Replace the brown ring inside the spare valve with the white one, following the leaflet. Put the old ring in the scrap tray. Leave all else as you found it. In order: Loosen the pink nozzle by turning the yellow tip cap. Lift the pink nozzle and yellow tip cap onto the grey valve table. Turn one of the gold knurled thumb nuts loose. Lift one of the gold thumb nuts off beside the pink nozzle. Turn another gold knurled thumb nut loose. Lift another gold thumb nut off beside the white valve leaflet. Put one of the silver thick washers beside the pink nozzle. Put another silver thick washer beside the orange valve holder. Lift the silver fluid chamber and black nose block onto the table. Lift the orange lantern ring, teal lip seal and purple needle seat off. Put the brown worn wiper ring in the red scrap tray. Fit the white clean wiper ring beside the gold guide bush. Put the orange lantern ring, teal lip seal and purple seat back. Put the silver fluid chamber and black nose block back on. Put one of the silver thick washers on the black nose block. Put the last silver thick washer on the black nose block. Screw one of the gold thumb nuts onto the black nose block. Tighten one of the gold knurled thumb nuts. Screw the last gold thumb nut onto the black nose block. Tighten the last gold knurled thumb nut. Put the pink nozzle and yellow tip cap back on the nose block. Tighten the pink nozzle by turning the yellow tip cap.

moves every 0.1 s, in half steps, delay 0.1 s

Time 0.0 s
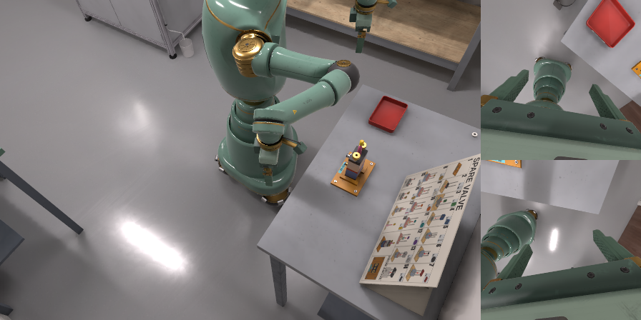C558 R493751396500600500483500402110e546713444 L575755524499600501482500402110e574695596

hold
L501498506
L512498524500504500500
L527496555500512498500e501496553
L538496588500518498500e496492581
L538496610500520498500e491494602
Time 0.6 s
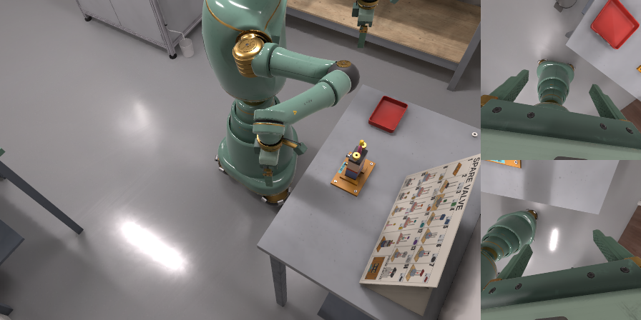C558 R493751396500600500483500402110e546713444 L580755535500600500474500403110e574694607

R498498502 L531500615500520498500e486502607
R498498502 L521502605500520500500e479502596
L508504581502516502500e482506572
L504502547502510502500e487502542
L501500518
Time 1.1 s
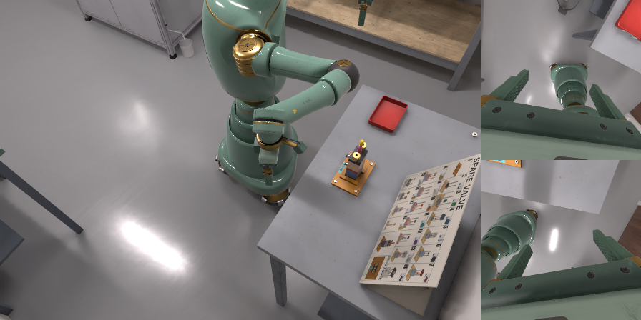C558 R493751396500600500483500402110e546713444 L585755559500600499460499409110e570695629

hold
hold
hold
B500499499
B502495493
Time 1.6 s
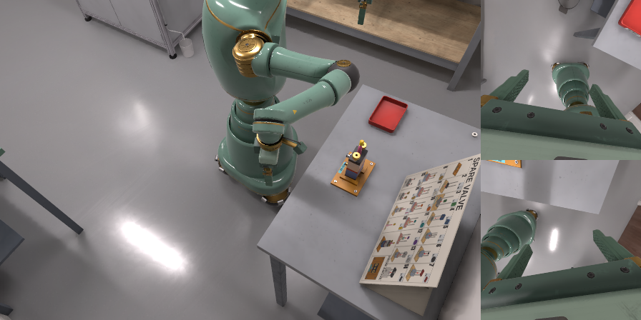C558 R493751396500600500482500402110e546713444 L585755559500600500459500409110e570695629

B505487482
B509476468
B512467456
B515459446
L498498500 B517452436
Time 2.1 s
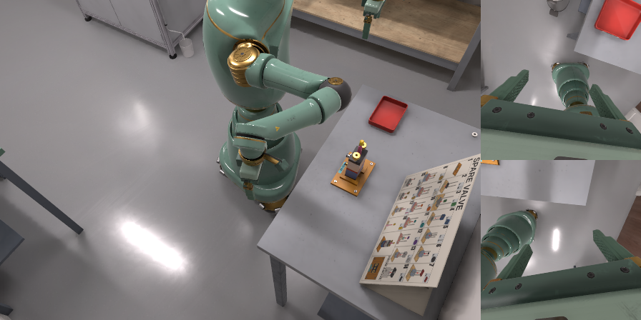C558 R475751380500600500470500405110e534713420 L588755530500600500448500415110e582695601

B518447430
B518444426
B519443424
B519443425
B518447430
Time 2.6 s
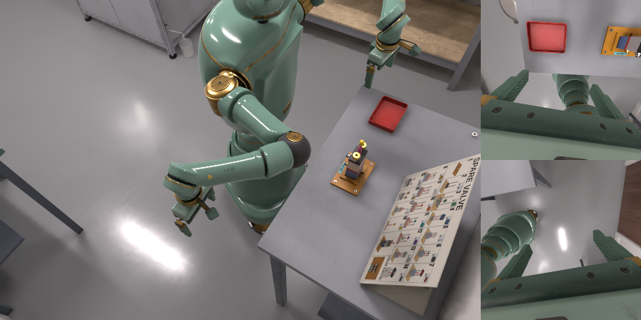C558 R432751355500600500445500417110e499713378 L581755468500600500426500432110e594695539

B516452436
B514458444
B512465454
B510474466
B506485480
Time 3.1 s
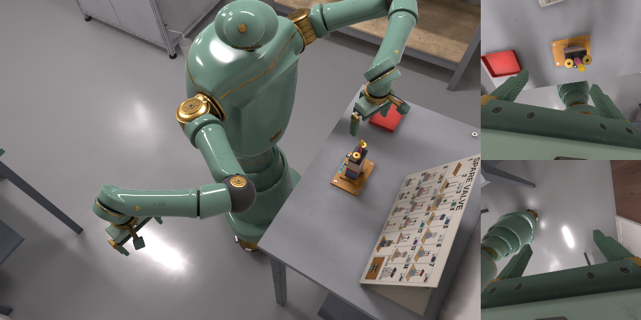C558 R397752345500600500430500429110e469713355 L566755427500600501415500448110e593695495

hold
hold
hold
hold
hold
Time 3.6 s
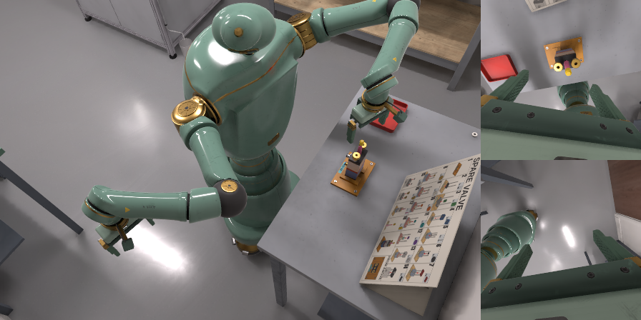C558 R396751345500600500429500430110e467713353 L565755425500600500414500449110e593695492

hold
hold
L493518491500500500460
L487538482500500500460
L489546484500500500460
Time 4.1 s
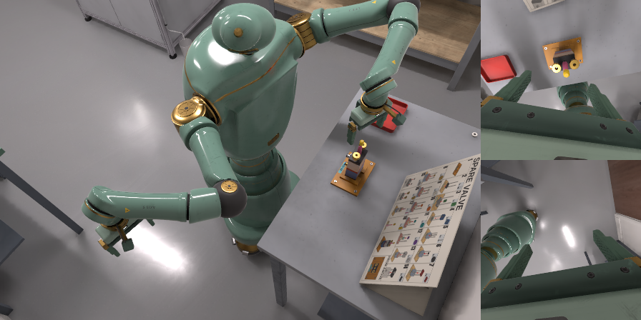C558 R396751345500600500429500430110e467713354 L564759423500600501414500449071e593697489

L495544495500500500460
L500546502500500500465
L500548502
L500542502
L500532500
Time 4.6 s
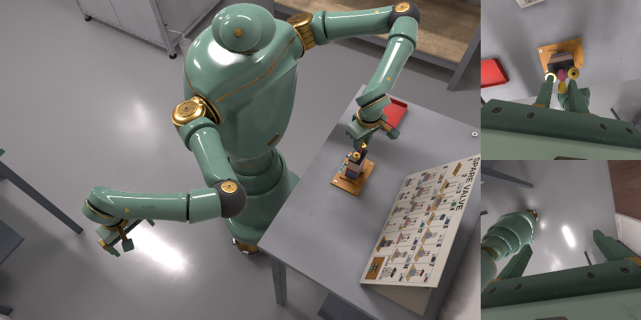C558 R396751345500600500429500429110e467713354 L563772423500600501414500449026e594704486

L500516502
L500504502500500500474
hold
hold
hold
L500500502500494500500
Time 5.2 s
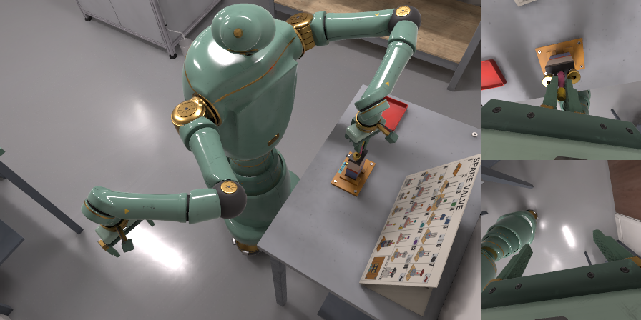C558 R396751345500600500429500430110e467713354 L563774423499600501414500449012e595705486

L500498502500462500500
L500498500500426500500
L502498500500410500500
L502498502500406498500
L502498502500406498500
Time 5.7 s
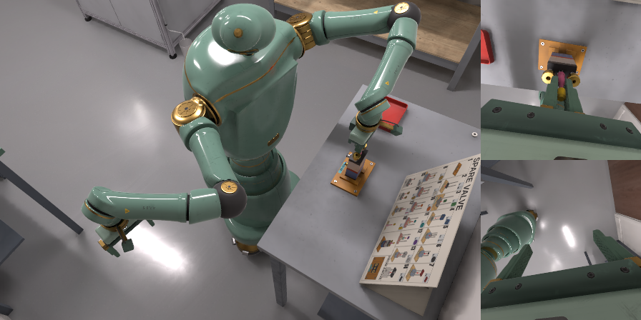C558 R396751345500600500429500430110e467713354 L563774423499600501452500412012e592699486

L502498502500412498500
L502498502500444498500
hold
hold
hold
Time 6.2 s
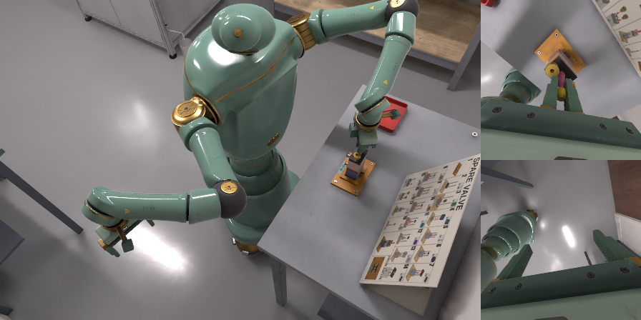C558 R396751345500600500429500429110e467713354 L563774423499600501502501400012e590694485

L502498502500500498510
hold
hold
hold
L498500500500526500500
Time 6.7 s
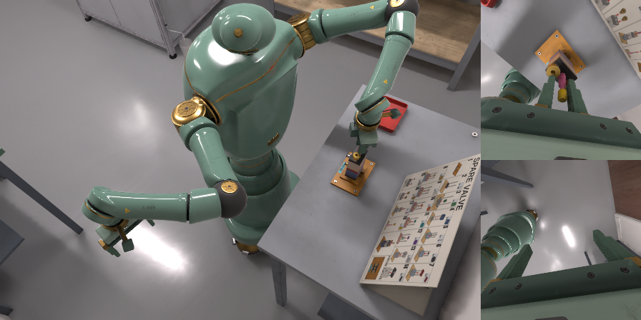C558 R396751345500600500429500429110e467713354 L563774423500600501502501400022e590694485

L498500500500570500500
L500500502500602500500
L500500502500610500500
L500500500500612500500
L500500500500612500500
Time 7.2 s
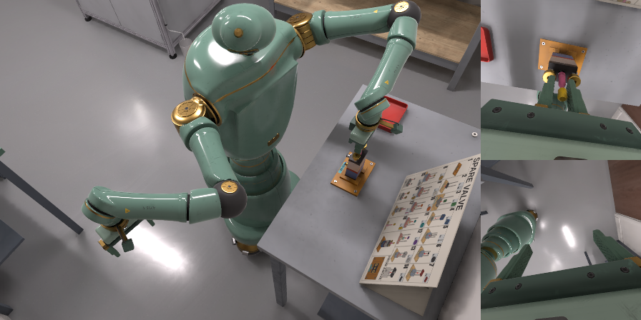C558 R396751345500600500429500429110e467713354 L563774423499600500425500433022e594703486

L500500502500612500500
L500500502500612498500
L500500502500612498500e510544500
L498500500500610500500
L500500500500612500500
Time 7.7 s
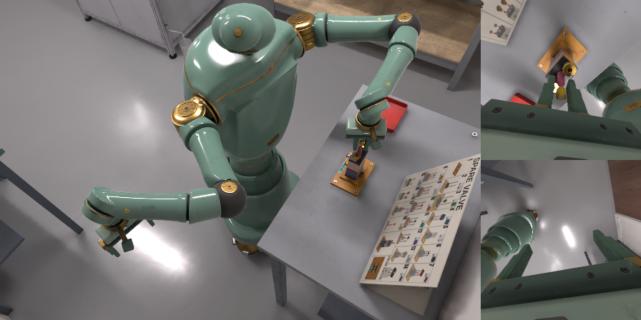C558 R396751345500600500429500429110e467713354 L563774423499600500405499531022e597714486

L500500502500612500500
L500500502500612500500
L500498500500612500500
L500498500500612500500
L498500500500612498500e499542492
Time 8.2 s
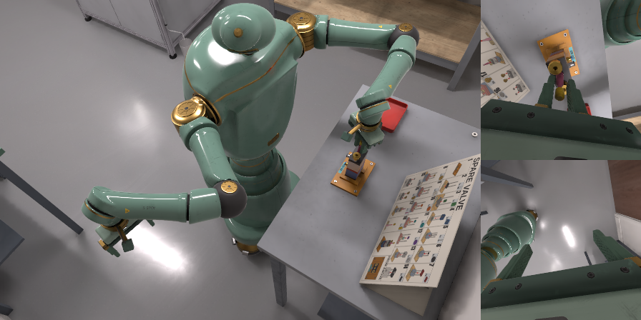C558 R396751345500600500429500429110e467713354 L563774423499600501481499598022e598724486

L498500502500610498500
L500500502500612500500
L500500500500612500500
L500500500500610500500
L500500500500610500500e493542493
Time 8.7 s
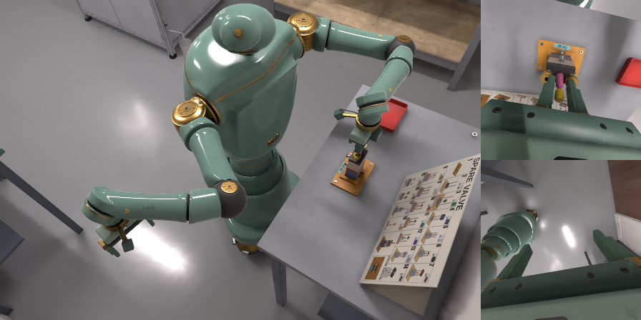C558 R396751345500600500429500429110e467713354 L563774423499600501575500566022e597734484

L500500502500612500500
L500500502500612500500e495524495
L498500500500612500500e498508498
L500500500500612500500e500502500
L500500500500612500500e500500500
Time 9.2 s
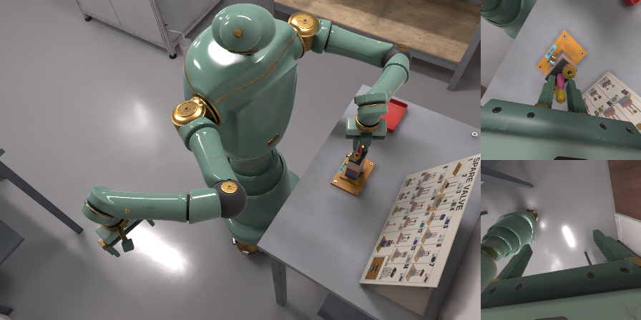C558 R396751345500600500429500429110e467713354 L563774423500600501595501468022e596740483

L500500502500612500500
L500498502500612500500
L498500500500610500500
L498500500500610500500
L500500500500586500500
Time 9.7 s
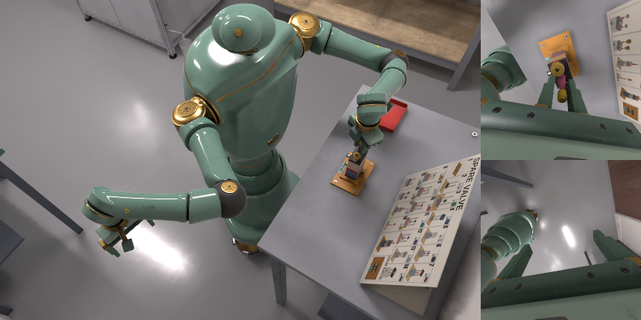C558 R396751345500600500429500429110e467713354 L563774423500600501520501402022e594746482

L500500502500542500500
L500500502500512500500
hold
hold
L498498498
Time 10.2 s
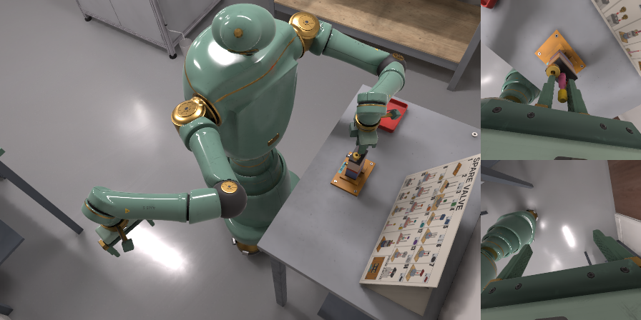C558 R396751345500600500429500429110e467713354 L563774423500600500500500400022e593747481

L498498498500498500478
L500498498
hold
hold
L500498500500492500500
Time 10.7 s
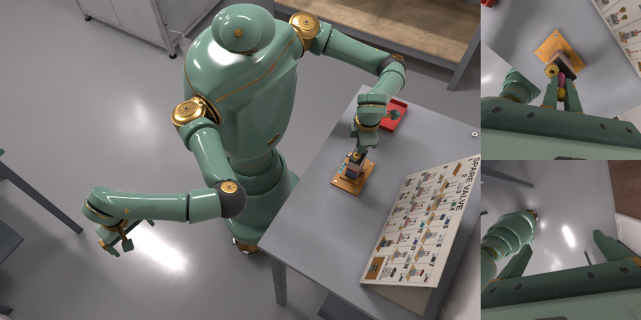C558 R396751345500600500429500429110e467713354 L563774422500600501501501400012e593747481

L500498500500454500500
L500498502500412500500
L500498502500392500500e511468508
L500498502500388500500
L500498502500388500500
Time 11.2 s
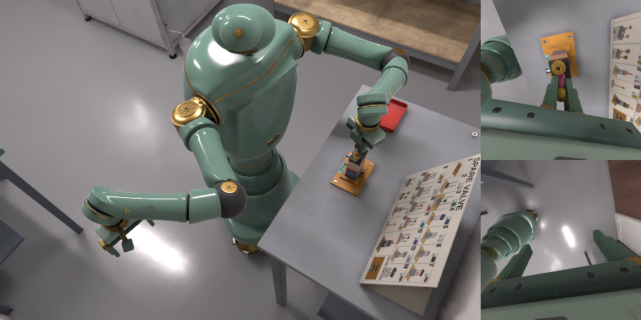C558 R396751345500600500429500429110e467713353 L563774422500600501570501428012e596740482

L500498502500388500500
L500498502500388500500
L500498502500390500500e505464507
L500498502500390500500
L500498502500388500500
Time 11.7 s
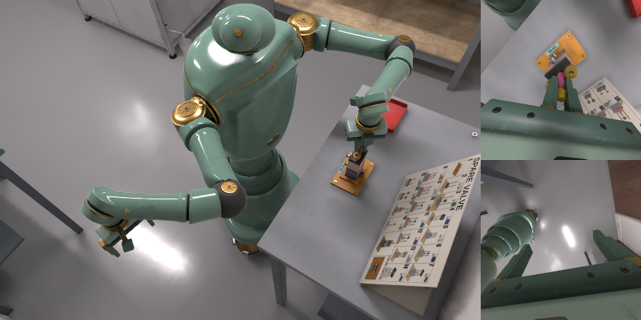C558 R396751345500600500429500429110e467713354 L563774422499600501597500524012e597730485

L500498502500388500500
L500498502500388500500
L500498502500388500500
L500498502500388500500
L500498502500388500500
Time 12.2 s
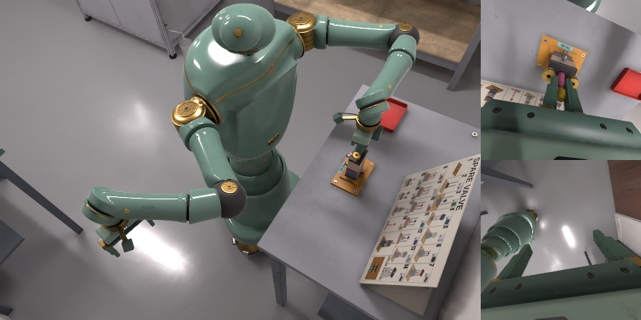C558 R396751345500600500429500429110e467713354 L563774422499600501527500596012e597719486

L498496502500388500500
L498496500500390500500
L500498500500388500500
L500496500500388500500
L500496502500388500500
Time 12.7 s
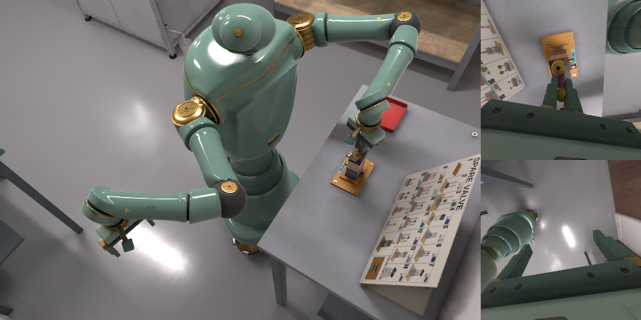C558 R396751345500600500429500429110e467713354 L563774422499600501430499572012e596708486

L500496500500388500500
L500496500500388500500
L500496500500390500500
L500496500500390500500
L500496500500388500500
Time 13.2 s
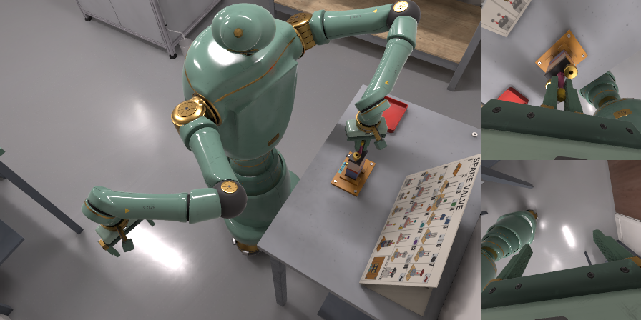C558 R396751345500600500429500429110e467713354 L563774422499600501403499475012e592698485

L500498502500388500500
L500498502500388498500
L500498502500388498500
L500496500500388500500e484474497
L502496500500396500500
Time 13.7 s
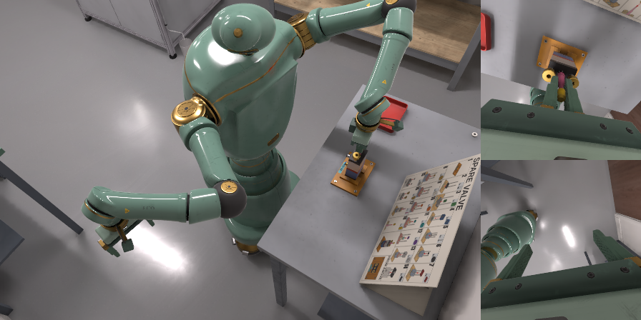C558 R395751345500600500429500430110e467713354 L563774422499600501473501404012e586688484

L502496502500434500500
L500498502
hold
hold
L500498502500500500510
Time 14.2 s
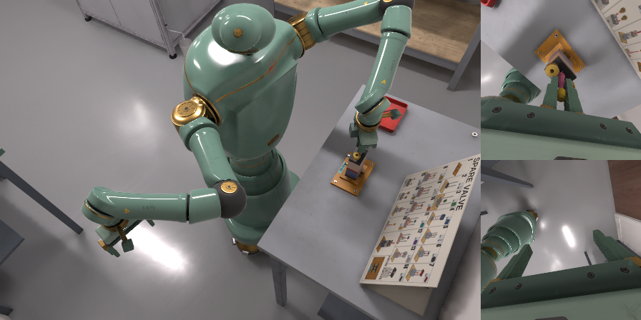C558 R396751345500600500429500429110e467713354 L563774422499600501502501400012e584686483

hold
hold
L500498500
L500498500500508500500
L500500500500546500500
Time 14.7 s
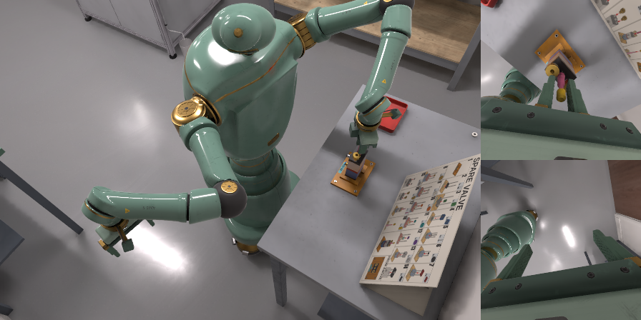C558 R396751345500600500429500429110e467713354 L563773422499600501500501400022e585686483

L500500502500588500500
L500500502500608500500
L500500502500612500500
L498500500500612500500
L498500500500612500500
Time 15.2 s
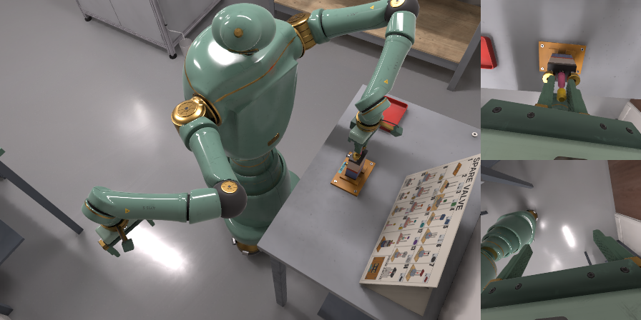C558 R396751345500600500429500429110e467713354 L563773422499600501419500442022e591696485

L500500500500612500500
L500500502500612500500
L500500502500610500500
L500500500500610500500
L500500500500612500500
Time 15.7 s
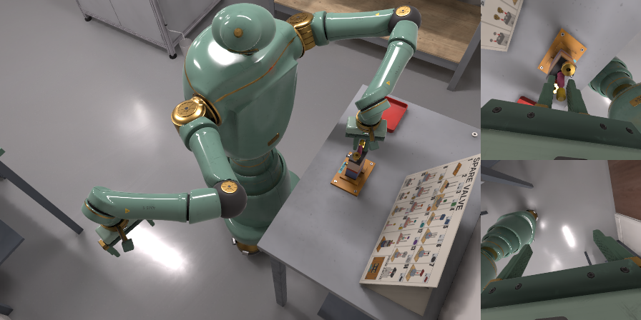C558 R396751345500600500429500429110e467713354 L563773422499600501409499541022e595707486

L500500502500612500500
L498500502500612500500
L498500500500612500500
L500500500500612500500
L500500500500610500500
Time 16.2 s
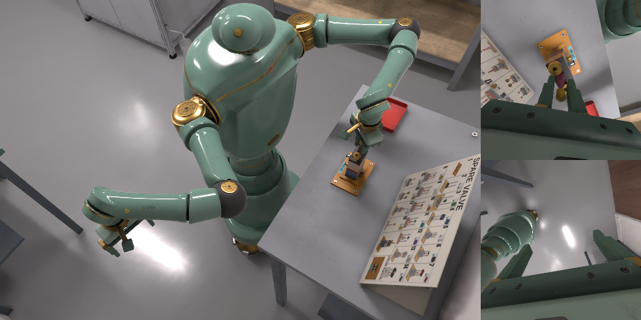C558 R396751345500600500429500429110e467713354 L563773422499600501490499600022e597717486

L500500502498612500500
L498500502498612500500
L500500500500612500500e501544496
L500500500500612500500
L500500500500610500500
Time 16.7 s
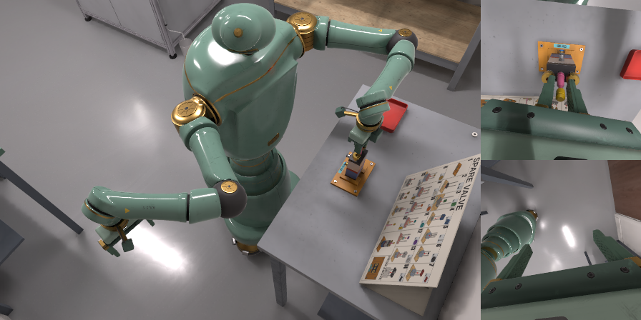C558 R396751345500600500429500429110e467713354 L563773422499600501581500558022e598728485

L498500502500612498500
L498500502500612500500
L500500502500612500500e493544493
L500498500500610500500
L500500500500612500500e495524495
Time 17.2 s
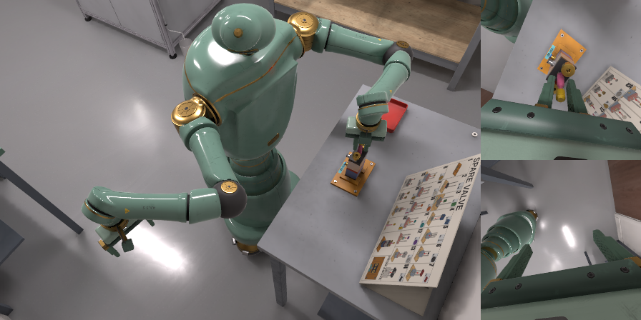C558 R396751345500600500429500429110e467713354 L563773422500600501591501458022e596739483

L500500500500612500500
L498500502500612500500
L498500502500610500500
L500500500500602500500
L500500500500564500500
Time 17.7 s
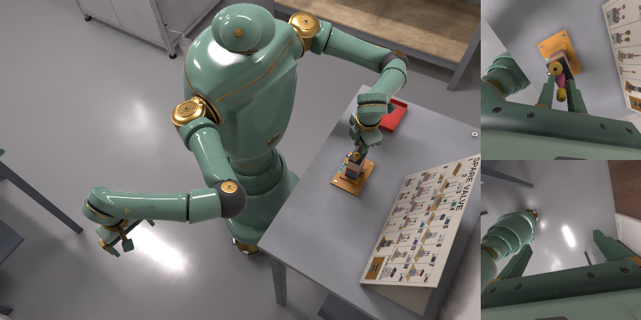C558 R396751345500600500429500429110e467713354 L563773422500600501512501401022e594746481

L500498500500524500500
hold
hold
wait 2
L500500502500500500478
hold
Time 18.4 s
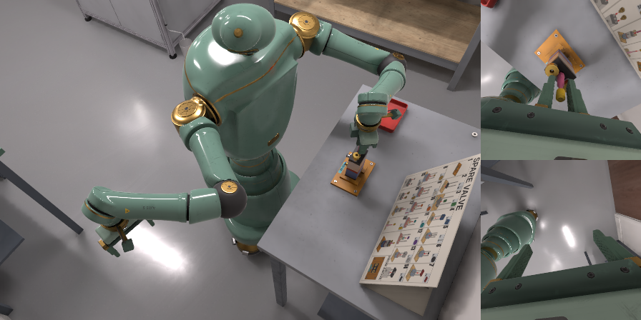C558 R396751345500600500429500429110e467713354 L563773422500600501501501400022e594746481

hold
hold
L500500500500474500500
L500500500500430500500e506484503
L500498502500400500500
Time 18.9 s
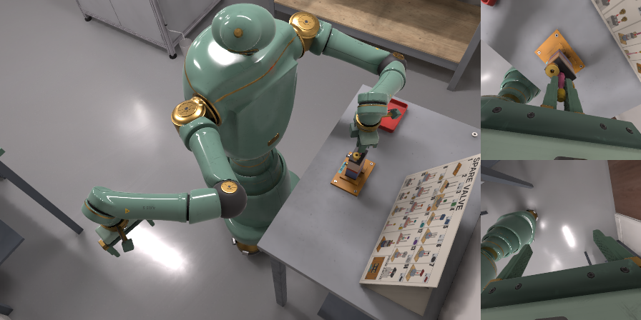C558 R396751345500600500429500429110e467713354 L563773422500600501515501401012e594745481

L500498502500388500500
L500498500500388500500e509464508
L500498502500388500500
L500498502500388500500
L500498500500390500500
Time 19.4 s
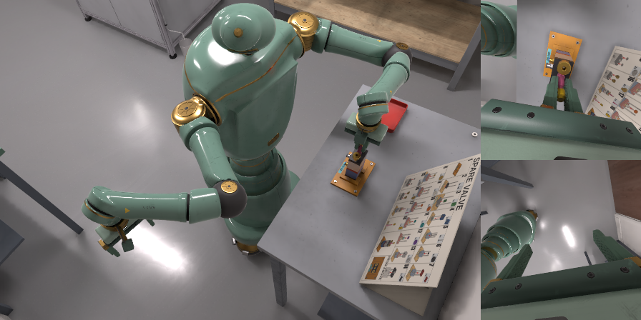C558 R396751345500600500429500429110e467713354 L563773422499600501593501463012e597735484

L500498500502390500500
L500498502500388500500
L500498502500388498500
L500498502502388500500e500466502
L500498500500388500500
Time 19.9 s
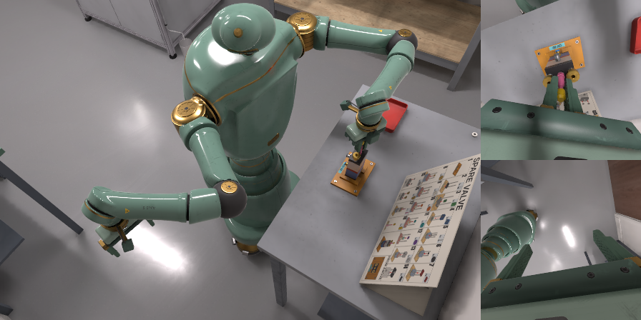C558 R396751345500600500429500430110e467713354 L563773422500600501579500562012e598724485

L500498502500388500500
L500498502500388500500
L500498500500388500500
L500498500502390500500
L500498502500388500500
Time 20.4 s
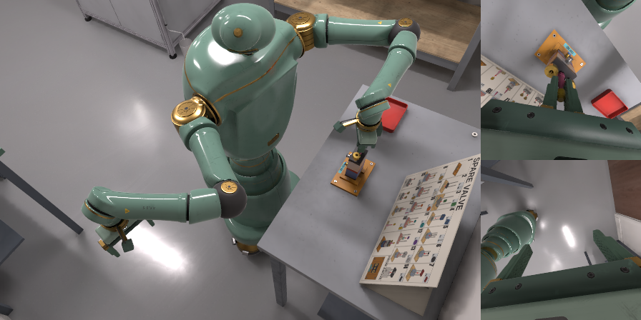C558 R396751345500600500429500429110e467713354 L563773422499600501485499599012e597713486

L500498502500388500500
L500498502500388500500
L500498502500388500500
L500498502500388500500
L500498502500388500500
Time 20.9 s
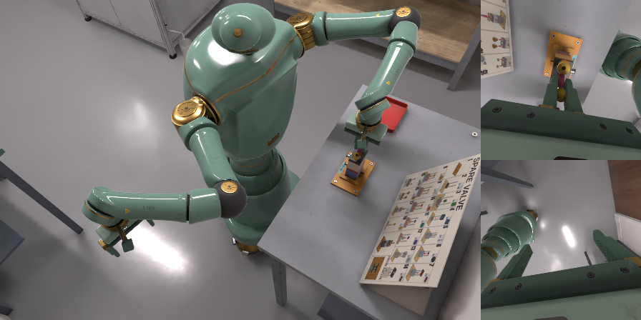C558 R396751345500600500429500429110e467713354 L563773422499600500407499537012e594703486

L500498502500388500500
L500498502500388500500
L500498502500390500500
L500498502500390500500
L500498502500388500500
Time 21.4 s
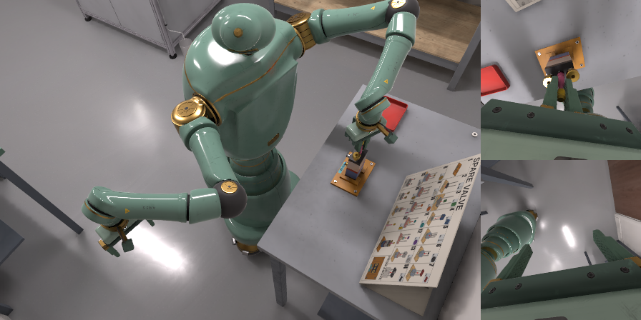C558 R396751345500600500429500429110e467713354 L563773422500600501421500438012e589692485

L500498502500388500500
L500498500500388500500e481472495
L500496500500412500500
L500492502500458500500
hold
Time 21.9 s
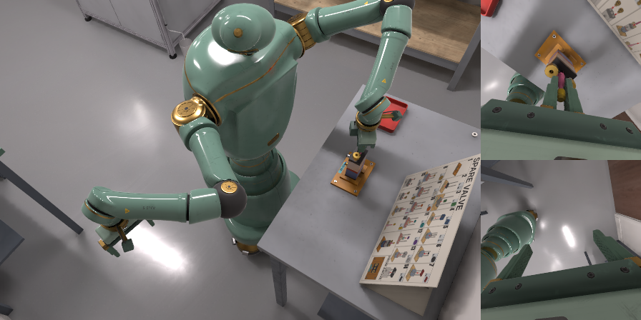C558 R396751345500600500429500429110e467713354 L563772422500600501501501400012e584685484

L500496502
hold
hold
hold
L498478500500516500500
L498458500500536500500
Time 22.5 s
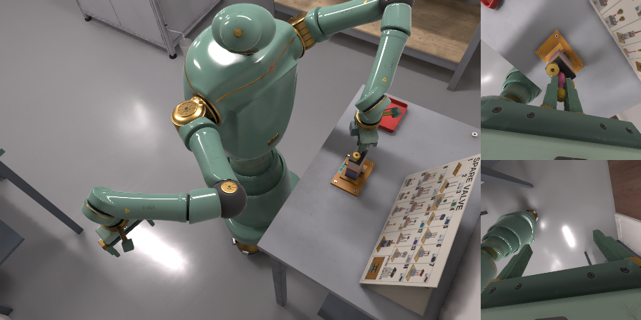C558 R396751345500600500429500429110e467713354 L563771423500600501500501400012e584685484

L489454492500566500500
L479464482500590500500
L463484465500606500500
L451502453502612500500
L448520448500614500500
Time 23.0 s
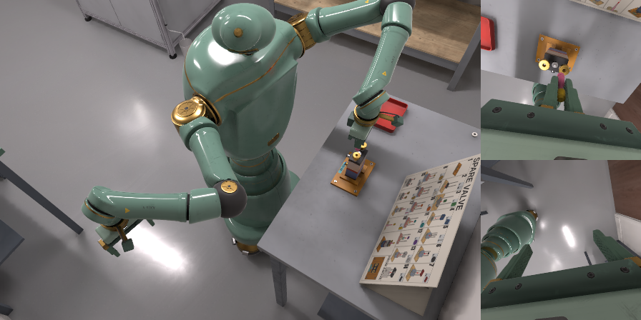C558 R396751345500600500429500430110e467713354 L557763417500600501431500427012e585690479

L450536451500616500500
L455548458498616500500
L458556462498616502500
L463560465500616502500
L467566468500616500500
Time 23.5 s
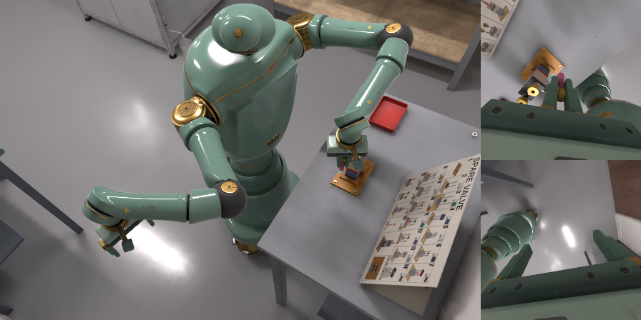C558 R396751345500600500429500429110e467713354 L545774405499600501404499527012e584710463

L470570473498616500500
L474572475498616500500
L479574480498612500500
L483574483498606500500
L486574487498586500500
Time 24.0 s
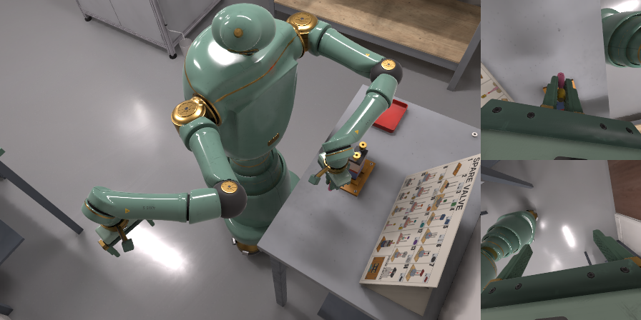C558 R396751345500600500429500429110e467713354 L538793398499600502477498597012e579734455

L489570494498560500500
L496556497498532500500
L500540500498512500500
L500522502
L500508502
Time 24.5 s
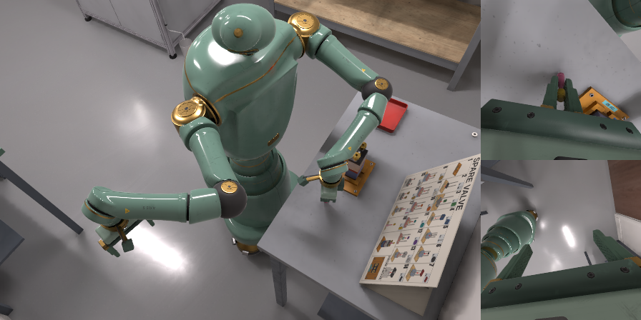C558 R396751345500600500429500429110e467713354 L536808396499600501516499599012e577745455

hold
hold
L500500500500500500510
hold
hold
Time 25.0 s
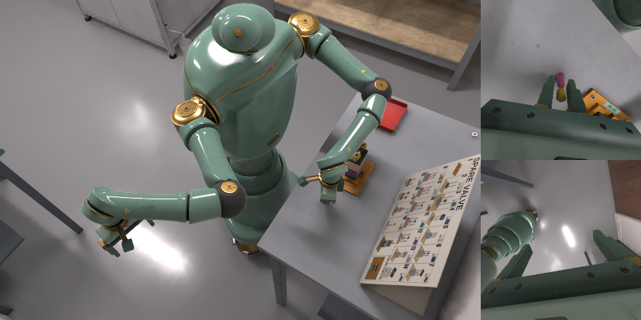C558 R396751345500600500429500429110e467713354 L536808396500600501516499599022e577745455

L498500502
L500482502
L500452502
L502428502
L503420505
L514418515502500500511
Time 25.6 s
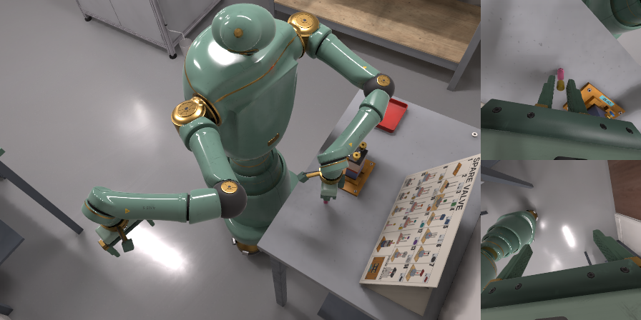C558 R396751345500600500429500429110e467713354 L536798397500600500516500599022e579736455

L527414529
L539414543
L548416551
L553426556
L558436563e541464570
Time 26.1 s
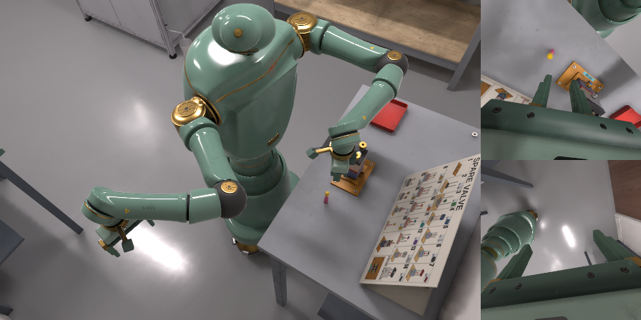C558 R396751345500600500429500429110e467713354 L546775406500600501516500599033e589720467

L565452568
L571474573
L567502570
L555534558
L538550539
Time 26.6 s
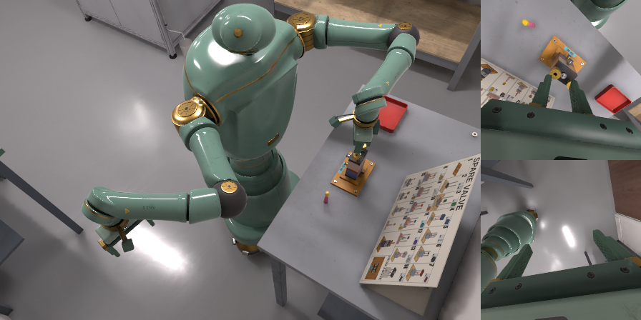C558 R396751345500600500429500429110e467713353 L563769424499600501516500599033e598720488

L517550517
L503536505
L498516502500500500500
hold
hold
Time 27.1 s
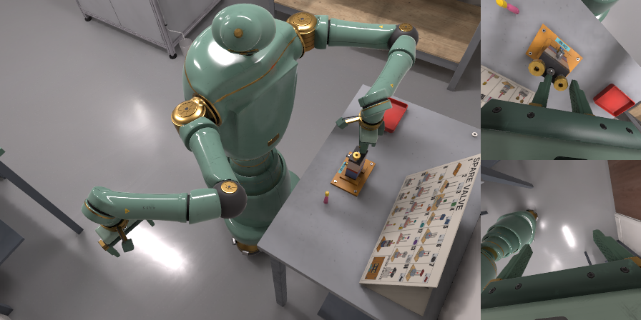C558 R396751345500600500429500429110e467713354 L566778427499600501516499599033e599726491

hold
hold
hold
L500498500
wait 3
L498498500500500500480
hold
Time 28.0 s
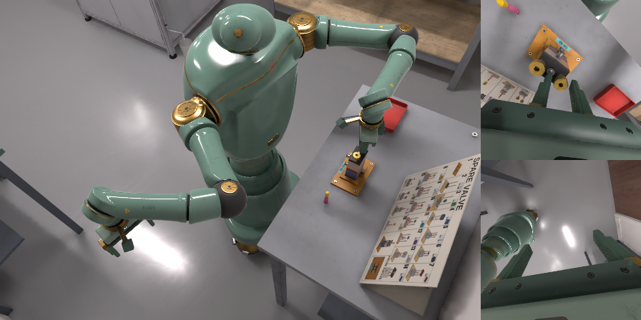C558 R396751345500600500429500429110e467713354 L566778427499600501516499599032e599726491

hold
hold
L500500502500476500500
L500500502500432500500
L500498500500402500500
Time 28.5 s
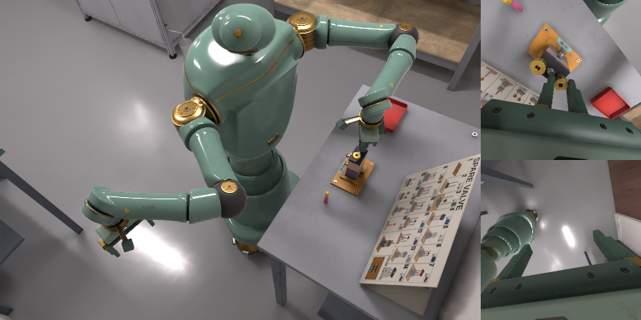C558 R396751345500600500429500429110e467713354 L566778427499600501493499600022e599724491

L500500500500392500500
L500500500500392498500
L500500500500390498500
L500500500500392500500
L500500500500392500500
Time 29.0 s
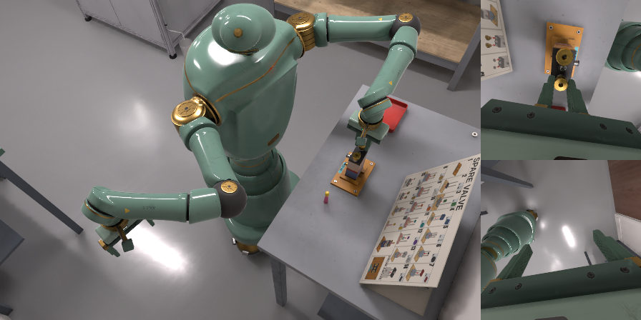C558 R396751345500600500429500429110e467713354 L566778427499600501412499547022e598714491

L500500502500390500500
L500500502500392500500
L500500500502392500500
L500500500500392500500e491474494
L500500500500390500500
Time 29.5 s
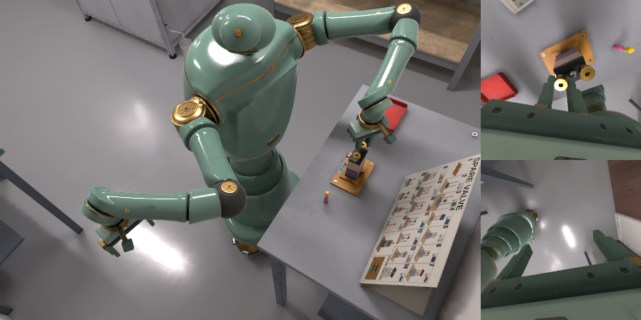C558 R396751345500600500429500429110e467713353 L566778427499600501414500450022e596705490

L500500500500392500500
L500500500500392500500
L500500500500390500500
L500498500500390500500
L500498500500392500500
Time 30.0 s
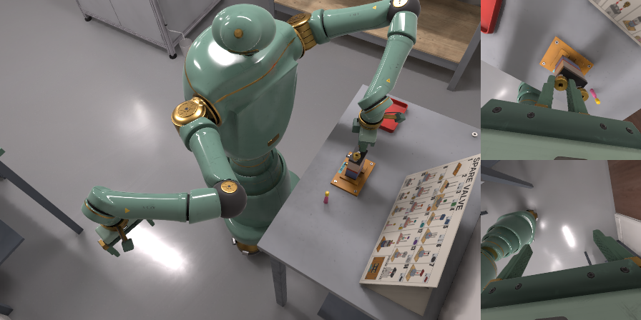C558 R396751345500600500429500429110e467713353 L566777427499600501498501400022e592696489

L500498500500416500500
L500498500500458498500
hold
hold
L500500500500502500511
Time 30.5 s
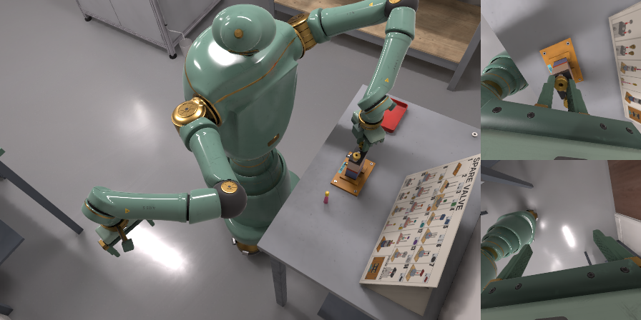C558 R396751345500600500429500429110e467713353 L566777427499600501536501407022e590692488

hold
hold
hold
L500498502500508500500
L498498502500546500500
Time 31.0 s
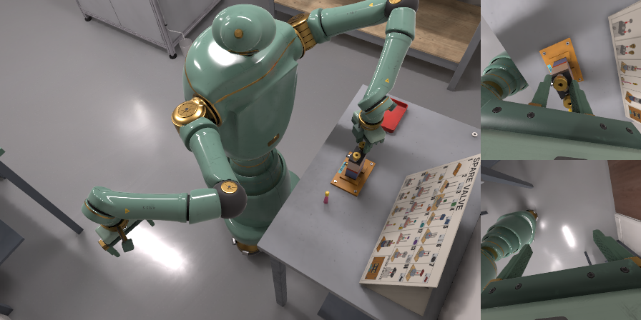C558 R396751345500600500429500429110e467713353 L566777427499600501534501406033e590692488

L498500500500588500500
L500500500500608500500
L502500500500612500500
L500500502500612500500
L498500502500612500500
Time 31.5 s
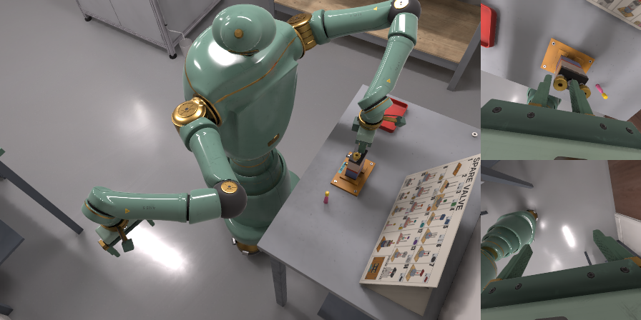C558 R396751345500600500429500429110e467713353 L566777427499600501443500418033e595701490

L500500502500612500500
L500500500500612500500
L500500500500610500500
L500500500500610500500
L500500500500612500500
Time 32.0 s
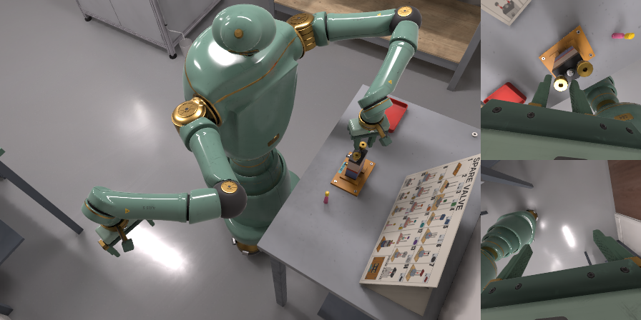C558 R396751345500600500429500429110e467713353 L566777427499600501400499508033e598711491

L500500502500612500500
L500500502500612498500
L498500500500612498500
L498500500500612500500
L500500500500612500500
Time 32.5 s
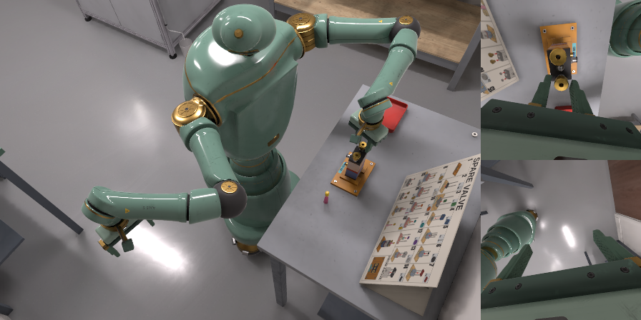C558 R396751345500600500429500429110e467713353 L566777427499600501457499590033e599720491

L500500502500610500500
L500500502500610500500
L500500502500612500500
L500500500500612500500e498540498
L498500500500612500500
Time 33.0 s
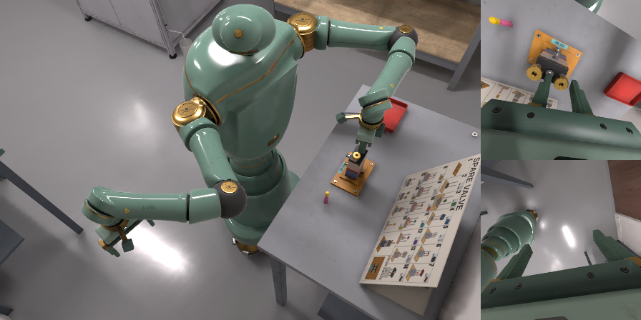C558 R396751345500600500429500429110e467713353 L566777427499600501557500582033e599730490

L498500500500612500500
L498500502500612500500
L500500502500612500500
L500500500498612500500e493542495
L500500500498612500500
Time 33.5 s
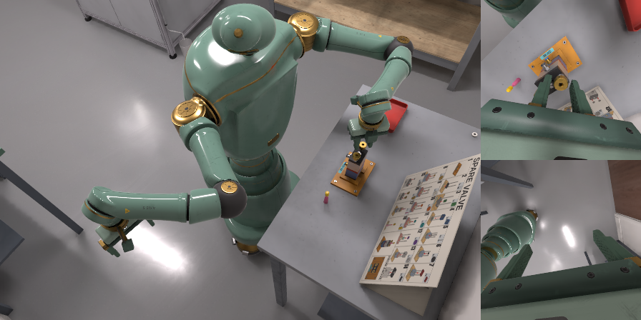C558 R396751345500600500429500429110e467713354 L566777427499600500600501492033e598740489

L500500500500612500500
L500500500500610498500e493520495
L498500502500612498500
L500498502500604500500
L500500500500566500500
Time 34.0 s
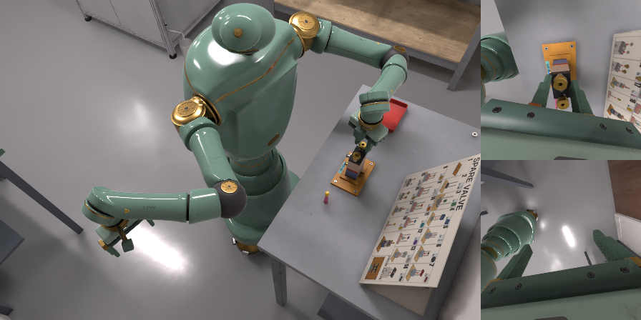C558 R396751345500600500429500430110e467713354 L566777427500600500545500410033e596747488

L500500500
hold
hold
hold
L498500502502500500480
hold
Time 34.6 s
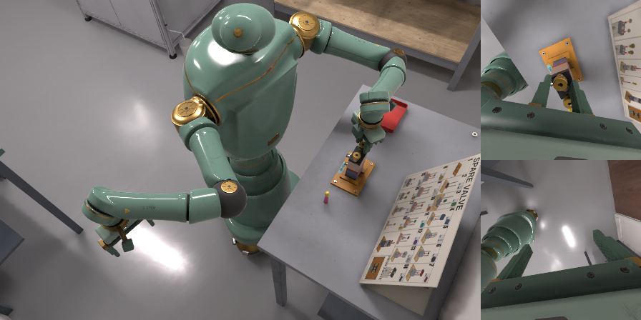C558 R396751345500600500429500429110e467713354 L566778427500600500535500406033e595748487

hold
hold
L498498502500492500500
L498498502500452500500
L500498500502412502500e509474506
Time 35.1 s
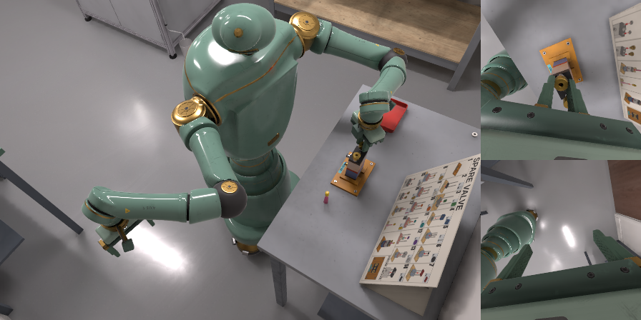C558 R396751345500600500429500429110e467713354 L566778427500600500548500412022e596746488

L500498500500392502500
L500498502500388500500
L500498502500388500500
L500498500502388500500e506464503
L500498500502388500500
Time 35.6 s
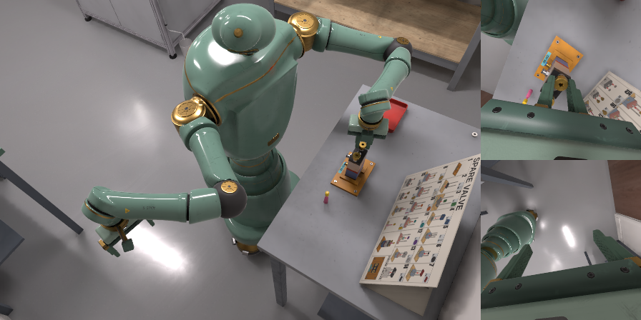C558 R396751345500600500429500429110e467713354 L566778427499600500600501496022e598737490

L498498502500388500500
L498498502500388500500
L498498500502390502500
L498498500500388502500
L498498502500388500500
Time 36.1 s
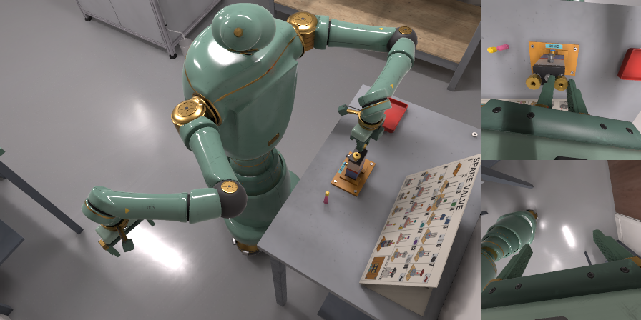C558 R396751345500600500429500429110e467713354 L566778427500600500553500585022e599727491

L498498502500388500500
L498498500500390500500
L498498500500388502500e498472500
L500498500500388502500
L498498500500388500500
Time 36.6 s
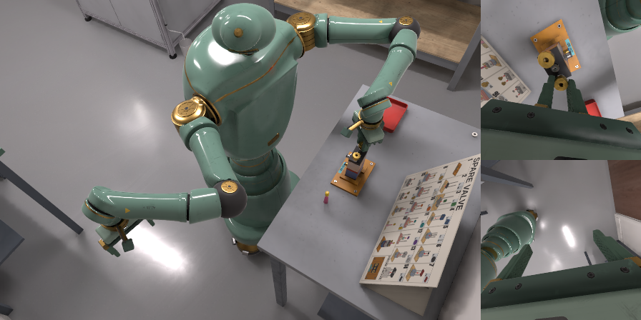C558 R396751345500600500429500429110e467713353 L566778427499600501453499588022e599718491

L498498500500388500500
L498498500500388500500
L500498500500388500500
L500498500500388500500
L498498500500390500500
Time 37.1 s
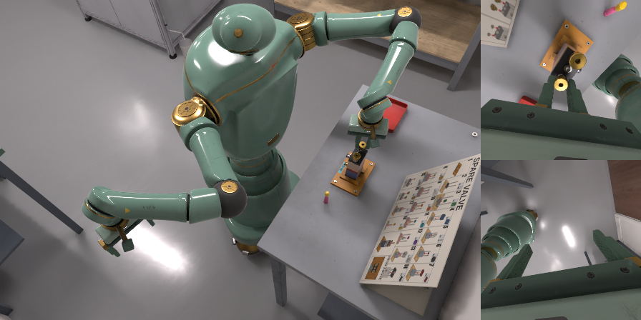C558 R396751345500600500429500429110e467713353 L566778427500600501400499503022e597708491

L498498500500388500500
L500498500500388500500
L500498500500388500500
L500498500500388500500
L500498500500388500500
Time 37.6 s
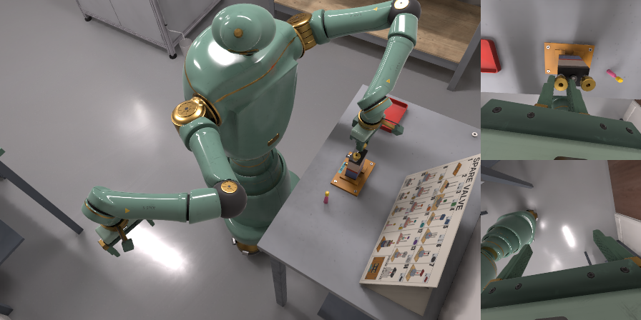C558 R396751345500600500429500429110e467713354 L566778427499600501448501415022e593698489

L500498502500388500500
L500498502500388500500
L500498502500396500500
L500498500500436500500
hold
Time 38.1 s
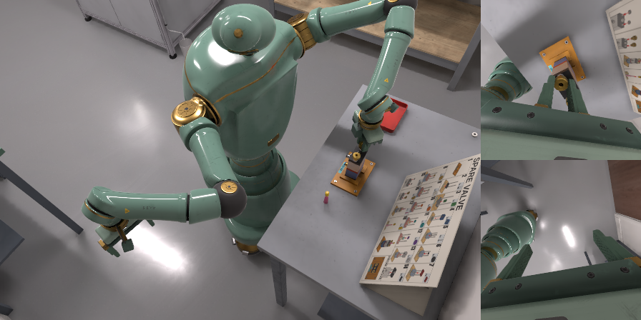C558 R396751345500600500429500430110e467713354 L566778427499600501535501406022e588689487

hold
L500498502500500498500
hold
hold
L500498502500500500500
hold
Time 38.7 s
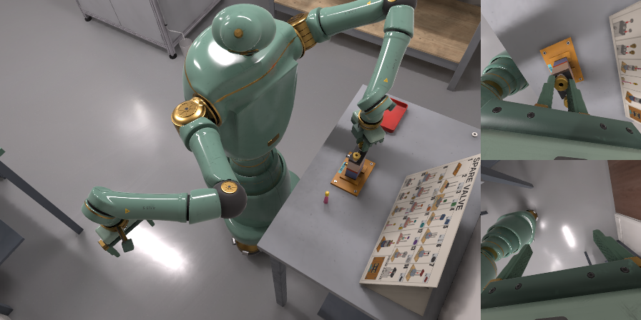C558 R396751345500600500429500429110e467713354 L566778427499600501536501407022e588689487

L500498502500500500511
hold
hold
hold
L500500500500526500500
L500500500500570500500
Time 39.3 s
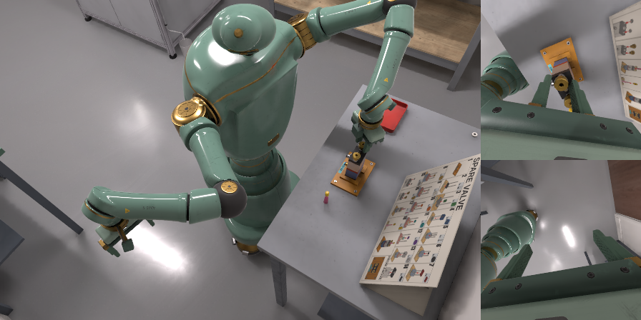C558 R396751345500600500429500429110e467713353 L566777427499600501534501406033e588689488

L500498500500600500500
L500498500500610500500
L500500502500612500500
L500500502500612500500
L500500500500612500500
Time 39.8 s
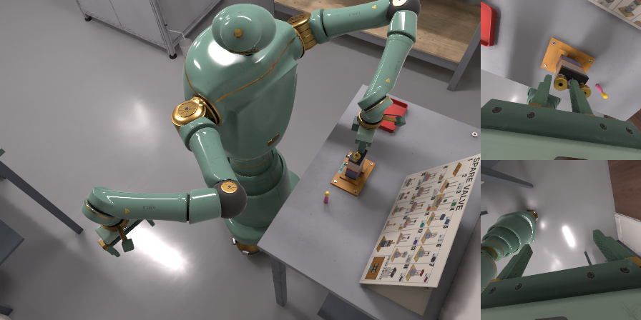C558 R396751345500600500429500429110e467713354 L566777427499600501444500417033e594700490

L500500500500612500500
L498500502500612500500
L498500502500612500500
L500500500500610500500
L500500500500612500500
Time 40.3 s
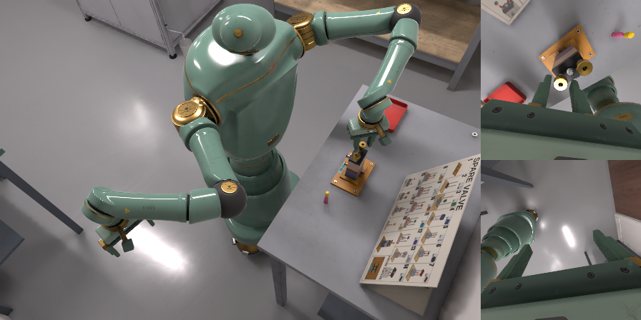C558 R396751345500600500429500429110e467713354 L566777427499600501400499508033e597710491

L500500500500612500500
L500500500498610500500
L500500500498612500500
L500500502500612500500
L500500502500612498500
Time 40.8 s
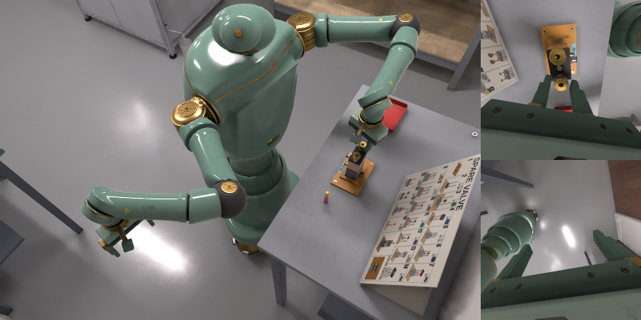C558 R396751345500600500429500429110e467713354 L566777427499600501457499590033e599719491

L500500500500612500500
L498500500500612500500
L498500500500610500500
L498500502498610500500
L500500502498612500500
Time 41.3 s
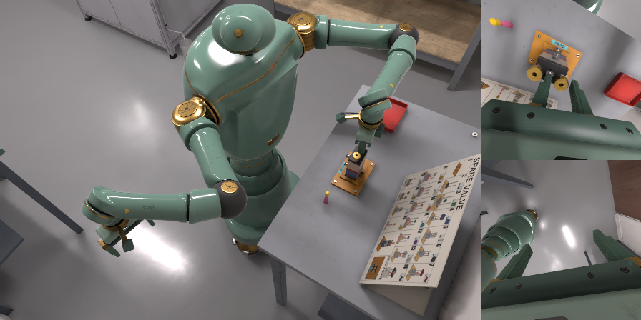C558 R396751345500600500429500429110e467713354 L566777427499600501557500582033e599728491

L500500502500612500500e497542495
L500498500500612500500
L500500500500612500500
L500500500500612500500
L500500500500610500500
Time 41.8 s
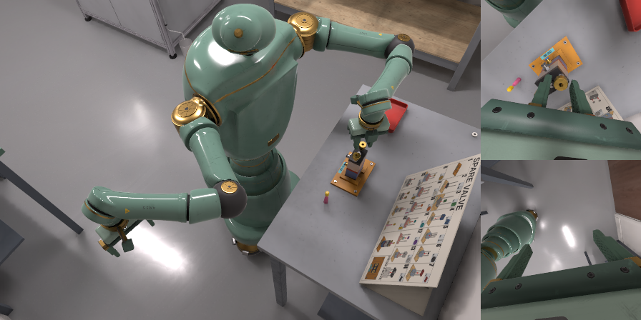C558 R396751345500600500429500429110e467713354 L566777427499600501600501491033e598738489

L498500502500610500500
L498500502498612500500e489542492
L498500500500612500500
L500500500500586500500
L500500500500542500500
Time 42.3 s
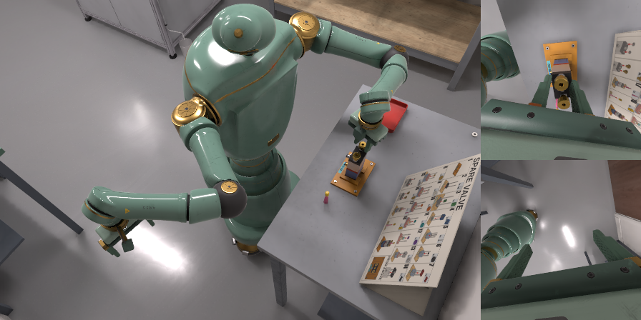C558 R396751345500600500429500429110e467713353 L566777427499600501545501411033e596747487

hold
hold
L500498502500500500480
hold
hold
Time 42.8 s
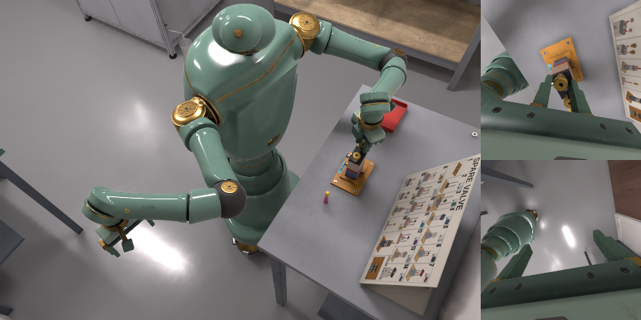C558 R396751345500600500429500429110e467713353 L566777427499600501535501406022e596748487

hold
L500498500500492500500
L500498500500452498500
L500498502500410498500e507472505
L500498502500392500500
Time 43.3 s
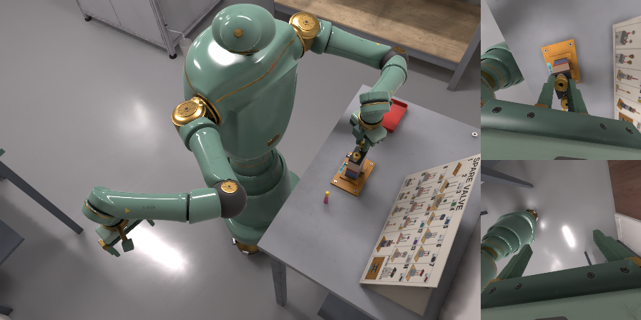C558 R396751345500600500429500429110e467713354 L566777427499600501565501424022e596745488

L500498502502390500500
L500498502502388500500
L500498502502388500500
L500498502502388500500e506464503
L498498502502388500500
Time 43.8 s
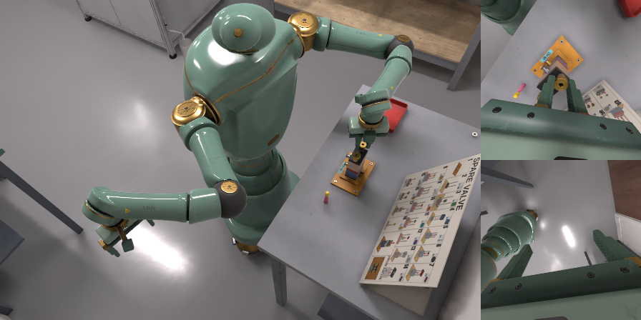C558 R396751345500600500429500430110e467713354 L566777427499600501598501517022e599735490

L498498502502388500500
L498498502502388500500
L498498502502388500500
L498498502502388500500
L498498502502388500500
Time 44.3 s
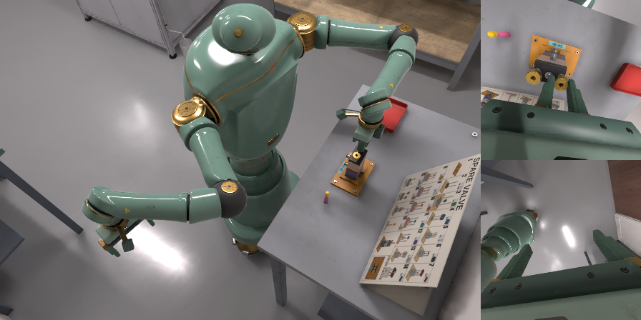C558 R396751345500600500429500429110e467713354 L566777427499600501534500594022e599724491

L498498502502388500500
L498498502502388500500
L498498502502390500500e496474497
L498498500502390500500
L498498500500388500500
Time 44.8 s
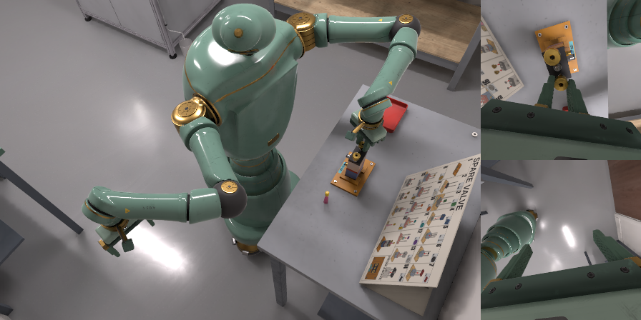C558 R396751345500600500429500429110e467713354 L566777427499600501436499577022e599716491

L498498502500386502500
L498498500500388502500
L498498500502388500500
L498498500500388500500
L500498500500388502500
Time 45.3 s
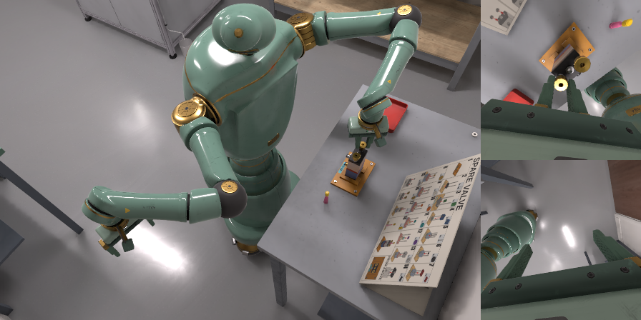C558 R396751345500600500429500429110e467713354 L566777427500600501402500482022e596706491

L500498500500388502500
L498498500500388500500
L498498500500390500500
L500498500500388500500
L500498500500388500500
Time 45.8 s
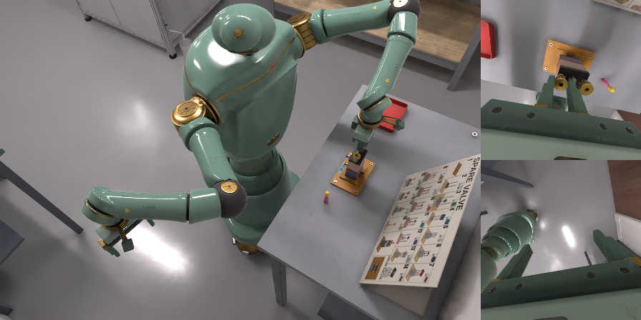C558 R396751345500600500429500429110e467713354 L566777427500600501467501406022e592696489

L500498502500390500500
L500498502500396500500
L500498502500434500500
hold
hold
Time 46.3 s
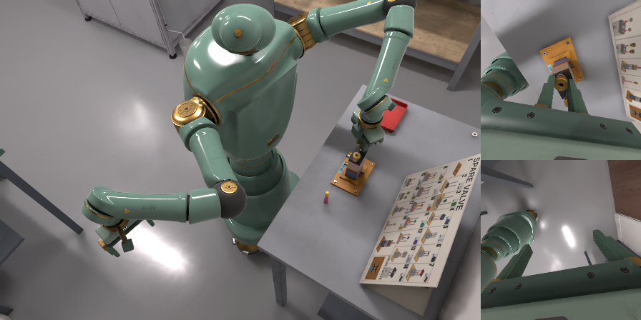C558 R396751345500600500429500430110e467713354 L566777427499600501536501407022e588689487

L500498502500500500500
hold
L500498502500500500511
hold
hold
L500498500
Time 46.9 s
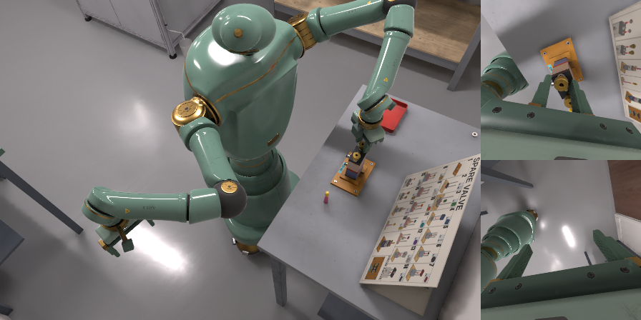C558 R396751345500600500429500429110e467713354 L566777427499600501536501407033e588689488

L500498500500508500500
L498500500500546500500
L498500500500588500500
L500500500500608500500
L502500502500612500500
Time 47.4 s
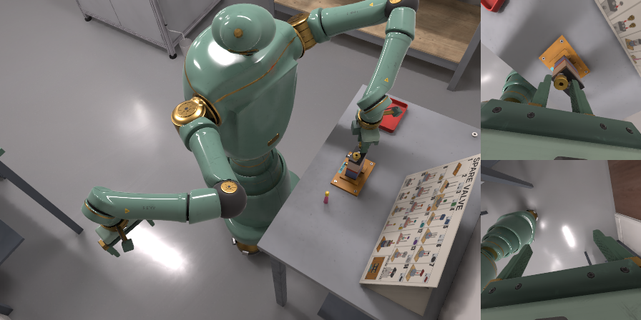C558 R396751345500600500429500429110e467713354 L566777427499600501482501402033e591694489

L500500502500612500500
L500500500500612500500
L500500500500612500500
L500500500500612500500
L498500502500612500500
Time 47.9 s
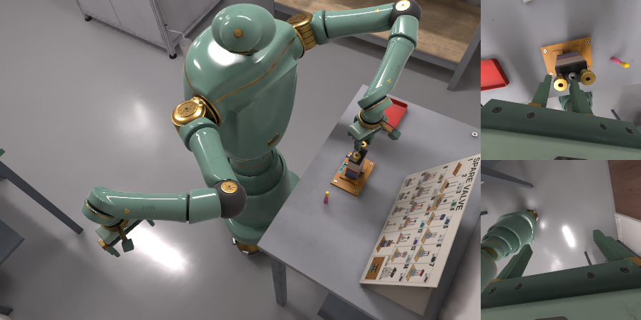C558 R396751345500600500429500429110e467713354 L566777427499600501406499467033e596705491

L498500502500612500500
L500500500500612500500
L500500500500610500500
L500500502500610500500
L500500502500612500500
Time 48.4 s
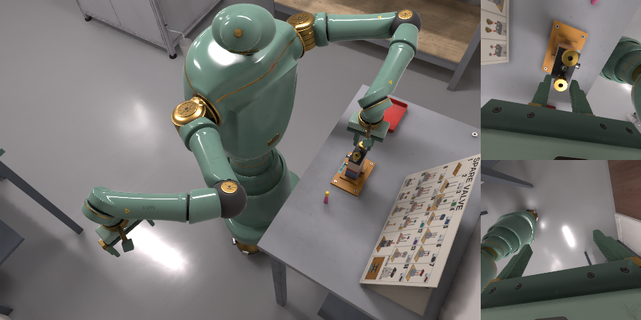C558 R396751345500600500429500429110e467713354 L566777427499600501424498565033e598714491

L498500500500612500500
L498500500498612500500
L500500502498612500500
L500500502500610500500
L500500502500612500500
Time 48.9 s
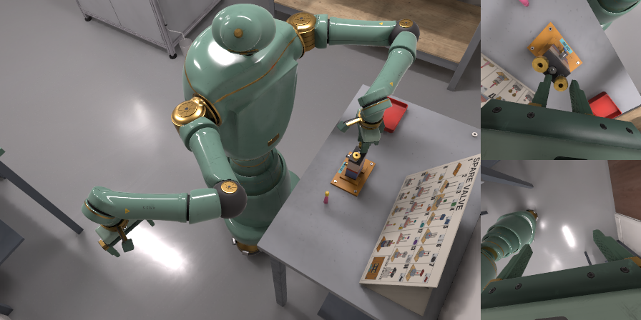C558 R396751345500600500429500429110e467713354 L566777427499600501518499598033e599724491

L500500500500612500500
L500500500500610500500
L500498500500612500500
L500500502500612500500
L498500502498612500500
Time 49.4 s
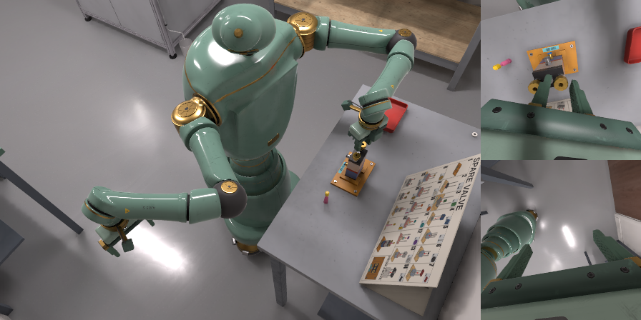C558 R396751345500600500429500429110e467713354 L566777427499600502594500533033e599732490

L498500500498612500500e493540493
L500500500500612500500
L500500500500610500500
L500500502500612500500e489540492
L498500502500612500500
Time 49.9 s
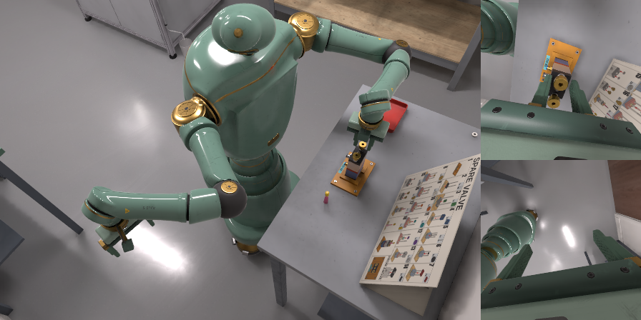C558 R396751345500600500429500429110e467713354 L566777427499600501576501435033e597743488

L498500500500604500500
L500500500500564500500
L500500500500522500500
hold
hold
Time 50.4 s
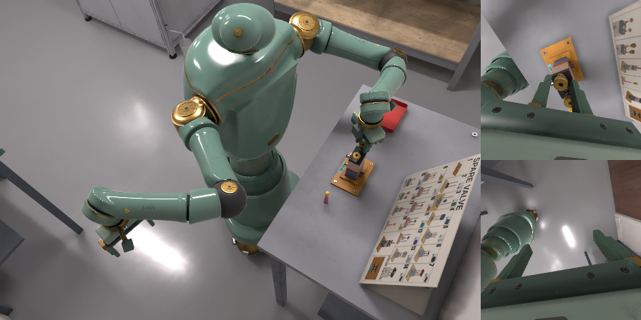C558 R396751345500600500429500429110e467713354 L566777427499600501535501406033e595747487

L500498502500500498480
hold
hold
L500500500500498500500
L500500500500490500500
L500500500500454500500
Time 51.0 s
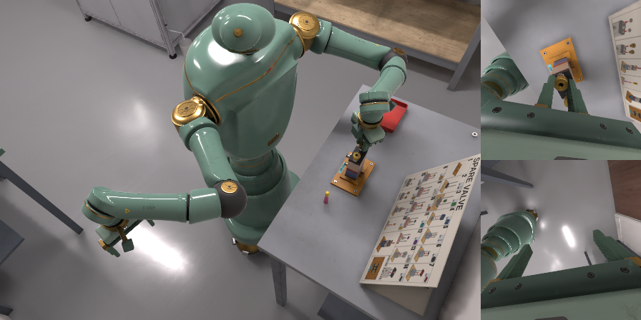C558 R396751345500600500429500429110e467713354 L566777427500600501536501407022e596747487

L500500502500412500500e509476506
L500500502500392500500
L500500502500390500500
L500500502500388500500
L500500502502388500500
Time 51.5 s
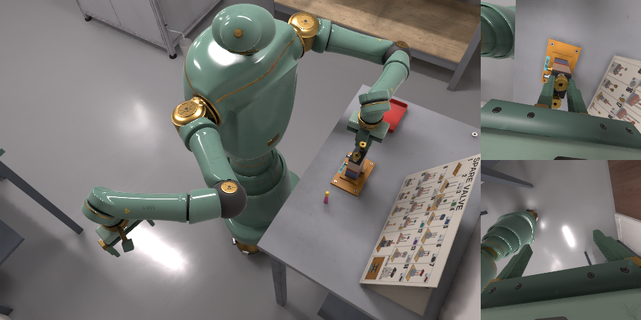C558 R396751345500600500429500429110e467713353 L566777427499600500594501466022e598738489

L500500502502388500500e504466503
L498500502502388500500
L498500502502388500500
L498500502502390500500
L498498502502388500500
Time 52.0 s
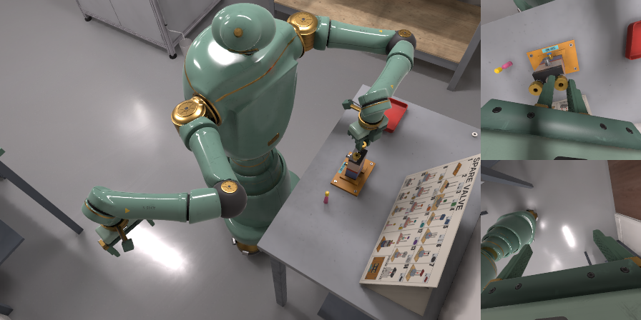C558 R396751345500600500429500429110e467713354 L566777427499600501577500564022e599728490

L498498502502388500500
L498498502500388500500
L498498502500390500500
L498498502502388502500
L498498500502388502500
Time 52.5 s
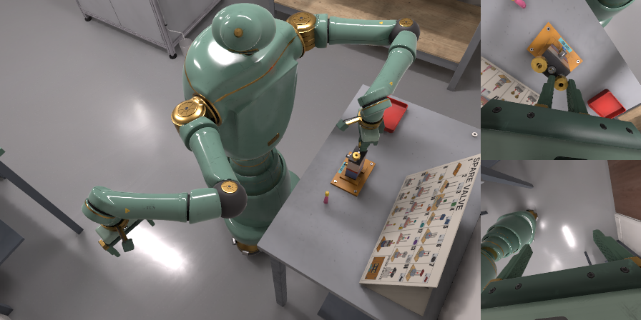C558 R396751345500600500429500429110e467713354 L566777427499600501483499599022e599718491

L498498500500388500500
L498498500500388500500
L498498500500388500500
L498498500500388500500
L498498500500388500500
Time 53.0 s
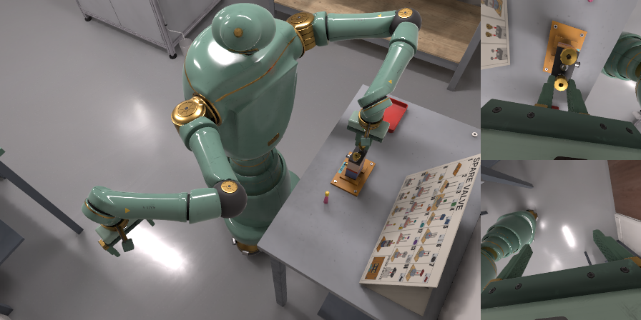C558 R396751345500600500429500429110e467713354 L566777427499600501406499534022e597708491

L500498500500388502500
L500498500500388502500
L498498500500390500500
L498498500500388500500
L500498500500388500500
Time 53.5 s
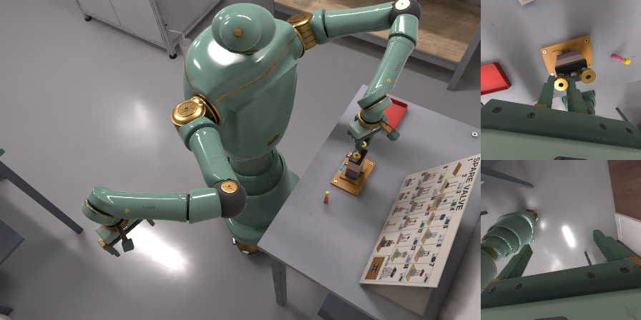C558 R396751345500600500429500429110e467713354 L566777427500600501423500436022e594699490

L500498500500388500500
L500498500500388500500
L500498500500388500500
L500498502500396500500e479468492
L500498502500436500500
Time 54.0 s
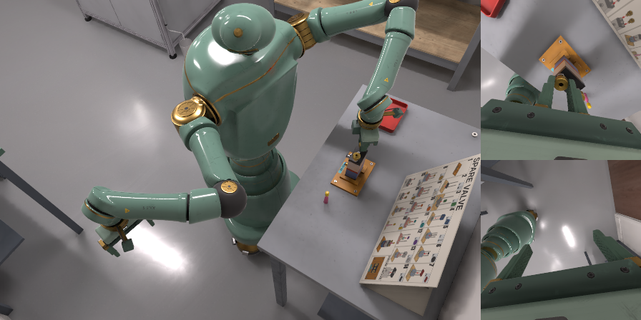C558 R396751345500600500429500430110e467713354 L566777427500600501518501402022e588689487

L500498502500478500500
L500498502500496500500
hold
hold
L500498502500500500511
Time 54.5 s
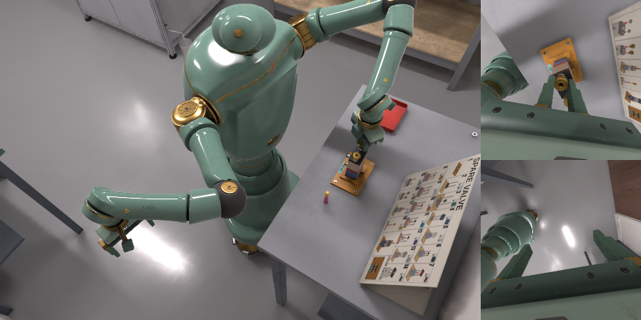C558 R396751345500600500429500429110e467713354 L566777427500600501536501407022e587688487

hold
hold
hold
L500500500500508500500
L500500500500544500500
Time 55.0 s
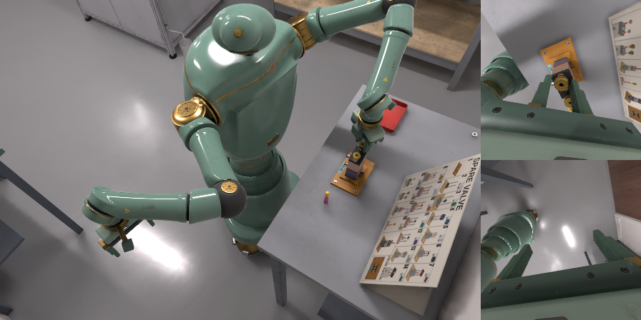C558 R396751345500600500429500429110e467713354 L566777427500600501534501406033e587688487

L500498500500582500500
L500500500500602500500
L500500500500606500500
L500500502500604500500
L498500502500604500500
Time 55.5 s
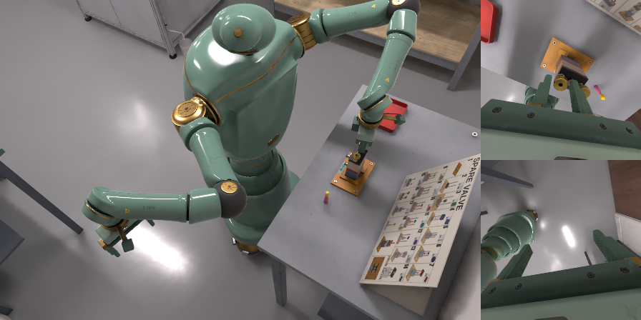C558 R396751345500600500429500429110e467713354 L566777427500600501449500414033e593697490

L498500500500606500500
L500500500500606500500
L500500502500604500500
L500500502500604500500
L500500500500604500500
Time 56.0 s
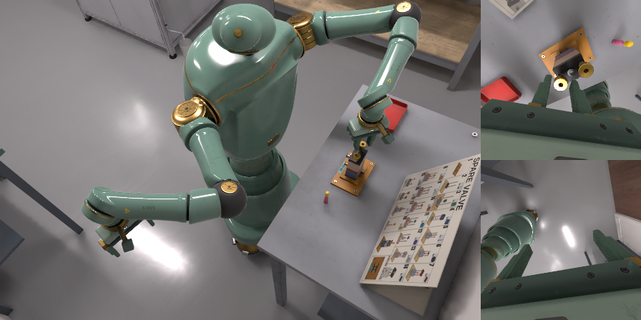C558 R396751345500600500429500429110e467713354 L566777427499600500400499495033e597707491

L500500500500604500500
L498500500500604500500
L498500502500606500500
L500500502500606500500
L500500502500596500500
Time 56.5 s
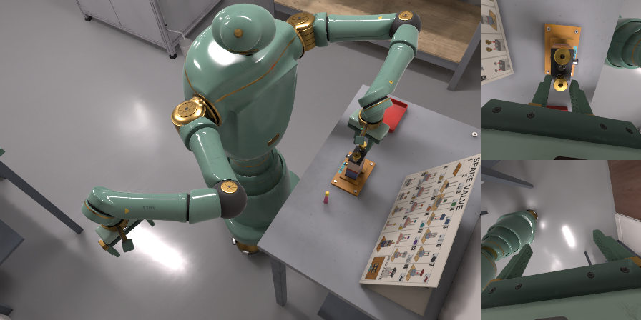C558 R396751345500600500429500429110e467713354 L566777427498600501441498581033e599716491

L500500500500560500500
L500498500500522500500
hold
hold
L498500502498500500480
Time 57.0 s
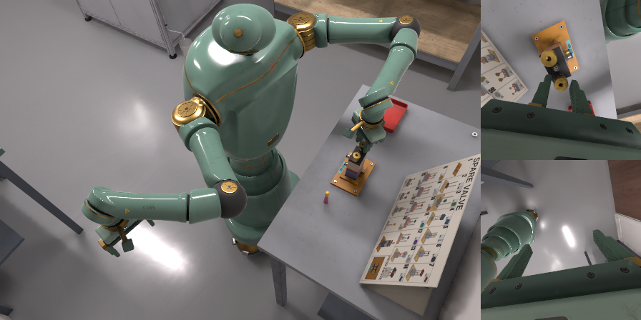C558 R396751345500600500429500429110e467713354 L566777427498600501465498593033e599718491

hold
hold
hold
hold
hold
hold
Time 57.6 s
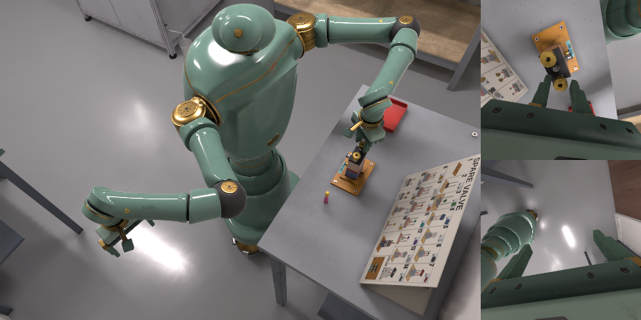C558 R396751345500600500429500429110e467713354 L566777427498600500465499594022e599718491

hold
L500500500500492498500
L500500500500456498500
L500498502500418500500
L500498502500398500500
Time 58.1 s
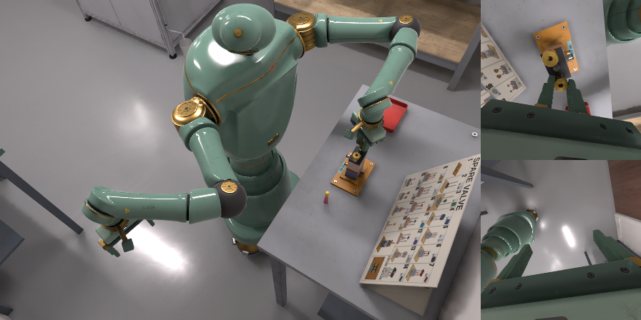C558 R396751345500600500429500429110e467713354 L566777427499600501445499583022e599715491

L500498502502396500500
L500498502502396500500
L500498502502396500500
L500498502502396500500
L500498502502394500500
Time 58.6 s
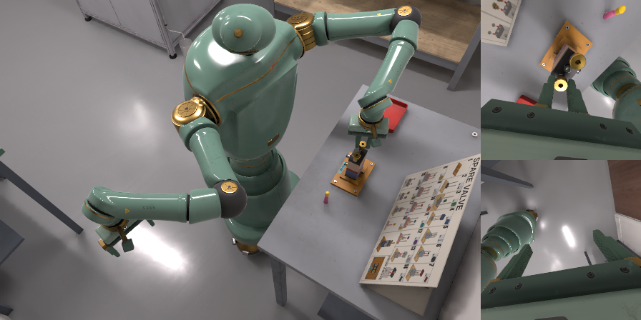C558 R396751345500600500429500429110e467713354 L566777427499600500400499501022e596706491

L500498502502394500500
L500498502502396500500
L500498502500396500500
L498498502500394500500
L498498502502394500500
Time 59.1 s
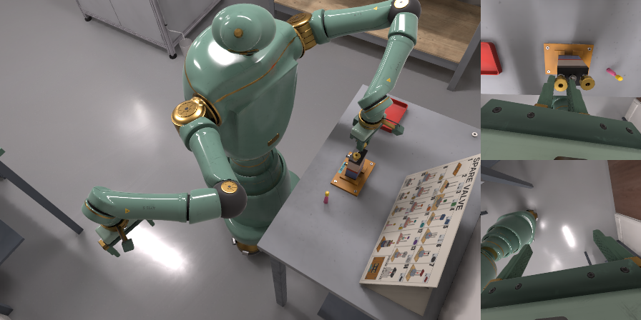C558 R396751345500600500429500429110e467713354 L566777427499600501444500417022e592696489

L498498502500396500500
L498498502500396500500
L498498500500402500500
L500494500500438500500
L500490500
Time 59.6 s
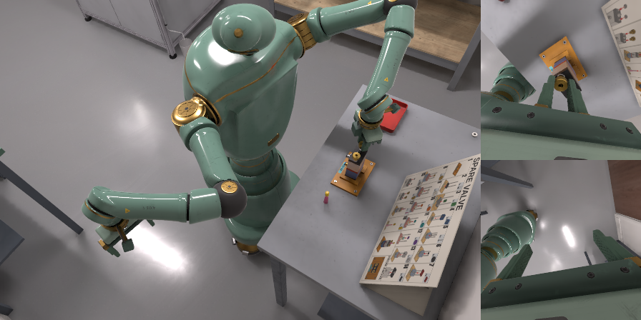C558 R396751345500600500429500429110e467713354 L566777427500600501533501405022e587687487

hold
hold
hold
L498476502500514500500
L498456500500532500500
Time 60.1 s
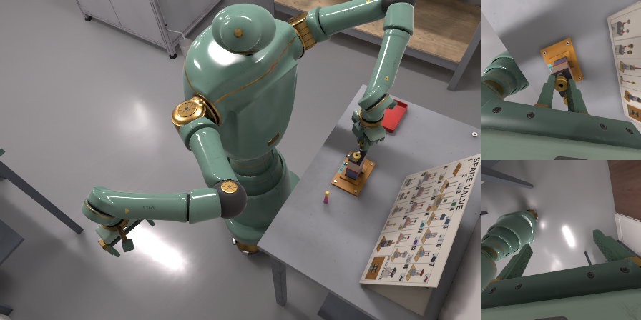C558 R396751345500600500429500429110e467713354 L566775427499600501535501406022e587687488

L494456489500560500500
L488470474500584500500
L480482454500600500500
L474490441500610500500
L469500434500616500500
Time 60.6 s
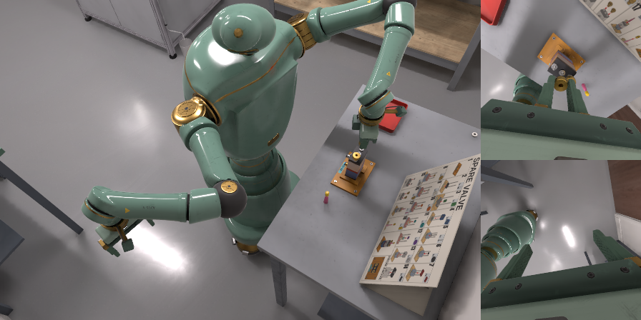C558 R396751345500600500429500429110e467713353 L563767420499600501465501406022e588692482

L469512432500616500500
L471524434498616500500
L472536438498616500500
L475544445498616500500
L476552449498616500500
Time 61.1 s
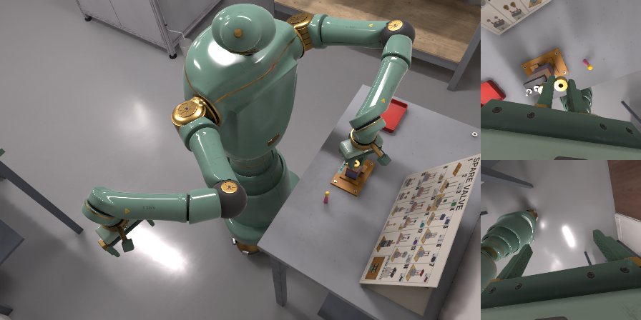C558 R396751345500600500429500429110e467713354 L555772402499600502401500488022e585709465

L479558456498614500500
L482564462498616500500
L485568467498616500500
L488572474498616500500
L491574480498610500500
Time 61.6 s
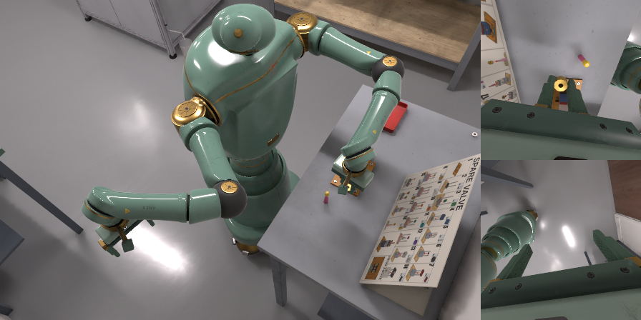C558 R396751345500600500429500429110e467713354 L550789391499600502443498582022e580732456

L494574485498600500500
L495570491498578500500
L497566495498554500500
L498554498498530498500
L500540500
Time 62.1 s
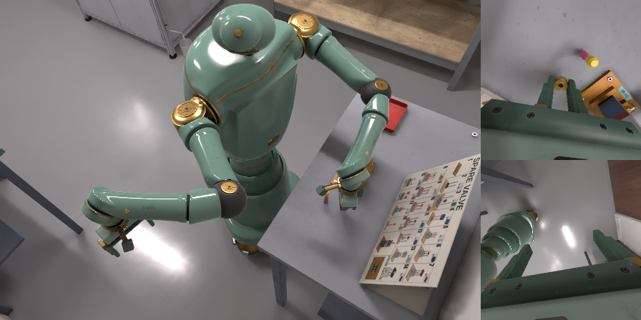C558 R396751345500600500429500429110e467713354 L548808388499600502512499599022e575748454

L500522500498502500500
hold
hold
hold
L500500502500500500511
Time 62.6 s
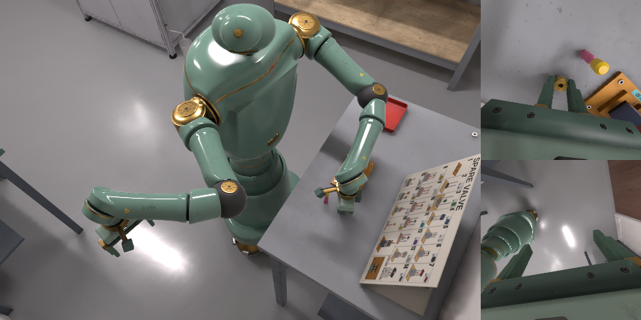C558 R396751345500600500429500429110e467713354 L548812388499600501515499599022e575749455

hold
hold
hold
L500480500500506500500
L500450502500518500500
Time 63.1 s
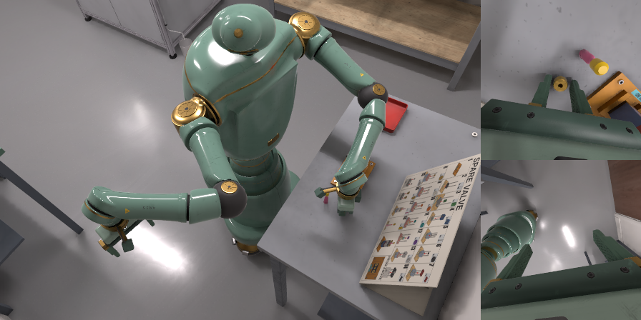C558 R396751345500600500429500429110e467713353 L548811388499600501517499599033e575749455

L503422507500538500500
L506404515500560500500
L508398524500584500500
L512398535500602500500
L517406545502612500500
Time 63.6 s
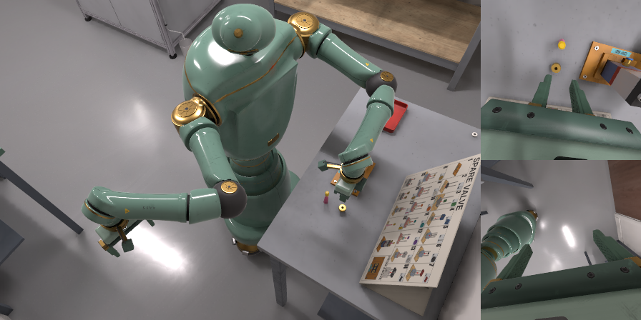C558 R396751345500600500429500429110e467713354 L550786393499600500571500570033e581737458

L521412556502616500500
L525426569500608500500
L531444582500592500500
L531476582502570500500
L527510570504544501500e527524555
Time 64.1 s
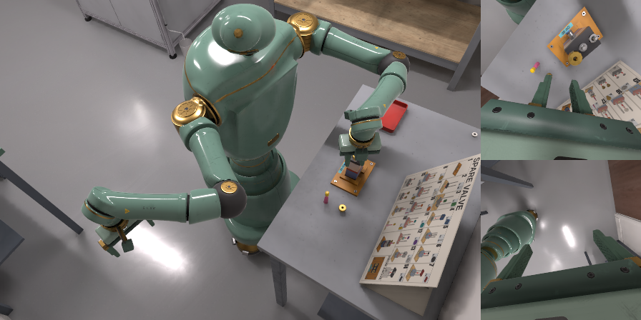C558 R396751345500600500429500429110e467713353 L557770411499600499599501488033e592733472

L518532548502524498500e515540541
L506542523
L501534506502502500500
L500516502
hold
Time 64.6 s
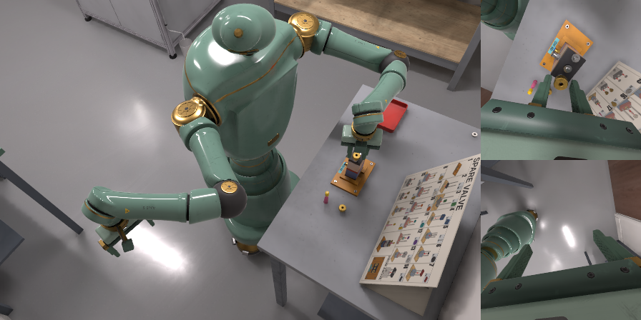C558 R396751345500600500429500429110e467713353 L560778417499600501597501478033e594741478

hold
hold
L500500500500500500480
hold
hold
hold
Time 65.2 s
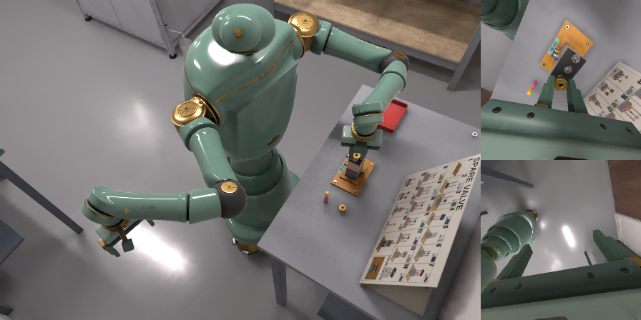C558 R396751345500600500429500429110e467713354 L560778417500600501598501478022e594741478

L500500500500476500500
L500500500500434500500
L500500500500402500500
L500500500500392500500
L500498502500392500500e505466505
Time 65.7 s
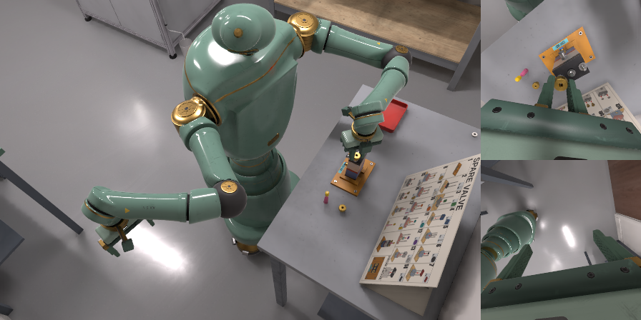C558 R396751345500600500429500429110e467713354 L560778417499600501592500539022e595734479

L500498502500394500500
L500498500502394500500
L500498500502392500500
L500498500500392500500
L500498502500392500500
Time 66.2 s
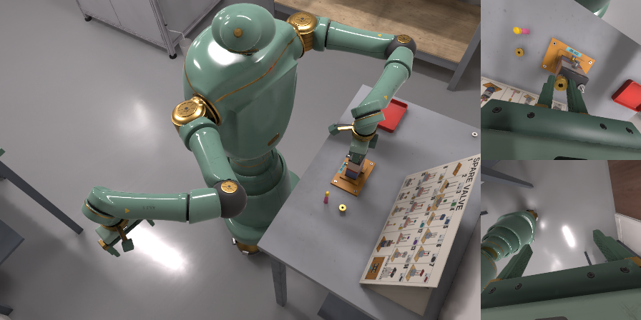C558 R396751345500600500429500429110e467713354 L560778417499600501516500599022e596725480

L500498500500392500500
L500498500502392500500
L500498502502392500500e496468499
L500498502500394500500
L500498502502394500500
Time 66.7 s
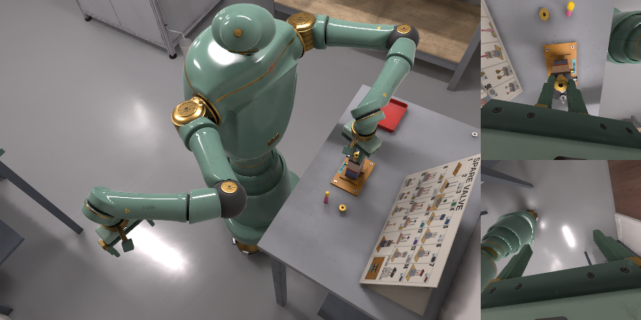C558 R396751345500600500429500429110e467713354 L560778417499600500425499566022e595715480

L500500502502392500500
L500500502502392500500
L500500502502394500500
L498500502502394500500
L498498502500392500500
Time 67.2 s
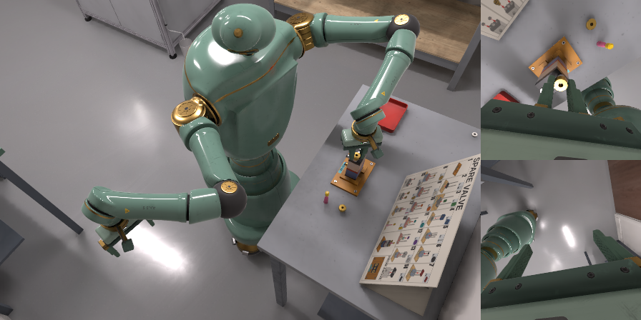C558 R396751345500600500429500429110e467713354 L560778417499600501404500472022e592705479

L498498502500392500500
L498498500500392500500
L500498500500392500500
L500498500500394500500
L498498500500394500500
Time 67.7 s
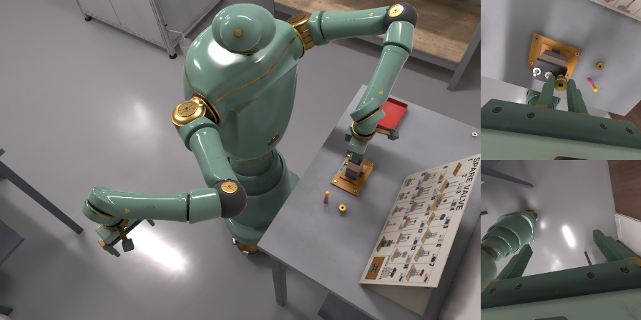C558 R396751345500600500429500429110e467713354 L560778417500600501472501404022e587694478

L498498500500392500500
L498498500500416500500
L500498500500460500500
hold
hold
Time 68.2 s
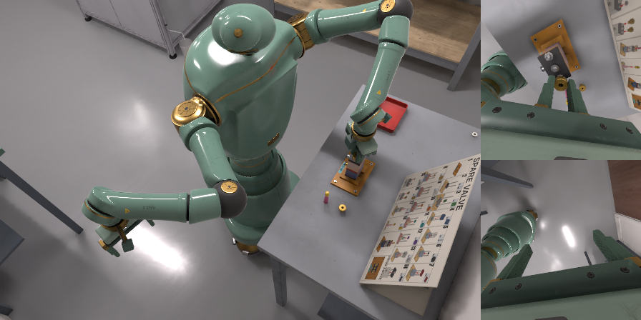C558 R396751345500600500429500429110e467713354 L560778417499600501530501405022e583688477

L498498500500500500511
hold
hold
L500500502
L500500502500508500500
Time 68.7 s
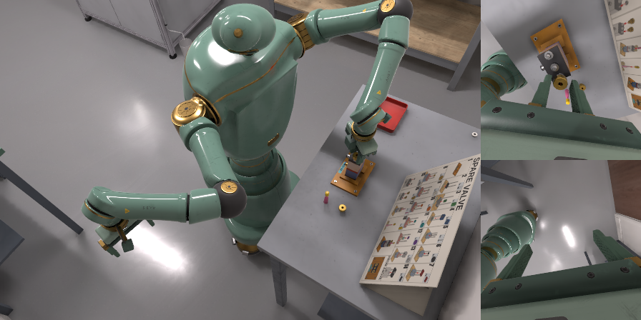C558 R396751345500600500429500429110e467713354 L560777417499600501530501405033e583688476

L500500502500546500500
L500500500500588500500
L502500500500608500500
L500500502500612500500
L500498502500612500500
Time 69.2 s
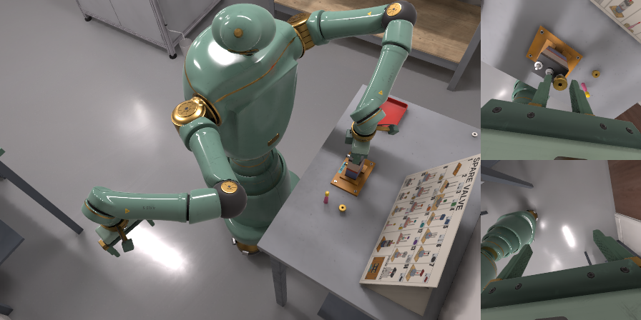C558 R396751345500600500429500429110e467713354 L560778417499600501456501410033e588696478

L500500500500612500500
L500500500500612500500
L500500502500612500500
L500500502500612500500
L498500500500612500500
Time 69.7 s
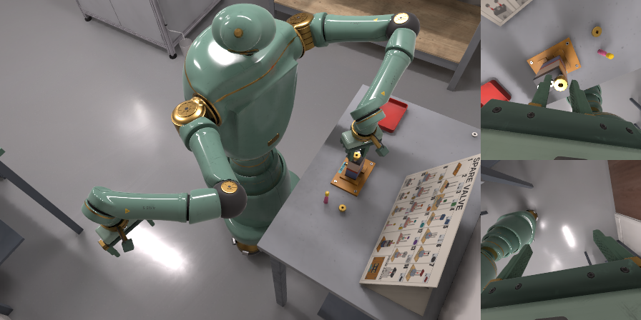C558 R396751345500600500429500429110e467713354 L560777417499600501400499493033e593707480

L498500500500612500500
L500500502500612500500
L500500502500610500500
L500500500500612500500
L500500500500612500500
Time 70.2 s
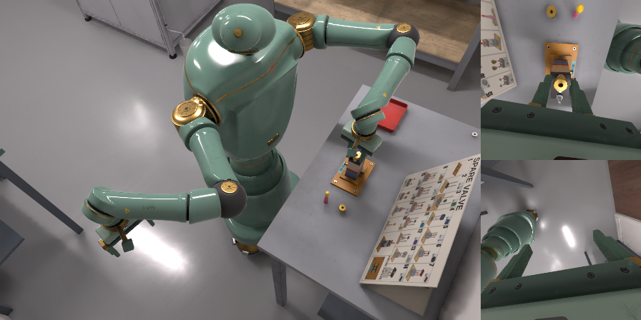C558 R396751345500600500429500429110e467713354 L560777417499600501444499583033e595718480

L500500500500610500500
L500500502500610500500
L500500502498612500500
L500500502498612500500
L498500500500612500500e498542498
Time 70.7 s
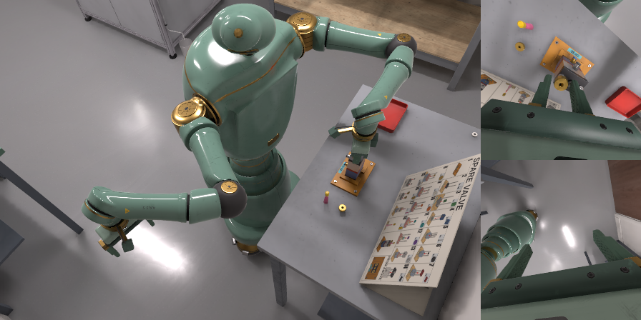C558 R396751345500600500429500429110e467713354 L560777417499600501544500590033e596727480

L498500500500612500500
L500500500500612498500
L500500502500612498500
L498500502500612500500e493544495
L498500500500612500500
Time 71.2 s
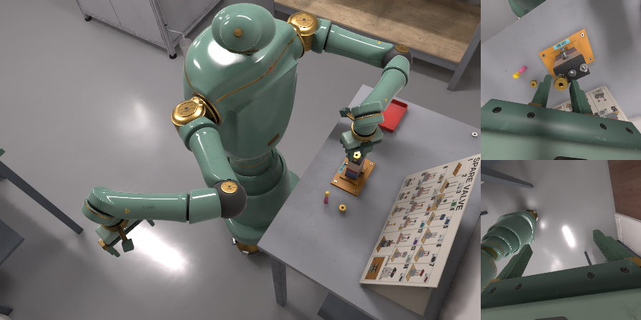C558 R396751345500600500429500429110e467713354 L560777417500600501600500507033e594738478

L500500500500612500500
L500500500500612500500e494524499
L500500502500610500500
L500500502500612500500
L498500500500604500500
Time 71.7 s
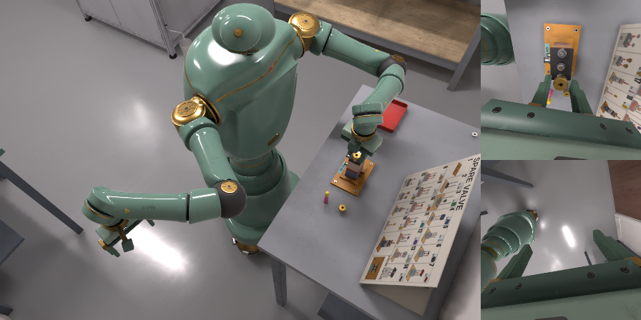C558 R396751345500600500429500429110e467713354 L560777417500600501556501417033e592746477

L500500500500564500500
L500498500500522500500
L500498502500504500500
hold
hold
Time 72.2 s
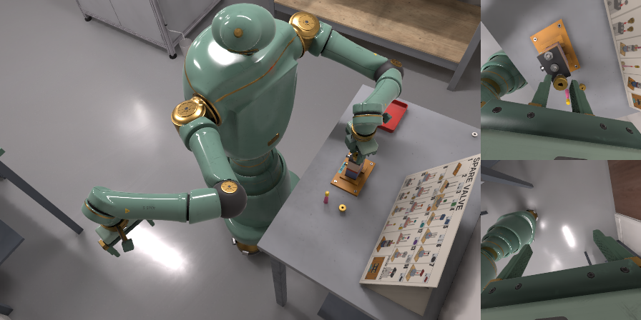C558 R396751345500600500429500429110e467713354 L560777417500600500529501404033e591749476

L500500500500498500480
hold
hold
hold
L498500500500492500500
L498500500500454500500
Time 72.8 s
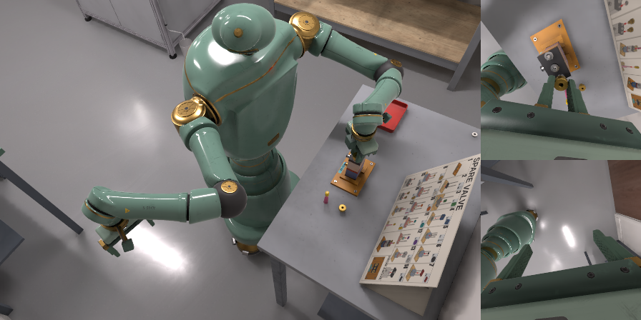C558 R396751345500600500429500429110e467713354 L560777417500600500530500405022e591748477

L500500500500412500500e510476504
L500500500500392500500
L500500502500388500500
L500500502500388500500
L500500500502390500500e508462503
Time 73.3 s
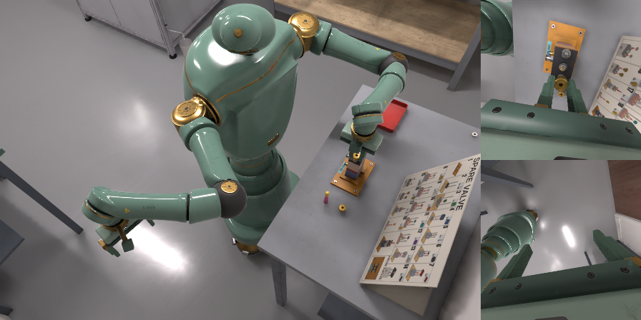C558 R396751345500600500429500429110e467713354 L560777417500600500592500460022e594739478

L500500500502388500500
L498500500500388500500
L498500502500388500500
L500500500500388502500
L500500500500388502500e502468502
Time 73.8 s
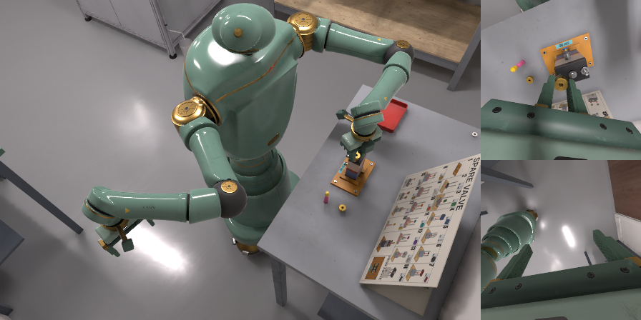C558 R396751345500600500429500429110e467713354 L560777417500600501580500560022e596728479

L498498500500388500500
L498498500500388500500
L498500500500388500500
L498500500500388502500
L500500500500390502500
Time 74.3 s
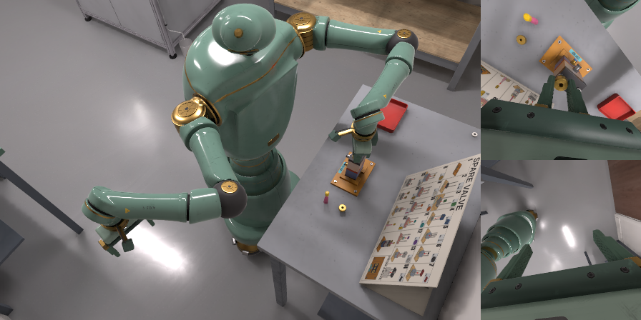C558 R396751345500600500429500429110e467713354 L560777417500600501488499599022e595718480

L500500500500388500500
L498500500500388500500
L498500500500390500500
L500500500500390500500
L500498500500388500500
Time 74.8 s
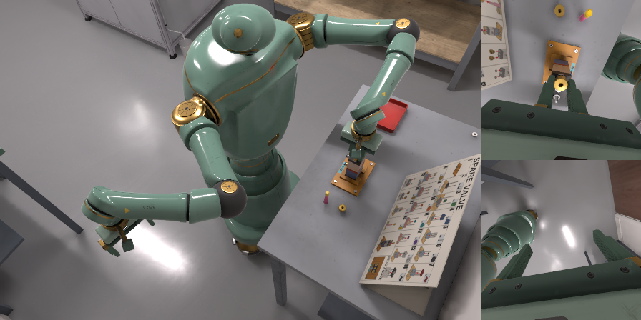C558 R396751345500600500429500429110e467713353 L560777417500600501408499540022e593708480

L498498500500388500500
L498498500500388500500
L500498500500388502500
L500498500500388502500
L498498500500388500500
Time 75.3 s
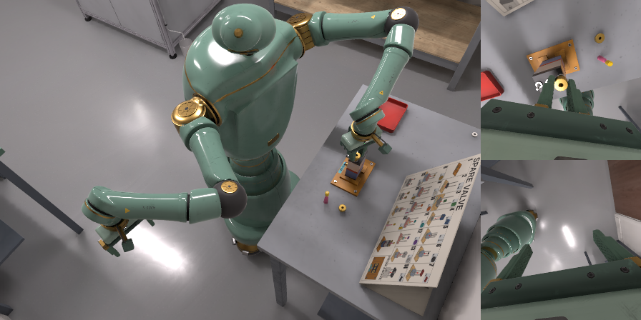C558 R396751345500600500429500429110e467713354 L560777417499600501420500440022e589697479

L498498500500388500500
L500498500500388500500
L500498500500388500500
L500498500500396500500
L500498500500436500500
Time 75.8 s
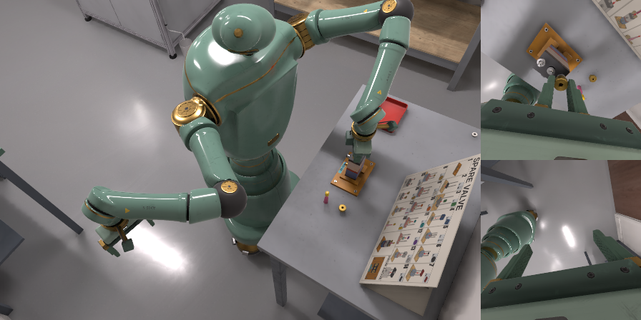C558 R396751345500600500429500429110e467713354 L560777417499600501511501401022e581686476

L500498500500476500500
hold
hold
L498498500500502500511
hold
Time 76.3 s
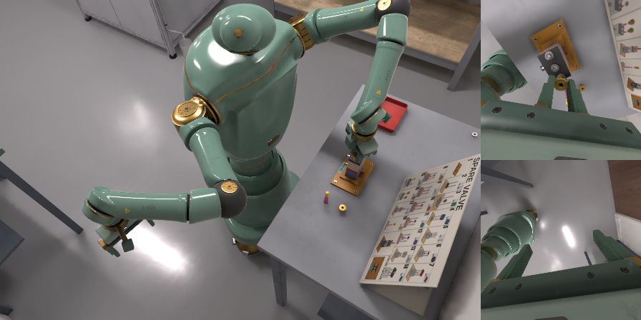C558 R396751345500600500429500429110e467713354 L560777417499600501531501405027e580685476

L500500502500508500500
L500500502500546500500
L500500502500588500500
L500500502500608500500
L500500502500612500500
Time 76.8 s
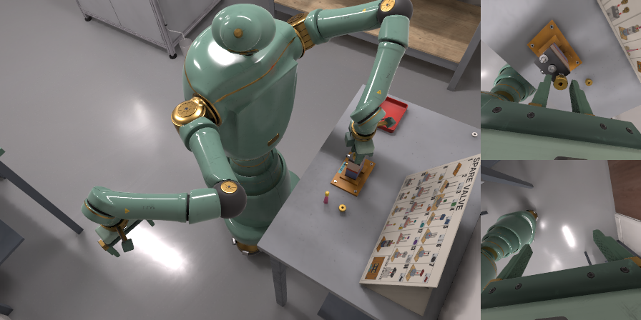C558 R396751345500600500429500429110e467713353 L560777417499600501487501401033e585691477

L500500500500612500500
L500500500500612500500
L500500502500612500500
L500500502500612500500
L500500500500612500500
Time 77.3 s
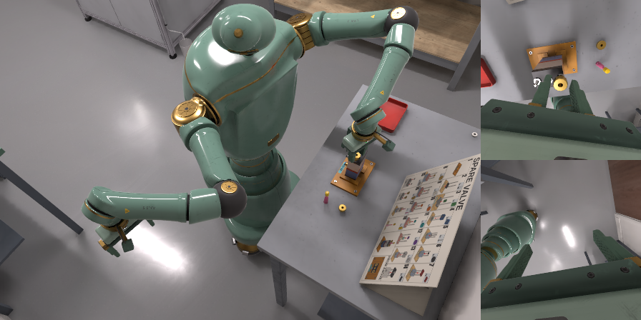C558 R396751345500600500429500429110e467713353 L560777417499600501407500463033e591703479

L500500500500610500500
L498500500500610500500
L498500502500612500500
L500500502500612500500
L500500502500612500500
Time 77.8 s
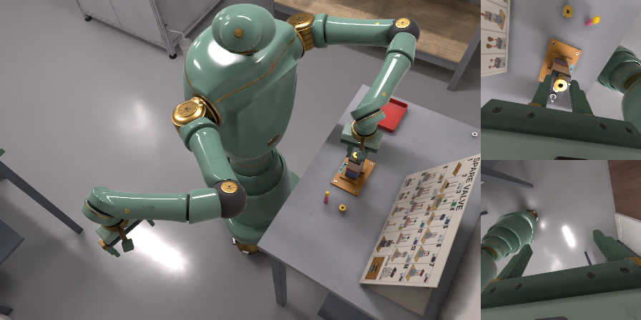C558 R396751345500600500429500429110e467713354 L560777417499600501421499561033e594713480

L500500500500612500500
L500500500500612500500
L500500500500612500500
L500500502500612500500
L500500502500610500500
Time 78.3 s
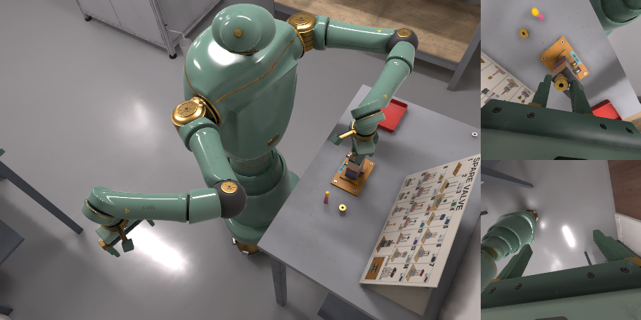C558 R396751345500600500429500429110e467713354 L560777417499600501514499599033e596723479

L498500502500610500500
L498500500500612500500
L500500500498612500500
L500500500498612500500
L500500502500610500500e493544495
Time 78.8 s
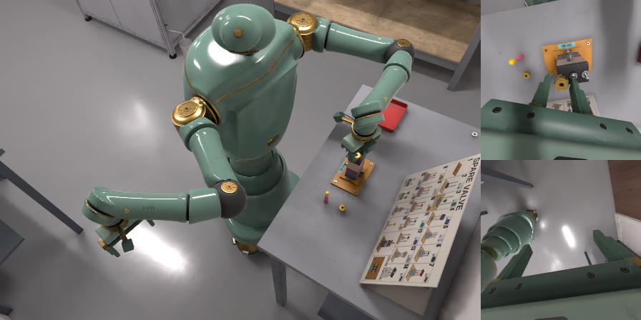C558 R396751345500600500429500429110e467713354 L560777417500600501593500537033e595733479

L498500502500612500500
L498500500500612500500
L500500500500612500500
L500500500500610500500
L500500502500610500500e493524495
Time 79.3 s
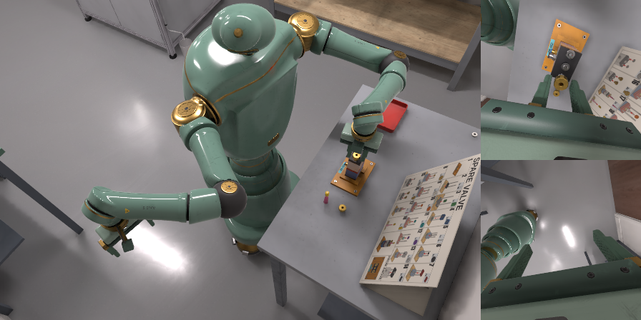C558 R396751345500600500429500429110e467713354 L560777417499600501578501438033e593744477

L500500502500604500500
L500500500500566500500
hold
L498500502500502498500
hold
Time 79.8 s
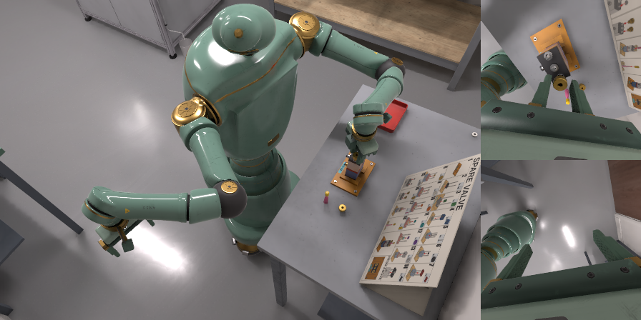C558 R396751345500600500429500429110e467713353 L560777417499600501530501404033e592747477

L500498500500500500500
hold
hold
L500500502
L499500504500500500480
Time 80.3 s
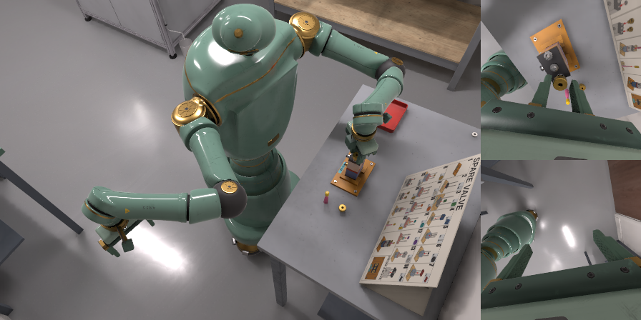C558 R396751345500600500429500429110e467713353 L560777417500600501529501404033e592747477

hold
hold
hold
L500498502500492500500
L500498502500454500500
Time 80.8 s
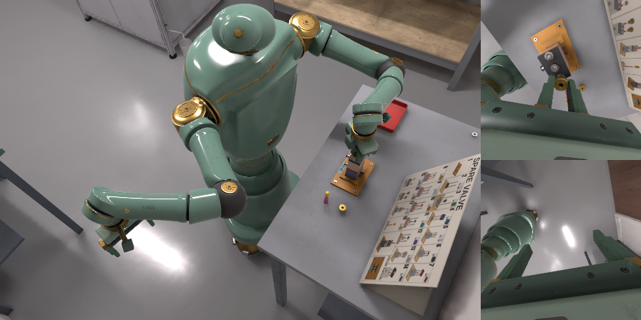C558 R396751345500600500429500429110e467713354 L560777417500600500532501405022e592747477

L500498502500412500500
L500498502500392500500
L500498502500388500500e509464506
L500498502500388500500
L500498502502388500500
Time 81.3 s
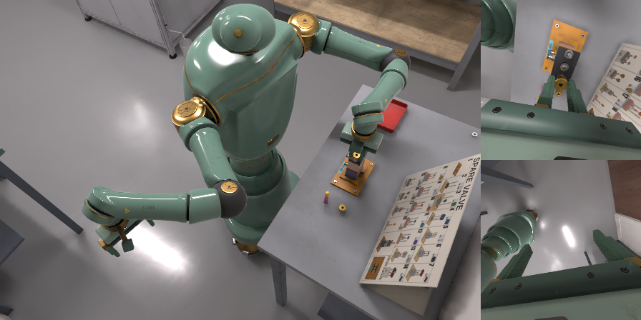C558 R396751345500600500429500429110e467713354 L560777417500600500595500470022e595738479

L500498502502388500500
L500498502502388500500
L500498502500388500500
L500498502500388500500
L500498502502390500500
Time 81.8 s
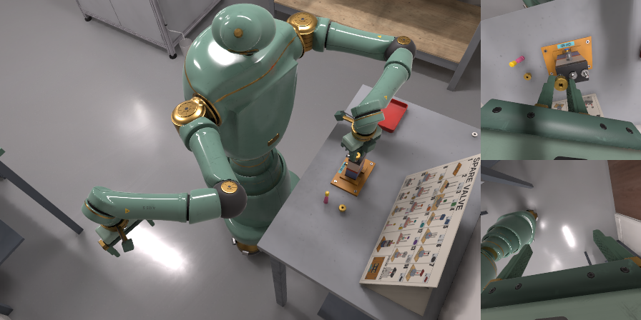C558 R396751345500600500429500429110e467713354 L560777417499600500574500568022e596726480

L500498502502388500500e498468500
L498498502500388500500
L498498502500388500500
L500498502502388500500
L500498502502390500500
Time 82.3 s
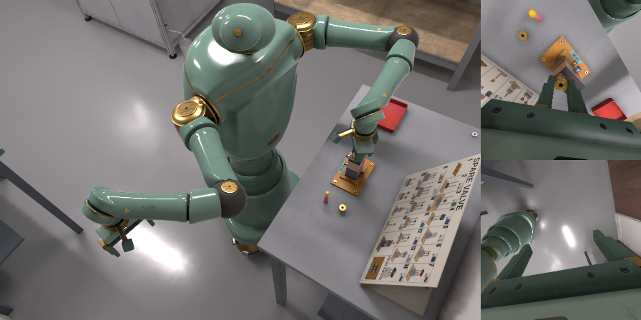C558 R396751345500600500429500429110e467713354 L560777417499600501478499598022e595716480

L498498502500388500500
L498498502500388500500
L500498500502388500500
L500498500502388500500
L500498502500388500500
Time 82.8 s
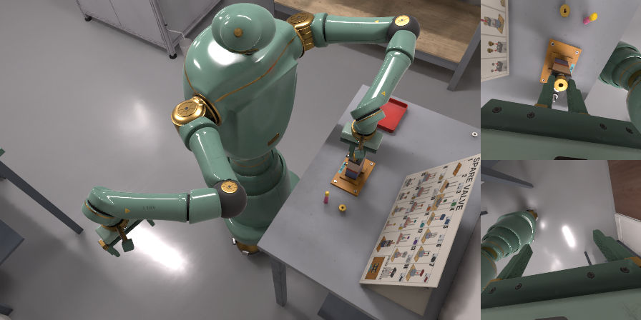C558 R396751345500600500429500429110e467713354 L560777417499600501404499530022e592706480

L500498502500388500500
L500498502500388500500
L500498502500390500500
L500498502500390500500
L500498500500388500500
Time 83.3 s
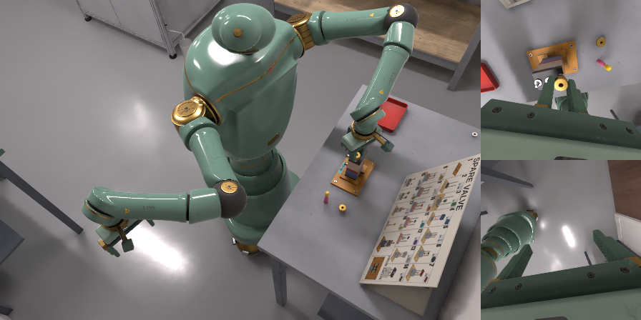C558 R396751345500600500429500429110e467713354 L560777417499600501426500432022e588695479

L500498500500388500500
L500498502500388500500e479468494
L500498502500388500500
L500498502500396500500
L500498502500434500500
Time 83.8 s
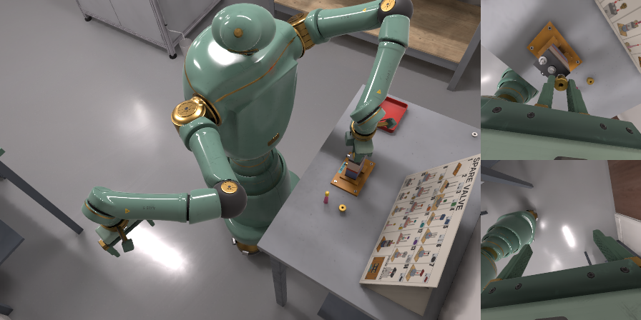C558 R396751345500600500429500429110e467713354 L560777417499600501520501402022e581686476

hold
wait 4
L500498502500500500500
hold
hold
L500498502500500500511
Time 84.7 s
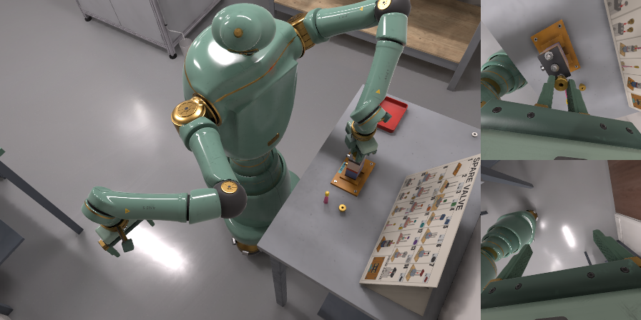C558 R396751345500600500429500429110e467713354 L560777418499600501530501405022e580685476

hold
hold
hold
L500500500500524500500
L500500502500570500500
L500498502500600500500
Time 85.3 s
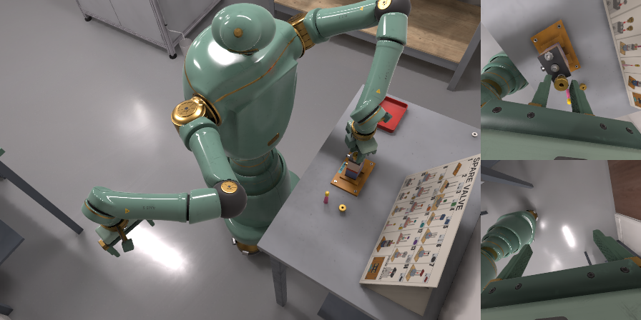C558 R396751345500600500429500429110e467713354 L560777418499600501516501401033e582687477

L500500502500610500500
L500500500500612500500
L500500500500612500500
L500500500500612500500
L498500500500612500500
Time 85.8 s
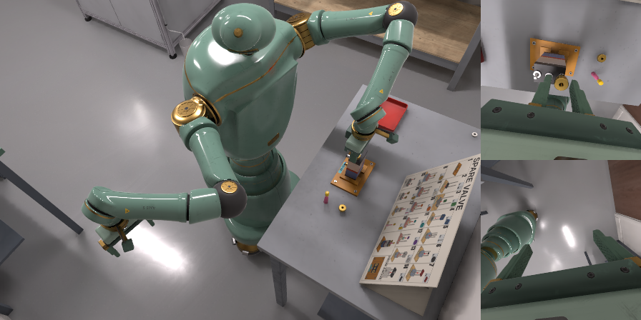C558 R396751345500600500429500429110e467713354 L560777418499600501424500435033e590699479

L498500500500612500500
L500500502500612500500
L500500502500610500500
L500500502500612500500
L500500500500612500500
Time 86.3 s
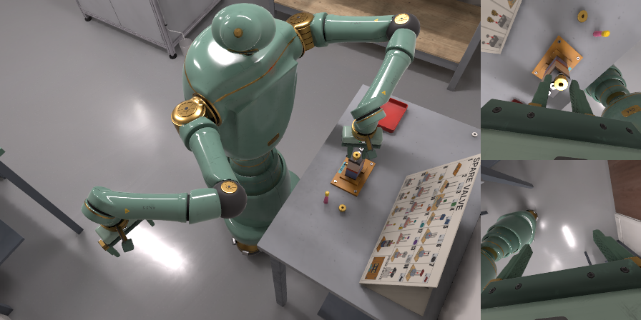C558 R396751345500600500429500429110e467713354 L560777418499600501406499534033e594710480

L498500500500610500500
L498500500498610500500
L500500502498612500500
L500500502500612500500
L500500500500612498500
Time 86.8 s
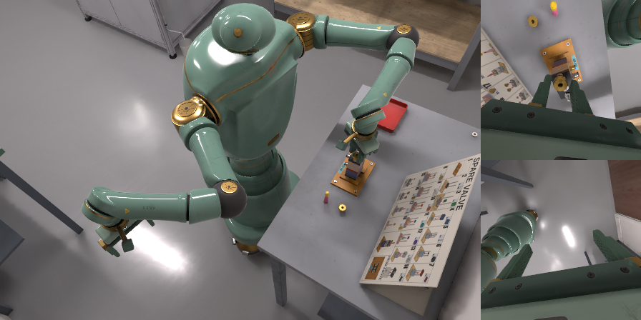C558 R396751345500600500429500429110e467713354 L560777418499600501483499598033e596720480

L500500500500612500500
L500498502500612500500
L500498502498612500500e499544496
L498500500498612500500
L498502500500612500500
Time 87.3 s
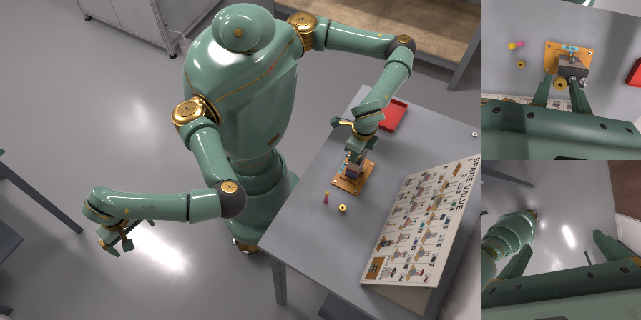C558 R396751345500600500429500429110e467713353 L560777418499600501577500564033e596731479

L500500500500610500500
L500500502500610500500
L500500502500612500500
L500500500500612500500e489542492
L500500500500612500500
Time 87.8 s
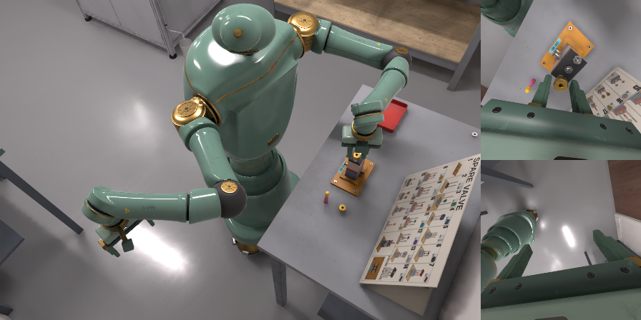C558 R396751345500600500429500429110e467713354 L560777417499600501594501465033e594741478

L500500500500610500500e492524497
L498498502500610500500
L498498502498586500500
L498500500500544500500
L500500500
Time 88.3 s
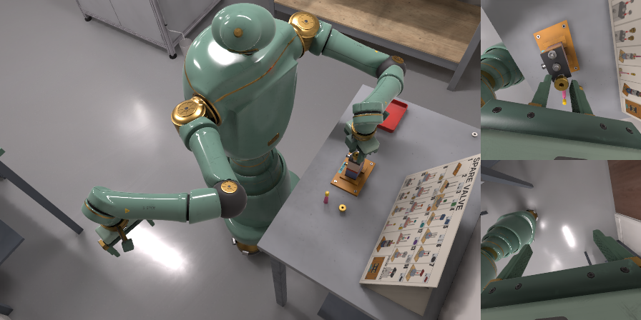C558 R396751345500600500429500430110e467713354 L560777417499600500531500405033e592747477

hold
hold
L500500502500498500480
hold
hold
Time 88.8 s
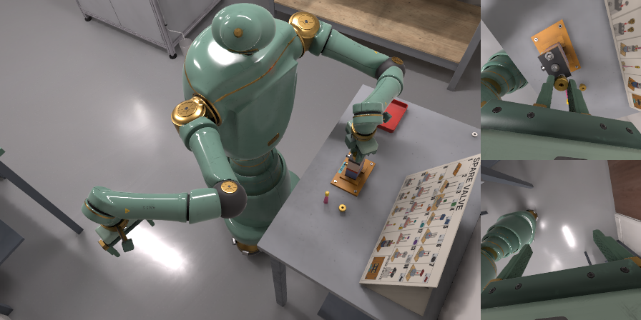C558 R396751345500600500429500429110e467713354 L560777417499600501530501404022e592747477

hold
L500498502498476500500
L500498502500430500500
L500498502500398500500
L500498502500390498500e511464506
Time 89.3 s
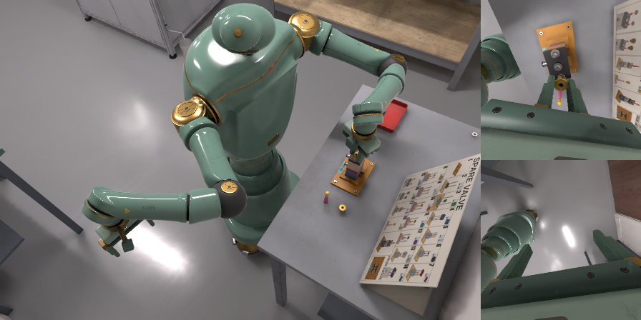C558 R396751345500600500429500429110e467713354 L560777417499600501567501426022e593742478

L500498502500388498500
L500498502500388500500
L500498502500388500500
L500498502500388498500
L500498502502388498500
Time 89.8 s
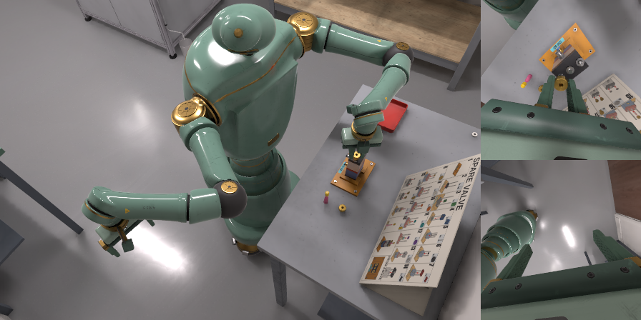C558 R396751345500600500429500429110e467713354 L560777417500600501598500522022e595731479

L500498502502388500500
L500498502500388500500e501466504
L500498502500390500500
L500498502502388500500
L500498502502388500500
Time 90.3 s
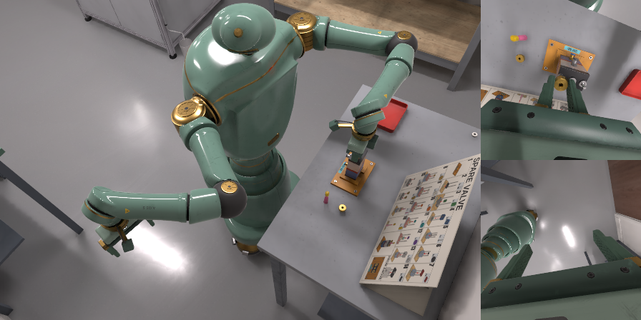C558 R396751345500600500429500430110e467713354 L560777417499600501530500595022e596721480

L500498502502388498500
L498498502502388500500
L500498502502388500500
L500498502502388500500
L498498502502388500500
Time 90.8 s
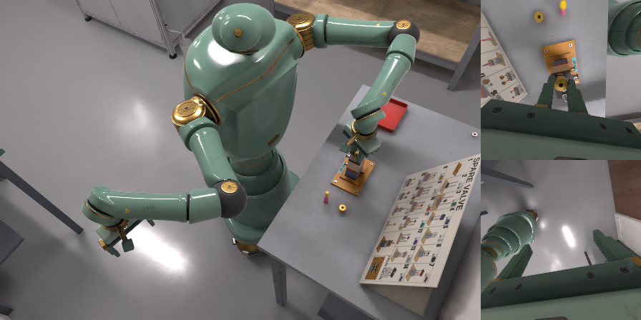C558 R396751345500600500429500429110e467713354 L560777417499600501433499574022e594711480

L498498502502388500500
L498498502500388500500
L498498502500388500500
L500498502502388500500
L500498502500388502500
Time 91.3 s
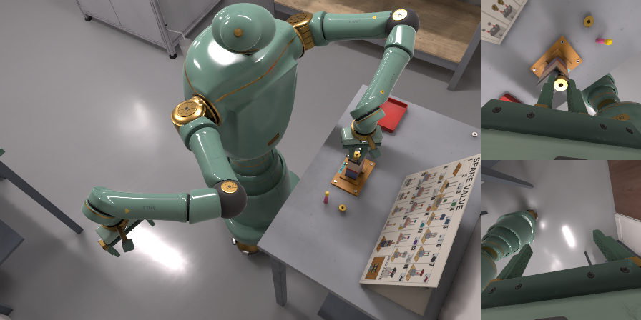C558 R396751345500600500429500429110e467713354 L560777417500600501402500478022e590700479

L500498502500388500500
L500498502500388500500
L500498502500390500500
L500498502500388500500e481472495
L500498502500388500500
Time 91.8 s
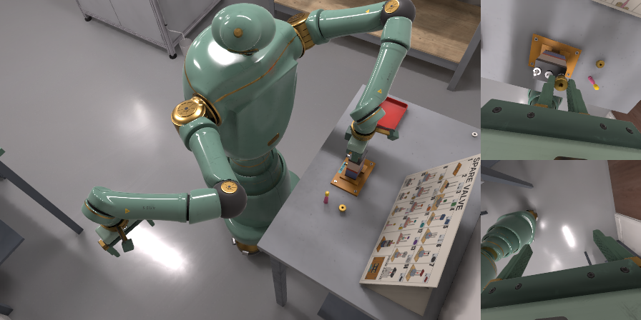C558 R396751345500600500429500429110e467713354 L560777418500600501470500404022e584690478

L500498502500388500500
L500498502500414500500
L500498502500458500500
hold
hold
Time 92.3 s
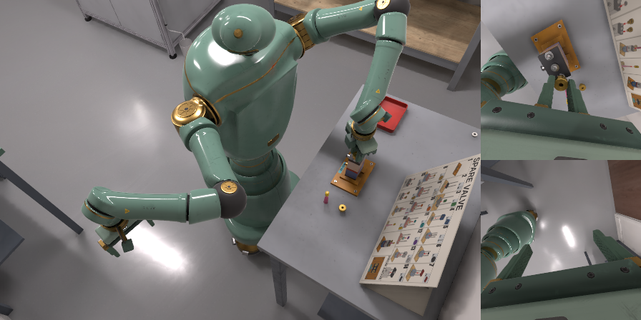C558 R396751345500600500429500429110e467713353 L560777418500600501530501405022e580684476

hold
L500498502500500500511
hold
hold
hold
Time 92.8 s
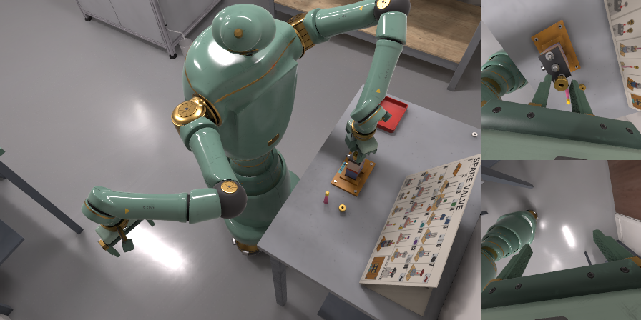C558 R396751345500600500429500429110e467713353 L560777418499600501530501405033e580684476

L498500500500524500500
L498500500500566500500
L500500500500594500500
L502500500500604500500
L500500502500606500500
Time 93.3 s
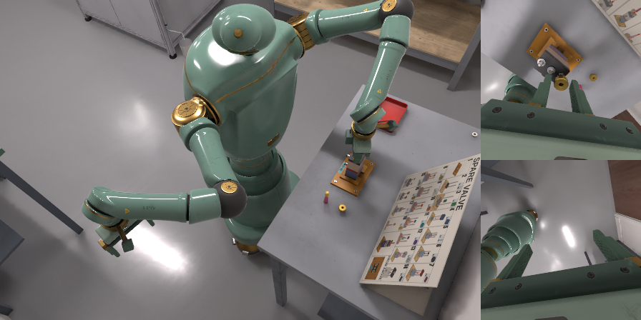C558 R396751345500600500429500429110e467713353 L560777418499600501470501405033e585691478

L498500502500604500500
L498500500500604500500
L500500500500604500500
L500500502500582500500
L500500502500540500500
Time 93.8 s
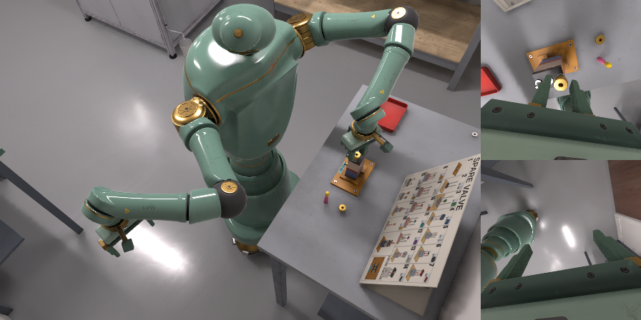C558 R396751345500600500429500429110e467713353 L560777418499600501406499466033e591701480

hold
hold
L500498500500498500480
hold
L500500502500500500500
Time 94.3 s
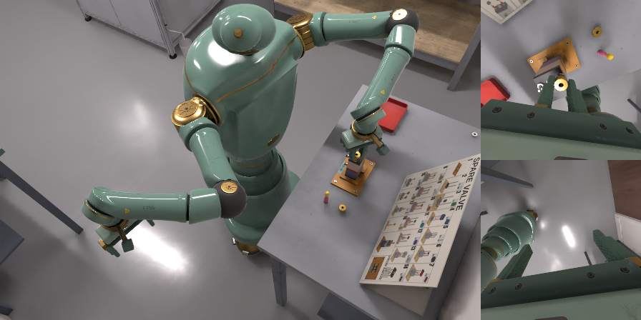C558 R396751345500600500429500429110e467713353 L560777418499600501405499470022e591702480

hold
L500500502500492500500
L500500502500456500500
L500500502500418500500
L500498502500400500500
L500498502500396500500
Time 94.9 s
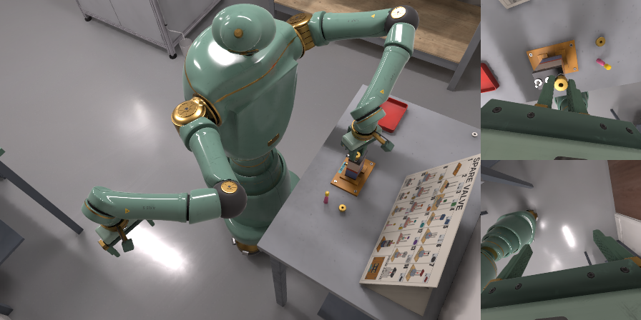C558 R396751345500600500429500429110e467713353 L560777418499600500425500434022e589696479

L500498502500396500500
L500498502500394500500
L500498502500394500500
L500498502500404500500
L500494502500440500500
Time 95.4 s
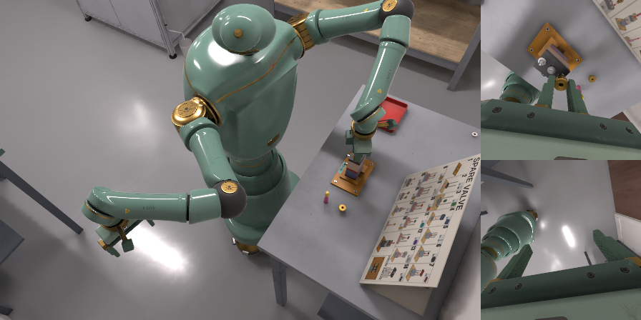C558 R396751345500600500429500429110e467713353 L560777418499600500513501401022e582686477

L500490502500478500500
hold
hold
hold
L500484500
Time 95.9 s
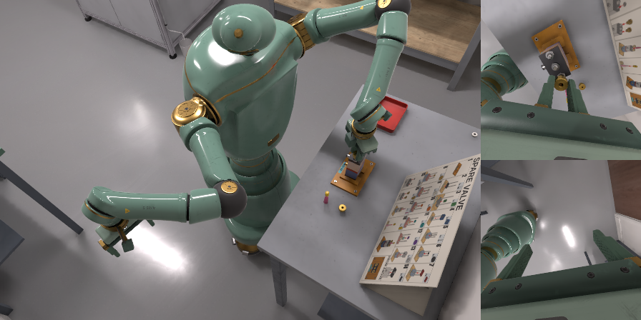C558 R396751345500600500429500429110e467713353 L560776418499600500530501405022e580685477

L504468503
L525456510
L548452516
L575474525e536520549
L592506530e546540549
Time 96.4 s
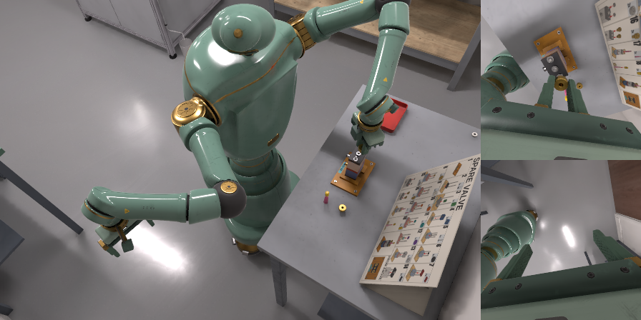C558 R396751345500600500429500429110e467713354 L567766420499600500530500405022e584684486

L592542530e550560541
L582564528e546570528
L571580524e537568519
L561588521500500498500e532574512
L554596519e531582511
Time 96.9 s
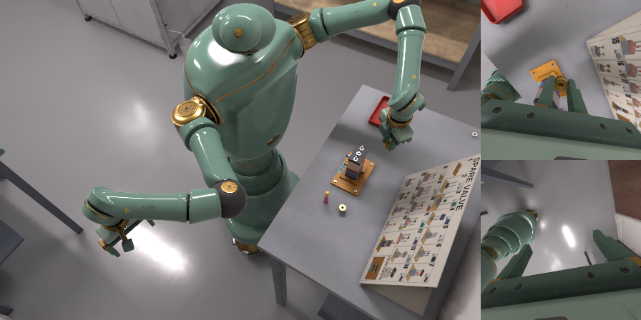C558 R396751345500600500429500429110e467713354 L589781427499600501530501405022e596701494

L550600517
L542598515
L534594512
L521576508
L508552501e503540494
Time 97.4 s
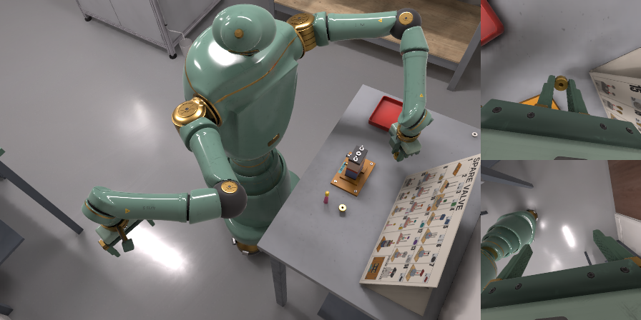C558 R396751345500600500429500429110e467713353 L601807431499600501530502405022e600719494

L500526500e502524500
hold
hold
L500500500
L500500500500500500511
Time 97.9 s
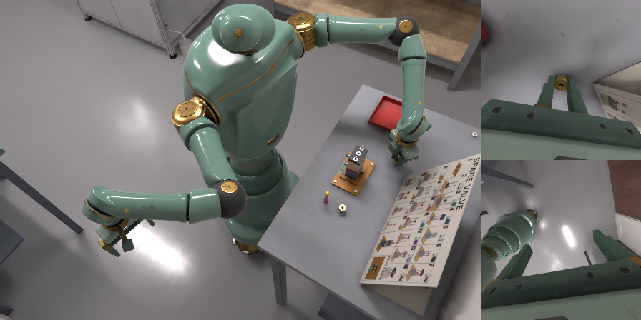C558 R396751345500600500429500429110e467713353 L601812431499600501530501405022e600722494

hold
hold
hold
L500494500500502500500
L498466500500520500500
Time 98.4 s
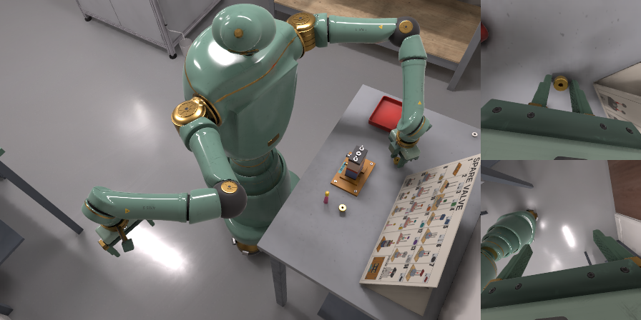C558 R396751345500600500429500429110e467713353 L601812431499600501529501404033e600722494

L496436499500542500493
L486414498500574500500
L475406492500600500500
L464406488502612500500
L452410484502616500500
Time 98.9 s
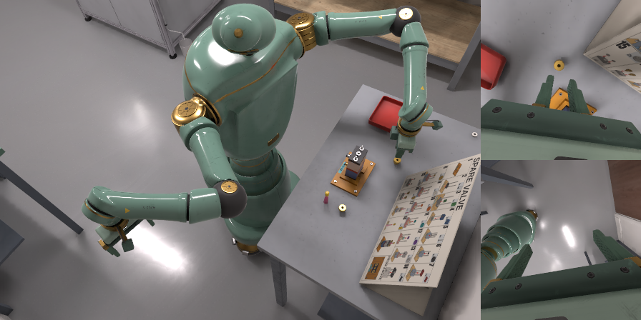C558 R396751345500600500429500429110e467713354 L597790429500600500458500409026e600714499

L438420481502616500500
L429428478500616500500
L421440474500618500500
L413454473502616500500
L408474470502612500500
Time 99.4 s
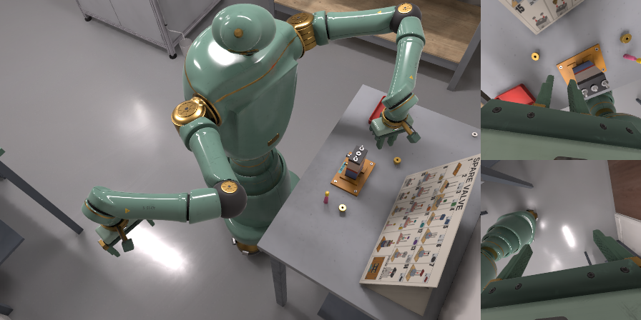C558 R396751345500600500429500429110e467713354 L577773423500600500400500495026e598710492

L408494470500606500500
L421514476500580502500
L440528482500550502500
L469536491500524500500
L490536498
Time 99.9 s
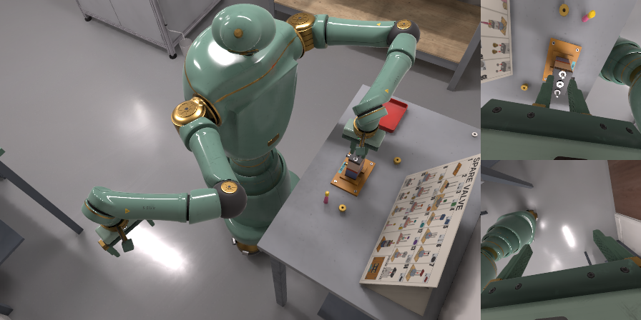C558 R396751345500600500429500429110e467713353 L560776417500600501417499556026e595715480

L498532502
L500524502
L500514500
L500504500
hold
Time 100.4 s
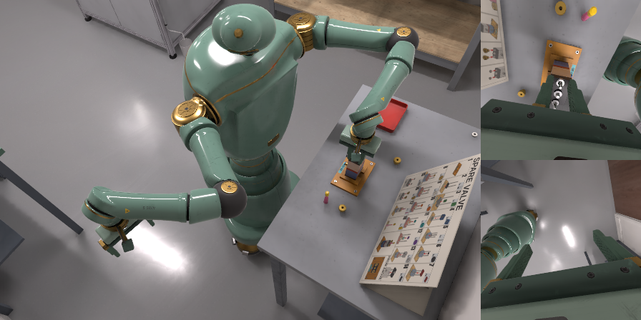C558 R396751345500600500429500429110e467713354 L559782417500600501417499556026e595719480

hold
hold
L502498502500500500481
hold
hold
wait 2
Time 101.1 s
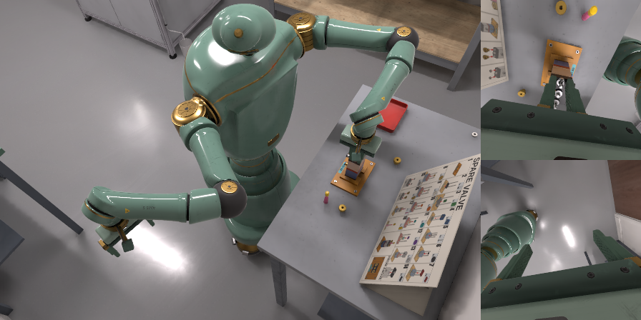C558 R396751345500600500429500429110e467713354 L560782418500600501417499556014e595719480

hold
L500498502
L500486502
L500474502
L498466500
L496468497
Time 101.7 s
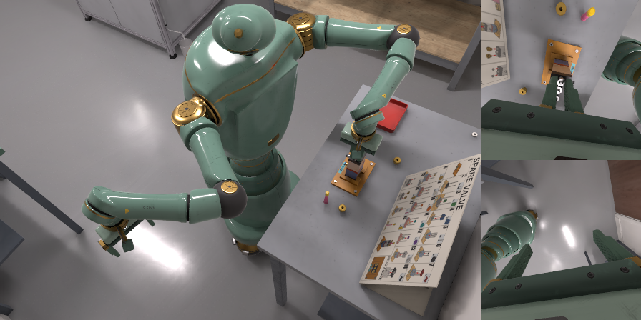C558 R396751345500600500429500429110e467713353 L560777418499600500417499556014e595716480

L487476480
L473488459
L456502436
L445514420
L444530415
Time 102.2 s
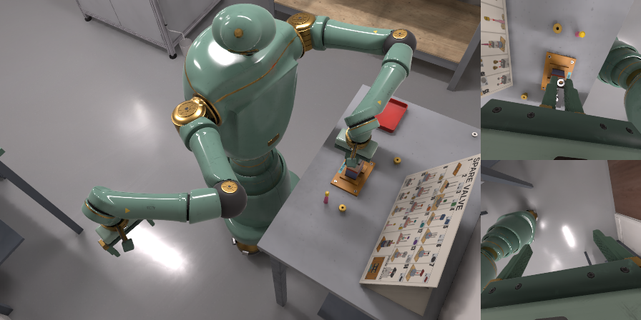C558 R396751345500600500429500430110e467713354 L551776405500600501417499556014e587714466

L445542420
L450558426
L457570434
L465584445
L473594459
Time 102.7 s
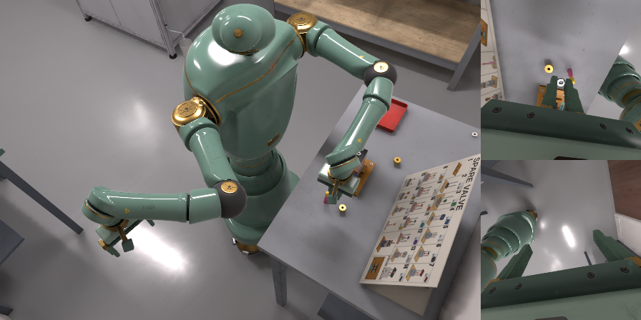C558 R396751345500600500429500429110e467713354 L539792386500600502417499556014e572726448

L480598474
L489596484
L495576493
L500554500
L502528502
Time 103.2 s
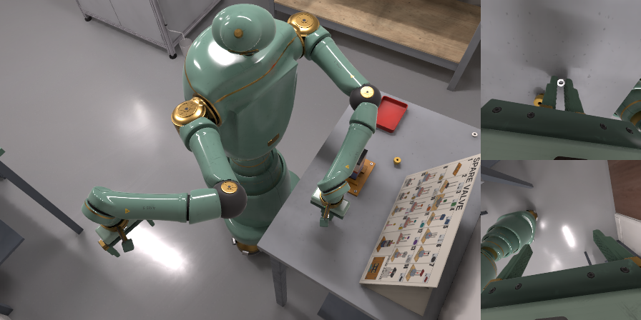C558 R396751345500600500429500429110e467713354 L536814382500600501417499556014e566741445

hold
hold
L500500500
hold
L500500502500500500512
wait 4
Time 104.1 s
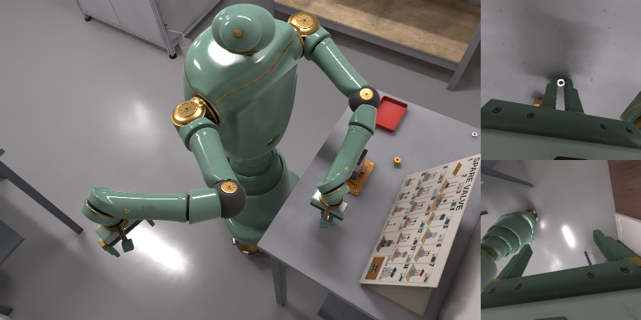C558 R396751345500600500429500429110e467713354 L536815382500600500417499556022e566742445

hold
L500494500
L502468500
L508436503
L520416512
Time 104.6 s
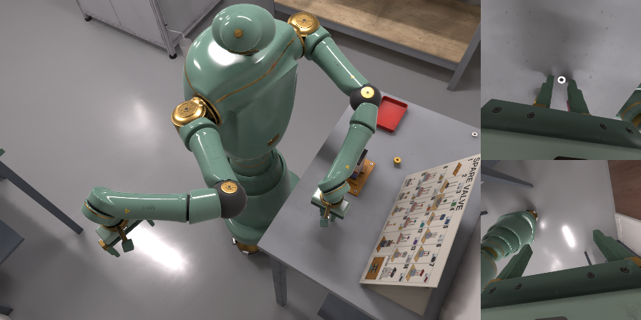C558 R396751345500600500429500429110e467713353 L537808382500600500417500556026e567738446

L533410518
L544412526
L549418533
L553422544
L556430552
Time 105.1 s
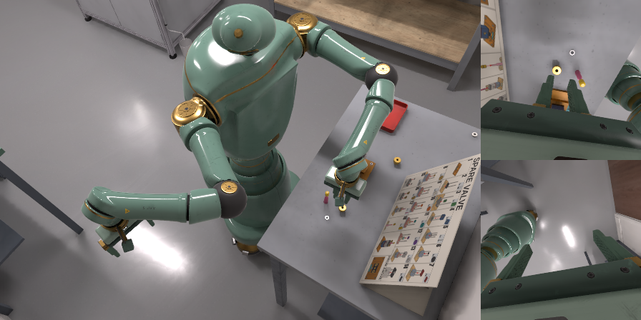C558 R396751345500600500429500429110e467713353 L548786389500600500417500556026e579723455

L557438560
L555446570
L551458580
L546468589
L534484595
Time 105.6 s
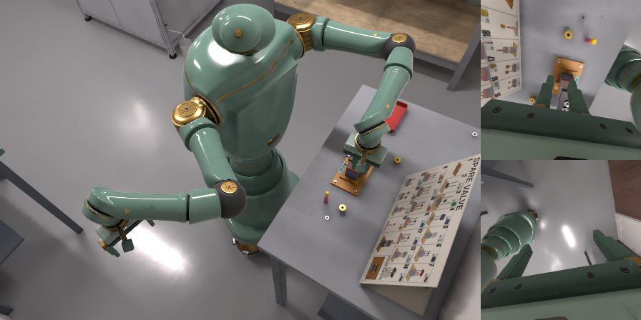C558 R396751345500600500429500429110e467713353 L562773408500600500417500556026e592715475

L524498597
L514512586
L505522564
L502532535
L500536512
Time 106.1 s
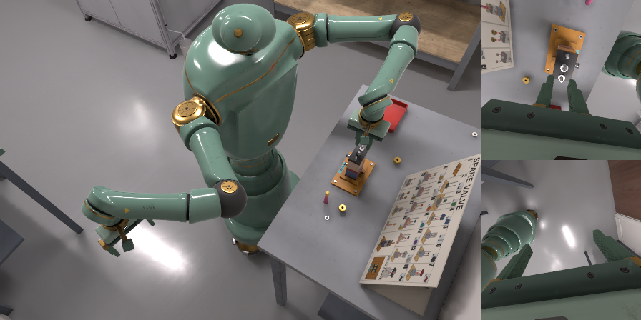C558 R396751345500600500429500429110e467713353 L566776427500600500417500556026e599716491

L499532504
L500526502
L500514502
hold
hold
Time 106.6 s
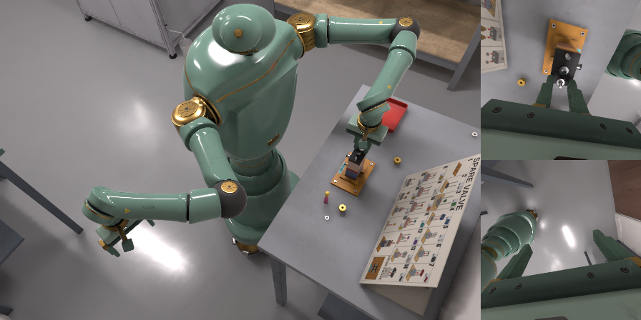C558 R396751345500600500429500429110e467713353 L566782427499600501417499556026e599720491

L500500500500500500481
hold
hold
hold
L500492500
L500480500
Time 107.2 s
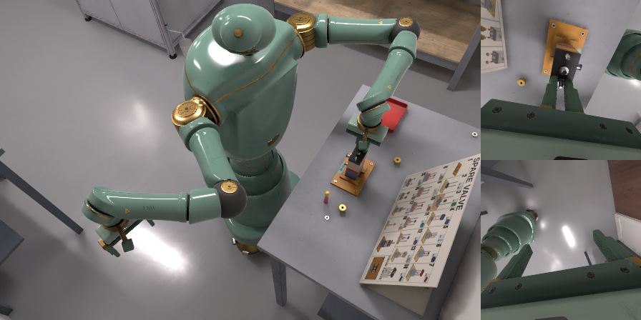C558 R396751345500600500429500429110e467713353 L566781427499600501417499556014e599719491

L500470502
L498466502
L500466486
L505464460
L508474432
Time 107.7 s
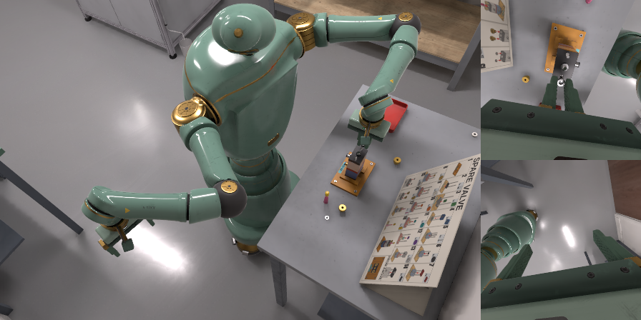C558 R396751345500600500429500429110e467713354 L567773423499600501417499556014e598714488

L512490407
L514514397
L511538398
L509560410
L509578422
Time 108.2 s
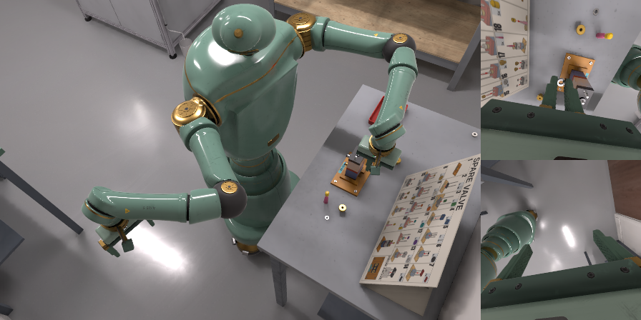C558 R396751345500600500429500429110e467713353 L569779398499600502417498556014e589720467

L509590437
L506600450
L504606466
L504606478
L502592488
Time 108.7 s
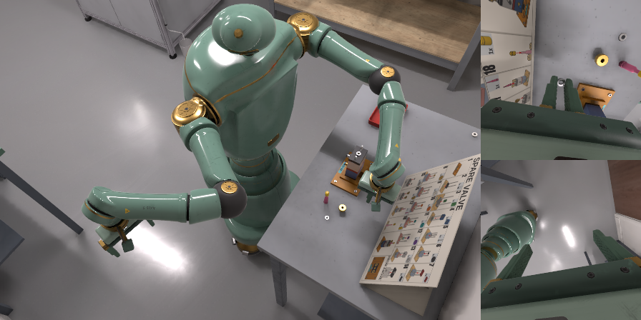C558 R396751345500600500429500429110e467713354 L571805386499600501417498556014e580738456

L501568496
L500542500
L500518502
hold
L500500502
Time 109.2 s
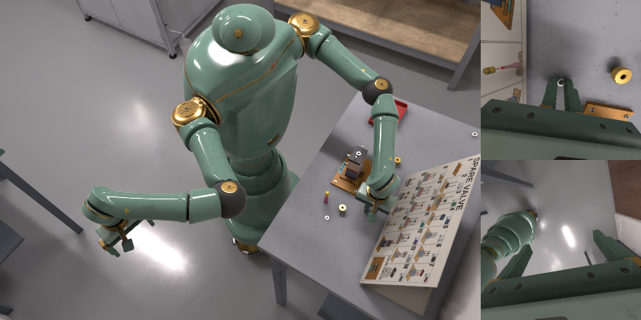C558 R396751345500600500429500429110e467713354 L571815385500600500417499556014e577744455

hold
hold
hold
L500502500
hold
hold
hold
L500500500
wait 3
L500500500500500500512
hold
hold
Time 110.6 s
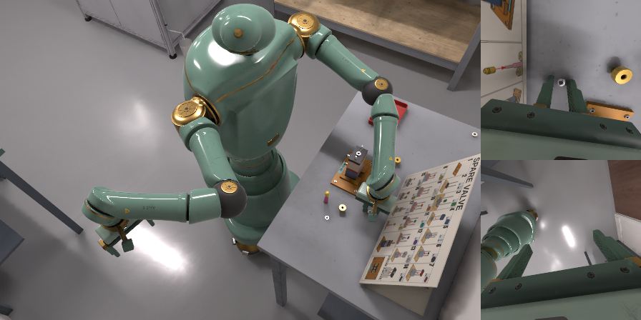C558 R396751345500600500429500429110e467713353 L571815385499600501417499556026e577744455

hold
L500486502
L498458502
L497430504500500500526
L498412510
L497404518
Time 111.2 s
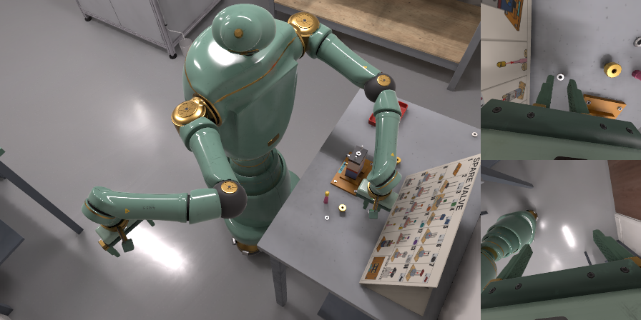C558 R396751345500600500429500429110e467713353 L571805385500600500417500556049e581737457

L493402527
L490406537
L488412549
L488420561
L483432574
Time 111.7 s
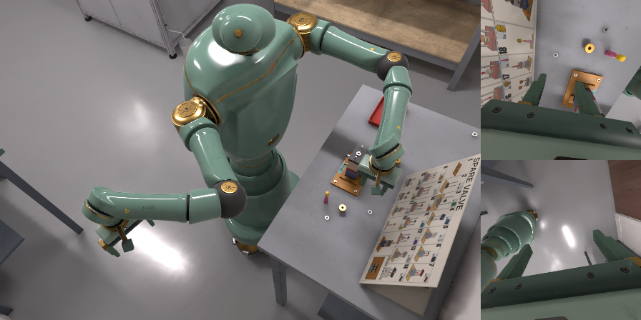C558 R396751345500600500429500429110e467713353 L569780395500600500417500556052e588721466

L479452586
L478476594
L480498592
L483518576
L487530553
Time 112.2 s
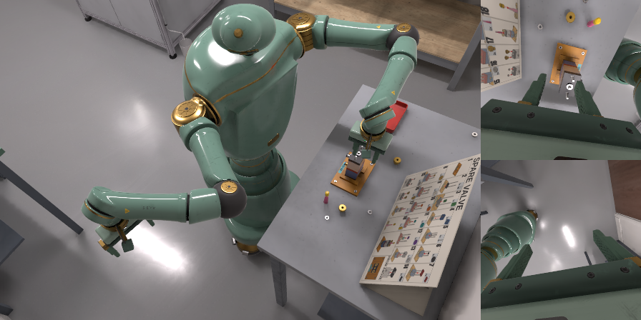C558 R396751345500600500429500429110e467713353 L564773417500600500417500556052e596716483

L494538525502498502500
L499542508
L500544502
L500542502
L498536500
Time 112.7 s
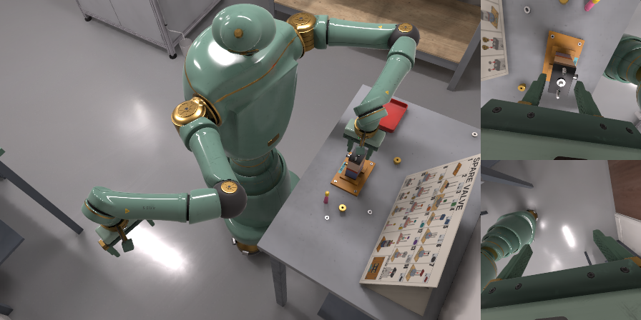C558 R396751345500600500429500429110e467713353 L563783422499600501416499555052e598723485

L498528500
hold
hold
hold
hold
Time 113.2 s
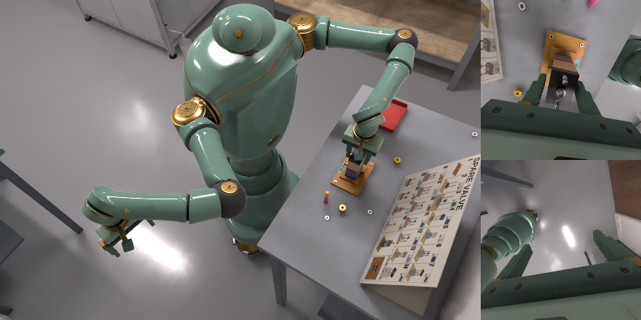C558 R396751345500600500429500429110e467713353 L563788422499600501416499555052e598725485

hold
L500500502
L502500502500500498477
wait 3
L500496502
L500480502500500500500
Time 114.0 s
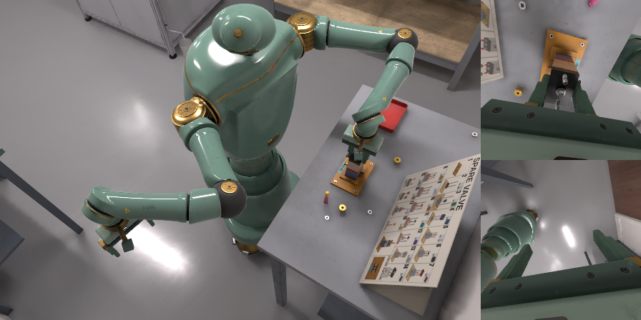C558 R396751345500600500429500429110e467713354 L563788422500600501416499555040e598725485

L500460502
L500448502
L498442500
L500442500
L500444500
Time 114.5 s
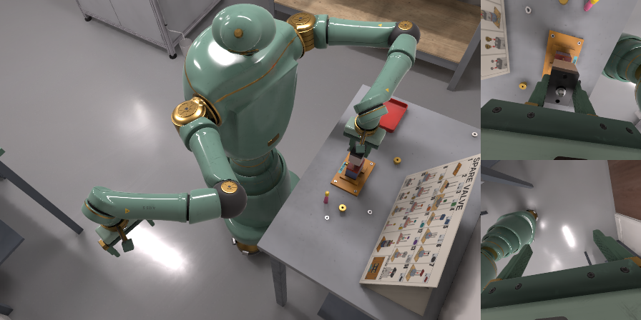C558 R396751345500600500429500429110e467713353 L563776422500600501417499555040e597716486

L498448502
L498454502
L500472500
L500488500
hold
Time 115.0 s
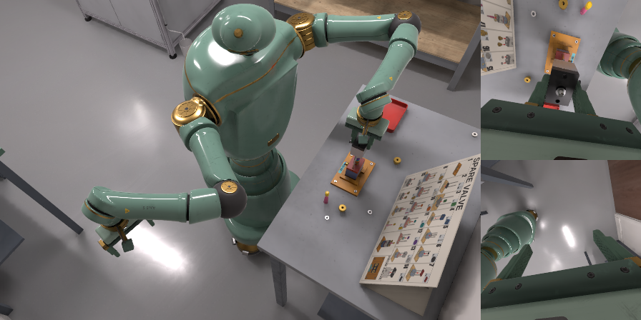C558 R396751345500600500429500429110e467713353 L563767422500600501416499555040e596711486

hold
L518492523
L541488548
L556488564
L562496574
L561522571
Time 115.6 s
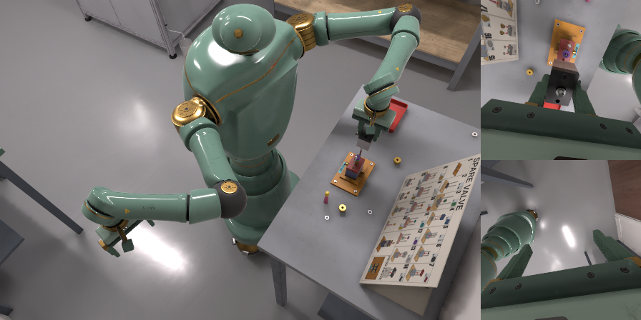C558 R396751345500600500429500429110e467713354 L572765432499600500417499555040e600712502

L554550562
L544572550
L534584540
L525592533
L518594523
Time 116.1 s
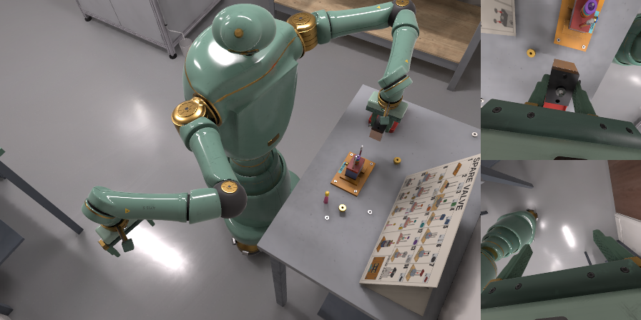C558 R396751345500600500429500429110e467713353 L584783446499600501417499555040e601725517

L511594516
L507588509
L503570505
L500546502
L498522502
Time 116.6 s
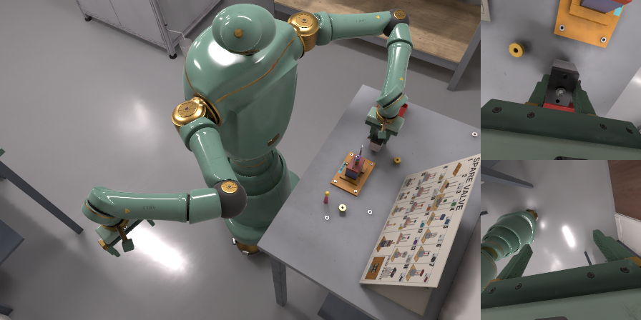C558 R396751345500600500429500429110e467713354 L587805449499600501417499555040e601736519

hold
hold
hold
L500502500500500500512
hold
hold
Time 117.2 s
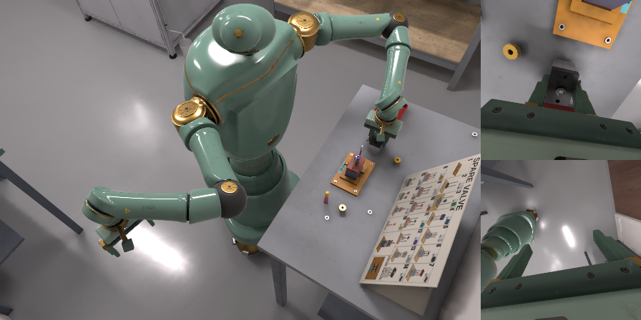C558 R396751345500600500429500429110e467713353 L587807450499600501417499555052e600737519

hold
L500482500
L500450500
L496424497
L489410492
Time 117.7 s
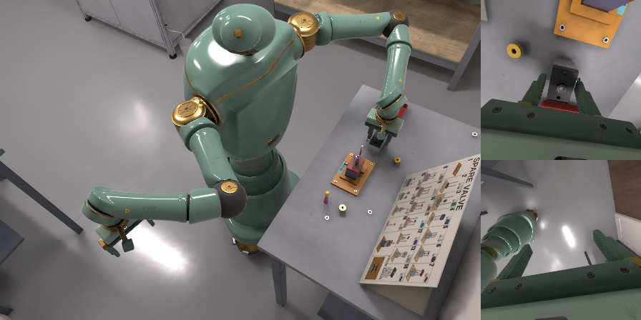C558 R396751345500600500429500429110e467713353 L587801449499600500416499555052e601732519

L479408478502502500478
L466412462
L454424449
L445436440500500500500
L439452433
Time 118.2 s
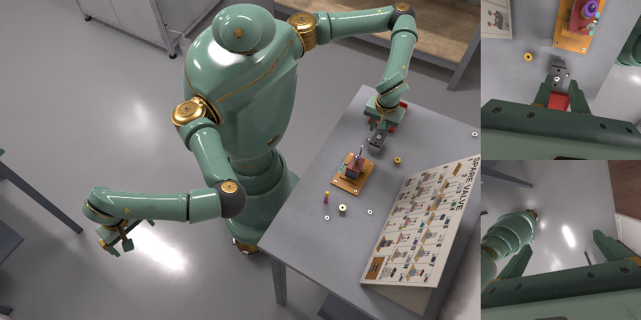C558 R396751345500600500429500429110e467713353 L579778440500600501417499556030e601720506

L433470428
L439490431
L451510445
L467530466
L486544485
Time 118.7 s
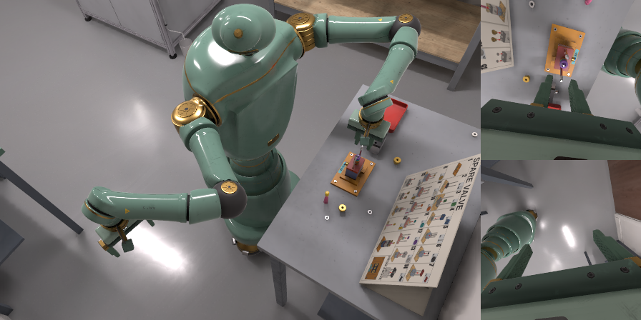C558 R396751345500600500429500429110e467713353 L564775423500600502417499556030e597717486

L498550498
L500554502
L500552502
L500546502
L500530502
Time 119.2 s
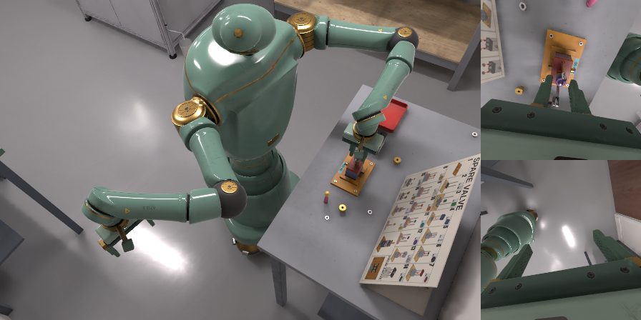C558 R396751345500600500429500429110e467713354 L563789422499600501417499556030e598726485

L500514502
L500502500
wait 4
L500498502
hold
hold
hold
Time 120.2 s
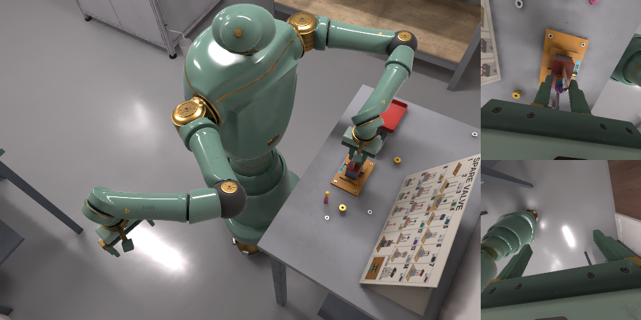C558 R396751345500600500429500429110e467713353 L563791423500600501417499556030e598727485

L500498500500500500479
hold
hold
hold
L500488502
L500470502
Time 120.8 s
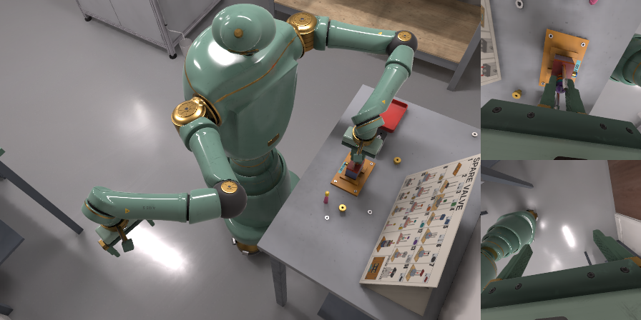C558 R396751345500600500429500429110e467713353 L563791422499600501417499556017e598727485

L500454500
L498448502
L498446502
L500448500
L489446496
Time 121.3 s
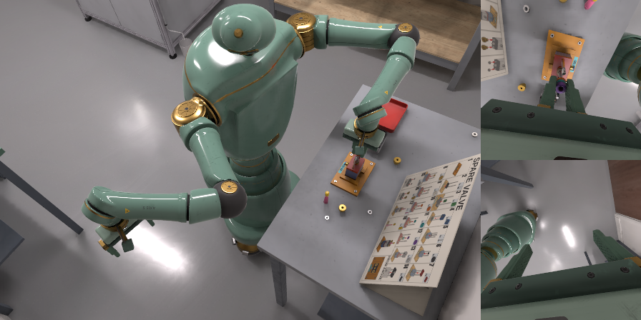C558 R396751345500600500429500429110e467713353 L563779422500600501417499556017e597718486

L466444486
L441460476
L421492466
L415526463
L421556466
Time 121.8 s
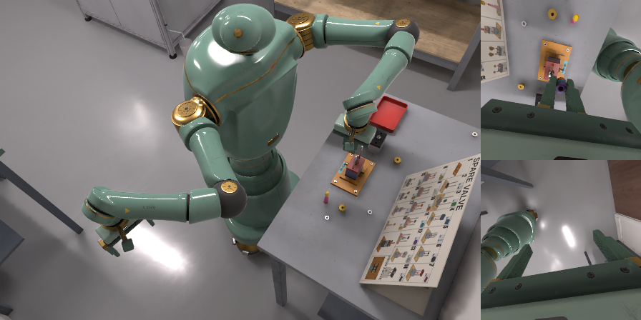C558 R396751345500600500429500430110e467713354 L549771417500600501417499556017e590711472

L432576472
L441586478
L448594481
L452598482
L458598483
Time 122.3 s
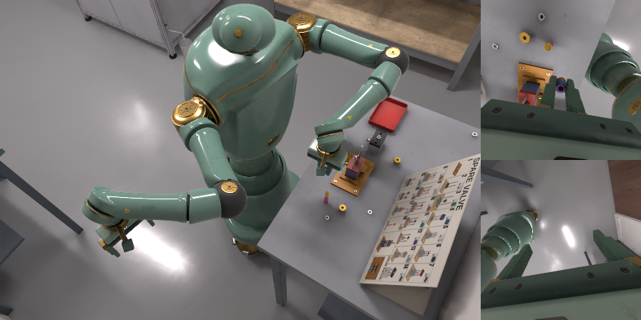C558 R396751345500600500429500429110e467713353 L532792410500600502417499556017e582725458

L466598486e475578478
L475584490e478574486
L487564496e487552496
L494540499
hold
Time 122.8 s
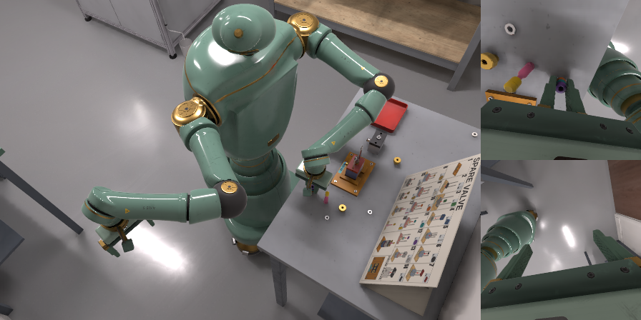C558 R396751345500600500429500429110e467713354 L525814407500600501417499556017e577740454

L500504502
hold
hold
L500500502500500500513
hold
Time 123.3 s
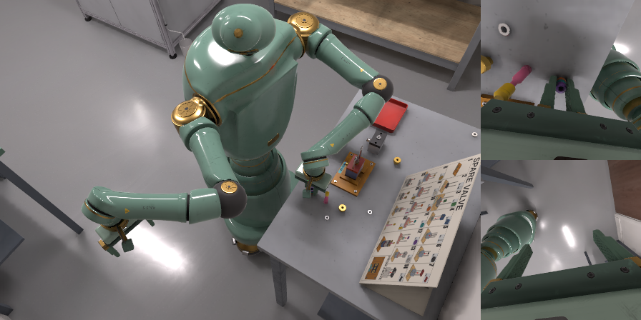C558 R396751345500600500429500429110e467713354 L525815407500600501417499556030e577741454

hold
hold
L500482500
L502452500
L508424503
L515412509
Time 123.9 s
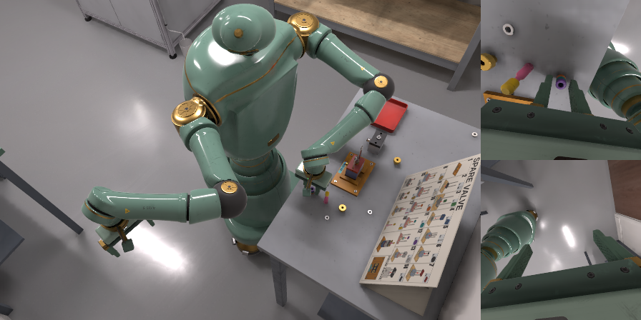C558 R396751345500600500429500429110e467713354 L526808407500600501417499556030e579734454

L526408513
L540408517
L549414521
L554418526
L560426529
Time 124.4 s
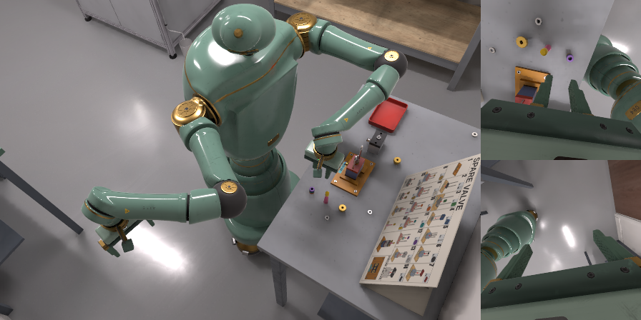C558 R396751345500600500429500429110e467713353 L536784411500600500417500556030e586717464

L568434530
L577448534
L585466537
L579492536
L566520530
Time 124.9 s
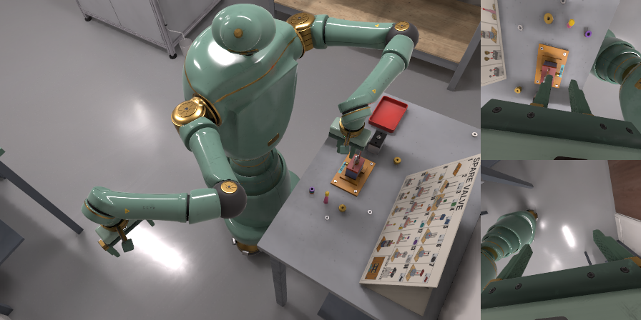C558 R396751345500600500429500429110e467713353 L555771419499600500417499556030e595712482

L543544520e517544529
L519556507
L504560501
L498560500
L498556502
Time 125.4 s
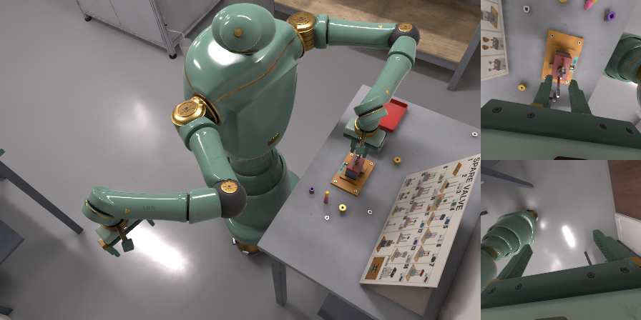C558 R396751345500600500429500430110e467713354 L563784422499600501417499556030e598723485

L500548502
L500534502
L500516500
hold
hold
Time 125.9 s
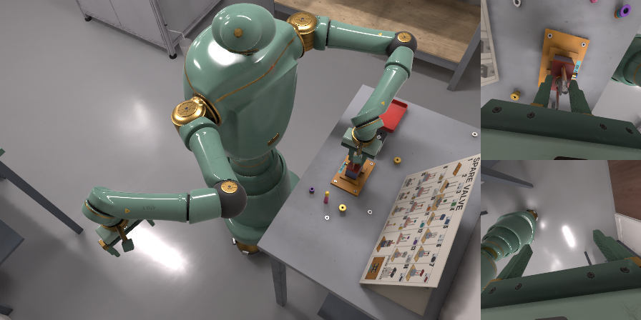C558 R396751345500600500429500429110e467713354 L563793423499600501417499556030e598728485

hold
L500500502500500500478
hold
hold
hold
L500486500
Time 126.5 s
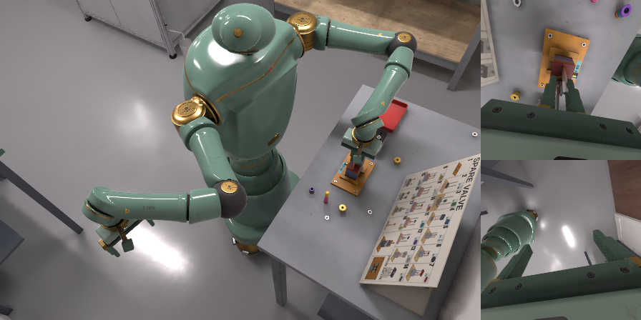C558 R396751345500600500429500429110e467713354 L563793423499600501417499556017e598728485

L500464500
L498448500
L498442502
L500440502
L500440500
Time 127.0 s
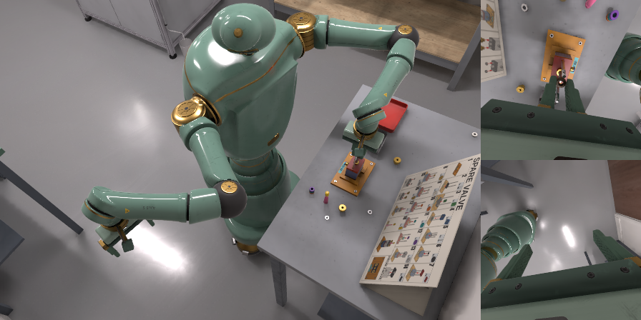C558 R396751345500600500429500429110e467713354 L563781423500600501417499556017e598720486

L506448511
L521462532
L537482557
L550500578
L556516587
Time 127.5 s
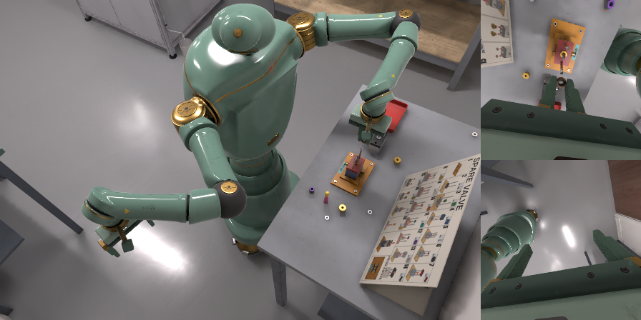C558 R396751345500600500429500429110e467713354 L570773433499600500417499556017e600716499

L558528589
L556536587
L555544582
L553550580
L551554580
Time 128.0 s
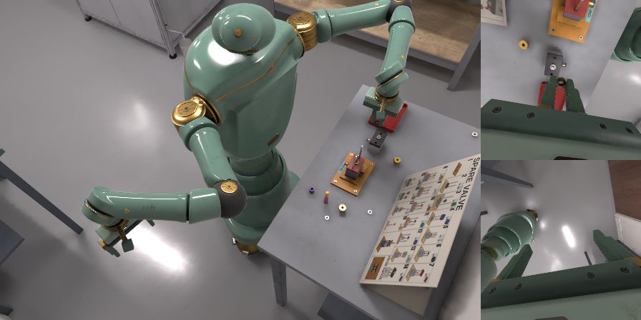C558 R396751345500600500429500429110e467713354 L585783456499600500417499556017e600724526

L548556577
L548560575500500500500
L550560576
L548560575
L543550566
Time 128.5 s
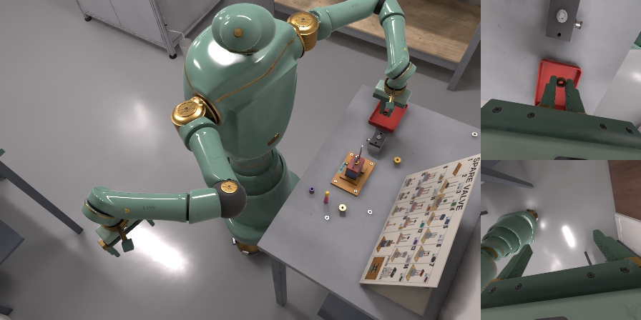C558 R396751345500600500429500429110e467713354 L598799476498600500417498556017e592730546

L535536555
L522520536
L509508516
hold
hold
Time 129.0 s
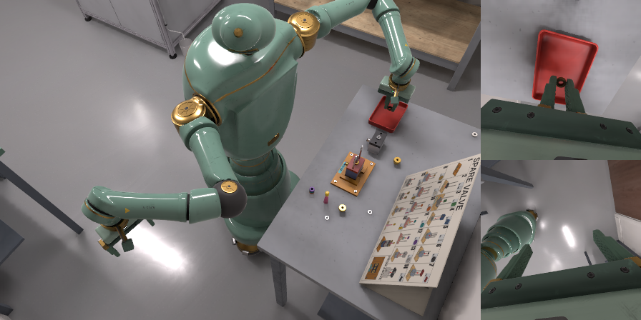C558 R396751345500600500429500430110e467713354 L604805484499600500417499556017e589731552

hold
hold
L500518500
L500538500
L498542500
L498536500
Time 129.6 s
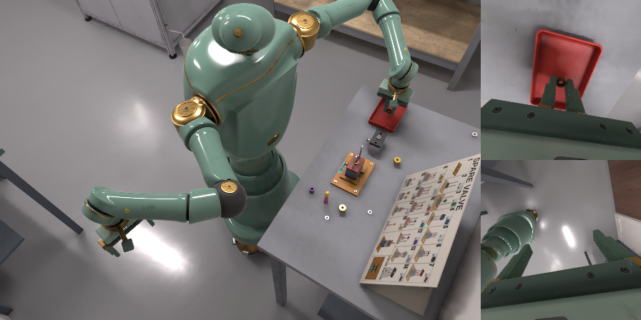C558 R396751345500600500429500429110e467713354 L603811484498600500417498556017e590732550

L500520500
hold
hold
hold
L498500500500500500513
hold
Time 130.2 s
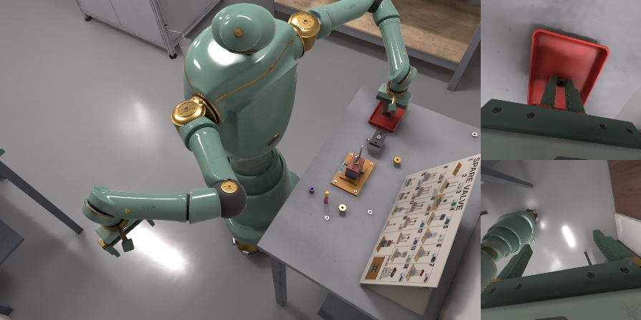C558 R396751345500600500429500429110e467713354 L603813484499600500417499556028e590733550

hold
L500498502
L500482502
L500452500
L500432500
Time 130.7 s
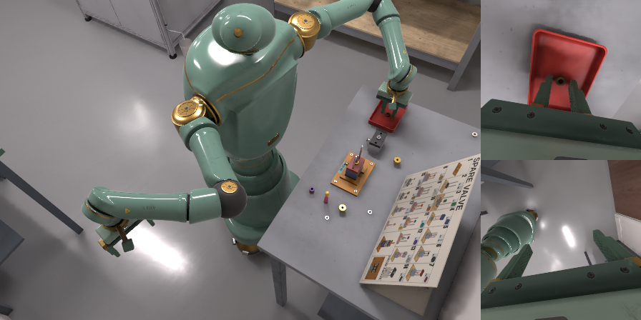C558 R396751345500600500429500429110e467713354 L603809484499600500417499556030e589732551

L500430500
L498442500
L500458502
L500474500
L500488500
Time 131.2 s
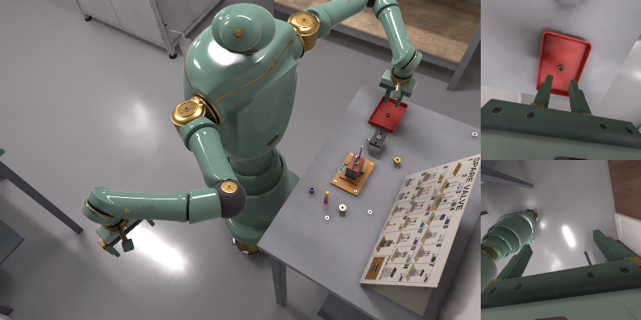C558 R396751345500600500429500429110e467713354 L603795484499600500417499556030e588729553

hold
hold
B500501499
B499506492
B497515479
B496526464
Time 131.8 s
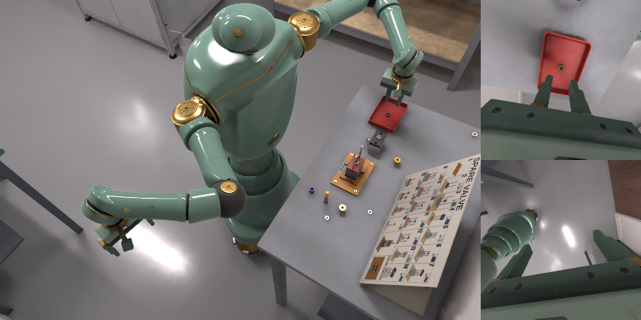C558 R394752347500600500428500431110e465713356 L605795482499600500418499557030e592729552

B495535452
B494541444
B494544440
B495544440
B495540445
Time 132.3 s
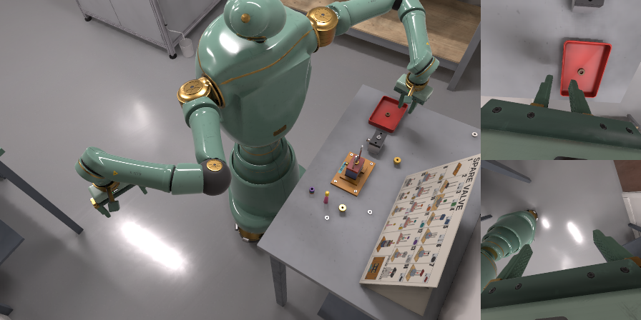C558 R384751381500600500416500446110e454713376 L616795472499600501431499572030e618729542

B495533454
B496525466
B498514481
hold
hold
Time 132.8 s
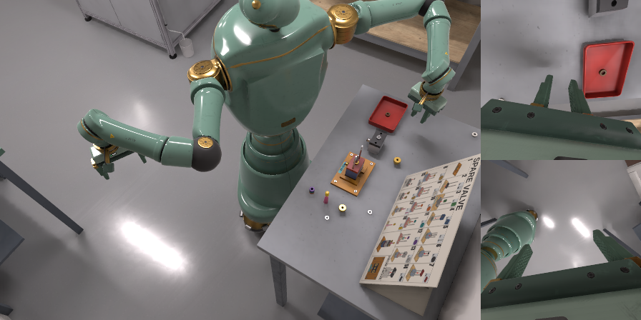C558 R380751403500600500410500457110e450713387 L623795464499600501440499580030e631729534

hold
hold
hold
hold
hold
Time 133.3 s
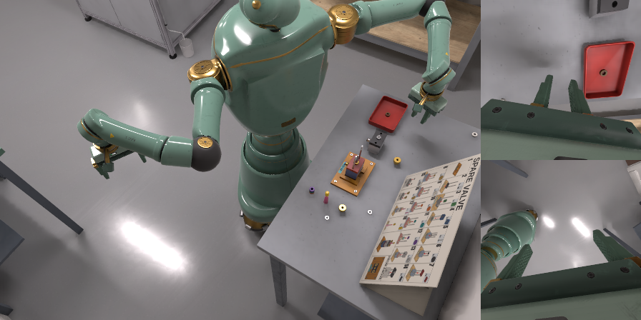C558 R380751402500600500410500457110e450713387 L623795464499600501440499580030e631729534

hold
hold
L527508497500490500500
L554516491500474500500
L577522489500454500500
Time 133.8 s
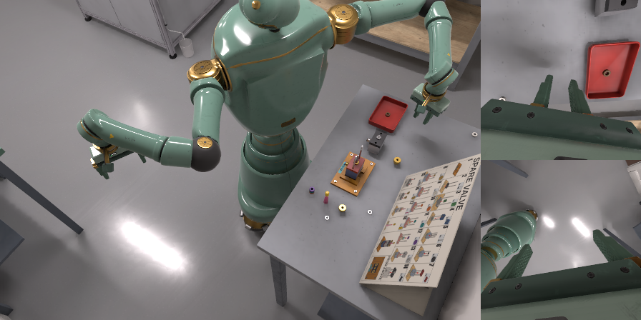C558 R380751402500600500410500457110e450713387 L628797463499600501433499575030e631729534

L587526489500432500500
L591528487500410498500
L594528486500394498500
L593528488500390498500
L593526488500392498500
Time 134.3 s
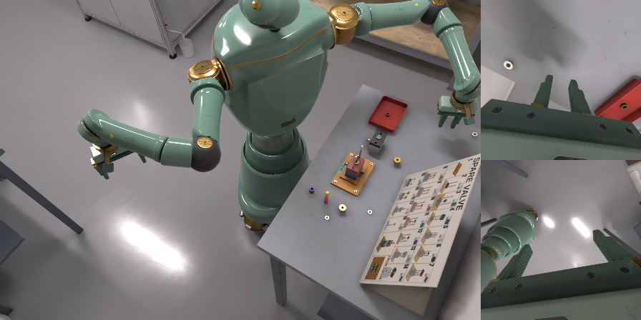C558 R380751402500600500410500457110e450713387 L652805459498600501400498501030e633732525

L591526487498406498500
L588526487498424498500e504508442
L573520490500448498500
L552512491501468496500
L527508497498486498500
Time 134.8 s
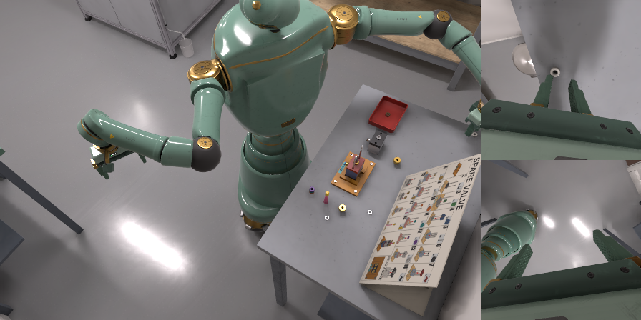C558 R380751402500600500410500457110e450713387 L673811456499600501418499443030e633735511

L510502500498496498500
hold
hold
L502512500
L504524503
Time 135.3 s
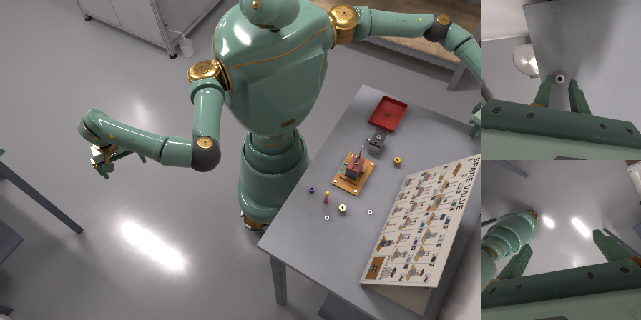C558 R380751402500600500410500457110e450713387 L674812455499600500419500441030e633736510

L504520503
L502506502500500500479
hold
hold
hold
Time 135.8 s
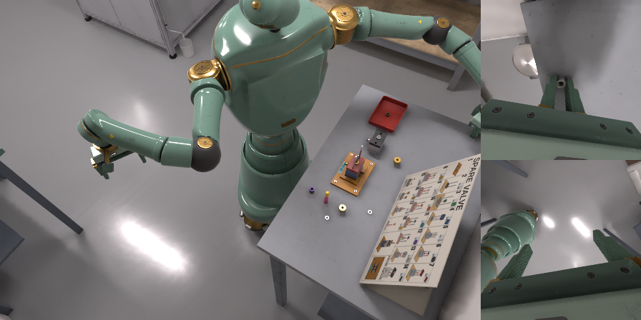C558 R380751402500600500410500457110e450713387 L675815456499600500419500441016e633737510

L498498500
L492484499
L481470495500502500500
L454464486500508500500
L429464478500512500500
L413462473500518500500
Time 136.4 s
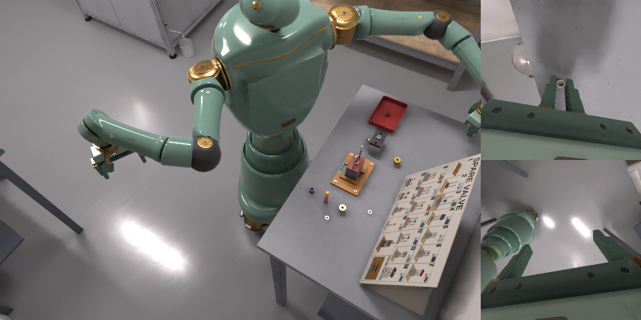C558 R380751402500600500410500457110e450713387 L666808453500600500416500445016e633734515

L406462470502524502500
L404464469502532502500
L404464469500536502500
L404464469500542502500
L404464469502550502500
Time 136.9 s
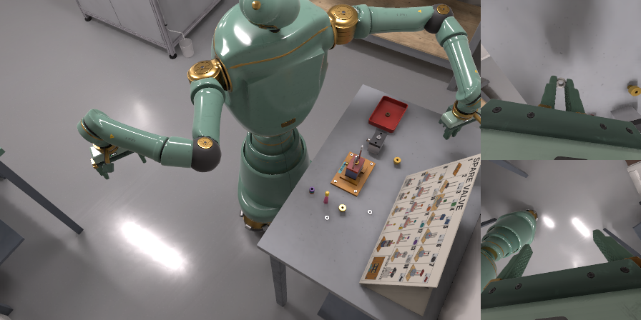C558 R380751402500600500410500457110e450713387 L640798445500600500404500473016e633731516

L403464471502558502500e500486474
L402464471500562502500
L401462473500564500500
L401460473500566500500
L403460473502564502500
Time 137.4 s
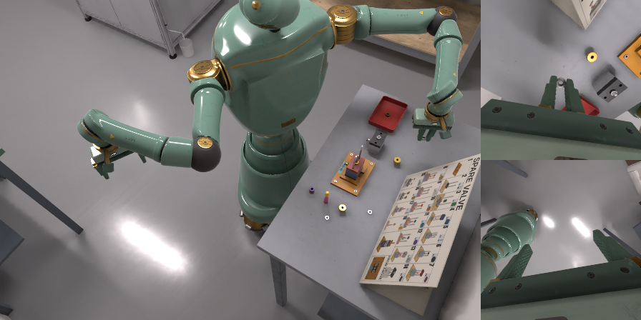C558 R380751402500600500410500457110e450713387 L614788437500600500404500529016e633728507

L405458474502558502500
L405458474500550500500
L407458474500544500500
L407460472500538500500
L406462470500532502500
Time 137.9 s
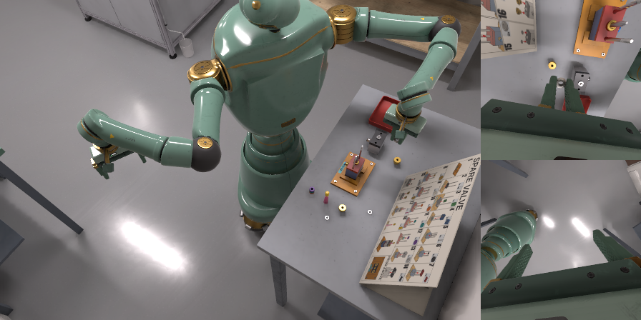C558 R380751402500600500410500457110e450713387 L589777430500600501427500569016e629723490

L404466467500524502500
L408470468500518502500
L423478475500512500500
L443488480500508500500
L469496489
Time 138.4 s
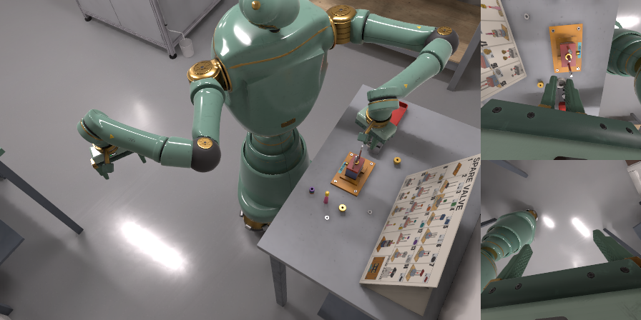C558 R380751402500600500410500457110e450713387 L568770423500600501439499579016e620717472

hold
hold
hold
B500499501
B502493509
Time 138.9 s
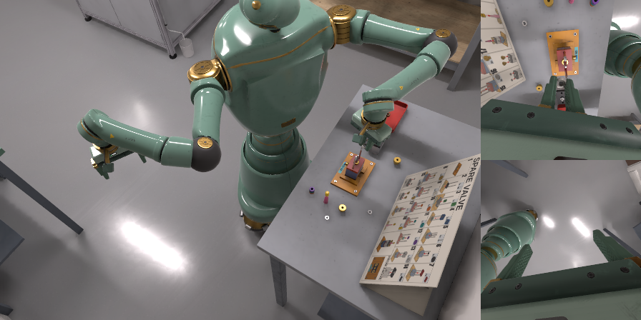C558 R380751402500600500410500457110e450713386 L567770422500600501439499579016e619717471

B505481525
B508468542
B511457554
B513451562
B514450565
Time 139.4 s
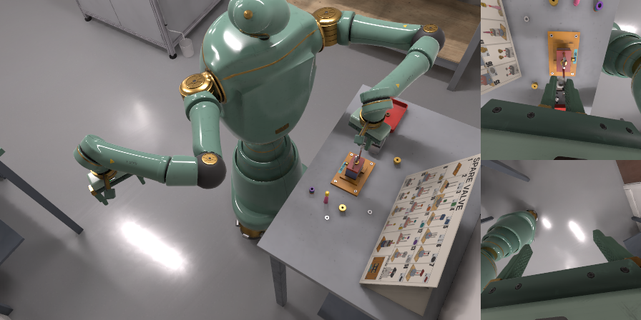C558 R384751373500600500418500443110e456713369 L565770423500600501427499569016e609717479

B513453562
B510460552
B507470538
B504484520
hold
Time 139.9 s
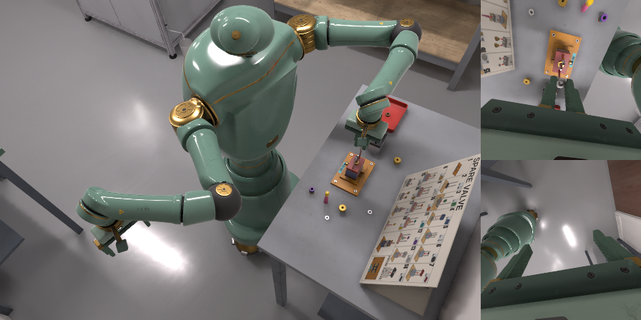C558 R393752343500600500428500430110e464713352 L563770423500600501417499556016e598717486

hold
hold
hold
hold
hold
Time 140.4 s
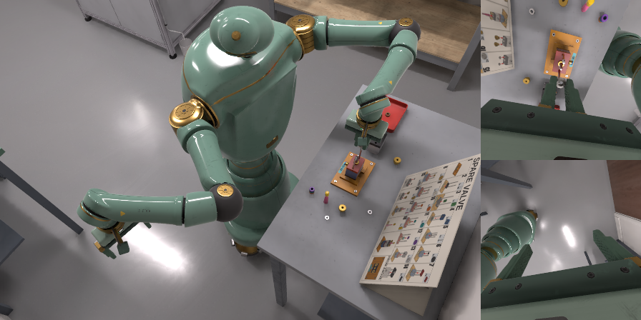C558 R393751344500600500428500430110e464713351 L563771423500600501417499556016e598717486

hold
hold
L498500500
L498516498
L498538498
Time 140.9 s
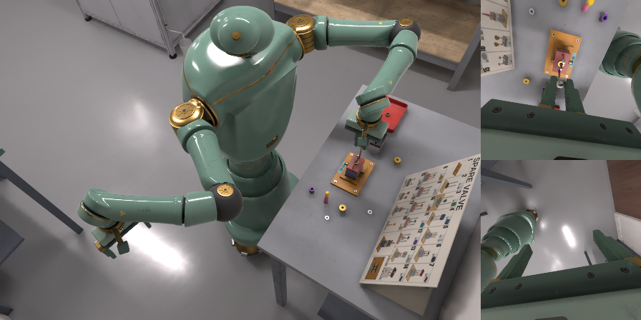C558 R393751344500600500428500430110e464713352 L563772423500600501417499556016e598718486

L498552500
L498552502
L500532502
hold
L500500500
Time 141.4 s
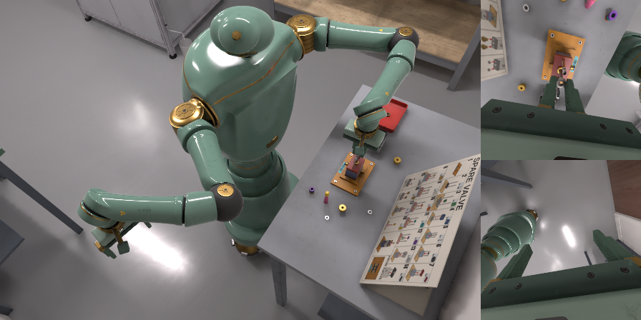C558 R393751344500600500428500430110e464713352 L563782423500600501417499556016e598724486

hold
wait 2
L500502502500502500500
L498508500
L498518500
L500528500
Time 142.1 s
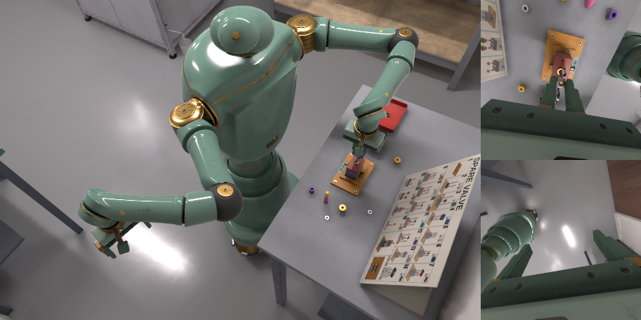C558 R393751344500600500428500430110e464713352 L563784422500600501417499556016e598726485

L500534502
L500534502
L500532502
L500526500
L500516500
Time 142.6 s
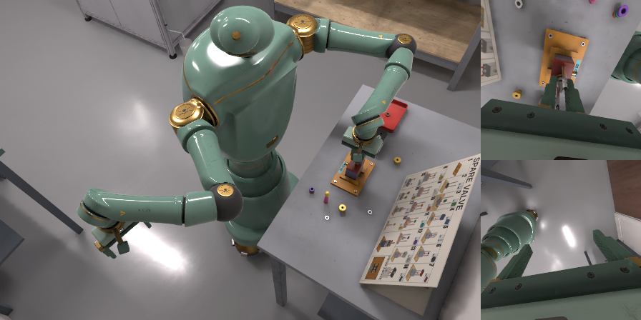C558 R393751344500600500428500430110e464713352 L563793423500600501417499556016e598732485

hold
hold
hold
L500500502500500502514
hold
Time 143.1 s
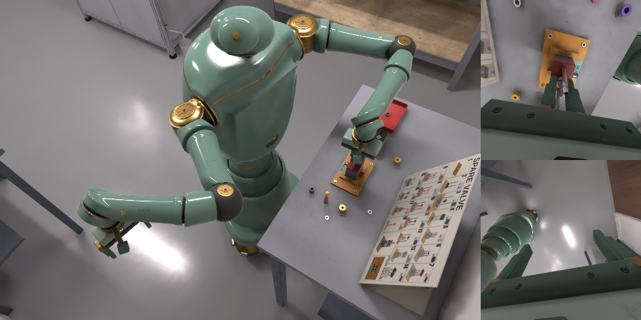C558 R393751344500600500428500430110e464713352 L563793423499600501417499556030e598732486

L500498500500500500500
hold
L498482500
L500452502
L500428502
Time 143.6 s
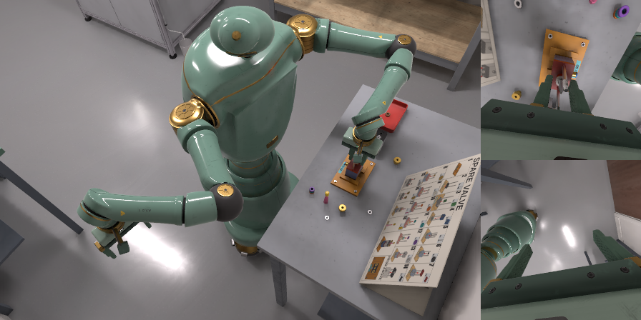C558 R393751344500600500428500430110e464713352 L563789423499600501417499556030e598729486

L498418502
L490430496
L479452490
L460474483
L436486473
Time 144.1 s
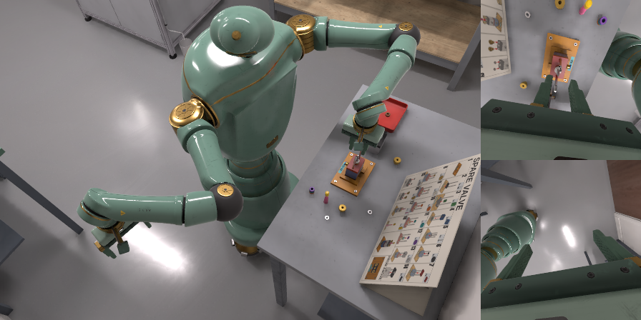C558 R393751344500600500428500430110e464713352 L558773421499600501417499556030e596718482

L419500466e471496430
L413516465
L418536468
L430552472
L441568476
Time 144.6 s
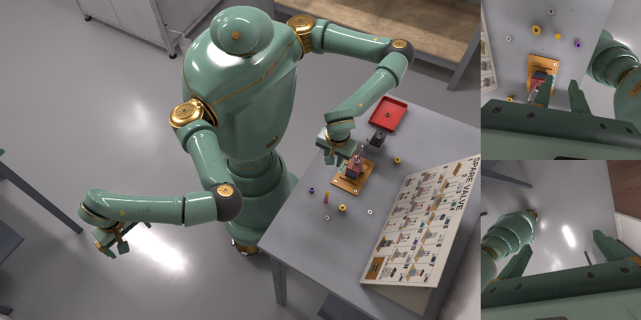C558 R393751344500600500428500430110e464713352 L537780412500600501417499556030e587720463

L451578479
L458586483
L468588486
L475578492e480566484
L483562495
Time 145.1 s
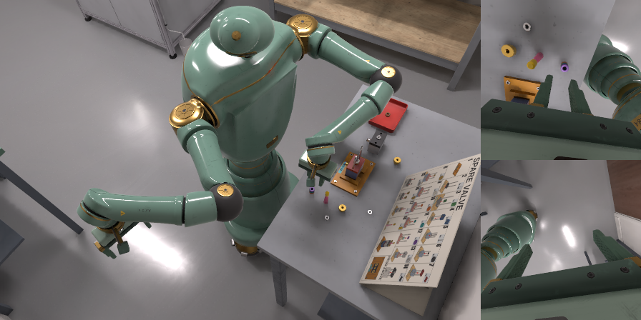C558 R393751344500600500428500430110e464713352 L527801407499600502417499556030e580735454

L489540496
L496516499
L500504500
hold
hold
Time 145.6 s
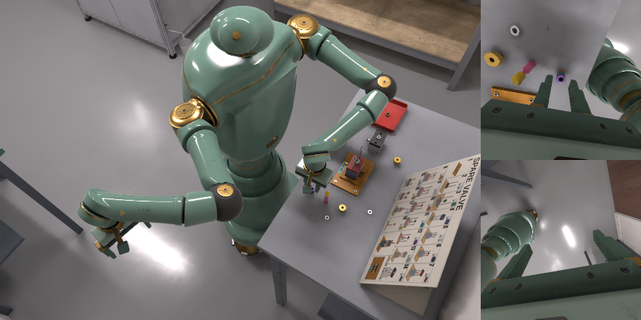C558 R393751344500600500428500430110e464713352 L525807407499600501417499556030e579740454

L500516502
L500534502
L500538500
L500528500
L500516502
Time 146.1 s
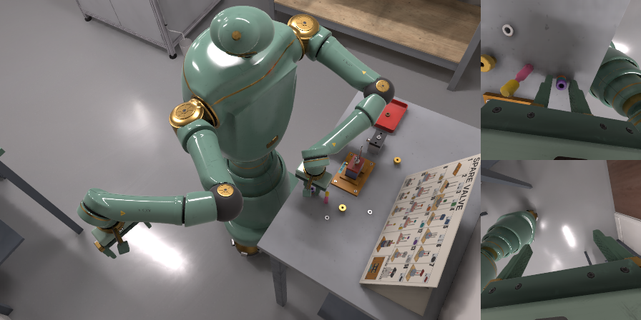C558 R393751344500600500428500430110e464713352 L525814407499600501417499556030e578745454

hold
hold
L500498500500498500479
hold
hold
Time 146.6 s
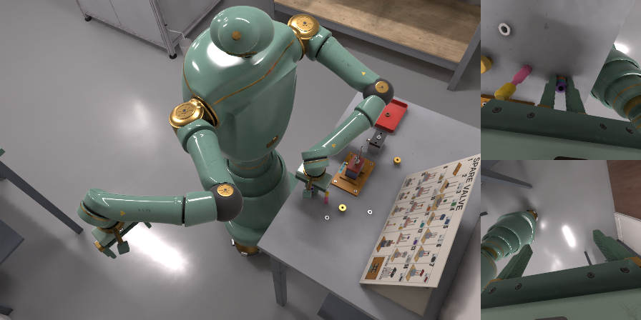C558 R393751344500600500428500430110e464713352 L525815407499600501417499556017e578745454

hold
L500494502
L504472503
L511444506
L521422510
L530408513
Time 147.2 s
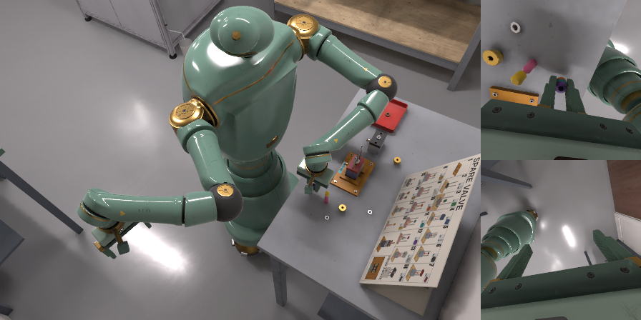C558 R393751344500600500428500430110e464713352 L528804408499600500417499556017e581737456

L538402517
L541404519
L547408522e527440541
L553410523e526444547
L562418527e527448555
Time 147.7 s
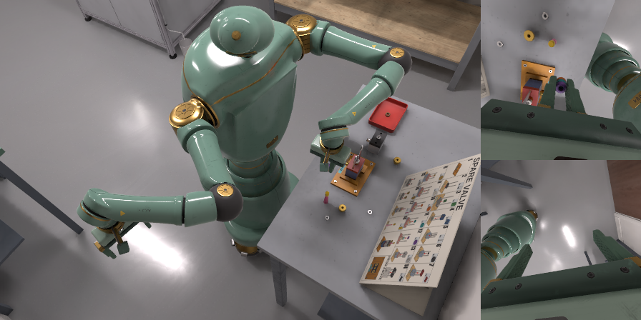C558 R393751344500600500428500430110e464713352 L540779413499600500417499556017e589720466

L572432533e530462564
L581458536
L585488537
L570518530
L547544522
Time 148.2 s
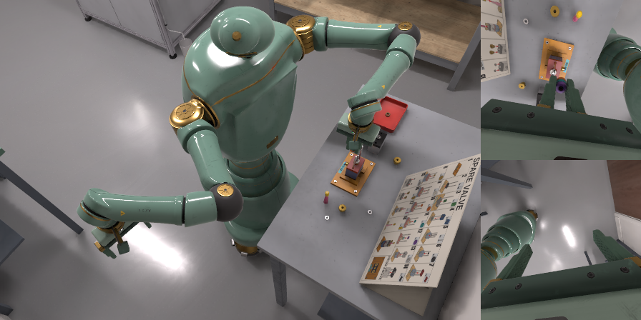C558 R393751344500600500428500430110e464713352 L560771421499600501417499556017e597717483

L523556510
L508552503
L500532502
hold
L500500502
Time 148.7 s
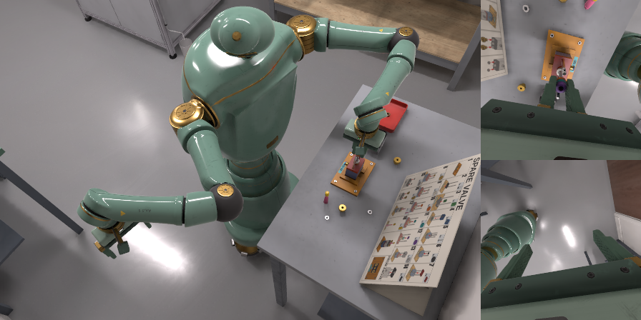C558 R393751344500600500428500430110e464713352 L563782423499600501417499556017e598724485

hold
L500500500
L500504500
L500508500
L500516500498502500500
L500522500
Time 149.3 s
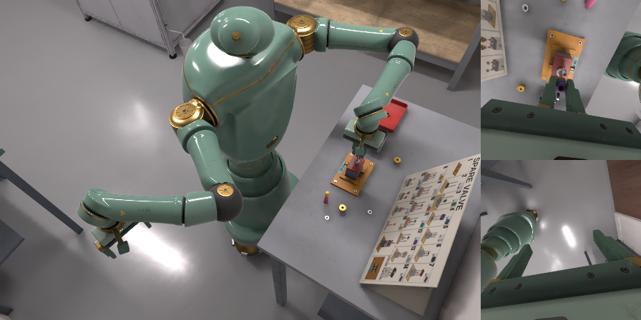C558 R393751344500600500428500430110e464713352 L563783422499600501417499556017e598726486

L500526502
L500528502
L500526502
L500522500
L500512500
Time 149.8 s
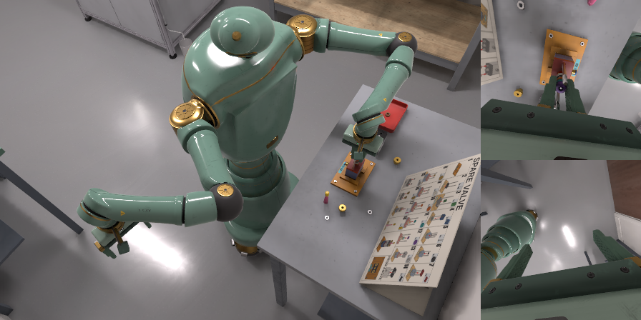C558 R393751344500600500428500430110e464713352 L563790423499600500417499556017e598731486

hold
hold
L498500502500500500513
hold
hold
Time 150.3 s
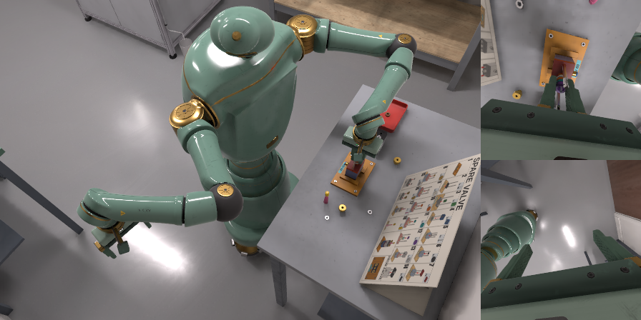C558 R393751344500600500428500430110e464713352 L563791423499600500417499556030e598731486

L500498500
L500482500
L500452500
L500430500
L500422502
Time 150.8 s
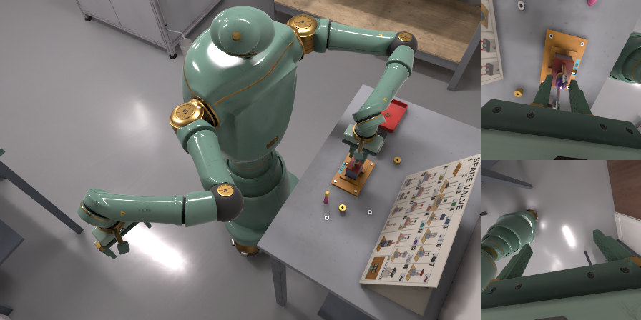C558 R393751344500600500428500430110e464713352 L563785423499600500417499556030e598725486

L510434512502498500522
L527452531
L546472553
L561494571500500500500
L566520576
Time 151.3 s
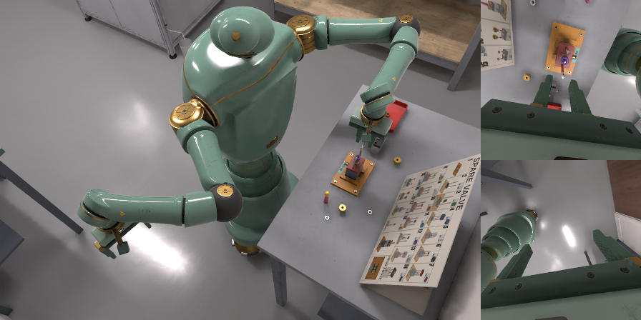C558 R393751344500600500428500430110e464713352 L570772430499600500417499556035e600719499

L561546571
L553568560
L542582550
L534580540
L524568528
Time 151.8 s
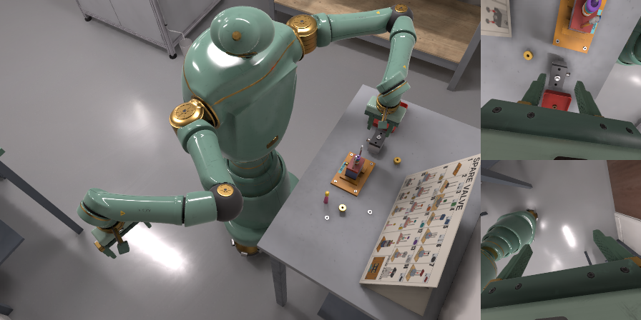C558 R393751344500600500428500430110e464713352 L584788447499600500417499556052e600730518

L513544517
L505518507
hold
hold
hold
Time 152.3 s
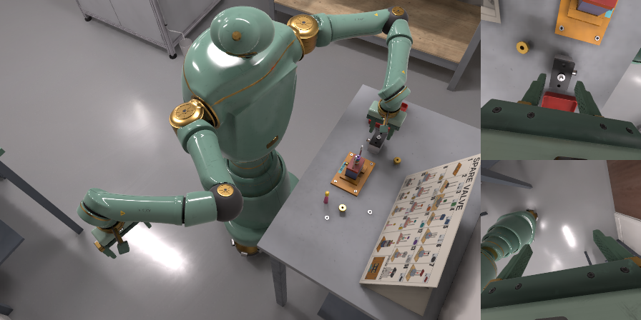C558 R393751344500600500428500430110e464713352 L587795450499600500417499556052e600733520

hold
L498500498
hold
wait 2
L500524502500498500500
L500548502
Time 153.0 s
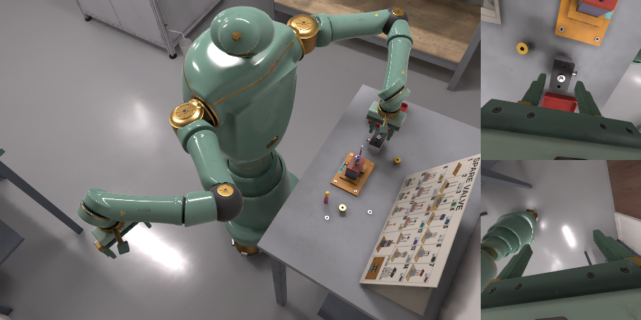C558 R393751344500600500428500430110e464713352 L587796449499600500417499555052e600734520

L500554502
L500544502
L498526502
hold
hold
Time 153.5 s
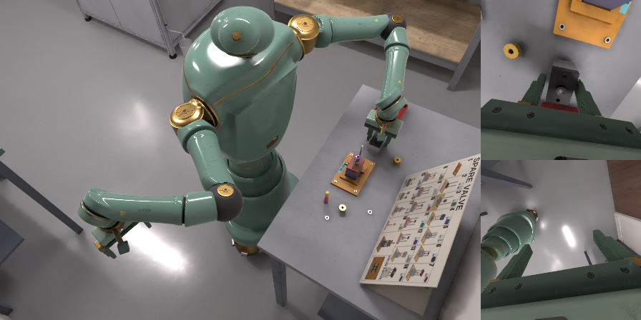C558 R393751344500600500428500430110e464713352 L587807450499600501416499555052e599738519

hold
L500498500500498500477
hold
hold
hold
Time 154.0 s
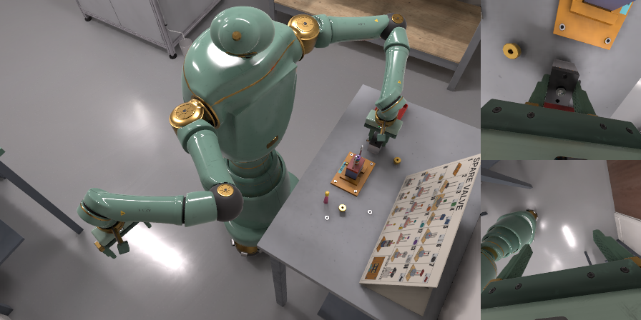C558 R393751344500600500428500430110e464713352 L587807450499600500416499554039e599738519

L500482500
L500452500
L496422497
L491402492
L485396483
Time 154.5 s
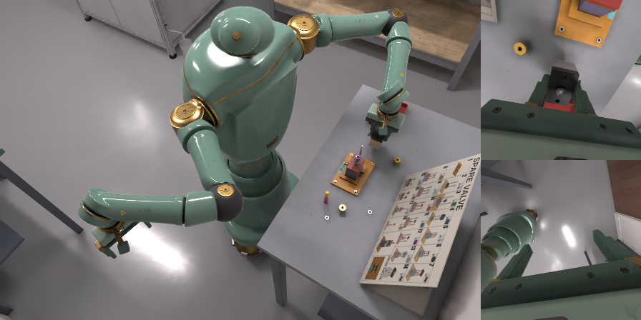C558 R393751344500600500428500430110e464713352 L586793449499600500416499554040e600732520

L480396476
L471402469500502500500
L464408459
L454418449
L445430440
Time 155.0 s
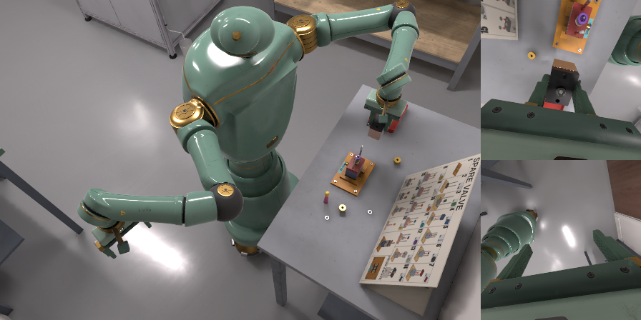C558 R393751344500600500428500430110e464713352 L578768439499600500416499555040e601718508

L440454433
L435480428
L444506438
L462526459
L481528481
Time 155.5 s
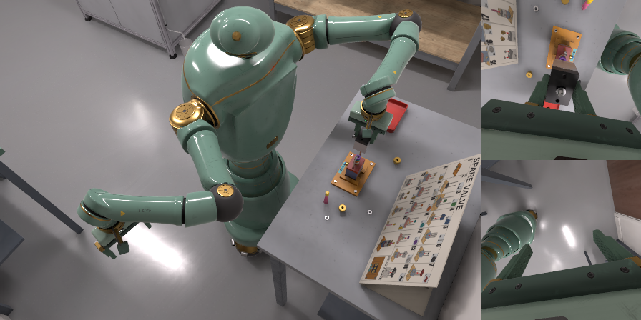C558 R393751344500600500428500430110e464713352 L564765423500600501416499555040e597713487

L493514495
L498502500
hold
hold
L500500500
L500504500500502500500
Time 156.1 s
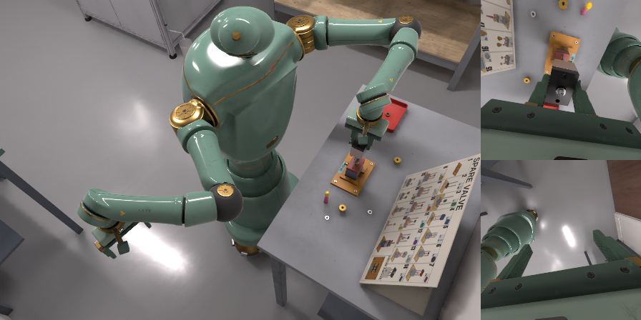C558 R393751344500600500428500430110e464713352 L563768422499600500416499555040e597715486

L500506502
L500508502
L500508502
L500508502
L500508500
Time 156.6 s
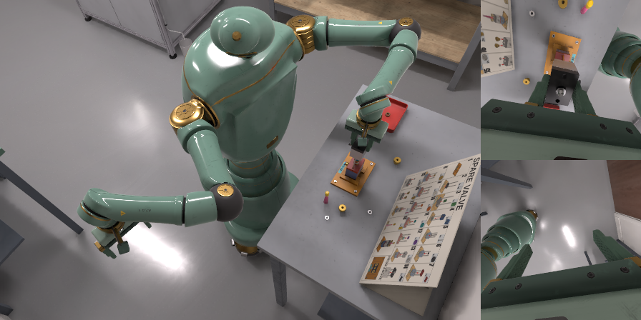C558 R393751344500600500428500430110e464713352 L563770422499600501417499555040e598716486

L498508500
L498508502
L498510502
L500510502
L500508502
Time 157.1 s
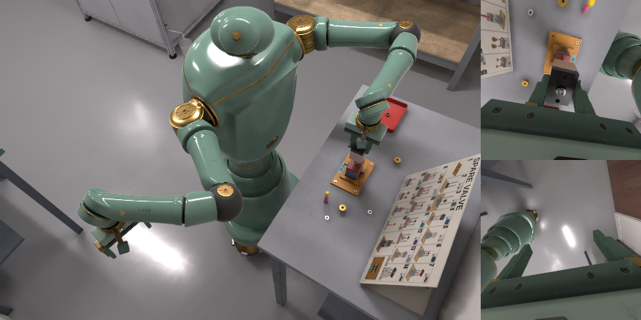C558 R393751344500600500428500430110e464713352 L563774422499600501417499555040e598719486

L500508502
L500508500e500514498
L500508500
L498508500
L498508502
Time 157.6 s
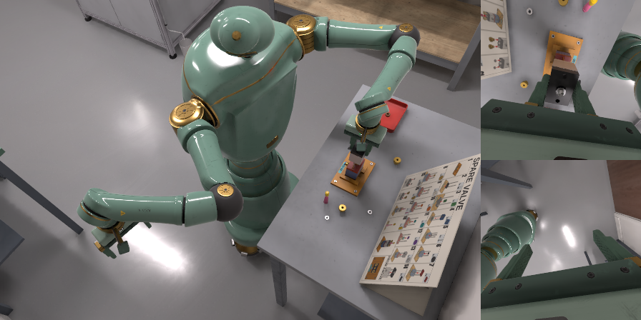C558 R393751344500600500428500430110e464713352 L563777422499600501417499555040e598722485

L500508502
L500508502
L500508500
L498508500
L498510502
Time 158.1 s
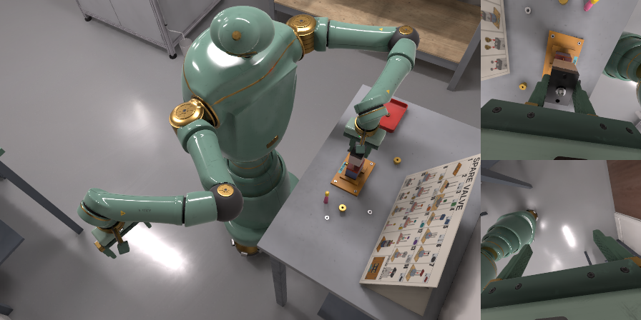C558 R393751344500600500428500430110e464713352 L563780422499600501417499555040e598724485

L500510502
L500508500
L500508500
L498508502
L498508502
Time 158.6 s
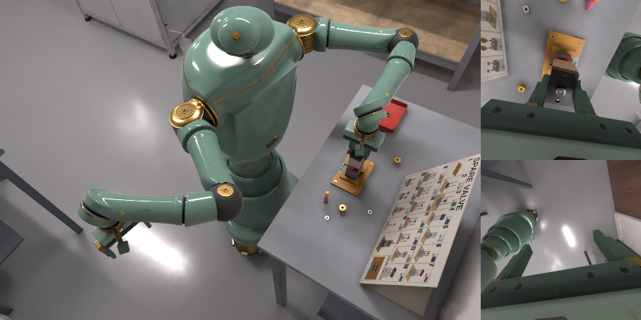C558 R393751344500600500428500430110e464713352 L563783422499600501417499555040e598726485

L500508502
L500508502
L500508500
L500508500
L498508502
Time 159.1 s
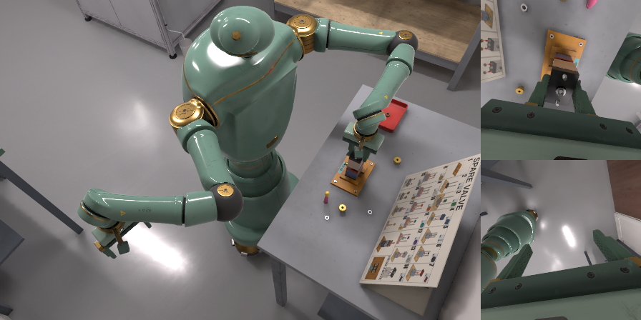C558 R393751344500600500428500430110e464713352 L563786422499600501417499555040e598728485

L498508502
L500510502
L500506500
hold
hold
hold
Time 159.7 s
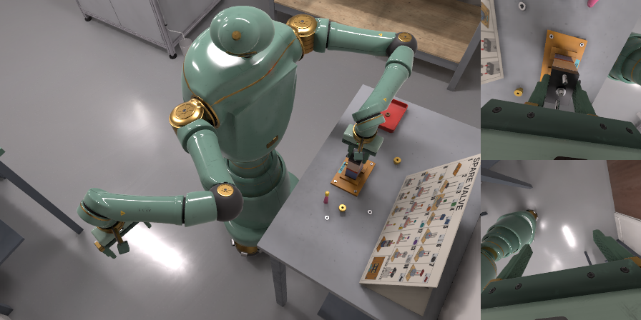C558 R393751344500600500428500430110e464713352 L563788422499600501417499555040e598729485

L500502502500500500512
hold
hold
hold
L498482500
L498452500
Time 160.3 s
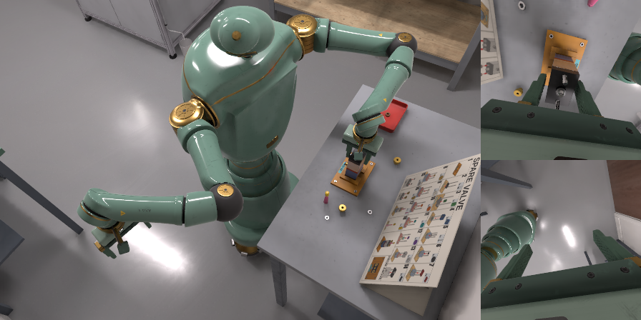C558 R393751344500600500428500430110e464713352 L563788422499600501417499555052e598728485

L500434498
L503438494
L507454473500500500474
L516472440
L521492414
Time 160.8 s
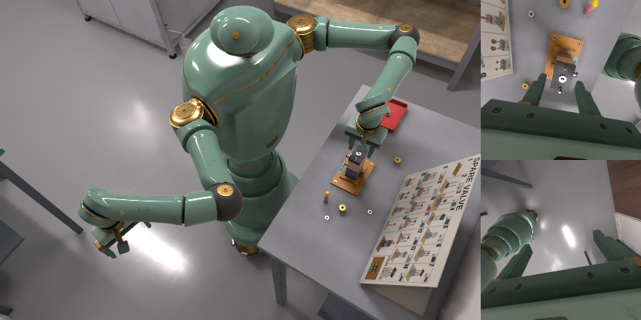C558 R393751344500600500428500430110e464713352 L564774418499600501417499556031e596720481

L521510402
L518534408
L514560421
L513580437498500498500
L515592450
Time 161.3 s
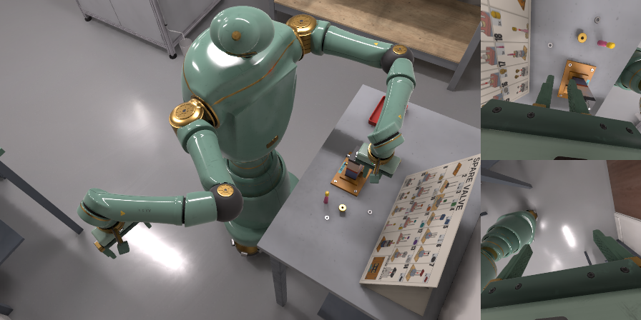C558 R393751344500600500428500430110e464713352 L569783395499600502417498556026e587728462

L515598460
L512600468
L506594477
L500576488
L497548495
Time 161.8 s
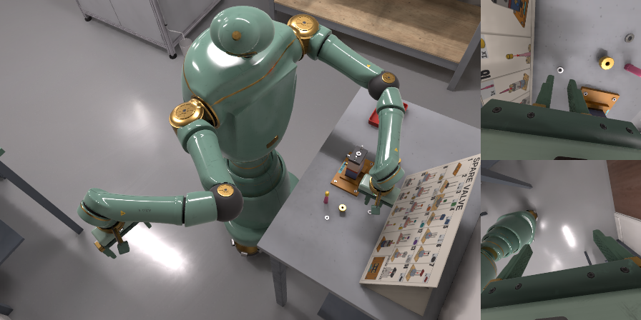C558 R393751344500600500428500430110e464713352 L571808385499600501417499556026e580744456

L498522498
hold
hold
hold
L500510502500502500500
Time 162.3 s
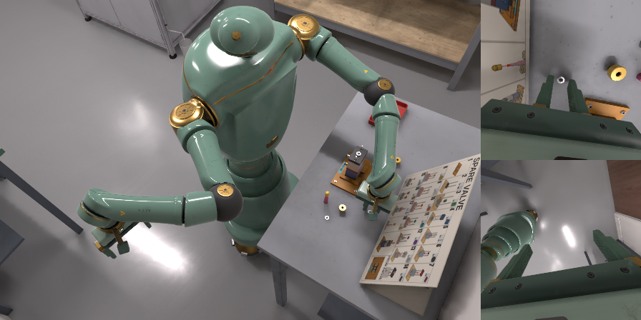C558 R393751344500600500428500430110e464713352 L571812385500600501417500556026e579745456

L498520502
L498516500
hold
hold
L500498502500500500481
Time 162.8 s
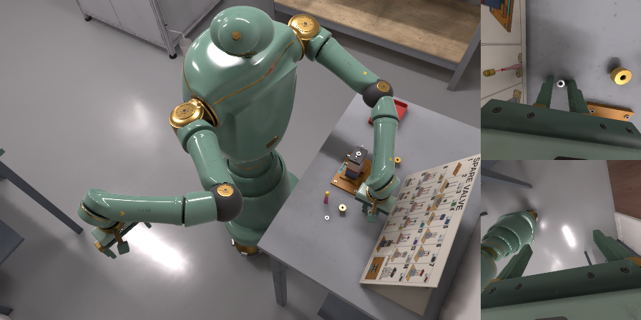C558 R393751344500600500428500430110e464713352 L571815385500600501417499556026e578747455

hold
hold
hold
L500494502
L500466502
L499434504
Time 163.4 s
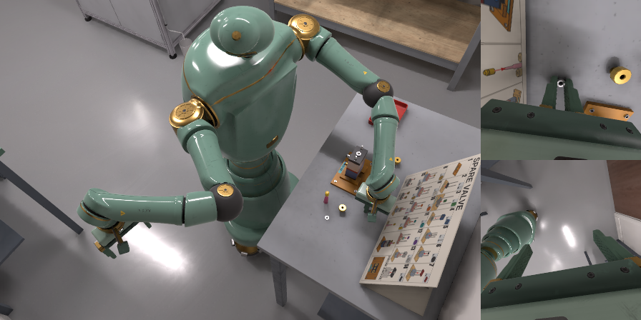C558 R393751344500600500428500430110e464713352 L571814385500600501417499556014e579746456

L498408512
L496398522
L494396534
L494400546
L493408562
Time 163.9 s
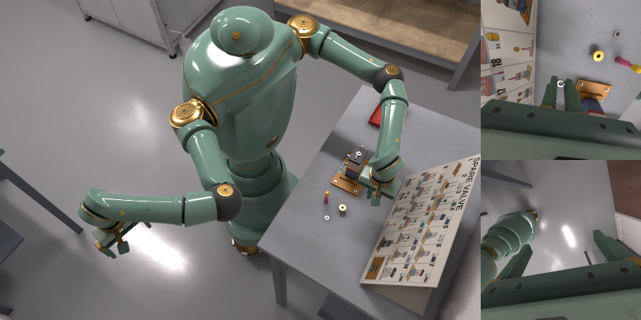C558 R393751344500600500428500430110e464713352 L570789390500600500417500556014e587731462

L491418576
L487434589
L485454597
L486478603
L486500603
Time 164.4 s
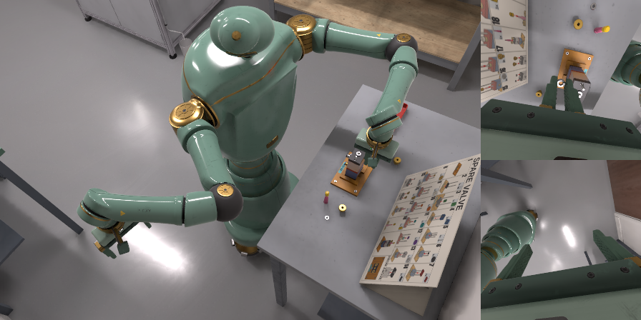C558 R393751344500600500428500430110e464713352 L568772412500600500417500556014e596719481

L490518580
L494526548
L496520522
hold
hold
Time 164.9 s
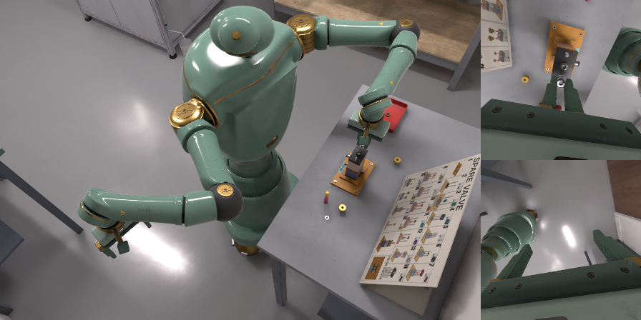C558 R393751344500600500428500430110e464713352 L566776427500600501417499556014e599721491

hold
hold
L500502500
L500506500498498500500
L498508502
L498510502
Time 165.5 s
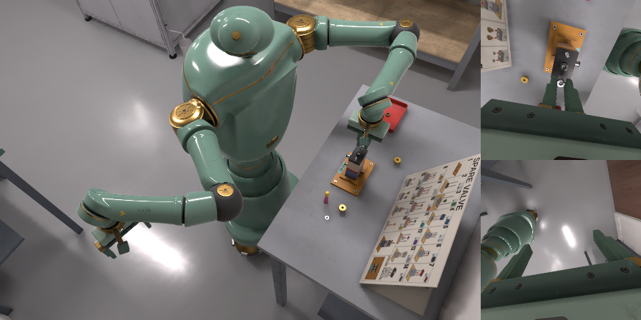C558 R393751344500600500428500430110e464713352 L566777427500600500417500556014e599722491

L500510500
L500510500
L500510502
L500512502
L500512500
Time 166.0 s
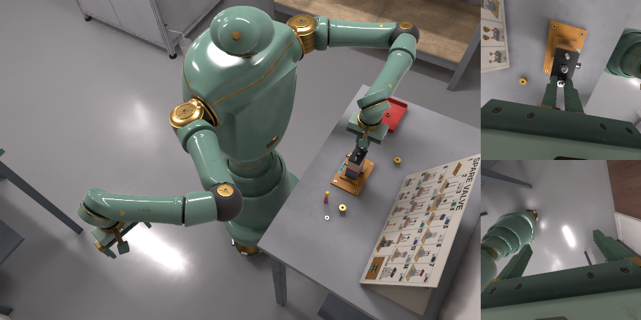C558 R393751344500600500428500430110e464713352 L566780427500600500417499556014e599724491

L500510500
L498508500
hold
hold
L500500502500500500512
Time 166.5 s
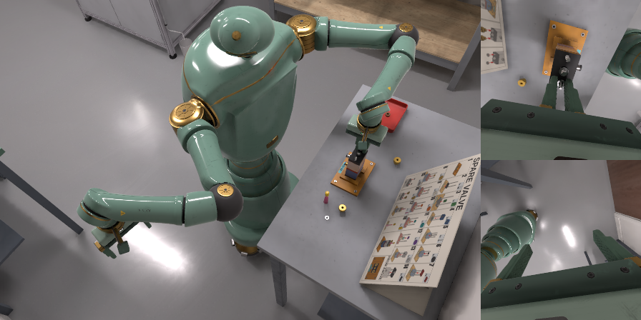C558 R393751344500600500428500430110e464713352 L566782427500600500417500556014e599725491

hold
hold
L500480500
L500456500
L492454488
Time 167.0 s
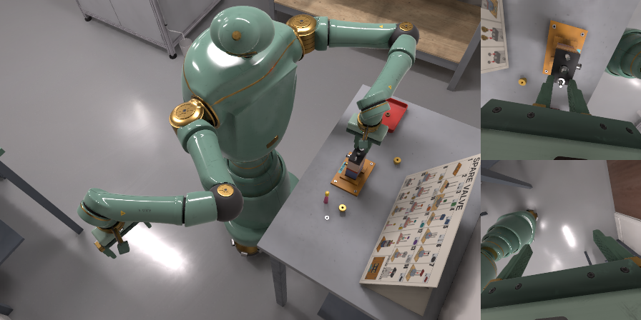C558 R393751344500600500428500430110e464713352 L566778427500600500417500556026e599722491

L481470468
L469486444
L460492424
L455502417e466506413
L454512415
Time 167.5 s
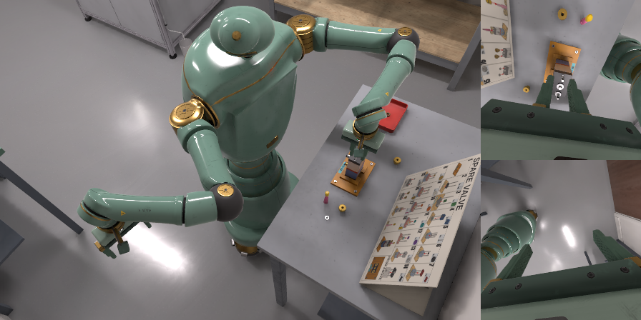C558 R393751344500600500428500430110e464713352 L558774411500600501417499556026e593719474

L461532418
L472554424
L477568435
L478576441
L471576446
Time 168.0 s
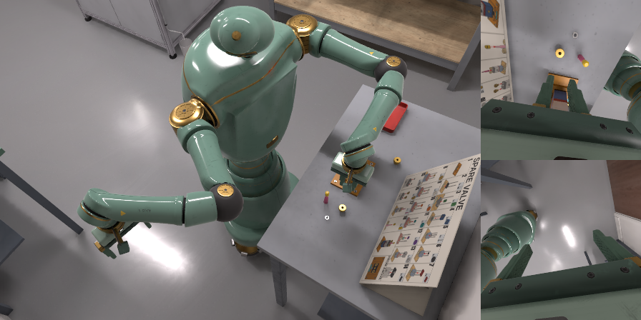C558 R393751344500600500428500430110e464713352 L549788392499600501417499556026e582729456

L460574447
L453574453
L449576465
L458566483
L470554499
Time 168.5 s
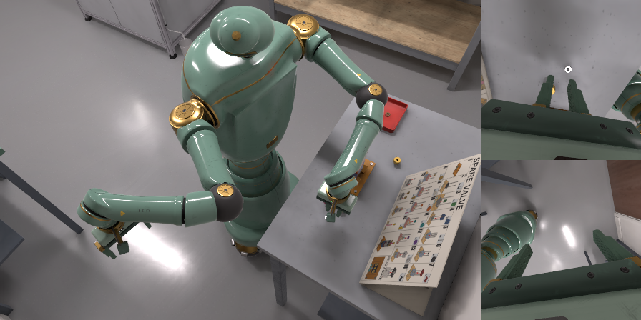C558 R393751344500600500428500430110e464713352 L538807381500600501417499556026e569742445

L483534505
hold
hold
hold
hold
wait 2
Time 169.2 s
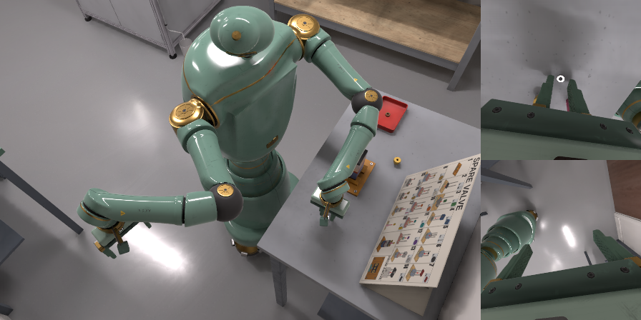C558 R393751344500600500428500430110e464713352 L536812382500600500417500556026e568745446

hold
L500512500
L500524500
L498518500
hold
hold
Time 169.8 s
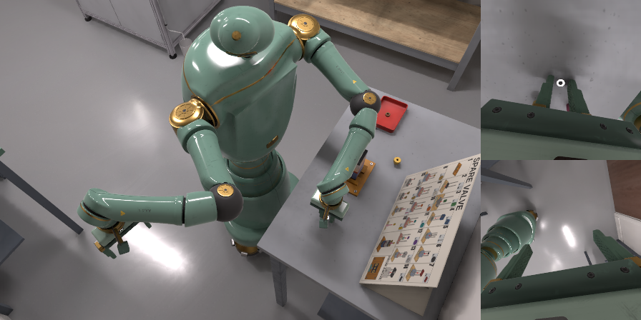C558 R393751344500600500428500430110e464713352 L535815382500600500417500556026e567747445

L502498500500500500481
hold
hold
L498500502
L500494502
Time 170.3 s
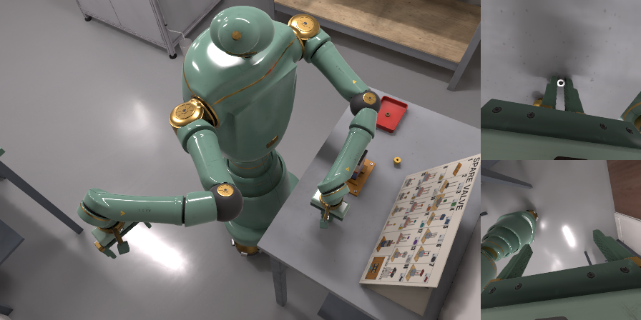C558 R393751344500600500428500430110e464713352 L536815382500600500417500556014e567747445

L500466502
L503432505
L506408511
L511398520
L519396530
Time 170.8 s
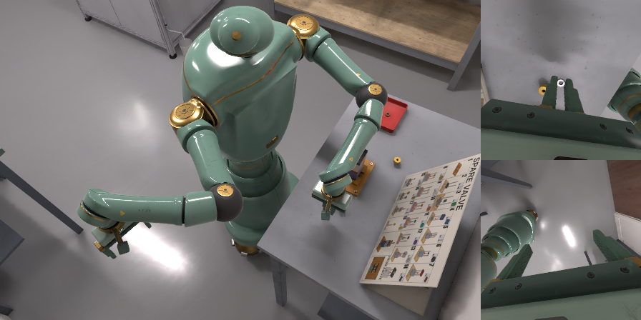C558 R393751344500600500428500430110e464713352 L537797384500600500417500556014e573736447

L526400539
L534408552
L540418564
L548434575
L555454584
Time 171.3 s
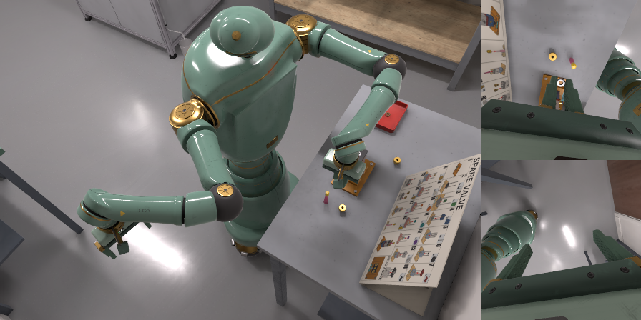C558 R393751344500600500428500430110e464713352 L547774398500600499417500556014e585720460

L559478591
L558500589e546508585
L543518568
L525528541
L511520518
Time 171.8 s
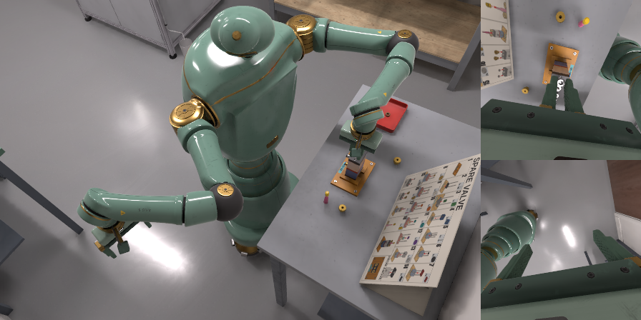C558 R393751344500600500428500430110e464713352 L559775417499600500417500556014e596721479

hold
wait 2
L500500502
L500502502
L500504502
L500508502
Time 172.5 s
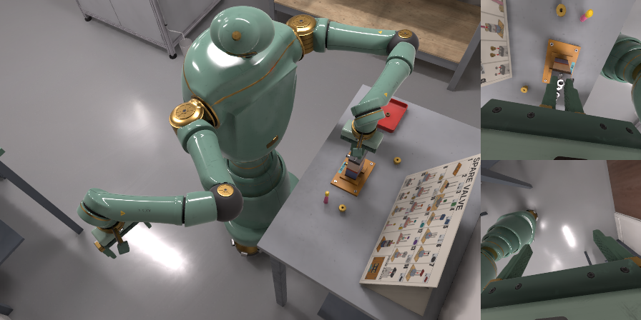C558 R393751344500600500428500430110e464713352 L560776418500600501417499556014e596722480

L500510502
L500512502
L500512502
L500512502
L500510502
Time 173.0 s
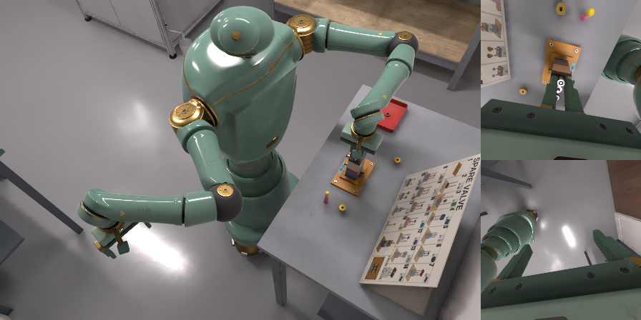C558 R393751344500600500428500430110e464713352 L560779418500600500417499556014e596725480

L500510502502502500500
L500512502
L500510502500500500500
hold
L500500502
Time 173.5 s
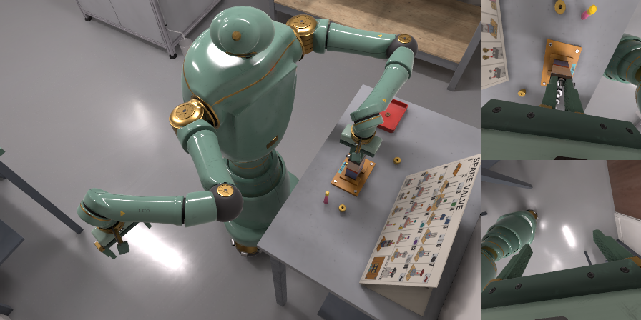C558 R393751344500600500428500430110e464713352 L560782418499600501417499556014e596726480

hold
hold
L500500502500500500512
hold
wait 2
L500490500500498500500
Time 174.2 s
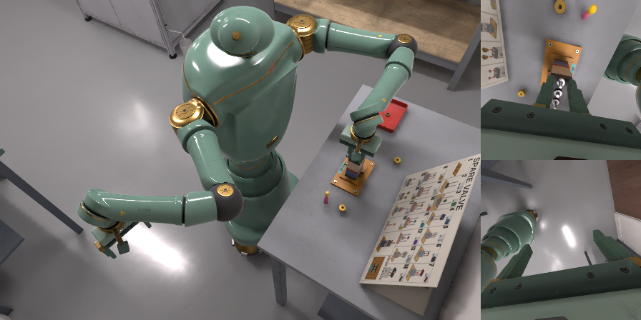C558 R393751344500600500428500430110e464713352 L560782418499600501417499556026e596726480

L500468500500492500500
L497452493500486500500
L490456478500474500500
L483474457500462500507
L475494431500450500500
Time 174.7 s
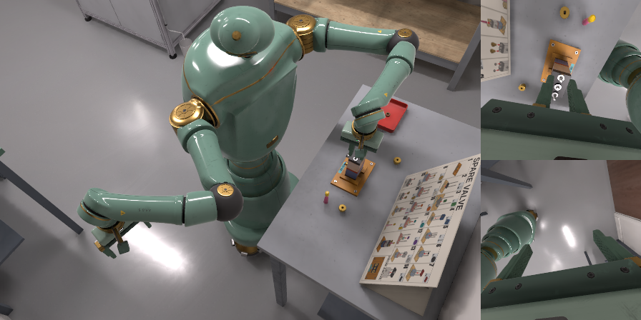C558 R393751344500600500428500430110e464713352 L559774415500600501410499543026e594718475

L469514418500438500500
L469540422500428500500
L475564435498424500500
L480580450498430500500
L484588461498440500500
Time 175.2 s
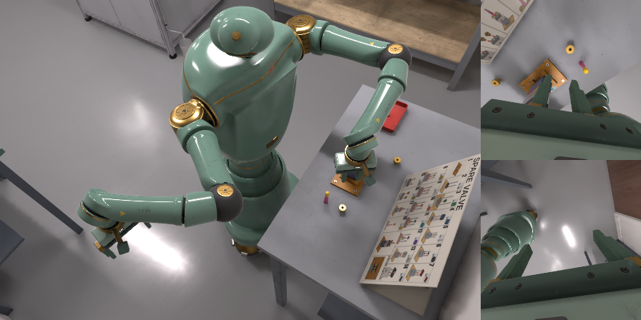C558 R393751344500600500428500430110e464713352 L552783395500600502402500483033e583720457

L489592470498452500500
L492588476496464499500
L493572485496476499500
L493550491498486500500
L497526495
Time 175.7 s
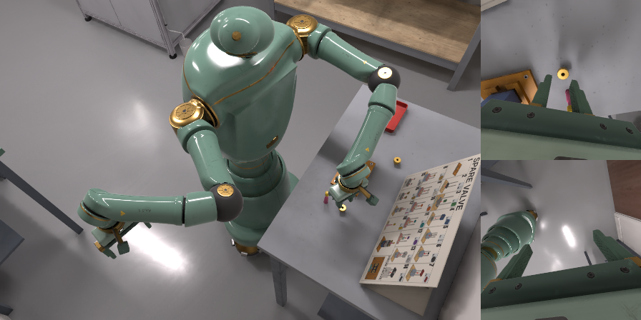C558 R393751344500600500428500430110e464713352 L549805388500600501414500449033e578731451

hold
hold
L500520502
L498536502500500502500
L498526502
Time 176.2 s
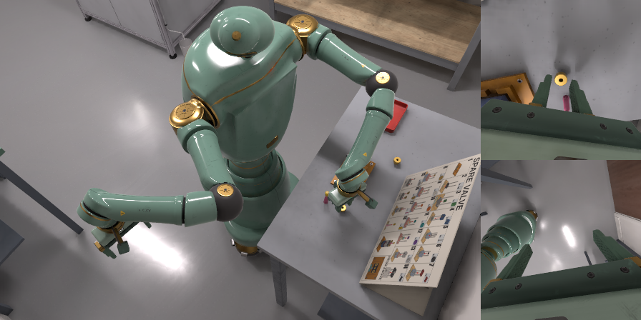C558 R393751344500600500428500430110e464713352 L549810388499600501415500448033e577735451

L500508502498500500480
hold
hold
hold
L500494500
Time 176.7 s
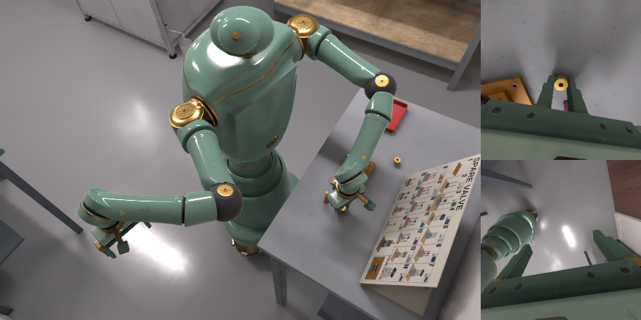C558 R393751344500600500428500430110e464713352 L549812388499600500415499448023e577735451

L500464502500496500500
L501432504500492500500
L504408513502482500500
L508396522502470500500
L515394533502456500500
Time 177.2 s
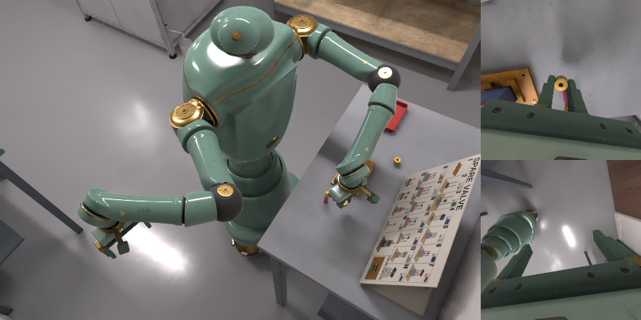C558 R393751344500600500428500430110e464713352 L549797390499600500420499440022e581722454

L519398544502444500500
L525406557502430500500
L529416570502422500500
L535432581502422500500
L539450592502430502500
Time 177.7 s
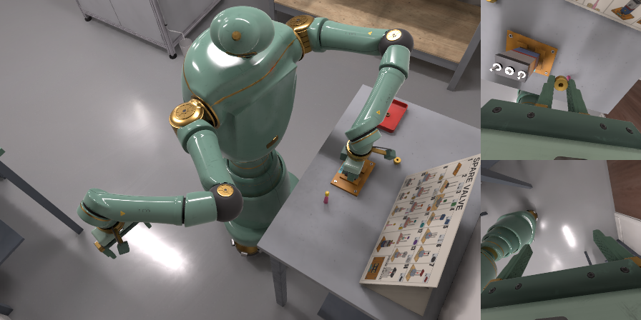C558 R393751344500600500428500430110e464713352 L556772404500600500468500405022e587700471

L542476599502442502500
L540498596502456500500e530490595
L530520574502470500500
L519534546502482500500
L508526522
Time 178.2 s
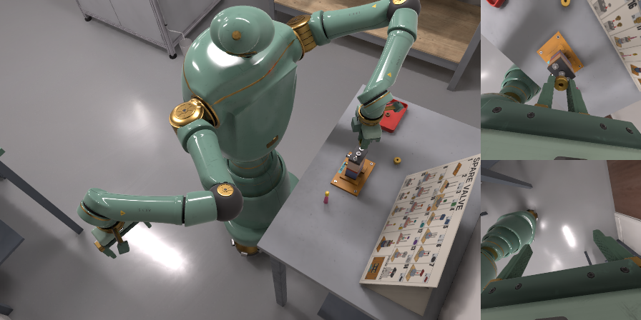C558 R393751344500600500428500430110e464713352 L565770426499600500510500400022e594697491

L503510507
hold
hold
L500500502500498500500
L498502500
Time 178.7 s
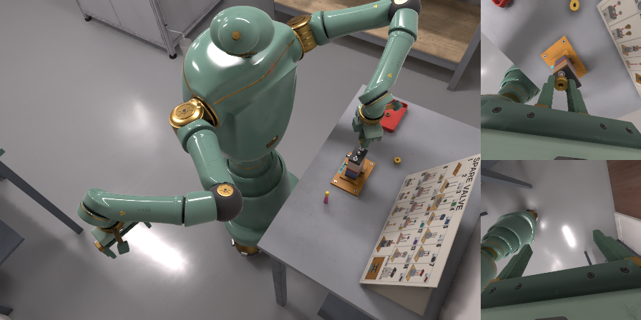C558 R393751344500600500428500430110e464713352 L566773427499600501512501401022e594698491

L498504498500500498500
L498508498500506498500
L500510500500510500500
L500510502500512500500
L500510502500514500500
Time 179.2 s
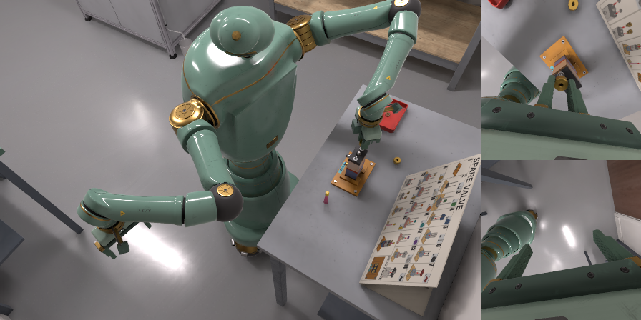C558 R393751344500600500428500430110e464713352 L566775427500600501508501400022e594700490

L500510502500514500500
L500508500500510500500
hold
hold
L500500502500548500500
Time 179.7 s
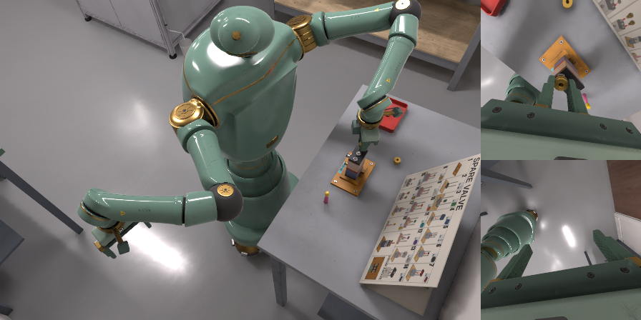C558 R393751344500600500428500430110e464713352 L566777427500600501499501400022e595701490

L500500502500594500500
L500500500500610500500
L498500500500612500500
L498500500500612500500
L498500500500612502500
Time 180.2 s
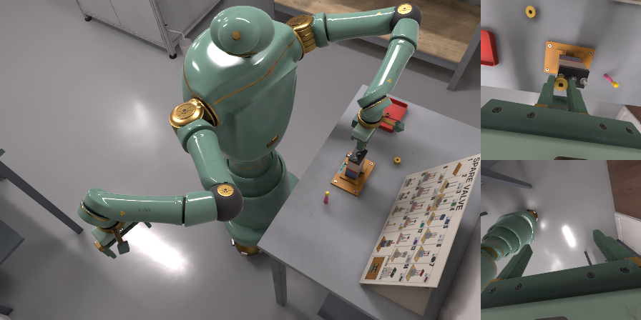C558 R393751344500600500428500430110e464713352 L566777427500600500423500436022e598710491

L498500500500612502500
L498500500500612500500
L498500500500612500500
L498500500500612502500
L498500502500612502500
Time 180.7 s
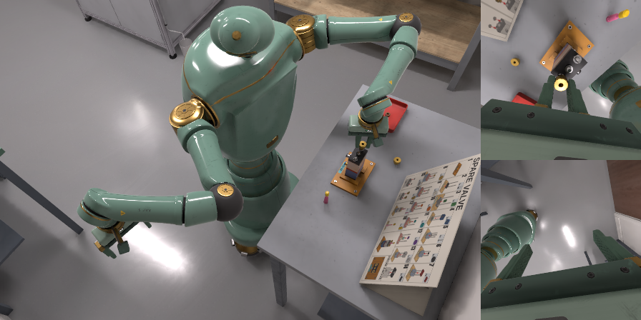C558 R393751344500600500428500430110e464713352 L566777427499600501406499534022e599719491

L498500502500612500500e504540501
L498500500500612500500
L498500500500612500500
L498500502500612500500
L498500502500612500500
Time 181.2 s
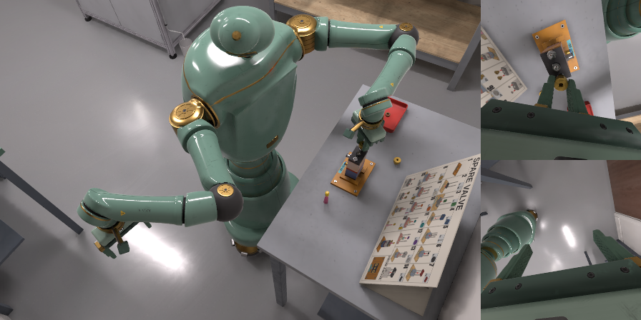C558 R393751344500600500428500430110e464713352 L566777427499600501482499598022e599728491

L498500500500612500500
L498500500502612500500e495540491
L498500502500612500500
L498500502500612500500
L498500502500612500500
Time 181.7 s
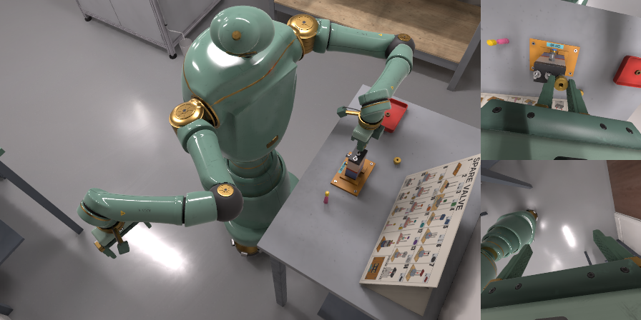C558 R393751344500600500428500430110e464713352 L566777427500600501577500564022e598738489

L500500500500610500500
L500500500500612500500
L500500500500612500500e496512497
L500500500500612500500e500502500
L500500502500610500500
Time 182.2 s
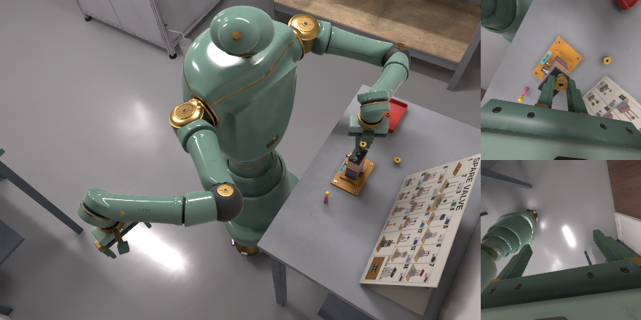C558 R393751344500600500428500430110e464713352 L566777427500600501594500466022e597743488

L500500502500612500500
L500500500500612500500
L500500500500612500500
L500500500500604500500
L500500500500566500500
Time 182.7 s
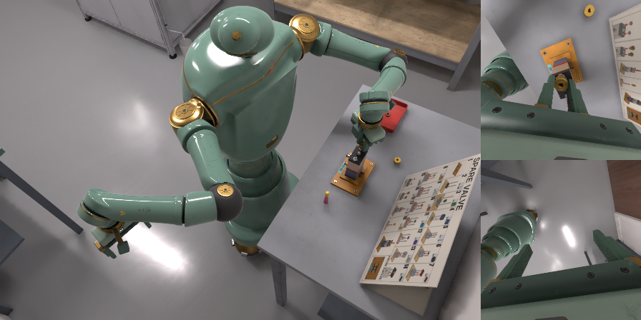C558 R393751344500600500428500430110e464713352 L566777427500600501518501402022e595750487

hold
hold
hold
L500500500500500500511
hold
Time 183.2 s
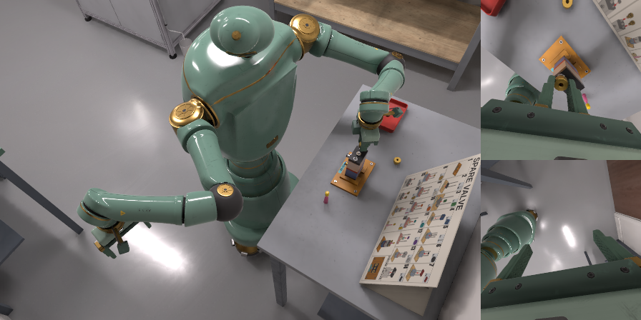C558 R393751344500600500428500430110e464713352 L566777427500600501499501400031e595751486

hold
hold
L500498502500474500500
L500498502500430500500e505486505
L500498502500400500500
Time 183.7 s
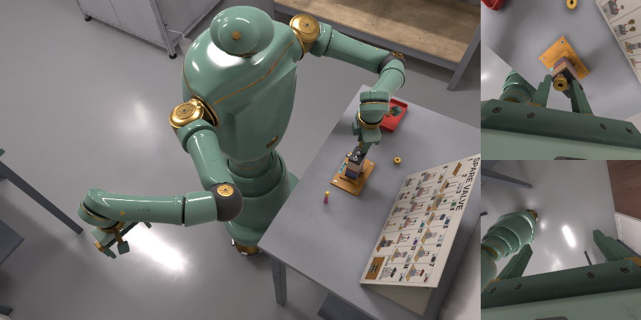C558 R393751344500600500428500430110e464713352 L566777427500600501522501402033e595749487

L500498500500390500500
L500498500498388500500
L500498502498388500500
L498498502500390500500e509468508
L500498500500390500500
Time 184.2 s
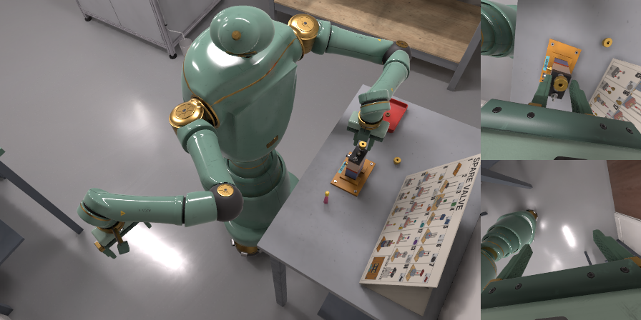C558 R393751344500600500428500430110e464713352 L566777427500600501595500470033e598740489

L500498500500388500500
L500498502500388500500
L498498502500388500500
L500498500500390500500
L500500500500390500500
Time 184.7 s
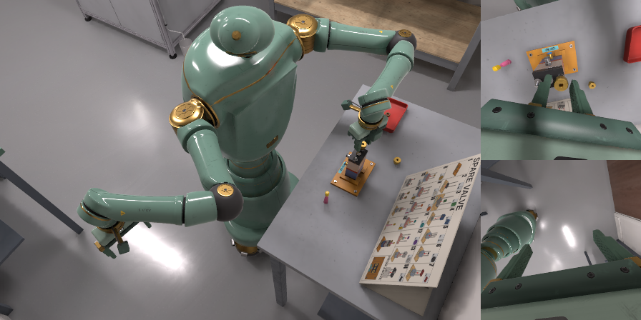C558 R393751344500600500428500430110e464713352 L566777427499600502574499568033e599729490

L500500502500388500500e501474504
L500498502500388500500
L498498502500388500500
L498498500500388500500
L500498500500390500500
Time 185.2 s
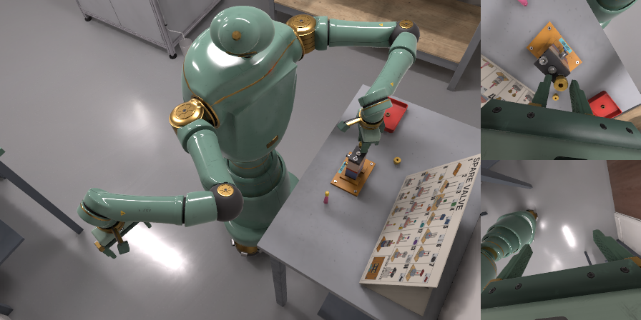C558 R393751344500600500428500430110e464713352 L566777427499600501478499597033e599721491

L500498500500390500500
L500498502500388500500
L498498502500388500500
L500500502500388500500
L500500500500388500500
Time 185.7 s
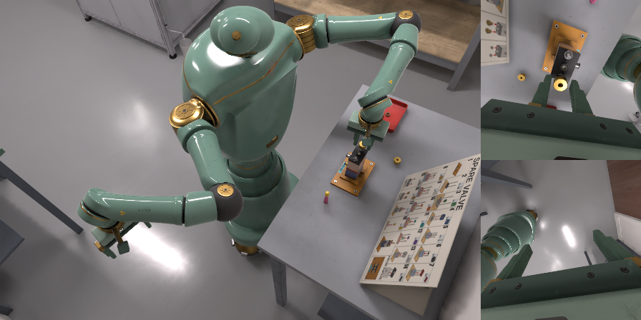C558 R393751344500600500428500430110e464713352 L566777427499600501405499530033e598712491

L500498500500388500500
L500498500500388500500
L500498502500390500500
L500498502500388500500
L500498502500388500500
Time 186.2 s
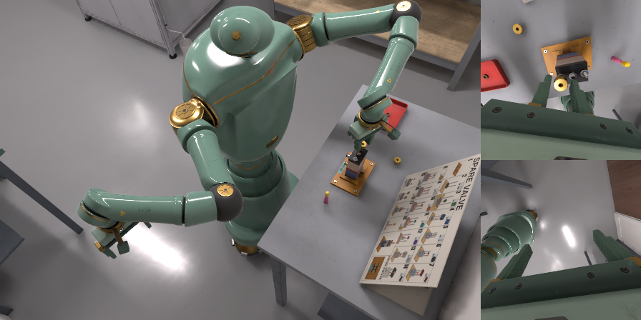C558 R393751344500600500428500430110e464713352 L566777427500600501427500432033e595702490

L498498500500388500500
L498498500500388500500
L500498500500414500500
L500500502498460500500
L500500502498490500500
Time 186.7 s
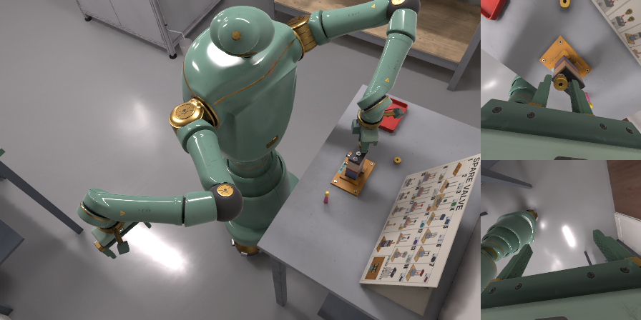C558 R393751344500600500428500430110e464713352 L566777427500600501499501400033e592694489

hold
hold
L500498500500500500480
hold
hold
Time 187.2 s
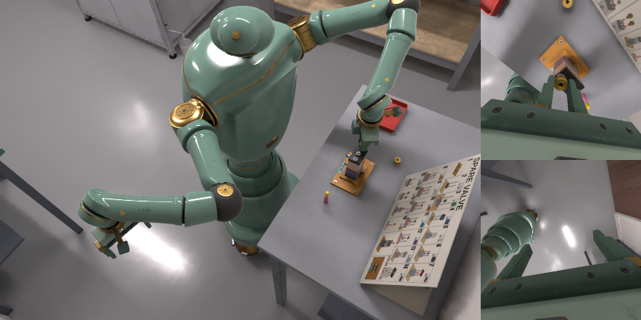C558 R393751344500600500428500430110e464713352 L566777427500600501500501400022e592694489

hold
L500500502500526500500
L500500500500570500500
L500500500500602500500
L500500500500612500500
L500500502500612500500
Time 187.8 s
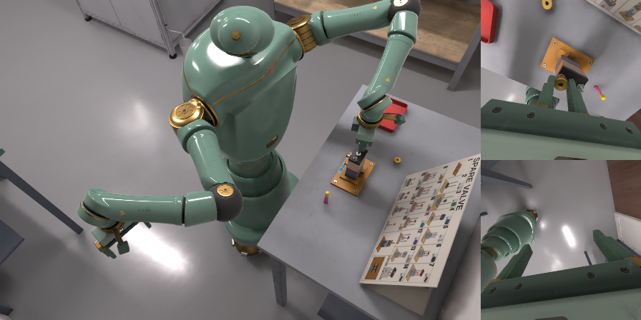C558 R393751344500600500428500430110e464713352 L566777427499600500447500415022e595701490

L500500500500610500500
L500500500500612500500
L500500500500612500500
L500500500500612498500
L498500500500612498500
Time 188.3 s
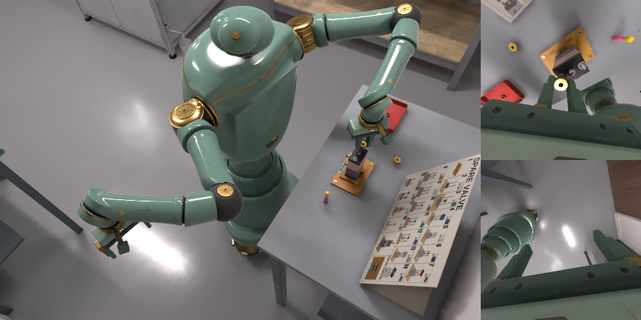C558 R393751344500600500428500430110e464713352 L566777427499600501400499503022e598710491

L500500500500612500500
L500500500500612500500
L500500502500612500500
L498500502500612500500
L498500500500612500500
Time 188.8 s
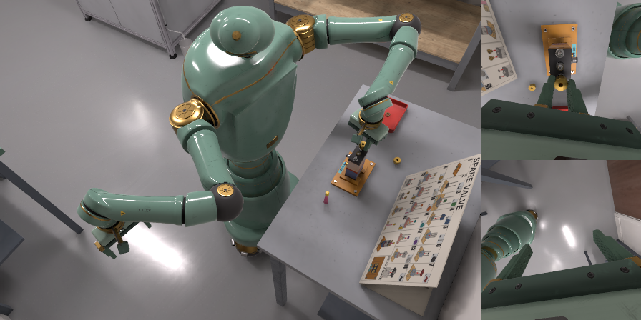C558 R393751344500600500428500430110e464713352 L566777427499600501453499588022e599719491

L498500500500612500500
L498500502500612500500e502540498
L498500502500612500500
L500500502500612500500
L500500500500612500500
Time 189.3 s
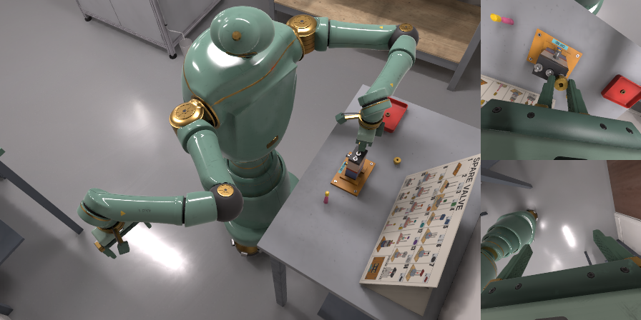C558 R393751344500600500428500430110e464713352 L566777427500600501553499585022e599728491

L498500500500612500500
L498500502500612500500
L500500502500612500500
L500500500500612500500e493542495
L500500500500612500500
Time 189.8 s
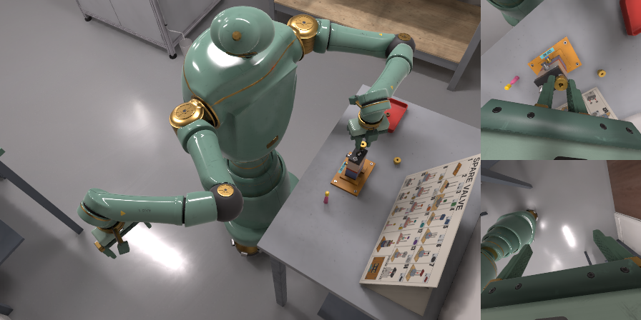C558 R393751344500600500428500430110e464713352 L566777427500600501600500496022e598738489

L500500502500612500500
L500500502500612502500
L498500500500612500500
L498500500500612500500e488540490
L500500502500612502500
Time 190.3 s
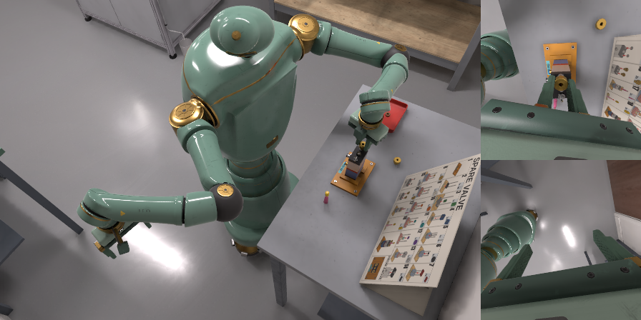C558 R393751344500600500428500430110e464713352 L566777427500600501546501411022e596747487

L500500500500586502500
L498500500500542500500
hold
hold
hold
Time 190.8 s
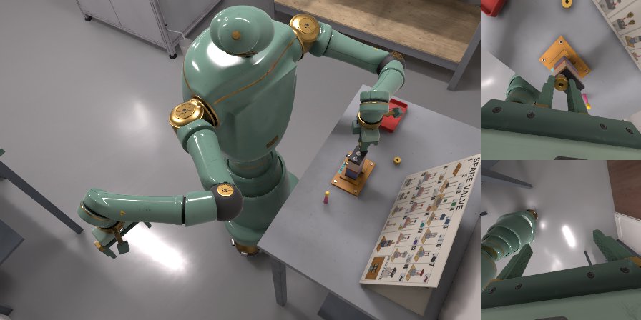C558 R393751344500600500428500430110e464713352 L566777427500600501498501400022e594751486

hold
L500500500500500500511
hold
hold
hold
L500500502500492500500
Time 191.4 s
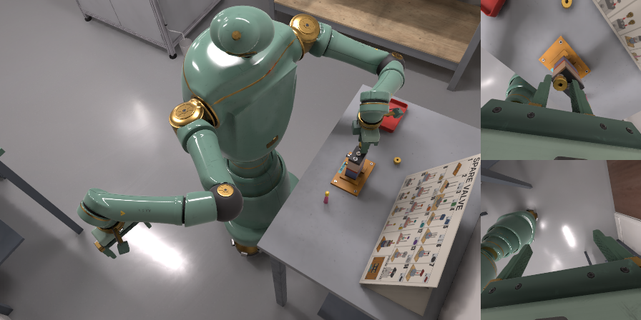C558 R393751344500600500428500430110e464713352 L566777427500600501498501400033e594751486

L500500502500452500500
L500498502500412500500e509480506
L500498502500392500500
L498498502500388500500e514456511
L500498500498388500500
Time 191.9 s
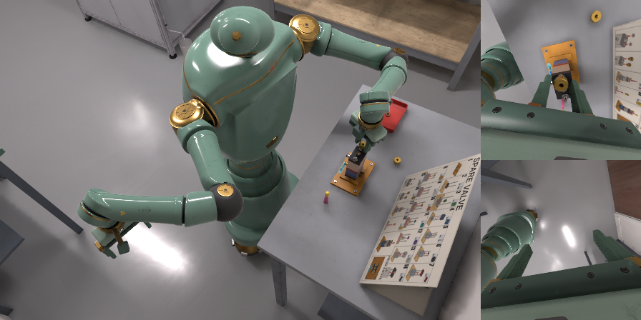C558 R393751344500600500428500430110e464713352 L566777427500600501568501426033e597744488

L500498500498390500500
L500498500500388500500
L500498500500388500500
L500498502500388500500
L500498502500390500500
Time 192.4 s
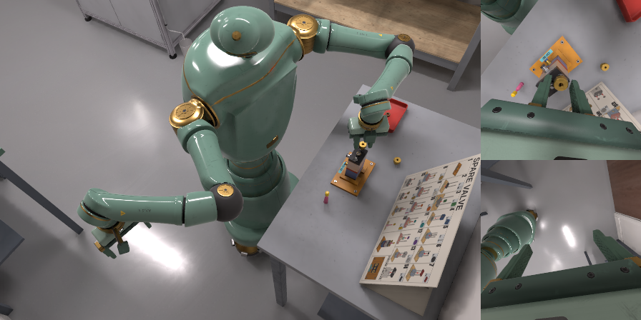C558 R393751344500600500428500430110e464713352 L566777427500600501598500522033e599733490

L500498502498388500500
L500498500498388500500
L500498500500388500500e501474504
L500498502500388500500
L498500502500390500500
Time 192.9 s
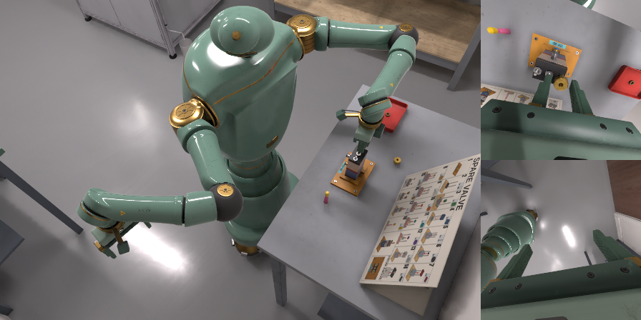C558 R393751344500600500428500430110e464713352 L566777427500600501530499595033e599724491

L498500500500390500500e500474502
L500498500500388500500
L500498502500388500500
L500498502500388500500
L500498500500388500500
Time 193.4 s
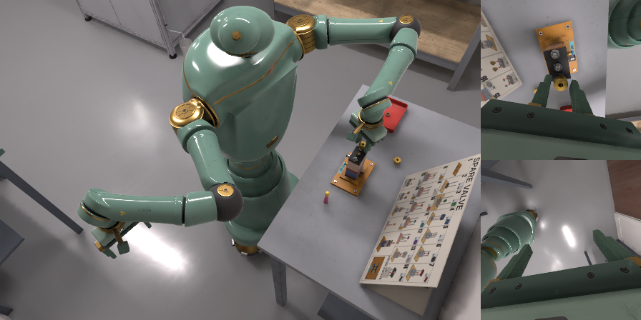C558 R393751344500600500428500430110e464713352 L566777427500600501432499574033e599716491

L500498500500388500500
L500498500500388502500
L498498502500390502500
L498498502500390500500
L500500500500390500500
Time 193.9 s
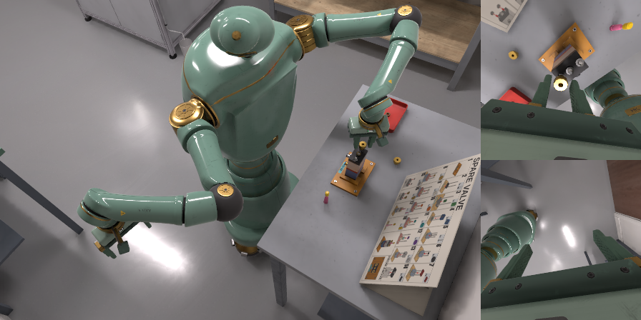C558 R393751344500600500428500430110e464713352 L566777427499600501402499479033e597707491

L500500500500388500500
L500498500500386500500
L500498502500388500500
L500498502500388500500
L498498502500396500500
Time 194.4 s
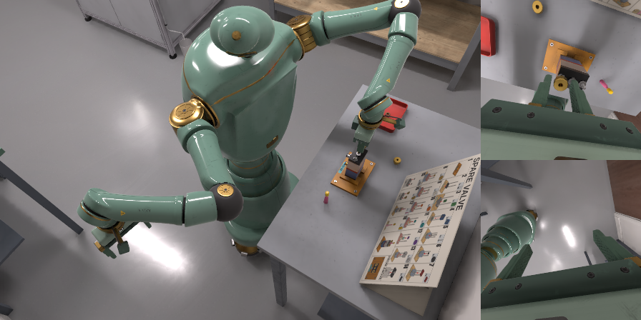C558 R393751344500600500428500430110e464713352 L566777427499600501470501405033e593697489

L498498500500436500500
L500498500500476500500
hold
hold
L500500502500502500480
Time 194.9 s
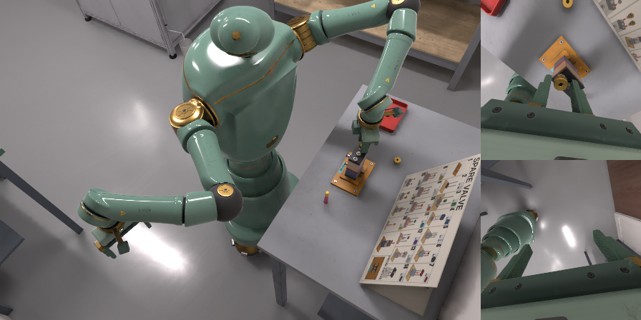C558 R393751344500600500428500430110e464713352 L566777427499600501499501400033e591694489

hold
hold
hold
L498500500500508500500
L498500500500546500500
L500500500500588500500
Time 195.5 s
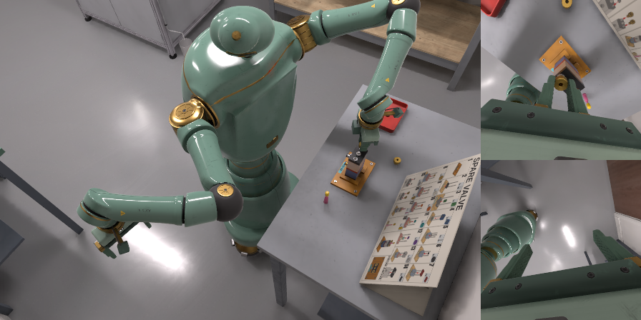C558 R393751344500600500428500430110e464713352 L566777427500600501492501400022e592695489

L500500500500608502500
L500500500500612502500
L498500502500612500500
L498500502500612500500
L498500500500610502500
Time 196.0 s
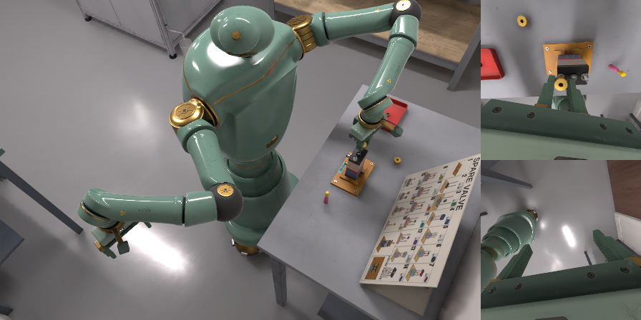C558 R393751344500600500428500430110e464713352 L566777427500600501412500453022e596705490

L500500500500612502500
L498500500500612500500
L498500500500612500500
L498500500500612502500
L500502502500612502500
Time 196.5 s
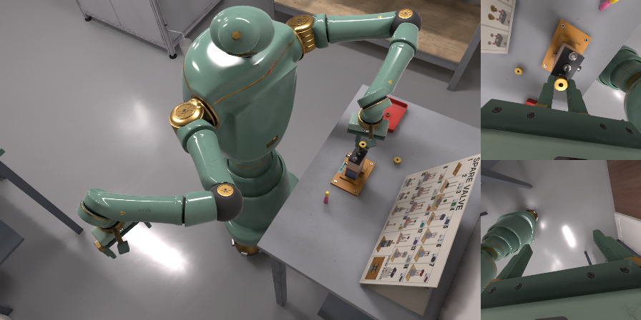C558 R393751344500600500428500430110e464713352 L566777427500600501415499553022e598715491

L498502502500612500500
L498500500500612500500
L500500500502612500500
L500502500500612500500
L498502502500612500500
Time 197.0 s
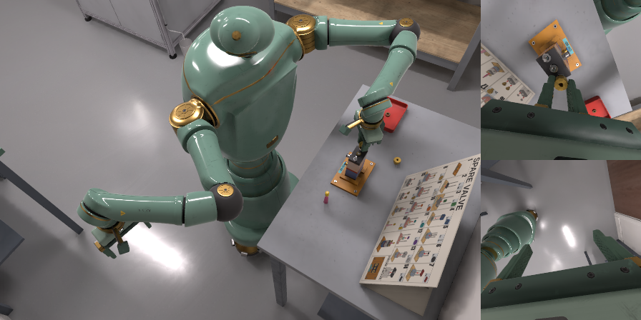C558 R393751344500600500428500430110e464713352 L566777427499600501504499600022e599723491

L498502500500612500500
L498502500502612500500e500542498
L498502500500612500500
L500502500500612500500
L500502500500612500500
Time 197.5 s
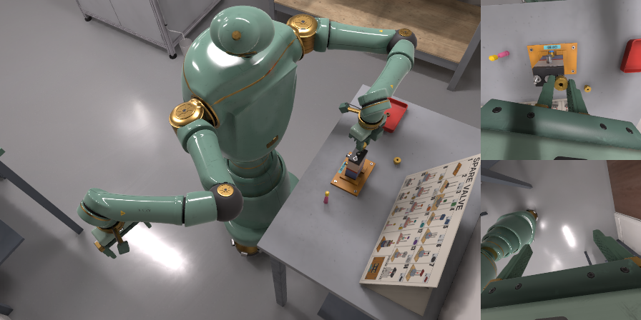C558 R393751344500600500428500430110e464713352 L566777427500600501589500546022e599733490

L498502500500612500500
L498502500500612500500
L498502500500612500500e491544492
L498502500500612500500
L498502500500612500500
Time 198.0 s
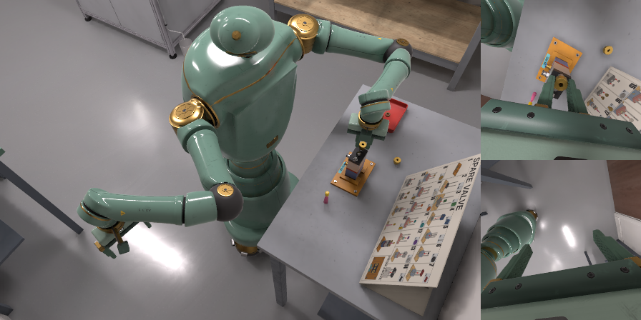C558 R393751344500600500428500430110e464713352 L566777427500600501585500447022e597743488

L498502500500612502500
L498502500500612502500
L498502500500604502500e484544489
L498502500500566500500
hold
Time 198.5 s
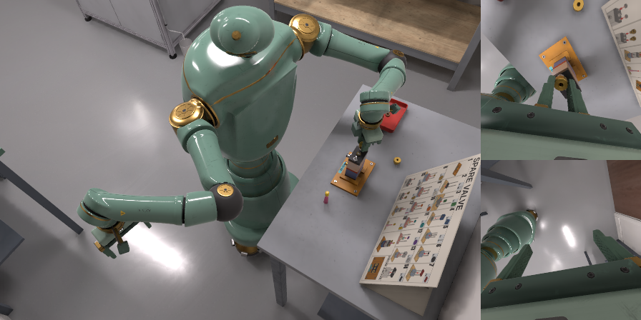C558 R393751344500600500428500430110e464713352 L566777427500600501503501400022e594751486

L498502500500504500500
hold
L500500500
hold
hold
hold
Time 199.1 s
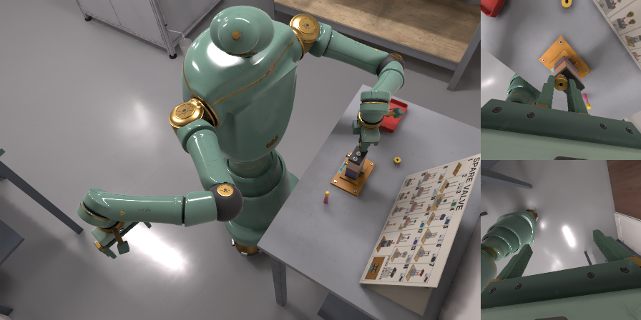C558 R393751344500600500428500430110e464713352 L566777427500600501498501400022e594752486

L500500500500500500511
hold
L500500500500496500500
L498500502500462500500
L498500502500418500500
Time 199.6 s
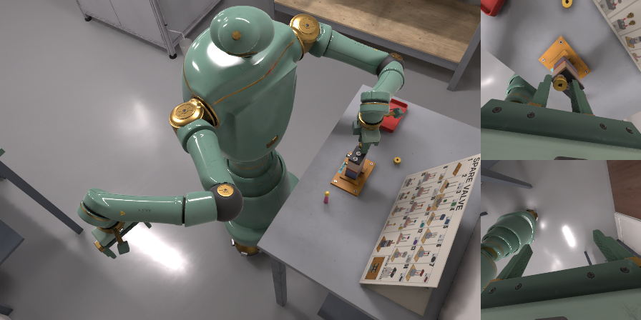C558 R393751344500600500428500430110e464713352 L566777427499600501509501400033e595751486

L498500500500394500500
L500498500500388500500e511470508
L500498500498388500500
L500498502498388500500
L500498502500388500500
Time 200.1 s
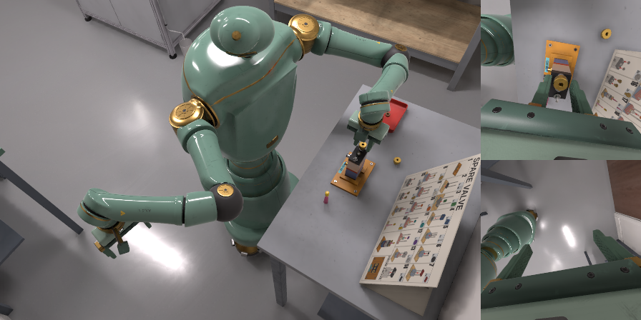C558 R393751344500600500428500430110e464713352 L566778427500600500590500456033e598742489

L500498502500390500500
L500500500500390500500e505468505
L498500500500390500500
L500498502500388500500
L500498502500388500500
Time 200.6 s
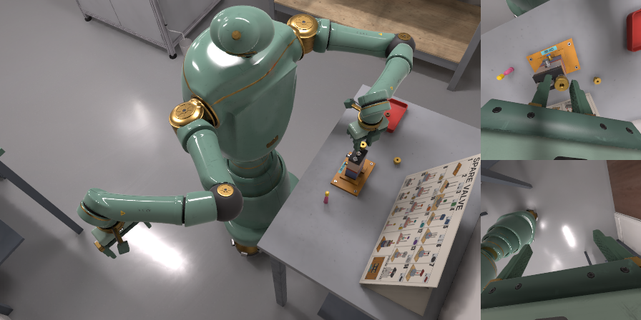C558 R393751344500600500428500430110e464713352 L566778427500600501583500556033e599732490

L500498502500388500500
L500498500500388500500
L500498500500388500500
L500498502500390500500e500474502
L500498502500388500500
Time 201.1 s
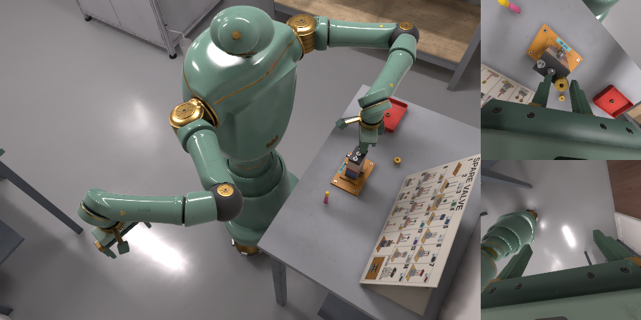C558 R393751344500600500428500430110e464713352 L566777427499600501493499600033e599723491

L498500502500388500500
L498498500500388500500
L498498500500388500500
L500498500500388500500
L500500502500390500500
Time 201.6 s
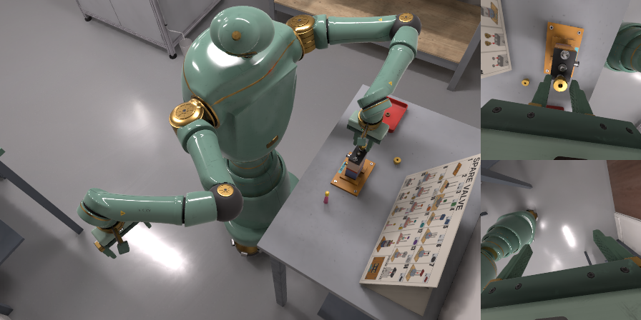C558 R393751344500600500428500430110e464713352 L566778427499600501410499544033e598714491

L500500502500388500500
L500498500500388500500
L500498500500388500500
L500498500500388500500
L500498502500388500500
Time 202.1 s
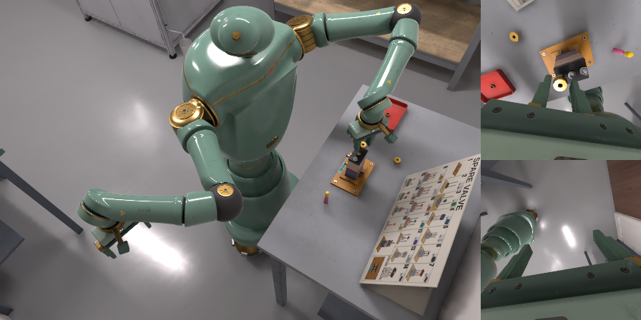C558 R393751344500600500428500430110e464713352 L566778427499600501417500444033e596704490

L500498502500390500500
L498500502500388500500
L498498500498390500500
L500498500498426500500
L500498502500470500500
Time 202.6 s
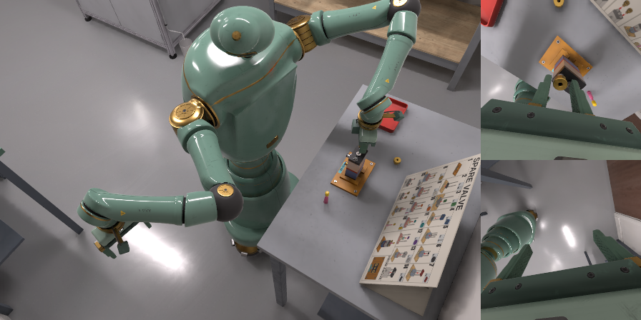C558 R393751344500600500428500430110e464713352 L566777427500600500496500400033e592695489

L500500502
hold
L500500500500502500480
hold
hold
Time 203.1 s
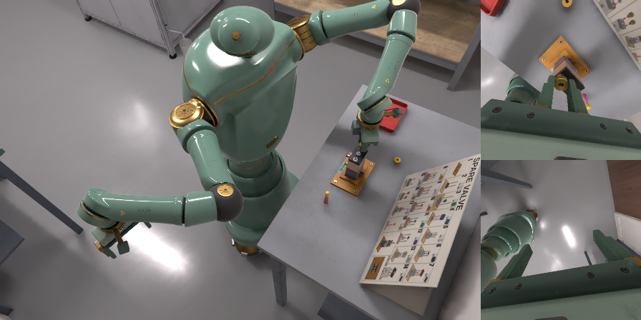C558 R393751344500600500428500430110e464713352 L566778427500600501499501400022e592695489

hold
L500498500500504500500
L498498500500536500500
L498498500500578500500
L500500500500602502500
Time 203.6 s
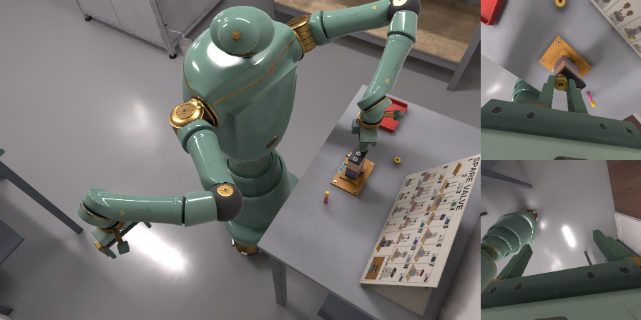C558 R393751344500600500428500430110e464713352 L566778427500600501471501404022e593698489

L500500500500608502500
L498500502500608500500
L498500500500608500500
L500500500500608500500
L500500500500608502500
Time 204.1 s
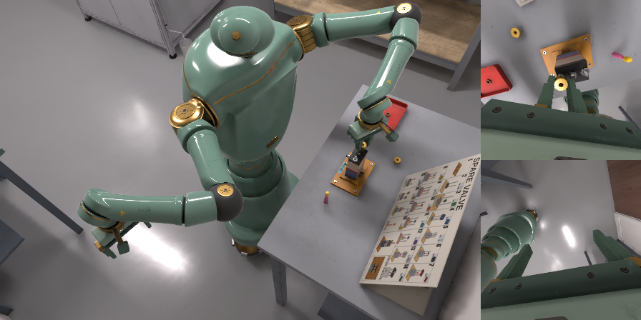C558 R393751344500600500428500430110e464713352 L566778427499600501403500474022e597707490

L500500500500608500500
L498500500500608500500
L498500500500608500500
L498500502500610500500
L498500502500608500500
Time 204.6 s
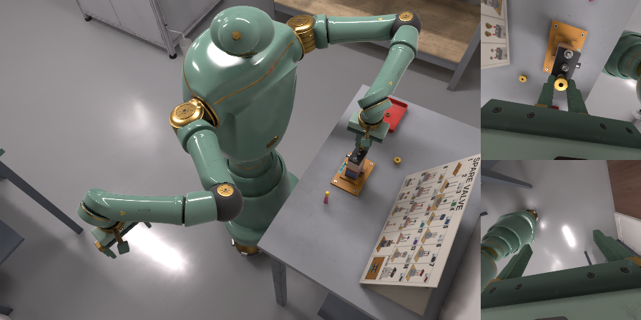C558 R393751344500600500428500430110e464713352 L566778427499600501427499568022e599716491

L498500500500608500500
L498500500500608500500
L498500500500608502500
L498500502500608502500
L498500502500608500500e500540498
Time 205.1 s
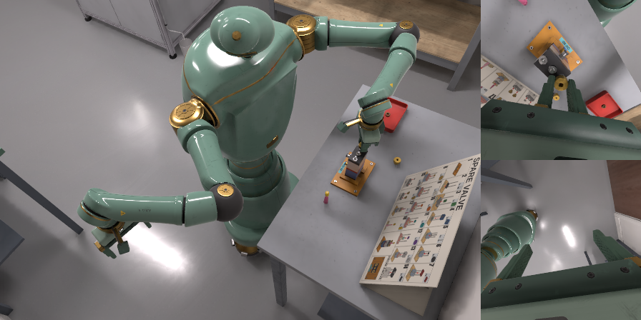C558 R393751344500600500428500430110e464713352 L566778427500600501519499598022e599724491

L498500502500608500500
L498500500500608500500
L498500500500608500500
L498500500500608500500
L498500500500608502500
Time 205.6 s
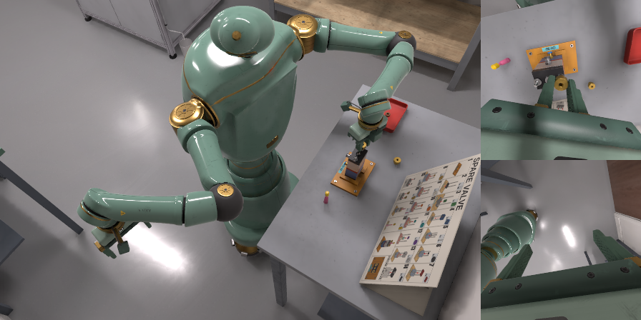C558 R393751344500600500428500430110e464713352 L566778427500600501594500535022e599734490

L498500500500608502500
L498500502500608500500e493542495
L498500502500608500500
L498500500500608502500
L500500500500604502500
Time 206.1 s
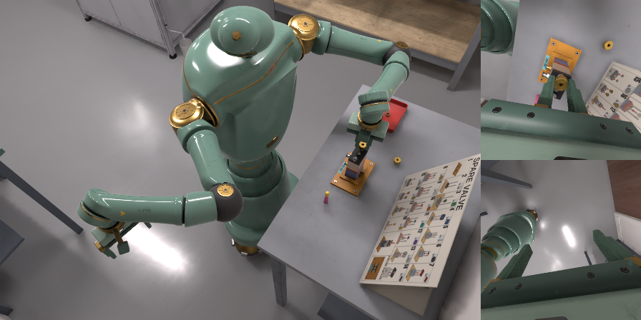C558 R393751344500600500428500430110e464713352 L566778427500600501580501439022e597744488

L498500500500572500500
L498500500500530500500
hold
hold
L500500500500500502511
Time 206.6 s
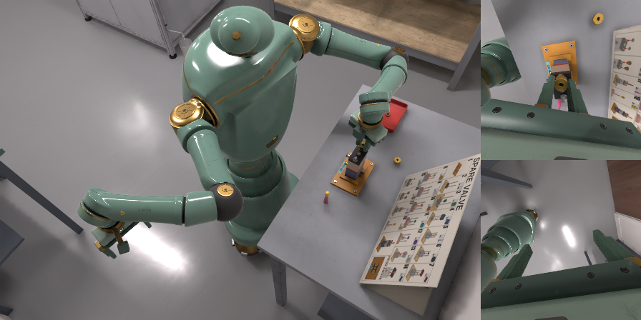C558 R393751344500600500428500430110e464713352 L566778427500600501556500417022e596746487

hold
hold
hold
L498500502500498500500
L498498502500468500500
L500498502500432498500
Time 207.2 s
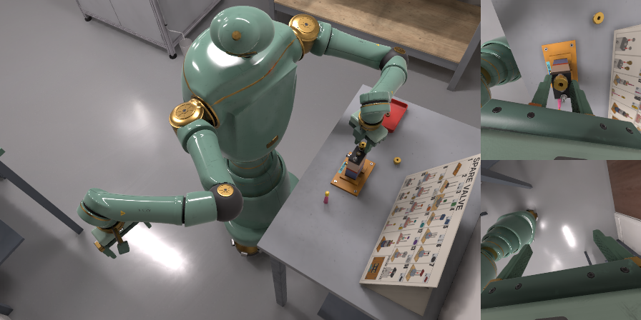C558 R393751344500600500428500430110e464713352 L566778427499600501558501419033e597746488

L502498500500412498500e507474505
L500498500500408500500
L498498502500406500500
L500498502498408500500
L500498500498438500500
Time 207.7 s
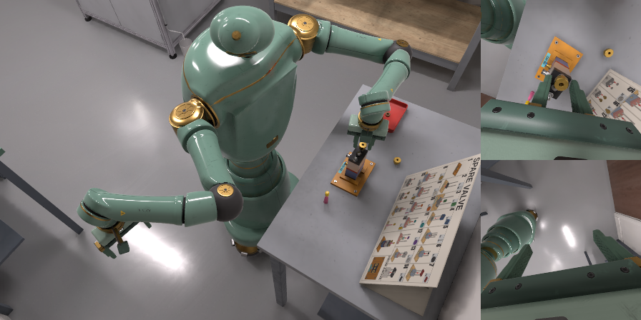C558 R393751344500600500428500430110e464713352 L566778427500600501599500488033e598737489

L500498500500476500500
hold
hold
L498500502500502500480
hold
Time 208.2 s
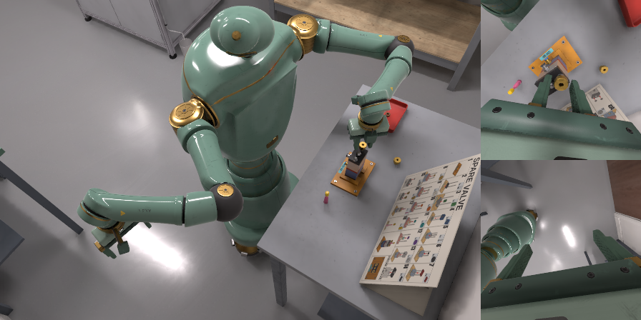C558 R393751344500600500428500430110e464713352 L566778427500600501600500507032e599736489

hold
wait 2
L500500500500500502500
hold
L498500500498518502500
L498500500498540502500
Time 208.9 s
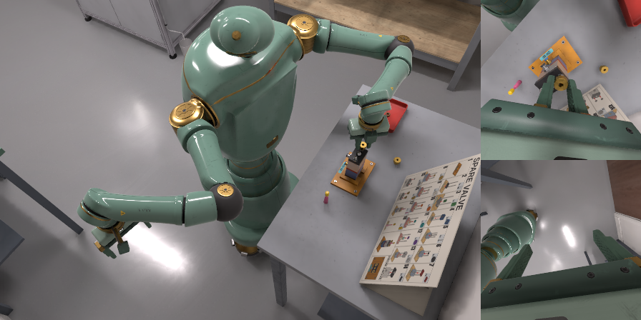C558 R393751344500600500428500430110e464713352 L566778427500600501600500505024e599737489

L500500500500500500500
hold
hold
hold
hold
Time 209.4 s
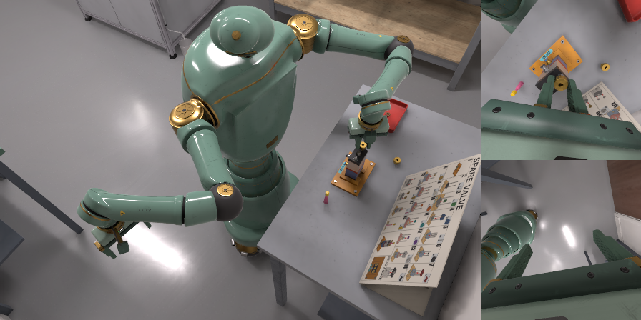C558 R393751344500600500428500430110e464713352 L566778427500600501600500502024e599737490

L500500502500504500500
L500500502500522500500
L500500500500542500500
L500500500500552500500
L500500500500554500500
L500500502500554500500
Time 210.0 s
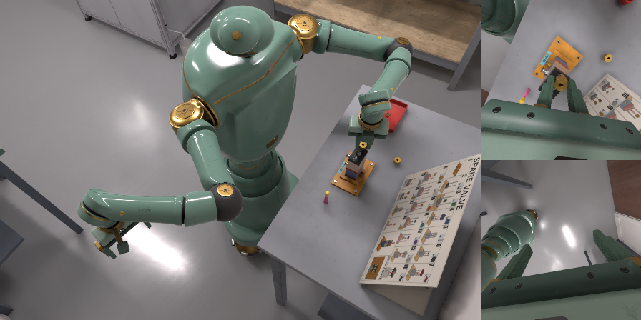C558 R393751344500600500428500430110e464713352 L566778427500600500596501471024e598740489

L500500502500550500500
L500500500500538500500
L500500500500526500500
L500500500500520500500
L500500502500518500500
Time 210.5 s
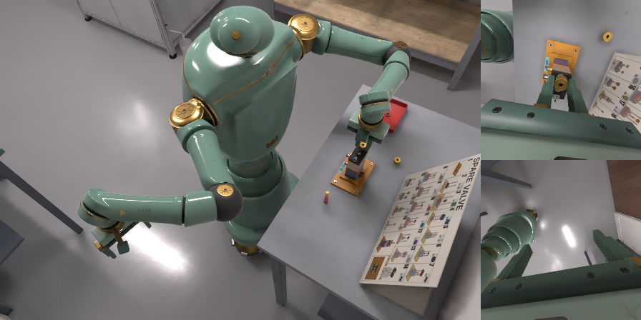C558 R393751344500600500428500430110e464713352 L566778427499600501580501440024e597742489

L500500502500518500500e496512497
L500500500500518500500
L500500500500518500500
L500500500500518500500
L500500500500518500500
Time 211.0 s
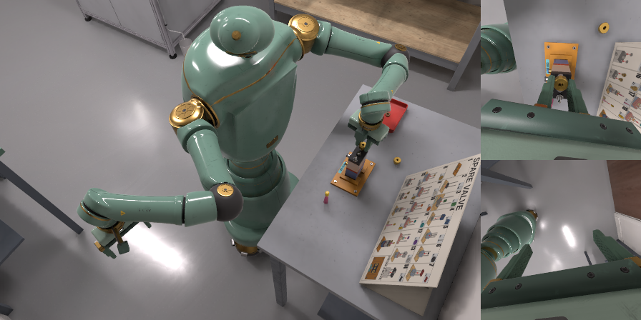C558 R393751344500600500428500430110e464713352 L566778427499600501568501427023e597745488

L500500500500518500500
L500500502498518500500
L500500500500500500500
hold
hold
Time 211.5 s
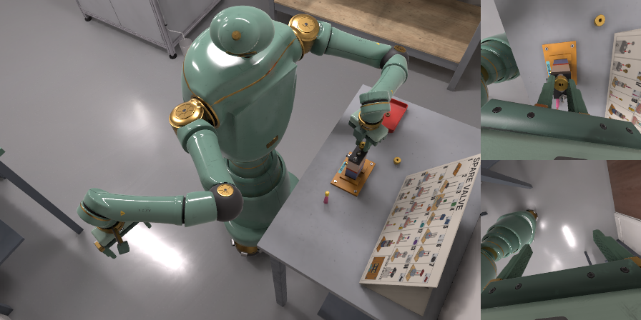C558 R393751344500600500428500430110e464713352 L566778427499600501562501421022e597745488

hold
hold
L500500500500500500511
hold
hold
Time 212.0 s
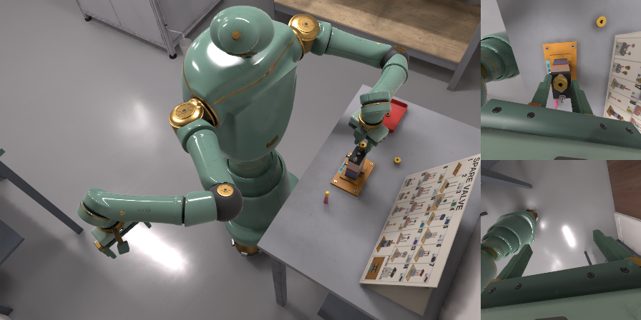C558 R393751344500600500428500430110e464713352 L566778427499600501562501421033e597745488

L500486502500484498500
L502464502500460498500
L515462505500430500500
L535474506500404500500
L558488508500388500500
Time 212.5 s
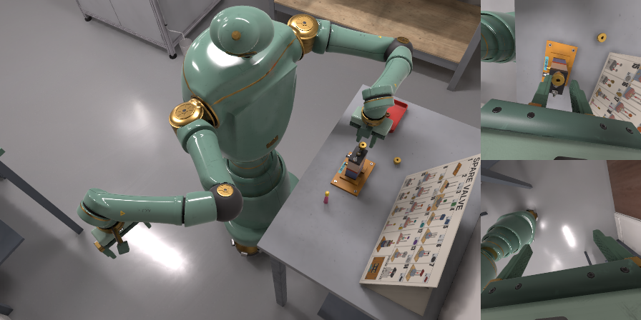C558 R393751344500600500428500430110e464713352 L570772427500600501592501460033e599735490

L575500511500384500500
L581518512500384500500
L575534511500386500500e504506535
L565552509500384500500
L556564508500384498500
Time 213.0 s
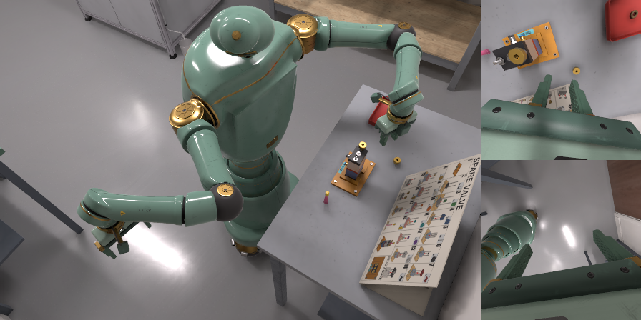C558 R393751344500600500428500430110e464713352 L589778429498600501578501563033e601733500

L545572508500384498500
L537578506500384498500
L530580505500386500500
L526582504500386500500
L518570503500404498500
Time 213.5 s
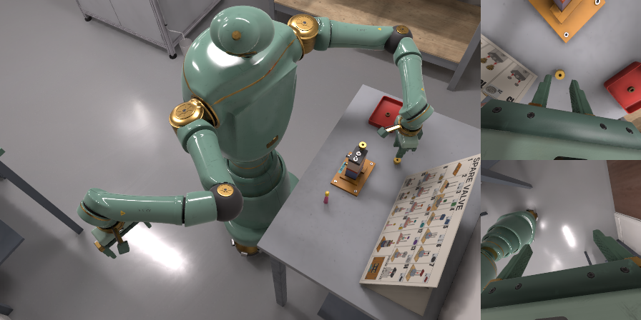C558 R393751344500600500428500430110e464713352 L600799431498600501481499598033e600739503

L512552502500432498500
L506530501500462500500
L502512500
hold
hold
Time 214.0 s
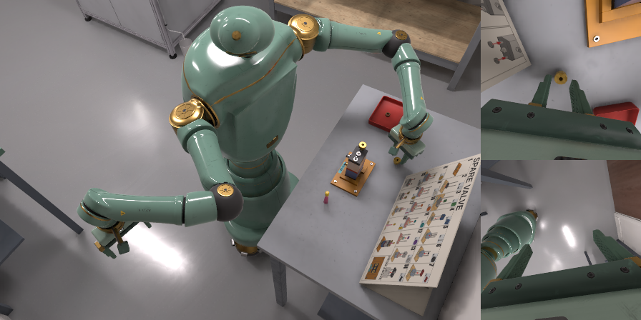C558 R393751344500600500428500430110e464713352 L601807431498600501450498586033e600741502

L498498502498500498500
hold
L500504500
L500522500
L498534500500502498500
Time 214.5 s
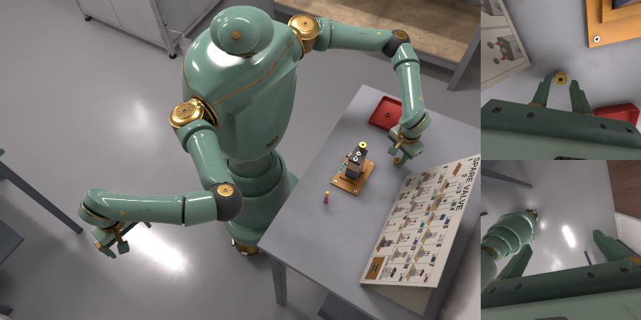C558 R393751344500600500428500430110e464713352 L601809431499600500450499586033e599742502

L498524500
L498506500500500500480
L500498500
hold
hold
L500492502
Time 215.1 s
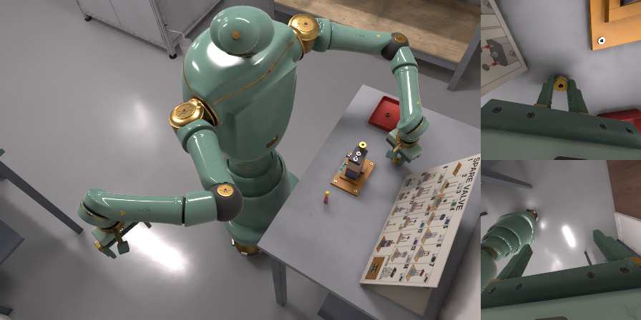C558 R393751344500600500428500430110e464713352 L601812431499600501450499587023e599744502

L500468502500492500500
L498440500500480500500
L490422496500454500500
L485414495500428500500
L477412494500406500500
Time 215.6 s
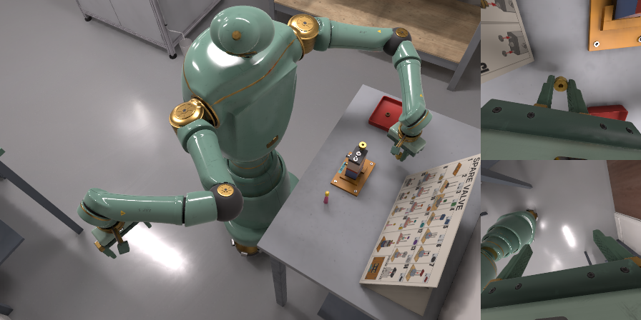C558 R393751344500600500428500430110e464713352 L600799430500600500430500572023e601735502

L469414493502390502500
L462418487502384502500
L454422484500382500500
L442428482500384500500
L434436481500382502500
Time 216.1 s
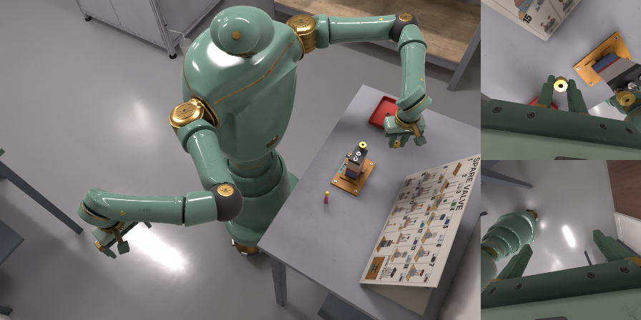C558 R393751344500600500428500430110e464713352 L591777427501600501403501477023e600717498

L429448478502384502500
L421460474502382502500
L418474472500384500500
L417488474498386500500
L425506477498394502500
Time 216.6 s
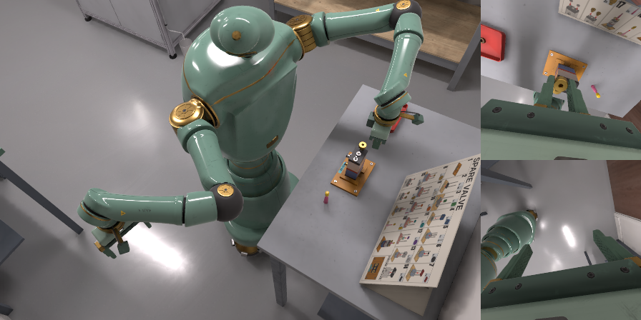C558 R393751344500600500428500430110e464713352 L570767421500600502475502403023e593698486

L440518482500408502500
L464528488500436500500
L485530495498462500500
L496518499498482502500
L500504502
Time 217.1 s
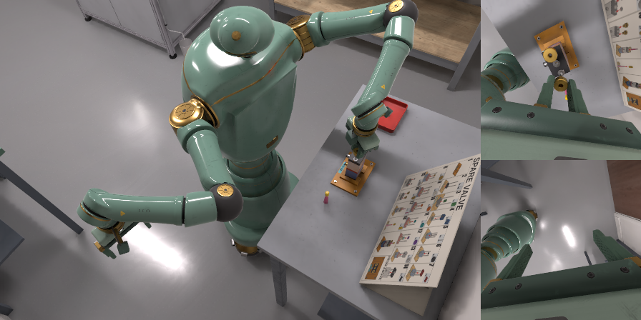C558 R393751344500600500428500430110e464713352 L560773417499600501537502407023e588694479

hold
hold
hold
L500502502500502498500
L500506502
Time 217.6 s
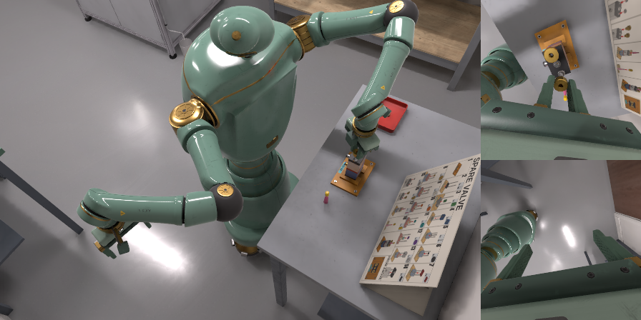C558 R393751344500600500428500430110e464713352 L560773418499600501537501407023e588694479

L500508500500506500500
L500510500500512500500
L500512500500514500500
L500512502500514500500
L500510502500512500500
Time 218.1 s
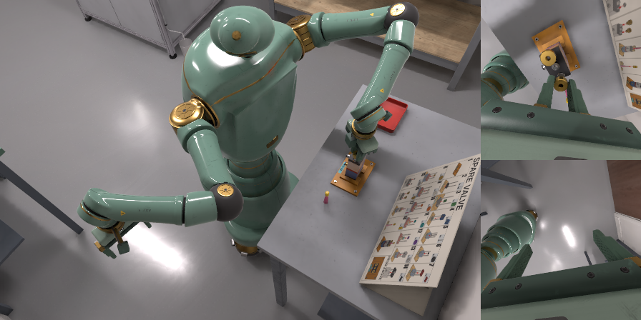C558 R393751344500600500428500430110e464713352 L560776417499600501528501404023e589697479

L498508502500510500500
hold
hold
L500500500500546500500
L500500500500592500500
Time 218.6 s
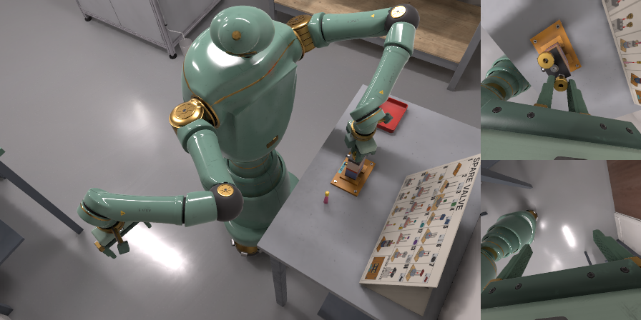C558 R393751344500600500428500430110e464713352 L560777418500600501511501401023e590699479

L500500500500608502500
L498500502500608500500
L498500502500610500500
L498500502500610500500
L500500500500610502500
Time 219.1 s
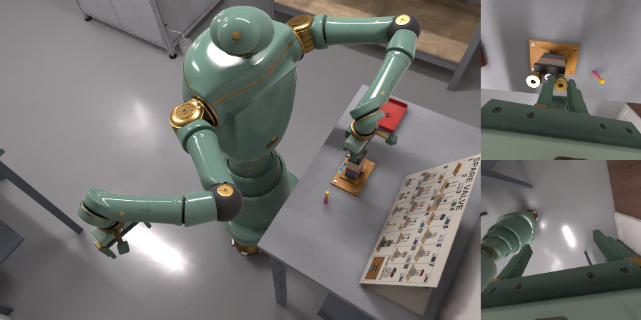C558 R393751344500600500428500430110e464713352 L560777417500600501421500439023e594709480

L500500500500610500500
L500500502500610500500
L500500502500608500500
L500500502500608500500
L500500502500610500500
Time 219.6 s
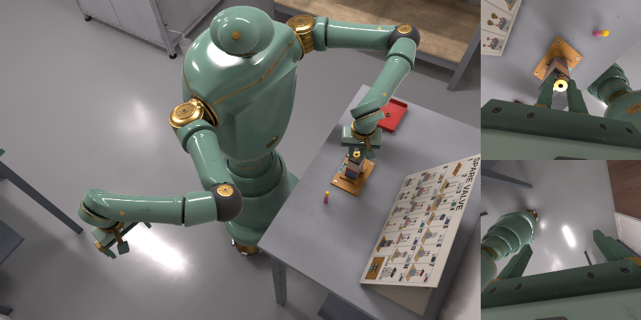C558 R393751344500600500428500430110e464713352 L560777417499600500407499536023e596718480

L500500502500610500500e502540498
L500500502500610500500
L500500500500610500500
L498500500500610500500e499540496
L498500502500610500500
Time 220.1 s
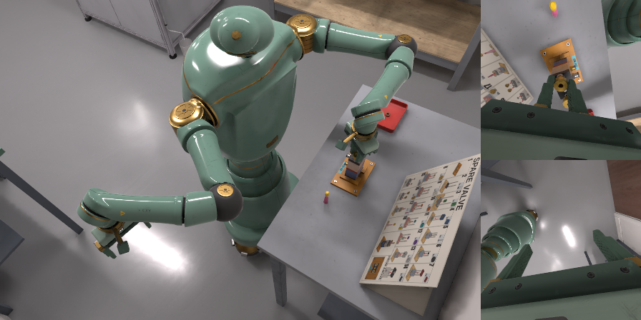C558 R393751344500600500428500430110e464713352 L559777417499600501483499599023e596729479

L500500502500610500500
L500500500500610500500e495540495
L500500500500608500500
L498500502498610500500
L498500500498610500500e491540494
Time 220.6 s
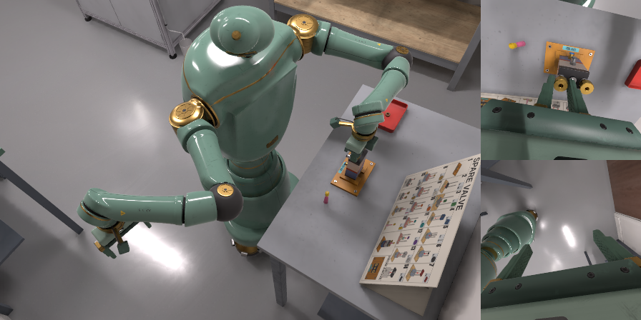C558 R393751344500600500428500430110e464713352 L559777417499600501576500565023e595739478

L498500500500608500500
L500500500500608500500e496512497
L500500500498610500500e500502500
L498498500498610500500e500500500
L498498500500610500500e498502498
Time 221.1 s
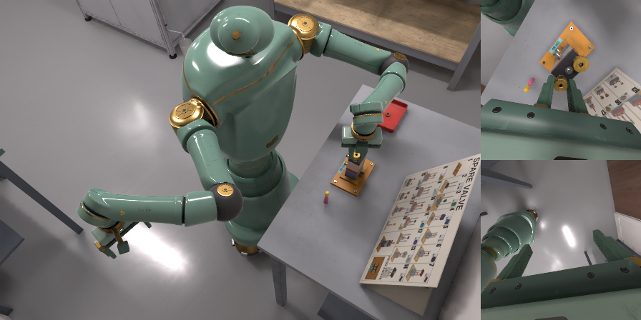C558 R393751344500600500428500430110e464713352 L559777417500600501595501469023e594743477

L498498500500610500500e498502498
L498498500500610500500
L498498500500610500500
L498498500500610502500
L498498500500602502500e485536493
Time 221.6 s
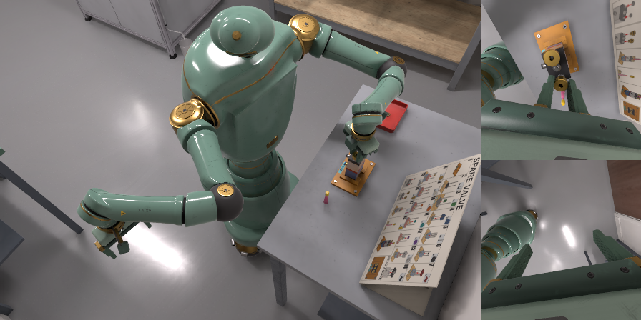C558 R393751344500600500428500430110e464713352 L560777417500600501523501403023e592747476

L498498500500564500500
hold
L498498500500504500500
hold
hold
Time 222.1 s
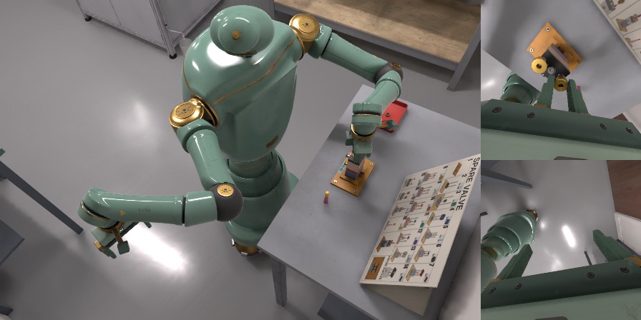C558 R393751344500600500428500430110e464713352 L560777417500600501494501400023e590750475

L498500502500500500510
hold
hold
L500498500
L500498500500492500500
L500498502500452500500
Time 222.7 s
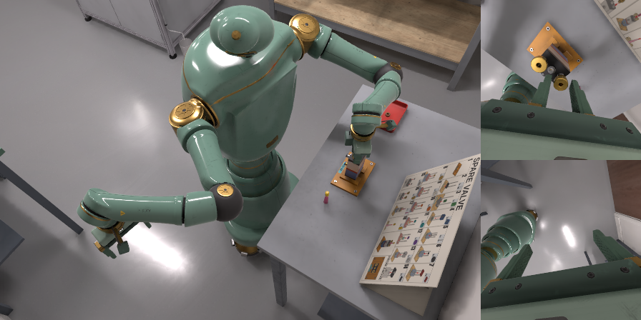C558 R393751344500600500428500430110e464713352 L559777417500600501495501400033e590750475

L500500502500412500500e511480508
L500498502498392500500
L500498500500388500500
L500498500500388500500
L500500502500388500500e511468508
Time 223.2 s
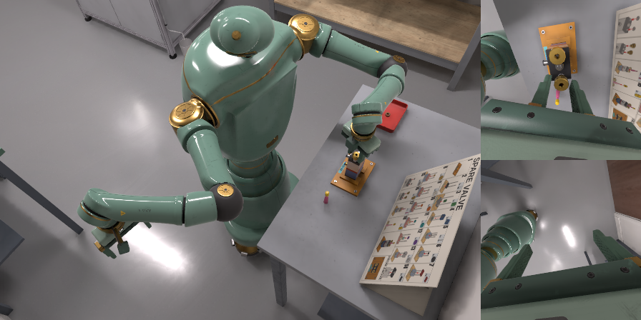C558 R393751344500600500428500430110e464713352 L559777417500600501572501431033e594741477

L500498502500390500500
L500498500500390500500
L500498500498388500500
L500498502498388500500
L500498502500388500500
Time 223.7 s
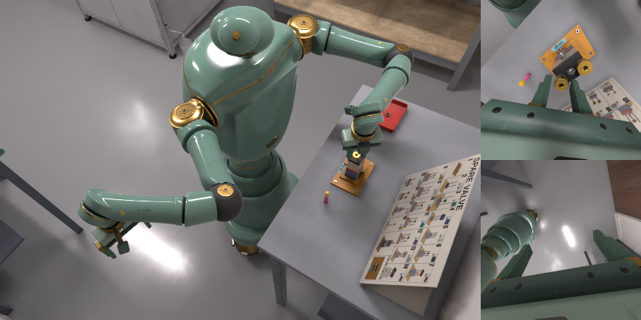C558 R393751344500600500428500430110e464713352 L559777417499600501596500528033e596731479

L500498500500388500500e502468502
L498498500500388500500
L498498502500390500500
L500498502500390500500
L500498502500388500500
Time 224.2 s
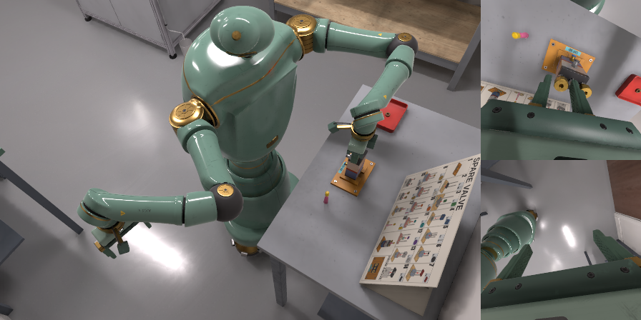C558 R393751344500600500428500430110e464713352 L559777417499600501524499597033e596721480

L500498500500388500500
L500498500500388500500
L500500500500388500500
L500500502500388500500
L500498502500388500500
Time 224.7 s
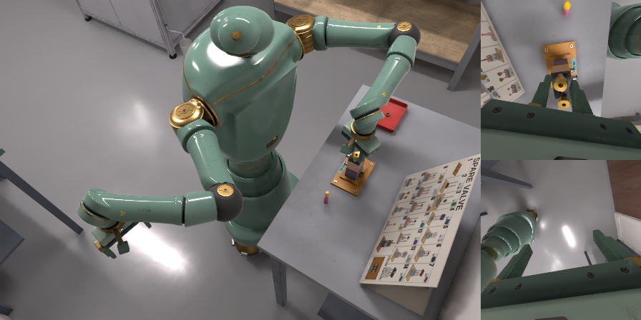C558 R393751344500600500428500430110e464713352 L559777417500600501427499569033e594711479

L500498502500388500500
L500498500500390500500
L498498500500390502500
L498498502500388502500
L500498502500388500500
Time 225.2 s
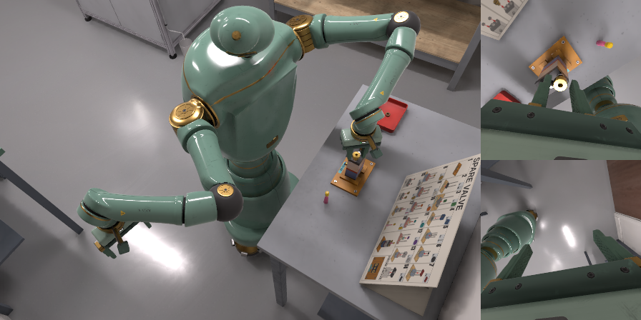C558 R393751344500600500428500430110e464713352 L559777417499600501404499472033e591700479

L500498502500388498500
L500498500500388500500
L500498500500388500500
L500498502500396500500
L498500502500436500500
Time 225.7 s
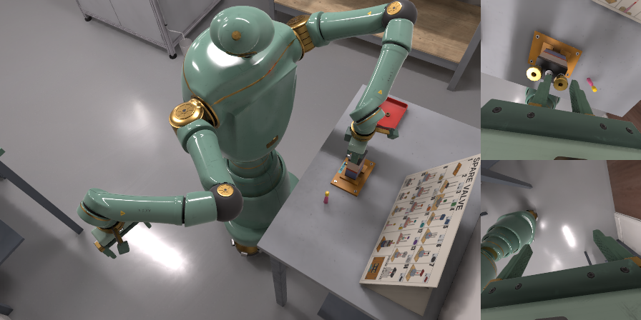C558 R393751344500600500428500430110e464713352 L559777417500600501476501403033e585689477

L500500502500478500500
L500500500
hold
L498498502500500500480
L500498502
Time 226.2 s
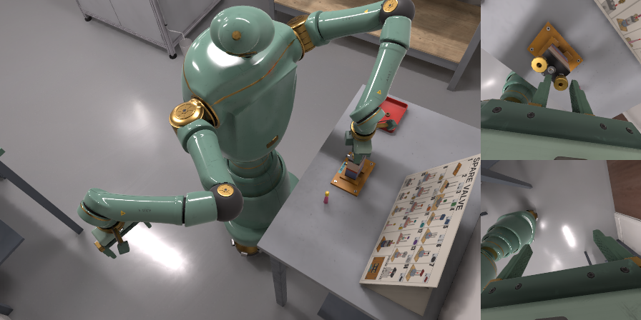C558 R393751344500600500428500430110e464713352 L559777417499600501495501400033e584688476

hold
hold
hold
hold
hold
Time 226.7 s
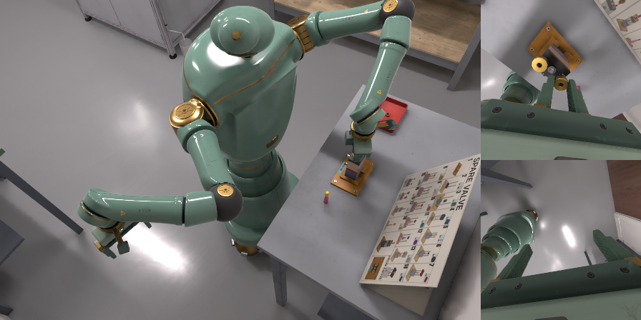C558 R393751344500600500428500430110e464713352 L560777418499600501496501400023e584689477

hold
L498500502500508500500
L498500502500546500500
L498500502500588500500
L500500500500610502500
L500500500500612502500
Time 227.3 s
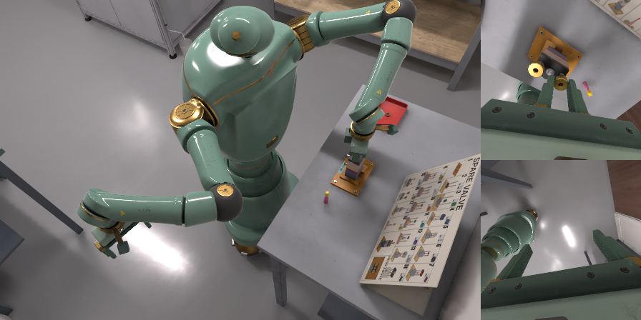C558 R393751344500600500428500430110e464713352 L559777418500600501453501412023e588694478

L500500500500610502500
L498500502500612502500
L498500502500612502500
L498500500500614502500
L498500500500612502500
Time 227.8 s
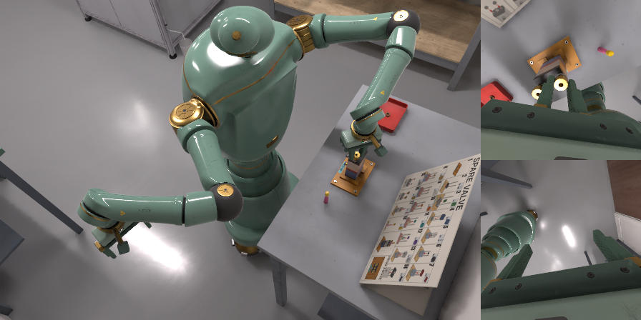C558 R393751344500600500428500430110e464713352 L559777418499600501400499496023e593706479

L498500502500612502500
L498500502500612502500
L498500502500612502500
L498500502500612502500
L498500502500612502500
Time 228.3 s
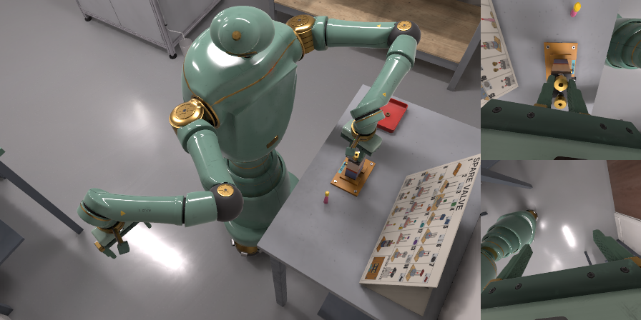C558 R393751344500600500428500430110e464713352 L560777417499600501447499585023e595716480

L498500502500612500500
L498500502500610500500
L498500502500612500500
L498500502502612500500
L498500502502612500500
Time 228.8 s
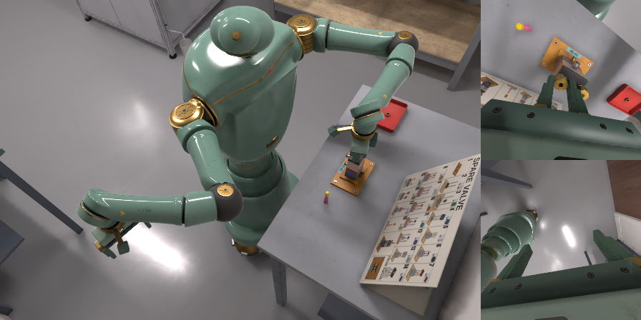C558 R393751344500600500428500430110e464713352 L559777417500600501548499588023e596726479

L498500502500612502500
L500500502500612502500e496546497
L500500500500612500500
L500500500500612500500
L498500502500610500500
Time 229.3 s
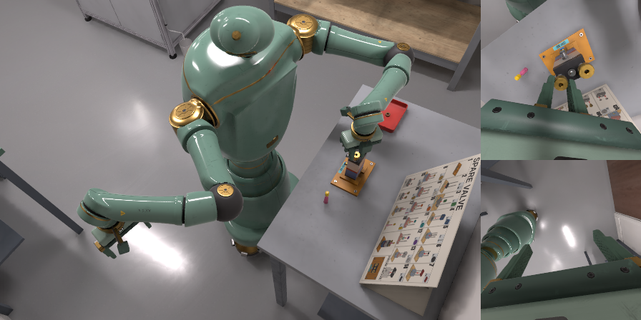C558 R393751344500600500428500430110e464713352 L559777417500600501600500503023e595736478

L498500502500610500500
L500500502500612502500e489544494
L500500502500612502500
L498500502500612500500
L498500500500612500500
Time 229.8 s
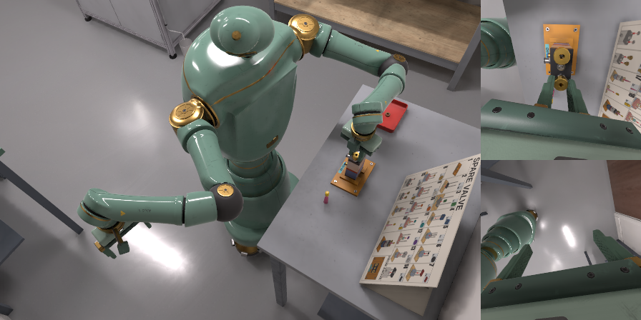C558 R393751344500600500428500430110e464713352 L559777417500600500553500415022e592747477

L500500500500604500500
L498500500500566500500
hold
hold
hold
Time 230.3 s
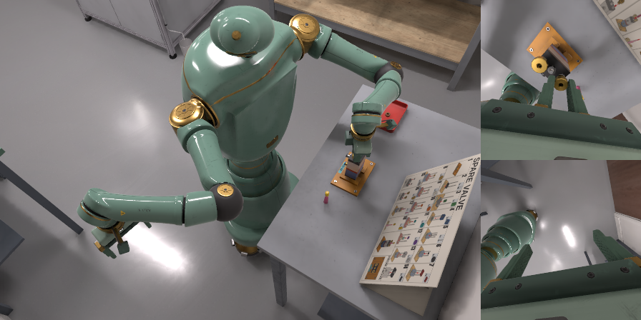C558 R393751344500600500428500430110e464713352 L559777417500600500495500400022e591750476

L500500502500500500511
hold
hold
L500500500
L500500500500474500500
L498498500500430500500e506486503
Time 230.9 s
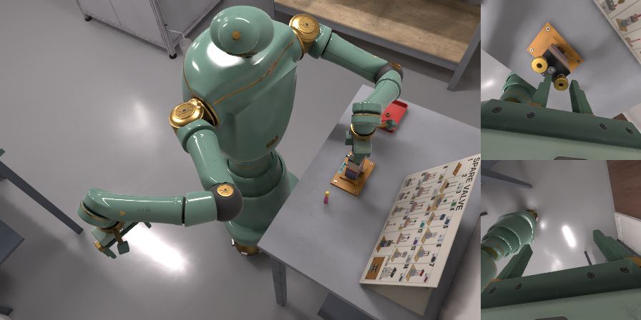C558 R393751344500600500428500430110e464713352 L559777417500600501497501400033e591750476

L500498502500398500500
L500498502500390500500
L500498502500388500500
L500498500498388500500e511466508
L500498500498388500500
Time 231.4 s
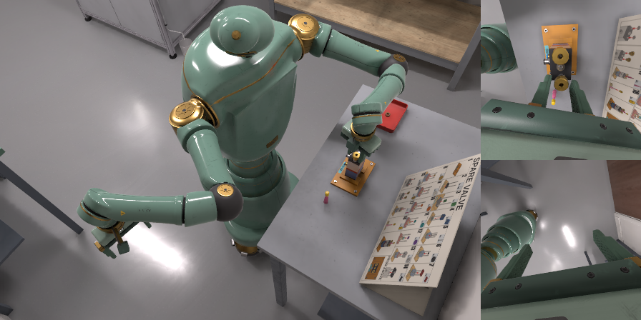C558 R393751344500600500428500430110e464713352 L559777417500600501579501439033e594741477

L500498502500388500500
L500498502500390500500
L500498500500388500500
L500498500500388500500e505468505
L500500502500390500500
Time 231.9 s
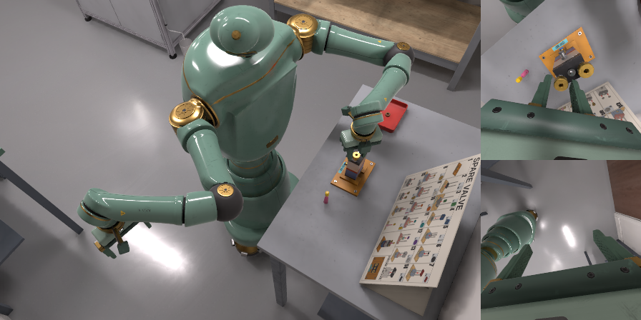C558 R393751344500600500428500430110e464713352 L559777417500600502592500538033e596730479

L498500502500390500500
L498498500500388500500
L500498500500388500500
L500498502500388500500
L500498502500388500500
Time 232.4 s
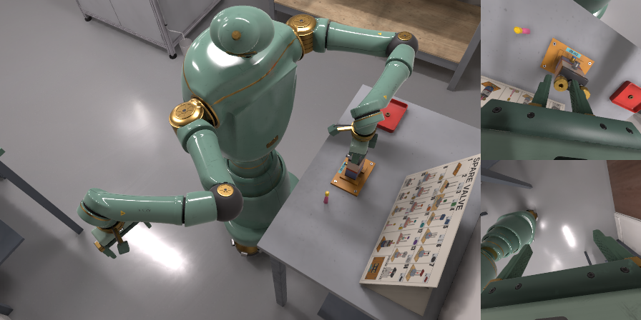C558 R393751344500600500428500430110e464713352 L559777417499600501513499599033e596720480

L500498502500388500500
L498498500500388500500
L498498500500390500500
L500498500500390500500
L500498502500388500500
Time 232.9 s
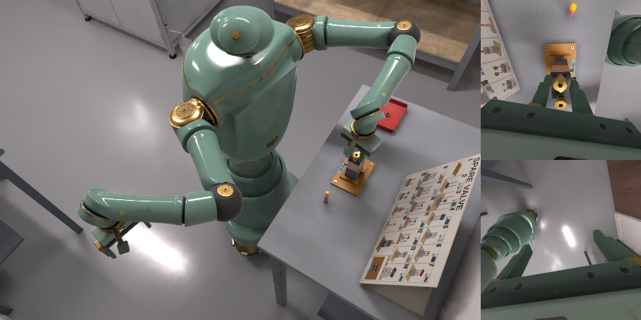C558 R393751344500600500428500430110e464713352 L559777417499600501421499561033e594710480

L500498502500388500500
L500498502500388500500
L500500500500388500500
L500500500500390500500
L500498500500388500500
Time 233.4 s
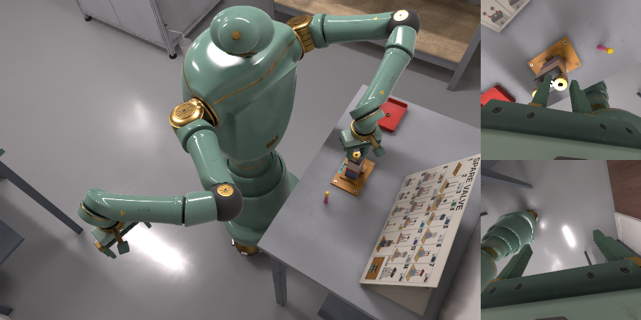C558 R393751344500600500428500430110e464713352 L559777417500600501408500462033e590699479

L500498502500388500500
L500498502500388500500
L498498502500388500500
L500498500500414500500
L500498500498458500500
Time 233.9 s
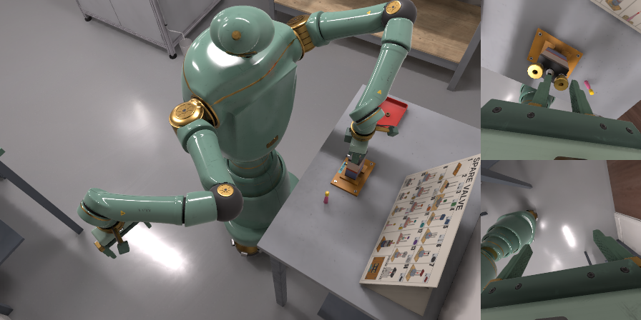C558 R393751344500600500428500430110e464713352 L559777418500600501485501401033e584689477

hold
hold
hold
L500500500500502500480
hold
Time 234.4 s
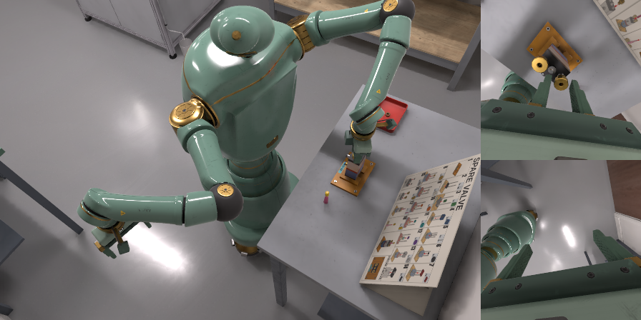C558 R393751344500600500428500430110e464713352 L559777418500600500496500400032e584689477

hold
hold
L500500502500524500500
L498500502500570500500
L500500502502602500500
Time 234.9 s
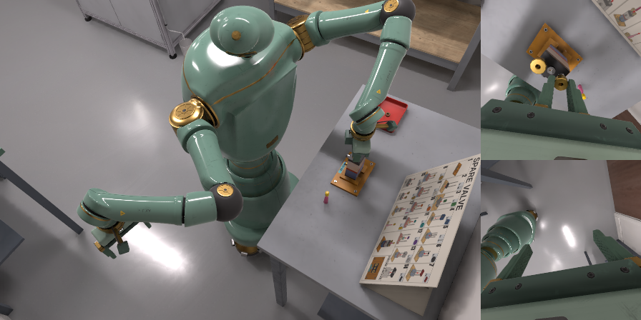C558 R393751344500600500428500430110e464713352 L559777418500600500472500404022e586691477

L500500502502610500500
L500500502502610500500
L498500502502612500500
L500500502502612500500
L500500502502612502500
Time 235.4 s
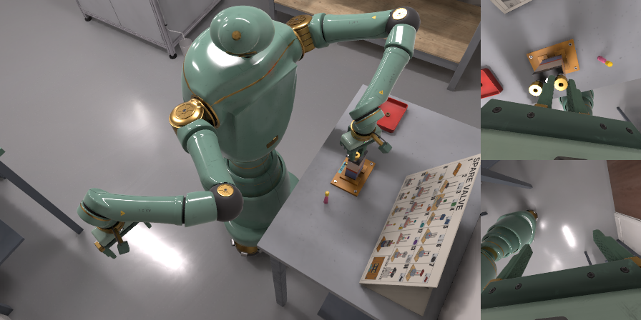C558 R393751344500600500428500430110e464713352 L560777418500600501403500476022e592702479

L498500502500612500500
L498500502500612500500
L498500500500612500500
L500500500502612502500
L498500500502612502500
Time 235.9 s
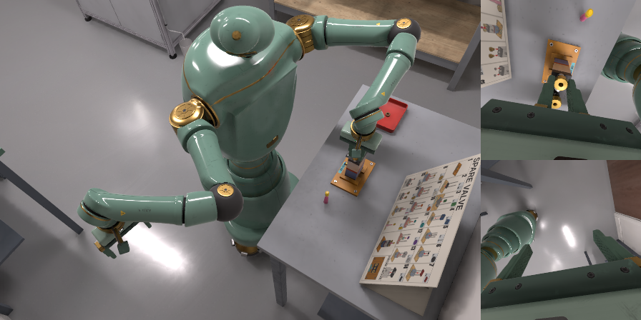C558 R393751344500600500428500430110e464713352 L560777418500600501431499572022e595713480

L498500502500612500500
L498500502500612500500
L498500502500612502500
L498500502500612502500
L498500502500612500500
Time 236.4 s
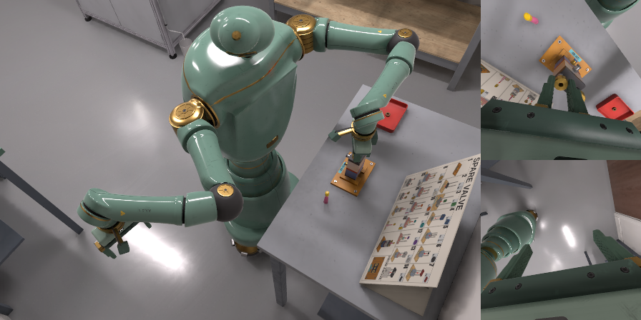C558 R393751344500600500428500430110e464713352 L560777417500600501528500596022e596723480

L498500502500612500500
L498500502502612500500
L498502502502612500500e497544495
L500502502500612500500
L500502502500612500500
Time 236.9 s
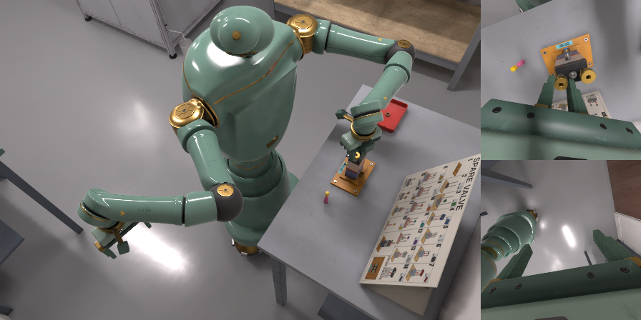C558 R393751344500600500428500430110e464713352 L559777417500600500597500523022e596733479

L500502502500612500500
L500502502502612500500
L500502502500612500500e489544492
L500502502500610500500
L500502502500612500500
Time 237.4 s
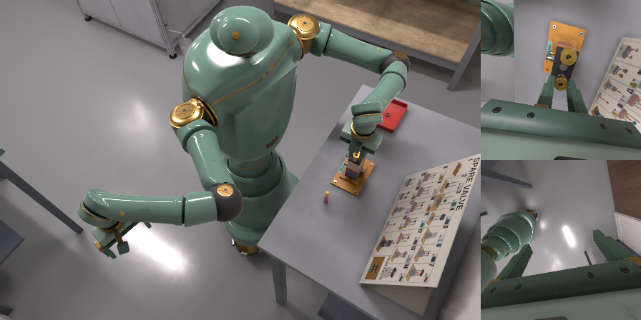C558 R393751344500600500428500430110e464713352 L559777417500600500569500427022e593744477

L500502502502612500500
L500502502502612500500e483540491
L500502502500586502500
L498502500500544502500
hold
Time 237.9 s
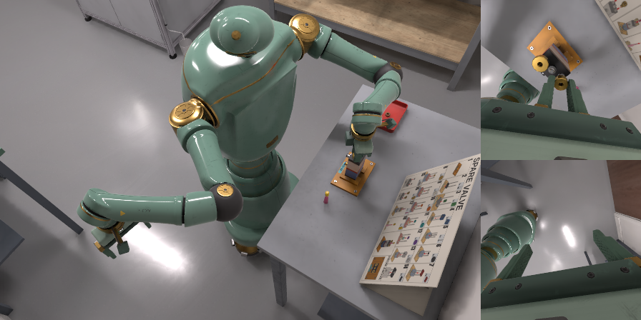C558 R393751344500600500428500430110e464713352 L559777417499600500494500400022e590751476

hold
hold
L500500500500500500500
hold
hold
hold
L500500500500500500500
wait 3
L500500500500500500511
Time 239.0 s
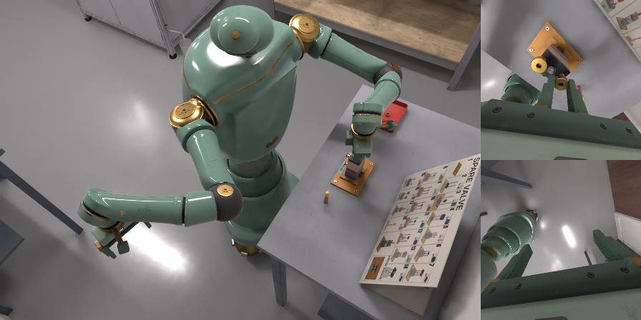C558 R393751344500600500428500430110e464713352 L559777417499600501493501400022e590751476

hold
hold
hold
L500498502500488500500
L500500502500446500500
L498500502500408500500
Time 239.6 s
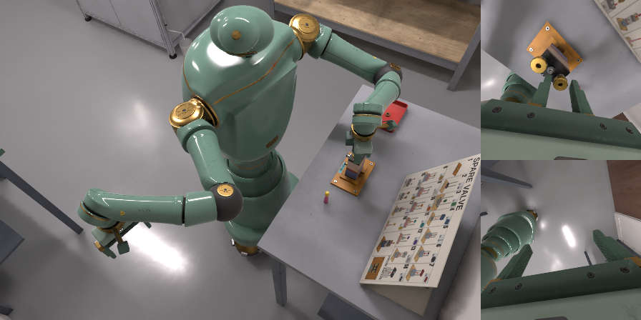C558 R393751344500600500428500430110e464713352 L560777417499600501502501400033e591750476

L498500502500392500500e513468506
L500498502500388500500
L500498502500388500500
L500498500500388500500e509464506
L500498500500388500500
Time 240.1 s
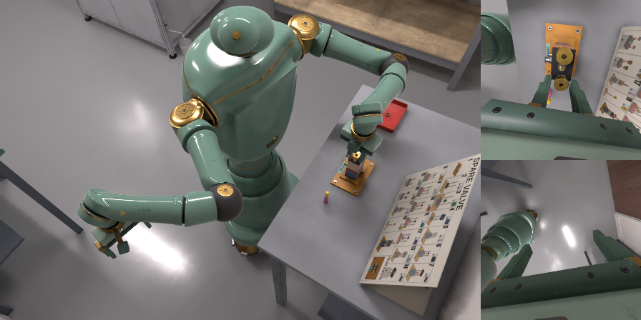C558 R393751344500600500428500430110e464713352 L559778417499600501586501449033e594740478

L500498502500388500500
L500498502498388500500
L500498502500390500500
L500498500500390500500e504468503
L500498500500388500500
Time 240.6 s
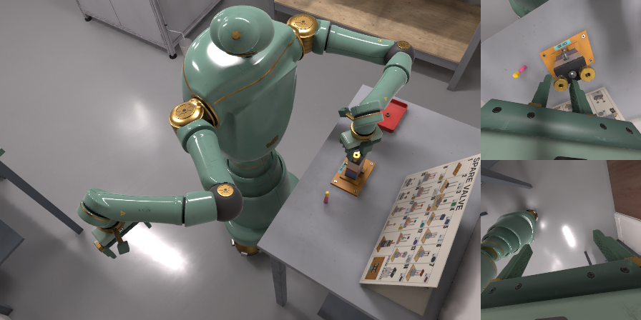C558 R393751344500600500428500430110e464713352 L559777418499600501587500549033e596730479

L498500502500388500500
L498498502500388500500
L500498502500390500500
L500498500500388500500
L500498500500388500500
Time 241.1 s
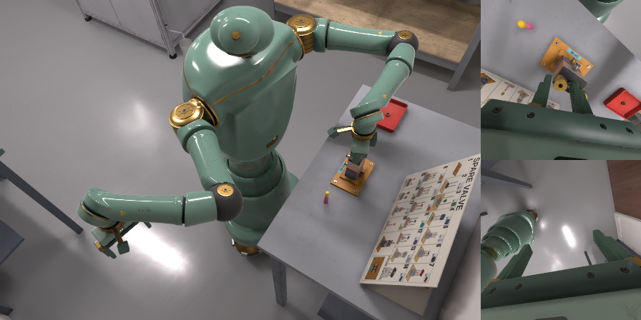C558 R393751344500600500428500430110e464713352 L559777418499600501501499600033e596719480

L500498500500388500500
L500498502500390500500
L500498502500390500500
L498498500500388500500
L500498500500388500500
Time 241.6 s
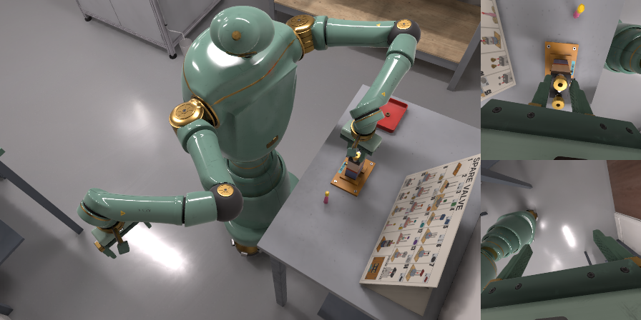C558 R393751344500600500428500430110e464713352 L559777418500600501414499551033e594709479

L500498502500388500500
L498500502500388502500
L498500502500388502500
L500498500500390500500
L500498500500388500500
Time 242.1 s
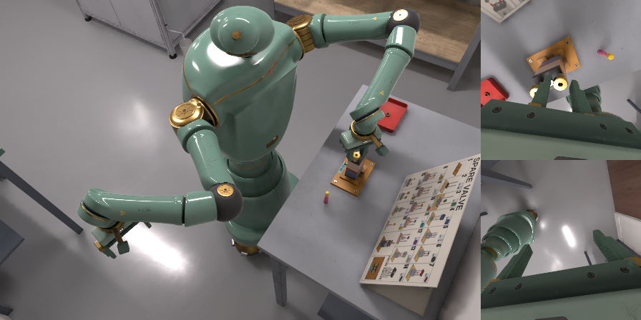C558 R393751344500600500428500430110e464713352 L559778418499600501413500450033e590698478

L500498500500388500500
L500498502500388500500
L500498502500400500500
L498500502500440500500
L500500500500480500500
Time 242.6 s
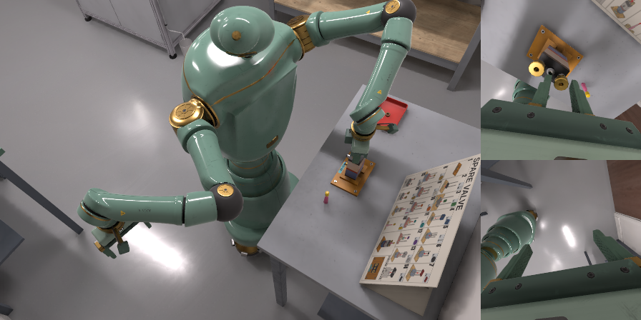C558 R393751344500600500428500430110e464713352 L559777418499600501492501400033e584689477

hold
hold
L500498502500500500480
hold
hold
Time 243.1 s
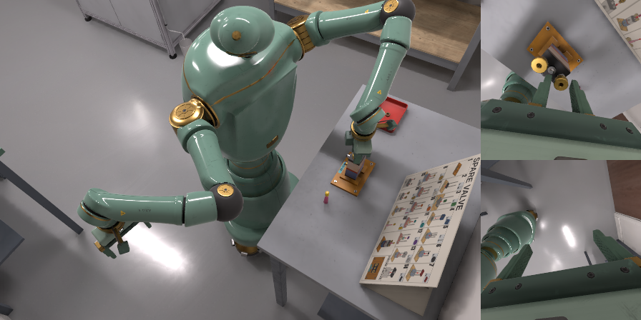C558 R393751344500600500428500430110e464713352 L560777418499600501495501400022e584689477

hold
L500498502500512500500
L498500502500552500500
L498500502500590500500
L500500500500606502500
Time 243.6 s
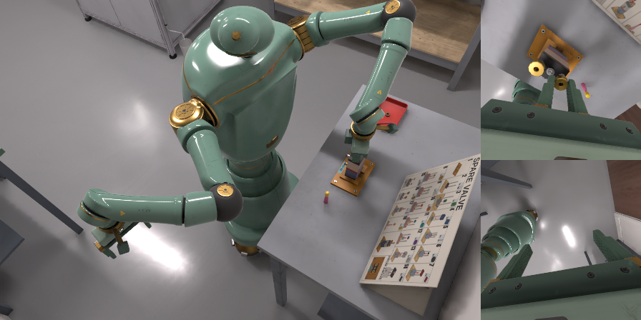C558 R393751344500600500428500430110e464713352 L559777418500600501461501408022e587693478

L500500500500610502500
L500500500500612500500
L498500500500612500500
L498500500500610502500
L498500500500610502500
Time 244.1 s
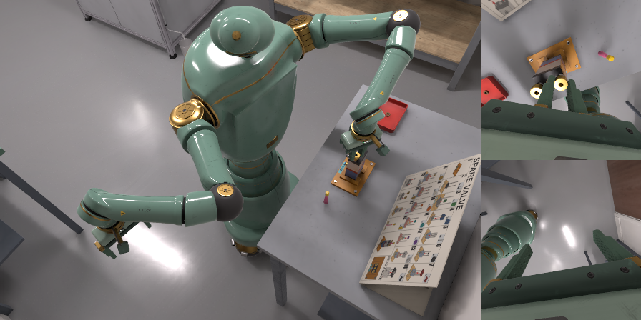C558 R393751344500600500428500430110e464713352 L560778418500600501401500487022e592704479

L498500502500610502500
L498500500500612502500
L498500500500612502500
L498500502500610502500
L498500502500610502500
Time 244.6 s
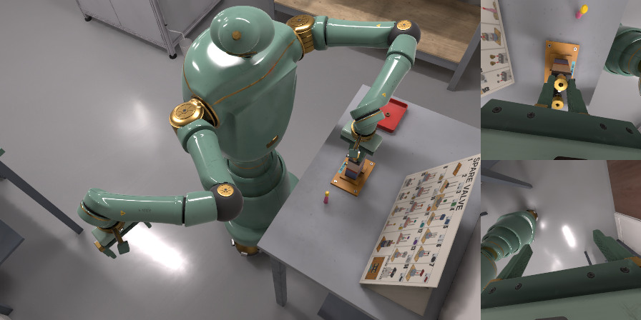C558 R393751344500600500428500430110e464713352 L560778418500600501438499579022e595714480

L498500500500610502500
L498500502500610502500
L498500502500610500500
L498500502500610500500
L498500502500612500500
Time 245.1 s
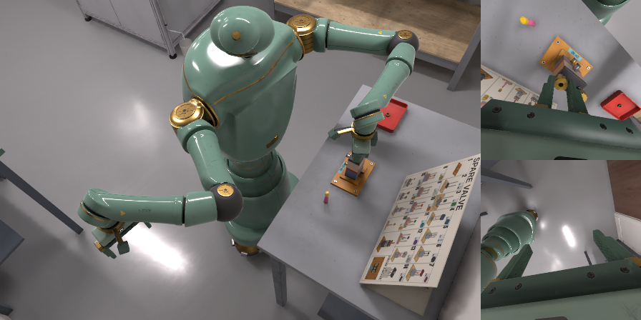C558 R393751344500600500428500430110e464713352 L560778417500600501536499593022e596724480

L498500502500612502500
L498500502502610500500
L498500502502610500500e495544495
L498500502500612500500
L500500502500610502500
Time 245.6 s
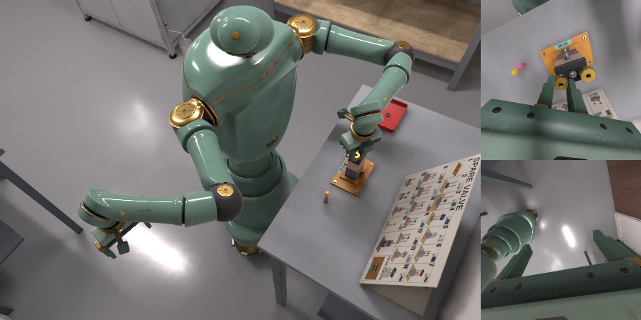C558 R393751344500600500428500430110e464713352 L559777417500600501599500516022e595735479

L500500500500610502500
L498500500500610500500
L498500502500602500500
L500500502500560502500
L500500502500520500500
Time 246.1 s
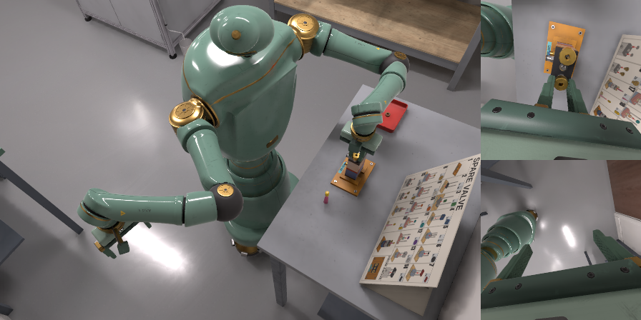C558 R393751344500600500428500430110e464713352 L559778417500600501575501434022e594742478

hold
hold
hold
L500500502500500500511
hold
hold
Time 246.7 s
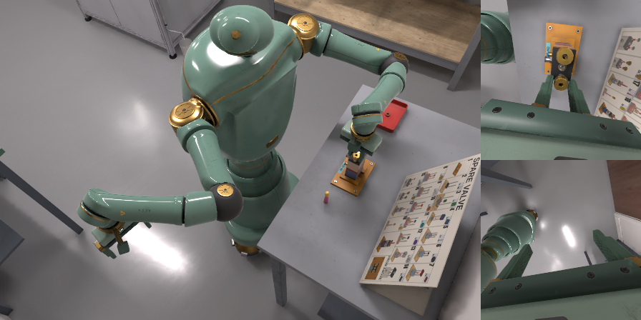C558 R393751344500600500428500430110e464713352 L559778417500600501575500433033e594743478

hold
hold
L500498500500476500500e500498498
L500498500500438500500
L498500500500414500500
L500498502500406500500
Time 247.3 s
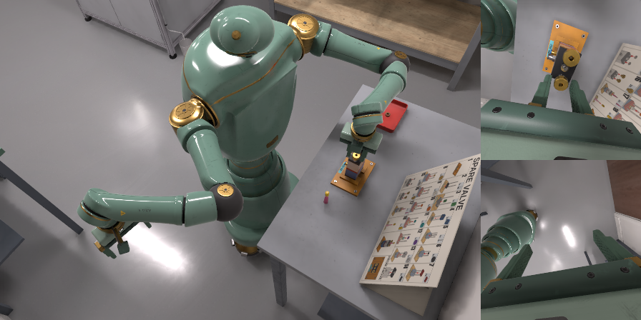C558 R393751344500600500428500430110e464713352 L559778417500600501594500466033e594739478

L500498502500406500500
L500498502500408500500
L500498500500432500500
L500498500500468500500
hold
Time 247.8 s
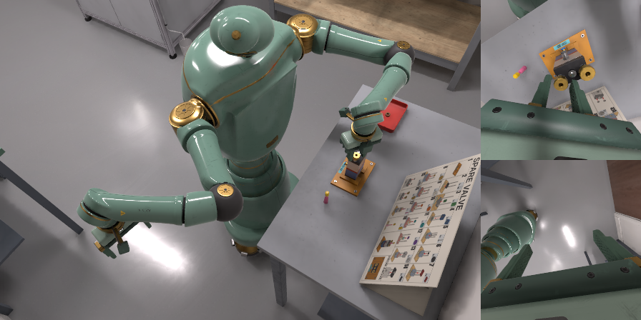C558 R393751344500600500428500430110e464713352 L559778417500600501595500532033e596732479

hold
L500500502498502500480
hold
hold
hold
L498500500500506500500
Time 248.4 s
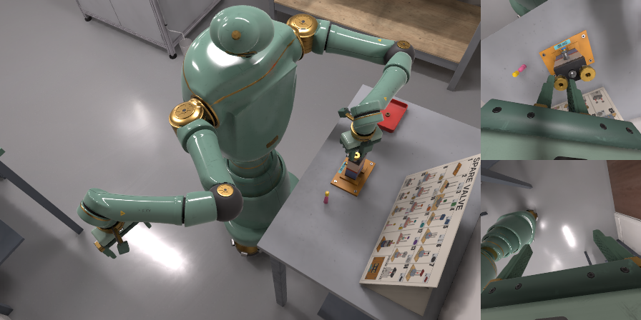C558 R393751344500600500428500430110e464713352 L560778417500600501595500532024e596732479

L498500500500526500500e498516498
L500500502500544502500
L500500502500554502500
L498500502500556500500
L498500502500556500500
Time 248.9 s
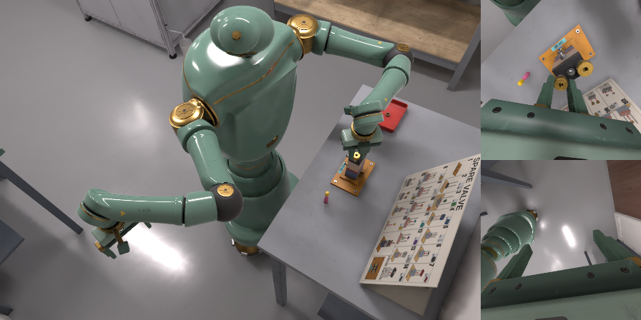C558 R393751344500600500428500430110e464713352 L560778417500600501600500499024e595736478

L500500502500556502500
L500500500500556502500
L498500502500552500500
L498500502500538500500
L500500500502524500500
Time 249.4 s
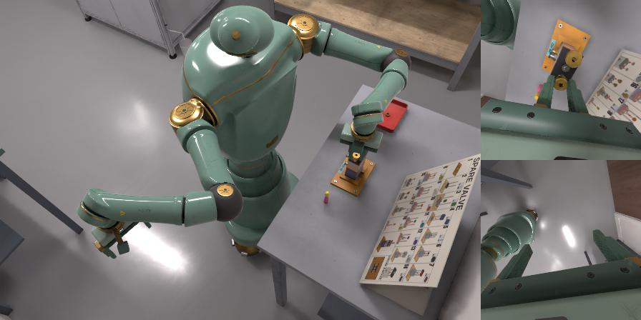C558 R393751344500600500428500430110e464713352 L559778417500600500587500452024e594741478

L500500500502520502500e496514497
L498500502500520500500
L498500502500518500500
L500500502500518500500
L500500502500518500500
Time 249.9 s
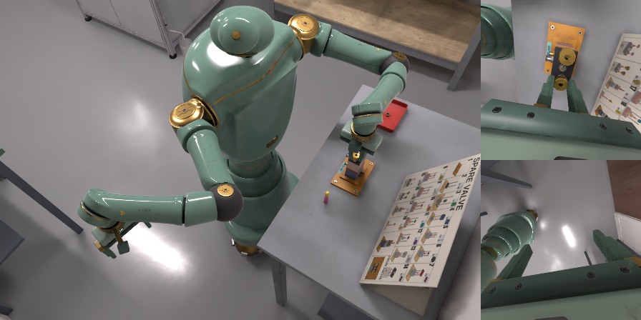C558 R393751344500600500428500430110e464713352 L559778417499600501577501437024e594743477

L500500502500520500500
L498500500500520502500
L498500500500518502500
L498500502500518500500
L498500502500522500500
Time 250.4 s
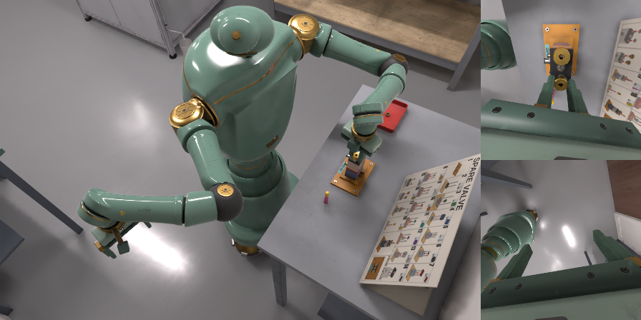C558 R393751344500600500428500430110e464713352 L559778417499600501565501424023e593744477

L500500502500534500500
L500500502500548500500
L500502500500556500500
L500500502500496500500
hold
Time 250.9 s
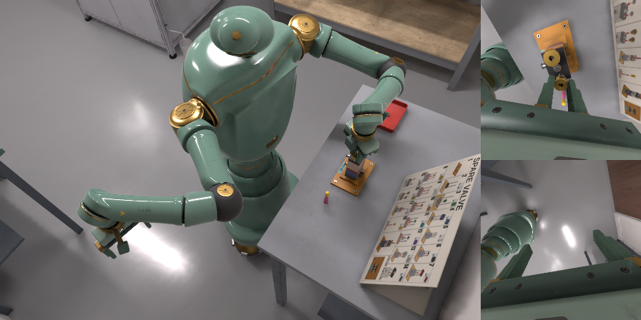C558 R393751344500600500428500430110e464713352 L559778417499600501536501407022e593746477

hold
hold
hold
L498500502500498500511
hold
L500498500500498500500
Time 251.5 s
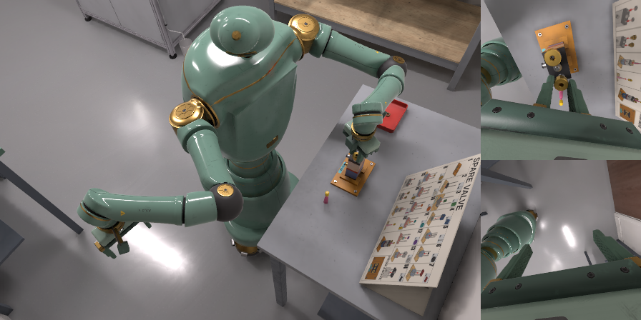C558 R393751344500600500428500430110e464713352 L559778418500600500548500412033e593746477

L500482500500486500500
L498462500500468500489
L489460492500438500500
L479472480500410502500
L467486468500394502500e490454466
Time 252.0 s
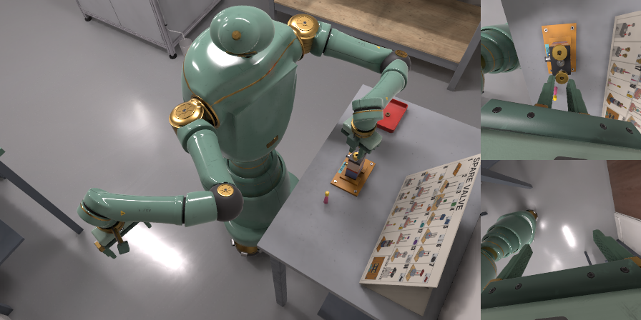C558 R393751344500600500428500430110e464713352 L558771416500600500575501433022e594735475

L456498460500388500500e481460456
L452514459500386500500e477466456
L454526460500384500500e477474459
L459538465500382500500e476484461
L463546467498384500500
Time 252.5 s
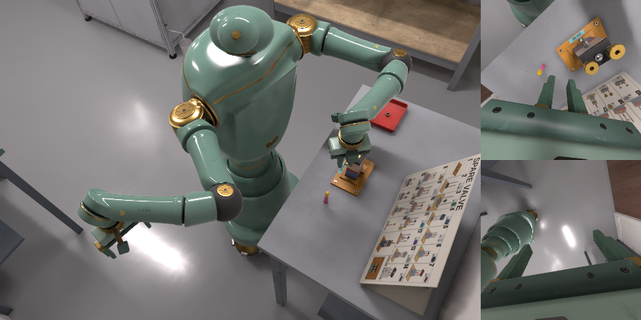C558 R393751344500600500428500430110e464713352 L547775406499600501594500533022e588726463

L467552470498384500500
L470554475498384500500
L473554477500390500500
L475550479500398500500
L480540484498422500500
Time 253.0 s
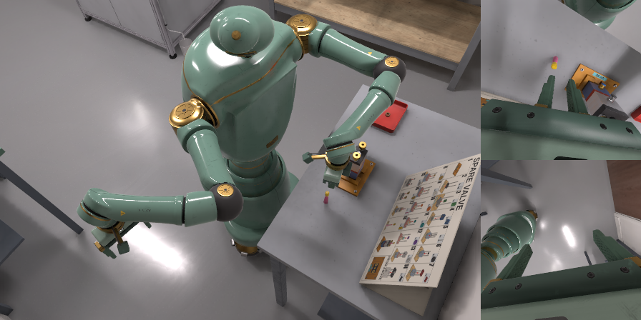C558 R393751344500600500428500430110e464713352 L539789398500600502518498598022e581725454

L488528490498450500500
L493516495498476502500
hold
L500500502500500500500
hold
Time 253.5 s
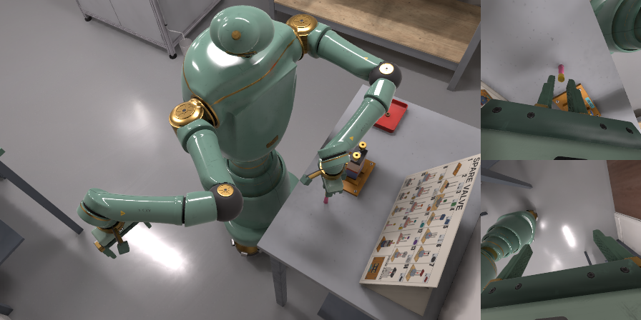C558 R393751344500600500428500430110e464713352 L536794396499600501485499599022e579726453

hold
L500514500
L500534502
L500548502
L500552502500502500500
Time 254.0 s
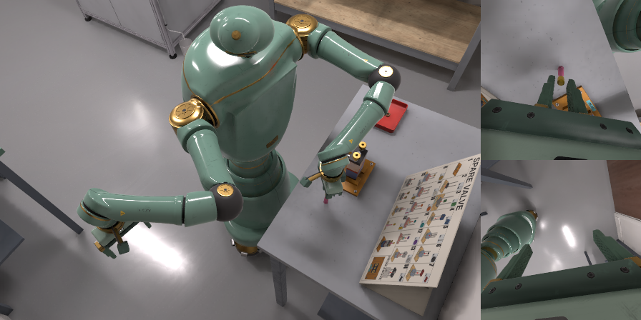C558 R393751344500600500428500430110e464713352 L536801396499600501485499599022e579730453

L500544502
L500532502
L500518502
L500506500500502500478
hold
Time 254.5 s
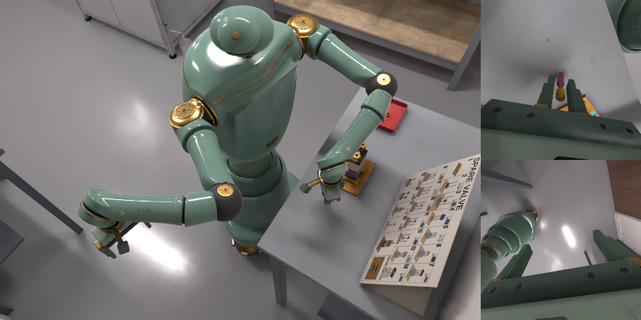C558 R393751344500600500428500430110e464713352 L536808397499600501486499599012e578736452

hold
hold
L500498502500498500500
L500480502500492500500
L502456502500484500500
L504436503500462498500
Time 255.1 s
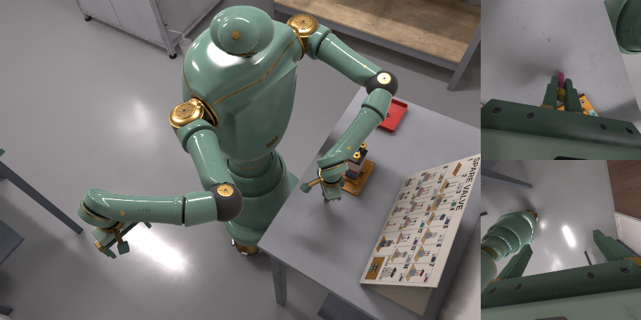C558 R393751344500600500428500430110e464713352 L536804397499600501481499598012e579732453

L505428505500434500500
L507426509500410500500
L512426512500394500500
L515426517502386500500
L519428519502384500500
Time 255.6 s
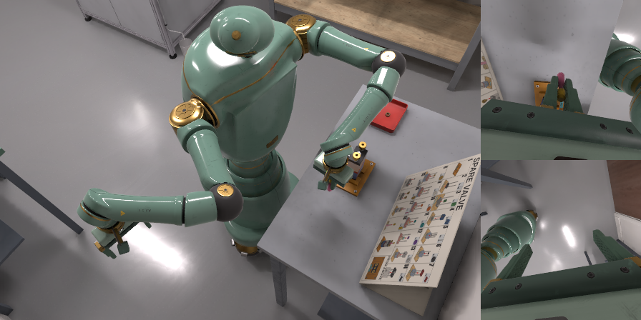C558 R393751344500600500428500430110e464713352 L539784399500600501414499551012e580711456

L524430524500382500500
L529434529500382500500
L532440536502384502500
L538444539502384502500
L544454542500384500500
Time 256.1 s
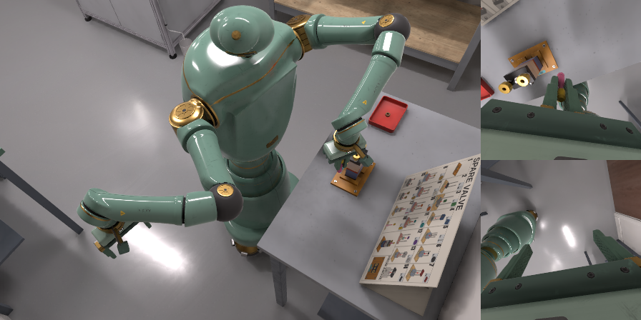C558 R393751344500600500428500430110e464713352 L547768407499600501415500447012e579689468

L548466549500384500500e498446560
L552480552502384500500e516476562
L552494552502384500500e528498560
L545508544500390500500e520498548
L533520534500402500500e503490529
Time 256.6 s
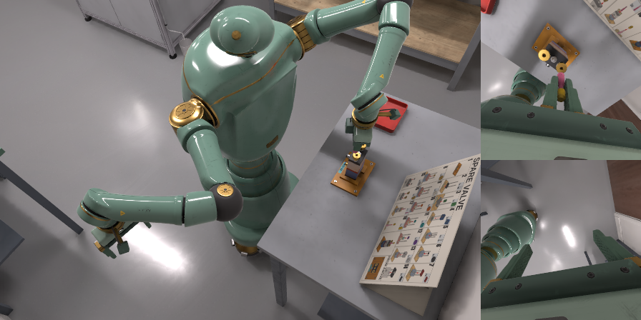C558 R393751344500600500428500430110e464713352 L560764420499600500506500400012e583683484

L519530519502426498500
L507536507502454498500
L500526502500478500500
L500510502
hold
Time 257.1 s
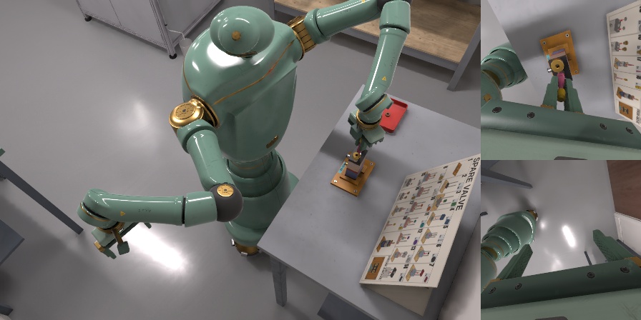C558 R393751344500600500428500430110e464713352 L563771422499600501544501410012e582682484

hold
hold
L500502500
L500506500
L500508500500508500500
L500510500500518500500
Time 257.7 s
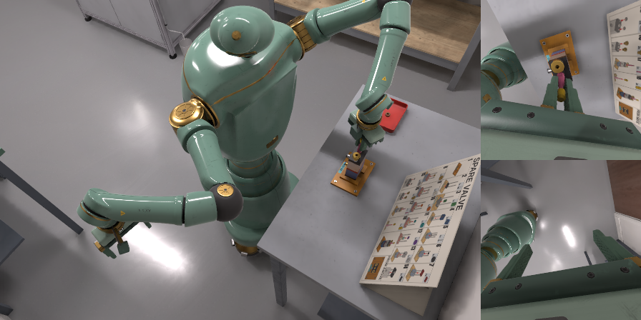C558 R393751344500600500428500430110e464713352 L563772422499600501544501410012e583683483

L500510500498524500500
L500506500498516500500
L500502500500506500500
hold
hold
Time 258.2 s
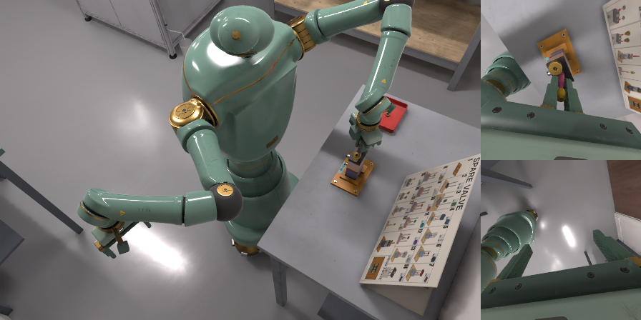C558 R393751344500600500428500430110e464713352 L563773422499600501531501405012e584685483

L500502502500546500500
L500502502500592500500
L500502500500610500500
L500502500500610500500
L500502500500612500500
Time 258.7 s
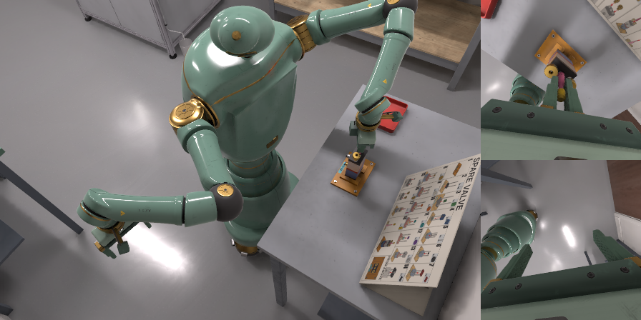C558 R393751344500600500428500430110e464713352 L563773422499600501468501405012e590693484

L500502500500612500500
L500502500500612502500
L500502500500610500500
L500502500500610500500
L500502500500612500500
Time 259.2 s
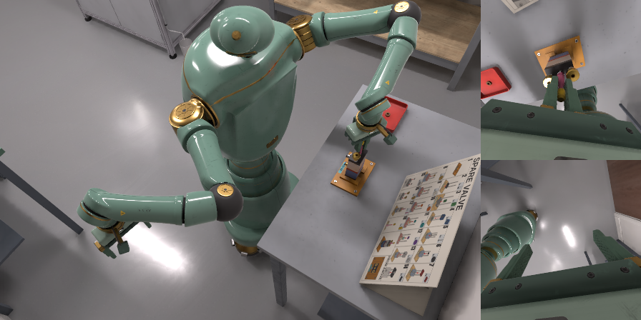C558 R393751344500600500428500430110e464713352 L563773422499600501402500478012e594703485

L500502500500612502500
L500502502500610502500
L498502502500612500500
L498502500500612500500
L500502500500610500500
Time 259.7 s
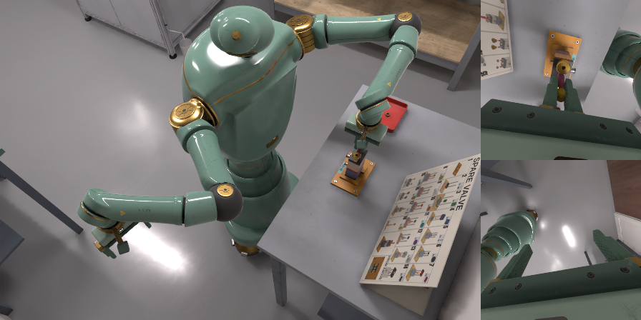C558 R393751344500600500428500430110e464713352 L563773422500600501431499573012e597713485

L500502500500612500500
L500502500500612500500
L500502500500612500500
L500502502500610500500
L500502500500612500500
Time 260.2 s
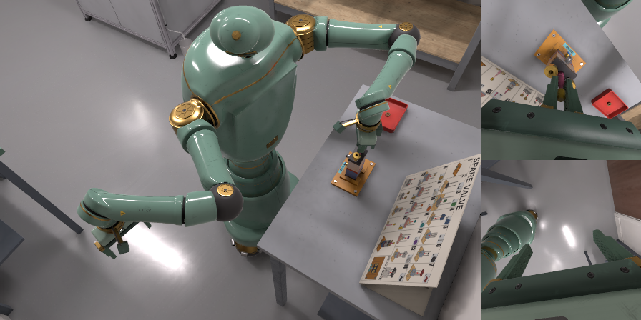C558 R393751344500600500428500430110e464713352 L563773422500600501527499596012e598723485

L500502500500612500500
L500502500500612500500
L498502500500612500500e497546493
L498502500500610500500
L500502500500612500500
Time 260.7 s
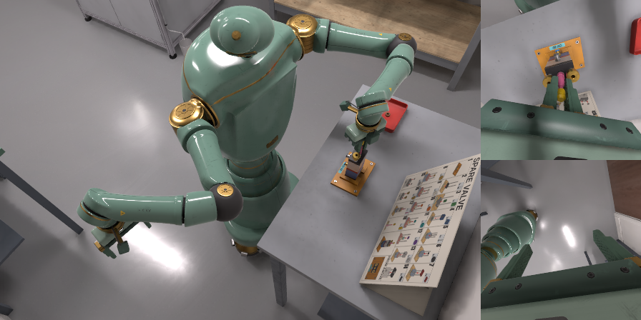C558 R393751344500600500428500430110e464713352 L563773422500600501597500526012e597733483

L500502500500612500500
L500502500500610500500
L500502500500610500500e495522495
L498502500500612500500e496514497
L498502500500612500500
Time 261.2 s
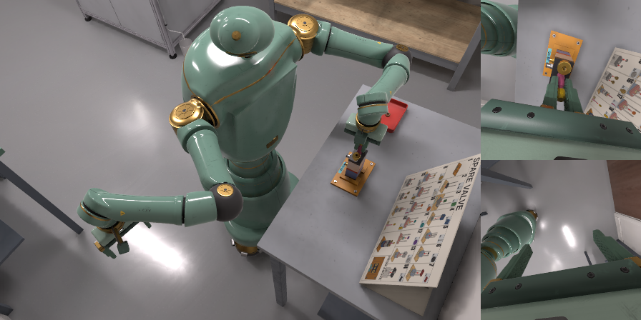C558 R393751344500600500428500430110e464713352 L563773422500600501572501430012e596740482

L500500500500612500500
L500500500500604500500e488540490
L498500500498564500500
L498500500498524500500
hold
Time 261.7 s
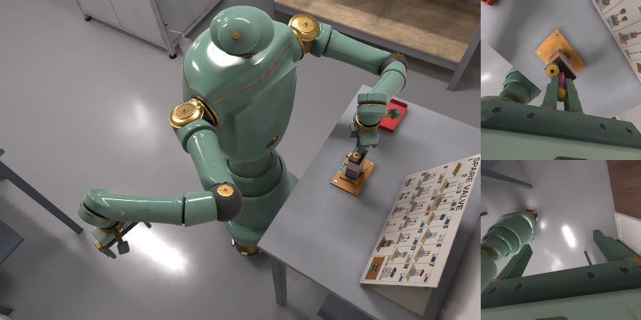C558 R393751344500600500428500430110e464713352 L563773422500600500500500400012e594747481

L500500500500500500500
L500500500500500500510
hold
hold
L498500500
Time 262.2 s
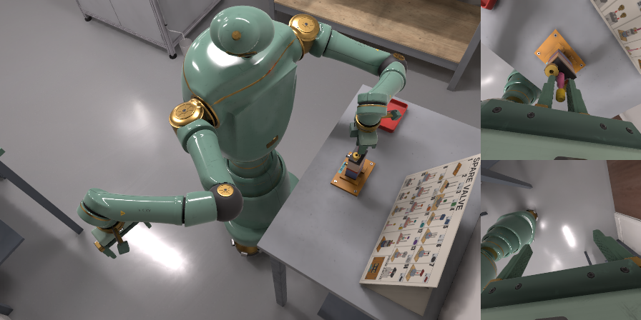C558 R393751344500600500428500430110e464713352 L563773422500600500499500400022e594747481

L498500500500492500500
L500500502500452500500
L502498502500410500500
L500498502500390500500e511466508
L498498500500386500500
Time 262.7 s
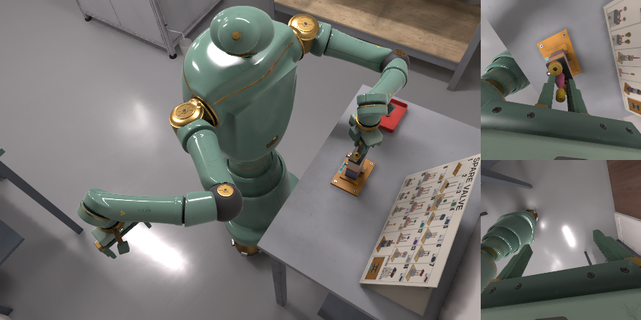C558 R393751344500600500428500430110e464713352 L563773422500600501552501414022e596742482

L500498500500386500500
L500498502500388500500
L500498502500388500500
L500498502498386500500e505466509
L500498500498386500500
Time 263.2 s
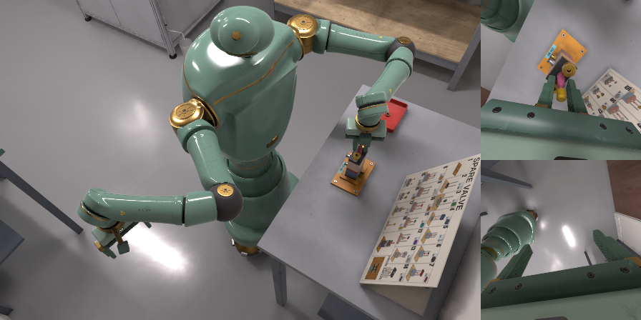C558 R393751344500600500428500430110e464713352 L563773422500600501600500504022e598731484

L500500500500388500500
L500500502500386500500
L500498502500386500500
L500498502500386500500
L500498500500388500500
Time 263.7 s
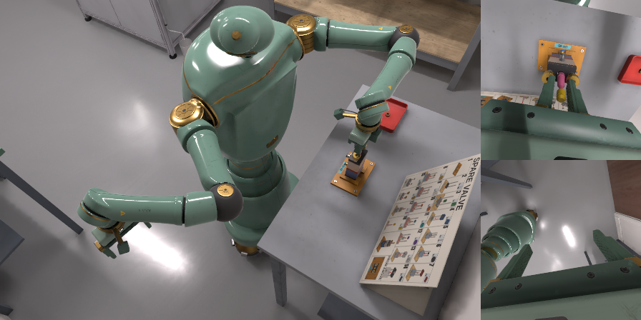C558 R393751344500600500428500430110e464713352 L563774422500600501545499589022e598720485

L498498500500388500500
L498498502500386500500
L500498502500386500500
L500498502500386500500
L500498500500386500500
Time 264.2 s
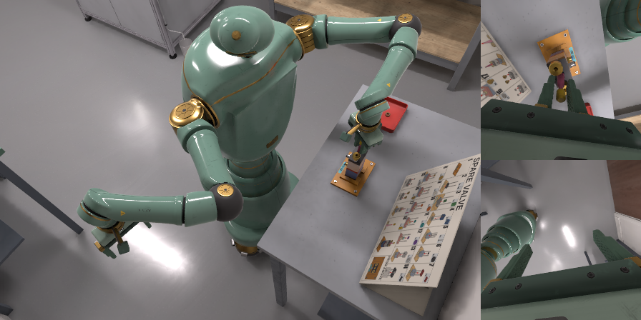C558 R393751344500600500428500430110e464713352 L563774422499600501443499582022e596710486

L498498500500388500500
L498498500500388500500
L500498502500386500500
L500498502500386500500
L500500502500388500500
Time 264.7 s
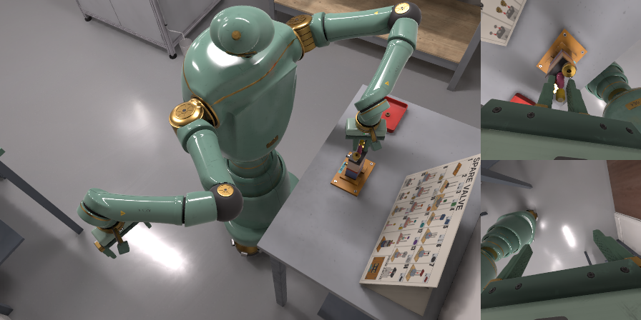C558 R393751344500600500428500430110e464713352 L563773422499600501400500490022e593699485

L500500500500388500500
L500498500500386500500
L498498502500386500500
L498498502498388500500
L500498500498388500500e486478498
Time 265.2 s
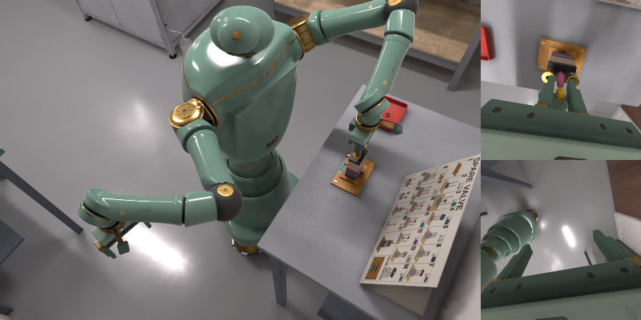C558 R393751344500600500428500430110e464713352 L563774422499600501460501408022e587688484

L500498500500386500500
L500500502500386500500
L500498500500396500500
L500498500500434500500
hold
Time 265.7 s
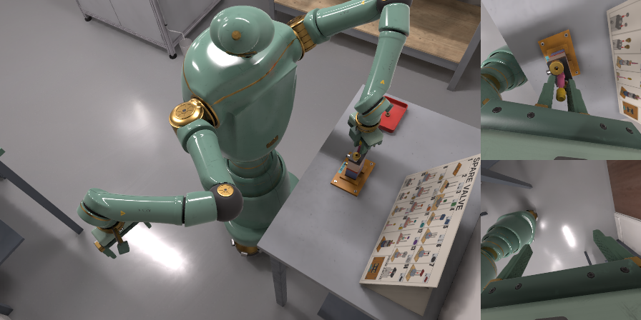C558 R393751344500600500428500430110e464713352 L563773422499600501549501413022e581681481

hold
hold
L498498502500500500478
hold
hold
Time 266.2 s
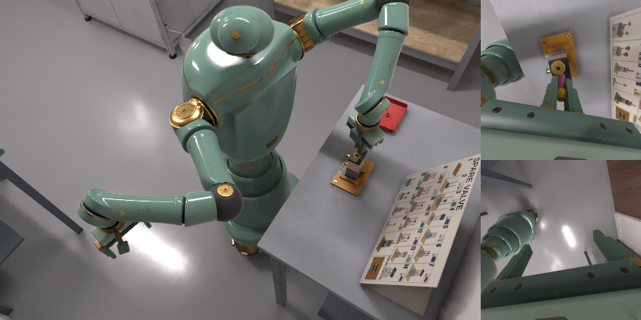C558 R393751344500600500428500430110e464713352 L563773422499600501550501414012e581681481

hold
L500500500500508500500
L500500500500546500500
L500500502500588500500
L500500502500606502500
L500500500500610502500
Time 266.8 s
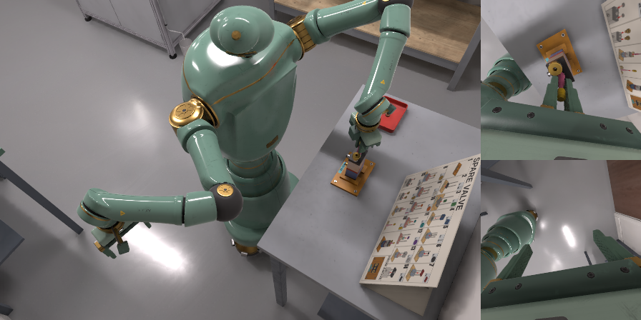C558 R393751344500600500428500430110e464713352 L563773422500600501508501400012e586687483

L498500500500610500500
L498500502500610500500
L500500502500610502500
L500500500500608502500
L498500500500610500500
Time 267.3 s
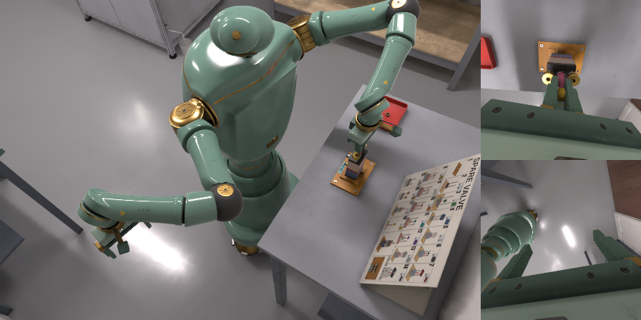C558 R393751344500600500428500430110e464713352 L563774422499600501419500441012e592698485

L498500502500610500500
L500500502500610502500
L500500500500610502500
L498500500500610500500
L498500502500610500500
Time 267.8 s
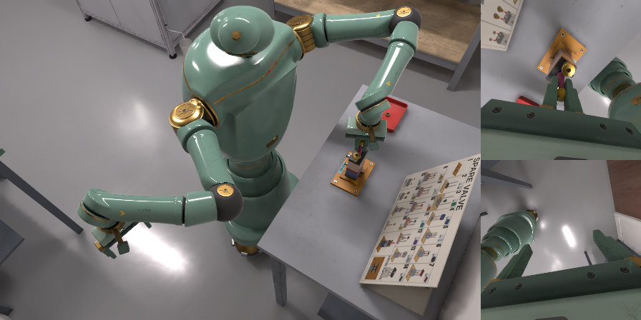C558 R393751344500600500428500430110e464713352 L563774422499600501408499539012e596709486

L498500502500610500500
L500500502500610500500
L500500502500610500500
L498500502500610500500
L498500502500610500500
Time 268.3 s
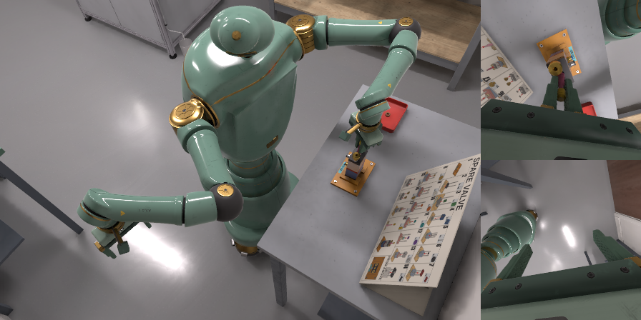C558 R393751344500600500428500430110e464713352 L563774422499600501486499599012e598718486

L500500502500610500500
L500500500500610500500
L500500500500610500500
L500500502500610500500e499542496
L500500502500610500500
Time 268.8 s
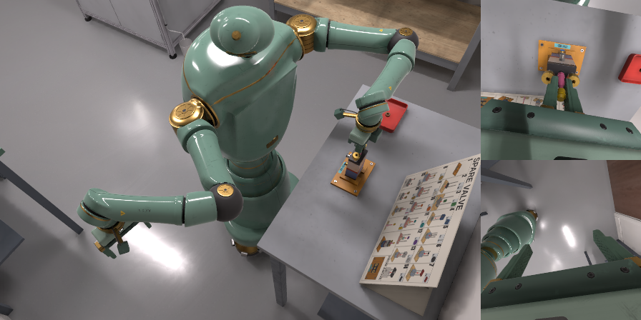C558 R393751344500600500428500430110e464713352 L563774422499600501578500563012e598728485

L498500502500610500500
L498500502500602500500
L500500502500564500500
L500500502500522500500
hold
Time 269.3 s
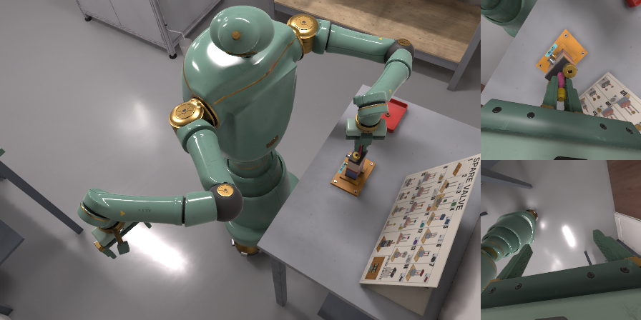C558 R393751344500600500428500430110e464713352 L563774422500600501599501488012e597735484

hold
L500500502500500500510
hold
hold
hold
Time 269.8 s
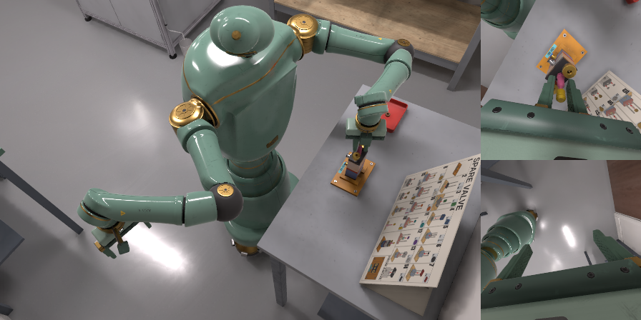C558 R393751344500600500428500430110e464713352 L563774422500600501599500487022e597735484

L500500500500484500500
L500498500500456500500
L500498500500436500500e502482500
L500498500500432500500
L500498502500446500500
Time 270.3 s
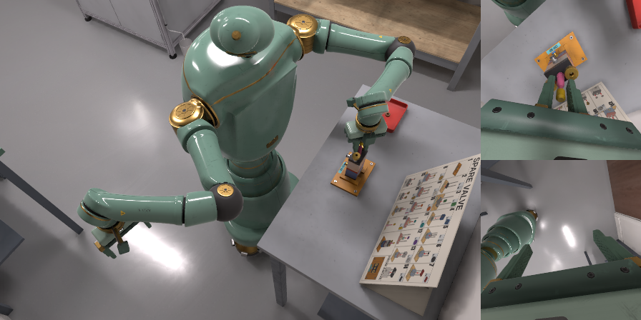C558 R393751344500600500428500430110e464713352 L563774422500600501596500528022e598732484

L500498502500474500500
L498498502500494500500
L498500500
hold
L500500500500500500478
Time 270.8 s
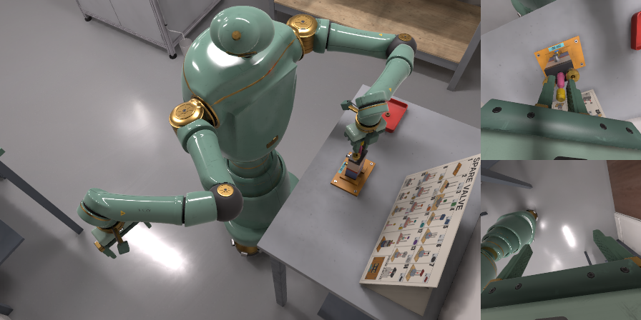C558 R393751344500600500428500430110e464713352 L563774422500600501592500539022e598730484

hold
hold
hold
L500498502500514500500
L500498502500536500500
L500498502500550500500
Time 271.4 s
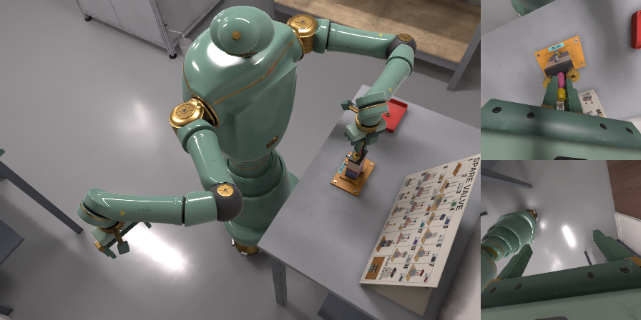C558 R393751344500600500428500430110e464713352 L563774422499600501595500532012e598731484

L500498500500554500500
L500500500500554500500
L500500500500554500500
L500500502500556500500
L500500500500556500500
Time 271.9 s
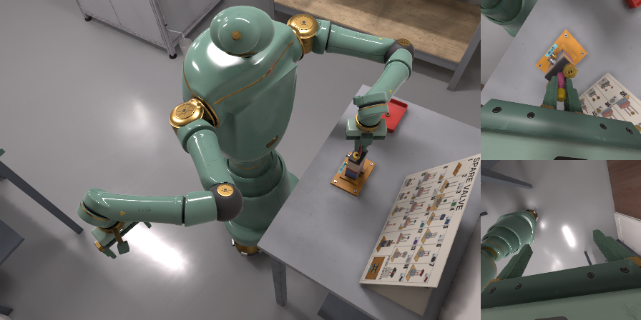C558 R393751344500600500428500430110e464713352 L563774422499600501598501482012e597736483

L500500500498548500500
L500500500498532500500e496518497
L500500502500522500500
L500500500500518500500
L500500500500518500500
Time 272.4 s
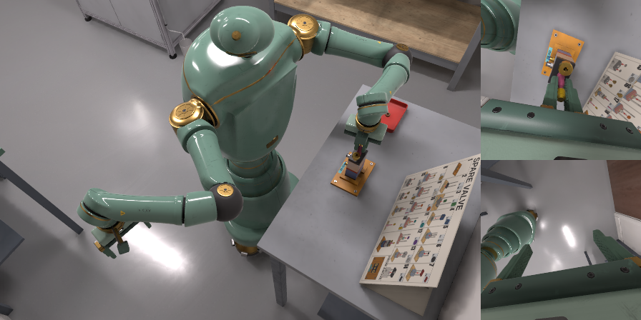C558 R393751344500600500428500430110e464713352 L563774422499600500587501450012e596740483

L500500502500520500500
L500500500500528500500e500498500
L500500500500542500500
L500500502500492500500e500504500
hold
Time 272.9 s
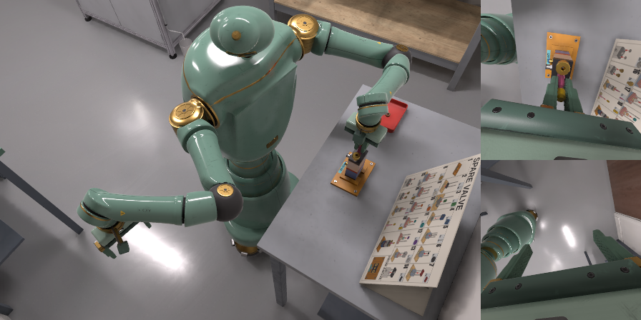C558 R393751344500600500428500430110e464713352 L563774422499600500573501432012e596740483

hold
hold
hold
L500500500500500500510
hold
hold
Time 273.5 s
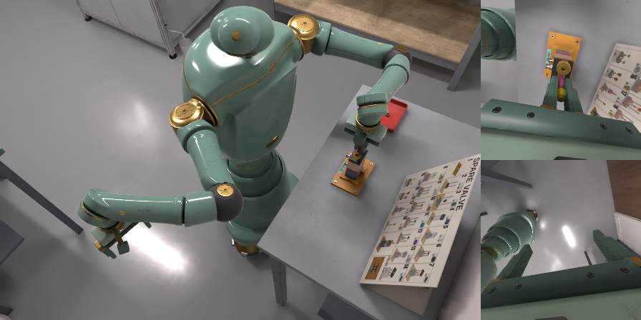C558 R393751344500600500428500430110e464713352 L563774422499600501581501441022e596740483

hold
L500492502
L500466502
L500442502e506434499
L500430502
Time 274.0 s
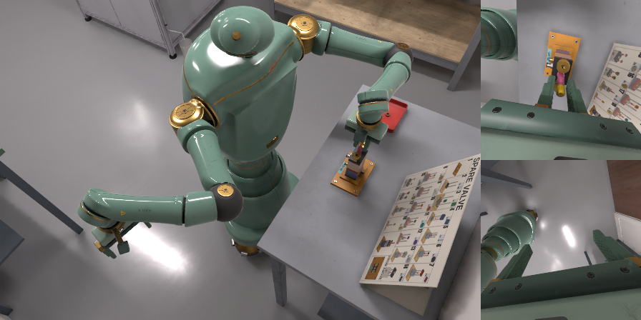C558 R393751344500600500428500430110e464713352 L563768422499600501581501441022e597733482

L503432509500500500540
L512446535500500500540
L524464561500500500540e515458566
L531482582500500500525e517474590
L535496593e513492602
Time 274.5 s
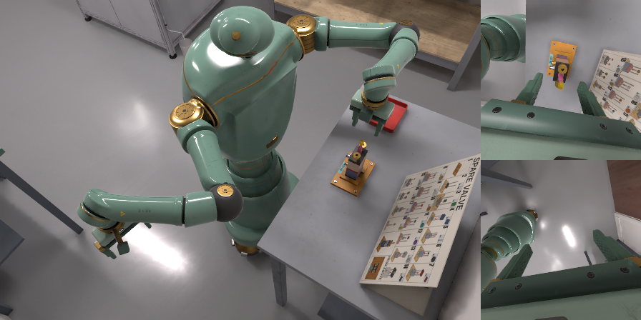C558 R393751344500600500428500430110e464713352 L568755434500600500581500441080e600721495

L534506595e508510607
L533510591
L528508574
L519504554
L509502528
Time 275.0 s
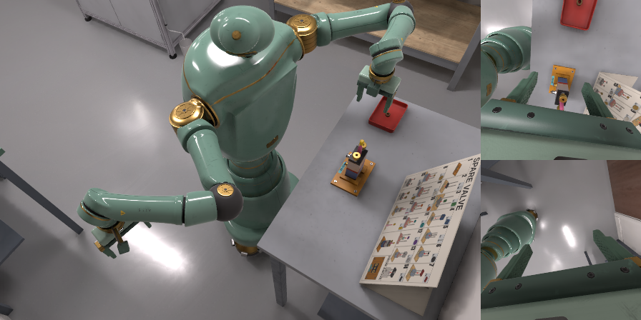C558 R393751344500600500428500430110e464713352 L575757454499600500581500441080e600723519

hold
hold
L500500500
hold
hold
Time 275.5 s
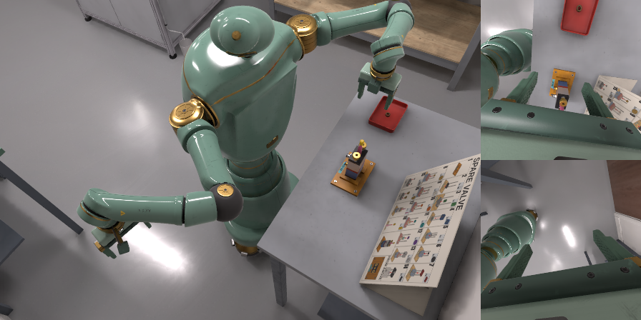C558 R393751344500600500428500430110e464713352 L576757455499600500581501441080e600723520

hold
hold
hold
hold
hold
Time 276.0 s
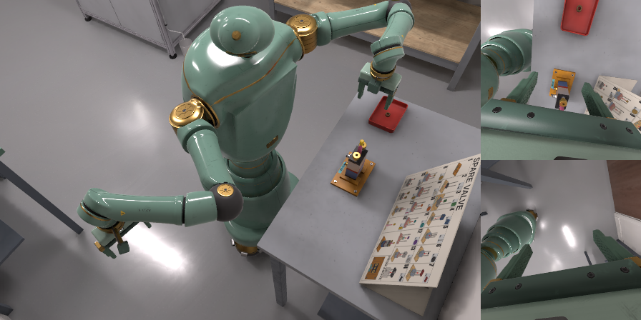C558 R393751344500600500428500430110e464713352 L576757455499600501581501441080e600723520

done
